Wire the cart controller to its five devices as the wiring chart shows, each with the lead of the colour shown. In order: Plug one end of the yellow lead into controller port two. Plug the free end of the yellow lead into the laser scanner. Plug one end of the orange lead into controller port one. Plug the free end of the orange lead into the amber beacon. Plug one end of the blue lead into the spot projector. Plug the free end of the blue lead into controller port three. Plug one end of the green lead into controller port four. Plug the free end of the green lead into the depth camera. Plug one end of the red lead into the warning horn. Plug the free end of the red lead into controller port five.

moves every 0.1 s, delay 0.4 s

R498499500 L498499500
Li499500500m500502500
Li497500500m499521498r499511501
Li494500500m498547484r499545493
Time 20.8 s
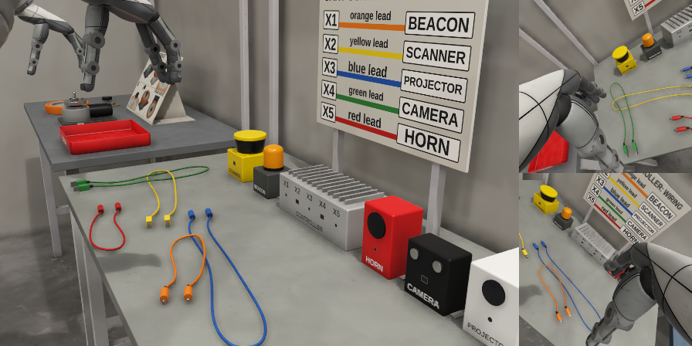C518 R453523438500600500579500562104t509490633i525612635m507613635r489613631e423518349 L383533560500600500421500439104t509510633i525388635m507387635r489387631e291522581

Li493500500m500557458r500563468
Lm501539455r501551444
Lm502515469r502522452
hold
Lm500501493r500500492
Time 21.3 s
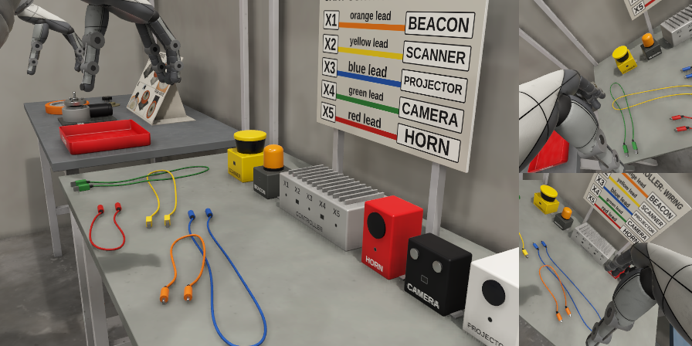C518 R453523438500600500579500562104t509490633i525612635m507613635r489613631e423518349 L383533560500600500421500439087t509510633i520388635m505426625r487421628e291522581

hold
Lm500500497 B502499499
B509497496
B518494492
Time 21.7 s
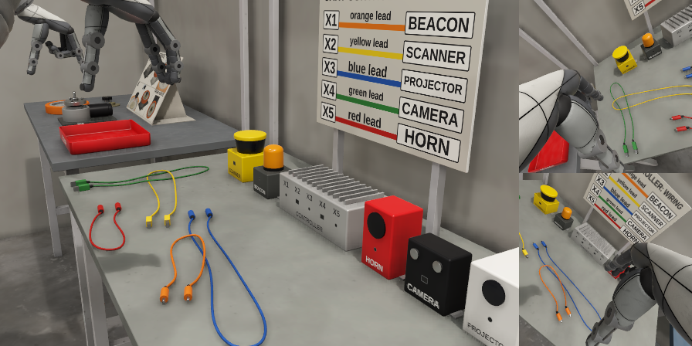C518 R453523438500600500579500562104t509490633i525612635m507613635r489613631e423518349 L383533560500600500421500439073t509510633i517389635m507453584r489457573e291522581

B528491488
B536488485
B543485482
B548483479
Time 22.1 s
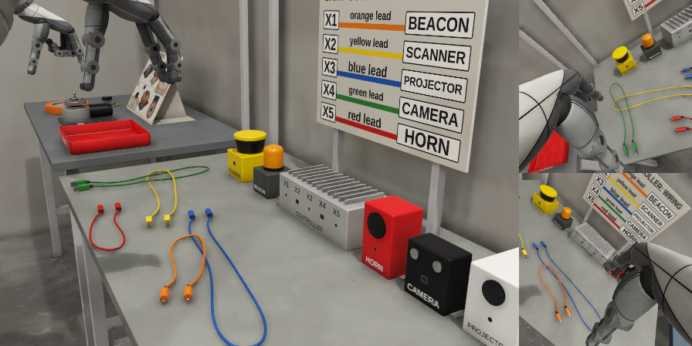C518 R454523438500600500579500561104t509490633i525612635m507613635r489613631e426518349 L385533559500600500421500439073t509510633i517389635m507453580r489457571e296522582

L498498498 B552482477
B554481477
B554481477
B553482477
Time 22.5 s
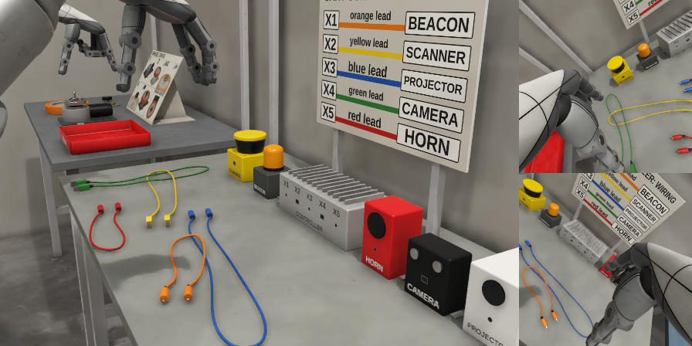C518 R471524436500600500582500557104t509490633i525612635m507613635r489613631e439518348 L407534561500600500418500443073t509510633i517389635m507453580r489457571e321523587

B550483478
B545484481
B538487483
B531490486
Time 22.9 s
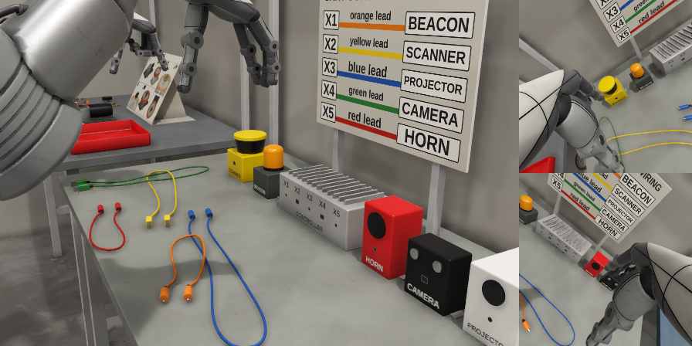C518 R490523431500600500585500553104t509490633i525612635m507613635r489613631e451518346 L434534559500600500415500448073t509510633i517389635m507453580r489457571e345522591

B522493490
B513495495
hold
hold
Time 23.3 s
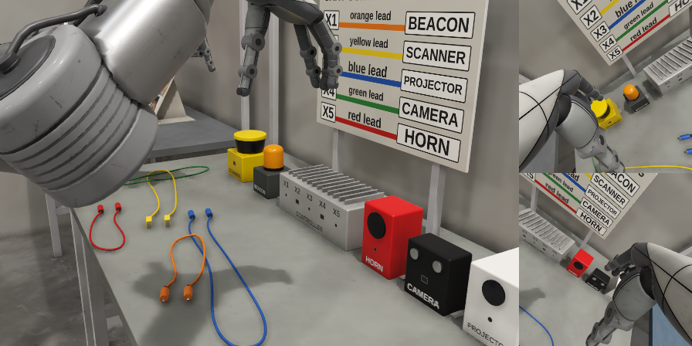C518 R509524426500600500588500548104t509490633i525612635m507613635r489613631e465518343 L460534557499600500412499452073t509510633i517389635m507453580r489457571e373522593

hold
hold
hold
hold
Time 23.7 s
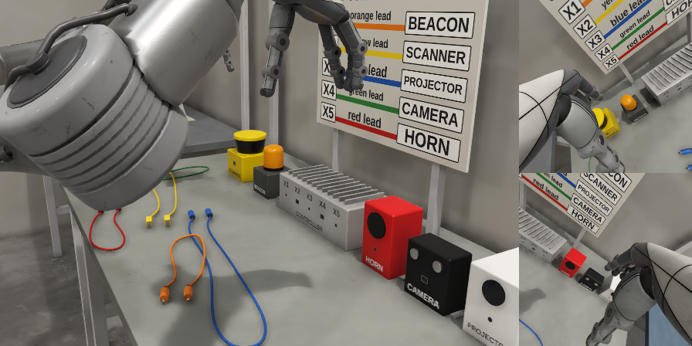C518 R515523424500600500589500546104t509490633i525612635m507613635r489613631e469517342 L469533556500600500411500454073t509510633i517389635m507453580r489457571e382522594

hold
hold
hold
L499499501
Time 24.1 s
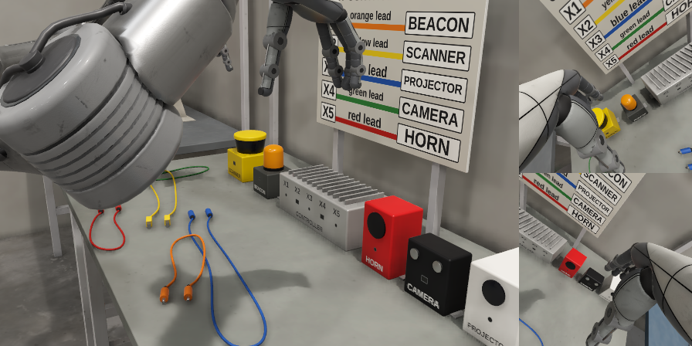C518 R515523424500600500589500546104t509490633i525612635m507613635r489613631e469518342 L469533556500600500411500454073t509510633i517389635m507453580r489457571e382522594

L501499502503502499500
L503498504506504497500
L505496506509505495500
L507494508512507494500
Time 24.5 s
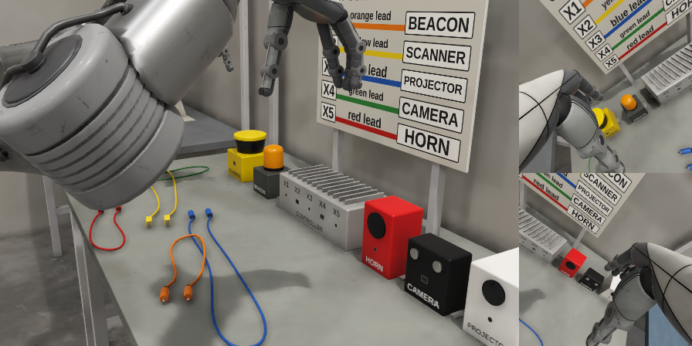C518 R515523424500600500589500546104t509490633i525612635m507613635r489613631e469518342 L468533556500600500411500454073t509510633i517389635m507453580r489457571e382522594

L509491510517510492500
L511489510521512491500
L511486510525513491500e498505502
L511483509529514491500e500507501
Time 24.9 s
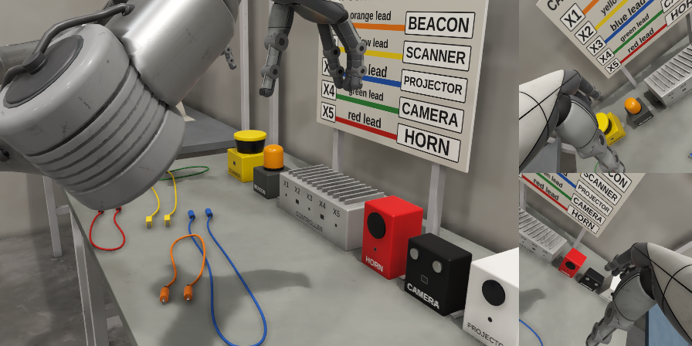C518 R515523424500600500589500546104t509490633i525612635m507613635r489613631e469518342 L471532558504599510409508460073t509510633i517389635m507453580r489457571e382522594

L510480507534516490500e497507502
L509475503539517490500e496504502
L506471499543517490500e495504502
L503467494549516491500e494503503
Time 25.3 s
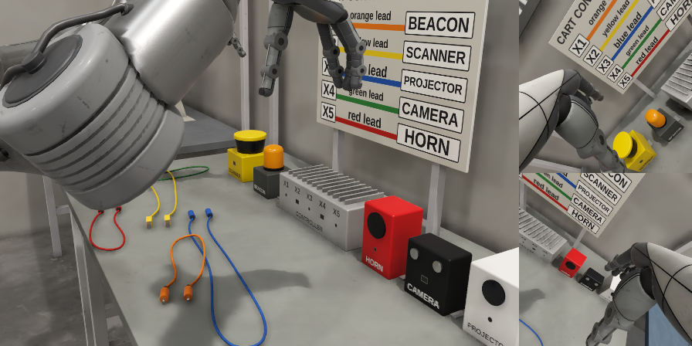C518 R515523424500600500589500546104t509490633i525612635m507613635r489613631e469518342 L476528563517593533406525478073t509510633i517389635m507453580r489457571e381522594

L500464493555516492500e489504505
L497461494561516493500e481504507
L494462498565513495500e473504510
R498499501 L492466499568509498500e470503510
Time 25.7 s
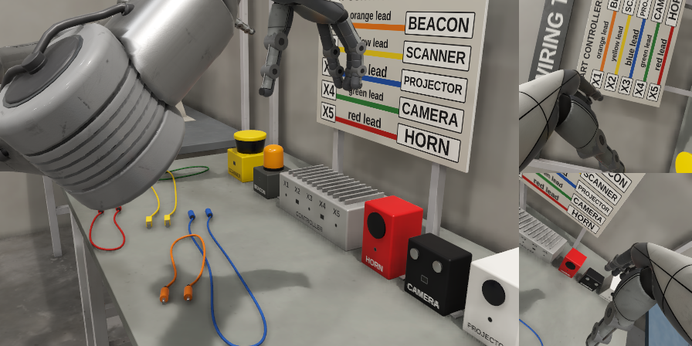C518 R515523424500600500589500546104t509490633i525612635m507613635r489613631e469518342 L481517565539561569409539518073t509510633i517389635m507453580r489457571e380524595

L490471495571507499500e466499509
L486480482573506498500e465500509
L481490465577506496500e468500507
L474506445581508493500e471500505
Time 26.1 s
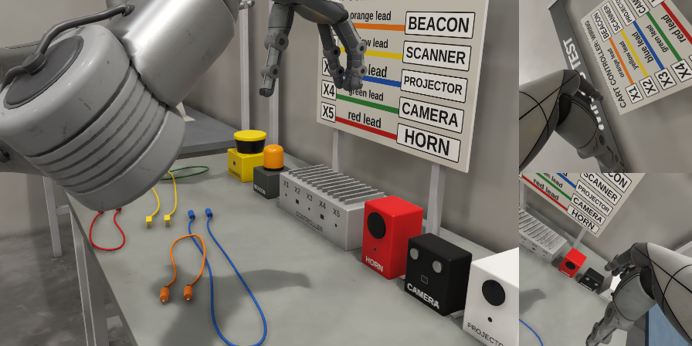C518 R515523424500600500589500546104t509490633i525612635m507613635r489613631e469518342 L482499563559491580420512559073t509510633i517389635m507453580r489457571e372524598

L468525431584510491500e474501504
L464546429584512490500e476502503
L462563437582513489500e478501502
L462577451578514489500
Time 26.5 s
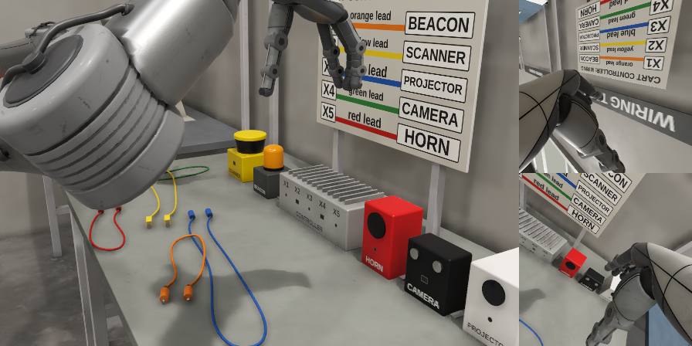C518 R515523424500600500589500546104t509490633i525612635m507613635r489613631e469518342 L477488554563428529425453547073t509510633i517389635m507453580r489457571e359524601

L464585468573514490500
L466588484569515492500e484502501
L469586499564515494500e487501500
L471579511558514496500e488501500
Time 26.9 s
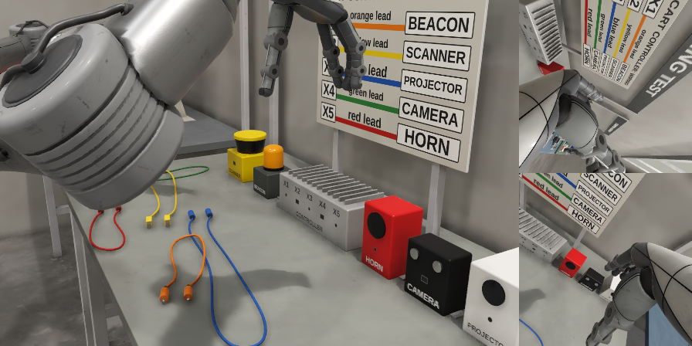C518 R515523424500600500589500546104t509490633i525612635m507613635r489613631e470518342 L461510520548452427418445483073t509510633i517389635m507453580r489457571e346522602

L475568520551513497500
L478557525544512499500
L481546526537510500500
L485535524529508501500
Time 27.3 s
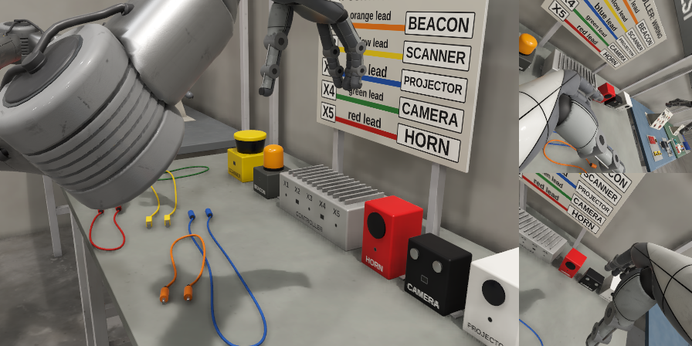C518 R515523424500600500589500546104t509490633i525612635m507613635r489613631e470518342 L447548514529530409408482465073t509510633i517389635m507453580r489457571e339522602

L489524520522506501500
L492515514514504501500e498502500
L495506506507502501500
L498501501
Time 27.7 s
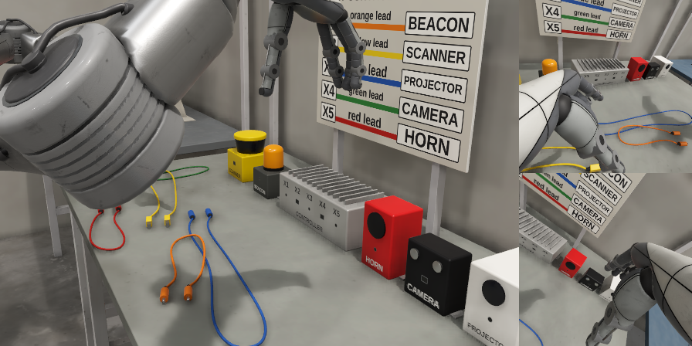C518 R515523424500600500589500546104t509490633i525612635m507613635r489613631e470518342 L439571524519572433404501474073t509510633i517389635m507453580r489457571e336521602

L499499499501500500500
hold
L499499500
L499505500t501495501i500504501
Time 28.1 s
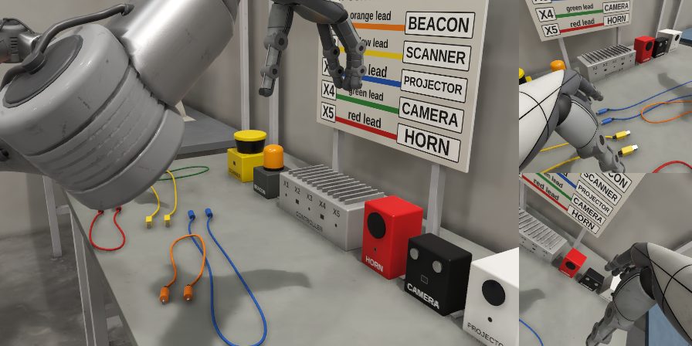C518 R515523424500600500589500546104t509490633i525612635m507613635r489613631e470518342 L435579531514585450402505481073t509510633i517389635m507453580r489457571e334520602

L499515500t501491501i499507501
L499526499t502489500i500509500
L499534500t502490500i500505499
L499535499t502491500i500504498
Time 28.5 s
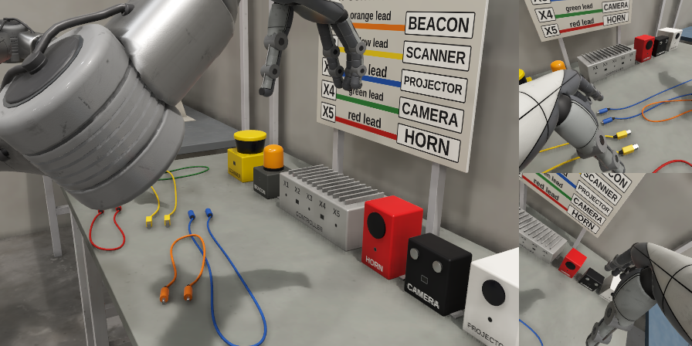C518 R515523424500600500589500546104t509490633i525612635m507613635r489613631e470518342 L435579531514586451402505481072t509510633i517390635m507453580r489457571e334521602

L498533499t502490500i500505499
L498523499t502490500i500507500
L498511500t502489500i500509500
L499502500t502490500i500510500
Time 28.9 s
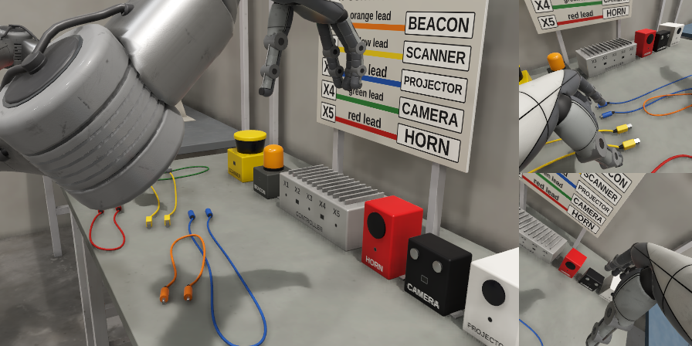C518 R515523424500600500589500546104t509490633i525612635m507613635r489613631e470518342 L435589531514586450402505481054t511498634i516401636m507453580r489457571e336526602

Lt502491500i500511500
Lt501493500i500511500
Lt501494500i500511500
Lt501493500
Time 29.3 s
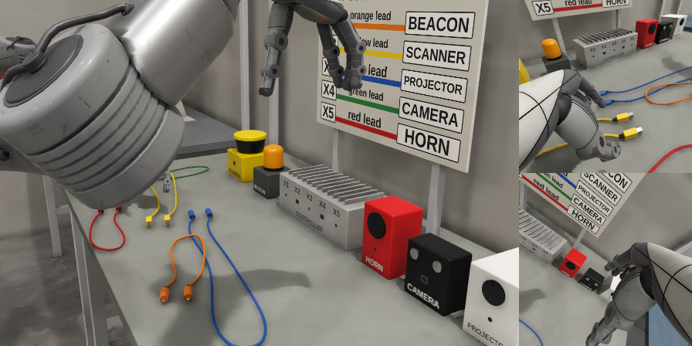C518 R515523424500600500589500546104t509490633i525612635m507613635r489613631e470518342 L435599531514585450402505481038t513485634i516409636m507453580r489457571e338532603

Lt501497500i500505500
Lt501498500i500504500
Lt500501500i500501500
Lt501491498i501510497m500500499r500499499
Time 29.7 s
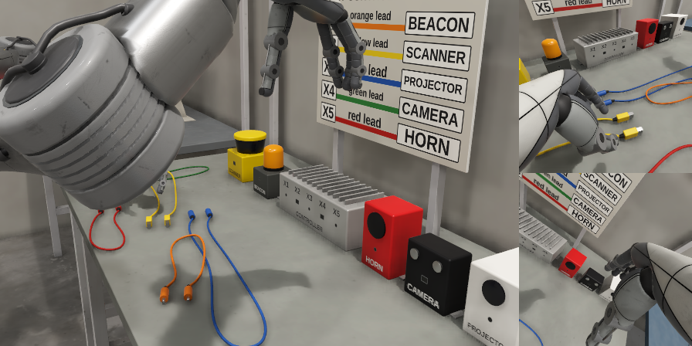C518 R515523424500600500589500546104t509490633i525612635m507613635r489613631e470518342 L435599531514586450402505480021t514475634i517423636m507453580r489457571e338532603

Lt500500501i499501500m499500500r500499500
L499499498t499500500i499500500m500500501
L501503488t500491498i501509498m500500498r500500499
L502509479t500499500i500499500m501500500r500501500
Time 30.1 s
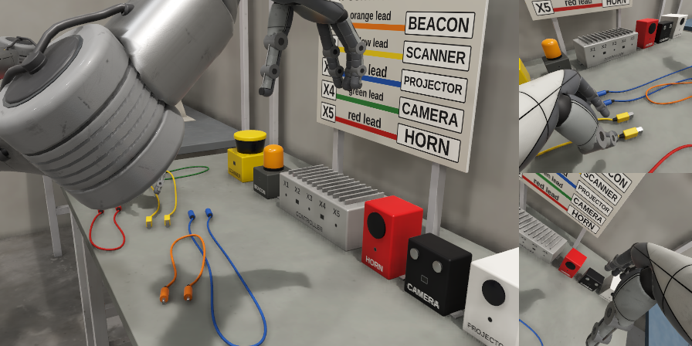C518 R515523424500600500589500546104t509490633i525612635m507613635r489613631e470518342 L435599531514586450402505480015t515472634i517429636m507453580r489457571e338532603

L503514477
L503516480m500500501
L501517488
L499517495t500501500
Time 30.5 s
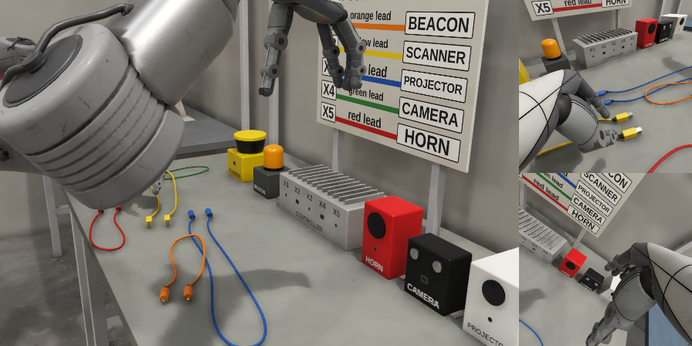C518 R515523424500600500589500546104t509490633i525612635m507613635r489613631e470518342 L436600528514586450402505481003t516464633i517437634m507453579r489456570e341536603

L499514499
L499510500
L499505500
hold
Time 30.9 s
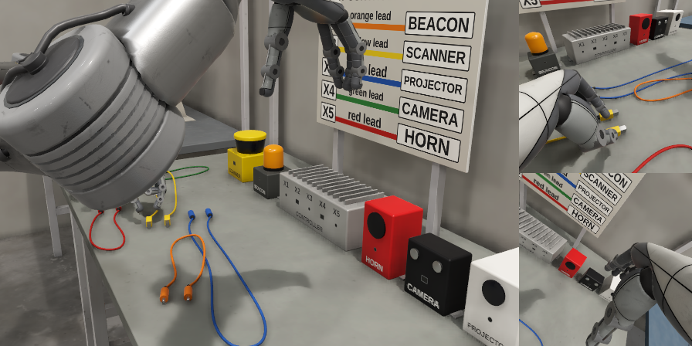C518 R515524424500600500589500546104t509490633i525612635m507613635r489613631e470518342 L437607521514586450402505481010t515468634i517431635m507453580r489457571e346545602

hold
hold
L499500500t501497500i500502500
L499501500t501496500i500503500
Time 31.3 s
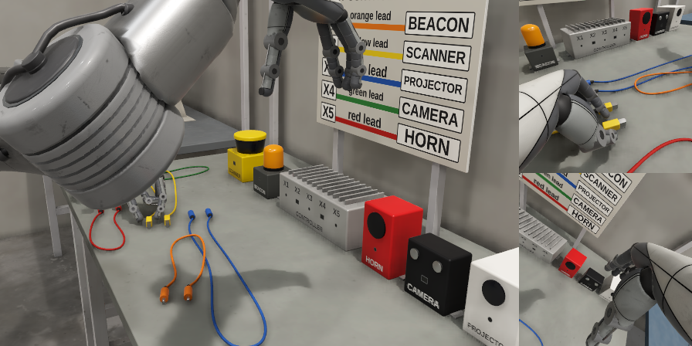C518 R515523424500600500589500546104t509490633i525612635m507613635r489613631e470518342 L437610521514586450402505481011t515469634i517431635m507453580r489457571e346547602

Lt501496500i500504500
Lt500496500i500504500
Li500504500
Lt500497500i500504500
Lt500499500i500499500
Lt500495498i501505498m500500499
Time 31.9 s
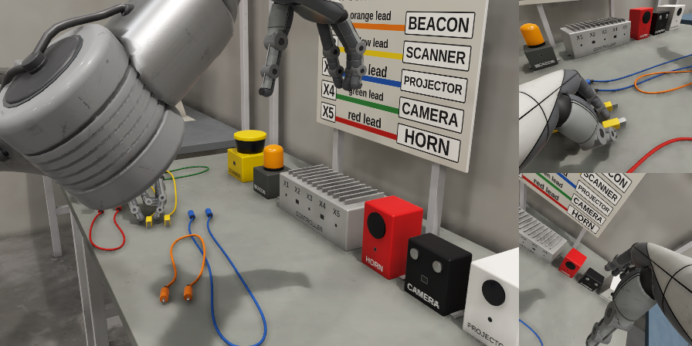C518 R515523424500600500589500546104t509490633i525612635m507613635r489613631e470518342 L437611521514586450402505480005t516465634i517434635m507453580r489457571e346547602

Lt501488496i502512496m500500497r500499497
L499497500t502484494i503516494m500500496r500500497
L499488499t501485495r500500497
L502477499500499501500t501485495m500500497r500500497
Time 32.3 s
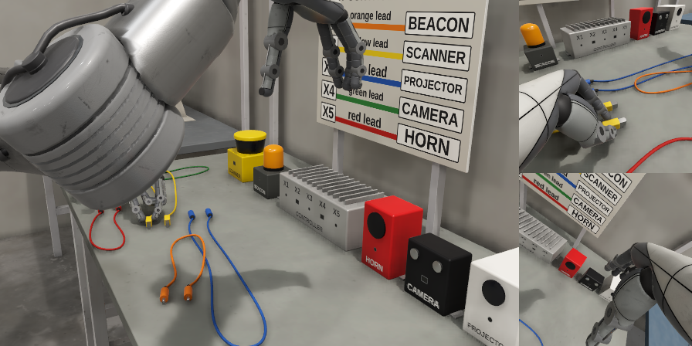C518 R515523424500600500589500546104t509490633i525612635m507613635r489613631e470518342 L437611521514586450402505480002t516463634i517436636m507453580r489457571e346547602

L511470499498492507500t501485495m500500497r500500497e519484500
L521469498496484513500t501485495m500500497r500499497e535486498
L530477497493478518500t501485495m500500497r500499497
L535486498492475520500t502485495m500500497r500499497
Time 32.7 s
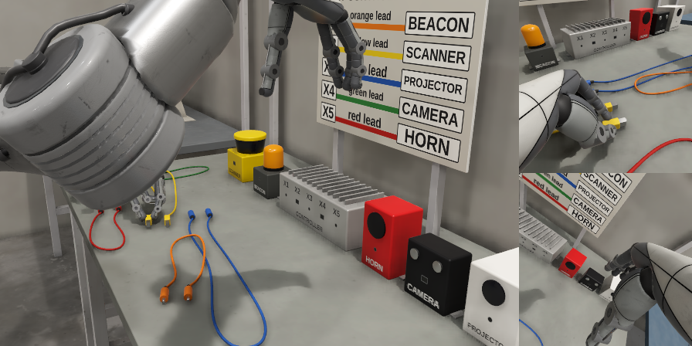C518 R515523424500600500589500546104t509490633i525612635m507613635r489613631e470518342 L437608521514586450402505480000t517461634i518438635m507453576r489457568e346544602

L535494498490474520500t502485495m500500497r500499497
L533497498488474518500t502485495m500500497
L531499499486474517500t502485495m500499497r500499498
L529499499485474516500t502485495r500498499
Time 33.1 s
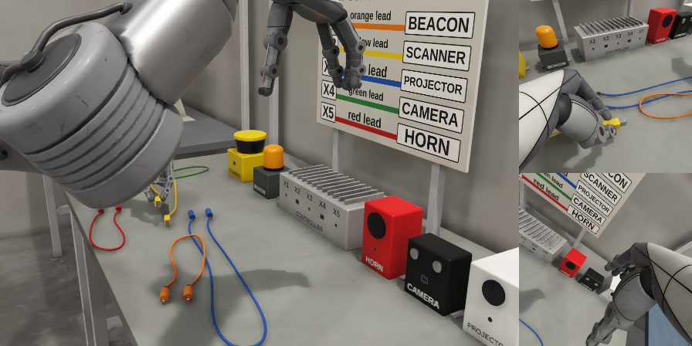C518 R515523424500600500589500546104t509490633i525612635m507613635r489613631e470518342 L446598521510584447410484458000t517461634i518438635m507453572r489456563e362542600

L528500499484474514500
L527501499483474512500
L526502500481474510500
L525502499480474508500
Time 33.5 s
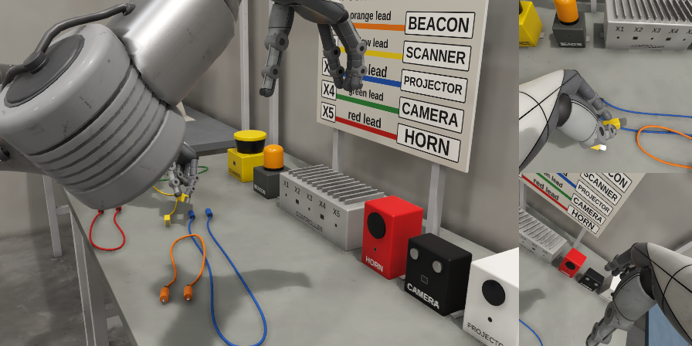C518 R515523424500600500589500546104t509490633i525612635m507613635r489613631e469518342 L460596520510576436439454436000t517461634i518438635m507452568r489454560e377545595

L525502499479474506500
L526502498479474504500
L526502498479474502500
L527503498478474500500
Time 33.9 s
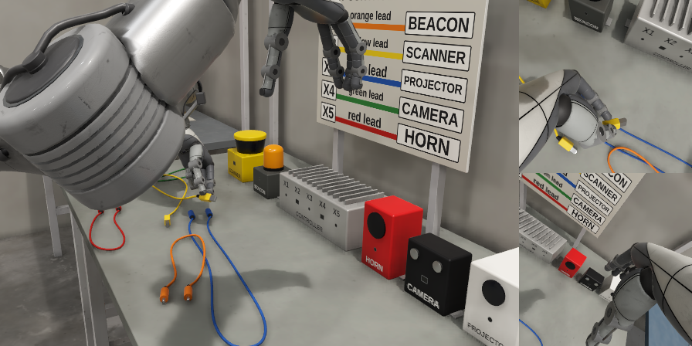C518 R515524424500600500589500546104t509490633i525612635m507613635r489613631e469518342 L471596519522563425469432434001t517461634i518438635m507452568r489453560e383550592

L528505498478474498500
L530506498478474496500
L529509499480475495500
L528513501482477494500
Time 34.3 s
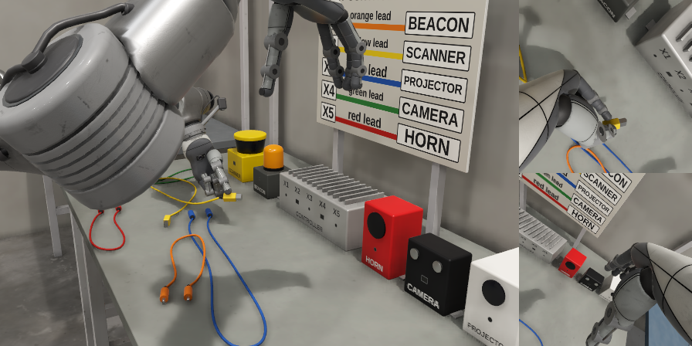C518 R515523424500600500589500546104t509490633i525612635m507613635r489613631e469518342 L483596518547542422497413451001t517461634i518438635m507452568r489453560e385558589

L523516504487483494500
L517516507492489495500
L513511508t501485495
L511504507t501485495
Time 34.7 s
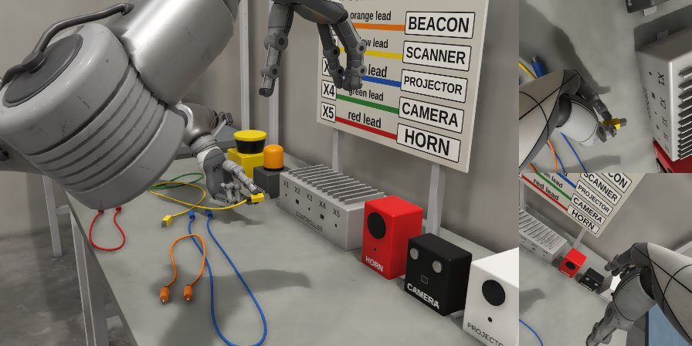C518 R515523424500600500589500546104t509490633i525612635m507613635r489613631e469518342 L499599518576515437506401484001t517461634i518438635m507452568r489453560e386573583

L507499504500499499500t501485495
Lt501485495
Lt501485495
Lt501485495
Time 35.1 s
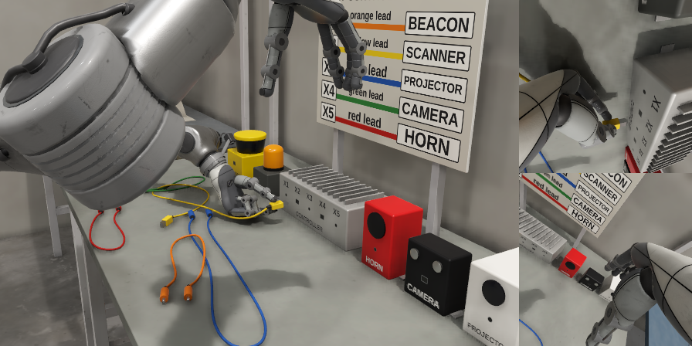C518 R515523424500600500589500546104t509490633i525612635m507613635r489613631e469518342 L506604520585505447503400495001t517461634i518438635m507452568r489453560e386578580

Lt501485495i502515495
Lt501485495
Lt501485495
Lt502484495i502516494
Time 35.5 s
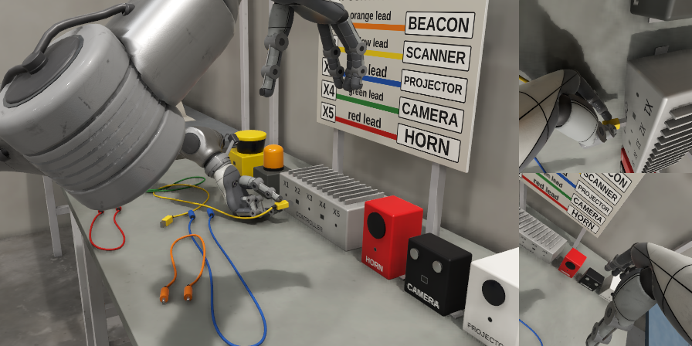C518 R515523424500600500589500546104t509490633i525612635m507613635r489613631e469518342 L508604521585505448502400495001t517461634i518438635m507452568r489453560e387578579

Lt502484495
Lt502484495
Lt501484495
Lt501484495
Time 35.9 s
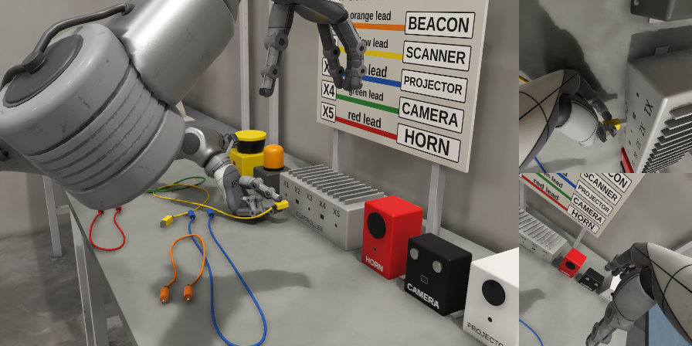C518 R515523424500600500589500546104t509490633i525612635m507613635r489613631e469518342 L508604521585505448502400495001t517461634i518438635m507452568r489453560e387578579

Lt501484494
L500499503497499503500t501483494
L502499505495497506500t501483494
L504499506495498505500t501484495
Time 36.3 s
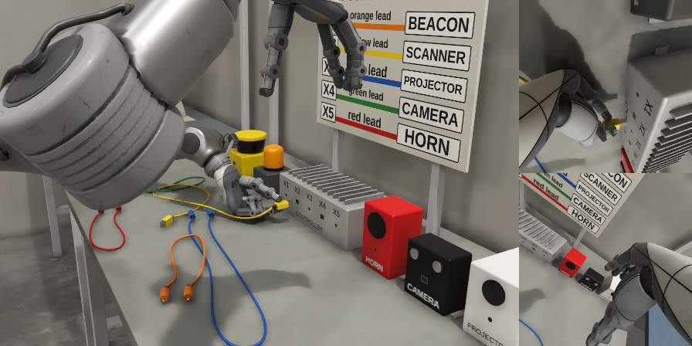C518 R515523424500600500589500546104t509490633i525612635m507613635r489613631e469518342 L508604521585505448502400495000t517461634i518438635m507452568r489453560e387578579

L504499504498499502500t501484495
L504500503t501484494
L503499502t501483494i502517494
L502499502t501483494
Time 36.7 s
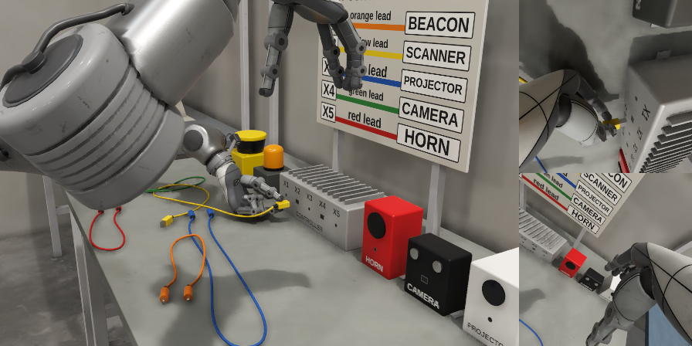C518 R515523424500600500589500546104t509490633i525612635m507613635r489613631e469518342 L509604523586507449508400500000t517461634i518438635m507452568r489453560e389578578

L502499503t502483494
L502499502t502483494
L502499502t502483494
L501499501t502483494
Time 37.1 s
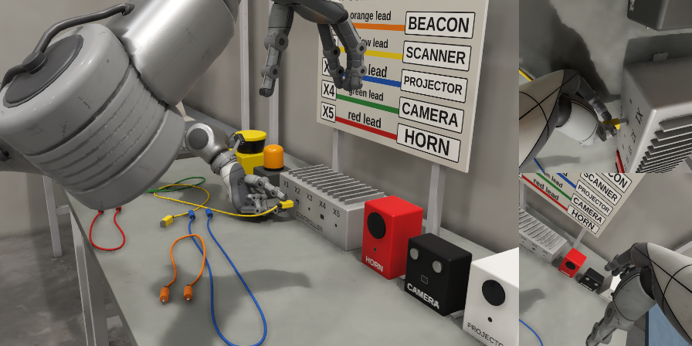C518 R515523424500600500589500546104t509490633i525612635m507613635r489613631e469518342 L511605524586507450508400500000t517461634i517438635m507452568r489453560e390578578

Lt502483494
Lt502483494
Lt502483494
Lt502483494
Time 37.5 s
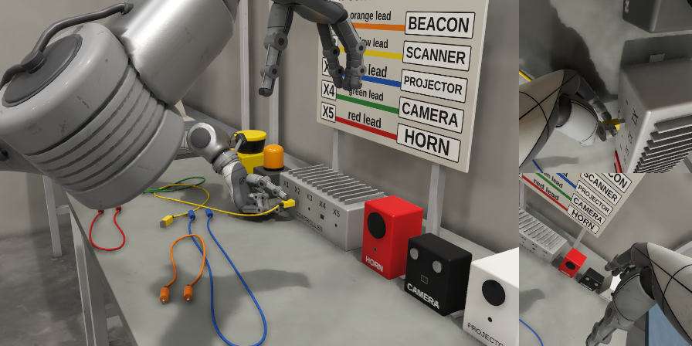C518 R515523424500600500589500546104t509490633i525612635m507613635r489613631e469518342 L512605525586507450508400500000t517461634i517438635m507452568r489453560e390578577

Lt502483494
Lt502481493i504519492
Lt503469486i506530485m500500501r500501501
Lt505461480i507538478
L501499501t505461479i507539477
Lt505461479r500500499
L501499501t505461479m500500499
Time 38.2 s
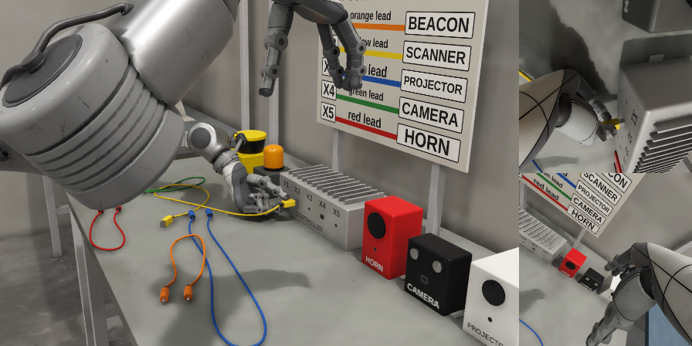C518 R515523424500600500589500546104t509490633i525612635m507613635r489613631e469518342 L512605525586507450508400500000t517461634i518438636m507452568r489453560e390578577

L502499501t505461479
L503499501t505461479
L504499501t505461479
L504499501t505461479
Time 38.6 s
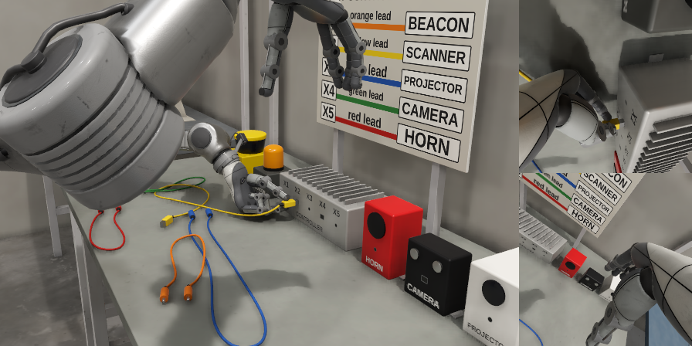C518 R515523424500600500589500546104t509490633i525612635m507613635r489613631e469518342 L512605525586507450508400500000t517460634i517438635m507452568r489454561e390578577

L505499501t505461479
L506499501t505461479
L507499501t505461479
L508499502t505461479
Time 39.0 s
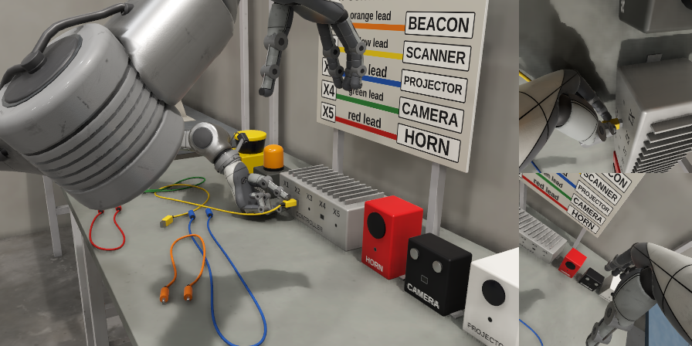C518 R515523424500600500589500546104t509490633i525612635m507613635r489613631e469518342 L513605525586507450508400500000t517460634i517438635m507452568r489454560e391578577

L507499501t505461479
Lt505461479
L506499500t505461479
Lt505461479
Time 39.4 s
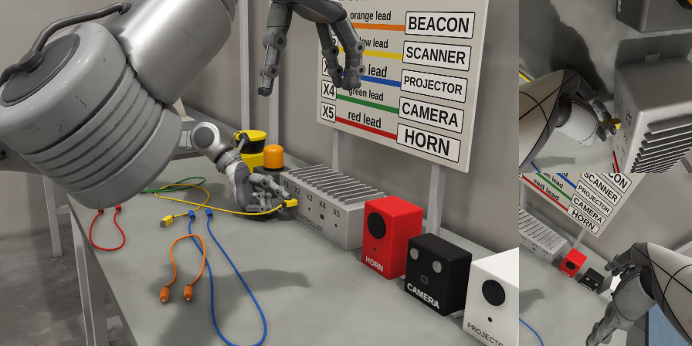C518 R515523424500600500589500546104t509490633i525612635m507613635r489613631e470518342 L514604525586507450508400500000t517460634i517438635m507452568r489454560e392577576

Lt505461479
L505499500t505461479
L502499500t505461479
L499500499t505461479
L498499499t505461479
L497499498t505461479
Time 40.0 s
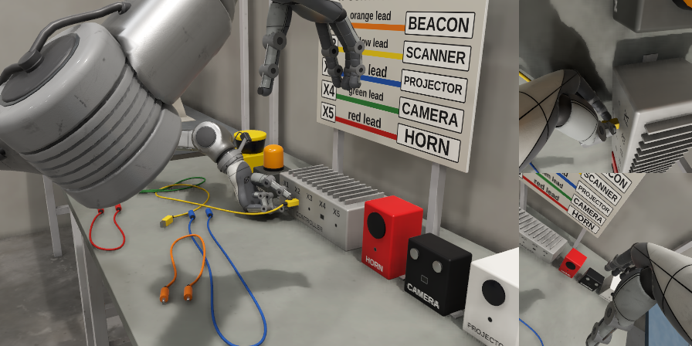C518 R515523424500600500589500546104t509490633i525612635m507613635r489613631e470518342 L514604526586507450509400500000t517460633i517438635m507452568r489454560e392577576

Lt505461479
Lt505461479
Lt505461479
Lt505461479
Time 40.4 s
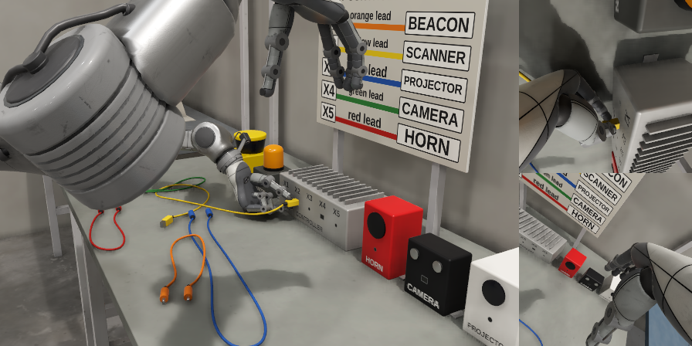C518 R515524424500600500589500546104t509490633i525612635m507613635r489613631e470518342 L514605526586507450508400500000t517460634i517438635m507452568r489454560e392577577

Lt505462480
L498499499t503469486i506532483m500500502r500500502
L499499499t500488495i502513494m500503504r500501506
Lt499505500i499496499m500501507r501504508
Lt499509501i499492500m499500510r500502508
Lt498510501i499492501r500501507
Lt499506501m500500505r500499505
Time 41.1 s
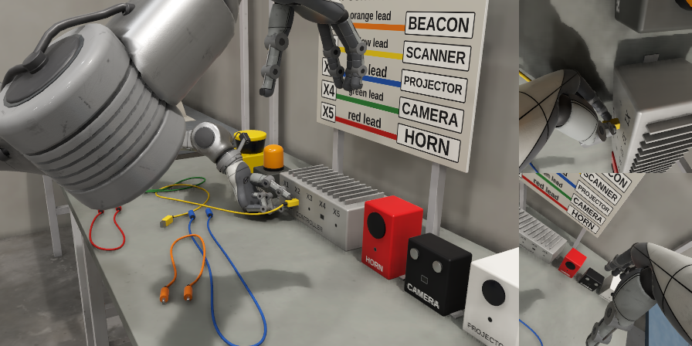C518 R515523424500600500589500546104t509490633i525612635m507613635r489613631e469518342 L514605525586507450508400500000t517460634i518438635m507452569r489454561e392577577

Lt500501500i500499500
L498500502i500501500
L491499505
L483496508
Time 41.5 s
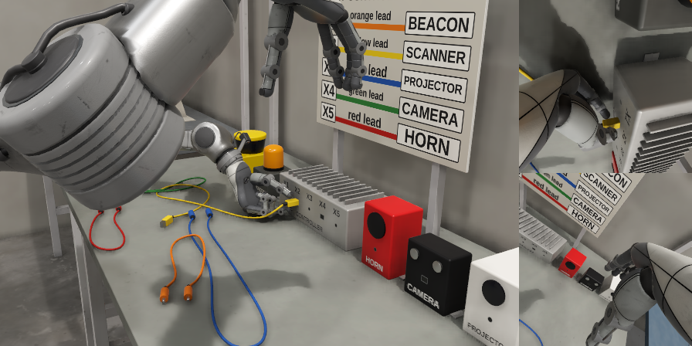C518 R515523424500600500589500546104t509490633i525612635m507613635r489613631e469518342 L514604525586507450508400500010t515468634i517430635m507453579r489457570e392577576

L476489509
L472481508r500500499
L473474504r500500498
L476469500
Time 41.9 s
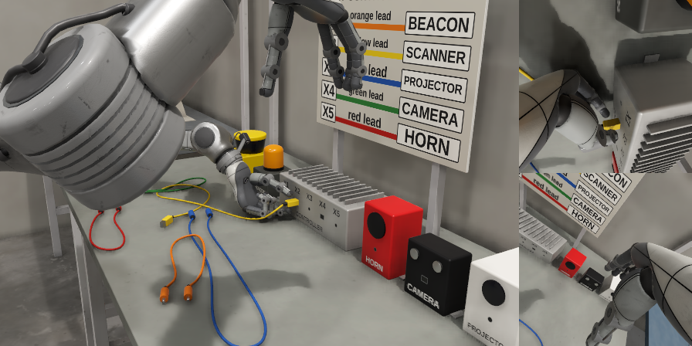C518 R515524424500600500589500546104t509490633i525612635m507613635r489613631e469518342 L513605526586507450509400500012t515469634i517429636m507453580r489456573e391577577

L480469498
L483473498
L488482498
hold
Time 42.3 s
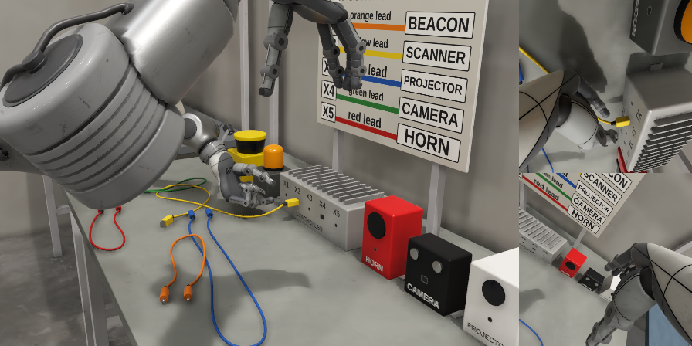C518 R515523424500600500589500546104t509490633i525612635m507613635r489613631e469518342 L502597529586507450508400500011t515469634i517429636m507453580r489456572e381572585

hold
hold
hold
L500498498501501498500
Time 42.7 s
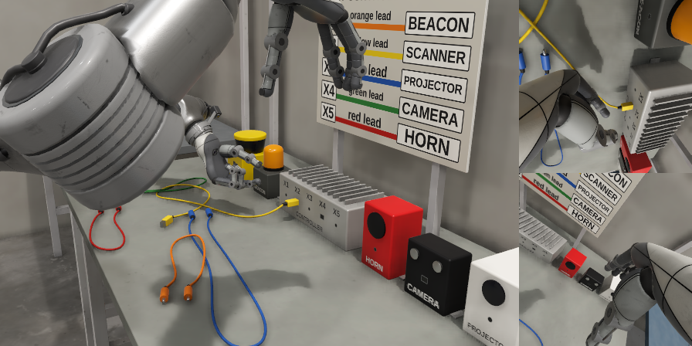C518 R515523424500600500589500546104t509490633i525612635m507613635r489613631e469518342 L496588528586507450508400500011t515469634i517429636m507453580r489456571e379569588

L503496493505504496500e507493500
L506493487510507492500e512484501
L509491482514509488500e516477501
L509490477518513485500e518473500
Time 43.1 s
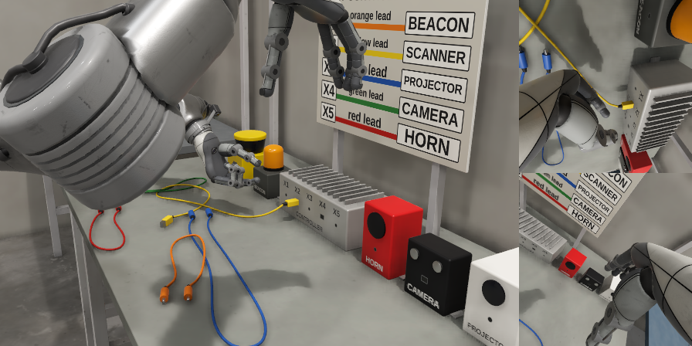C518 R515524424500600500589500546104t509490633i525612635m507613635r489613631e469518342 L496588528586507450508400500011t515469634i517429636m507453580r489456571e379569588

L508488473522516482500e520465500
L505487471526519479500e522458499
L502488471529522477500e522451498
L496490472531526476500e520447496
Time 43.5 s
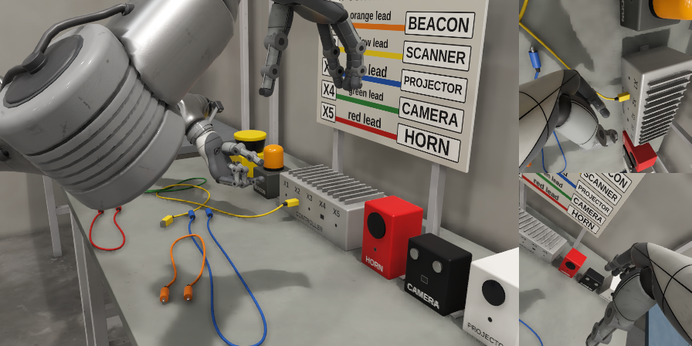C518 R515523424500600500589500546104t509490633i525612635m507613635r489613631e469518342 L500585522581504442494401485011t515469634i517429636m507453580r489456571e385560589

L490492476532528476500e517442495
L483495483533530476500e514438492
L476498490533531476500e510436490
L470500499533533478500
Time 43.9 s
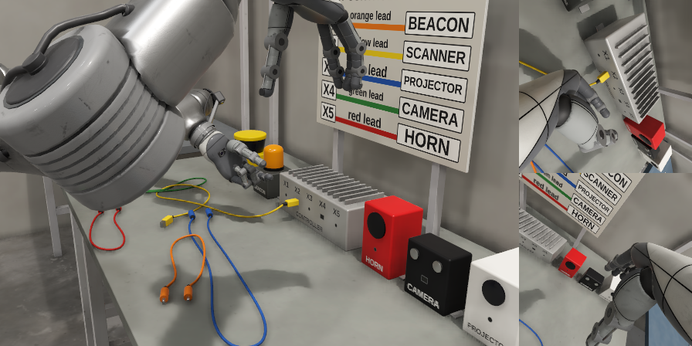C518 R515524424500600500589500546104t509490633i525612635m507613635r489613631e470518342 L501581510566507425463416460011t515469634i517429636m507453580r489456571e391547589

L464501509532533480500
L461500519531532483500
L458500526528531486500
L457497532526529488500e491441480
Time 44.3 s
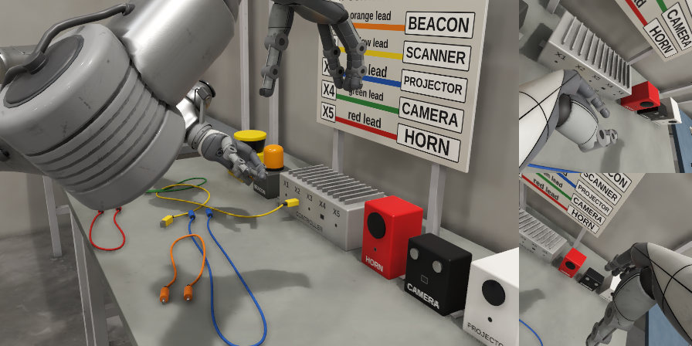C518 R515524424500600500589500546104t509490633i525612635m507613635r489613631e469518342 L493580502533531411417464457011t515469634i517430636m507453580r489456571e396517585

L456496535523526491500e490447479
L459493535519523494500e489453480
L462492533516520496500e489461482
L467492529513517497500e491469484
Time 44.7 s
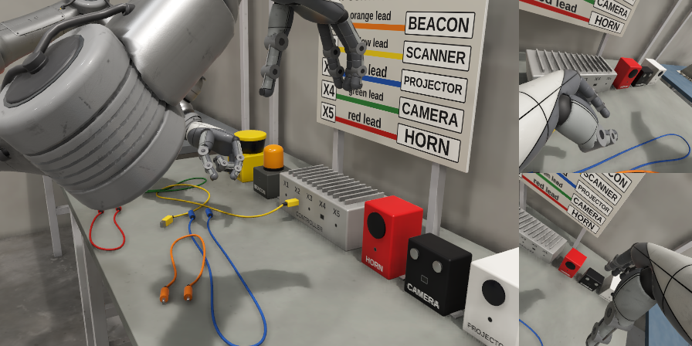C518 R515523424500600500589500546104t509490633i525612635m507613635r489613631e469518342 L476582511506562422400498491011t515469634i517430636m507453580r489456571e391493581

L473492525510514499500e493476486
L480494518507510500500e496484489
L488496510504505500500e499491493
L495498504502502500500
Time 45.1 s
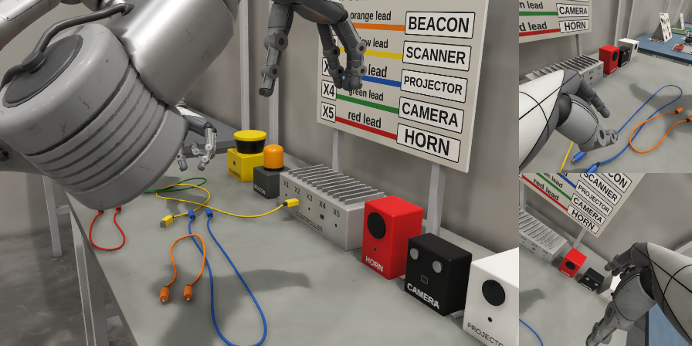C518 R515523424500600500589500546104t509490633i525612635m507613635r489613631e469518342 L459581525492581441403507522011t515469634i517430636m507453580r489456571e384477575

L498499501
hold
hold
L499510500
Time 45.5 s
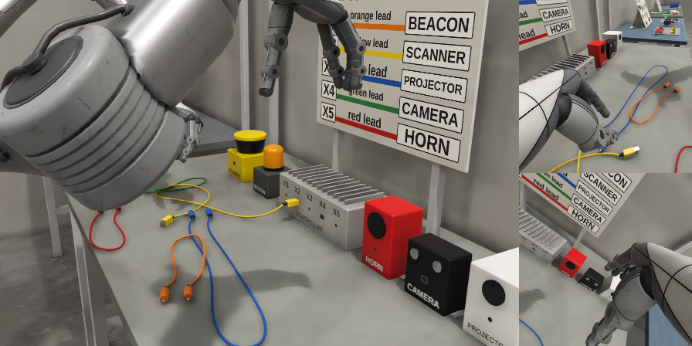C518 R515523424500600500589500546104t509490633i525612635m507613635r489613631e470518342 L452579532487585450406506534011t515469634i517430636m507453580r489456571e382473573

L499522500
L499533501
L499536501500500501500
L498535500
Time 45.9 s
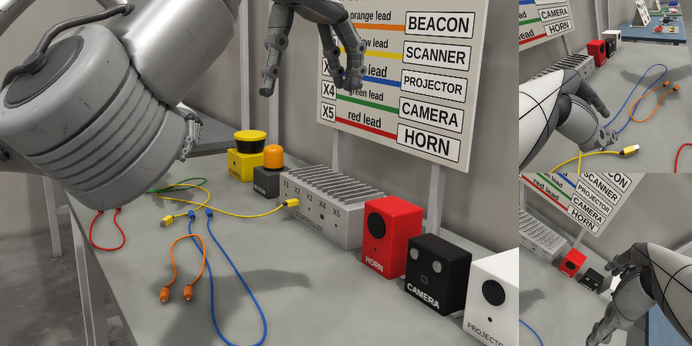C518 R515524424500600500589500546104t509490633i525612635m507613635r489613631e470518342 L452579532487586450406505535011t515469634i517430636m507453580r489456571e382472572

L498529500
L498517500
hold
hold
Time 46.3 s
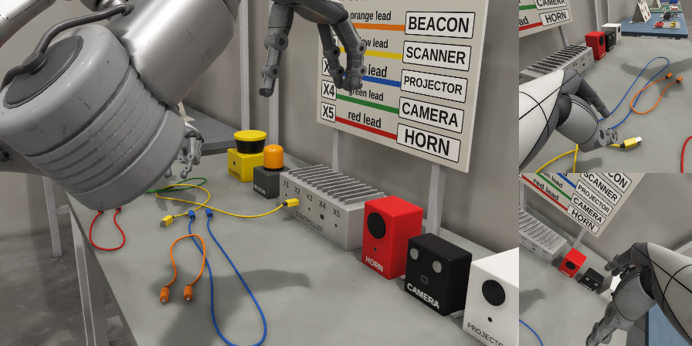C518 R515524424500600500589500546104t509490633i525612635m507613635r489613631e470518342 L452591532486586450406505535011t515469634i517430636m507453580r489456571e387481576

hold
L495504490
L491510480
L490514478
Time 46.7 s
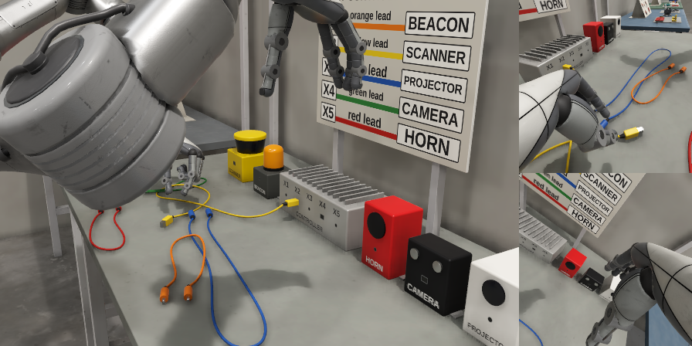C518 R515523424500600500589500546104t509490633i525612635m507613635r489613631e469518342 L452599532485586450406504535011t515469634i517430636m507453580r489456571e390487579

L492516482
L494517489
L497517495499500499500
L499514499
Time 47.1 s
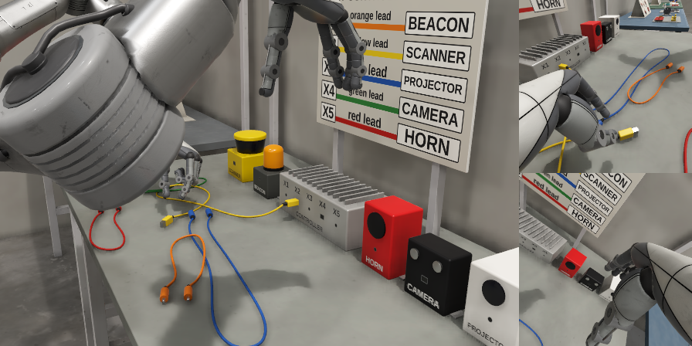C518 R515523424500600500589500546104t509490633i525612635m507613635r489613631e469518342 L450601528485586450406504535011t515469634i517430636m507453580r489456571e390489579

L499511501
L498505501
L498501500
hold
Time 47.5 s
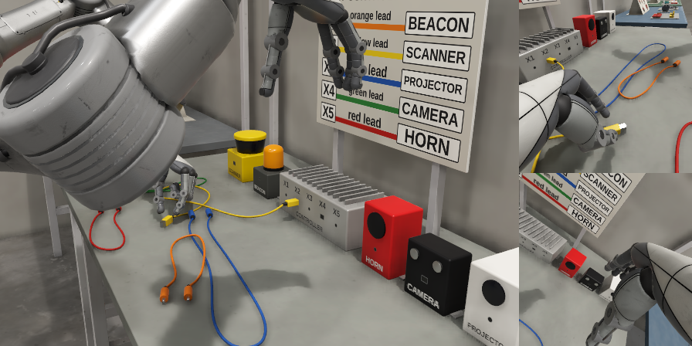C518 R515523424500600500589500546104t509490633i525612635m507613635r489613631e470518342 L448609522486585450406505535011t515469634i517430636m507453580r489456571e392498582

hold
L499500500t500498500i500503500
Lt501495500i500506500
L499500500i500506500
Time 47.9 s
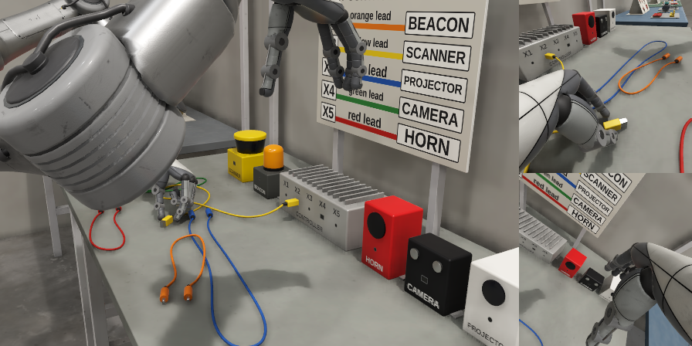C518 R515523424500600500589500546104t509490633i525612635m507613635r489613631e469518342 L448611523486585450406505535011t515469634i517430636m507453580r489456571e392499583

Lt501495500i501506500
Lt501496500i501506500
Lt501496500i501506500
Lt501495498i501507497m500500499
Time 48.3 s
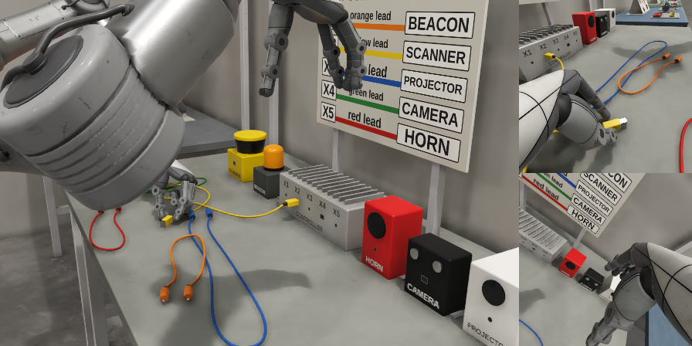C518 R515523424500600500589500546104t509490633i525612635m507613635r489613631e469518342 L448611523486585450406505535005t516465634i517435636m507453580r489456571e392500583

Lt501488496i502512495m500500497r500500497
Lt502482494i503517493m500500496
L499498500t502483494i503516494r500500497
L499488501t502482494m500500497r500500497
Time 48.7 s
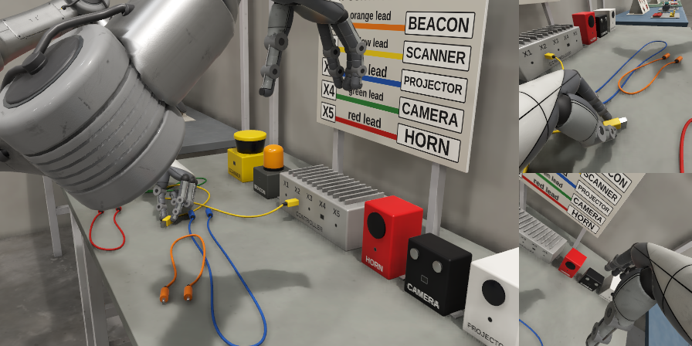C518 R515523424500600500589500546104t509490633i525612635m507613635r489613631e469518342 L448611523486585450406505535002t516464635i517438636m507453580r489456571e392499583

L499478503500499500500t502483494i502517493m500500497r500500497
L499470509500489500500t502483494m500500497r500500497
L499470517500477500500t502483494m500500497r500499497
L500477524500469500500t502483494m500500497r500499497
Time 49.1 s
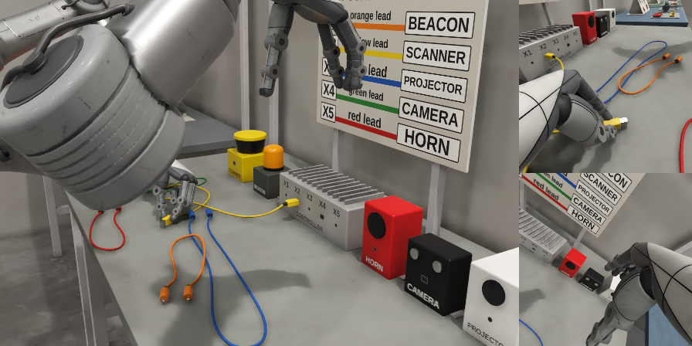C518 R515524424500600500589500546104t509490633i525612635m507613635r489613631e469518342 L449610523486585450406505535000t516462634i519439636m507453576r489456567e392498582

L501487528500467500500t502483494m500500497r500499497
L501494529500467501500t502483495m500500497
L501496530499466502500t502483495m500499497r500499498e454540527
L501497529499466502500t502483494i503516494e466537519
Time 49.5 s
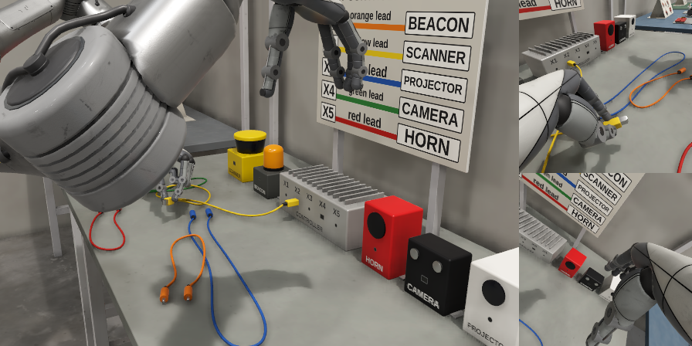C518 R515523423500600500589500546104t509490633i525612635m507613635r489613631e469518342 L450599528500585448400505508000t516462634i517439635m507453572r489455563e378492587

L502497528499466502500t502482494m500499499r500499499e480528512
L503498527499466503500t502482494e496518505
L504499526497467504500t502483494e506511501
L504500526495467505500e510507500
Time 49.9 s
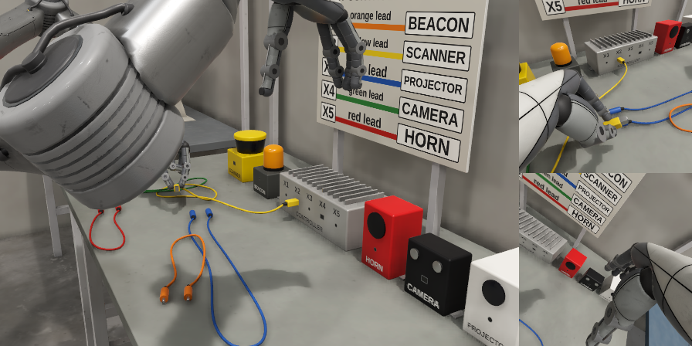C518 R515523424500600500589500546104t509490633i525612635m507613635r489613631e470518342 L451597539519585452406502467001t516463634i517439635m507452569r489454561e363502596

L504500527493468505500e511504499
L504500528491468506500
L505500527488469506500
L505500528484471506500
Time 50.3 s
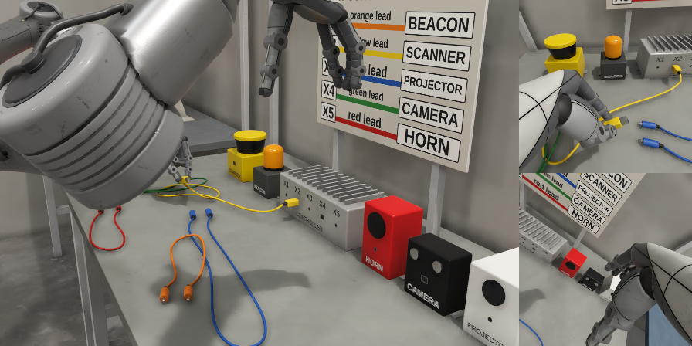C518 R515523424500600500589500546104t509490633i525612635m507613635r489613631e470518342 L453596551535585461431496428001t516462634i518439636m507452568r489454560e358510599

L504501529481473505500
L504500529479475503500
L503501529477477502500
L503501528474479500500
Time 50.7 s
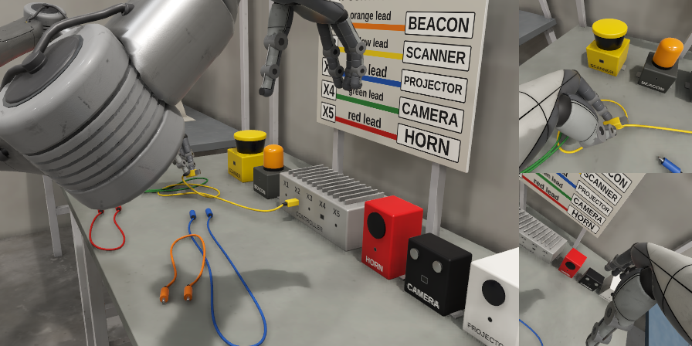C518 R515523424500600500589500546104t509490633i525612635m507613635r489613631e470518342 L455597563544583466470478407001t516462634i518439636m507452568r489454560e360511599

L502502528472481498500
L503503528471483495500
L503504528471485493500
L503505527471487491500
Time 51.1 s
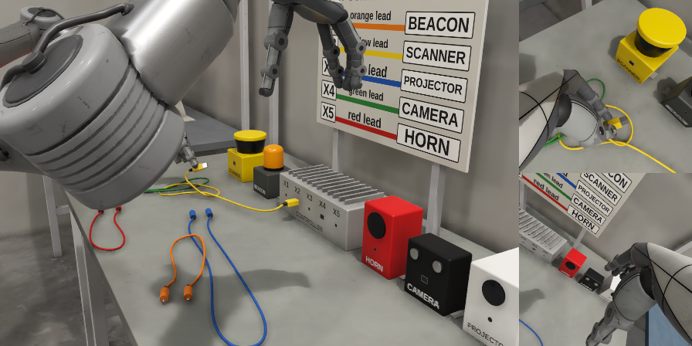C518 R515523424500600500589500546104t509490633i525612635m507613635r489613631e469518342 L457597575555572457507445417001t516462634i518438636m507452568r489454560e355515600

L504507526471488489500
L506512524470488487500
L509515521471489487500
L511518516476492488500
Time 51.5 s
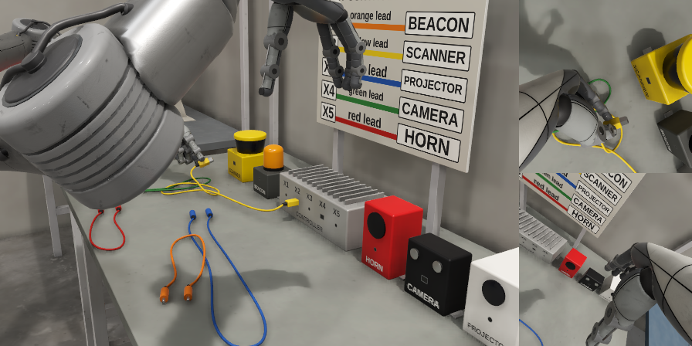C518 R515523424500600500589500546104t509490633i525612635m507613635r489613631e469518342 L460597585568551447517419444001t516462634i518438636m507452568r489454560e349521602

L513517511483494490500
L513512507491496494500
L512505504497498497500
L507501501
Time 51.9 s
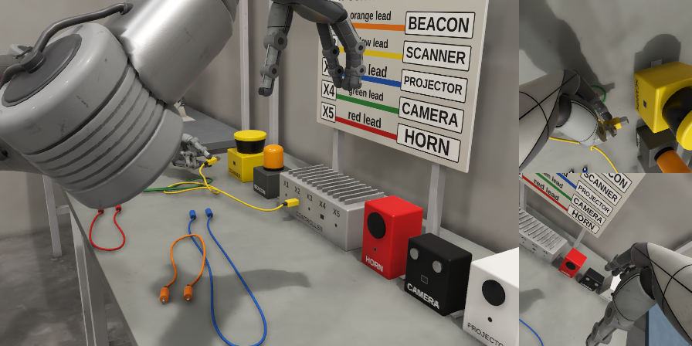C518 R515523424500600500589500546104t509490633i525612635m507613635r489613631e469518342 L464601594582517446509402484001t516462634i518438636m507452568r489454560e342538603

hold
hold
hold
hold
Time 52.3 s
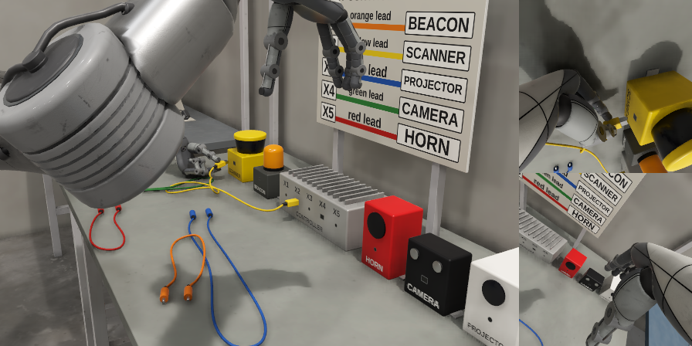C518 R515523424500600500589500546104t509490633i525612635m507613635r489613631e470518342 L469605598585505448503400496001t516462634i518438636m507452568r489454560e345550601

L500499499
hold
hold
hold
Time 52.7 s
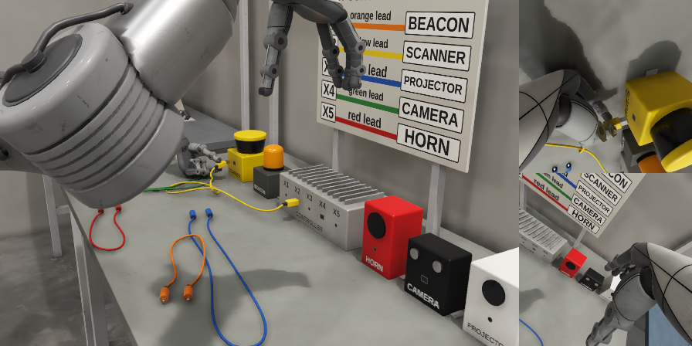C518 R515523424500600500589500546104t509490633i525612635m507613635r489613631e470518342 L469605598585504448503400496001t516462634i518438636m507452568r489454560e345551601

L502499503499511506500e525496499
L505498506498520512500
L508496507498519512500
L507497505499513508500
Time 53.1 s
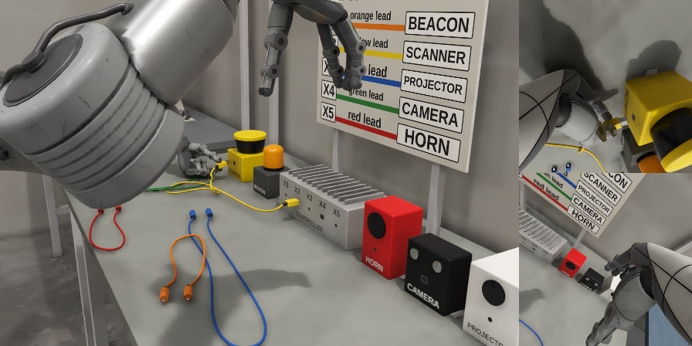C518 R515523424500600500589500546104t509490633i525612635m507613635r489613631e470518342 L469605597585505448503400495001t516462634i518438636m507452568r489454560e345551601

L504498503500507504500
L503498502
L502499501
L502499501
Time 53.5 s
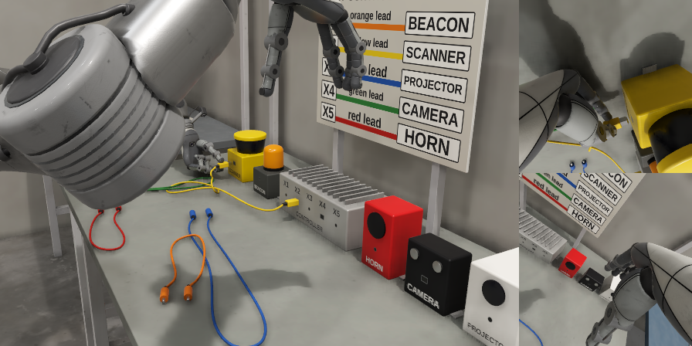C518 R515524424500600500589500546104t509490633i525612635m507613635r489613631e470518342 L471605599571513431515401497001t516462634i518438636m507452568r489454560e358549600

L503499501
L503499501
hold
hold
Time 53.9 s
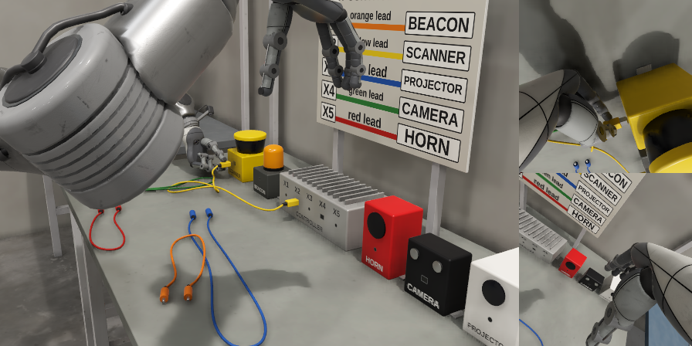C518 R515523424500600500589500546104t509490633i525612635m507613635r489613631e469518342 L472605600568515428517401496001t516462634i518438636m507452568r489454560e364550599

hold
L501498500
L499498499
L496499498
L493499496
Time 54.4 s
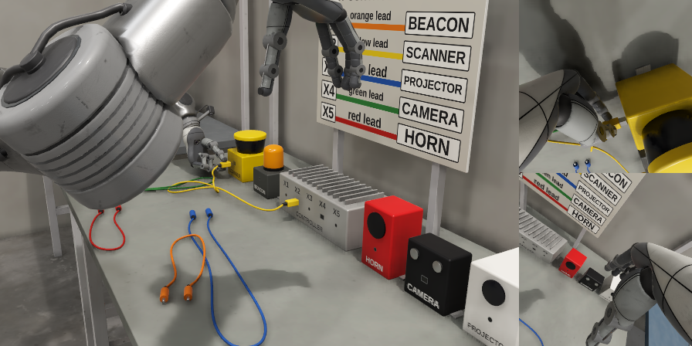C518 R515523424500600500589500546104t509490633i525612635m507613635r489613631e470518342 L473605600568515428517402496001t516462634i518438636m507452568r489454560e365550599

L490499495t504483494
L489498495
hold
Lt505483494
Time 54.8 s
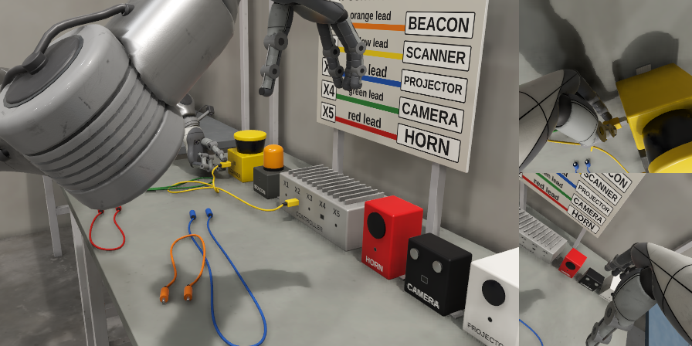C518 R515523424500600500589500546104t509490633i525612635m507613635r489613631e470518342 L472605600568515428517402496001t516462634i518438636m507452568r489454560e364550599

Lt505483494
Lt505483494
Lt505483494
L501499501500501501500t505483494
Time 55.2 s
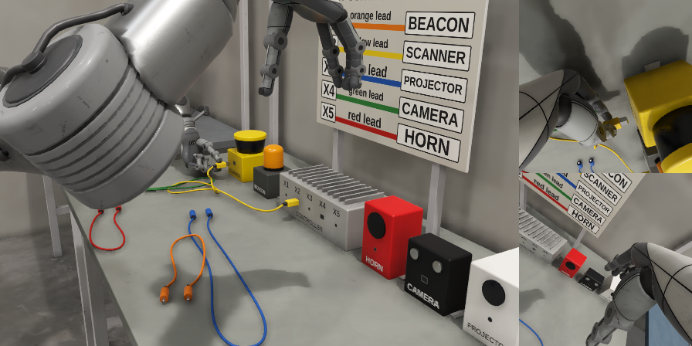C518 R515523424500600500589500546104t509490633i525612635m507613635r489613631e470518342 L469605598568515428517401496001t516462634i518438636m507452568r489454560e360549600

L504499502499502501500t505483494
L506499502499501501500t505483494
L505500502t505483494
L503499502t505483494
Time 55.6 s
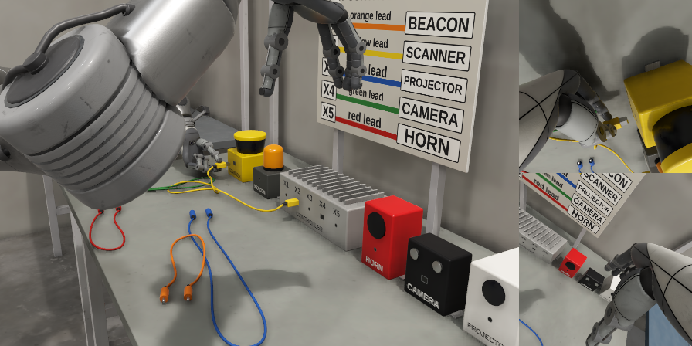C518 R515523424500600500589500546104t509490633i525612635m507613635r489613631e470518342 L469605598568515428517402496001t516462634i518438636m507452568r489454560e361549600

L502499501t505483494
L503499501t505483494
L503499501t505483494
L503499501t505483494
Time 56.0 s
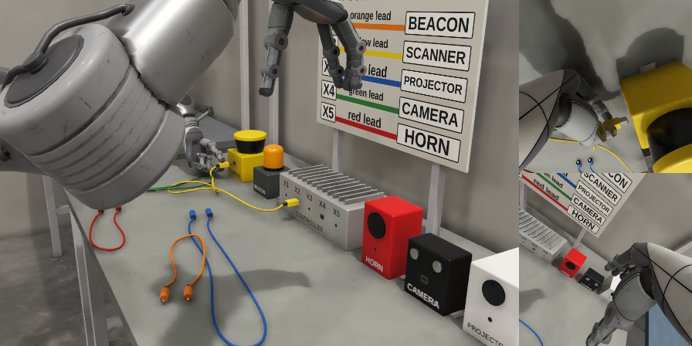C518 R515523424500600500589500546104t509490633i525612635m507613635r489613631e470518342 L471605599567515427518402497001t516462634i518438636m507452568r489454560e364550599

L502499501t505483494
Lt505483494
Lt506483494
Lt506483494
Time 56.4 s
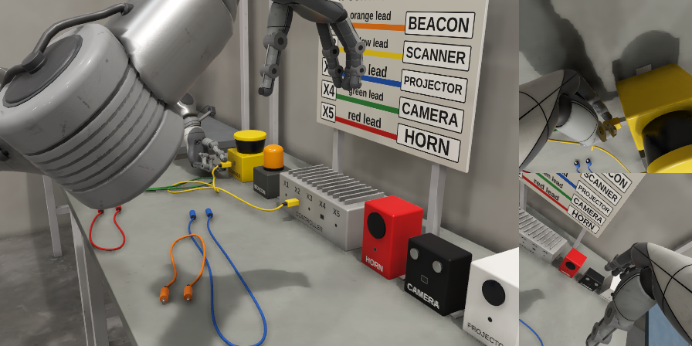C518 R515523424500600500589500546104t509490633i525612635m507613635r489613631e469518342 L473605600567515427518402497001t516462634i518438636m507452568r489454560e366550598

Lt506483494
Lt506479492i503520492r500500501
L500499500t508467484i506532483m500500501
L501499500t508461480i507538478
Lt508461479i507539477m499500500
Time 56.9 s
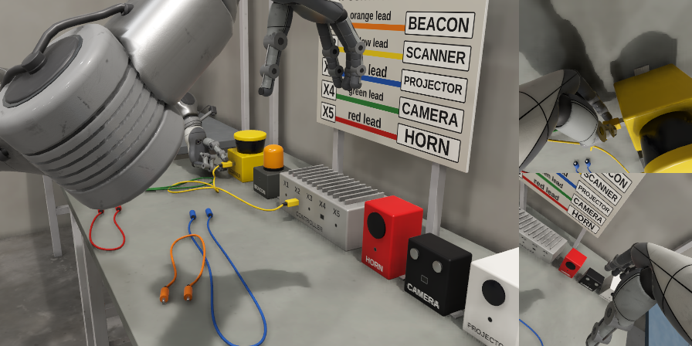C518 R515523424500600500589500546104t509490633i525612635m507613635r489613631e470518342 L473605600567515427518402497001t516462634i518438636m507452568r489454560e367550598

L501499500m500500499r500500499
hold
L502500500
L503500500
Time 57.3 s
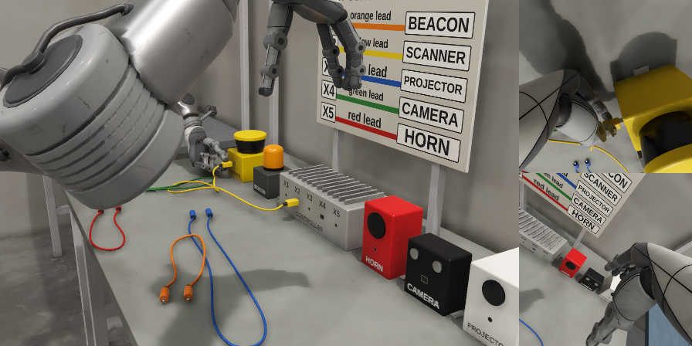C518 R515523424500600500589500546104t509490633i525612635m507613635r489613631e470518342 L474605601567515427518402497000t517461634i517439635m507452569r489454561e367550598

L504500500
L504500500
L505500500
L506500501
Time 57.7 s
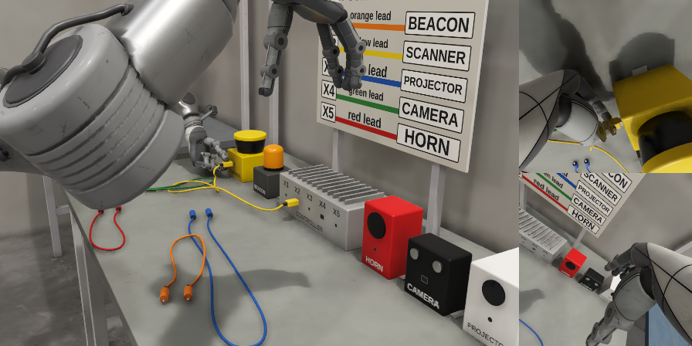C518 R515523424500600500589500546104t509490633i525612635m507613635r489613631e470518342 L474605601567515427518402496000t517461634i517438636m507452568r489454560e368550598

L507500501
L507500500
L506500499
hold
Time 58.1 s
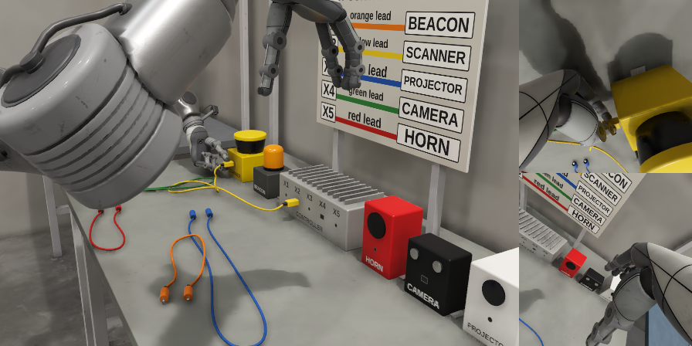C518 R514523424500600500589500546104t509490633i525612635m507613635r489613631e470518342 L475605601567515427518402496000t517461634i517438636m507452568r489454560e369551597

Lt505462480i509540476
Lt505462480
L505500500t505462480
Lt505462480
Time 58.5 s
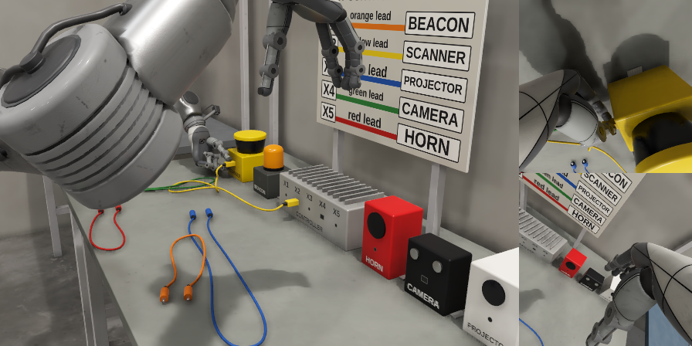C518 R514523424500600500589500546104t509490633i525612635m507613635r489613631e470518342 L476605601567515427518402496000t517460634i517438636m507452568r489454560e371551597

L501500499t505462480
L498500498t505462480
L497500498t505462480
L496500498t505462480
Lt505462480
Lt505462480
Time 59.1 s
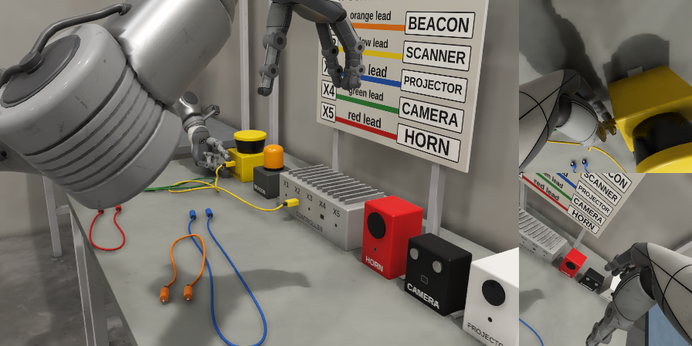C518 R515523424500600500589500546104t509490633i525612635m507613635r489613631e470518342 L476605601567515427518402496000t517461634i517439636m507452568r489454560e370551597

Lt505462480
Lt505462480
Lt503470486i506531484
L498500499t501489496i502511496
Lt500501500i500499500
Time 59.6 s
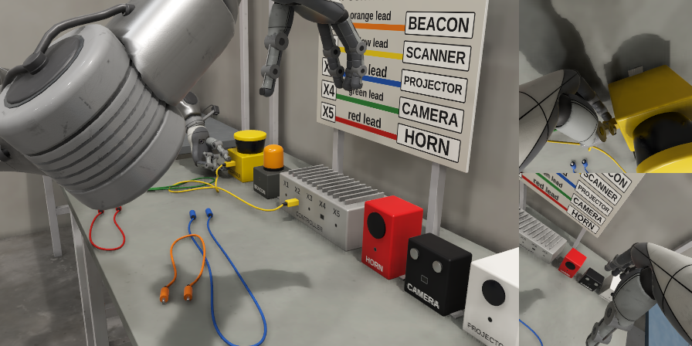C518 R515523424500600500589500546104t509490633i525612635m507613635r489613631e470518342 L475605601567515427518402496000t517461634i517439636m507452568r489454560e369551597

hold
Li499499500
Lt500500499
L499499499t500501499i500497499
Lt499505499i499493499m500501503r500501503
L498498501t499506501i499493500m500500505r500501506
L492497506t499504501i499496501m500503506r500501506
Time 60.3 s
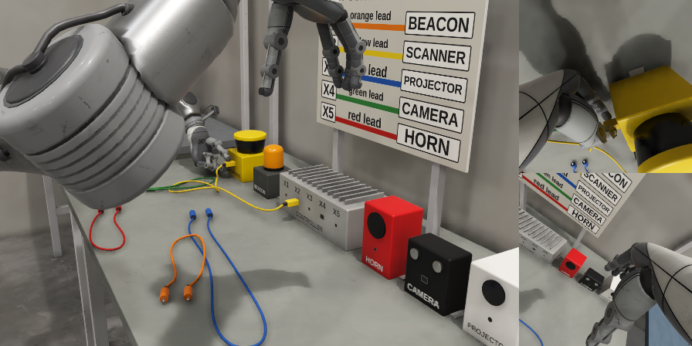C518 R515523424500600500589500546104t509490633i525612635m507613635r489613631e469518342 L475605601567515427518402497003t516464634i517436636m507452568r489454560e369551597

L485494512t500501501m499501507r500501506
L479486514i500501500r500501505
L477477512m500499504r500501504
L477471506
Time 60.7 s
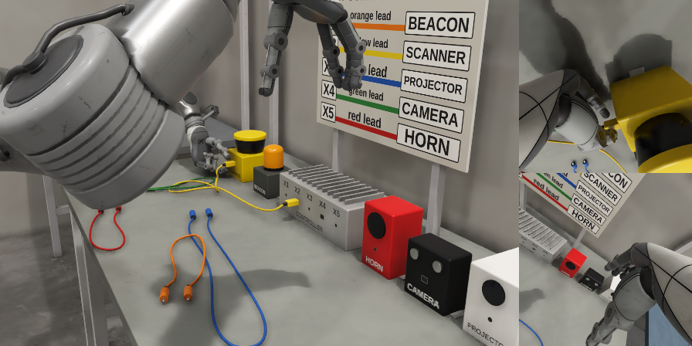C518 R515523424500600500589500546104t509490633i525612635m507613635r489613631e469518342 L475605602567515427518402497012t515469634i516430635m507452572r489455564e369551597

L479468501m500499502
L482469499e483479505
L485473499
L491484499m500500501
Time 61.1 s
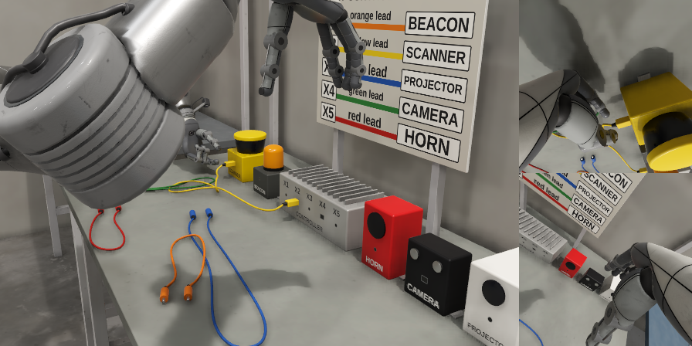C518 R515523424500600500589500546104t509490633i525612635m507613635r489613631e469518342 L466597607567515427518402496011t515469634i516430636m507454578r489456571e360545600

hold
L499499499
hold
hold
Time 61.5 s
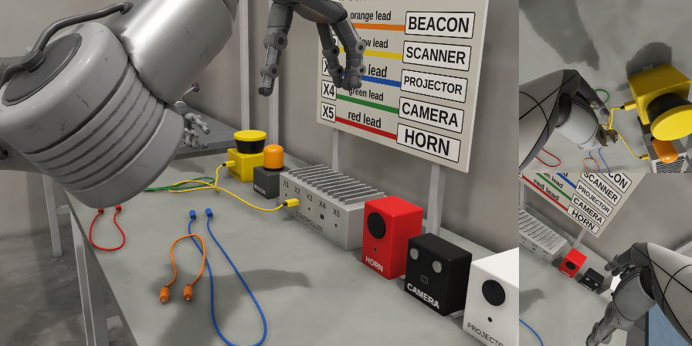C518 R515523424500600500589500546104t509490633i525612635m507613635r489613631e469518342 L460587607567515428518402496012t515469634i516430636m507453579r489456571e354539602

Lt499504501i499494501
Lt497516502i499480502
Lt495530501i499469501
Lt495534498i501469498
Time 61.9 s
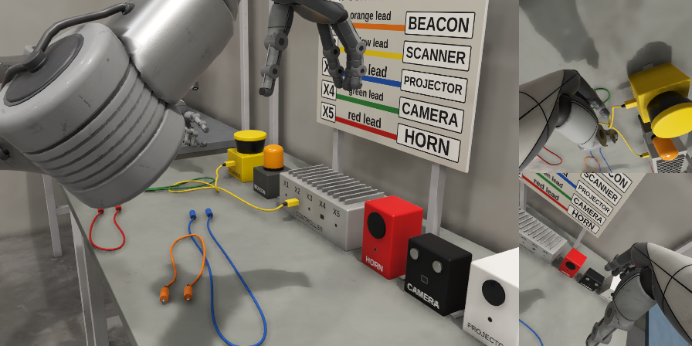C518 R515523424500600500589500546104t509490633i525612635m507613635r489613631e470518342 L460587607567515427518402497012t515469634i516430636m507453580r489456571e353538602

Lt496524496i501479496
hold
hold
hold
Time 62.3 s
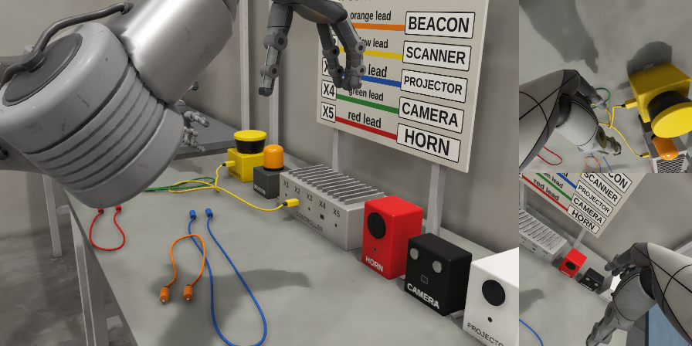C518 R515523424500600500589500546104t509490633i525612635m507613635r489613631e469518342 L460587607567515427518402497057t510498636i515398637m507453580r489456571e353538602

L499499488502503501500t500497501i500502501
L500499475505506502500t501493501i500506501
L501499462508510502500t501490501i500508501
L500499453510514503500t502490500i500509500
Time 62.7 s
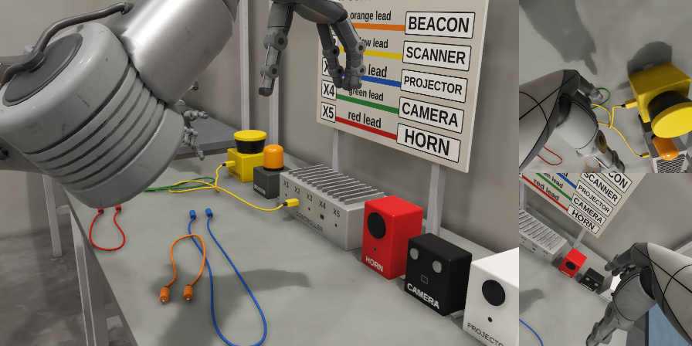C518 R515523424500600500589500546104t509490633i525612635m507613635r489613631e469518342 L460587607567515427518402497073t509509633i516388634m507453580r489456571e353538602

L501499445512517503500t501491500i500509500
L501499441514520503500t502491497i500510498
L502498439516522502500t502490493i500510494e523483496
L502498438518524501500t502490490i500510491e529481494
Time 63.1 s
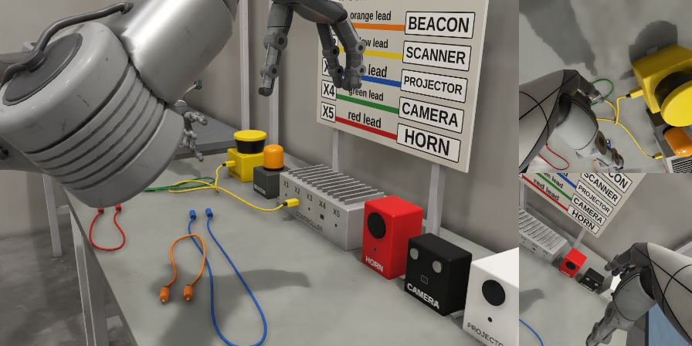C518 R515523424500600500589500546104t509490633i525612635m507613635r489613631e469518342 L460587595559522422519403487060t510501634i516396636m507453580r489456571e353535602

L501498438519525499500t502491491i500509491e533483492
L501499438519526497500t502491495i501509494e535483490
L501499439519526496500t502491498i501509498e537483488
L501499439519526494500i501510499
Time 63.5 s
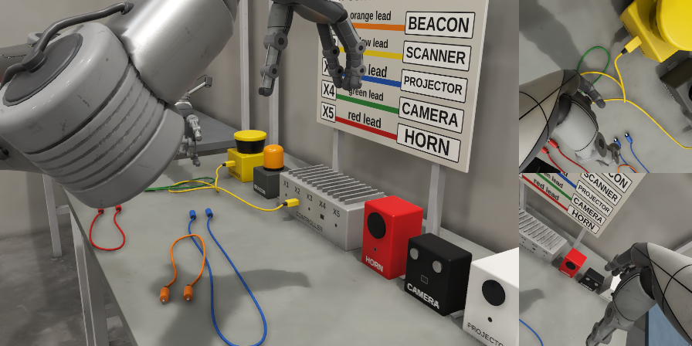C518 R515523424500600500589500546104t509490633i525612635m507613635r489613631e469518342 L460588571535541416515409462039t513487629i516411631m507453580r489456571e358529601

L501500439518526492500i501505500
L500502439517526490500t500497500i500505500
L499503439516526489500t500496500i500503500
L498504440516526488500t501496500
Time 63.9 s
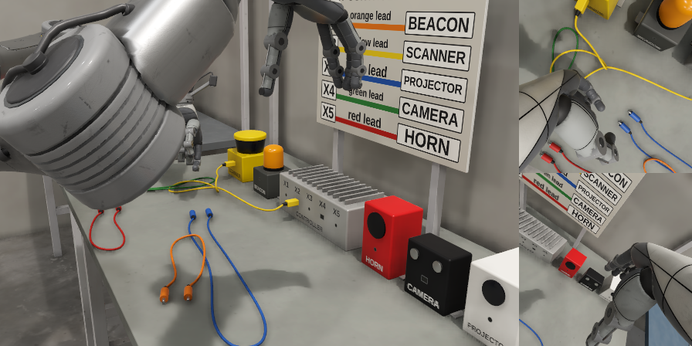C518 R515523424500600500589500546104t509490633i525612635m507613635r489613631e470518342 L460589546507563422493423437022t515476622i517423624m507453580r489456571e371522598

L498506439514526486500t500498499i500503499
L498507439512526484500t500493498i501508497m500500498r500500498e541492471
L497508438510525483500t500499500i500501500m499500500r500501500e542494466
L497508439509525483500t500500501i500498501m500500501r500500501
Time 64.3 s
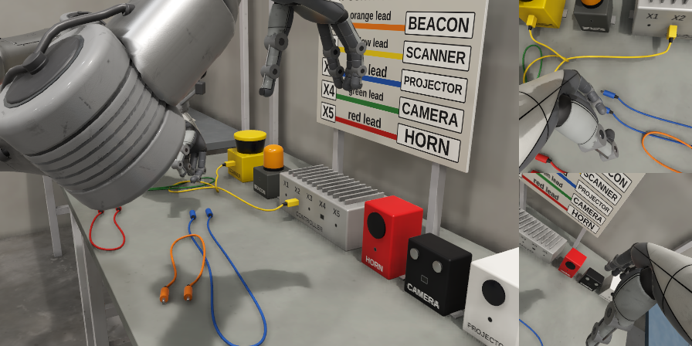C518 R515523424500600500589500546104t509490633i525612635m507613635r489613631e470518342 L459591519490582443453446430014t516471622i518429624m507453580r489456571e391515588

L496509439507524483500
L496509440505522484500
L496508444503519485500
L496508448502517486500
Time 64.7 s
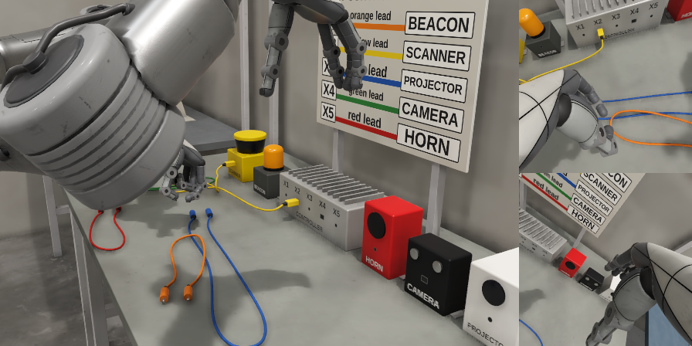C518 R515523424500600500589500546104t509490633i525612635m507613635r489613631e470518342 L459595497492591459423468444009t517468622i518433623m507453579r489457570e404513579

L497507454501514488500
L497507459500512490500
L498506465500510492500
L497505472500507494500
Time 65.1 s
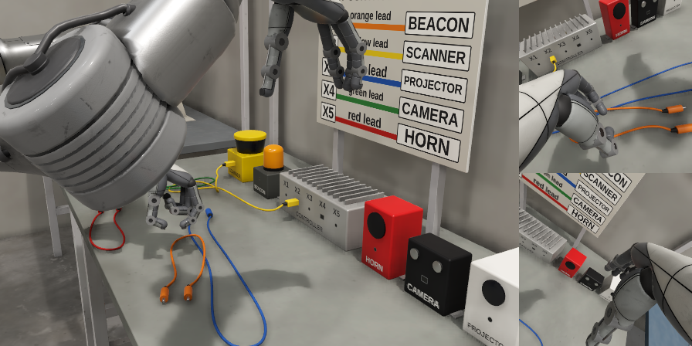C518 R515524424500600500589500546104t509490633i525612635m507613635r489613631e470518342 L459599473501594467405490469011t516469622i518430623m507453580r489456571e419515563

L498503484499504496500
L498501494
hold
L499499501500500500500
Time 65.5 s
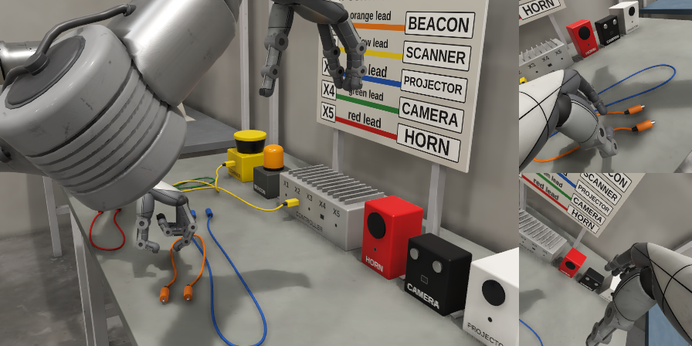C518 R515524424500600500589500546104t509490633i525612635m507613635r489613631e470518342 L459601457507594467401503486011t516469622i518430623m507453580r489456571e428520551

hold
hold
L500504489
L501509479
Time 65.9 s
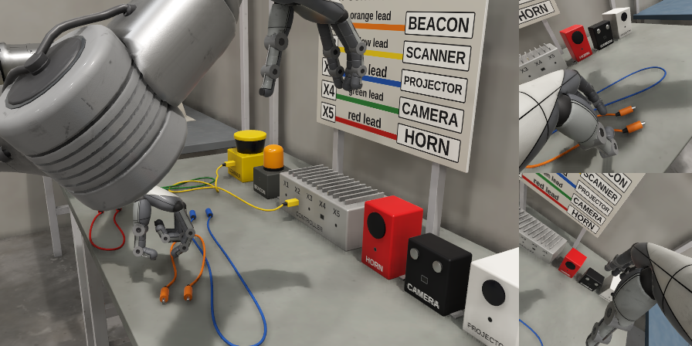C518 R515523424500600500589500546104t509490633i525612635m507613635r489613631e470518342 L458602454509594466401505488011t516469622i518430623m507453580r489456571e430522548

L502514476
L501516481
L500517490
L499517497
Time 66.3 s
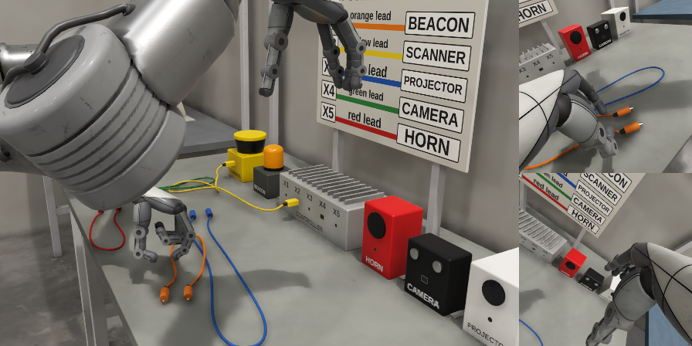C518 R515523424500600500589500546104t509490633i525612635m507613635r489613631e470518342 L459603451508594466401505489011t516469622i518430623m507453580r489456571e430523546

L498514500
L498510500
L499505500
L499501500
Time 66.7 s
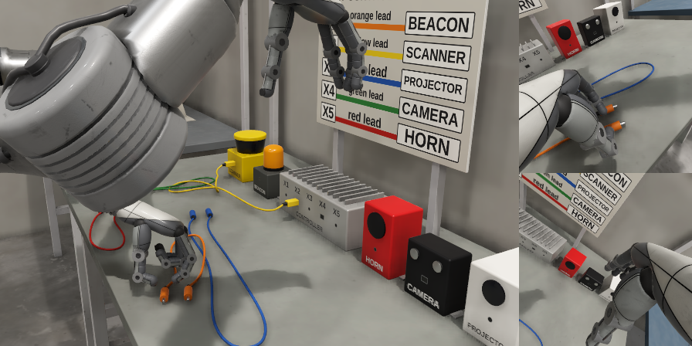C518 R515524424500600500589500546104t509490633i525612635m507613635r489613631e470518342 L460611444509594467401505488011t516469622i518430623m507453580r489456571e434531538

hold
Li499499500
hold
hold
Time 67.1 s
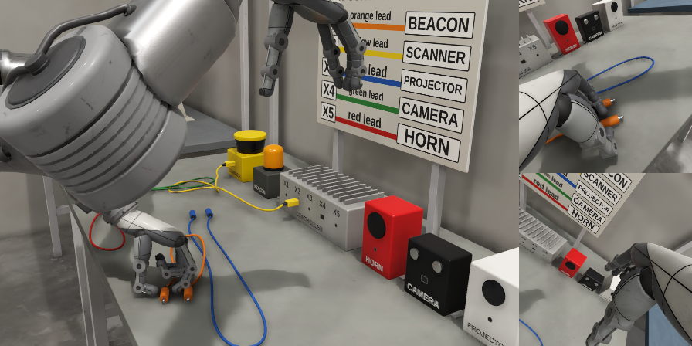C518 R515524424500600500589500546104t509490633i525612635m507613635r489613631e470518342 L460614444509594467401505488011t516469622i518430623m507453580r489456571e434533538

hold
L498499501
hold
hold
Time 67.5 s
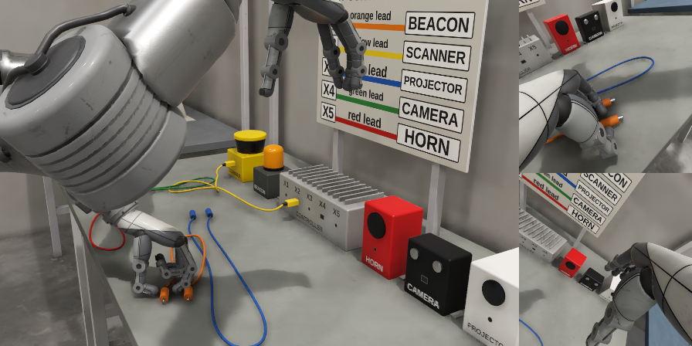C518 R515523424500600500589500546104t509490633i525612635m507613635r489613631e470518342 L460614444509594467401505488011t516469622i518429624m507453580r489456571e434533538

hold
L499501500t501496500i501503500
L499502500t501495500i501505500
Lt501495500
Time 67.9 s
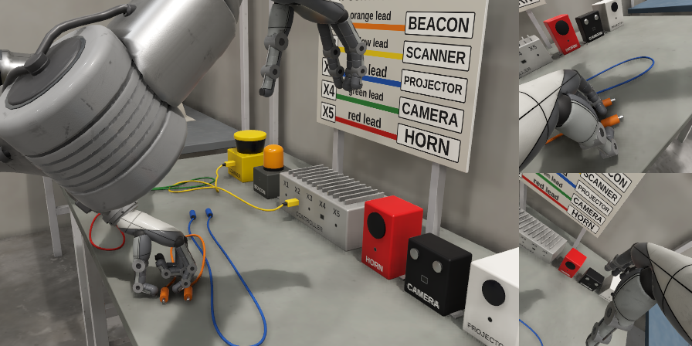C518 R515523424500600500589500546104t509490633i525612635m507613635r489613631e470518342 L459614444509594467401505488011t516469622i518429624m507453580r489456571e434533538

Lt501495500i500504500
Lt501495500i500504500
Lt501495500i500504501
Lt501495498i501504498m500500499
L499498501t502485493i503514492m500500497r500500497
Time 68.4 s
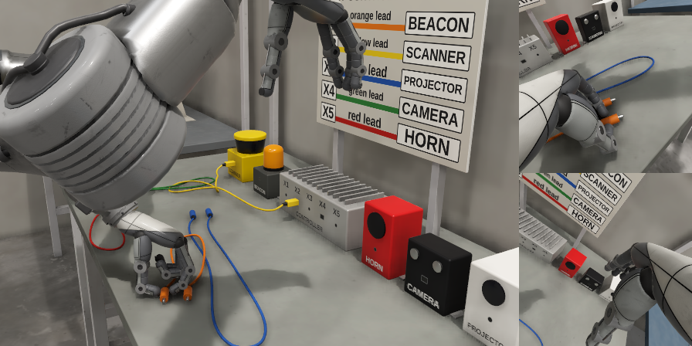C518 R515523424500600500589500546104t509490633i525612635m507613635r489613631e470518342 L459615444509594467401505488004t517464622i519434623m507453580r489456571e434534538

L499488501t503475488i505523485m500500496
L500474502500499501500t503473487i505524484r500500497
L500462505500494502500t503473487i505524485m500500497r500500497
L502455509499487505500t503476488i505522487m500500497r500500497e497467504
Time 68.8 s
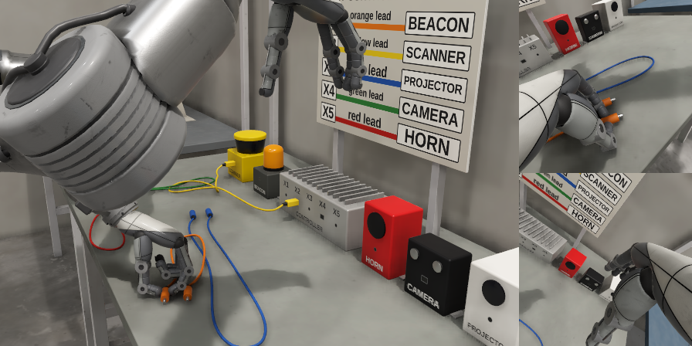C518 R515523424500600500589500546104t509490633i525612635m507613635r489613631e470518342 L459615444509594467401505488000t518461622i519437624m507453580r489456571e434534538

L508455522498480507500t502478490i504520489m500500497r500500497
L515459535497475509500t503476488i505522487m500500497r500500497
L520472547496471510500t503473486i505525484m500500497r500499497
L522485553495469511500t503473486m500500497r500499497
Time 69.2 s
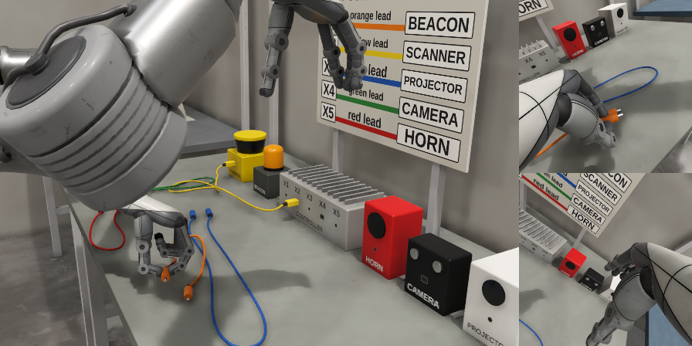C518 R515523424500600500589500546104t509490633i525612635m507613635r489613631e470518342 L460604446509594467402503483000t518460622i519438623m507453575r489456567e434527539

L522494555493468510500t503473486m500500497
L521498553492468509500t503473486m500499497r500499498
L520500551492468508500t503473486
L519500550491468507500t503473486m500499499r499499499
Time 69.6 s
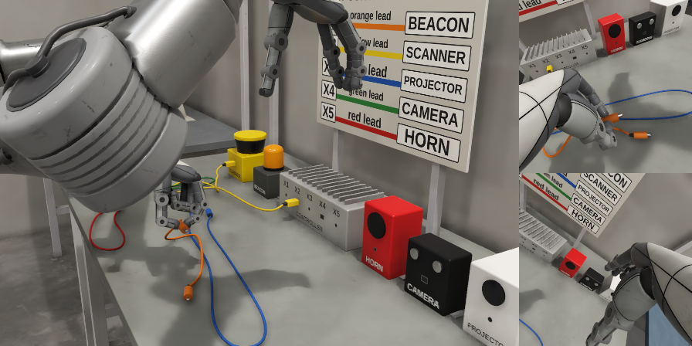C518 R515523424500600500589500546104t509490633i525612635m507613635r489613631e470518342 L467590461509593465415490449000t518460622i519438623m507453571r489455563e430517546

L519500550490468505500t503473486
L519500551490469504500t503473486
L519500551490469503500t503473486r500499500
L519500551489468502500t503473486
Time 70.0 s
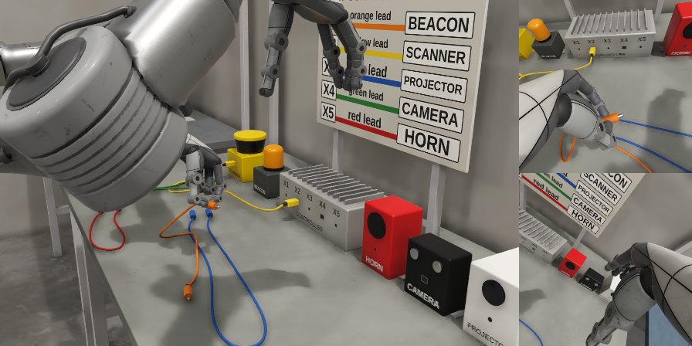C518 R515523424500600500589500546104t509490633i525612635m507613635r489613631e470518342 L476589482515590459447472420000t518459622i520438623m507452568r489454561e423519558

L519502551489469500500t503473486
L520505551489471499500t503473486
L520510546491474498500t503473486
L518516539492477498500t503473486
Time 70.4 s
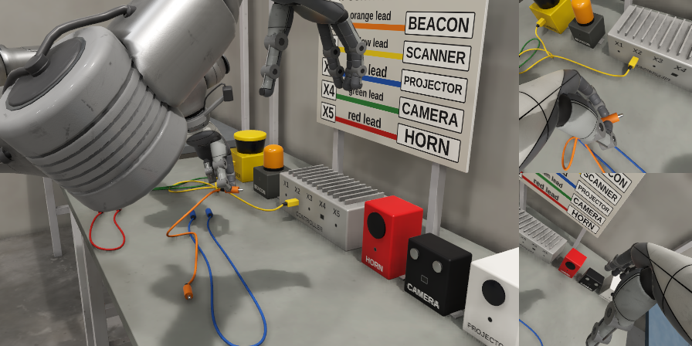C518 R515523424500600500589500546104t509490633i525612635m507613635r489613631e470518342 L485589502529585456489457410000t518459622i520438623m507452568r489453560e417524568

L515523526494482498500t503473486
L513527516496486497500t503473486
L511527509497490498500t503473486
L510522507498493498500t503473486
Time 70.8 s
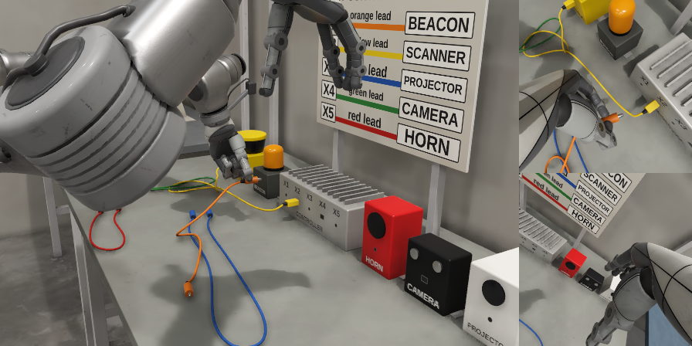C518 R515523424500600500589500546104t509490633i525612635m507613635r489613631e470518342 L494592522547578459523444420000t518459622i520438623m507452568r489453560e411529575

L509513505t503473486
L509505505t503473486
L505500504t503475487i504523486
Lt502480491i503518490m500499499r500500499
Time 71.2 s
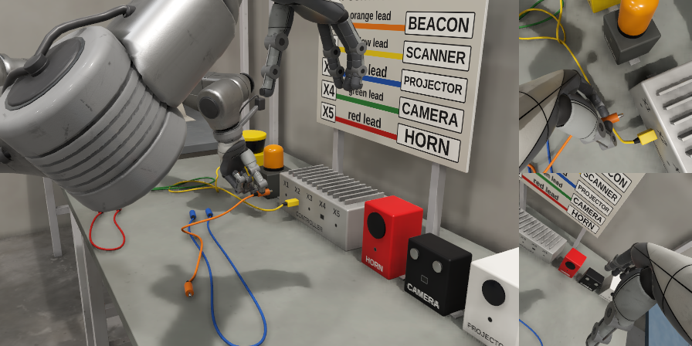C518 R515524424500600500589500546104t509490633i525612635m507613635r489613631e470518342 L500602529556575464536439429000t518459622i520438623m507452568r489453560e411537575

Lt502486494i502513494m500499498
Lt501488495i502511495m500500499
Lt501488495
Lt501488495m500500501
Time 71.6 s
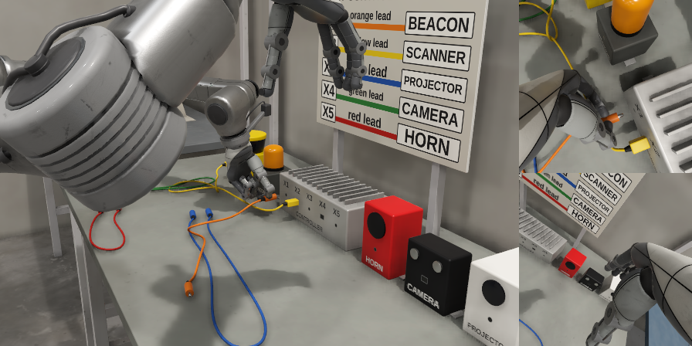C518 R515524424500600500589500546104t509490633i525612635m507613635r489613631e470518342 L504605531557574464536438430000t518459622i519438623m507452568r489453560e412540573

Lt501487495
Lt501487495r500500501
Lt501487495
Lt501487495
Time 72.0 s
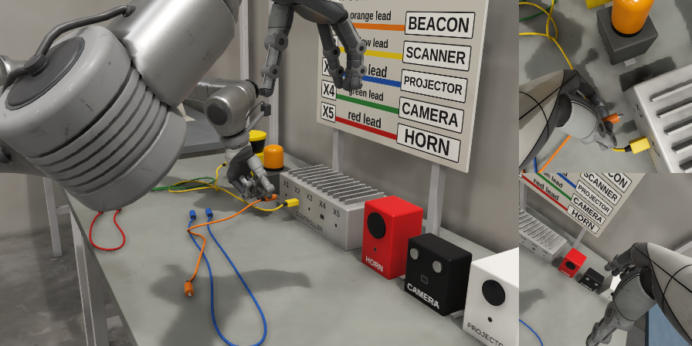C518 R515523424500600500589500546104t509490633i525612635m507613635r489613631e470518342 L504605531557574464536438430000t518460622i519437623m507451567r489453559e412540573

L499499501t501487495
L502499502499500501500t501487495
L506499504499499503500t501487494
L507499504t501487494
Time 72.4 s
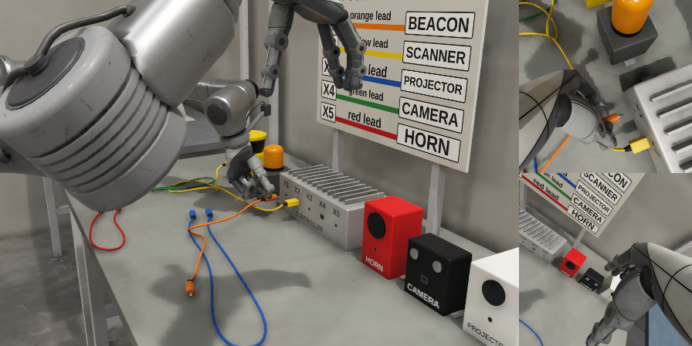C518 R515523424500600500589500546104t509490633i525612635m507613635r489613631e470518342 L504605531557574464536438430000t518460622i519437623m507451567r489453560e412540573

L506499504499500501500t501487495
L504499503t501486494i502513494
L502499503t501486494
L502499502t501486494
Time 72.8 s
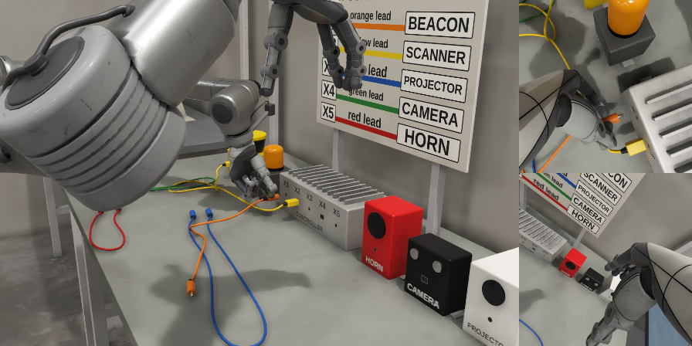C518 R515523424500600500589500546104t509490633i525612635m507613635r489613631e470518342 L506605532555575464538439431000t518460622i519437623m507451567r489453560e413540572

L502499502t501486494
L502499502t501486494
L501499502t501487494i502511494
L501499502t501486494i502512494
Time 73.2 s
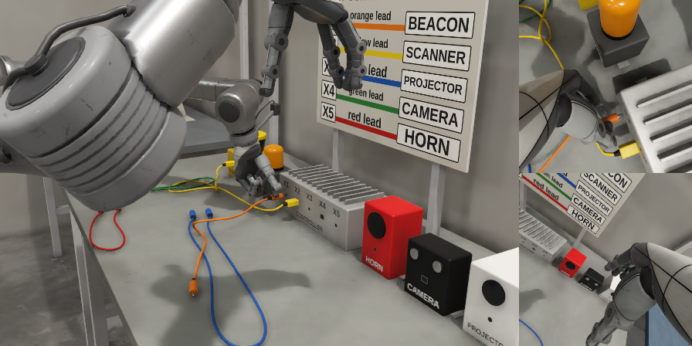C518 R515523424500600500589500546104t509490633i525612635m507613635r489613631e470518342 L508605533555575463538438431000t518460622i519437623m507451567r489453560e414540571

Lt501483493i503515492
L500499501t502480491i504518490
Lt502478489i504520488
Lt503474486i505524485
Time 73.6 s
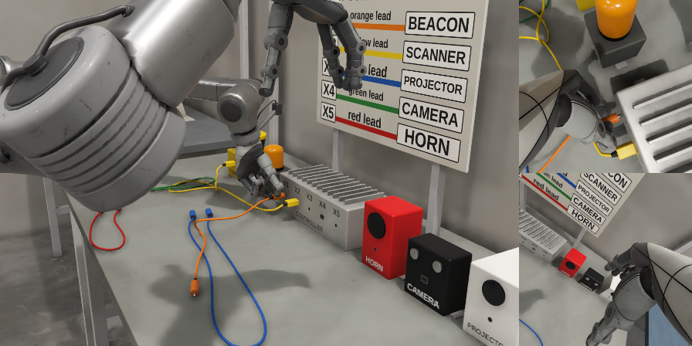C518 R515523424500600500589500546104t509490633i525612635m507613635r489613631e470518342 L509605533555575463538438431000t518460622i519437623m507451567r489453560e415540570

L501499502t503473486i505525484
L503498503t503473486
L504498503t503473486
L505499504t503473486
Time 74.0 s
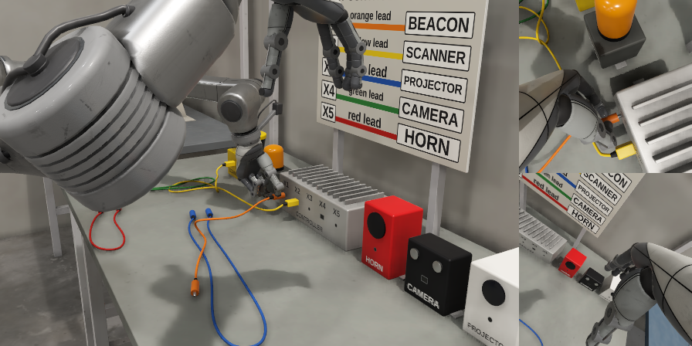C518 R515523424500600500589500546104t509490633i525612635m507613635r489613631e470518342 L509605533555575463538438431000t518460622i519438623m507451567r489453560e415540570

L506499504t503473486
L506499504t503473486
L504499503t503473486
Lt503473486
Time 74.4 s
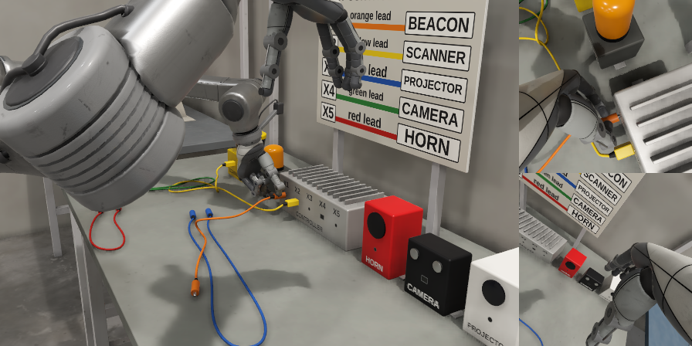C518 R515523424500600500589500546104t509490633i525612635m507613635r489613631e470518342 L509605534555575463538438431000t518459622i520438623m507451567r489453560e415540570

Lt503473486
Lt503473486
Lt503473486
L502498503t503475487i505523486
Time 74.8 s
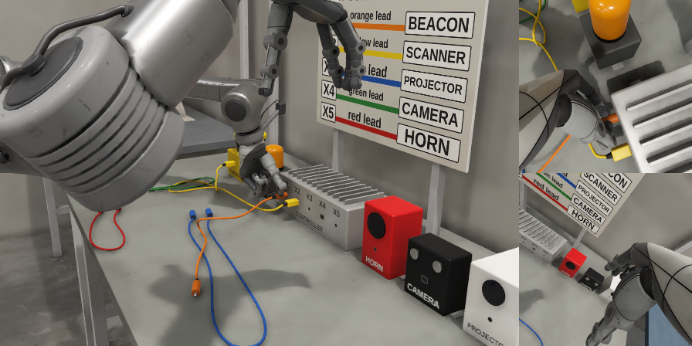C518 R515523424500600500589500546104t509490633i525612635m507613635r489613631e470518342 L510605534555575463538438431000t518459622i520438623m507451567r489453560e416540569

L499498501t502476488i504522487
L498498500t502477489i504521488
L497498500t502478489i504520488
L497498500t502478489
Lt502479490i503520489
Lt501484493i502515493r500500499
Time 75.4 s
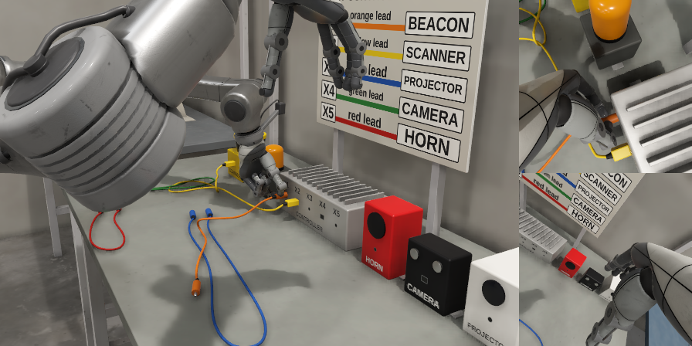C518 R515524424500600500589500546104t509490633i525612635m507613635r489613631e470518342 L510605534555575463538438431000t518460622i519438623m507451567r489453560e415540569

Lt501488495i501511495
Lt501486494i501513494
Lt500493497i501507497
L499499500t500500499i501500500r500500501
Lt500501500
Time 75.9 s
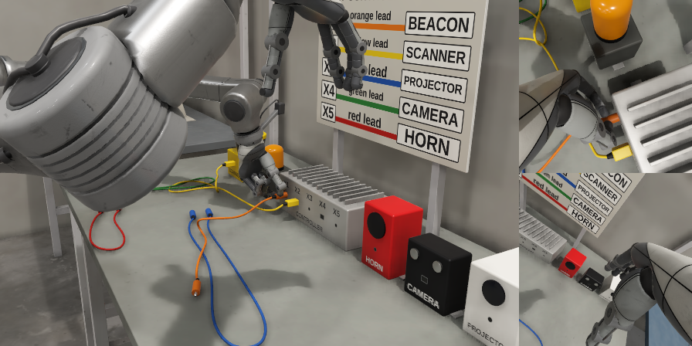C518 R515524424500600500589500546104t509490633i525612635m507613635r489613631e470518342 L510605534555575463538438431000t518460622i520438623m507451567r489453560e415540570

Li501500500
Lt500501500i500500499
Lt500501500i500499500
Lt499506499i499495499m500500501r500501501
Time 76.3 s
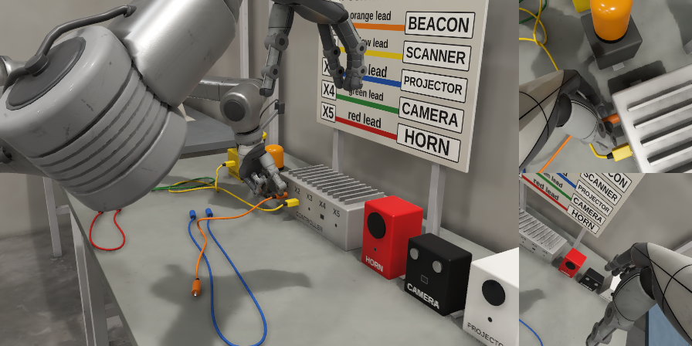C518 R515523424500600500589500546104t509490633i525612635m507613635r489613631e470518342 L510605534555575463538438431001t518461622i519436624m507451567r489453560e415540570

Lt499507500i499492500m500501506r500502505
L494494503r501503507
L487485506i499499500m500500506r501502507
L478477505501501500500m499500506r500501505
L471472498501504501500m499501505r500500503
L469473484504513502500m500501504r500500502
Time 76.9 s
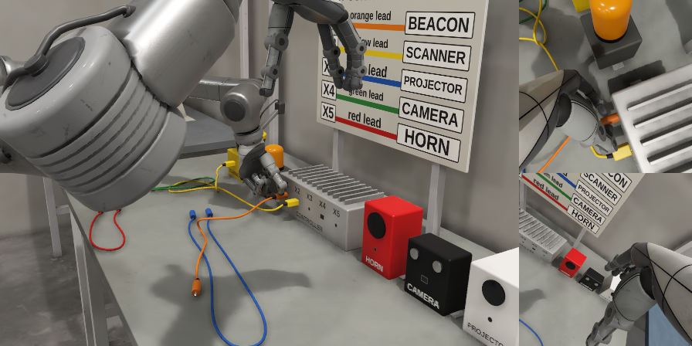C518 R515524424500600500589500546104t509490633i525612635m507613635r489613631e470518342 L510605534555575463538438431009t517467622i519431623m507451569r489454562e415540569

L472479469507523502500
L477487459509529503500m500500502
L483491458509531502500
L486494460509532501500
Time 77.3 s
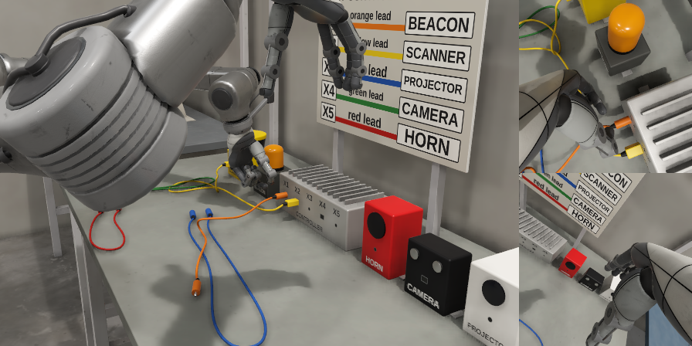C518 R515523424500600500589500546104t509490633i525612635m507613635r489613631e470518342 L503597535554576463537439430012t516469623i518429623m506452577r489456570e410535575

L488496462510531500500
L488497464510531498500
L489498464509531497500
L489499465508531496500
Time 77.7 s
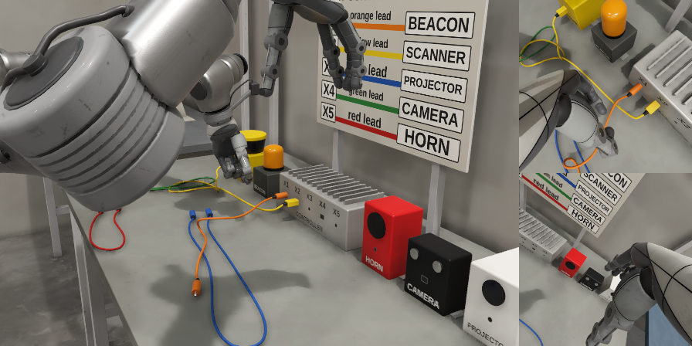C518 R515524423500600500589500546104t509490633i525612635m507613635r489613631e470518342 L493591520537582455510449415012t516469623i518429623m507453580r489456571e411529575

L489501465508531495500
L488503465507531494500
L488504465507530493500
L488506465506530493500
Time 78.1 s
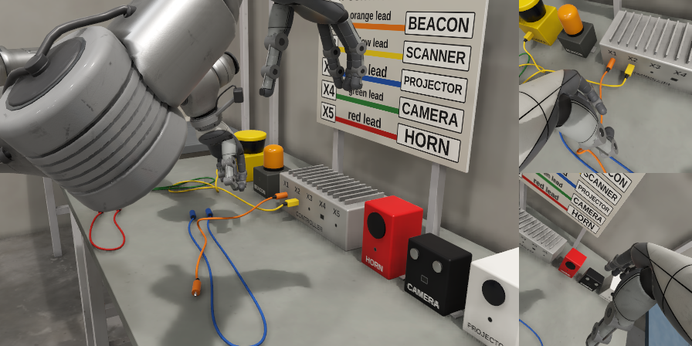C518 R515524424500600500589500546104t509490633i525612635m507613635r489613631e470518342 L488590505518587455470462413012t516469623i518429623m507453580r489456571e415525570

L488508465505530492500
L488510464504530491500
L487512462503531491500
L486512462502529491500
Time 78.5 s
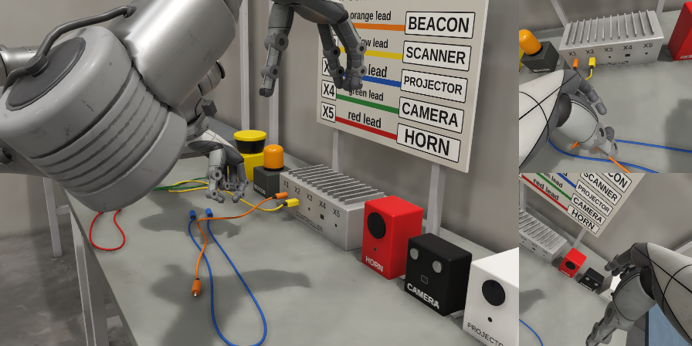C518 R515523424500600500589500546104t509490633i525612635m507613635r489613631e470518342 L483592488506592461428477435012t516469623i518429623m507453580r489456571e419524565

L486512464500526492500
L488512467499522493500
L489510471499518494500
L492506480499511496500
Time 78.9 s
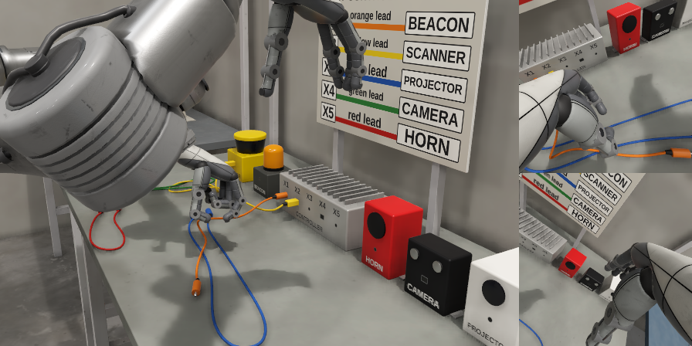C518 R515523424500600500589500546104t509490633i525612635m507613635r489613631e470518342 L478597473500594466405490471012t516469623i518429623m507453580r489456571e422527561

L496503491
hold
hold
L499499499500500500500
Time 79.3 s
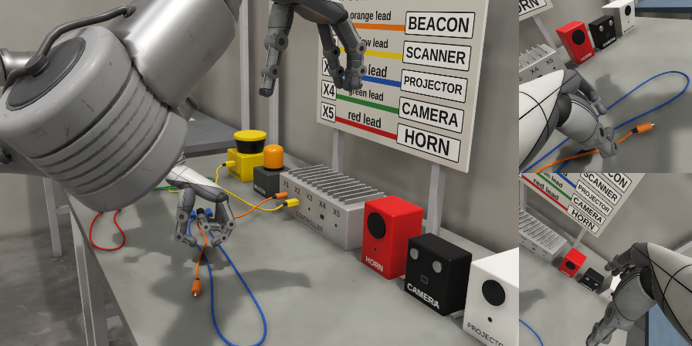C518 R515523424500600500589500546104t509490633i525612635m507613635r489613631e470518342 L474601461499594466400498498012t516469623i518429623m507453580r489456571e424530558

L498504489
L497509479
L497514477
L498516481500499499500
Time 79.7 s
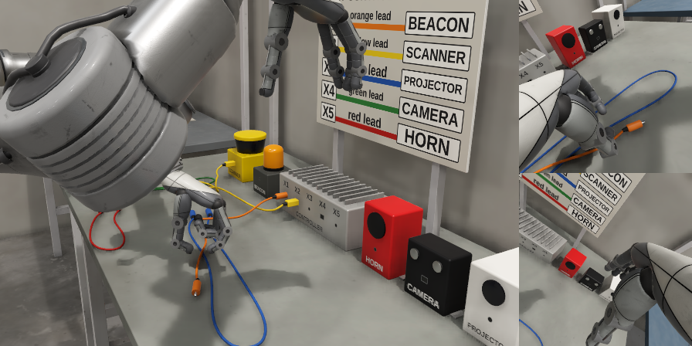C518 R515523424500600500589500546104t509490633i525612635m507613635r489613631e470518342 L473602459499594466400500502012t516469623i518429623m507453580r489456571e425531557

L498518490
L498517496
L498514500
L498509500
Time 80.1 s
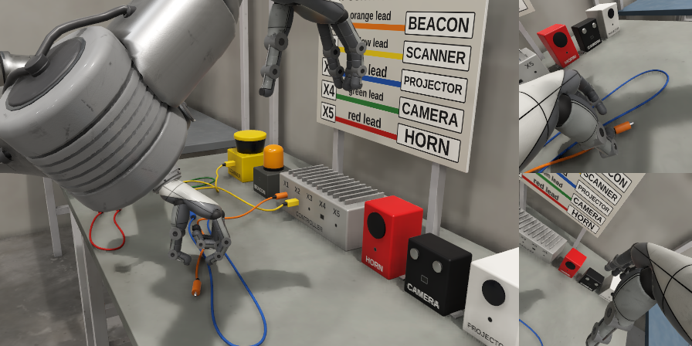C518 R515524424500600500589500546104t509490633i525612635m507613635r489613631e470518342 L473606452499594466400499502012t516469623i518429623m507453580r489456571e428534552

L498505500
hold
hold
L499499501
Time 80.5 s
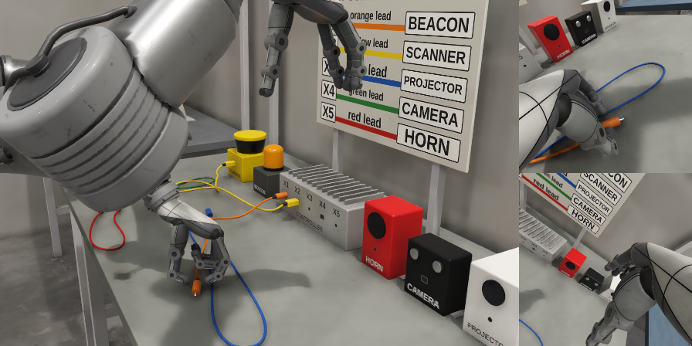C518 R515523424500600500589500546104t509490633i525612635m507613635r489613631e470518342 L473613449500594466400500501012t516469623i518429623m507453580r489456571e429541548

Lt500498500
L499500501t501494500i500504501
L499502500
Lt501494500i501505500
Lt501494500i501506500
Lt501494500
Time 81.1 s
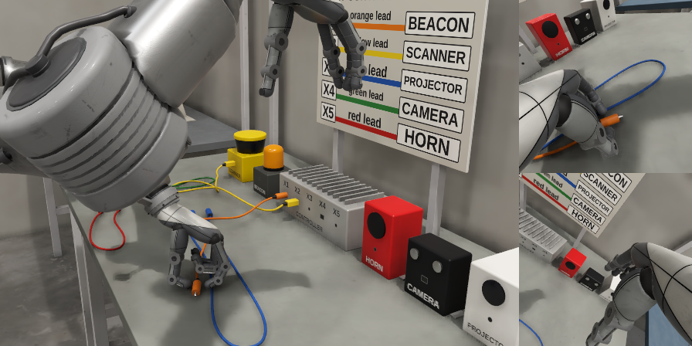C518 R515523424500600500589500546104t509490633i525612635m507613635r489613631e470518342 L473614449500594466400500501011t516469623i518429623m507453580r489456571e429541548

Lt501495498i501505498
Lt502483493i503517492m500500497r500500498
L498499500t503473486i505526484r500500497
L499487501t504471485i506528482m500500496r500500497
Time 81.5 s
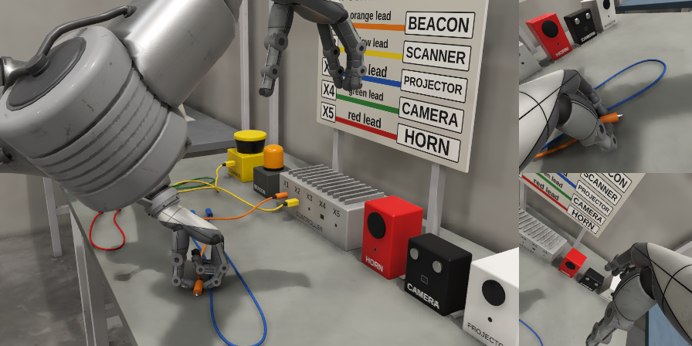C518 R515523424500600500589500546104t509490633i525612635m507613635r489613631e470518342 L473615449500594466400500501001t518461623i519434625m507453580r489456571e429542548

L499474502500499501500t503472485i505528482m500500497r500500497
L499462505500494502500t503472486m500500497r500500497
L499455510499489504500t503472486m500500497r500500497
L500454524499482506500t503472486m500500497r500499497
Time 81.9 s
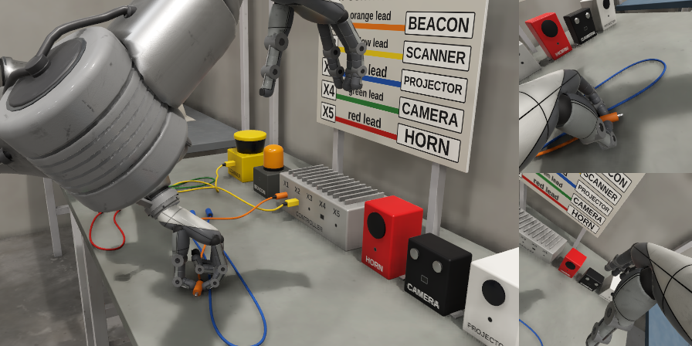C518 R515524424500600500589500546104t509490633i525612635m507613635r489613631e470518342 L473615449500594466400500501000t518459622i519435624m507453578r489456569e429542548

L501458539499477507500t503472485m500500497r500499497
L502471552498474508500t503472485m500500497r500499497
L502484560497472509500t503472485m500500497
L503494563496470510500t503472486m500499497r500499498
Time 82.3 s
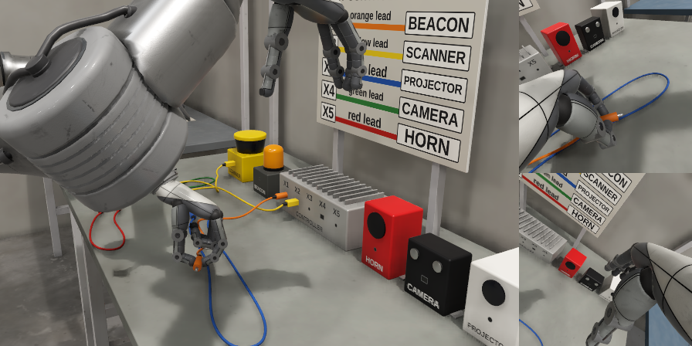C518 R515524424500600500589500546104t509490633i525612635m507613635r489613631e470518342 L473602451500594465400498493000t518458622i519436624m507453574r489456565e429533550

L503498563495468510500t503472486
L502501562494468509500t503472486m500499499r499498499
L502501562494468508500t503472485
L502500562493467507500t503472485
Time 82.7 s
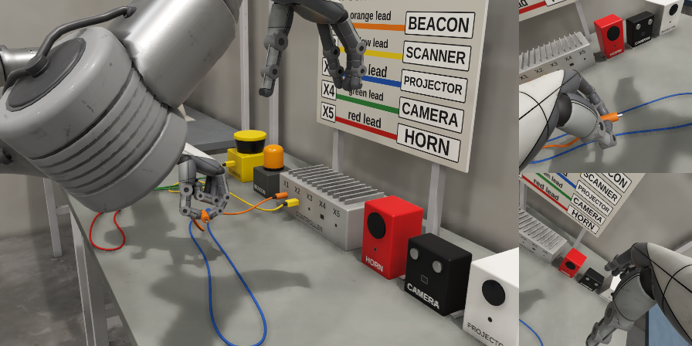C518 R515523424500600500589500546104t509490633i525612635m507613635r489613631e470518342 L474589470503593463409486460000t518458622i519436624m507453570r489455562e422524560

L501500561492467506500t503472485
L501501561491467505500t503472486
L501501561491468503500t503472486
L501501562490468502500t503472486
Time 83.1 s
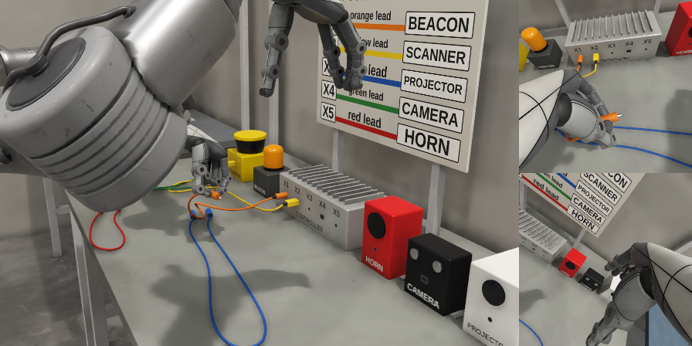C518 R515523424500600500589500546104t509490633i525612635m507613635r489613631e470518342 L476589495509590457438472427000t518458622i519436624m507452568r489453560e412525573

L501500562490469501500t503472485
L501502561491471500500t503472485
L502504557492473499500t503472486
L504510550493477499500t503472486
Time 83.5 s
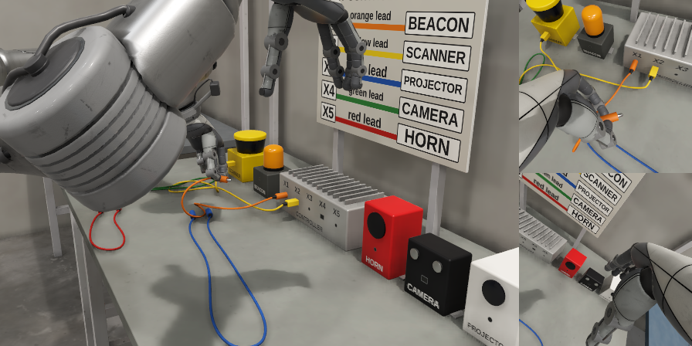C518 R515523424500600500589500546104t509490633i525612635m507613635r489613631e470518342 L477589523527584453484456412000t518458622i519436624m507452568r488453560e398528585

L506517543494480498500t503472486
L508524529496484498500t503472485
L509527517497487498500t503472485
L510526508498491499500t503472486
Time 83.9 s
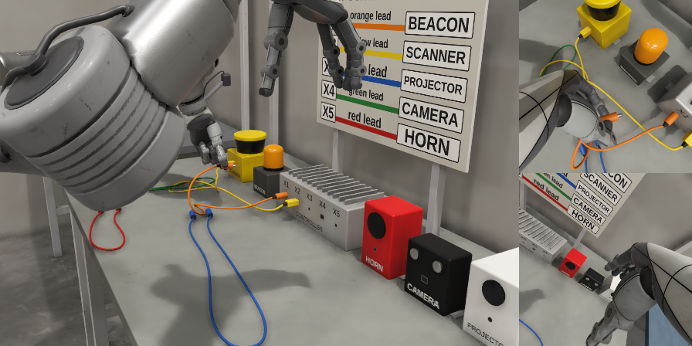C518 R515523424500600500589500546104t509490633i525612635m507613635r489613631e470518342 L479590547545578457519445419000t518458622i519436624m507452568r488453560e387531592

L510522506499494499500t503472486
L510512505t503472486
L509505506t503472485
L505500504t503472485
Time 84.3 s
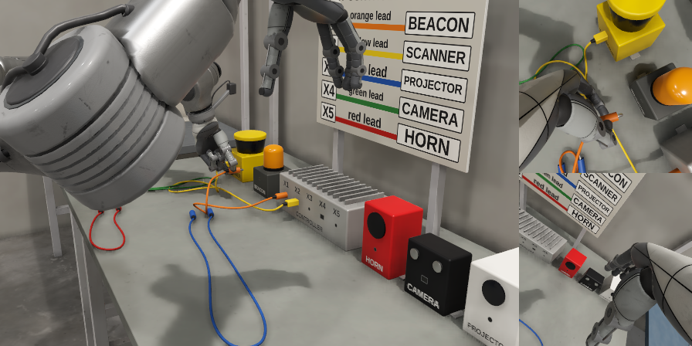C518 R515523424500600500589500546104t509490633i525612635m507613635r489613631e470518342 L483599558554575462533440427000t518458622i519436624m507452568r488453560e386536592

Lt503472486
Lt503472486
Lt503472486
L499499500500499499500t503472485
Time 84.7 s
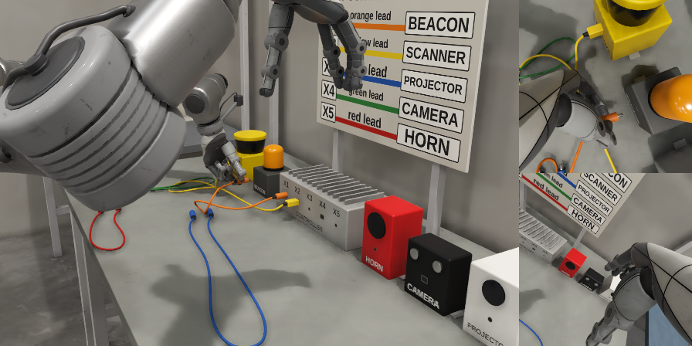C518 R515523424500600500589500546104t509490633i525612635m507613635r489613631e470518342 L488605560557574464536439430000t518458622i519436624m507452568r488453560e389540590

L503500500501495498500t503472485
L507501500501491497500t503472485
L508501501501493497500t503472486
L506500502501496498500t503472486
L504499503t503472486
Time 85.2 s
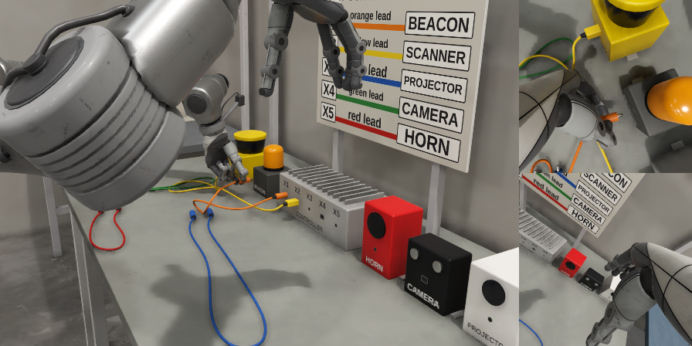C518 R515523424500600500589500546104t509490633i525612635m507613635r489613631e470518342 L489605561559574466537438431000t518458622i519436624m507452568r488453560e390540590

L503499503t503472485
L502499502t503472485
L502499502t503472486
L502498502t503472486
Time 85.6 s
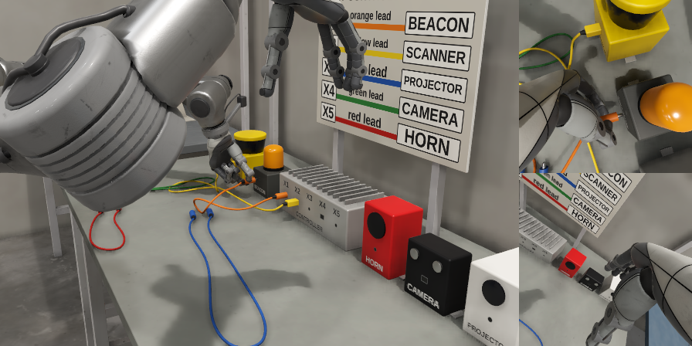C518 R515524424500600500589500546104t509490633i525612635m507613635r489613631e470518342 L492605561563572471541438433000t518458622i519436624m507452568r488453560e392541589

L502498502t503472486
L501499501t503472486
Lt504472486
Lt504472486
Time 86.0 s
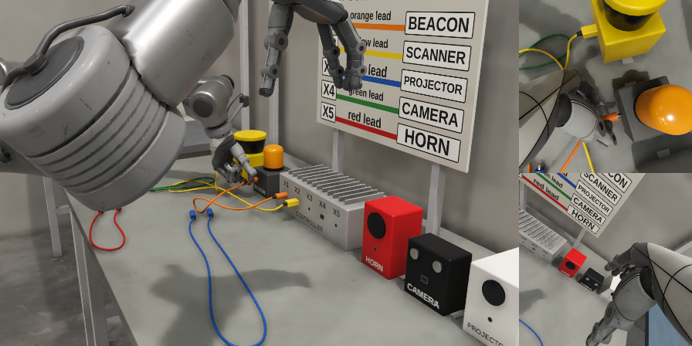C518 R515523424500600500589500546104t509490633i525612635m507613635r489613631e470518342 L494605562563572472541438433000t518458622i519436624m507452568r488453560e393541588

Lt504472486
L500499501500500500500t504472486
L502499502t504472485
L504499502t504472485
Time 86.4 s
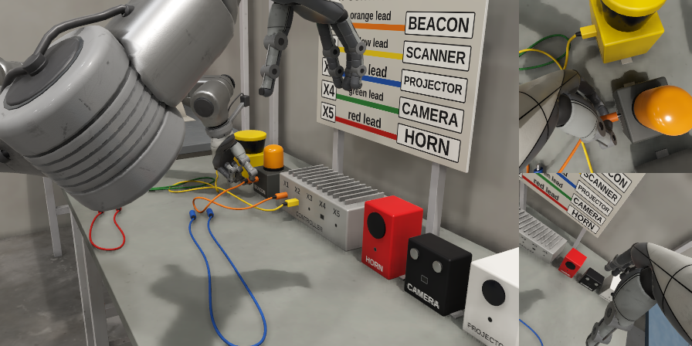C518 R515523424500600500589500546104t509490633i525612635m507613635r489613631e470518342 L494605563563572472541438433000t518458622i519436624m507452568r488453560e393541588

L505499503t504472486
L505499503t504472486
L506499504t504472486
L506500504t504472486
Lt504472486
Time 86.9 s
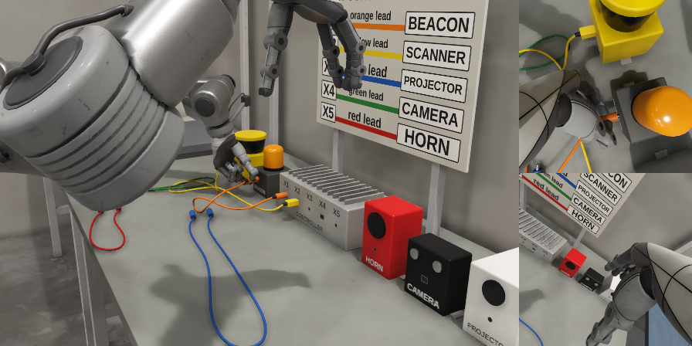C518 R515523424500600500589500546104t509490633i525612635m507613635r489613631e470518342 L494605563563573472541438433000t518458622i519436624m507452568r488453560e394541588

L504499503t504472486
Lt504472486
Lt504472486
L503499502t503473487i505527484
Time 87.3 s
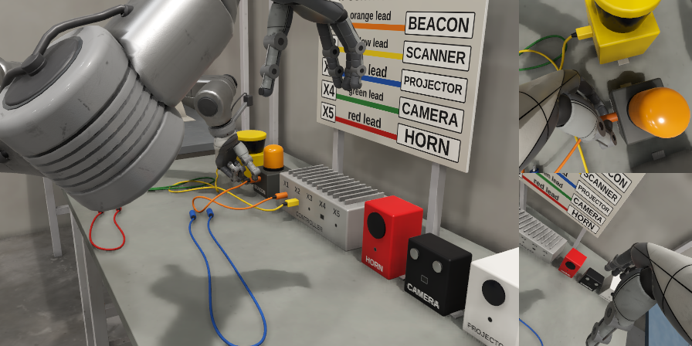C518 R515523424500600500589500546104t509490633i525612635m507613635r489613631e470518342 L496605563563573472541438433000t518458622i519436624m507452568r488453560e395541587

L501499501t503475488i505525485
L499500500t503476489i505524486
L498500499t503477489
L497499499t503477489i505523487
Lt503477489
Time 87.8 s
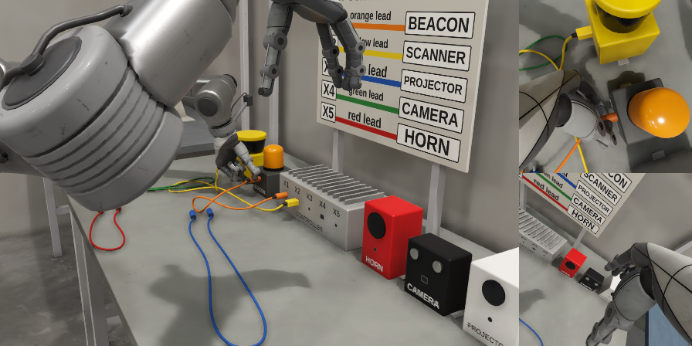C518 R515523424500600500589500546104t509490633i525612635m507613635r489613631e470518342 L496605563563573472541438433000t518458622i519436624m507452568r488453560e395541587

Lt503478489i505522487
Lt503478490
Lt502478490
Lt502483493i504517491
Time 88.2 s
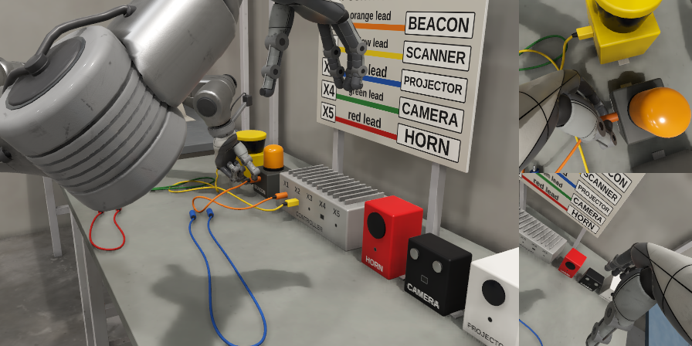C518 R515524424500600500589500546104t509490633i525612635m507613635r489613631e470518342 L495605563563572472541438433000t518458622i518436624m507452568r488453560e394541588

Lt500494498i501506498
L499499500t500501500i499500500
hold
Lt500500499i499500499
Lt500500499i499500499
Lt500502499i499498499
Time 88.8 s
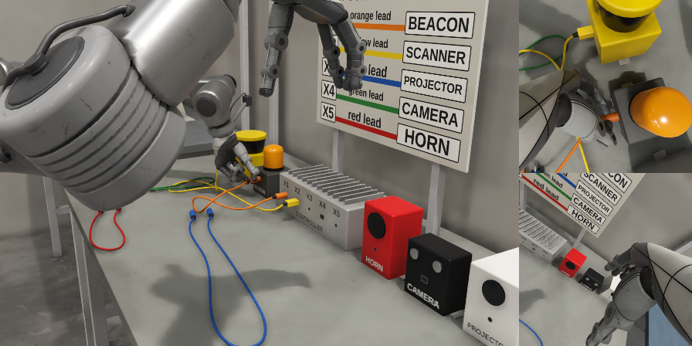C518 R515523424500600500589500546104t509490633i525612635m507613635r489613631e470518342 L495605563563573472541438433000t518459622i522435624m507452568r488453560e394541588

Lt499508499i499494499m500501504r500502503
L498498501t499508500i499494499m500501506r500501505
L492492503i500497500m500500506r501501506
L484484504i500501501m500500507r501501506
L475477502499500500500m500500506r500501505
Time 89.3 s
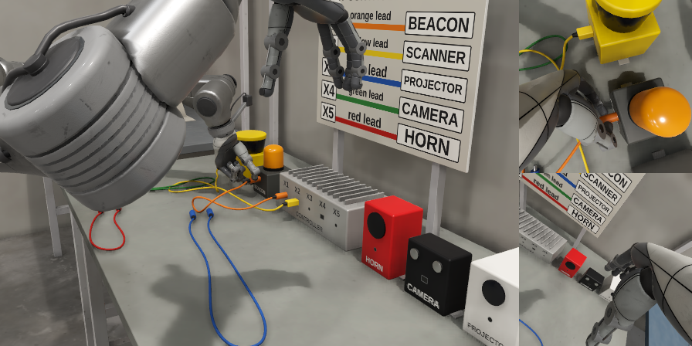C518 R515523424500600500589500546104t509490633i525612635m507613635r489613631e470518342 L495605563563572472541438433003t518461622i518433624m507452568r488453560e394541587

L468473499497500500500i500502500r500502504
L463469504491501499500m500500502
L461467514485502499500
L463467527480502499500
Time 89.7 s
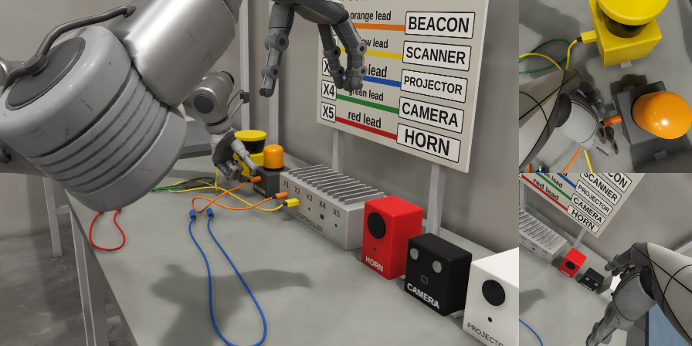C518 R515524424500600500589500546104t509490633i525612635m507613635r489613631e469518342 L491601564563572472541438433012t517469622i518428624m507453577r489455568e389538591

L466469536477502498500
L469470541475503498500
L471471541475503497500
L473472538477502498500
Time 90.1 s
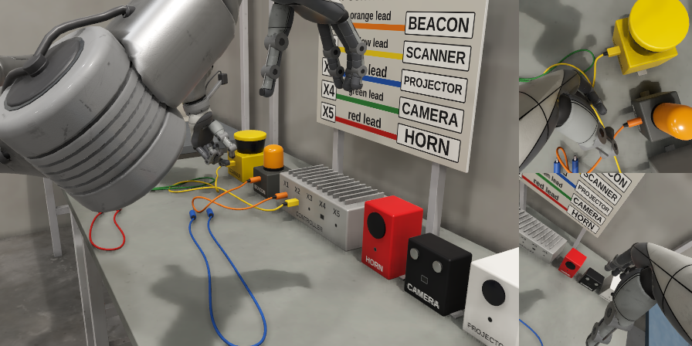C518 R515523424500600500589500546104t509490633i525612635m507613635r489613631e469518342 L477589567564567462539429442012t516469622i518429624m507453580r489457571e371533598

L474474534480502498500
L477477530483502498500
L479480527485502498500e490500501
L482482523488501499500e494498500
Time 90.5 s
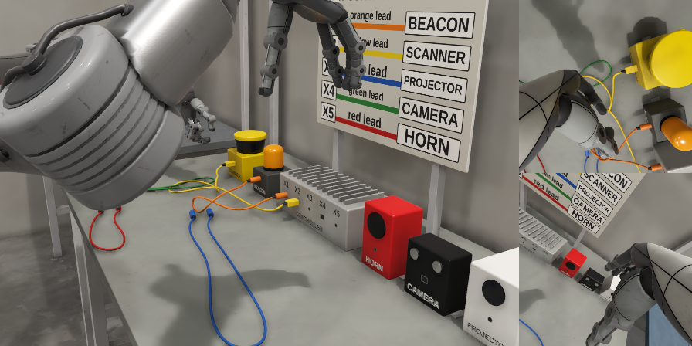C518 R515523424500600500589500546104t509490633i525612635m507613635r489613631e470518342 L465576582564549440536413467012t516469622i518429624m507453580r489457571e354535602

L485484519492501499500e497498500
L491491510496501499500e502502501
L496496504
L499499500499500500500
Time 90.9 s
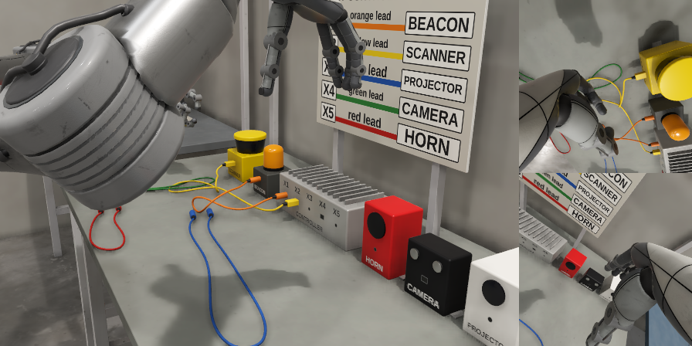C518 R515523424500600500589500546104t509490633i525612635m507613635r489613631e470518342 L457567592563534430534407485012t516469622i518429624m507453580r489457571e349535603

L499499499
hold
Ri499500500m500493500r500499500
Ri496500500m499472494r499479500
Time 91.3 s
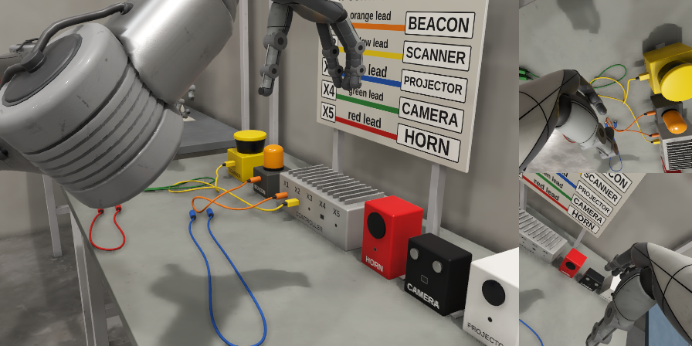C518 R515523424500600500589500546104t509490633i525612635m507613635r489613631e469518342 L453563597563529428533406492012t516469622i518429624m507453580r489457571e348534603

Ri493500500m499447474r499445485
Ri493500499m500447451r500438458
Rr501459444
Ri498502499m501490475r502487459
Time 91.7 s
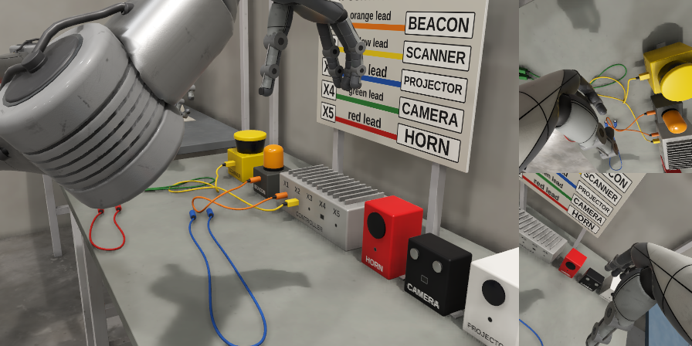C518 R515523424500600500589500546100t509490633i523612635m506600634r488606632e470518342 L453563597563528427533406492012t516469622i518429624m507453580r489457571e348535603

hold
Rm500499495
B500501500
B500510500
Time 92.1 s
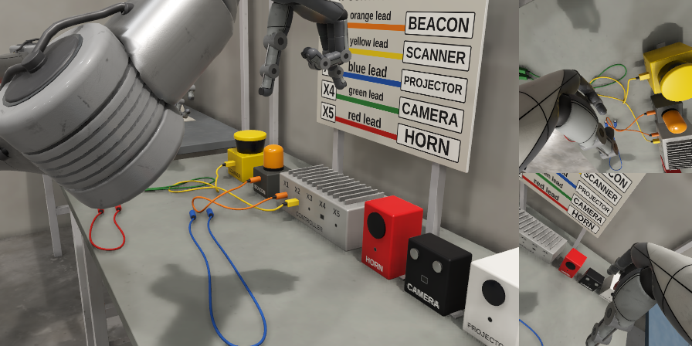C518 R515523424500600500589500546072t509490633i517608635m506548585r489543576e469518342 L453563597563528427533406492012t516469622i518429624m507453580r489457571e348535603

B500523500
B500533499
B500532500
B500521500
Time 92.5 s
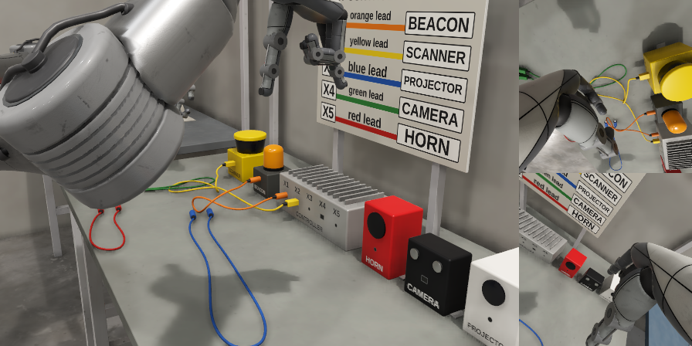C518 R515523424500600500589500546072t509490633i516609635m506547580r490543572e469518342 L453563597563528427533406492012t516469622i518429624m507453580r489457571e348535603

hold
hold
hold
hold
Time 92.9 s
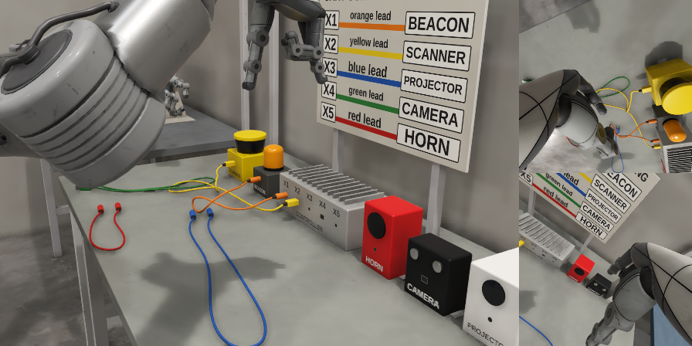C518 R508523436500600499589500546072t509490633i516609635m506547580r490543572e465518352 L446564609563528427533406493012t516469622i518429624m507453580r489457571e343535613

hold
hold
hold
hold
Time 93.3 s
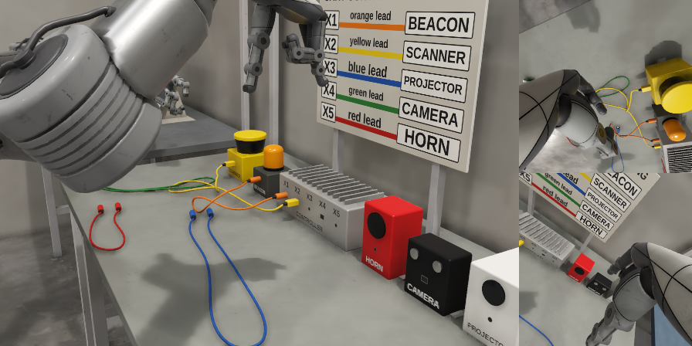C518 R509524434500600500589500546072t509490633i516609635m506547580r490543572e463518353 L448563607563529427533406492012t516469622i518429624m507453580r489457571e342534614

R495508505501500500500t500503501i500501500
R490516516502501500500t501506501i500497500
R484525527502502501500t501509500i500494500
R481530534503502501500t502510500i500491500
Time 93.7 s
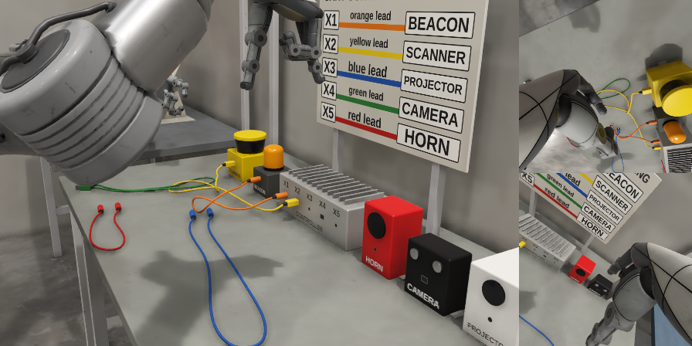C518 R509523436500600500589500546072t509490633i516609635m506547580r490543572e464518353 L447563609563528427533406492012t516469622i518429624m507453580r489457571e342535614

R478535538504502501500t502510500i500491500
R477539540505503501500t502510498i500490498
R476540541506504502500t502510494i500490494
R475540541506504502500t503510491i500490491
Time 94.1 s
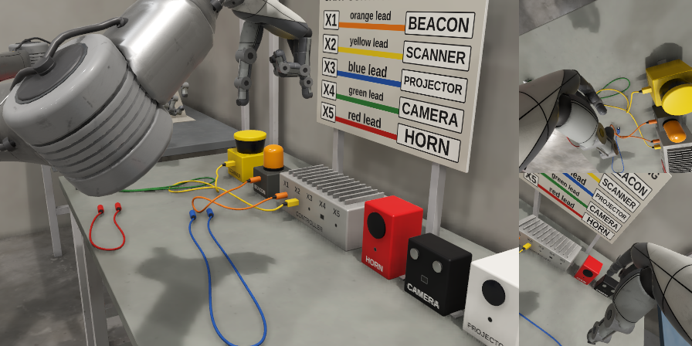C518 R504531443499600502590500544061t510498634i516604635m506547580r490543572e465520355 L447563609563528427533406492012t516469622i518429624m507453580r489457571e342535614

R475540541506504502500t502509491i500491491
R476540541506504502500t502509494i500491494
R476540541507504501500t502509497i501491497e516535536
R476540541507504501500i501490500
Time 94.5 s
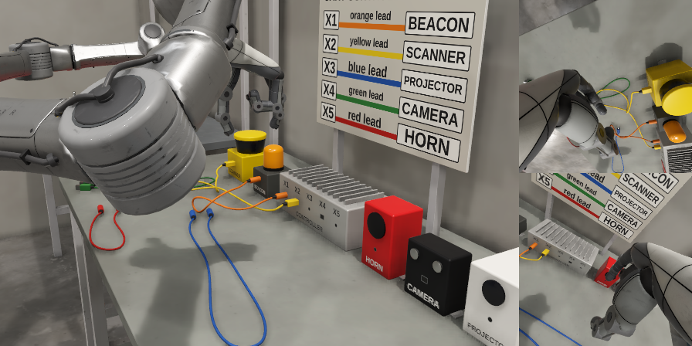C518 R495547460497600509592499540040t513512630i516589631m506547580r490543572e472527363 L447563609563528427533406492012t516469622i518429624m507453580r489457571e342534614

R475541541507503501500i501495500
R475540541506503501500t500503500i500495500
R475540541506504501500t500504500i500497500
R476540540506504501500
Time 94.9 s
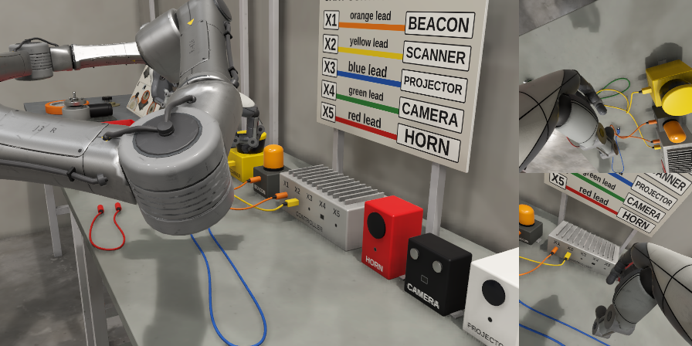C518 R485564478496598518594498534022t515524622i517577623m506547580r490543572e479539376 L447563609563528427533406492012t516469622i518429624m507453580r489457571e342535614

R477538538506503500500t499500500e497537539
R479535535505503500500t500505499i501493498m500501499r500500498e494535537
R481531531504503500500t500501500i500499500m500501500r500500499e493531533
R484529528503502500500t500502500i500497499
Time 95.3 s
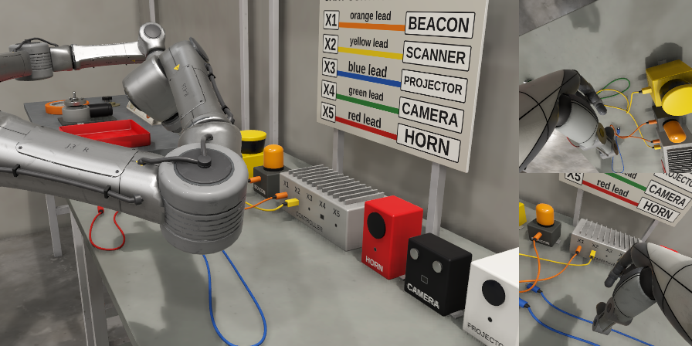C518 R476581496495596526596497529015t516528622i518572624m506546580r490543572e482552393 L447563609563528427533406492012t516469622i518429624m507453580r489457571e342535614

R486524524503501500500i500502500m500500501r500500501
R488519520503501500500i500501500
R493511511
R497504503
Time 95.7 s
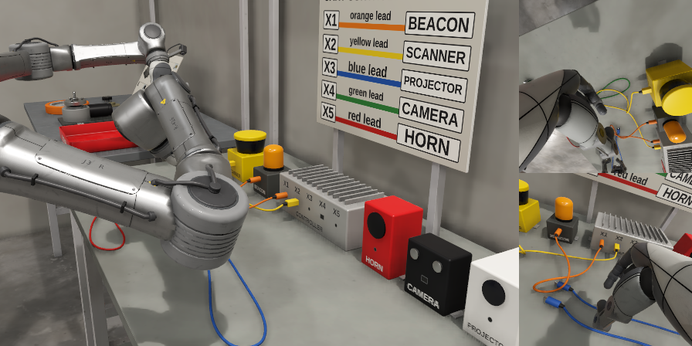C518 R467595511496595532597496524011t516531622i518569623m506547579r490543571e481566409 L447563609563528427533406492012t516469622i518429624m507453580r489457571e342534614

hold
hold
hold
hold
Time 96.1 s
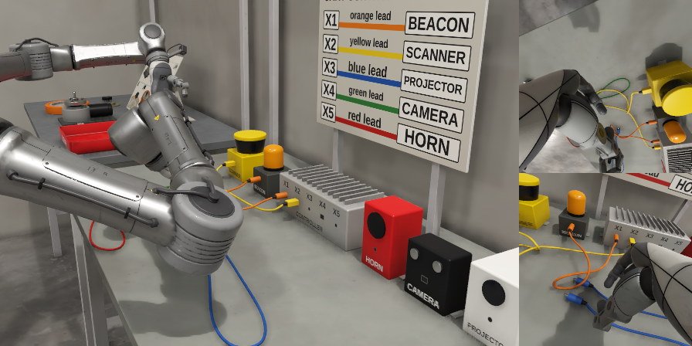C518 R463602518496594534597496523011t516531622i518570623m506547580r490543571e478573417 L447563609563528427533406492012t516469622i518429624m507453580r489457571e342534614

R500499498
hold
R499498498
hold
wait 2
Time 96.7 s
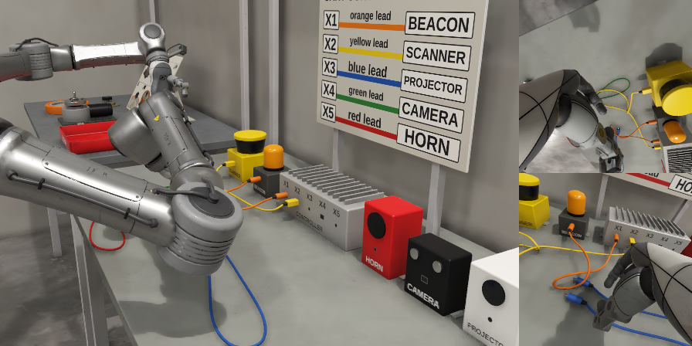C518 R463602518496594535597496523011t516531622i518570623m506547580r490543571e478573417 L447563609563528427533406492012t516469622i518429624m507453580r489457571e342535614

R499512500
R499523502500501500500
R497524509e492515508
R495517517e493512517
R494510520e497501522
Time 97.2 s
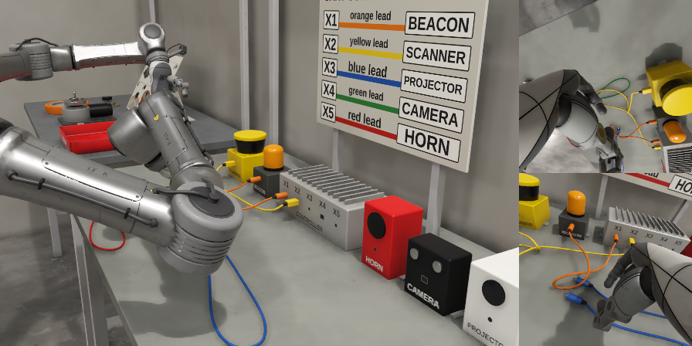C518 R463602518496594535597496523011t516531622i518570623m506547580r490543571e478573417 L447563609563528427533406492012t516469622i518429624m507453580r489457571e342535614

R495506518e502491521
R497505511e502492514
R497507505e499500507
hold
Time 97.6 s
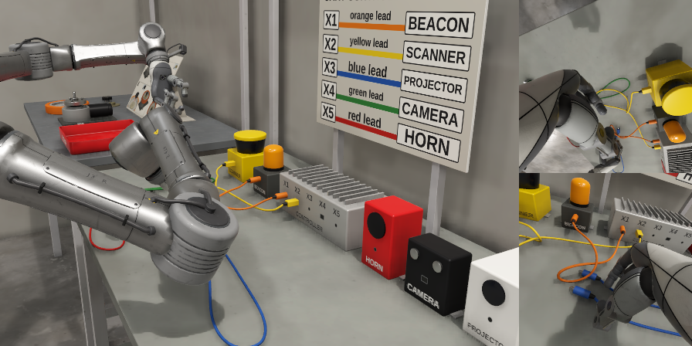C518 R462611522496594534597496523011t516531622i518570623m506547580r490543571e475578420 L447563609563528427533406492012t516469622i518429624m507453580r489457571e342534614

hold
R500499499
hold
hold
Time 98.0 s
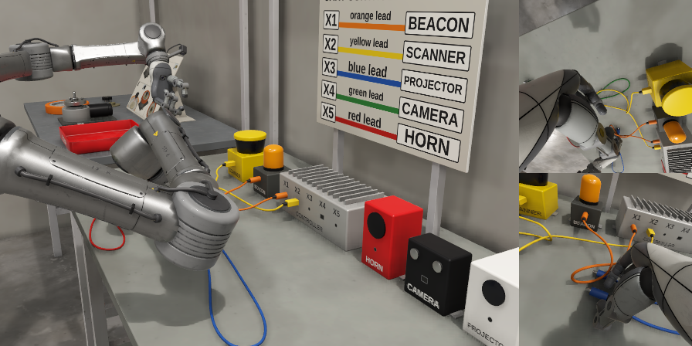C518 R461614528496594534597496522011t516531622i518570623m506547580r490543571e476576426 L447563609563528427533406492012t516469622i518429624m507453580r489457571e342534614

hold
hold
R499501500t500503500i500497500
R499502500t500504500i500495500
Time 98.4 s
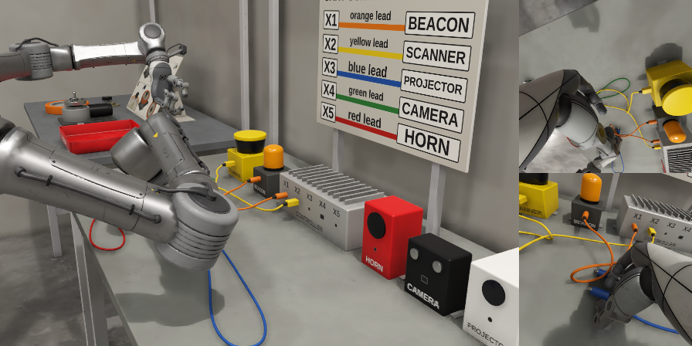C518 R461614528496594534597496522011t516531622i518570623m506547580r490543571e476576426 L447563609563528427533406492012t516469622i518429624m507453580r489457571e342534614

R499501500t500504500
Rt501504500i501496500
Rt501504500i501495500
Rt501504500
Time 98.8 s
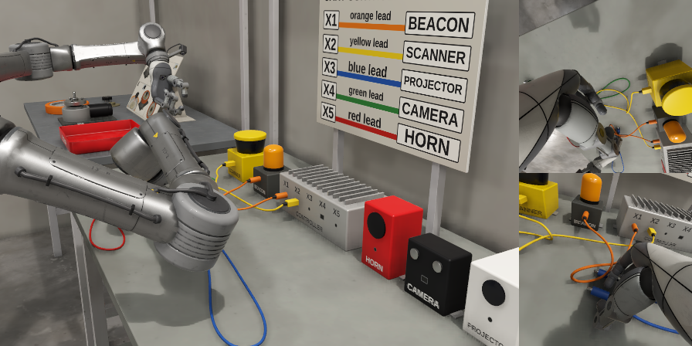C518 R461614528496594535597496522010t517532622i518570623m506547580r490543571e476576426 L447563609563528427533406492012t516469622i518429624m507453580r489457571e342534614

Rt500501500i500499500
R500498498t501511496i502489494m500500499r500500498
R501491492t502522491i504479488m500500497r500500497
R503483483500501500500t503528486i505473482m500500496r500500497
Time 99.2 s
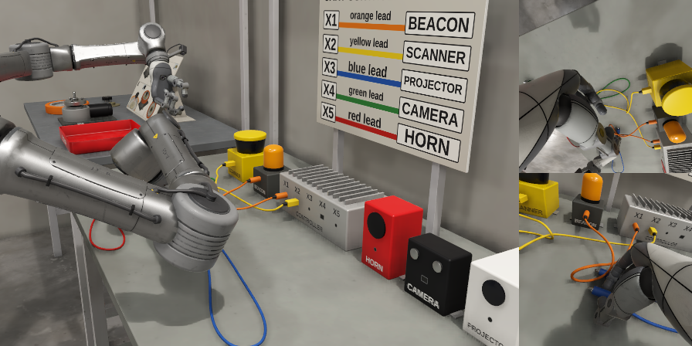C518 R461615528496594534597496522003t517537622i519564624m506547580r490543571e475576426 L447563609563528427533406492012t516469622i518429624m507453580r489457571e342535614

R507478471500503500500t503527487i505475483m500500497r500500497
R511476462500505501500t503527487m500500497r500500497
R517471458500508501500t503527487i505475484m500500497r500500497e512473469
R522468456499511501500t503526487m500500497r500500497e513466468
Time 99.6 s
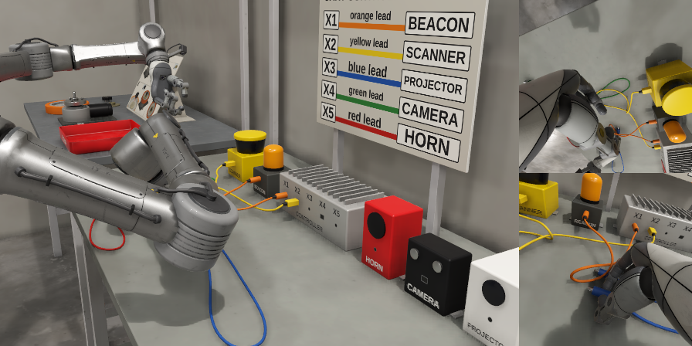C518 R461613527496594535597496522000t518539622i519562623m507547577r490544569e477574424 L447563609563528427533406492012t516469622i518429624m507453580r489457571e342534614

R529474454499512502500t503526487m500500497r500501497
R535484452499513502500t503526487m500500497r500501497
R539493450499514502500t503526487m500500497
R540497450499514501500t503526487m500501498r499501498
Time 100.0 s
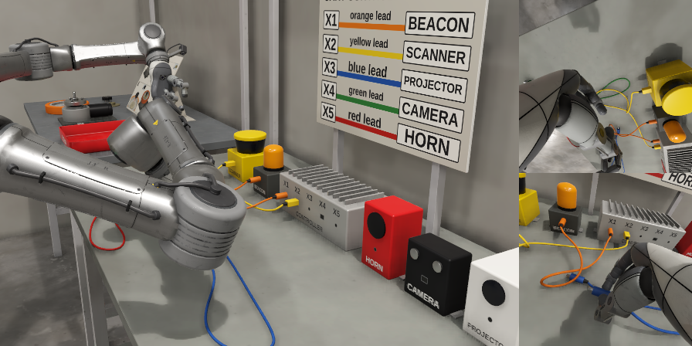C518 R467602512499594535599496514000t518540622i519562623m507547573r490544565e481564411 L447563609563528427533406492012t516469622i518429624m507453580r489457571e342535614

R539499450500515502500t503526487m500501498
R539499451500516502500t503526487m500501499r500501499e489492457
R539500451500516502500t503526487m500501499r500501499
R540500451500516501500t503526487
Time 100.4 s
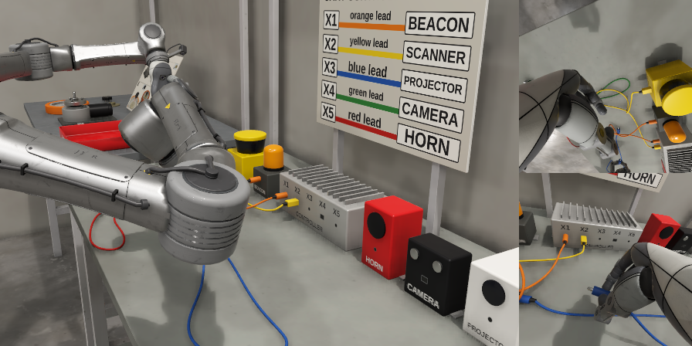C518 R480596495502594535600498497000t518540622i519562623m507547570r490545562e482558396 L447563609563528427533406492012t516469622i518429624m507453580r489457571e342535614

R540499450500517501500t503526487
R539499451500517501500t503526487
R539499451500517501500t503526487
R539499451501517501500t503527487
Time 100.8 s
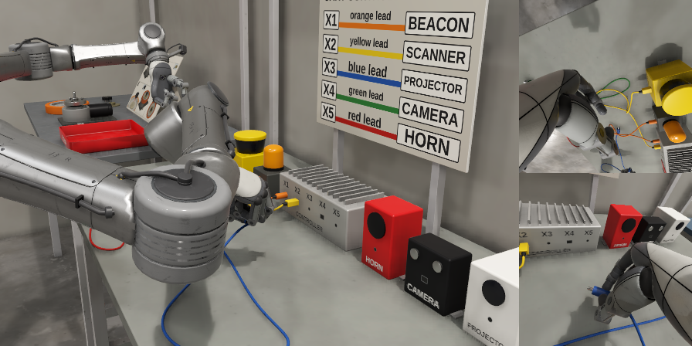C518 R496596475507594534597502476000t518540622i519562623m507548568r489546561e477554378 L447563609563528427533406492012t516469622i518429624m507453580r489457571e342535614

R539499451501517501500t503527487
R539500451501516501500t503526487
R539500451501516501500t503526487
R539499452501516501500t503526487e493499490
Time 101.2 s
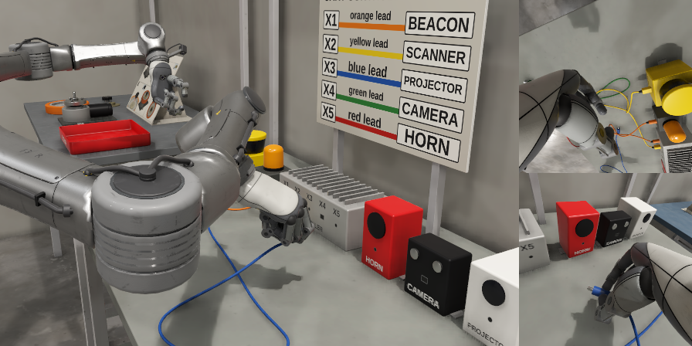C518 R513596455513594532589504454000t518540622i519562623m507549568r489546560e472548365 L447563609563528427533406492012t516469622i518429624m507453580r489457571e342535614

R539498452501515500500t503527487
R538500452501515500500t503527487
R537500453500514500500t503526487
R536500456500512500500t503526487
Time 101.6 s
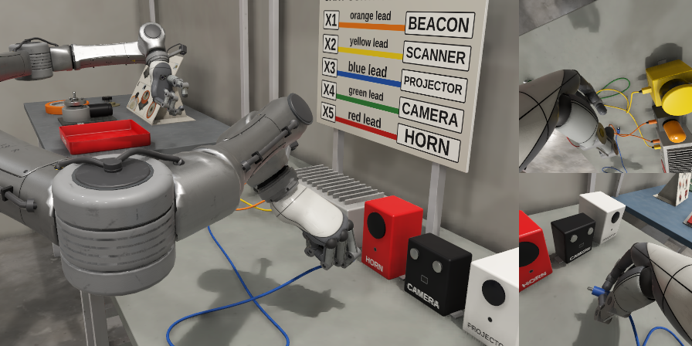C518 R532596433518594530574507433000t518540622i519562623m507549568r489546560e466544356 L447563609563528427533406492012t516469622i518429624m507453580r489457571e342534614

R534501460500510500500t503526487
R532504466501509500500t503527487
R528510477500507500500t503527487
R525515488500506499500t503527487
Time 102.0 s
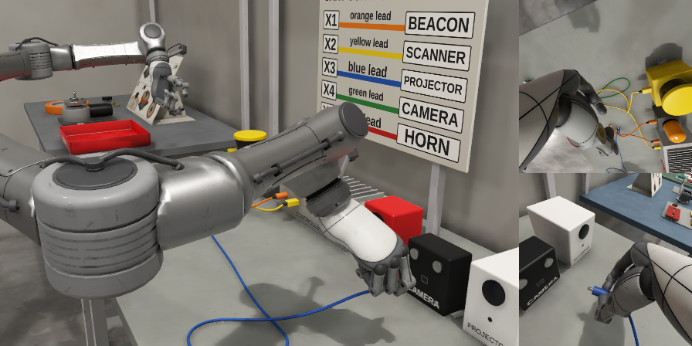C518 R546597416522594527560509421000t518540622i519562623m507549568r489546560e465543354 L447563609563528427533406492012t516469622i518429624m507453580r489457571e342534614

R520517499500504499500t503526487
R516516505500503499500t503526487
R513510508t503526487
R510503508t503527487
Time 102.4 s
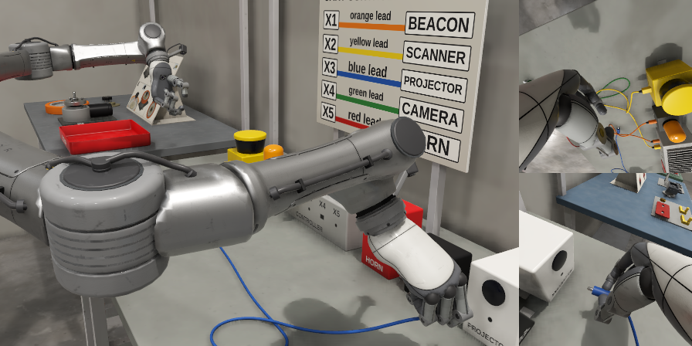C518 R560599402524594526549511414000t518540622i519562623m507549568r489546560e467544356 L447563608563528427533406492012t516469622i518429624m507453580r489457571e342534614

R505499505t503527487
R501499502t503526487
Rt503526487
Rt503526487
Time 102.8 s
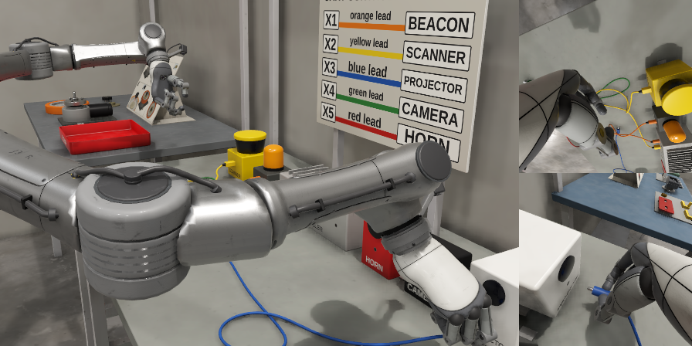C518 R568605402525594525545511412000t518540622i519562623m507549568r489546560e471548363 L447563608563528427533406492012t516469622i518429624m507453580r489457571e342534614

Rt503527487
Rt503527487
R499499501t503526487
Rt503526487
Rt503527487
Rt503527487
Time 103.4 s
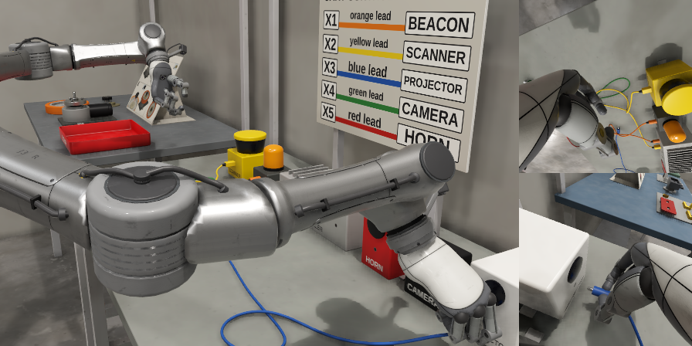C518 R570605403526593524545510412000t518540622i519562623m507549568r489546560e472549365 L447563609563528427533406492012t516469622i518429624m507453580r489457571e342534614

Rt503526487
Rt503526487
R501498501500501500500t503527487
R504498504499502501500t503527487
R506499505499503502500t503526487
R506500505t503526487
R505499503t503527487
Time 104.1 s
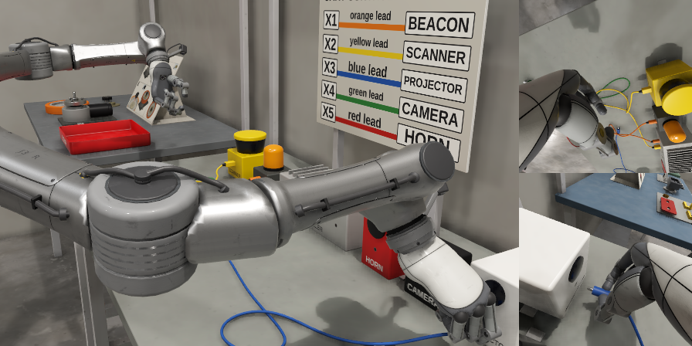C518 R570605404526593524545510411000t518540622i519562623m507549568r489546560e472549365 L447563608563528427533406492012t516469622i518429624m507453580r489457571e342534614

R503499502t503527487
R503498501t503526487
R503498501t503526487
R502499501t503527487
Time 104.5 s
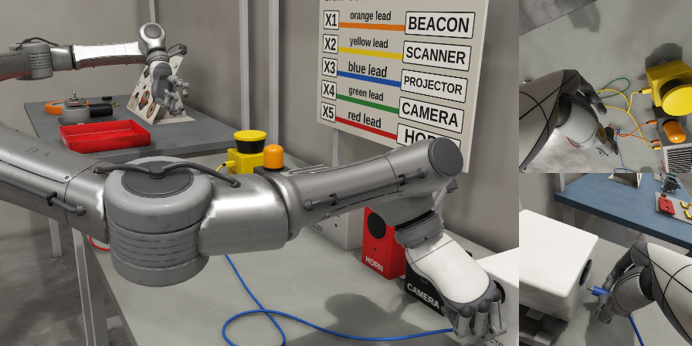C518 R572605406525594523543511410000t518540622i519562623m507549568r489546560e474549370 L447563609563528427533406492012t516469622i518429624m507453580r489457571e342534614

R502499501t503527487
Rt503527487
Rt503527487
Rt503527487
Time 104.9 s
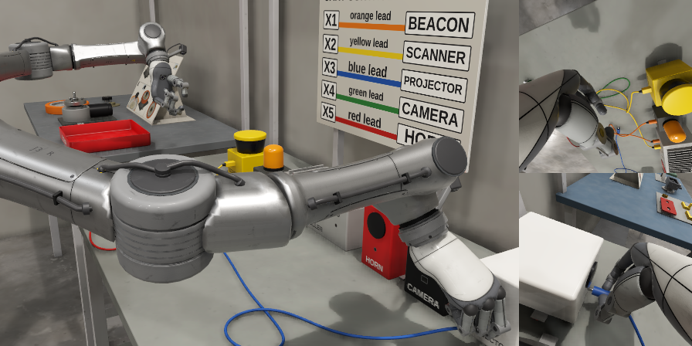C518 R574605406525594523543511410000t518540622i519562623m507549568r489546560e475549372 L447563609563528427533406492012t516469622i518429624m507453580r489457571e342534614

Rt503527487
Rt503527487
R501500501t503527487
R503500502t503527487
R504499503t503527487
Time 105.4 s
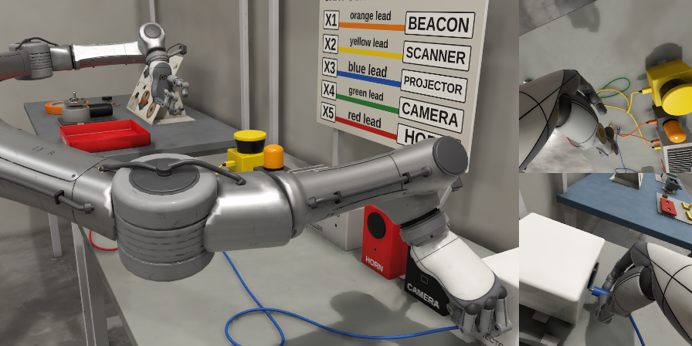C518 R574605407525594523543510410000t518539622i519561623m507549568r489546560e476549372 L447563609563528427533406492012t516469622i518429624m507453580r489457571e342534614

R505499503t503527487
R506500503t503527487
R506500504t503527486
R505500503t503527486
R504499502t503527487
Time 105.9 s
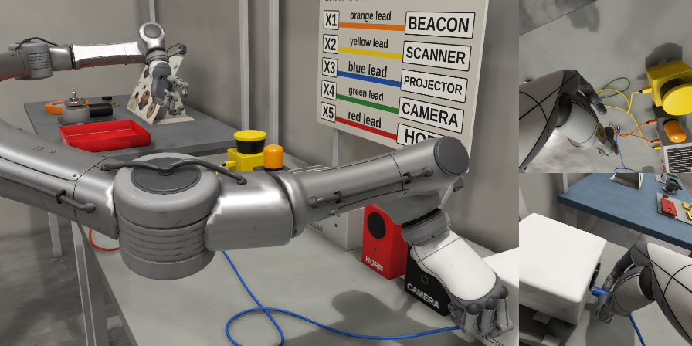C518 R575605407525594522543510410000t518539622i519561623m507549568r489546560e476549374 L447563608563528427533406492012t516469622i518429624m507453580r489457571e342534614

Rt503527487
Rt503527487
R503499502500500500500t503527487
Rt503527487
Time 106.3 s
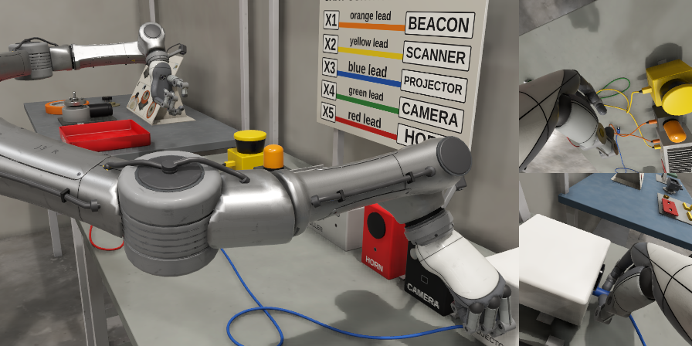C518 R576605407525594522542510410000t518539622i519561623m507549568r489546560e477549375 L447563608563528427533406492012t516469622i518429624m507453580r489457571e342534614

Rt503527487
R502499501t503525488i505477485
R500499500t503524489i505478486
R499499500t502523490i504479487
R498499499t502522490i504479488
Rt502522491i504480488
Rt502521491
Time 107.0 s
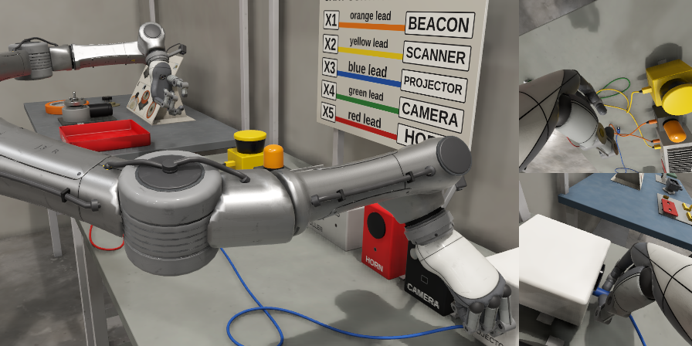C518 R576605407525594522542510410000t518539622i519561623m507549568r489546560e477549375 L447563608563528427533406492012t516469622i518429624m507453580r489457571e342534614

Rt502521491
Rt502521490
Rt502521490
Rt501511496i502489495
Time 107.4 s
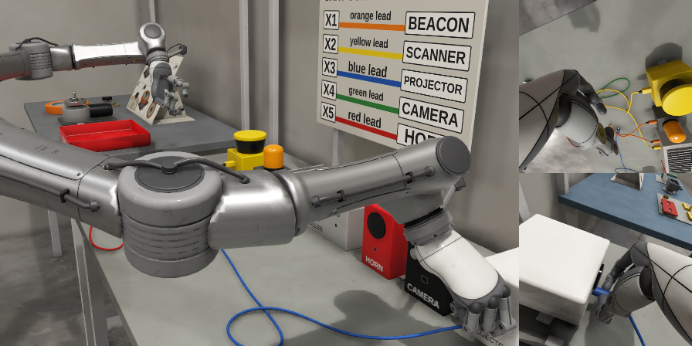C518 R576605407525594522542510410000t518539622i519561623m507549568r489546560e477549374 L447563609563528427533406492012t516469622i518429624m507453580r489457571e342534614

R500499500t500500501i500499500
Rt500499500i500501500
hold
Rt500500499i500500499
Ri500501500
Rt499496500i499505500m500500501r500500501
Rt499493500i499507500m500499506r500498505
R497493498m500498508r500499506
R493483495t500498500m500499508r500499506
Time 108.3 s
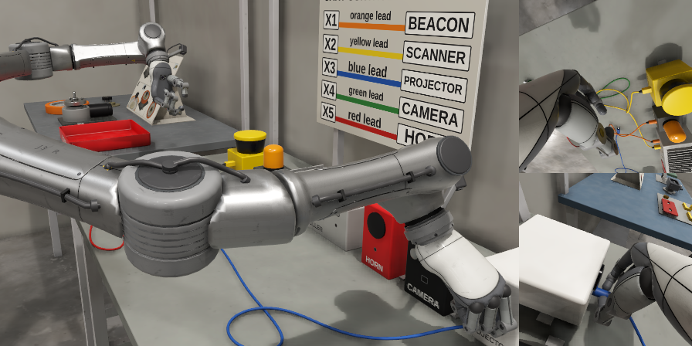C518 R576605407525594522542510410003t517537622i519564623m507549568r489546560e477549374 L447563609563528427533406492012t516469622i518429624m507453580r489457571e342534614

R485472491m500500506r500499506
R474467488500498500500e488489474
R464471497500495500500m500500502r500499503e485490471
R458480516500491500500i500499500
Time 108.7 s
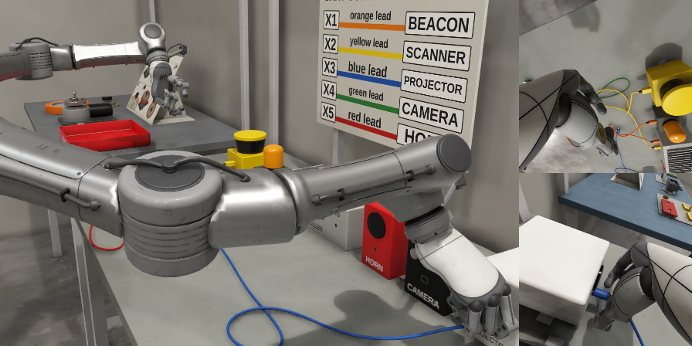C518 R575603407525594522542510410012t516530622i518571623m507547576r489545566e476548373 L447563609563528427533406492012t516469622i518429624m507453580r489457571e342534614

R456489534499489500500m500500501
R458494545499487501500
R460498549499485501500
R462498549500484500500
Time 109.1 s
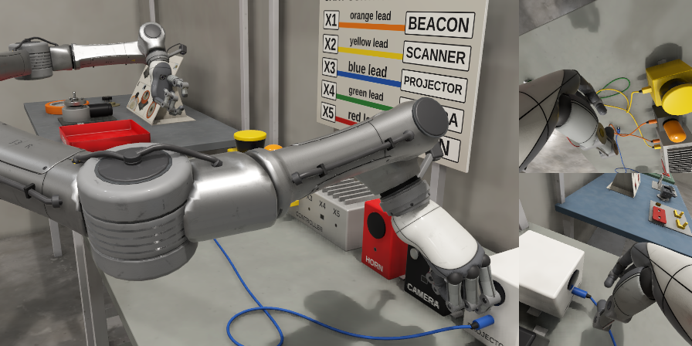C518 R564592405525594523546509412012t516531622i518571623m507547579r489543571e471544363 L447563608563528427533406492012t516469622i518429624m507453580r489457571e342534614

R462498549500484500500
R461498550500483500500
R461498551500482500500
R462498550500481500500
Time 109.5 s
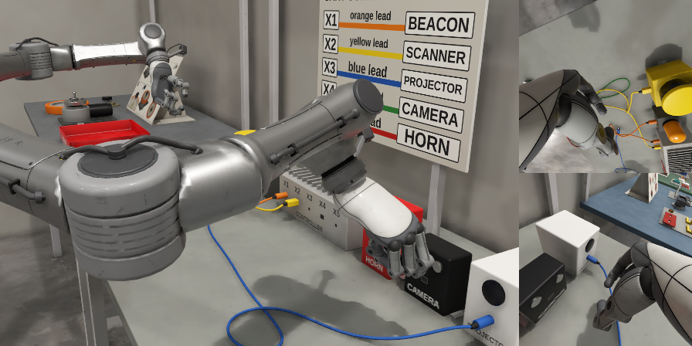C518 R546590426521594526564507424011t516531622i518570623m507547580r489543571e469542359 L447563609563528427533406492012t516469622i518429624m507453580r489457571e342534614

R463500549500481500500
R463501550500481499500e510514520
R463503549500481499500
R463505548500481499500
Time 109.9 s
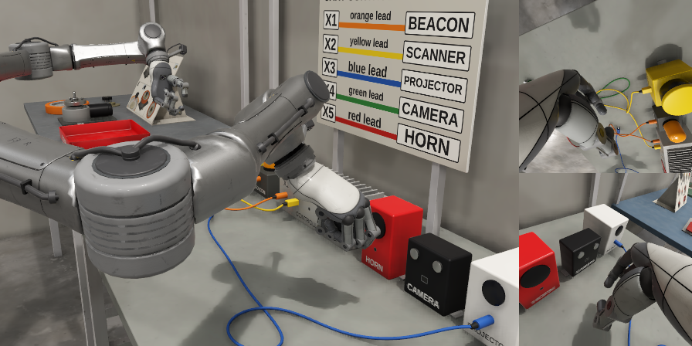C518 R532589444516594529579506439011t516531622i518570623m507547580r489543571e471543362 L447563609563528427533406492012t516469622i518429624m507453580r489457571e342534614

R463506548500482499500
R463507548501482499500
R463509548501482499500
R463510548501483499500 L499499499
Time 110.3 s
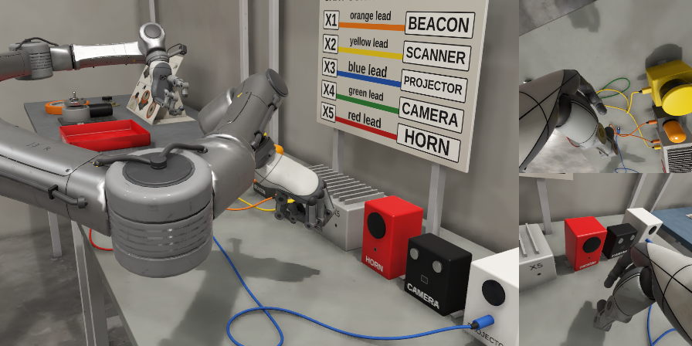C518 R515591467508594532594504465011t516531622i518570623m507547580r489543571e476548373 L447563609563528427533406492012t516469622i518429624m507453580r489457571e342534614

R463510548500483499500
R464510547501484499500e506517538
R465509545501486499500e504517539
R467509542501487500500e502516538
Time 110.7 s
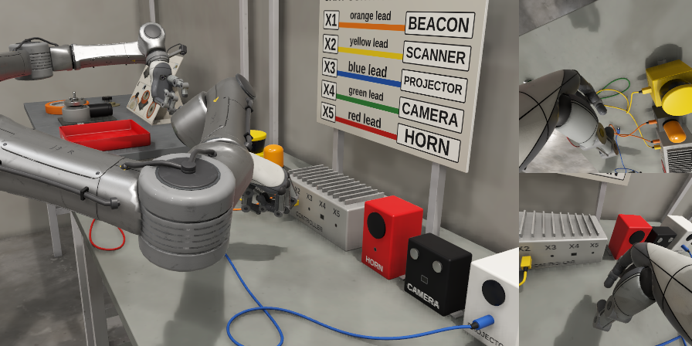C518 R500594487502594533599502489011t516531622i518570623m507547580r489543571e480553386 L447563609563528427533406492012t516469622i518429624m507453580r489457571e342534614

R470507539501489499500
R473507534501491499500
R476506530501493500500
R480505525501494500500
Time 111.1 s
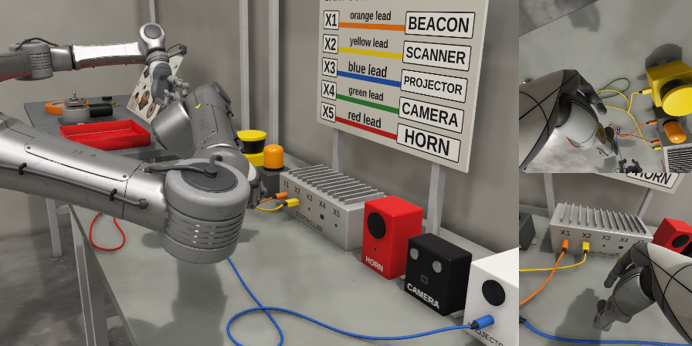C518 R487598504497594533600501508011t516531622i518570623m507547580r489543571e482558398 L447563609563528427533406492012t516469622i518429624m507453580r489457571e342534614

R485503518501496500500
hold
R498499500
hold
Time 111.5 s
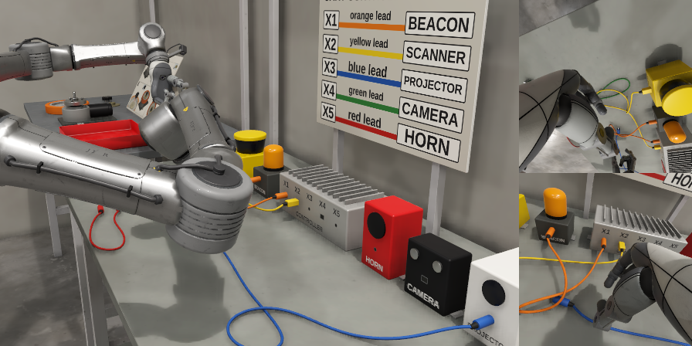C518 R475602519493594533598500521011t516531622i518570623m507547580r489543571e482562414 L447563609563528427533406492012t516469622i518429624m507453580r489457571e342534614

hold
hold
hold
R500499498
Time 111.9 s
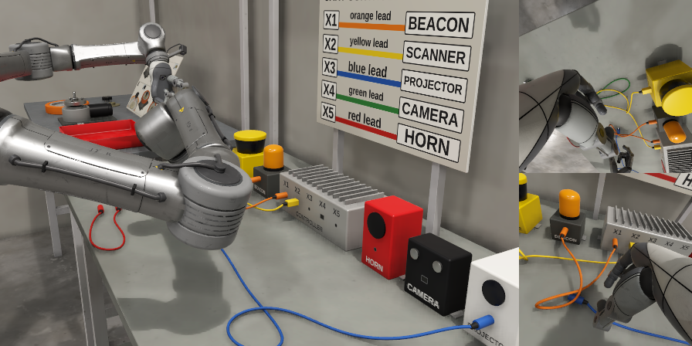C518 R473602522492594533597500523011t516531622i518570623m507547580r489543571e482563417 L447563609563528427533406492012t516469622i518429624m507453580r489457571e342534614

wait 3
R499512500
R499523502
R497524509e494517508
R495517516e494514517
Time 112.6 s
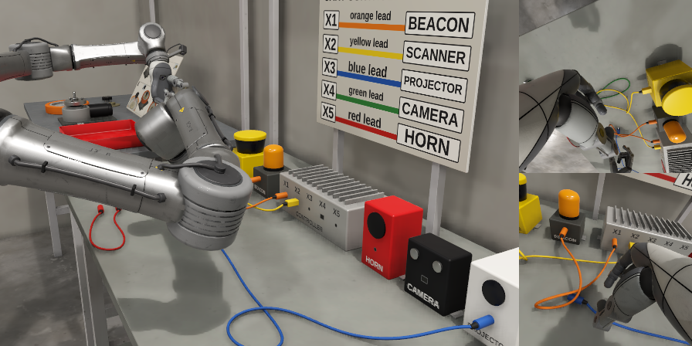C518 R473602521492594533597500523011t516531622i518570623m507547580r489543571e482563416 L447563609563528427533406492012t516469622i518429624m507453580r489457571e342534614

R494510519e495510521
R495506518e496505520
R496505512e496505513
R498506505
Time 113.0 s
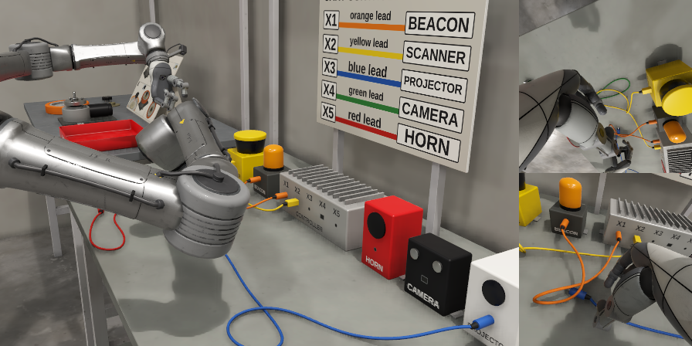C518 R473609523492594533597500523011t516531622i518570623m507547580r489543571e480567418 L447563609563528427533406492012t516469622i518429624m507453580r489457571e342534614

R499505501
hold
hold
hold
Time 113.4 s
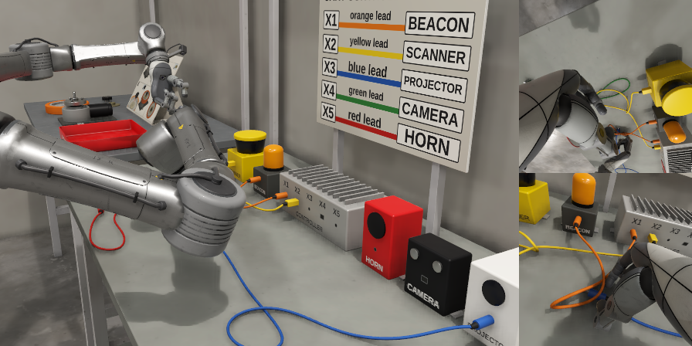C518 R471613531492594533597500523011t516531622i518570623m507547580r489543571e478570425 L447563609563528427533406492012t516469622i518429624m507453580r489457571e342534614

R499500498t500503500i500497500
R499501498t501505500i501495500
hold
R500500499t501505500i501495500
Rt501504500i500495500
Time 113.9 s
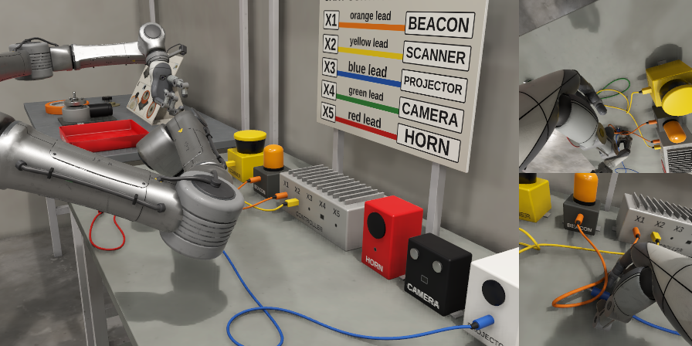C518 R471614531492594533597500523011t517531622i518570624m507547580r489543571e478571425 L447563609563528427533406492012t516469622i518429624m507453580r489457571e342534614

Rt501504500i500495500
Rt500505499i500495498
R499499498t502517494i503484492m500500497r500501497
R500492493t503526487i505475484r500500497
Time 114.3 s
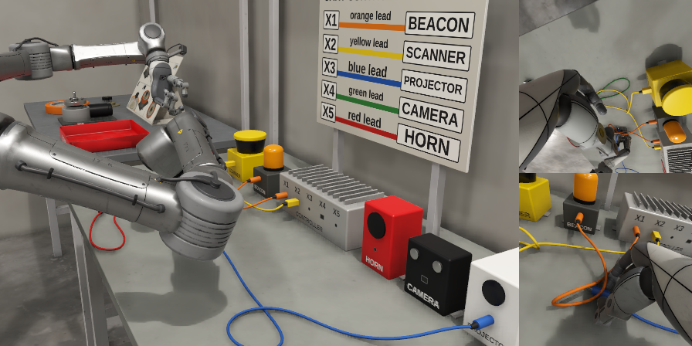C518 R471615531492594533597500523003t517537622i519565624m507547580r489543571e478571425 L447563609563528427533406492012t516469622i518429624m507453580r489457571e342534614

R503483487500501500500t503526487i505475484m500500496r500500497
R507477476499507503500t502521491i503480488m500500497r500500497
R510474468499514507500t501515495i502485493m500500497r500500497
R511466469499522512500t502517493i503483491m500500497r500501497
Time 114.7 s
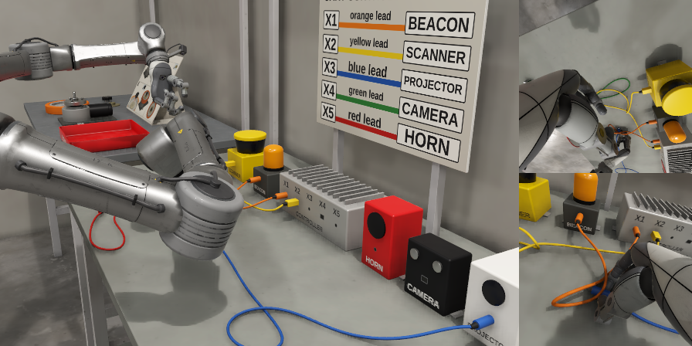C518 R471615531492594533597500523000t518539622i519563624m507547579r489544570e478571425 L447563609563528427533406492012t516469622i518429624m507453580r489457571e342534614

R514460474500527514500t502520491i504481489m500500497r500501497e509473499
R519462479501529515500t503523490i505478487m500500497r500501497e512461499
R526468480502529515500t503525488i506476485m500500497r500501497e511460494
R532478480503529515500t503528486i506474482m500500497e507472489
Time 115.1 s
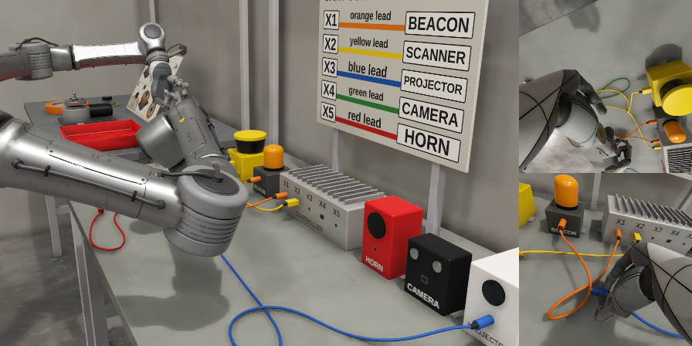C518 R473607523491594534599504513000t518539622i519562624m507547574r489544566e480567419 L447563609563528427533406492012t516469622i518429624m507453580r489457571e342534614

R537486480505530514500t503528486m500501498r500501498
R539495482507530513500t503527487r500501499
R540502483508529512500t503527487m500501499
R539511486509528511500t503527487m500501499
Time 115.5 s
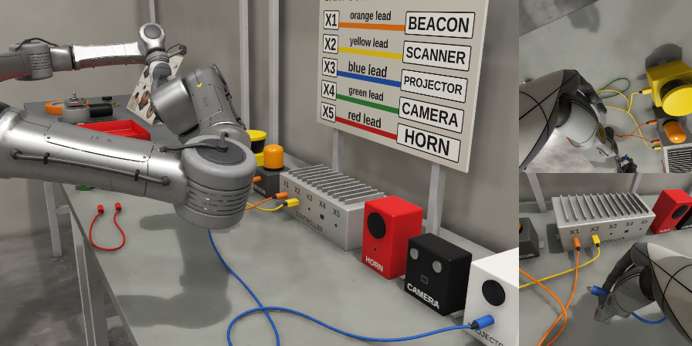C518 R483591513487590541592527470000t518540622i519562624m507547570r489545562e485551415 L447563609563528427533406492012t516469622i518429624m507453580r489457571e342535614

R536517490510527509500t503527487
R527525495509523507500t503527487
R518529499507518505500t503527487
R512527503505513502500t503527487
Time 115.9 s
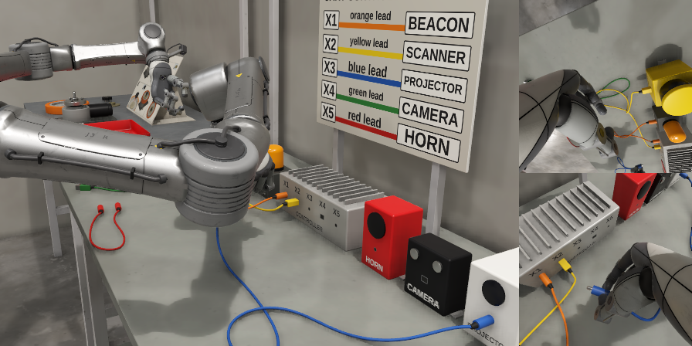C518 R499590507491583555565547441000t518540622i519562623m507548568r489546560e484554410 L447563609563528427533406492012t516469622i518429624m507453580r489457571e342534614

R511521505504508501500t503527487
R511512505t503527487
R510505504t503527487
R506500502500500499500t503525488i506476484
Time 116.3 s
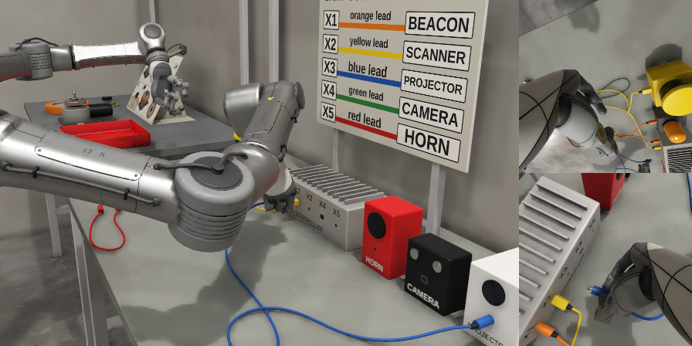C518 R510600506501576565540560430000t518540622i519562623m507549568r489546560e482562409 L447563609563528427533406492012t516469622i518429624m507453580r489457571e342534614

Rt502520492i504480489m500500499r500501499
Rt501514494i503485492m500501498r500501498
Rt501513495i502487493m500500499r500501499
R500500499t501513495
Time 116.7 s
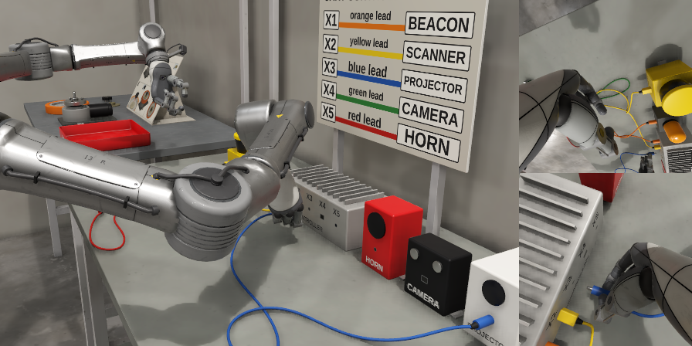C518 R514605509503574567536562430000t518540622i519562623m507549568r489546560e482563411 L447563609563528427533406492012t516469622i518429624m507453580r489457571e342534614

R503500501500502500500t501513495m500500501r500500501
R505500504500503500500t501513495m500500501
R506500504t501513495r500499501
R506500503t501514495
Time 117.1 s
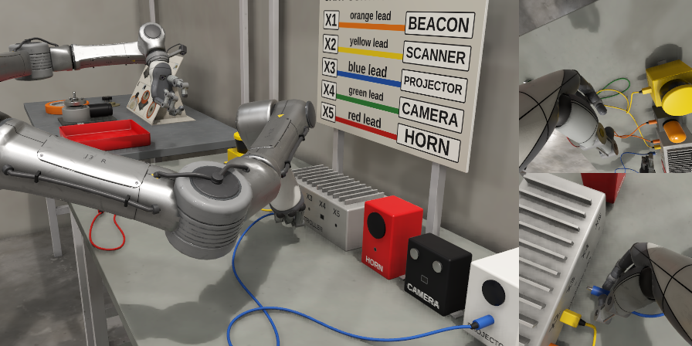C518 R515605509504574567537561430001t518539622i519562624m507549566r489547559e482563411 L447563609563528427533406492012t516469622i518429624m507453580r489457571e342534614

R505499502t501514495
R503499501t501514495
R502499500t501514495
R503499500t501514495
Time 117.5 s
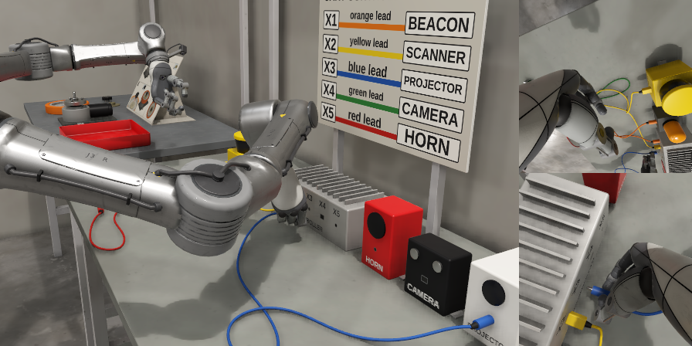C518 R517605510505574567535561429001t518539622i519562624m507549567r489547560e482563413 L447563609563528427533406492012t516469622i518429624m507453580r489457571e342534614

R503499500t501514495
R502499500t501514495
R502499500t502515494i503486493
Rt502518492i504483491
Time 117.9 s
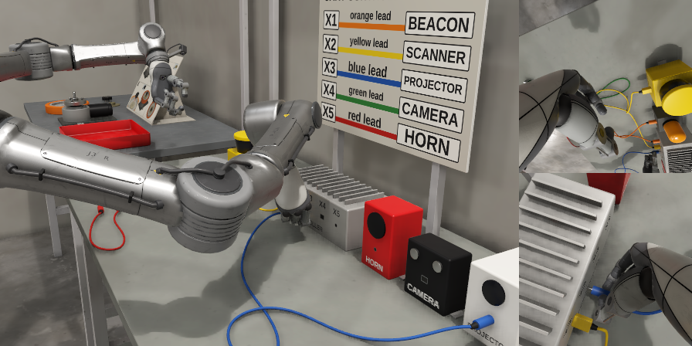C518 R519606511505574567535561429000t518539622i519562624m507549567r489547560e482563415 L447563609563528427533406492012t516469622i518429624m507453580r489457571e342534614

Rt502521491i504481489
Rt503523490i505478487
Rt503527487i506475484
R502499500t503528486i506474483
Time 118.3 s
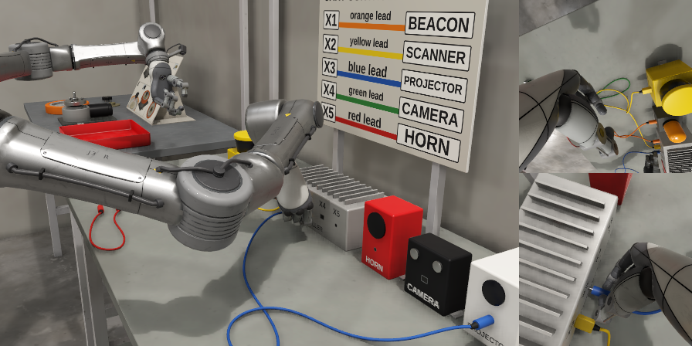C518 R520605512505574567535561429000t518539622i519562624m507549567r489547560e482562415 L447563609563528427533406492012t516469622i518429624m507453580r489457571e342534614

R504499501t503527486
R505499502t503527487
R506499502t503527487
R507499502t503527487
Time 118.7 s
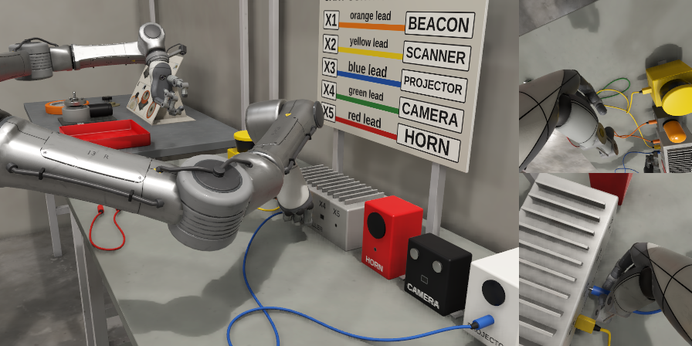C518 R520605512505574567535561429000t518540622i519562623m507549567r489547560e482562415 L447563609563528427533406492012t516469622i518429624m507453580r489457571e342534614

R506499502t503527487
R504499502t503527487
Rt503527487
Rt503527487
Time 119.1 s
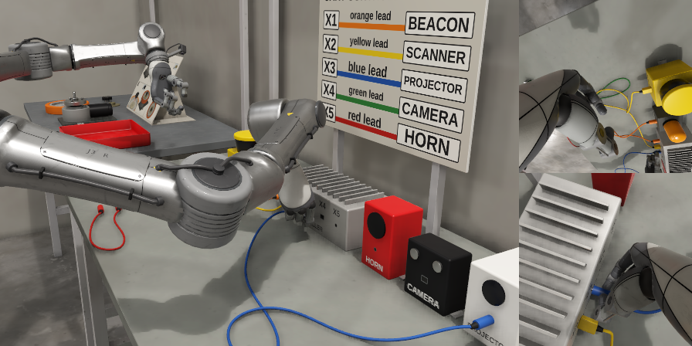C518 R521605512505574567535561429000t518540621i519562623m507549567r489547560e482562417 L447563609563528427533406492012t516469622i518429624m507453580r489457571e342535614

Rt503527487
Rt503526488
R502500500t502524489i505476485e499503504
R500500498t502523490i505477486e498505501
R499500498t502523490e499503500
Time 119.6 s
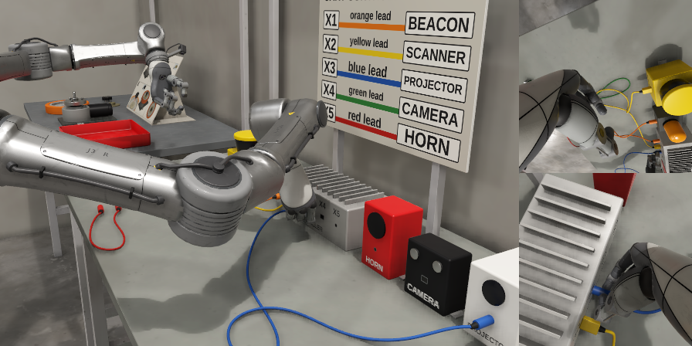C518 R521605513505574567535561429000t518540621i519562623m507549567r489547560e482562417 L447563609563528427533406492012t516469622i518429624m507453580r489457571e342535614

R498499498t502522491i505478487
Rt502522490
Rt502520492i504480489
Rt501514495i503485493r500501499
Rt501509497i502490495
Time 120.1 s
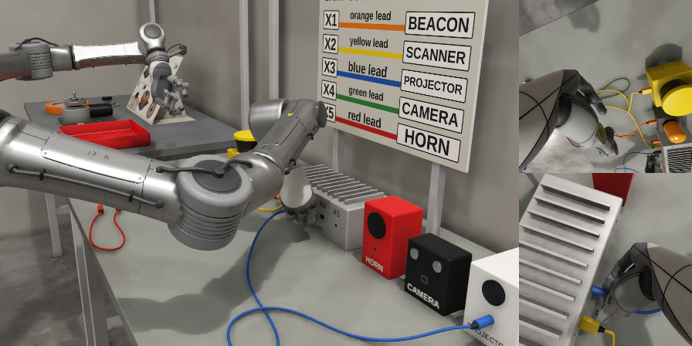C518 R521605513506574567535561429000t518540622i519562624m507549567r489547560e482563416 L447563609563528427533406492012t516469622i518429624m507453580r489457571e342535614

Rt501509497
R499500499t501512495i502487493r500499500
Rt500506498i501493497r500499500
R500500499t500501500i501500500r500501500
Rt500499500i500501500r500501500
Ri500501500
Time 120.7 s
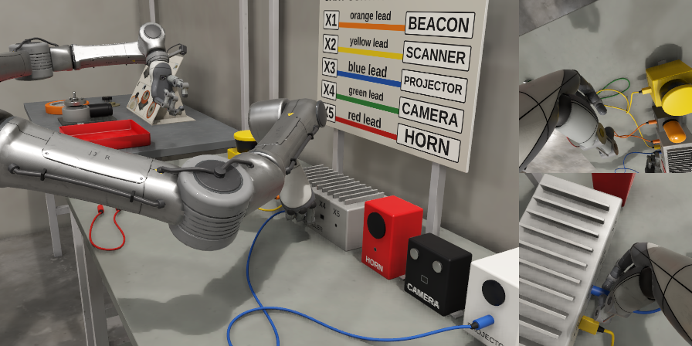C518 R521605512505574567535561429001t518539622i519563624m507549567r489547559e482563416 L447563609563528427533406492012t516469622i518429624m507453580r489457571e342534614

Ri500501500
Rt500499500i500501500
R500499499t499495500i499505500m500500501r500499501
Rt499493500i499506500m500499506r500498505
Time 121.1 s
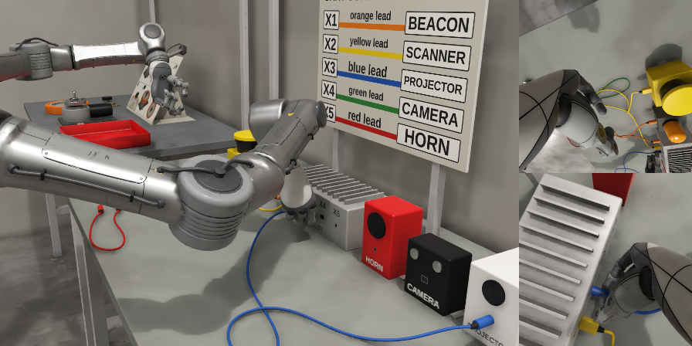C518 R521605512505574567535561429003t517537623i519564624m507549567r489548559e482563416 L447563609563528427533406492012t516469622i518429624m507453580r489457571e342534614

R499495495
R497487488t500498500i500501500m500500506r500499506
R493480482i500500499m500500506r500499506
R486476478m500499506r500499505
R480476480r500498504
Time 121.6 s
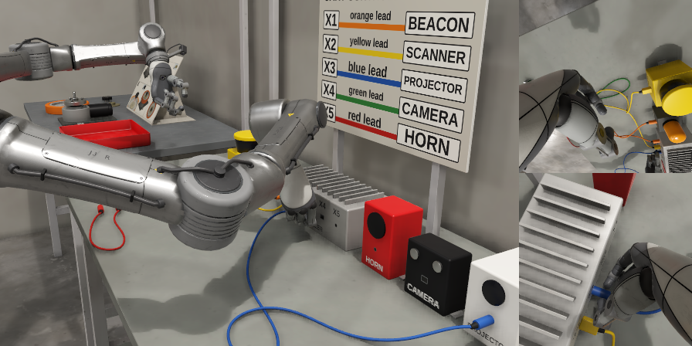C518 R521605512505574567535561429012t516531622i518571624m507548572r489546564e482562416 L447563609563528427533406492012t516469622i518429624m507453580r489457571e342534614

R477478483m500500502r500499502
R481484489500500500500m500500501
hold
R497498498
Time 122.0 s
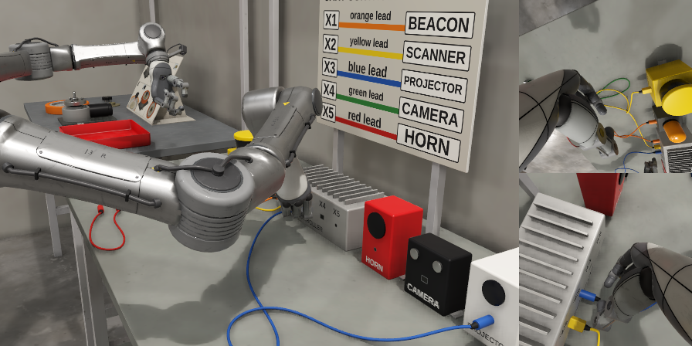C518 R517598505506574567535561429012t516531622i518571624m507547579r489544570e483560410 L447563609563528427533406492012t516469622i518429624m507453580r489457571e342534614

hold
hold
Rt500500501i499501502
Rt498493506i498510508
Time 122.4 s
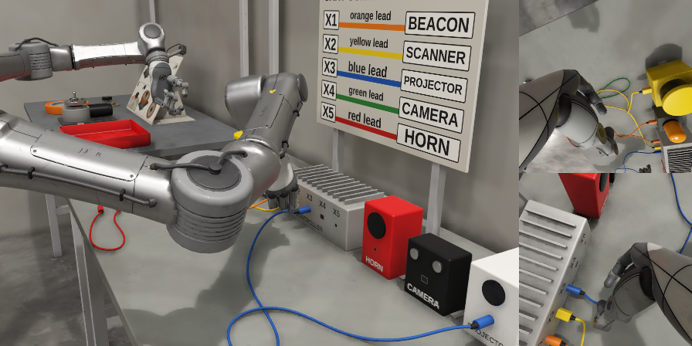C518 R511592502506574567535561429012t516531622i518571623m507547580r489543571e483558405 L447563609563528427533406492012t516469622i518429624m507453580r489457571e342535614

Rt496479512i498525512
Rt493466510i498531509
Rt495469503i501525502
Ri501515498
Rt499492498
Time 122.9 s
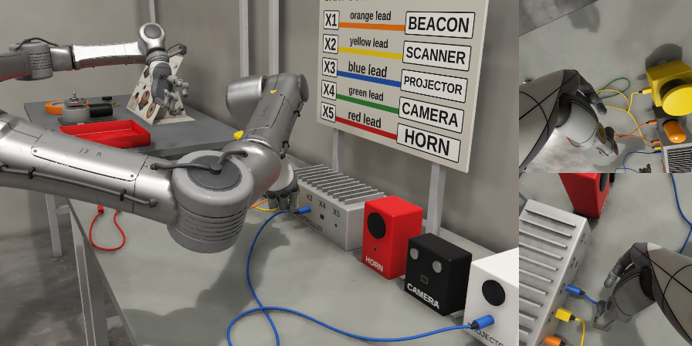C518 R511592502506574567535561429020t515526627i516578630m507547580r489543571e483558405 L447563609563528427533406492012t516469622i518429624m507453580r489457571e342534614

hold
Rt500498500
R494499502500498500500t501506501i500497501
R485498509499494499500t502510501i500493501
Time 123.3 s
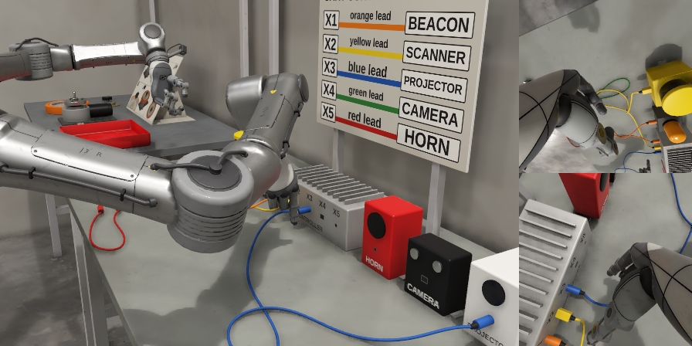C518 R511592502506574567535561429069t509492633i516608636m507547580r489543571e483558405 L447563609563528427533406492012t516469622i518429624m507453580r489457571e342534614

R475497516498489498500t502511500i500491500
R466496523497483496500t501506499i500491499e501501520
R459496527496478495500t501504499i500491499e501500523
R453496531496473494500t501506500i500491500e501497527
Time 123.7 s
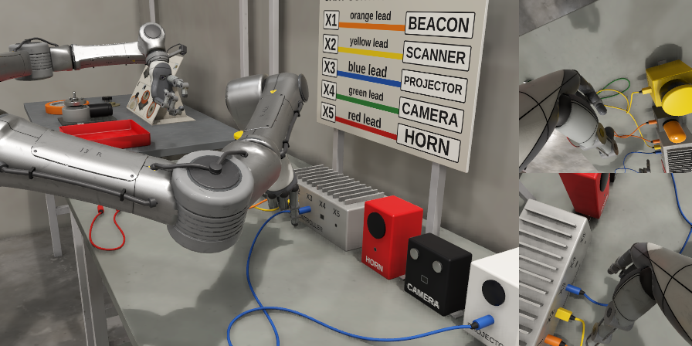C518 R511592502505574567535561429071t509491633i516609635m507547580r489543571e483558405 L447563609563528427533406492012t516469622i518429624m507453580r489457571e342534614

R453495532497470493500t502509500i500490500e500496528
R453496532497469492500t502510500i500490500
R455496530498468492500t502511500i500489500
R456496529499468492500t502511500i500489500
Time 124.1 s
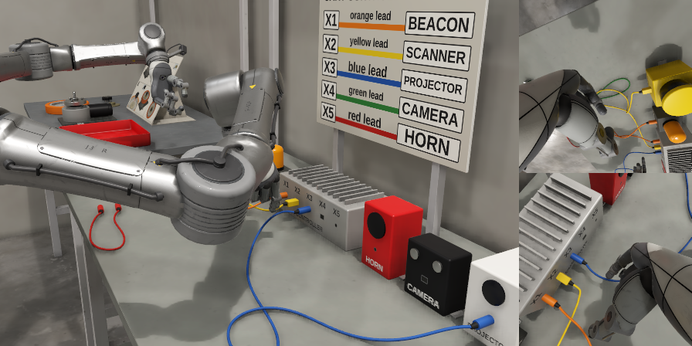C518 R497592511495577564553556437053t511503634i516596635m507547580r489543571e483558412 L447563609563528427533406492012t516469622i518429624m507453580r489457571e342535614

R458496528500468492500t502509500i500489500
R459497528501468491500t501507500i500494500
R460498527503468492500t501507500i500495500e496500521
R460499527504469492500t501508500i499496500e495504520
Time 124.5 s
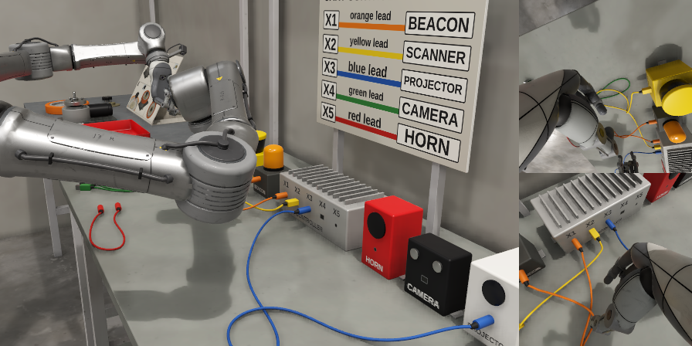C518 R478590524478582554581546464035t513514634i516583635m507547580r489543571e483555424 L447563609563528427533406492012t516469622i518429624m507453580r489457571e342534614

R460500526504469493500t500505499i501491498m500500499e494505520
R460501527505468493500t500499500i500499500m500500501e494505519
R460502527506468494500t500500501m500500501e493507519
R459504527507469494500t500503500i500498500
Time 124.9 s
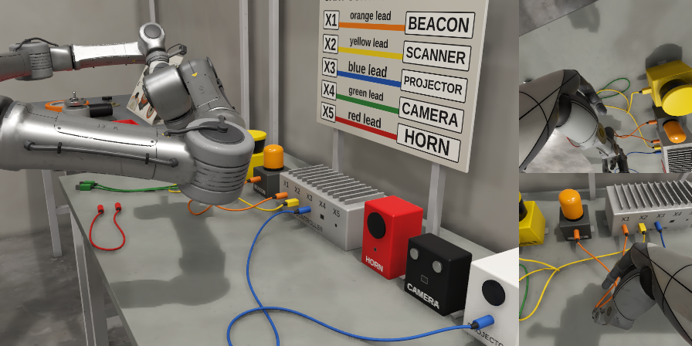C518 R460590536466585541594535505019t514525634i517573635m507547580r489543571e482553433 L447563609563528427533406492012t516469622i518429624m507453580r489457571e342534614

R458505527508469495500t501517496i502484495m500500497r500500498
R458506528509469496500t500502500i499501500m499500500r500500501
R457506529509469497500i499507502m500500501r500500501
R455507530510469498500
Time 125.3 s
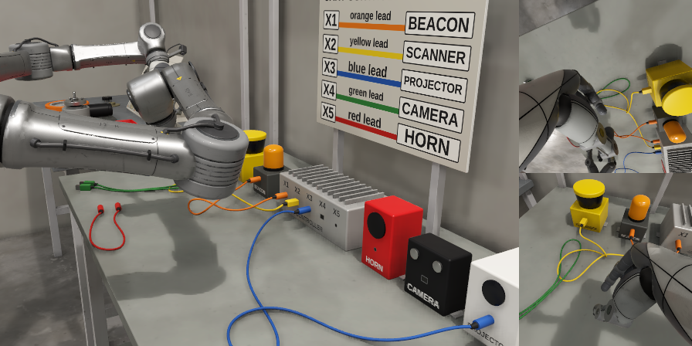C518 R441591548459587527582522553014t515528634i517570635m507547580r489543571e479555444 L447563609563528427533406492012t516469622i518429624m507453580r489457571e342534614

R455506530510470499500e480518528
R457506529509473500500e477520529
R460506527508477501500e475519529
R464506524507480501500e475517527
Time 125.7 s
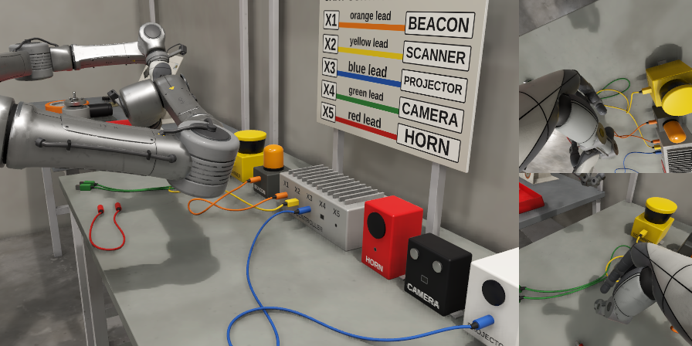C518 R426594558455588518556512582007t516534634i517567635m507547580r489543571e475558452 L447563609563528427533406492012t516469622i518429624m507453580r489457571e342534614

R468505521506484501500e475515525
R472504518504488502500
R480502513503492502500
R490501506
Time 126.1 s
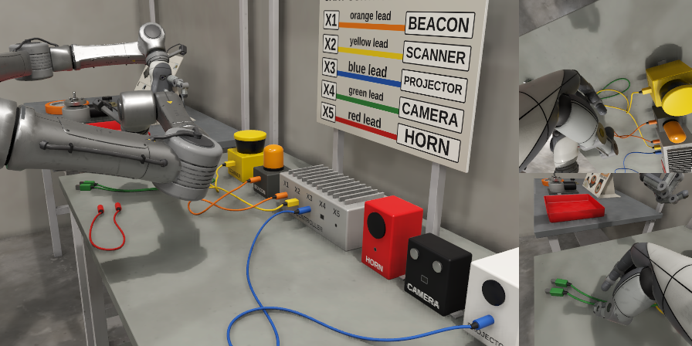C518 R407597570451587509520501598011t515531634i517570636m507547581r489544571e467564464 L447563609563528427533406492012t516469622i518429624m507453580r489457571e342534614

hold
hold
hold
R489501496
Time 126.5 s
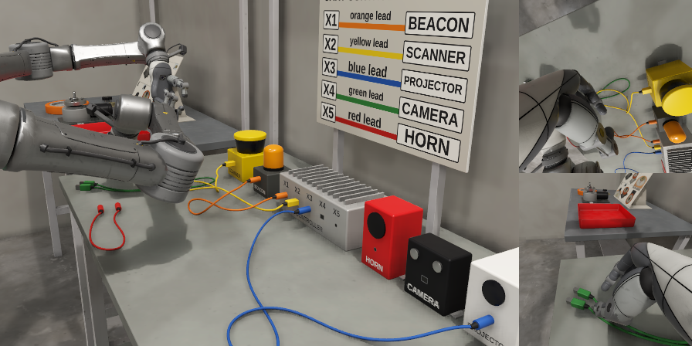C518 R395599578449586504499495600011t515531634i517570636m507547581r489544571e457568473 L447563609563528427533406492012t516469622i518429624m507453580r489457571e342534614

R478504493500501500500
R474509493
R479512494501501500500
R487515496500501500500
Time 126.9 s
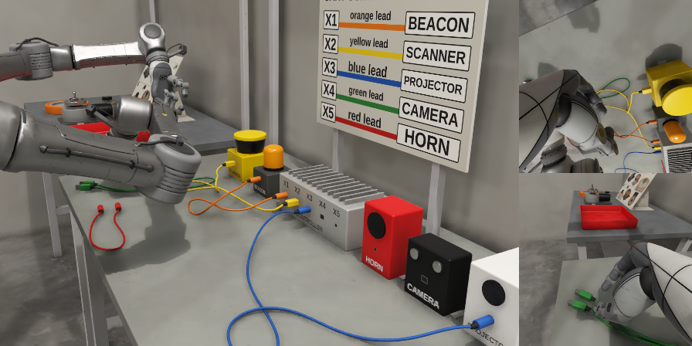C518 R395599578448586504500495600011t515531634i517570636m507547581r489544571e457568473 L447563609563528427533406492012t516469622i518429624m507453580r489457571e342534614

R495515497
R499514498
R500511499
R500506501
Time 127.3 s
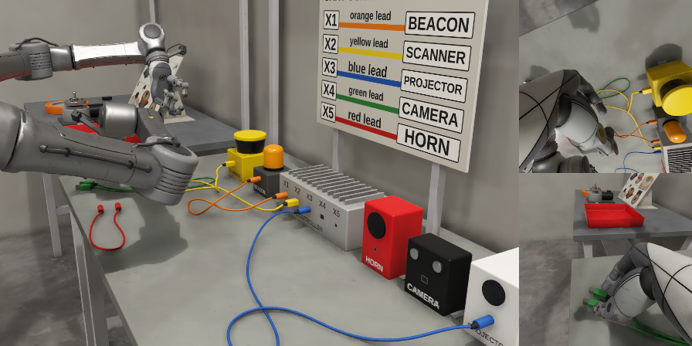C518 R386603576448585505501495600011t515531634i517570636m507547581r489544571e455571474 L447563609563528427533406492012t516469622i518429624m507453580r489457571e342534614

R500502503
R499500504
R499500504
R500501502
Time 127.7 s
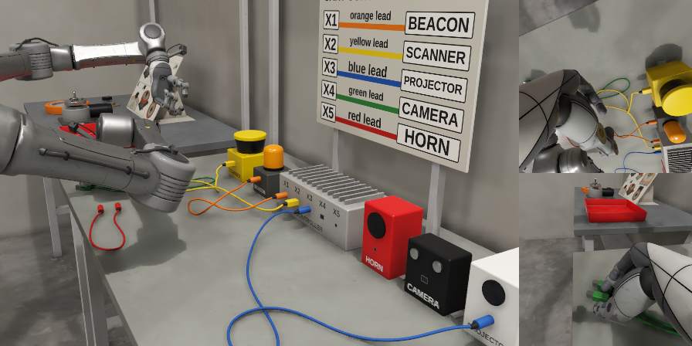C518 R385608576448586505501495600011t515531634i517570636m507547581r489544571e454573473 L447563609563528427533406492012t516469622i518429624m507453580r489457571e342534614

R500502499
R500502496
R499502496
R499501497
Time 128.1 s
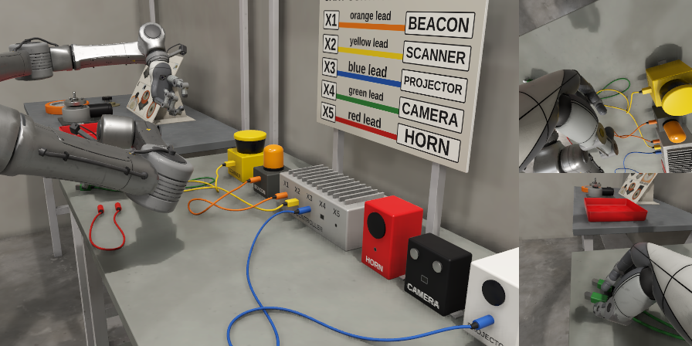C518 R385609578448586505501495600011t515531634i517569636m507547581r489544571e453573474 L447563609563528427533406492012t516469622i518429624m507453580r489457571e342534614

hold
hold
R500500499t501504500i500496500
Rt501505500i500494500
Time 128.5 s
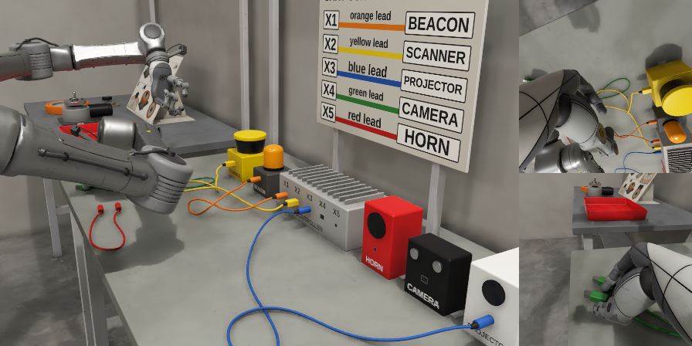C518 R385611578448586505502495600011t515531634i517570636m507547581r489544571e453574474 L447563609563528427533406492012t516469622i518429624m507453580r489457571e342534614

R499500499t501505500i501494500
Rt501504500i501494500
Rt501504500i501494500
Rt500502499i500496498
Rt501509497i502490496m500500497r500500498
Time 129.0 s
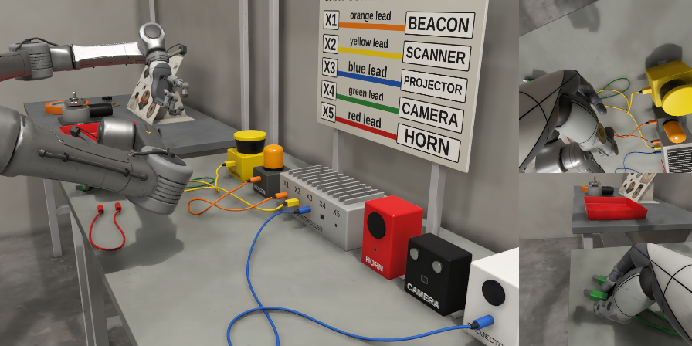C518 R386611578448586505502495600006t516534634i517566636m507547581r489544571e453574474 L447563609563528427533406492012t516469622i518429624m507453580r489457571e342534614

Rt501515495i502485494r500500497
Rt502518494i503484494m500500496r500500497
R500497498t502517494m500500497r500500497
R500487497t502517494m500500497r500500497
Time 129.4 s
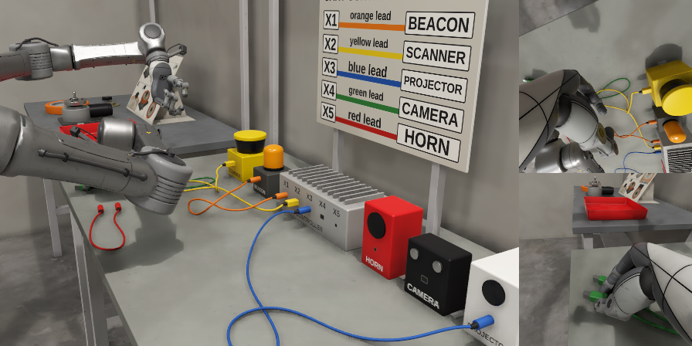C518 R385611578448586505502495600002t516536634i517562636m507547581r489544571e453574474 L447563609563528427533406492012t516469622i518429624m507453580r489457571e342534614

R501475497500501500500t501517494i502484494m500500497r500500497
R505463495497505500500t502516495m500500497r500501497e509479504
R510457491494511500500t502516495m500500497r500501497
R524459482491516501500t501516495m500500497r500501497
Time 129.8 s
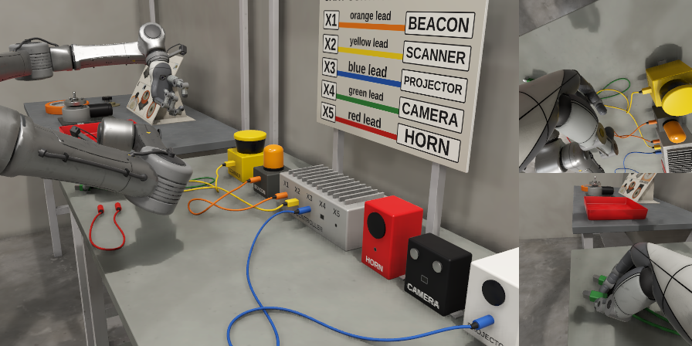C518 R385611578448586505502495600000t516538634i518561635m507547576r489544568e453574474 L447563609563528427533406492012t516469622i518429624m507453580r489457571e342534614

R537467473488520502500t502517494m500500497r500501497
R547480467486523504500t502517494m500500497
R550490464485525505500t502517494m500501497r500501498
R552497463485526507500t502516494r500501499e523493467
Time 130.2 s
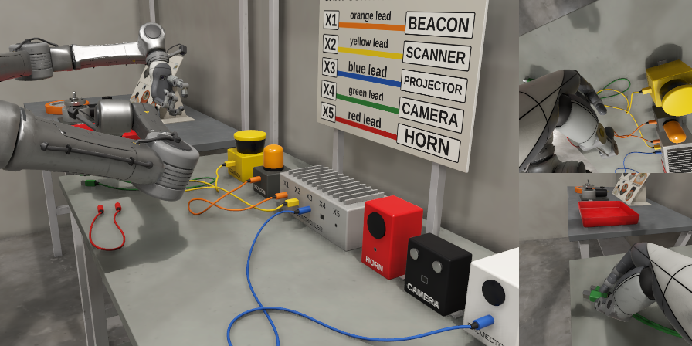C518 R388598576449586506509499600000t516538634i518561635m507547572r489544564e457566474 L447563609563528427533406492012t516469622i518429624m507453580r489457571e342534614

R552499463485527508500t502516495e521497465
R551501463485528510500t502516495
R550500464486528511500t502516495
R549501464488528513500t502517494
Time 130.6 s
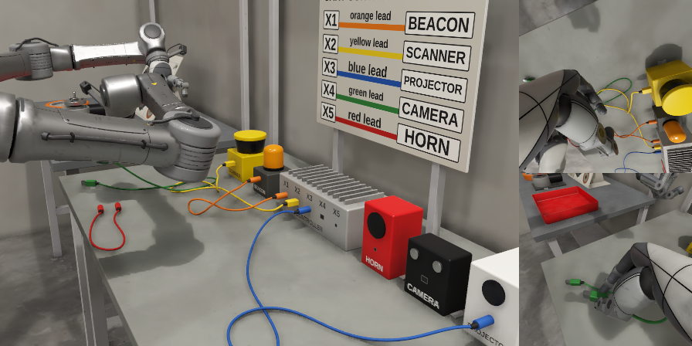C518 R405589564446584507539517590000t516538634i518562635m507548569r489546561e469556465 L447563609563528427533406492012t516469622i518429624m507453580r489457571e342534614

R548501465489528514500t502517494
R547501465490529515500t502516494
R546502465491529516500t502516494
R546502465494528516500t502516495
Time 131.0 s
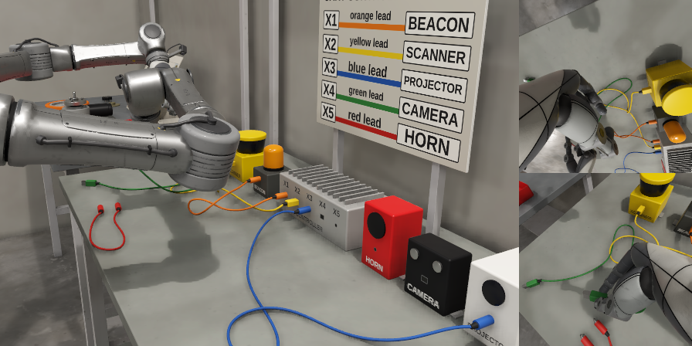C518 R428589549438577516568543559001t516538634i518562635m507548568r489546560e479555445 L447563609563528427533406492012t516469622i518429624m507453580r489457571e342535614

R546502464496528517500t502516495e502514455
R545502464498528517500t502516495
R544502464499528517500t502516494
R544501464501529517500t502516494
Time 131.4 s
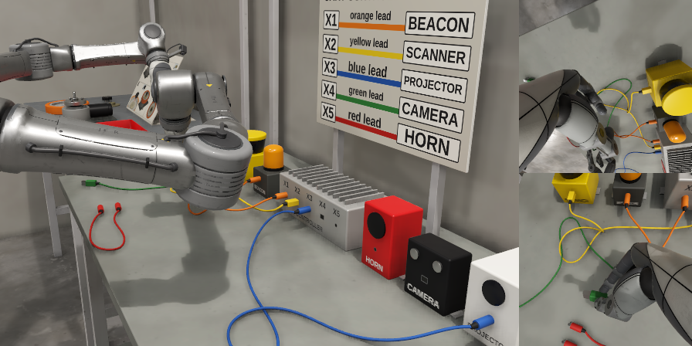C518 R447589536433566534574564523001t517538634i518562635m507548568r489546560e483557427 L447563609563528427533406492012t516469622i518429624m507453580r489457571e342535614

R544501464503529517500t502516494
R545502463505528516500t502516495
R546502463506528516500t502516495
R547502462508528515500t502516495
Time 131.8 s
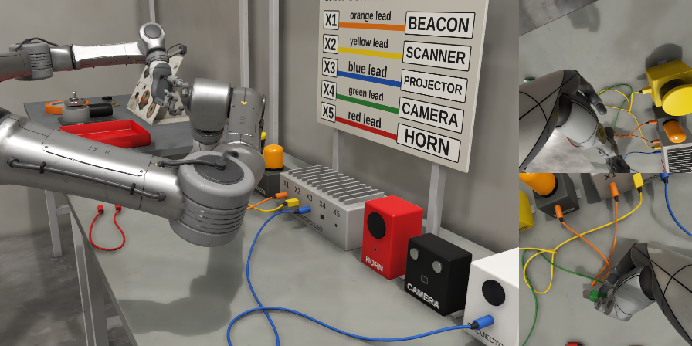C518 R466589523437551559559580494001t517538634i518562635m507548568r489546560e482562407 L447563609563528427533406492012t516469622i518429624m507453580r489457571e342534614

R547502462510527514500t502516494
R546504463510526511500t502516494
R544506466510524510500t502516494
R540511473509520508500t502516495
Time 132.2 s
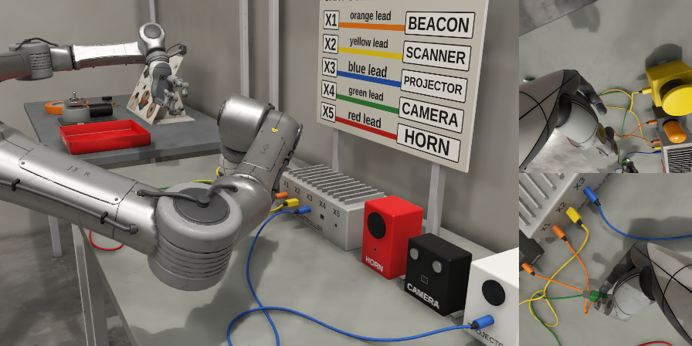C518 R483589511454535581537591481001t516538634i518562635m507548568r489546560e478566392 L447563609563528427533406492012t516469622i518429624m507453580r489457571e342535614

R535516480508517506500t502516495
R526523490507514504500t502516495
R517527498506512503500t502516495
R512526503504508502500t502516494
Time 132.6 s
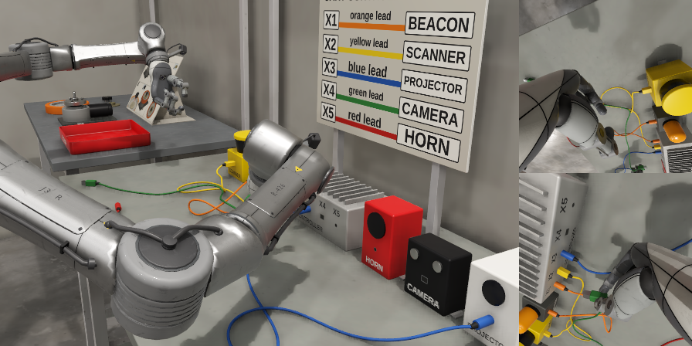C518 R504590497482518597513598485001t517538634i518562635m507548568r489546560e471570376 L447563609563528427533406492012t516469622i518429624m507453580r489457571e342535614

R510521506503505501500t502516494
R510513506501503500500t502516494
R509505506t502516495
Rt502516495
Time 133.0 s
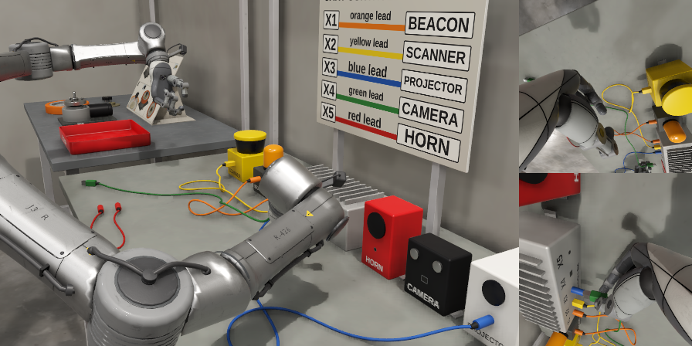C518 R518600493503506600503600494001t516538634i518562635m507548568r489546560e465580374 L447563609563528427533406492012t516469622i518429624m507453580r489457571e342535614

R501499501500500500500t502516495
Rt502516495
Rt502516494
Rt502516494
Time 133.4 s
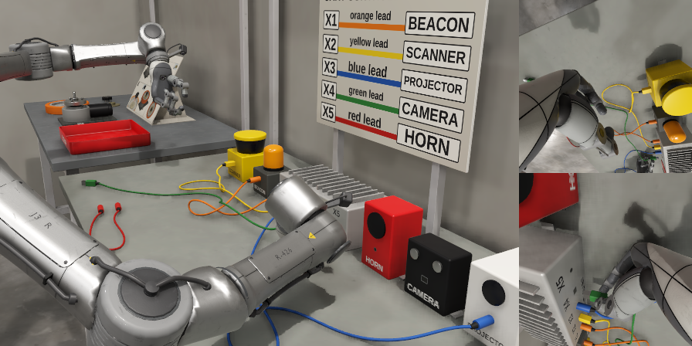C518 R522604495506505600502600495001t517538634i518562635m507548568r489546560e466582377 L447563609563528427533406492012t516469622i518429624m507453580r489457571e342535614

hold
R500499500499500502500
R502499501498501505500
R503499502498501505500
R503499502
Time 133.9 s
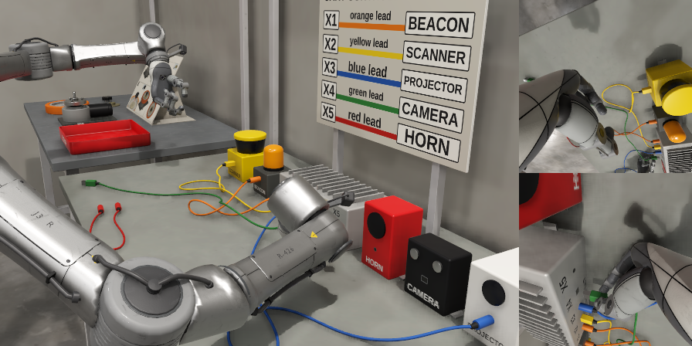C518 R522604495506505600502600495001t517538634i518562635m507548568r489546560e466582378 L447563609563528427533406492012t516469622i518429624m507453580r489457571e342535614

R503499501
R503499501
R503499501
R503499501
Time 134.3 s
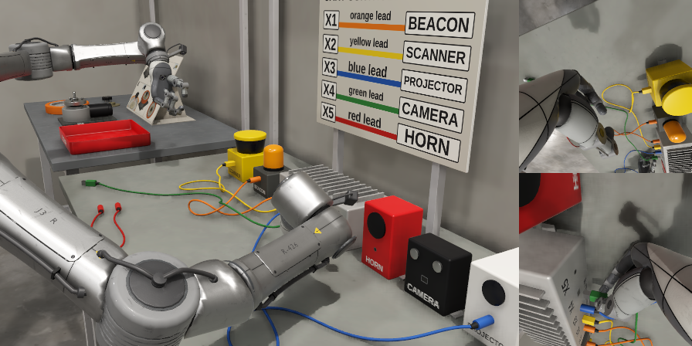C518 R523605496507507600497600493001t517538634i518562635m507548568r489546560e467580379 L447563609563528427533406492012t516469622i518429624m507453580r489457571e342535614

R503499501
R503499501
hold
hold
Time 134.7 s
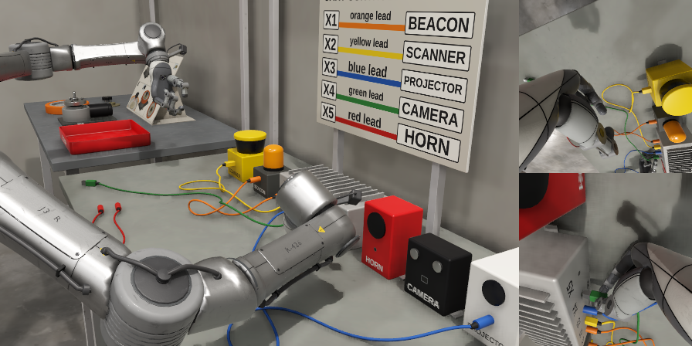C518 R524605497507507599497600493001t517538634i518562635m507548568r489546560e468580381 L447563609563528427533406492012t516469622i518429624m507453580r489457571e342535614

hold
Rt504526489i505474488m500500501r500500501
R501499500t505538481i507463479
Rt505538480i508463478
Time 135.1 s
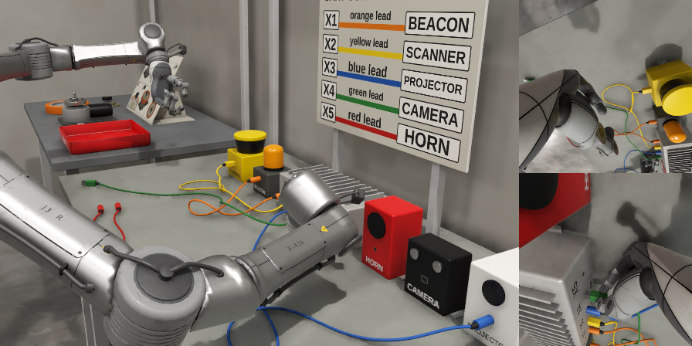C518 R526605497507508599497600493001t517538634i517562635m507548568r489546560e469580382 L447563609563528427533406492012t516469622i518429624m507453580r489457571e342535614

R501499500t505538480i508462478
R502499501t505538480m500500499r500500499
Rt505537480
R503499501t505537480i508461477
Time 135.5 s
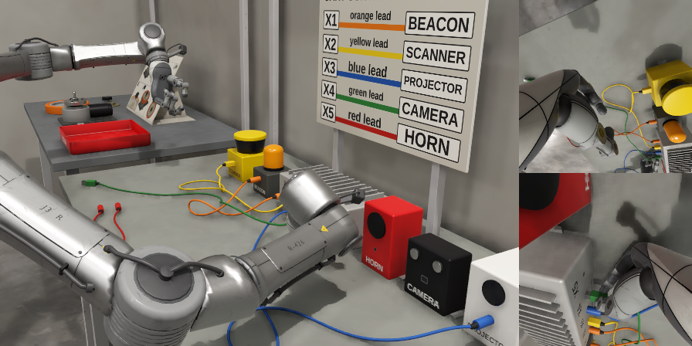C518 R526605497507508599497600493000t517539633i517561635m507548568r489546561e469580382 L447563609563528427533406492012t516469622i518429624m507453580r489457571e342535614

R503499502t505537481
R503499502t505537481
R504499503t505537481
R505499504t505537481
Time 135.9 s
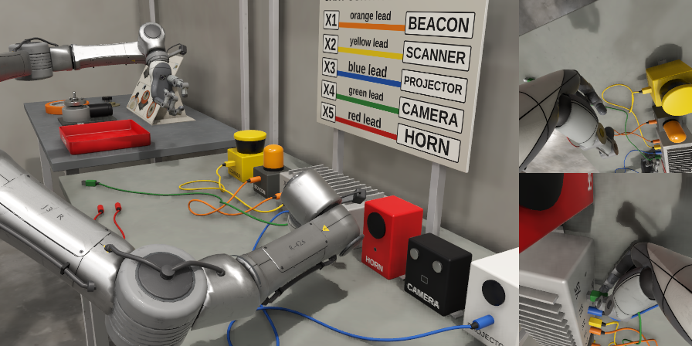C518 R527605498507508599497600493000t517540633i517562635m507548568r489546560e469580383 L447563609563528427533406492012t516469622i518429624m507453580r489457571e342535614

R505499504t505537481
R505500504t505537481
R504500504t505537481
R504499503t505537481
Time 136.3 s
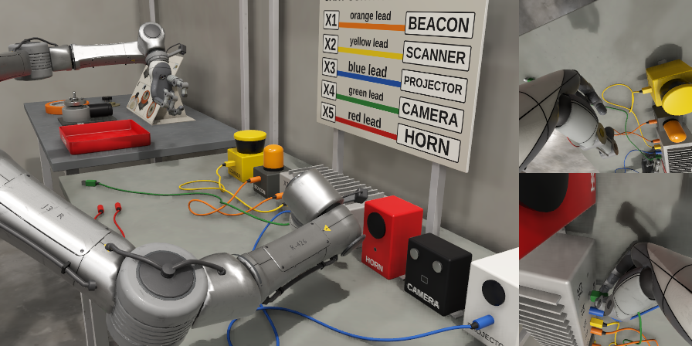C518 R527605498506508600497600493000t517540633i517562635m507548568r489546560e469580384 L447563608563528427533406492012t516469622i518429624m507453580r489457571e342535614

Rt505537481
Rt505537481
Rt505537480
Rt505537480
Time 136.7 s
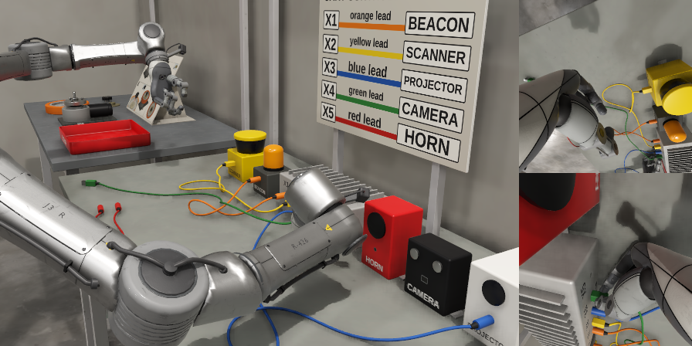C518 R528604499506508600497600493000t517540633i517562635m507548568r489546560e470580385 L447563608563528427533406492012t516469622i518429624m507453580r489457571e342535614

R500500500t505537480
R498500498t505537480
R497500498t505537481
R496499498t505537480
R497499498t505538480
Rt505538480
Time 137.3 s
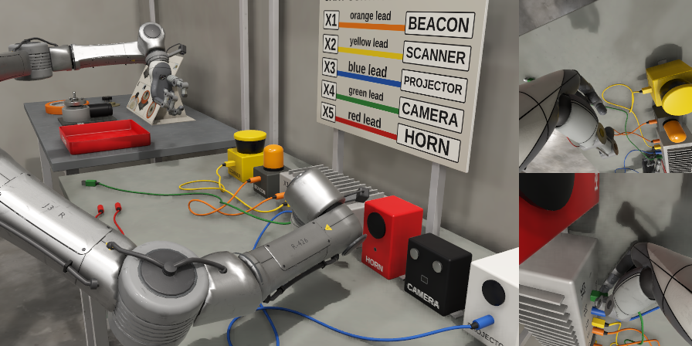C518 R528604499507507599497600493000t517539633i517561635m507548568r489546560e469580384 L447563609563528427533406492012t516469622i518429624m507453580r489457571e342535614

Rt505538480
Rt505537480
Rt503529487i505469484
Rt501510497i502489496
R498499498t500499500i499500500
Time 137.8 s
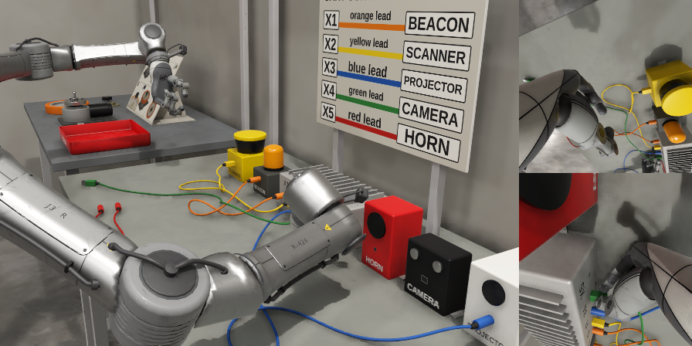C518 R528604499507507599497600493000t517540633i518562635m507548568r489546560e469580384 L447563609563528427533406492012t516469622i518429624m507453580r489457571e342534614

Ri499501500
R499499499
Rt500500499i500500499
Rt500498499i500502499
Rt499494500i499506499m500499503r500499503
R499499497t499494501i499507500m500499505r500499506
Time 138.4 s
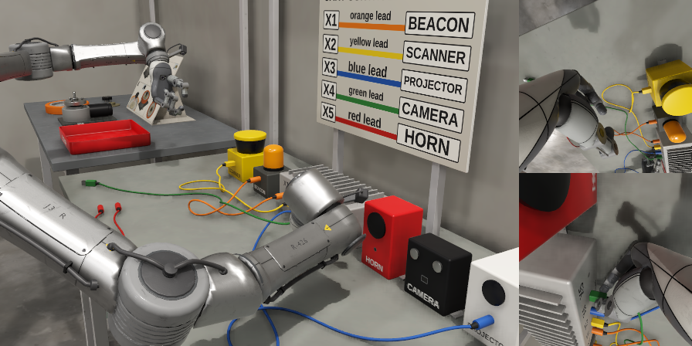C518 R527605498507508599497600493003t516537634i517564636m507548568r489546560e469580384 L447563609563528427533406492012t516469622i518429624m507453580r489457571e342534614

R497497487t499496501i499504500m500497506r500499506e496503494
R495493475t500499501m499500507r500499506
R490480469496498498500i500499500m499500505r500499505
R484466471491497495500m500501504r500499504
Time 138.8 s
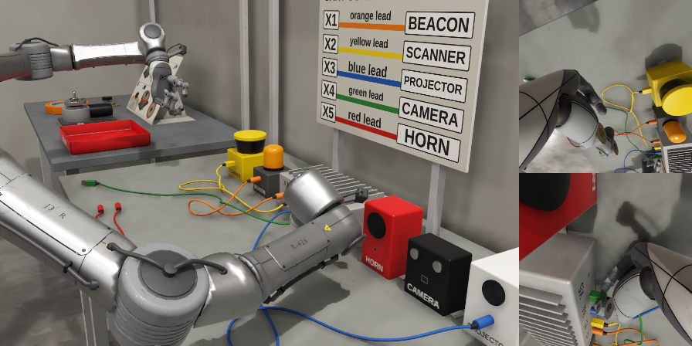C518 R527605498507508599497600493010t516532633i517569635m507547571r489545563e469580383 L447563609563528427533406492012t516469622i518429624m507453580r489457571e342535614

R473459486484493491500
R463462503477490487500m500500502
R457473520473488484500m500500502
R456485530473487482500
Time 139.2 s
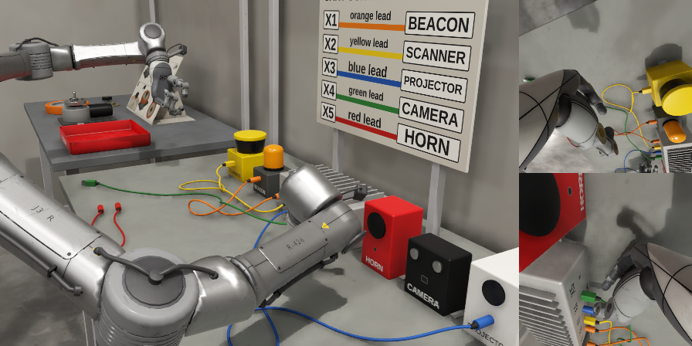C518 R525599489506511599499599489012t515531634i516571635m507546577r489544570e467578377 L447563609563528427533406492012t516469622i518429624m507453580r489457571e342535614

R457492535475486481500
R458495536476485480500
R457496537477483480500
R456497538479482479500
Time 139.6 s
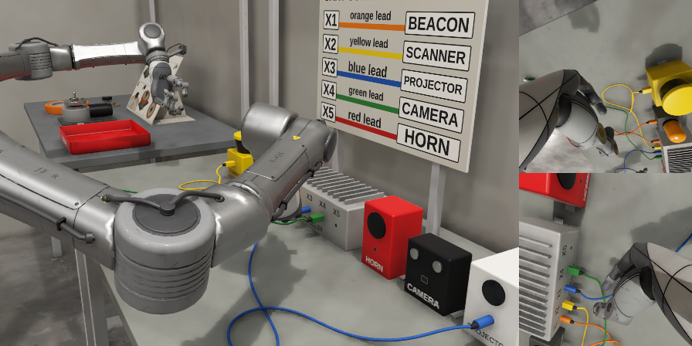C518 R507588493498545589525587457011t515531634i517570635m507546580r489544571e477556378 L447563609563528427533406492012t516469622i518429624m507453580r489457571e342535614

R456497538482480479500
R455498538485478479500
R455499537488476480500
R455500537491475481500
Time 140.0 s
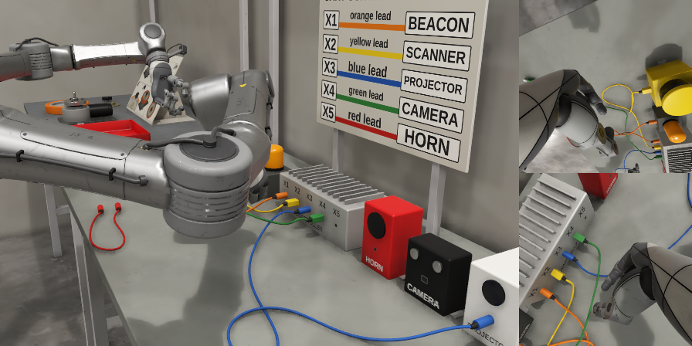C518 R490588507496571570558559444011t515531634i517570635m507546580r489544571e485546402 L447563609563528427533406492012t516469622i518429624m507453580r489457571e342534614

R455500537494473482500e494492550
R455501537496471484500e492495544
R455502536498470486500
R456503535500469488500
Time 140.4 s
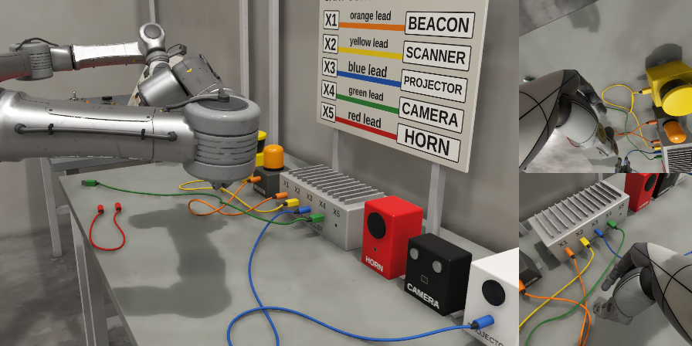C518 R474588520498582557584532457011t515531634i517570635m507546580r489544571e486541421 L447563609563528427533406492012t516469622i518429624m507453580r489457571e342534614

R457504534501468490500
R458505534502467493500
R459505534503467495500
R460505535503466497500
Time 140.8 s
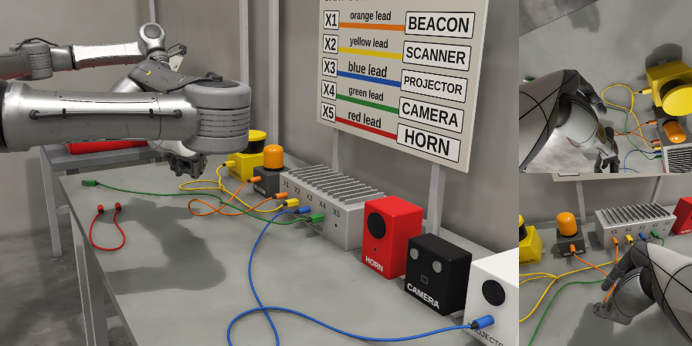C518 R456590536495586551599509494011t515531634i517570635m507546580r489544571e483538440 L447563609563528427533406492012t516469622i518429624m507453580r489457571e342534614

R460505535503466498500
R459505535503466499500
R459505536503466500500
R459505537502466501500
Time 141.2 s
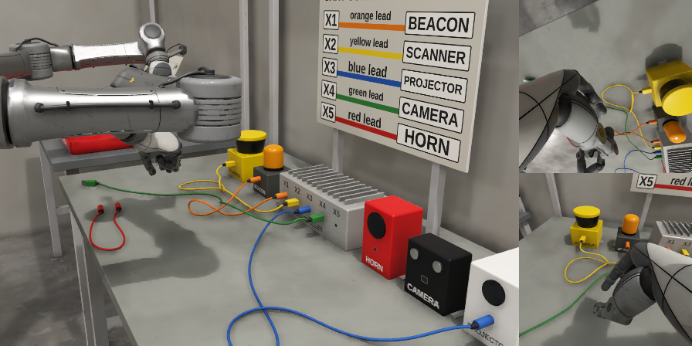C518 R438592550481586547592498540011t515531634i517570635m507546580r489544571e480537450 L447563609563528427533406492012t516469622i518429624m507453580r489457571e342534614

R459504537502468501500
R461504535502471501500
R465503532502475502500e477505533
R469501529502479502500e478517528
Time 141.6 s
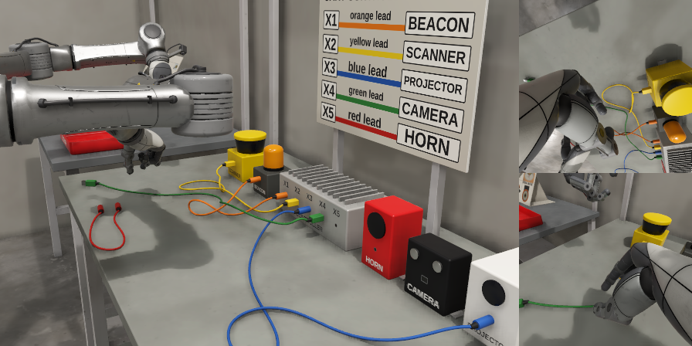C518 R418596567462587532558496581011t515531634i517570635m507546580r489544571e474536461 L447563609563528427533406492012t516469622i518429624m507453580r489457571e342534614

R474501525502484502500e479529523
R478501520502487502500
R487500512
R495499504501498501500
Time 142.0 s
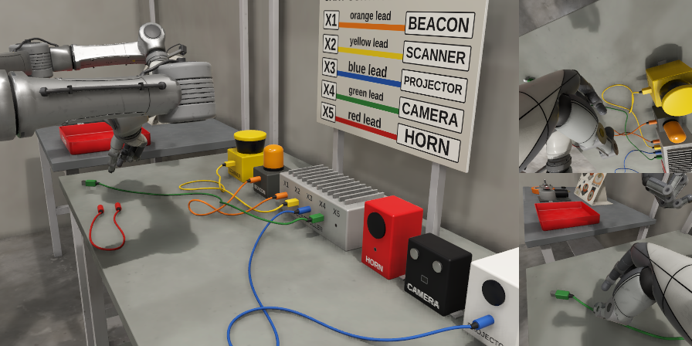C518 R404598578453587517527496596011t515531634i517570635m507546580r489544571e467534472 L447563609563528427533406492012t516469622i518429624m507453580r489457571e342534614

hold
hold
hold
hold
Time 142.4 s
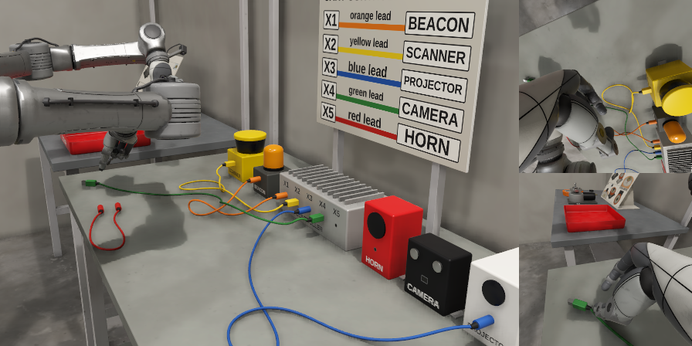C518 R396599585450586510512495599011t515531634i517570635m507546580r489544571e460544480 L447563609563528427533406492012t516469622i518429624m507453580r489457571e342534614

R489503500
R478509501
R474514501500501500500
R479516501
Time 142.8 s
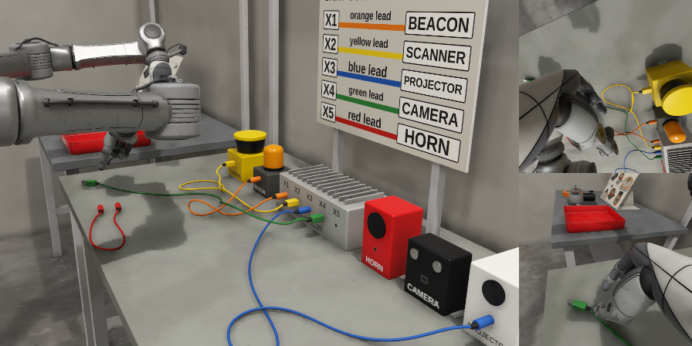C518 R396599585450586511512495599011t515531634i517570635m507546580r489544571e460544480 L447563609563528427533406492012t516469622i518429624m507453580r489457571e342534614

R488516499
R495516498
R498513498
R499511498
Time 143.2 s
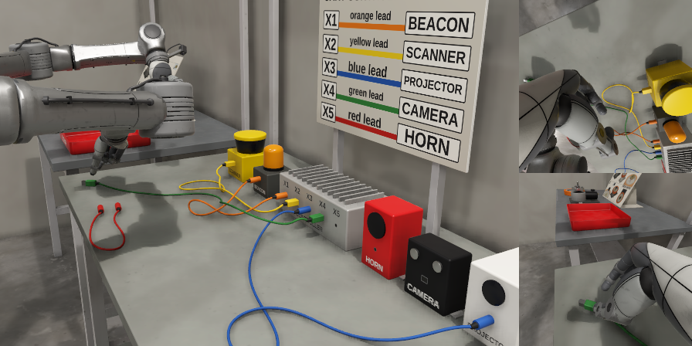C518 R388604586450586511513495599011t515531634i517570635m507546580r489544571e455544484 L447563609563528427533406492012t516469622i518429624m507453580r489457571e342534614

hold
hold
hold
hold
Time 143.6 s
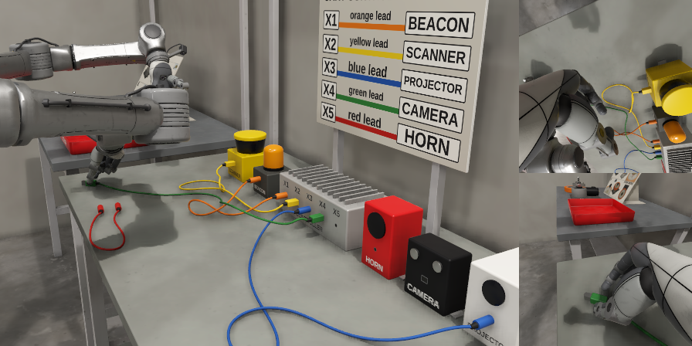C518 R386610586450586511513495599011t515531634i517570635m507546580r489544571e454547485 L447563609563528427533406492012t516469622i518429624m507453580r489457571e342534614

hold
R499499498
hold
hold
R499498498
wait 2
R499500498t501504500i500498500
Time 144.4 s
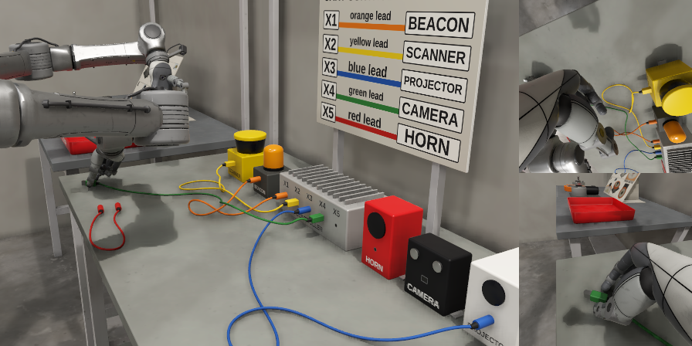C518 R386611586450586511513495599011t515531634i517570635m507546580r489544571e454548485 L447563609563528427533406492012t516469622i518429624m507453580r489457571e342534614

Rt501505500i500496500
Rt501505500
Rt501505500i500496500
Rt501504500i501496500
Rt501504500i501496500
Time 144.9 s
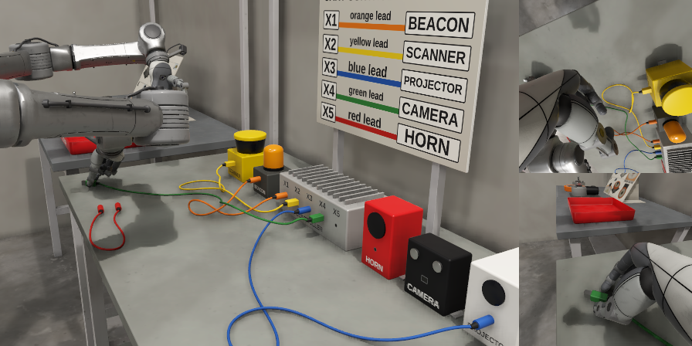C518 R386611586450586511513495599007t516534634i517568635m507546580r489544571e454548485 L447563609563528427533406492012t516469622i518429624m507453580r489457571e342534614

Rt500503499i500498499
Rt501509497i501492497m500501498r500500498
Rt501515495i502486495m500500496r500500497
R499498499t502516494i503484494r500500497
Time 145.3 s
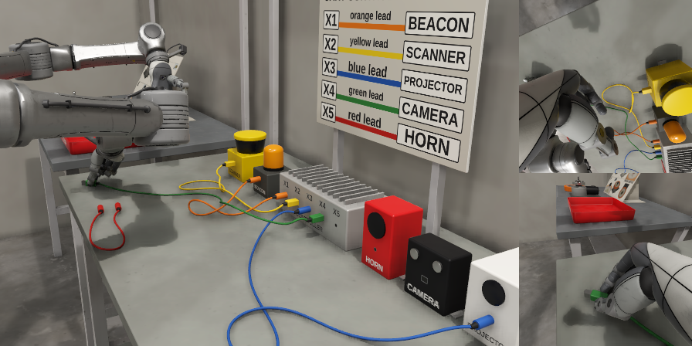C518 R386611586450586511513495599002t516538635i517565636m507546580r489544571e454548485 L447563609563528427533406492012t516469622i518429624m507453580r489457571e342534614

R499490499t501516494m500500497r500500497
R499480498t501516494m500500497r500500497
R500471498t501515494m500500497r500500497
R499466498t501515495m500500497r500501497
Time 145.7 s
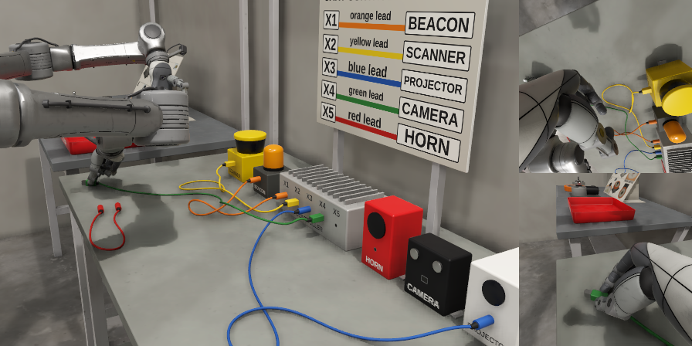C518 R386611586450586511513495599000t517540634i517564635m507547577r489544569e454548485 L447563609563528427533406492012t516469622i518429624m507453580r489457571e342534614

R499465498t502515495m500500497r500501497
R499469498t502516495m500500497r500501497
R499480498t502516495m500500497
Rt502516494m500501497r500501498
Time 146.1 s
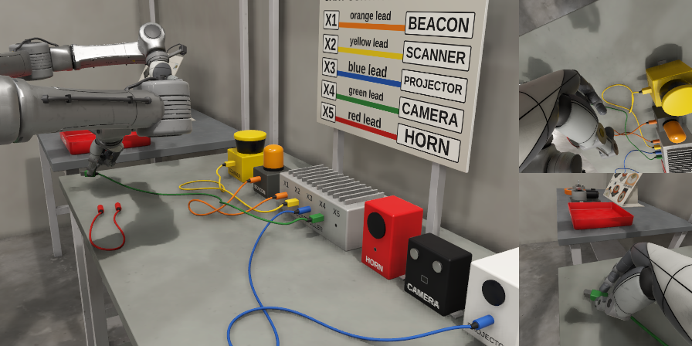C518 R386603586450586511513495599000t517540634i518564635m507547573r489544565e455544485 L447563609563528427533406492012t516469622i518429624m507453580r489457571e342534614

Rt502516494
Rt502516494r500501499
Rt502515494m500501499
Rt502515494 B500493500
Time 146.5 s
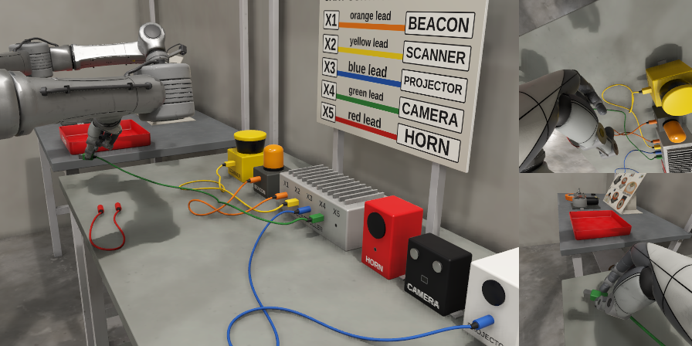C518 R386592586450586511513495599000t517540634i518564635m507547570r489545561e456536484 L447563609563528427533406492012t516469622i518429624m507453580r489457571e342534614

B500479500
B500462500
B501452500
B501450500
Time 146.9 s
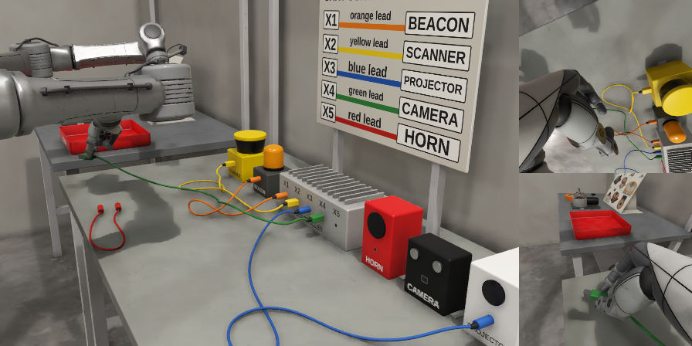C518 R387593586450586511513495599000t517540634i518564635m507549568r489546560e457536483 L447563609563528427533406493012t516469622i518429624m507453580r489457571e342534614

B501458500
R496501503500500500500 B500472500
hold
hold
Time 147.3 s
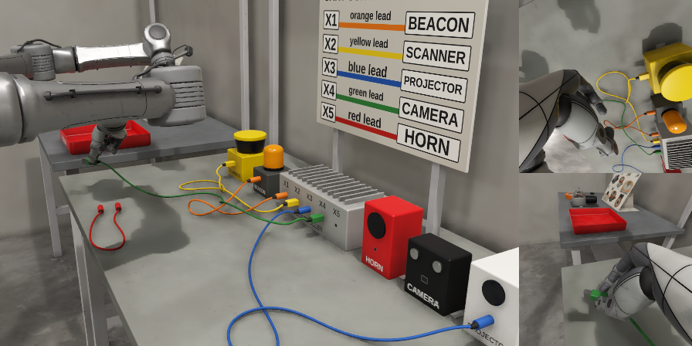C518 R396592569450586511513495599000t517540634i518564635m507549567r489546560e465536468 L456563591563529427533406492012t516469622i518429624m507453580r489457571e351534598

hold
hold
hold
hold
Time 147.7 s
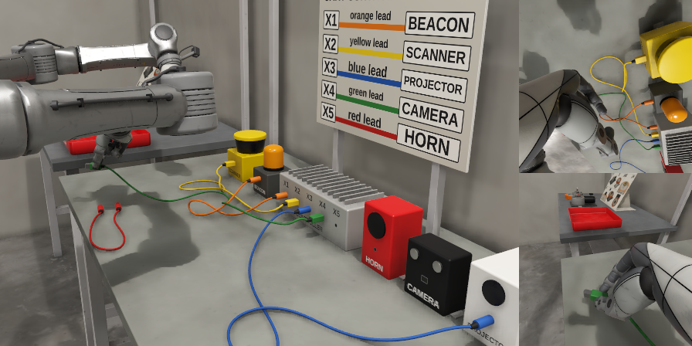C518 R398592564449586511513495599000t517540634i518564635m507549567r489546560e468536462 L458563587563528427533406492012t516469622i518429624m507453580r489457571e354534592

hold
hold
hold
hold
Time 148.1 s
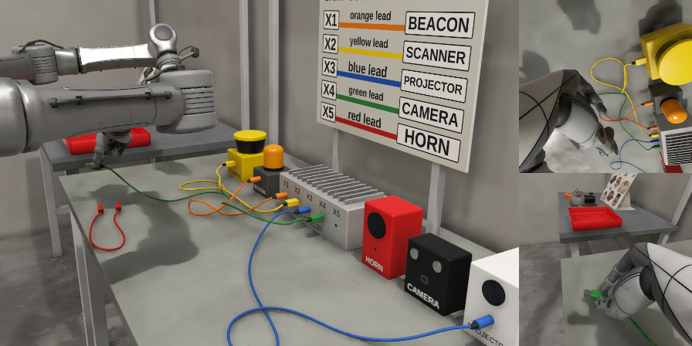C518 R398592564449585512513494599000t517540634i518564635m507549567r489546560e468536462 L459563586563528427533406492012t516469622i518429624m507453580r489457571e354534592

hold
R506494491499502500500
R514489484497505500500
R525489475495508501500
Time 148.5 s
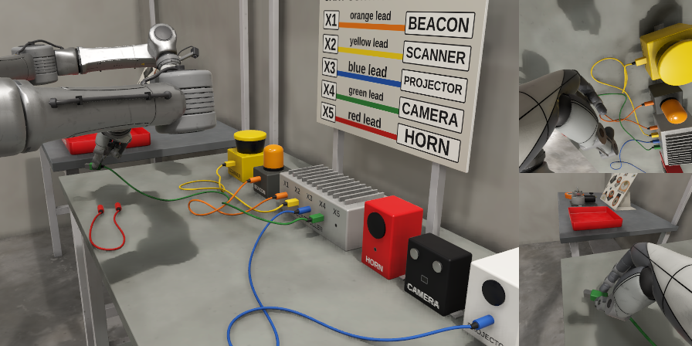C518 R398593564449586511513495599000t517540634i518564635m507549567r489546560e468536462 L458563587563528427533406492012t516469622i518429624m507453580r489457571e354534592

R532492468493511502500
R540496461491514502500
R544498457490516503500
R545499456489518504500
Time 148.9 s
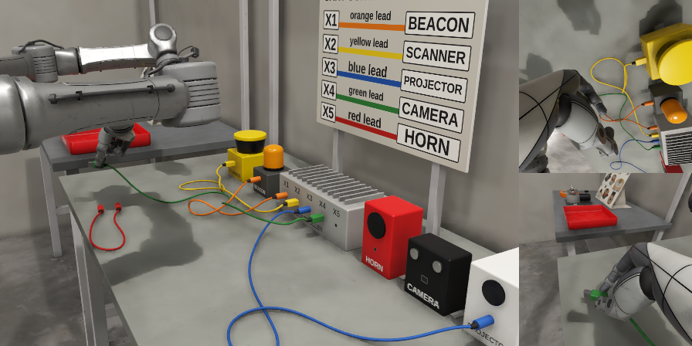C518 R402590560450586512518497598000t517540634i518564635m507549567r489546560e471533460 L459563587563528427533406492012t516469622i518429624m507453580r489457571e354534592

R545500455488519505500
R546500455488520506500
R546500455488521507500
R547500455488522509500e517491455
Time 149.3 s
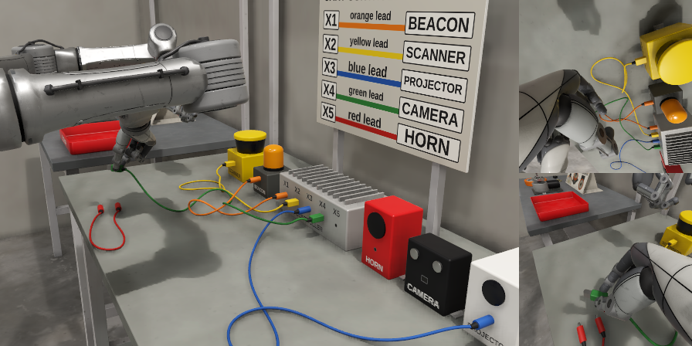C518 R419589545449585512538509592000t517540634i518564635m507549567r489546560e481524447 L459563587563528427533406492012t516469622i518429624m507453580r489457571e354534592

R546500455488522510500
R547500454489523511500
R546500454490524512500
R547501454491524513500
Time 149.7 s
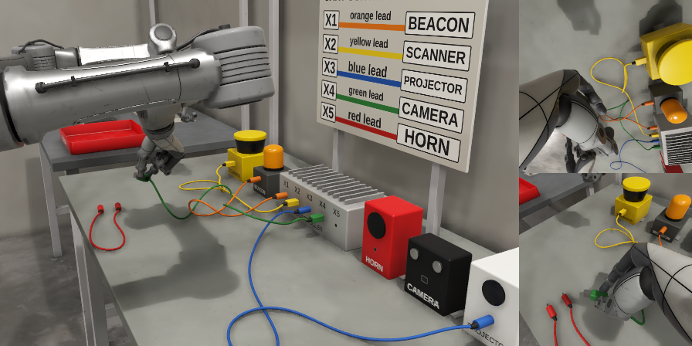C518 R440589525444581516563530571000t517540634i518564635m507549567r489546560e492518424 L459563587563528427533406492012t516469622i518429624m507453580r489457571e354534592

R546501454492524514500
R546501453493525515500e503506447
R546501453494525515500e500506447
R546501453496525516500e497509446
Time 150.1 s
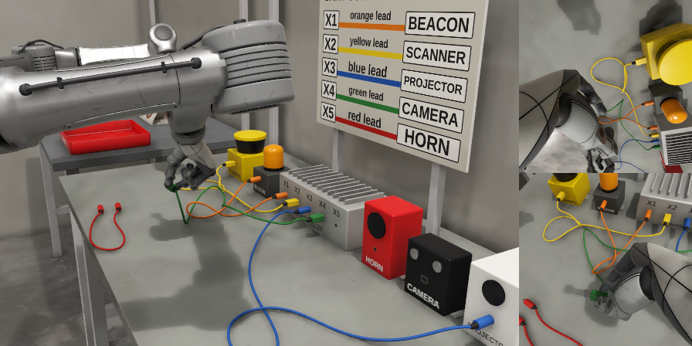C518 R457589510438575524575547546000t517540634i518564635m507549567r489546560e496517409 L459563587563528427533406492012t516469622i518429624m507453580r489457571e354534592

R546502453498525516500e494511447
R545502453499525516500t504515495e491511450
R545502453500525516500e488509450
R544501453502525515500t504515495
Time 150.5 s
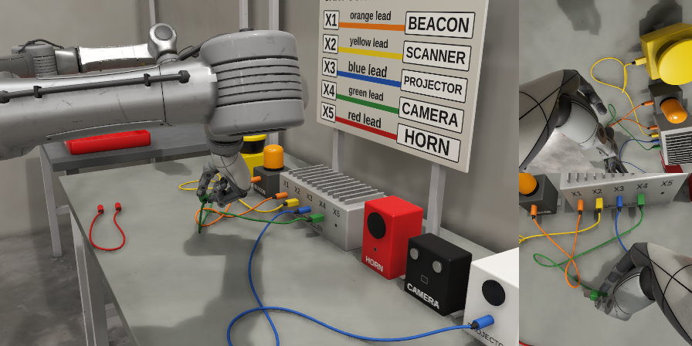C518 R476589492435564540574566514000t517540634i518564635m507549567r489546560e497519386 L459563587563528427533406492012t516469622i518429624m507453580r489457571e354534592

R544501453504524515500t504516495
R543501453505523514500t504516495
R543502454506523513500t505516495
R543501454507523512500t505515495
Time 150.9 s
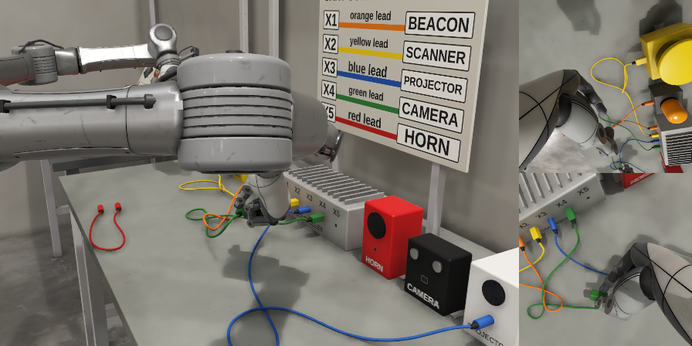C518 R495589474441550563557581489000t517540634i518564635m507549567r489546560e494522364 L459563587563528427533406492012t516469622i518429624m507453580r489457571e354535592

R542502455508522511500t505515495
R542501455509521510500t505515494e484508474
R542502456509521509500t505516494
R541503457508519508500t505515495
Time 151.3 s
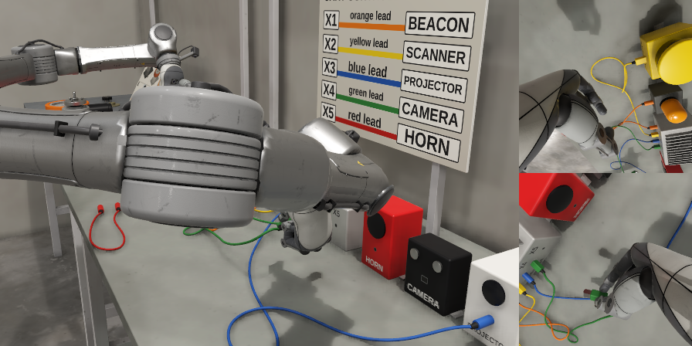C518 R514589456457535583535592480000t517540634i518564635m507549567r489546560e487527346 L459563586563528427533406492012t516469622i518429624m507453580r489457571e354535592

R539506461508517507500t505515495
R536510468508515505500t505515495
R532516475507513504500t505516495
R524523487505511503500t505516495
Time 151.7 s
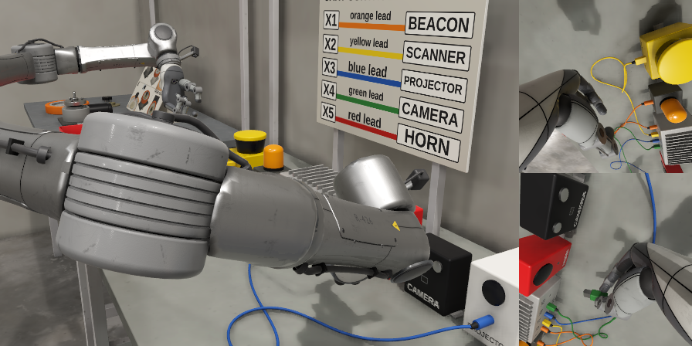C518 R534590437483518597514598484000t517540634i518564635m507549567r489546560e478531333 L459563586563528427533406492012t516469622i518429624m507453580r489457571e354534592

R517527498504509503500t505516495
R512526505503507502500t505516494
R510520507502504501500t505516494
R509512506501502500500t502516494
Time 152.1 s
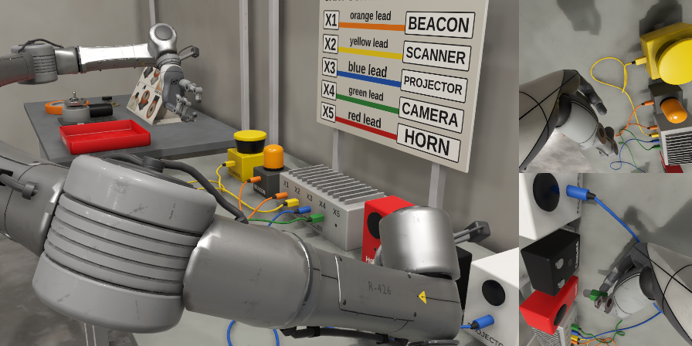C518 R549595426500508600505600492000t517540634i518564635m507549567r489546560e477539332 L459563586563528427533406492012t516469622i518429624m507453580r489457571e354534592

R509504506t502516494i502484494
R505500504t502516494e505501508
Rt502516494e504499505
Rt501516494
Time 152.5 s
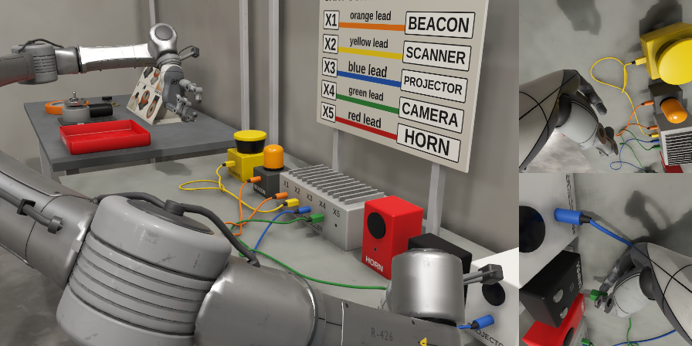C518 R554604428506505600502600495000t517540634i518564635m507549567r489546560e479546335 L459563586563528427533406492012t516469622i518429624m507453580r489457571e354534592

Rt501516494
Rt501516494
Rt501516494
R501499501500499501500t501516494
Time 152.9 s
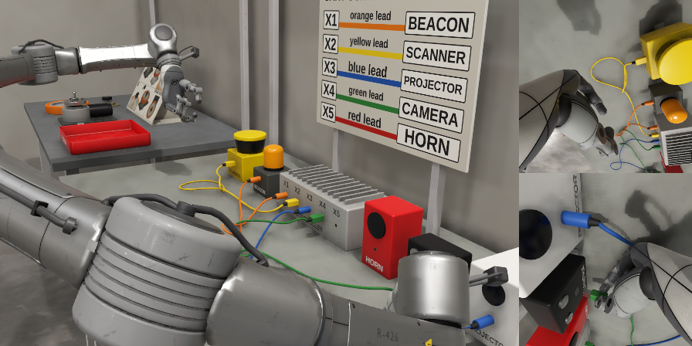C518 R556604429506505600502600495000t517540634i518564635m507549567r489546560e480547337 L459563586563528427533406492012t516469622i518429624m507453580r489457571e354535592

R503498502500498504500t501516494
R504497503499498504500t501516494
R504497503t501516494
R503498502t501516494
R502499501t501516494
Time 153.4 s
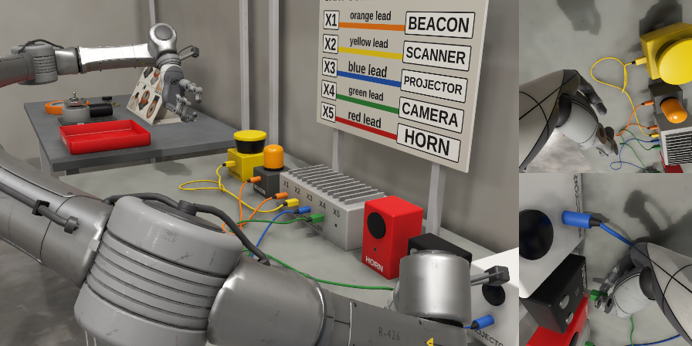C518 R556604430505505600501600495000t517540634i518564635m507549567r489546560e481547338 L459563586563528427533406492012t516469622i518429624m507453580r489457571e354534592

R503499501t501516494
R503499501t501516494
R502499502t501516494
R502499501t501516494
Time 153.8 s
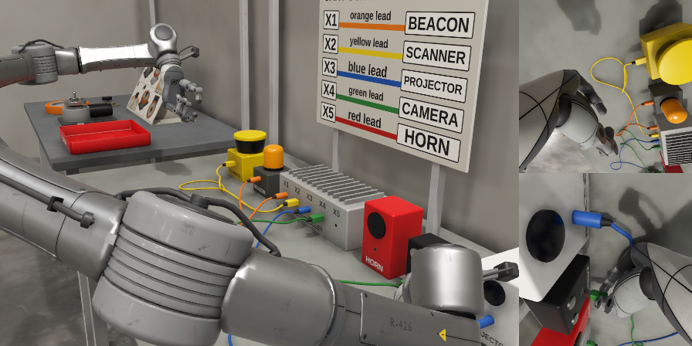C518 R558604431504506600498600494000t517540634i518564635m507549567r489546560e483547341 L459563586563528427533406492012t516469622i518429624m507453580r489457571e354534592

R502499501t501516494
R501499500t501516494
Rt501516494
Rt501516494
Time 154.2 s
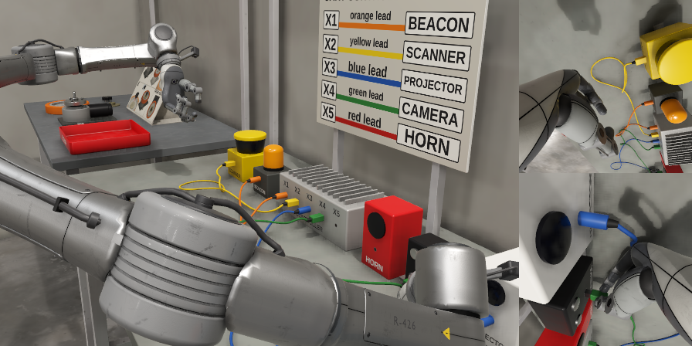C518 R559604432504506600498600494000t517540634i518564635m507549567r489546560e483548342 L459563586563528427533406492012t516469622i518429624m507453580r489457571e354534592

Rt501516494
Rt502520492i503480492m500500501
Rt504532485i506469485r500500501
Rt505538480i507463480
R500499501t505538479
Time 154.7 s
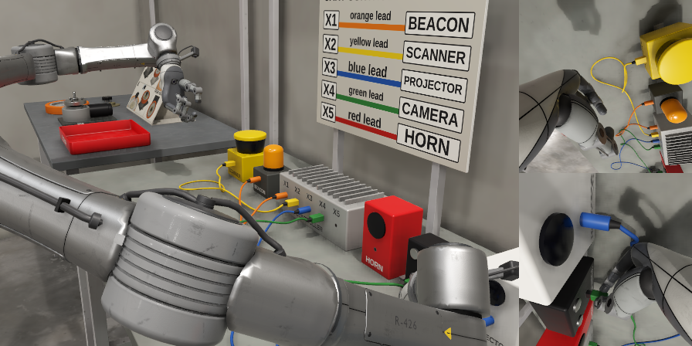C518 R560604432504506600498600494000t517540634i518564635m507549567r489546560e484548343 L459563586563528427533406492012t516469622i518429624m507453580r489457571e354534592

R501499501t505538479i508463479r500500499
R502499501t505538480
R502499501t505538480m500500499
R502499502t505538480
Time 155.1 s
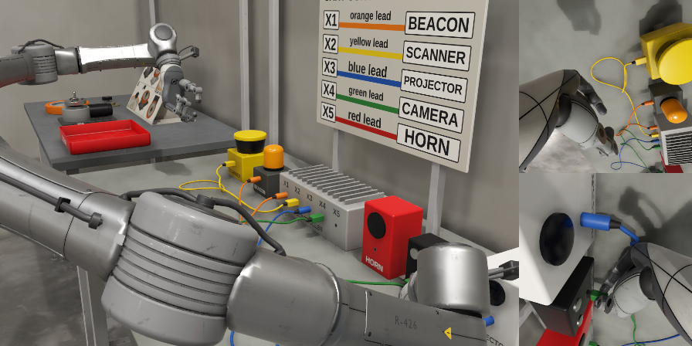C518 R560604432504506600498600494000t517541634i517563635m507549568r489546561e484548343 L459563586563528427533406492012t516469622i518429624m507453580r489457571e354534592

R502499503t505538479
R503499503t505538479
R504499504t505538479
R504499505t505538480
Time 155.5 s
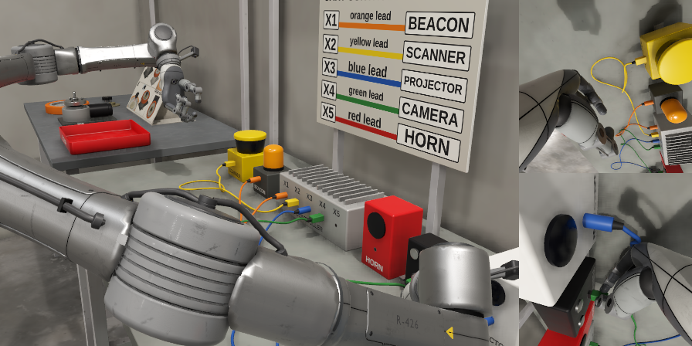C518 R561604432504506600498600494000t517541634i517563635m507549568r489546560e484548344 L459563586563528427533406492012t516469622i518429624m507453580r489457571e354534592

R504499505t505538480
R505499506t505538480
R505499505t505538480
Rt505538479
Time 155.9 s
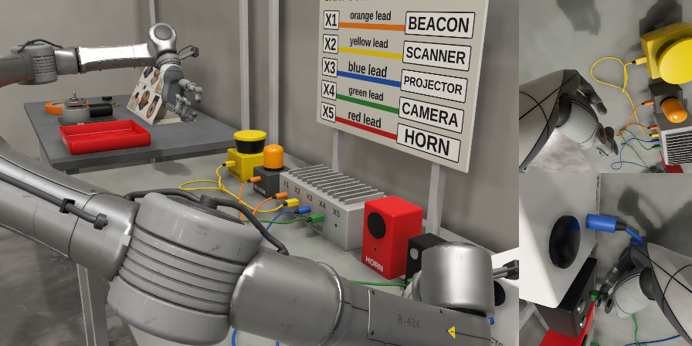C518 R561604432504506600498600494000t517541633i517563635m507549567r489546560e485549345 L458563586563528427533406492012t516469622i518429624m507453580r489457571e354534592

Rt505538480i508462479
R503499504t505538480
Rt505538480
Rt505538480
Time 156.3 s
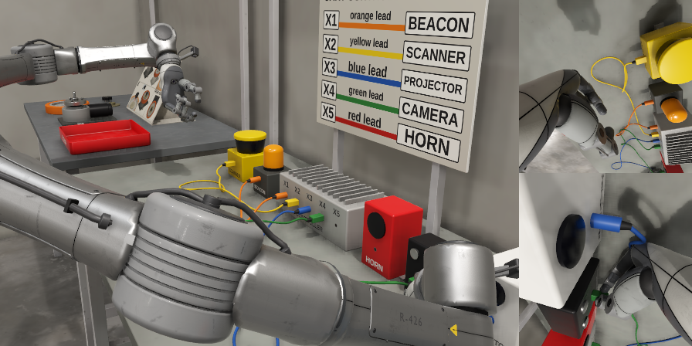C518 R562604433504506600498600494000t517541633i517563635m507549567r489546560e485549346 L458563586563528427533406492012t516469622i518429624m507453580r489457571e354535592

R500499502t505538480
R498499499t505538480
R497499499t505538480
R497499499t505538480
R497499499t505538480
Rt505538480
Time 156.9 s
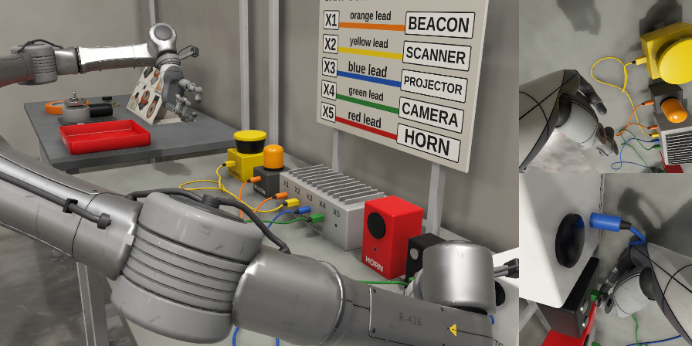C518 R562604433504506600498600494000t517541634i517563635m507549567r489546560e485549345 L459563586563528427533406492012t516469622i518429624m507453580r489457571e354535592

Rt505538480
Rt505538480
Rt504530486i506470485
R498499499t501510497i502489497
R499499499t500499500i500501500
hold
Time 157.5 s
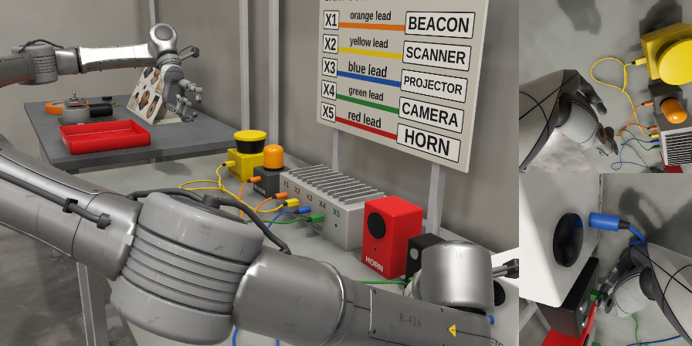C518 R562604433504506600498600494000t517541633i517564635m507549567r489546560e485548345 L459563586563528427533406492012t516469622i518429624m507453580r489457571e354534592

hold
Rt500500499i500500499
Rt500498500i500502500
Rt499493500i499506500m500498503r500499503
R499499498t499492500i499506500m500499505r500499506
R498498490t499495500i499503500m499499508r500499506
R496495481i500499500m499500507r500499506
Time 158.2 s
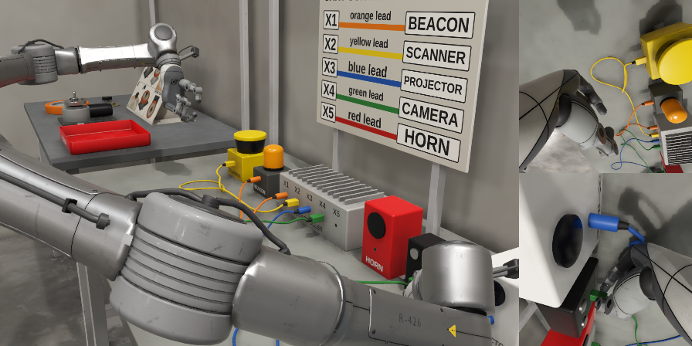C518 R562604433504506600498600494003t517539634i517566635m507549567r489546560e485549345 L459563586563528427533406492012t516469622i518429624m507453580r489457571e354534592

R493487474m500500503r500499505
R491479472m500500502r500499504
R488472477m500500502
R486470482
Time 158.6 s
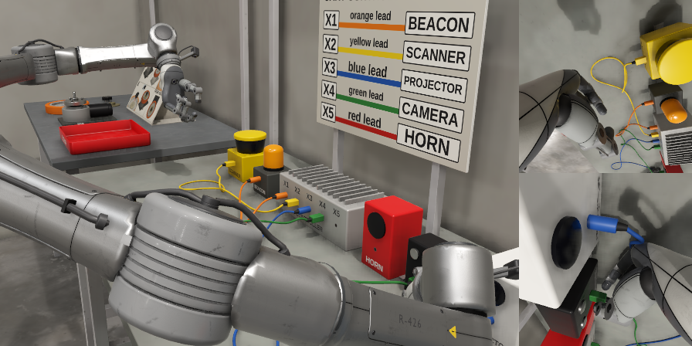C518 R561604430504506600498600494012t515531634i516572635m507547574r489545566e483548342 L459563586563528427533406492012t516469622i518429624m507453580r489457571e354534592

R487471486m500500502e491478486
R489475489m500500502
R493484494m500500502
R496494497
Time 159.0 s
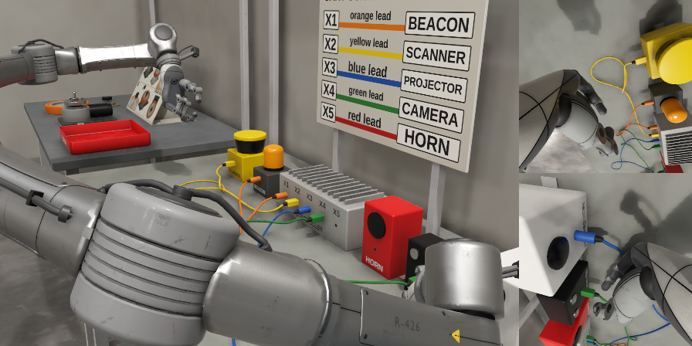C518 R558597421504506600498600494012t515531634i517571635m507547577r489544571e480542335 L459563586563528427533406492012t516469622i518429624m507453580r489457571e354534592

hold
hold
hold
hold
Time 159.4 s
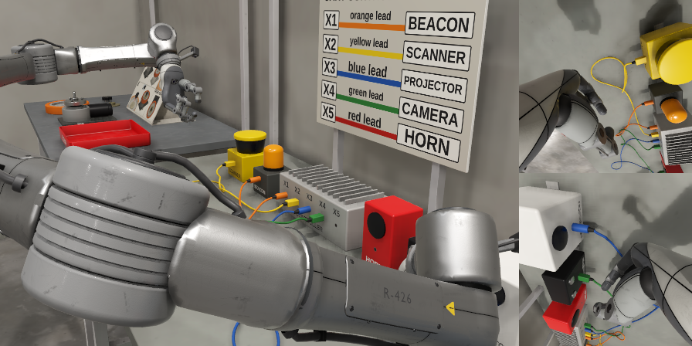C518 R554587417504506600498600494011t515531634i517570635m507547580r489544571e476534330 L459563586563528427533406492012t516469622i518429624m507453580r489457571e354534592

hold
R499499501
hold
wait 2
Rt500499501i500502501
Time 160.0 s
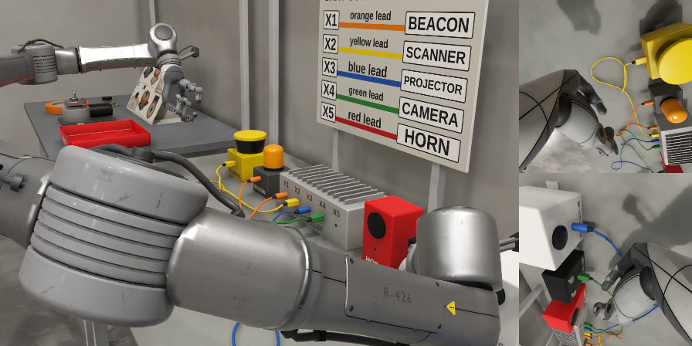C518 R554587417504506600498600494011t515531634i517570635m507547580r489544571e476535330 L459563586563528427533406492012t516469622i518429624m507453580r489457571e354534592

Rt498490502i499512502
Rt496476502i499526502
Rt495467500i500533499
Rt496470497i501527497
Ri501515497
hold
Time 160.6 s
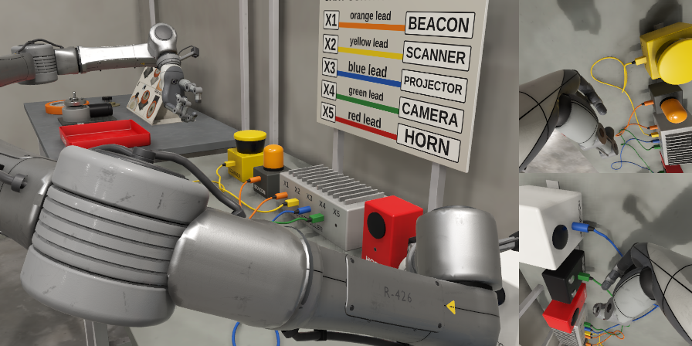C518 R554587417504506600498600494022t514525635i516579637m507547580r489544571e476535330 L459563586563528427533406492012t516469622i518429624m507453580r489457571e354534592

hold
hold
R489499507495499498500t501505501i500497501
R478498515489498496500t502509501i500493501
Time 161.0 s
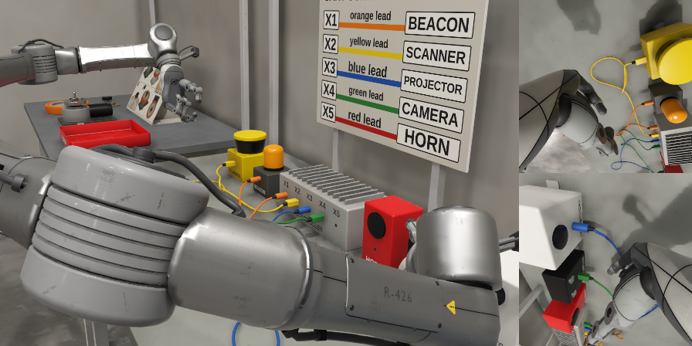C518 R554587417504506600498600494070t509492634i517611635m507547580r489544571e476535330 L459563586563528427533406492012t516469622i518429624m507453580r489457571e354534592

R467496525483496494500t502511501i500490501
R461495531477495493500t502510500i500490500
R455495536473493491500t502509498i500491499
R452495539471492489500t502509495i500491496
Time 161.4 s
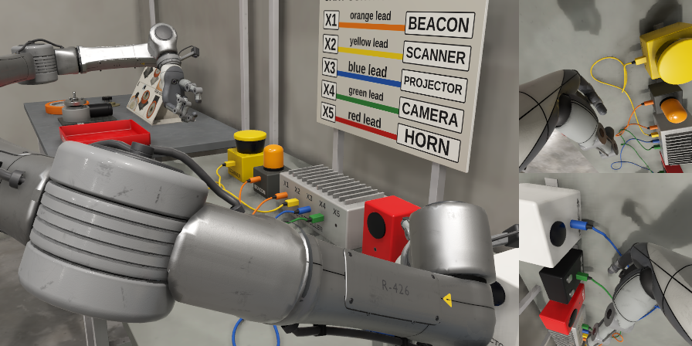C518 R552588419503511599500599489069t509493634i517610635m507547580r489544571e476534329 L459563586563528427533406492012t516469622i518429624m507453580r489457571e354534592

R450496541470490487500t502509492i499490493
R450496541470489486500t502509491i499490491e525469548
R450497541471489486500t502510493i500491492e528471560
R450497542473488485500t502510496i501491495e528475570
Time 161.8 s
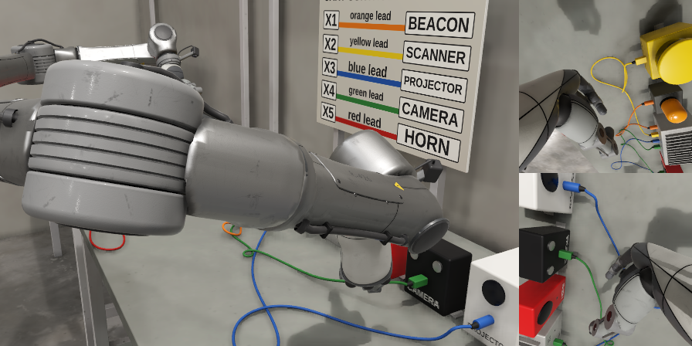C518 R535588431499541591513590459048t512507633i517596635m507547580r489544571e476521332 L459563586563528427533406492012t516469622i518429624m507453580r489457571e354534592

R449498542475487485500i501491498e526479579
R448499541477486485500t501504500i501495500e521481586
R448500541480485485500t500503500i500495500
R448500541483483486500t501503500i501495500
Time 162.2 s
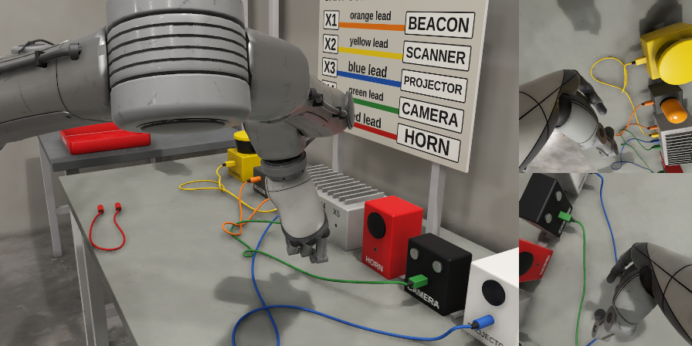C518 R515588447499573568537564432028t515520623i516582624m507547580r489544571e485509348 L459563586563528427533406492012t516469622i518429624m507453580r489457571e354534592

R448502540486482487500t501504500
R448503539488482488500t500504500
R448505538491481489500t500503499i500497499e485497582
R449506538494480490500t500508498i501491497m500500497r500500498e479499576
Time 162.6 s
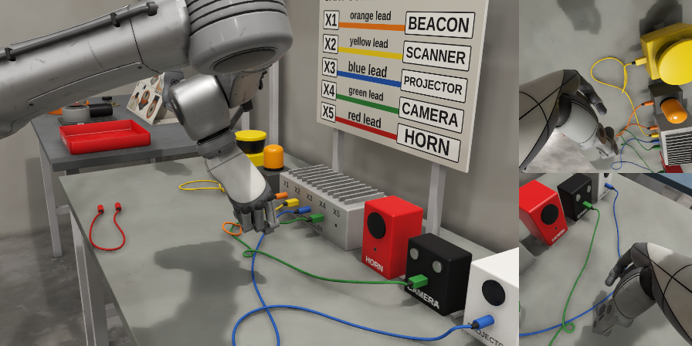C518 R495588463506589545562532429018t516526622i517574624m507547580r489544571e493500380 L459563587563528427533406492012t516469622i518429624m507453580r489457571e354534592

R450507536496479492500t500501500i500499500m499500500r500500501
R450508536497478493500i500503501m500500501r500500501
R450508536498478495500i499505502
R451508536499478496500
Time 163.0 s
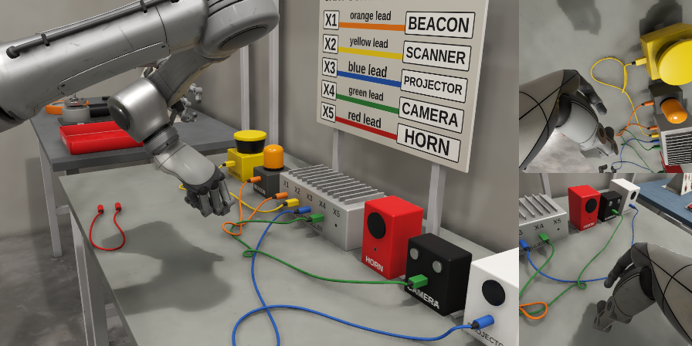C518 R474590479512594533583509445011t516530622i518569623m507547580r489544571e490498415 L459563587563528427533406492012t516469622i518429624m507453580r489457571e354534592

R451508536500478497500
R452508536501479498500
R452507536501479499500
R453507535501479500500
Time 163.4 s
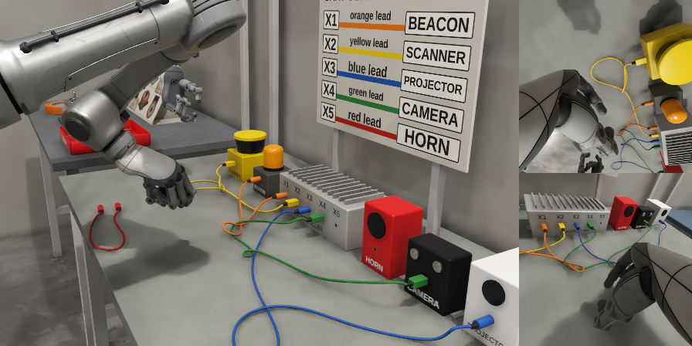C518 R451594496510594532597498476011t517531622i518570624m507547580r489544571e476500446 L459563587563528427533406492012t516469622i518429624m507453580r489457571e354534592

R455507533501481500500
R458506531501483500500
R463505528501485501500
R467505526501488501500
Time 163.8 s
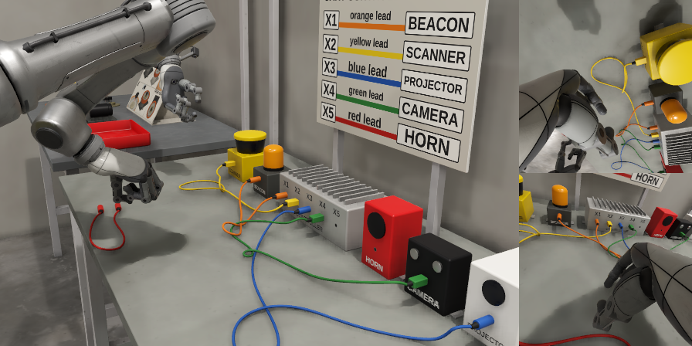C518 R433597510504594534600495502011t516531622i518570624m507547580r489544571e467502458 L459563587563528427533406492012t516469622i518429624m507453580r489457571e354534592

R472504522501490501500
R477502518501492500500e496519508
R487500510501495501500
R496500503
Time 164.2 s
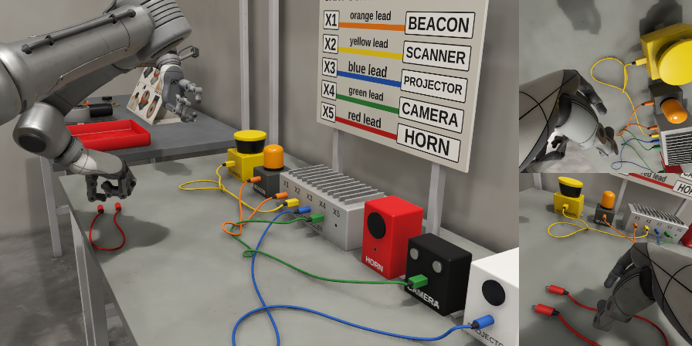C518 R415601524495594533596495527011t516531622i518570624m507547580r489544571e454506470 L458563587563528427533406492012t516469622i518429624m507453580r489457571e354534592

hold
hold
hold
hold
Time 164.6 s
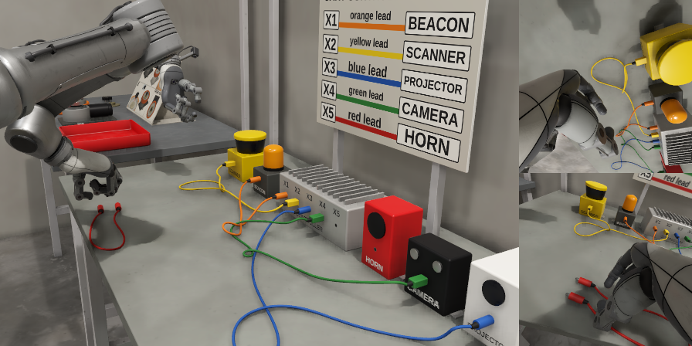C518 R408602529492594533594496534011t516531622i518570624m507547580r489544571e452511472 L459563587563528427533406492012t516469622i518429624m507453580r489457571e354534592

R500499498
R501499498
R501499498
hold
hold
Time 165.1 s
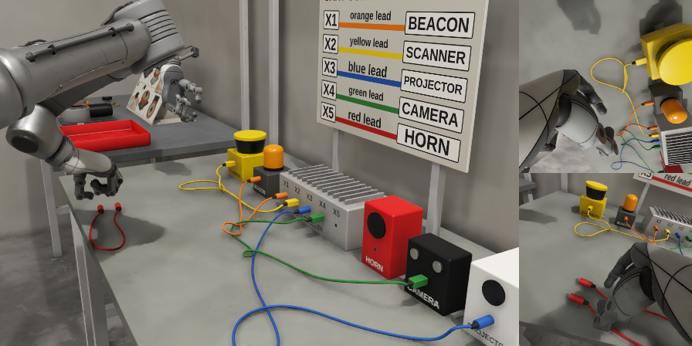C518 R408602529492594534594496534011t516531622i518570624m507547580r489544571e453511472 L458563587563528427533406492012t516469622i518429624m507453580r489457571e354534592

R495504509e501519503
R492510519500500499500e502536505
R492515522e500543506
R494517517e499541505
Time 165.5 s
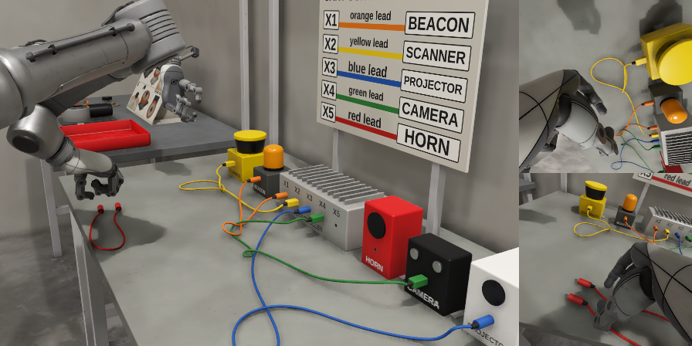C518 R409602529492594534594496534011t516531622i518570624m507547580r489544571e453511472 L459563587563528427533406492012t516469622i518429624m507453580r489457571e354534592

R495517509e502537501
R497517502e503535498
R499514499e503529497
R499510499e503521497
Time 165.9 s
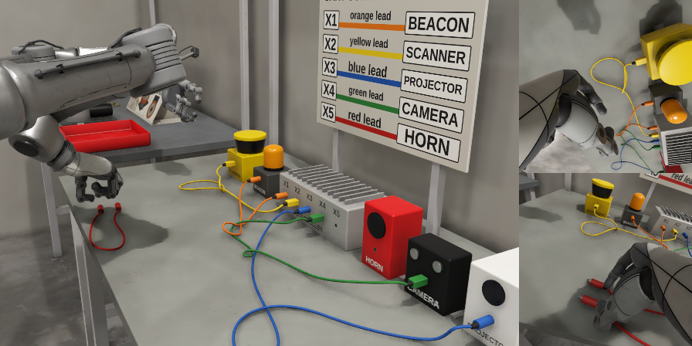C518 R406606536493594533594495534011t516531622i518570624m507547580r489544571e453522473 L459563587563528427533406492012t516469622i518429624m507453580r489457571e354534592

R499505499
hold
hold
hold
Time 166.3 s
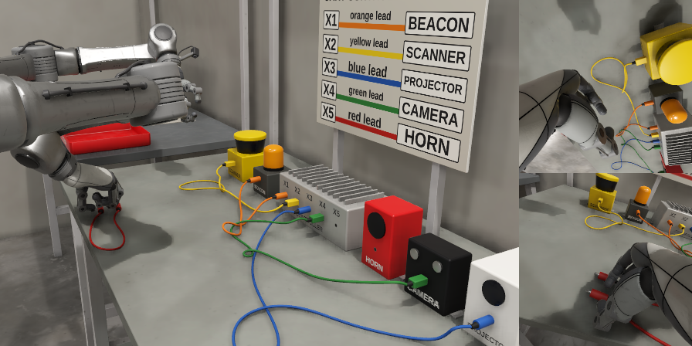C518 R405613538493594533594495534011t516531622i518570624m507547580r489544571e454535473 L459563586563528427533406492012t516469622i518429624m507453580r489457571e354535592

R500501499t500501500i500498500
R500502499t501504500i501495500
Ri501495500
R500501499t501505500i501495500
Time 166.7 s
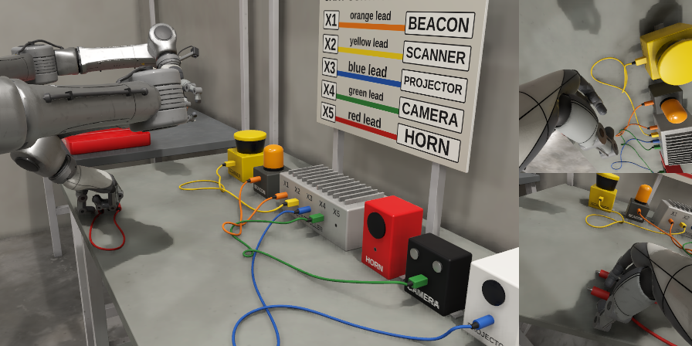C518 R405614538493594533594495534011t516531622i518570624m507547580r489544571e454538473 L458563587563528427533406492012t516469622i518429624m507453580r489457571e354534592

Rt501504500i500495500
Rt501504500i500495500
Rt500504499i500495498
R499497498t501515494i503486491m500500497r500500497
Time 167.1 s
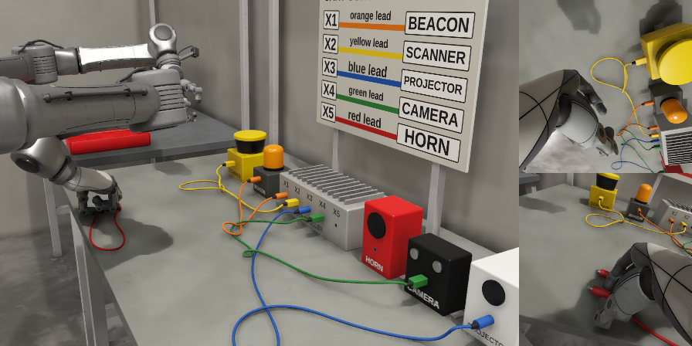C518 R405615538493594534594495534005t517535622i519565624m507547580r489544571e454538473 L458563587563528427533406492012t516469622i518429624m507453580r489457571e354534592

R500487498t502524489i505477484
R501474498500501500500t503527487i506476483m500500496r500500497
R504461496500504501500t503527488i505476485m500500497r500500497
R509454493499506503500t502526488i505476485m500500497r500500497e507460495
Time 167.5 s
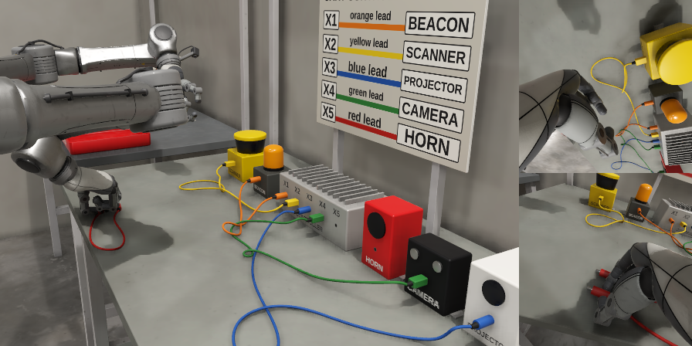C518 R405615538493594534594495534002t517537622i519563624m507547580r489544571e454538473 L459563587563528427533406492012t516469622i518429624m507453580r489457571e354534592

R521454485499509505500t502526488m500500497r500500497e513448488
R533459478499511506500t502525488m500500497r500501497e524455477
R544473470498513506500t502525488m500500497r500501497
R551486466498514507500t502526488m500500497r500501497
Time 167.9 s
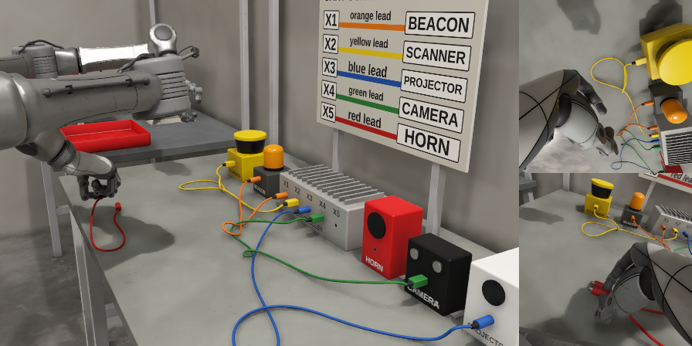C518 R407603537493594534595496531000t518539621i519561623m507547575r489544567e456532472 L459563587563528427533406492012t516469622i518429624m507453580r489457571e354534592

R554495464499515508500t502526488m500500497r500501497
R554498463499516508500t502526488m500501498
R553500463499517508500t502525488m500501498r500501499
R553500463499517508500t502525487m500502499
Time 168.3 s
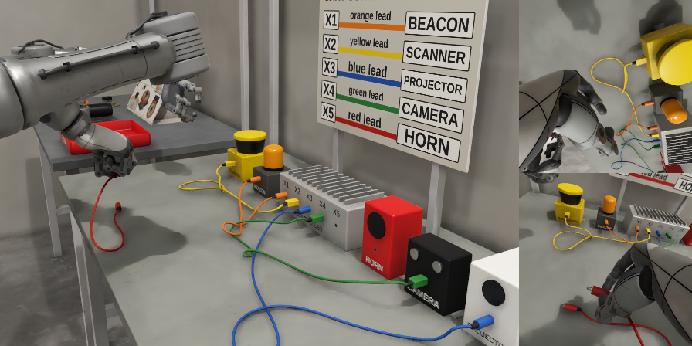C518 R424589526490594534599506513000t518539621i519561623m507547571r489545562e469515459 L459563587563528427533406492012t516469622i518429624m507453580r489457571e354534592

R554500462500518508500t502526487
R554500462501518508500t502525488
R553500462502518508500t502525488
R553500463502518508500t502525488
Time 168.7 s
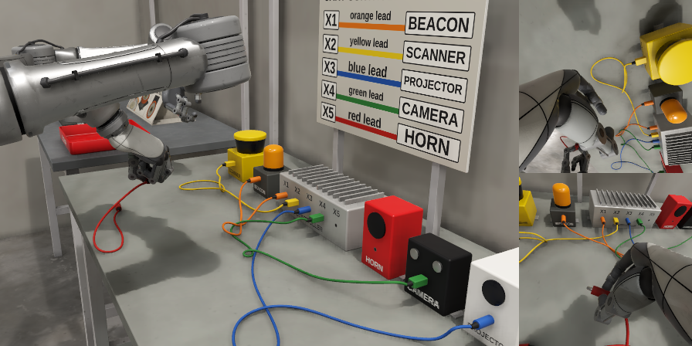C518 R443589514487593536598516493000t518539621i519561623m507548568r489546560e482516444 L459563587563528427533406492012t516469622i518429624m507453580r489457571e354534592

R553500463503518508500t502525488e514514441
R552500463504518508500t502525488e510517441
R552501462504518508500t502525488
R552500462504518507500t502525488
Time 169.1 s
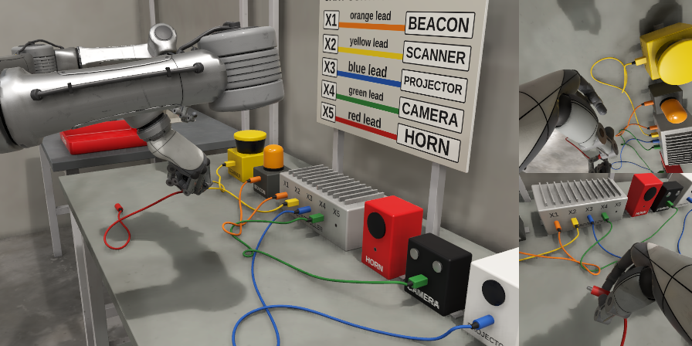C518 R468589497486590542589530466000t518539621i519561623m507549568r489546560e495519414 L459563587563528427533406492012t516469622i518429624m507453580r489457571e354534592

R553500463505518506500t502525488
R552500463506517506500t502525488
R552500463506516505500t502526488
R552500463505515505500t502526488
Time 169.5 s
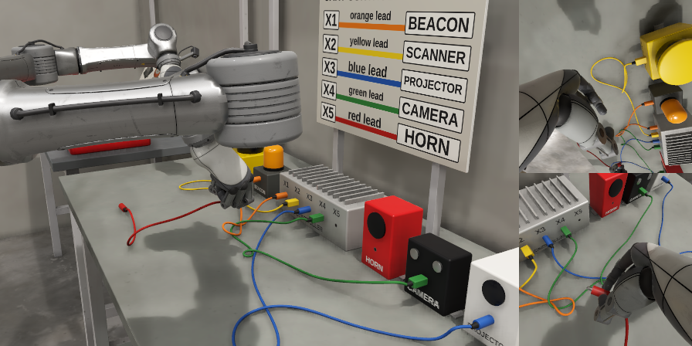C518 R490589483488586550574542447000t518539621i519561623m507549568r489546560e498524389 L459563586563528427533406492012t516469622i518429624m507453580r489457571e354534592

R550501464505514504500t502525488
R548504466505514503500t502526487
R544510472505512503500t502526487
R539516479504510502500t502526487
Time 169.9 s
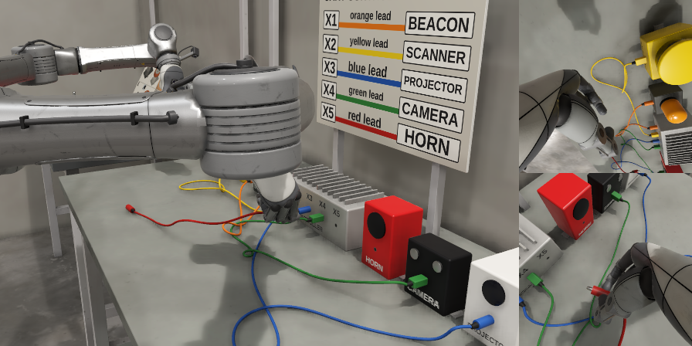C518 R512589468493581559556552436000t518539621i519561623m507549568r489546560e496526370 L459563586563528427533406492012t516469622i518429624m507453580r489457571e354535592

R528524489504508501500t502525487
R519528498503507501500t502525488
R513526503502505500500t502525488
R511521506501503500500t502525488
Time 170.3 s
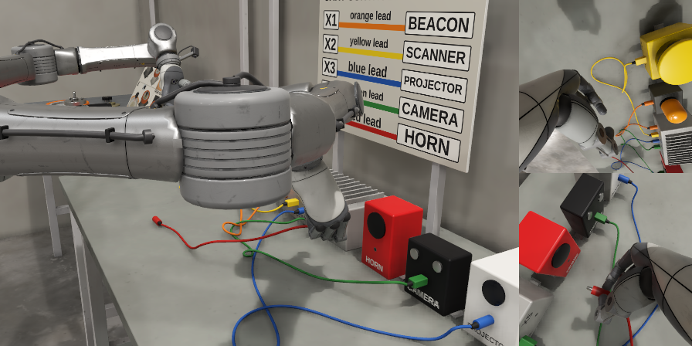C518 R531593457500576565542559431000t518539621i519561623m507549568r489546560e493529362 L459563586563528427533406492012t516469622i518429624m507453580r489457571e354535592

R510513505t502526488
R509505505t502526488
R506500503t502526488
Rt502526487
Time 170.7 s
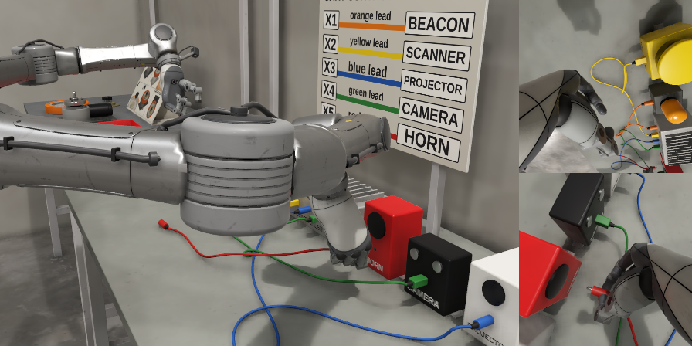C518 R538603458504574567536561430000t518539621i519561623m507549568r489546560e494536364 L459563586563528427533406492012t516469622i518429624m507453580r489457571e354535592

Rt502526487
Rt502526487
Rt502525487
Rt502525488
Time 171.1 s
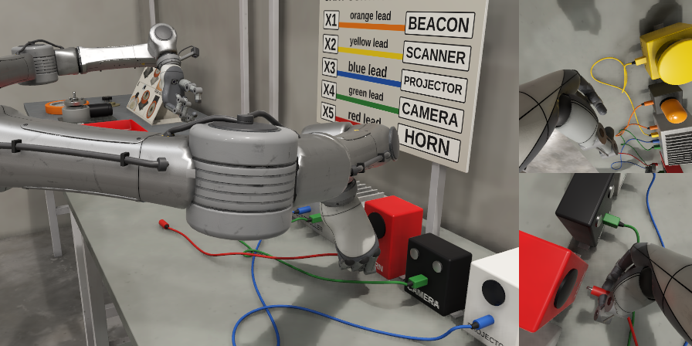C518 R541605460504574567536561430000t518539621i519561623m507549568r489546560e495537366 L459563586563528427533406492012t516469622i518429624m507453580r489457571e354534592

R501499500500500501500t502526488
R504500503499501503500t502526488
R506500504498501504500t502526487
R505500504t502526487
R504500502t502526487
R504499501t501526488
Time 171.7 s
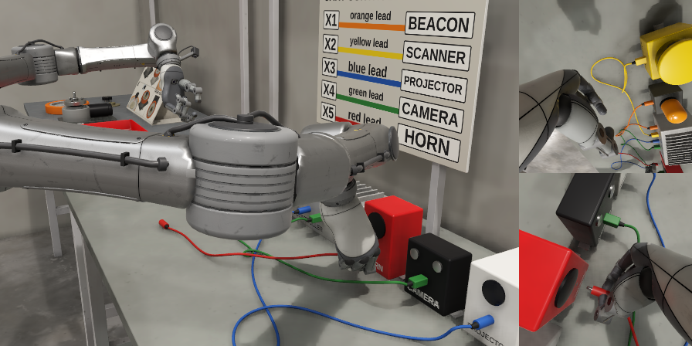C518 R541605460503575567536561429000t518539621i519561623m507549568r489546560e495537368 L459563586563528427533406492012t516469622i518429624m507453580r489457571e354535592

R503499501t501526488
R503499501t501526487
R503499501t501526487
Rt501526487
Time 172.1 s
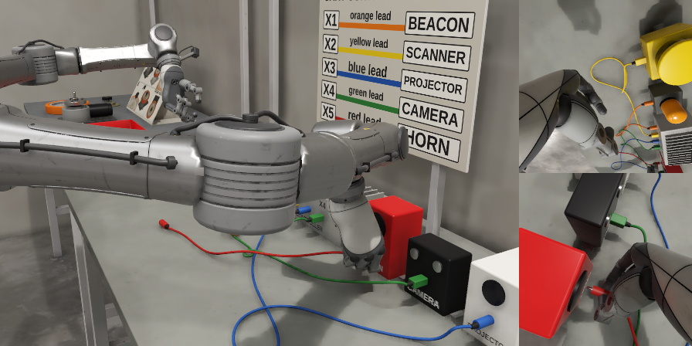C518 R543605461501576565533561428000t518539621i519561623m507549568r489546560e496538371 L459563587563528427533406492012t516469622i518429624m507453580r489457571e354535592

R502499500t501526488
Rt501526488
Rt501526488
Rt501526487
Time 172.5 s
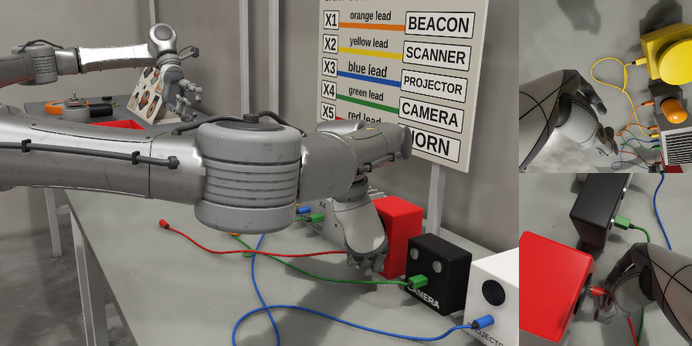C518 R545605462501576565533561428000t518539621i519561623m507549568r489546560e496538372 L458563587563528427533406492012t516469622i518429624m507453580r489457571e354535592

Rt501526487
R501499500t501526487
R503499501t501526488
R505499502t501526488
R505499502t501526488
R506499502t501526488
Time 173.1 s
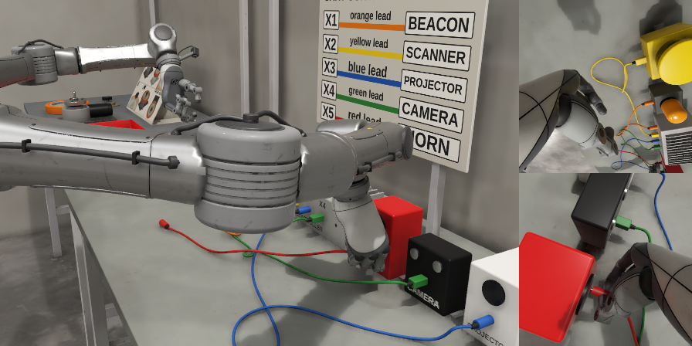C518 R545605462501576565533561428000t518539621i519561623m507549568r489546560e496538372 L458563586563528427533406492012t516469622i518429624m507453580r489457571e354535592

R507500503t501526488
R506500503t501526488
Rt501526488
R504499501t503526488
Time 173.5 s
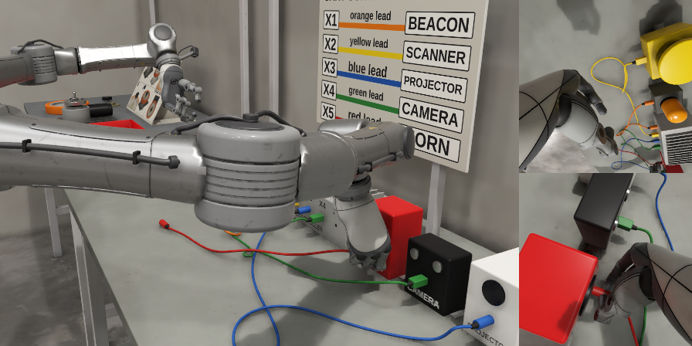C518 R546605463501576565533561428000t518539621i519561623m507549568r489546560e496538373 L458563586563528427533406492012t516469622i518429624m507453580r489457571e354535592

Rt503526488
Rt503526488
R503499500t502524489i505477485
R500499499t502522490i505478487
R499499499t502522490i504479487
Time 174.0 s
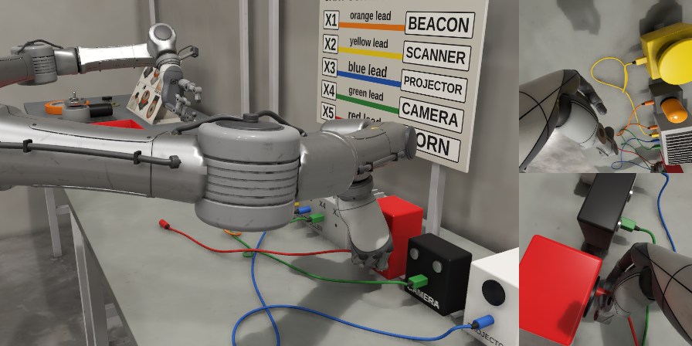C518 R547605463501576565533561428000t518539621i519561623m507549568r489546560e496539374 L458563586563528427533406492012t516469622i518429624m507453580r489457571e354535592

R498499498t502521491i504479488
Rt502520491i504480488
Rt502520491
Rt502520491
Rt502520492
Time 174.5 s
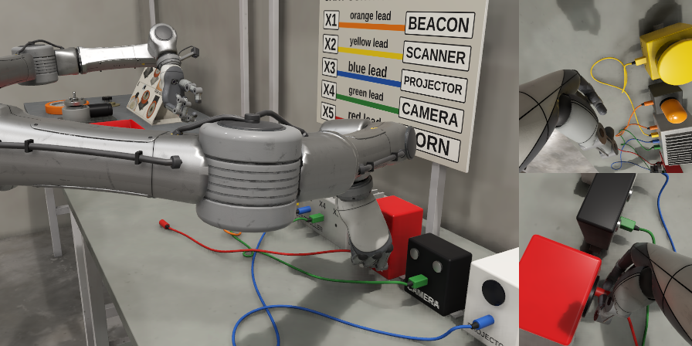C518 R547605463502576565533561428000t518539621i520561623m507549568r489546560e496538373 L459563587563528427533406492012t516469622i518429624m507453580r489457571e354535592

Rt502520492i504481489
Rt502519492
Rt501515494i503485492
Rt500505498i501495498
R500500499t500499500i501500500
Ri500501500
hold
Rt500500499i500501500
Rt500498499i500503499
Rt499494500i499507500m500499503r500499503
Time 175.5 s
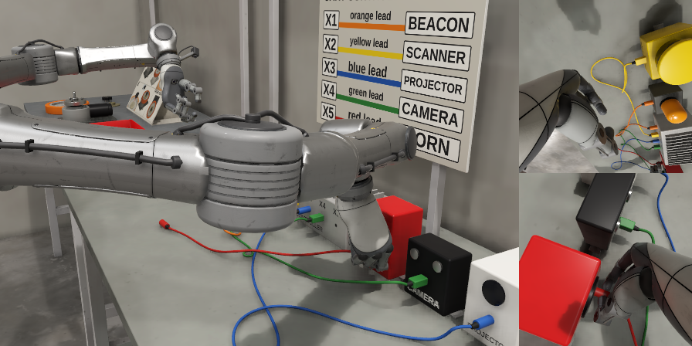C518 R547605463501576565533561428003t517537622i519563624m507549568r489546560e496538373 L459563586563528427533406492012t516469622i518429624m507453580r489457571e353534592

R499497498t499493501m500498507r500498506
R498489491t499496501m500498508r500497507
R495480483t500500501m499499507r500499506
R484473479499497500500t500501500m499500505r500500504
R470471481498493499500r500500503
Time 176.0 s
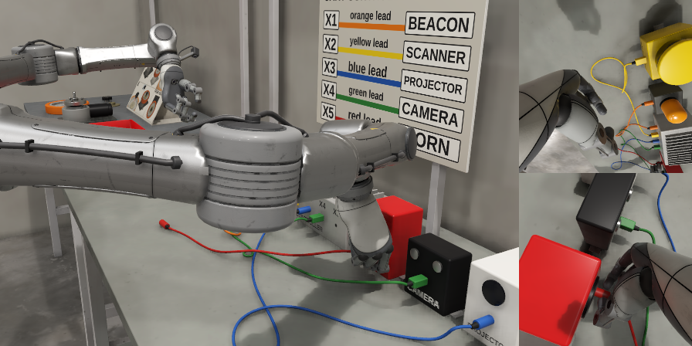C518 R547605463501576565533561428010t517533622i518568623m507548570r489545562e496538373 L459563587563528427533406492012t516469622i518429624m507453580r489457571e353535592

R457475497495486497500
R448483515493479496500m500500501e501483505
R445489530492474494500
R446493534492471493500
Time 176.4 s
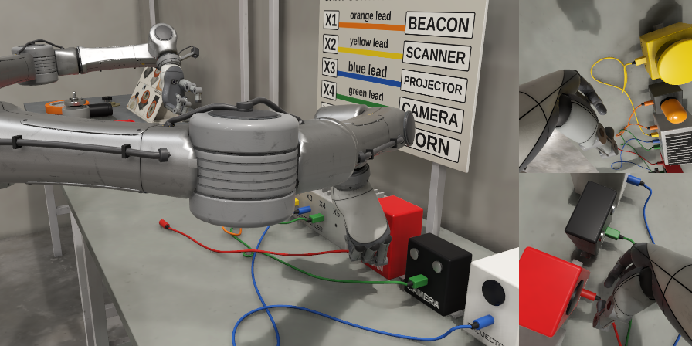C518 R541596456500577564537560429012t516531622i518571624m506547579r489544570e494532364 L459563586563528427533406492012t516469622i518429624m507453580r489457571e353534592

R447494535493468491500
R448496534494467490500
R449498533495468489500
R450500532496468489500
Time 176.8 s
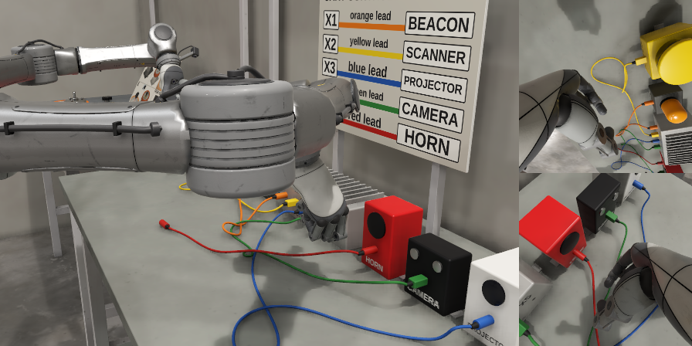C518 R519591465487583554564549440012t516531622i518571624m506547580r489543571e495526368 L459563587563528427533406492012t516469622i518429624m507453580r489457571e354535592

R451503532498468488500
R451506532500468488500
R450510531501468488500
R450512531502469489500
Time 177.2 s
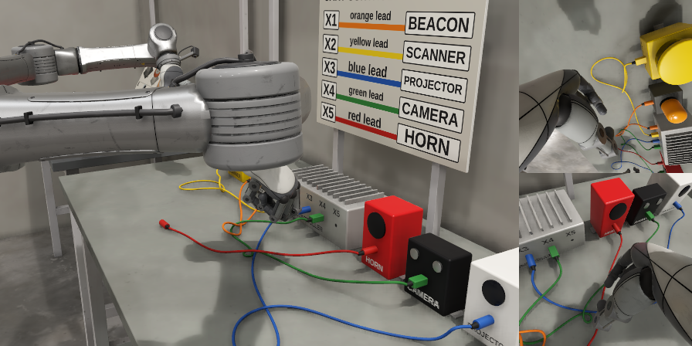C518 R498590478479590539591533473012t516531622i518571624m506547580r489543571e497524381 L459563587563528427533406492012t516469622i518429624m507453580r489457571e354535592

R451513530504472490500
R453513528504475491500
R458512525504479493500
R463511522504482495500
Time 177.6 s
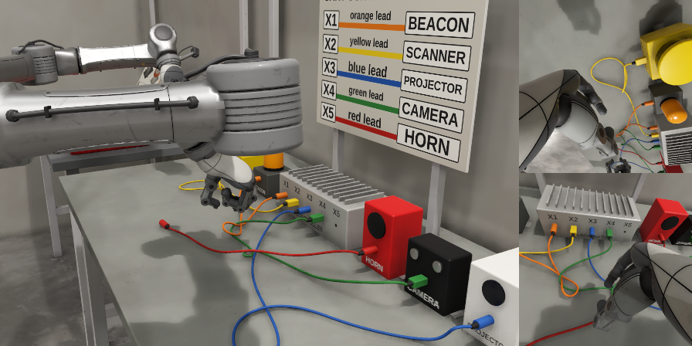C518 R480594490479593530598518512012t516531622i518571624m506547580r489543571e498525391 L459563587563528427533406492012t516469622i518429624m507453580r489457571e354535592

R468510518504486496500
R474507515503490497500
R484504509502494498500
hold
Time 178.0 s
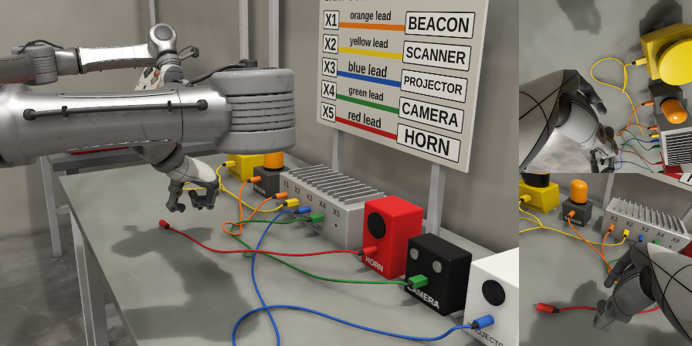C518 R462599501481594528589505545012t516531622i518571624m506547580r489543571e497529405 L459563587563528427533406492012t516469622i518429624m507453580r489457571e354535592

hold
hold
hold
R493504508
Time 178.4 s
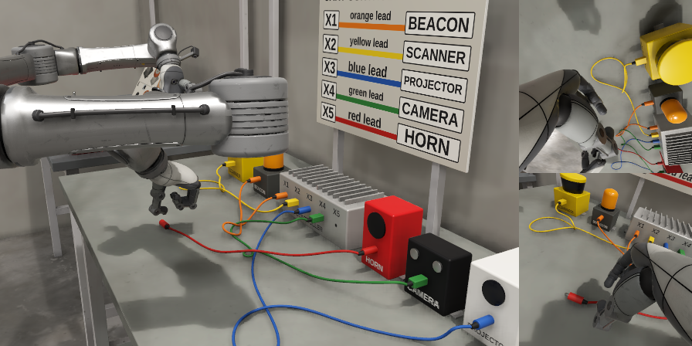C518 R453602507481594528583500556012t516531622i518571624m506547580r489543571e496533414 L459563587563528427533406492012t516469622i518429624m507453580r489457571e354535592

R487509517
R485514520500501500500
R488516516
R493517508
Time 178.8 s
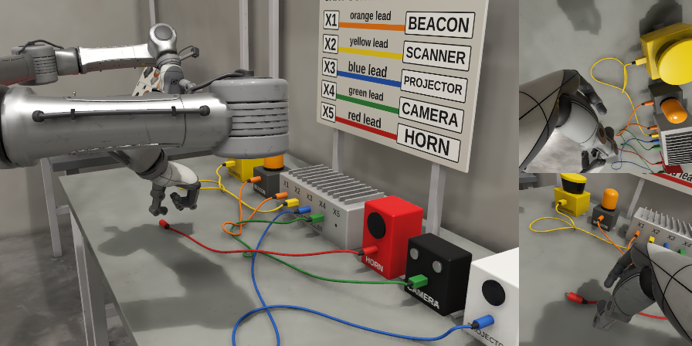C518 R452603508481594528583500556012t516531622i518571624m506547580r489543571e495533415 L459563586563528427533406492012t516469622i518429624m507453580r489457571e354535592

R497517502
R499514499
R499510498
R499505499
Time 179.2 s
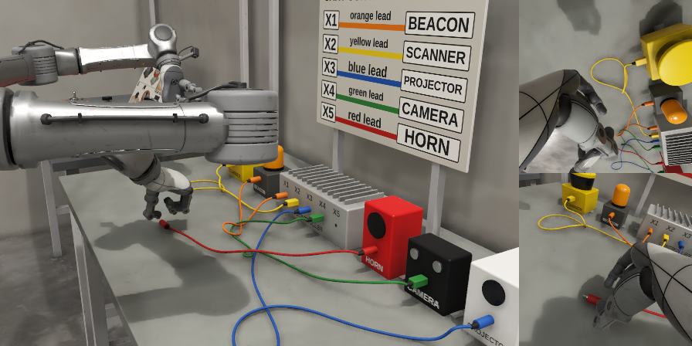C518 R448608515481594528583500555012t516531622i518571624m506547580r489543571e493538423 L458563587563528427533406492012t516469622i518429624m507453580r489457571e354535592

R499502499
hold
hold
R500500498t500502500i500498500
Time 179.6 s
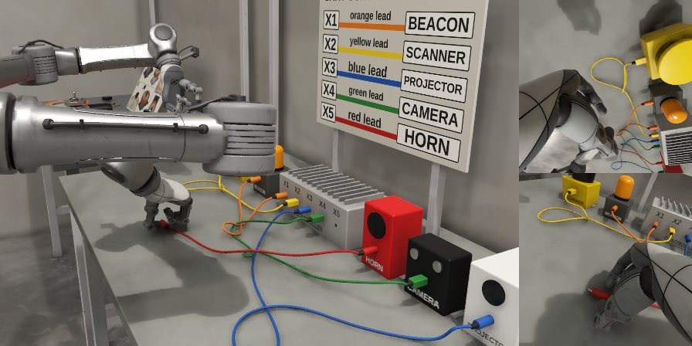C518 R448614515481594528583500555012t516531622i518571624m506547580r489543571e492543425 L459563587563528427533406492012t516469622i518429624m507453580r489457571e354535592

R500501499t501505500i500495500
R500501499
R499500499t501505500i501495500
Rt501505500i501495500
Rt501505500i501495500
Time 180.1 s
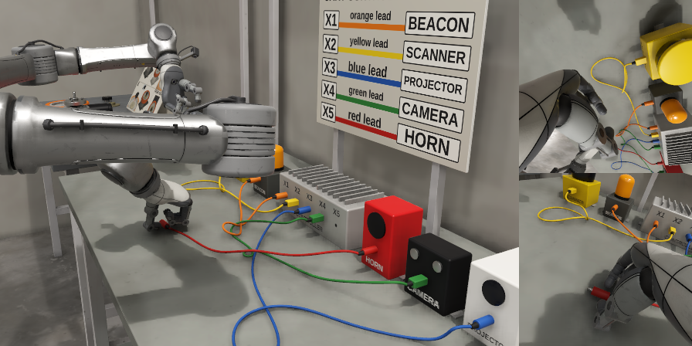C518 R448614515481594528583500555011t517531622i518571624m506547580r489543571e492543424 L459563587563528427533406492012t516469622i518429624m507453580r489457571e354535592

Rt500501500i500499500
R500498499t501510496i502489495m500500499r500500499
R500488499t502521491i504480488m500500497r500500497
R501475498500501501500t503527486i505474482m500500496
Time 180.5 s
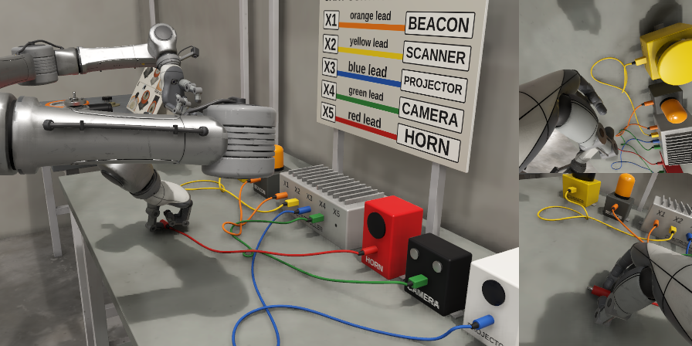C518 R448615515481594528583500555002t517537622i519565624m506547580r489543571e492543425 L459563587563528427533406492012t516469622i518429624m507453580r489457571e354535592

R504462496499506502500t502524488i505477485m500500497r500500497
R509455494498512504500t502520492i504481490m500500497r500500497
R520455489497520507500t501517494i503483491m500500497r500500497
R533459483496525510500t502520492i504480489m500500497r500501497
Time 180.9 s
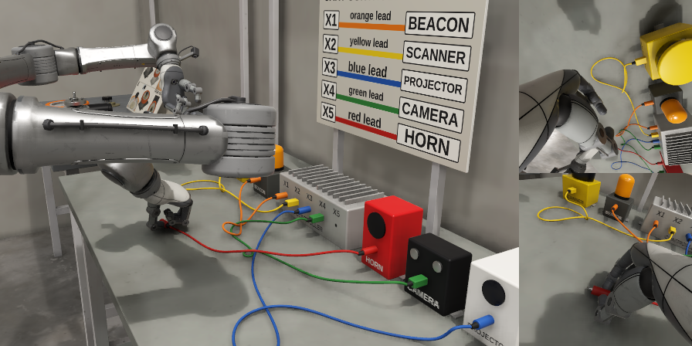C518 R448613515481594528583500555000t518539622i519563623m507547578r489543570e492542424 L459563587563528427533406492012t516469622i518429624m507453580r489457571e354535592

R545471478496528511500t502523490i503477486m500500497r500501497
R551484474497530512500t503525488i503475484m500500497r500501497
R552494473498531512500t503526487i504474483m500500497r500501497
R551498473500532512500t503526487m500501498
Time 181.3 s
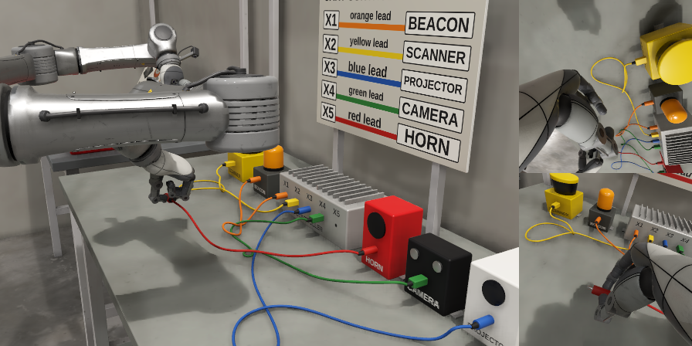C518 R452597513481594530591506541000t518540622i520563623m507547574r489543566e493532422 L458563587563528427533406492012t516469622i518429624m507453580r489457571e354535592

R549500474502532512500t503526487m500501498r500501499
R549500474503531512500t503526487m500501499r500502499
R549500474504531511500t503526487m500501499
R549500473505531511500t503526487
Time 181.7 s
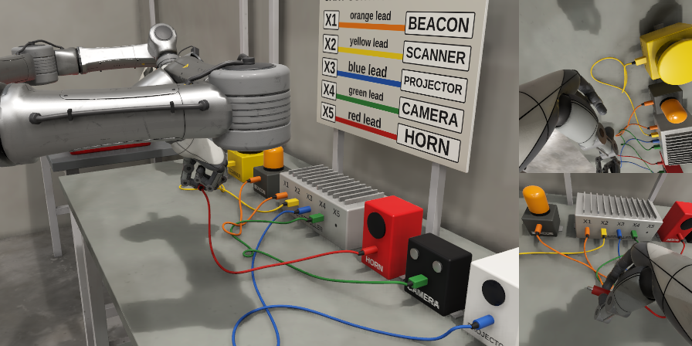C518 R471589504478591535597523501000t518540622i519563623m507547570r489545562e497529410 L459563586563528427533406492012t516469622i518429624m507453580r489457571e354535592

R549503473506530510500t503526487
R549505474507529508500t503526487
R545510479507526506500t503526487
R539516484507522505500t503526487
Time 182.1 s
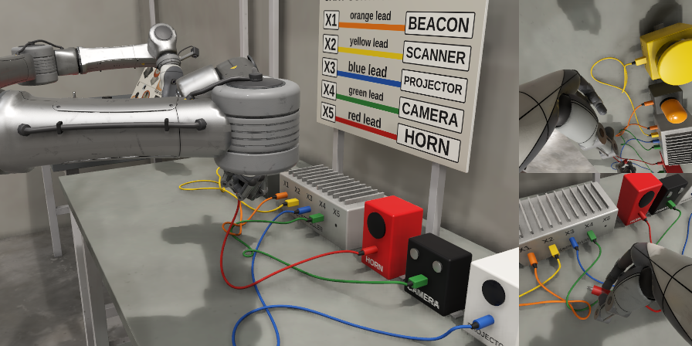C518 R492589495481586548583540461000t518540621i519563623m507548568r489547560e498532397 L459563587563528427533406492012t516469622i518429624m507453580r489457571e354535592

R529524491506518504500t503526487
R520528498505514503500t503526487
R513526503503510501500t503526487
R511521504502506500500t503526487
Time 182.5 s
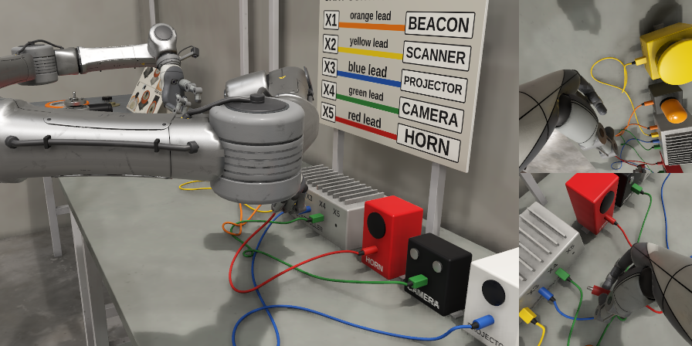C518 R514592485494578562552555435000t518540621i519563623m507548568r489547560e498538384 L459563586563528427533406492012t516469622i518429624m507453580r489457571e353535592

R510512505501503500500t503526487
R509506504t503526487
R506500502t503526487
R502499500t503526487
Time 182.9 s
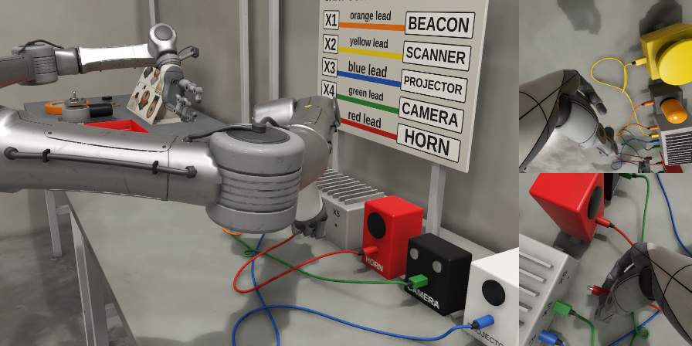C518 R523601484502575566538561430000t518540621i519563623m507548568r489547560e497544385 L459563587563528427533406492012t516469622i518429624m507453580r489457571e353535592

Rt503526487
Rt503526487
R500499499t503526488
R502500502500502501500t503526488
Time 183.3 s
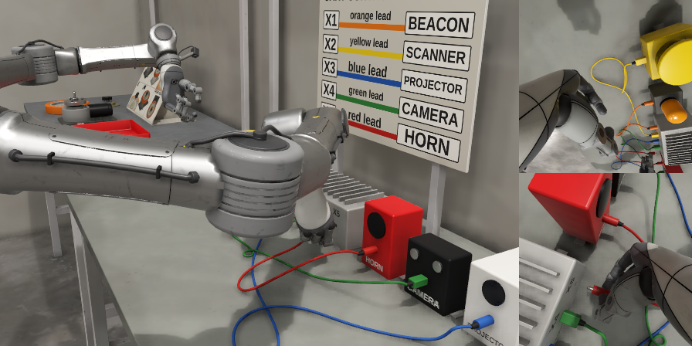C518 R527605486504574567536561430000t518540621i519563623m507548568r489547560e497546388 L459563587563528427533406492012t516469622i518429624m507453580r489457571e353535592

R505500505499504503500t503526487
R506500505499504502500t503526487
R506499503499502501500t503526487
R504499501t503526487
R503499501t503526487
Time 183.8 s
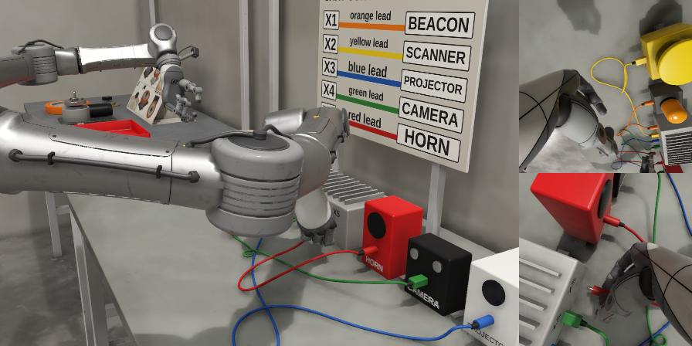C518 R527605487504574567534562429000t518540622i519563623m507548568r489547560e497546390 L459563587563528427533406492012t516469622i518429624m507453580r489457571e353535592

R503499500t503526487
R503499500t503526487
R503499500t503526487
R502499500t503526488
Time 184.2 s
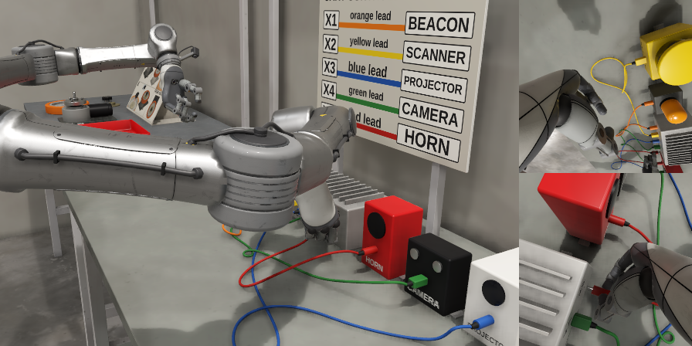C518 R530605489504575565531561427000t518540621i519563623m507548568r489547560e497546393 L459563587563528427533406492012t516469622i518429624m507453580r489457571e353535592

R502499500t503526488
Rt503526488i505474483
Rt503526487
Rt503526487
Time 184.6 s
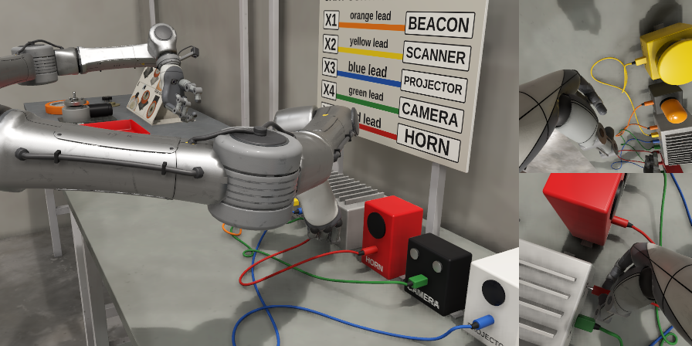C518 R531605490504575565531561427000t518540621i519563623m507548568r489547560e497546393 L458563587563528427533406492012t516469622i518429624m507453580r489457571e353535592

Rt503526487
R502499500t503526488
R504499501t503526488
R505499502t503526488
R506500502t503526487
R507500502t503526487
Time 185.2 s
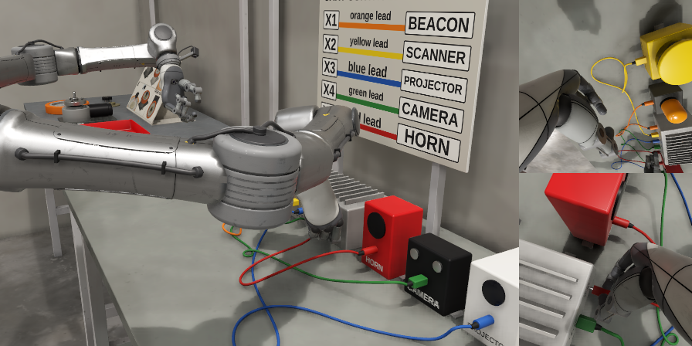C518 R531605490504575565531561427000t518540621i519563623m507548568r489547560e497546393 L458563587563528427533406492012t516469622i518429624m507453580r489457571e354535592

R507500503t503526487
Rt503526488
Rt503527487
Rt503527487
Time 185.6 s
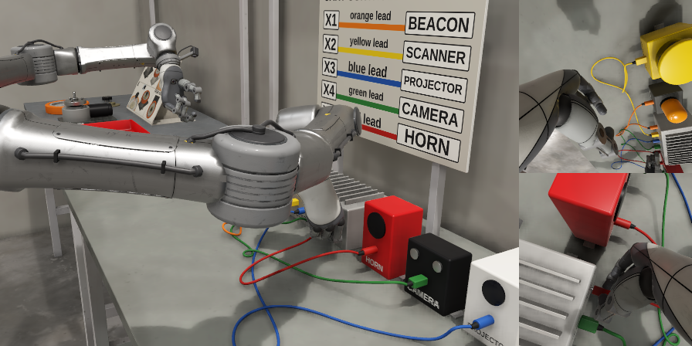C518 R532605490504575565531561427000t518540621i519563623m507548568r489547560e497546394 L458563586563528427533406492012t516469622i518429624m507453580r489457571e354535592

Rt503527487
R504500501t503526488i505475484
R501500500t503524489i505476486
R499500498t503523490i505477487
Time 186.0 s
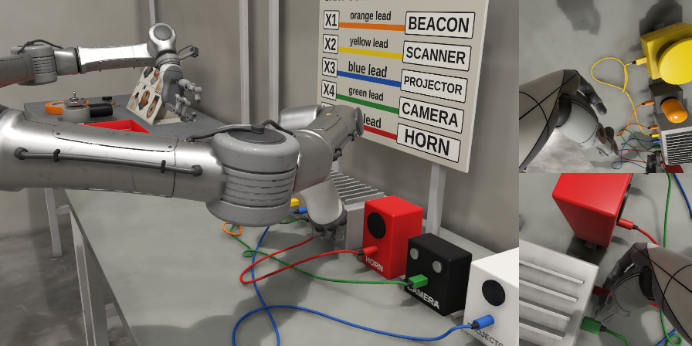C518 R533605491504576565531561427000t518540621i519563623m507548568r489547560e497546395 L458563586563528427533406492012t516469622i518429624m507453580r489457571e354535592

R498500498t502522490i504478487
R498500498t502522490
Rt502521491i504479488
Rt502521491
R498499499t502521491
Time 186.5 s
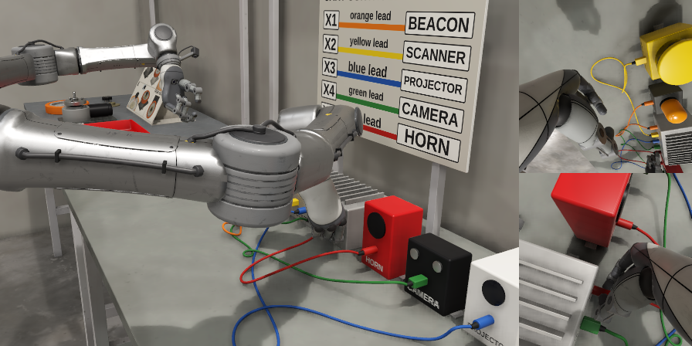C518 R533605490505575566531561427000t518540621i519563623m507548568r489547560e497546394 L459563587563528427533406492012t516469622i518429624m507453580r489457571e354535592

Rt502521491
Rt501516493i502484491
R499499499t501505498i501494497
Rt500499500i501500500
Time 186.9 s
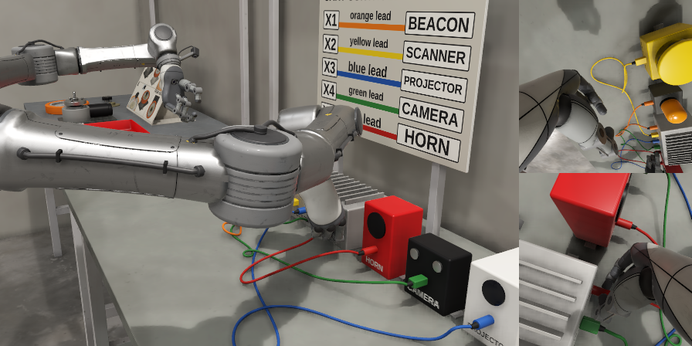C518 R532605490505575566531561427000t518540622i520563623m507548568r489547560e497546394 L459563587563528427533406492012t516469622i518429624m507453580r489457571e354535592

R499500499i501501500
hold
Rt500500499i500501500
R500499499t500498500i500502500
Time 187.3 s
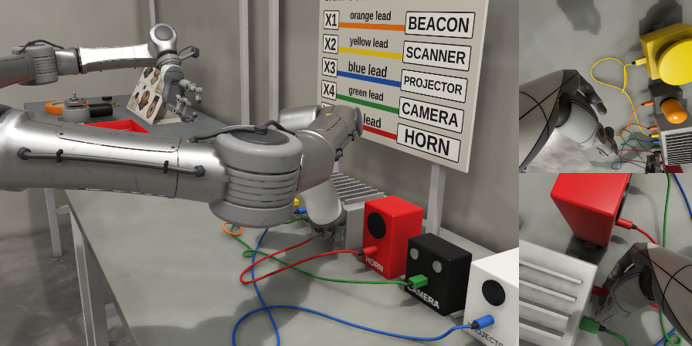C518 R532605490504575565531561427001t518539622i519563624m507548568r489547560e497546394 L459563587563528427533406492012t516469622i518429624m507453580r489457571e353535592

Rt499493500i499506500m500499504r500498503
R499498497t499492500m500499506r500497507
R498491491t499495500i499503500m500500506r500497507
R496483485t500499501m500500507r500499506
R490477480m500500506r500500504
R483475479r500500503
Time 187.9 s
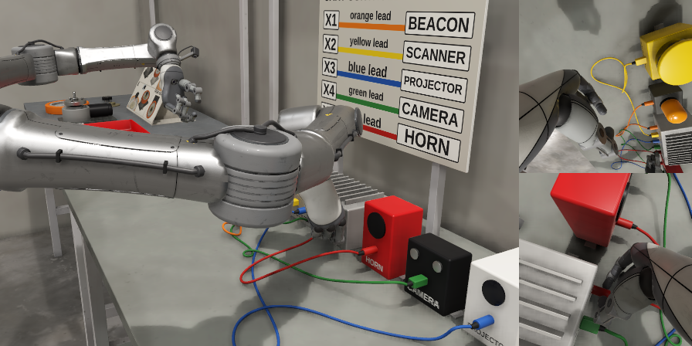C518 R532605491504575565531561427009t517534622i519569624m507548570r489546562e497546394 L459563587563528427533406492012t516469622i518429624m507453580r489457571e353535592

R479477482m500500502
R479481486r500500501
R486489492
R494495496
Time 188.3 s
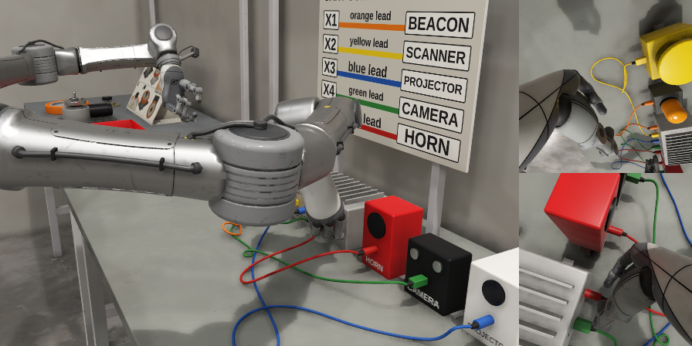C518 R530600486505575566531561427012t516531622i518571624m507547578r489544569e498543389 L459563587563528427533406492012t516469622i518429624m507453580r489457571e353535592

hold
hold
R492495496t500499500i499501500
R485489492t499495500i499504500
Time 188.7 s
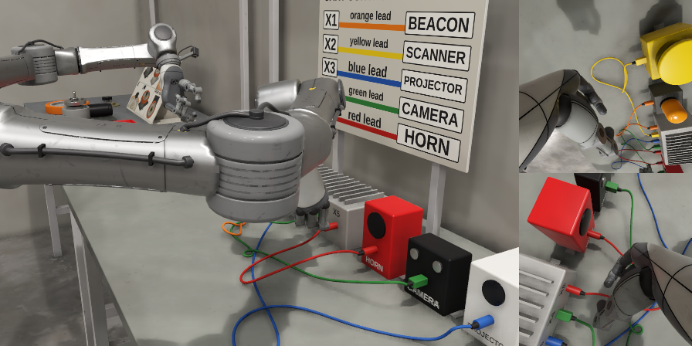C518 R523592480505575566531561427012t516531623i518571624m507547580r489544571e498539382 L458563587563528427533406492012t516469622i518429624m507453580r489457571e354535592

R479484488t499492500i499508500
R475482486t499490500i499510500
R474482486t498489502i499510502
R475482486500500501500t499493502i499507503
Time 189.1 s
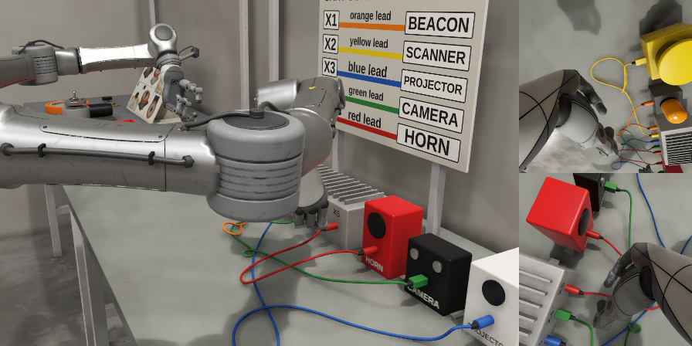C518 R522592480504575566531561427012t516531623i518571624m507547580r489544571e498538381 L459563587563528427533406492012t516469622i518429624m507453580r489457571e354535592

R478484487t499496502
R481487489t500498501
R488492493
hold
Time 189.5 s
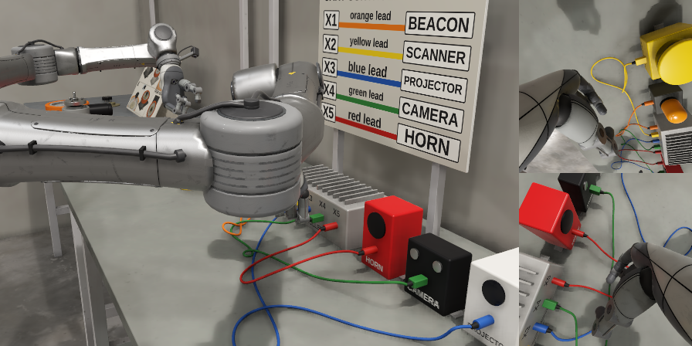C518 R513585475505575566532561428029t515520623i517582625m507547580r489544571e497534376 L458563587563528427533406492012t516469622i518429624m507453580r489457571e354535592

R499499499
hold
hold
hold
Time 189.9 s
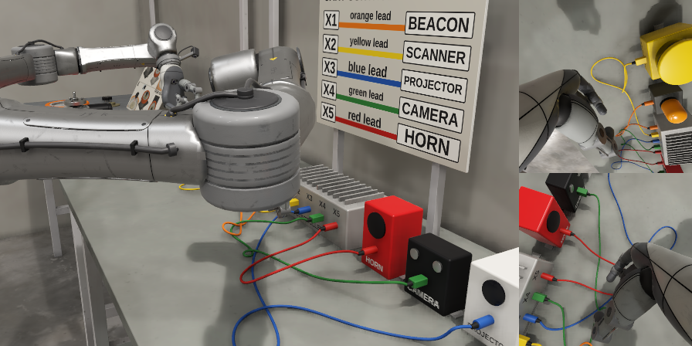C518 R505580471505575566531561427035t514516625i516586627m507547580r489544571e496532373 L458563587563528427533406492012t516469622i518429624m507453580r489457571e354535592

hold
R498499499
hold
hold
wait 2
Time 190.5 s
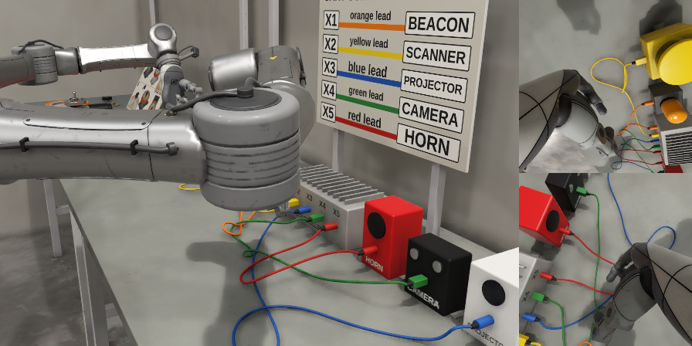C518 R505580471504575566531561427035t514516625i516586627m507547580r489544571e496532373 L459563587563528427533406492012t516469622i518429624m507453580r489457571e354535592

hold
hold
hold
hold
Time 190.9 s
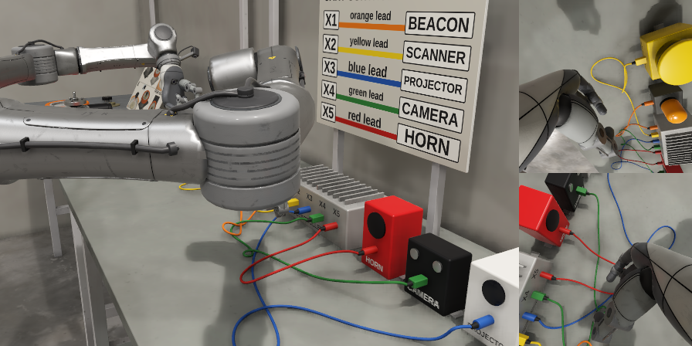C518 R505580471504575566531561427035t514516625i516586627m507547580r489544571e496532373 L459563587563528427533406492012t516469622i518429624m507453580r489457571e354535592

hold
hold
hold
hold
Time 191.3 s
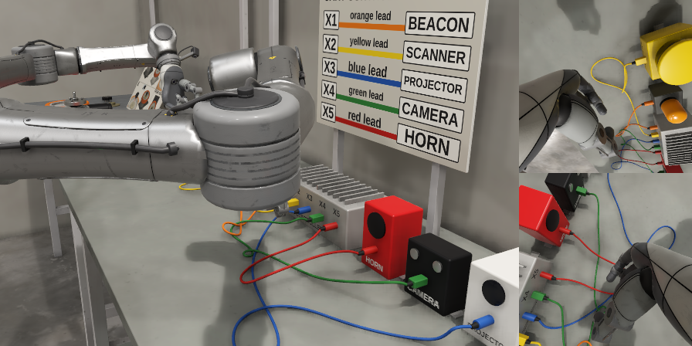C518 R505580471504575566531561427035t514516625i516586627m507547580r489544571e496532373 L459563587563528427533406492012t516469622i518429624m507453580r489457571e354535592

done
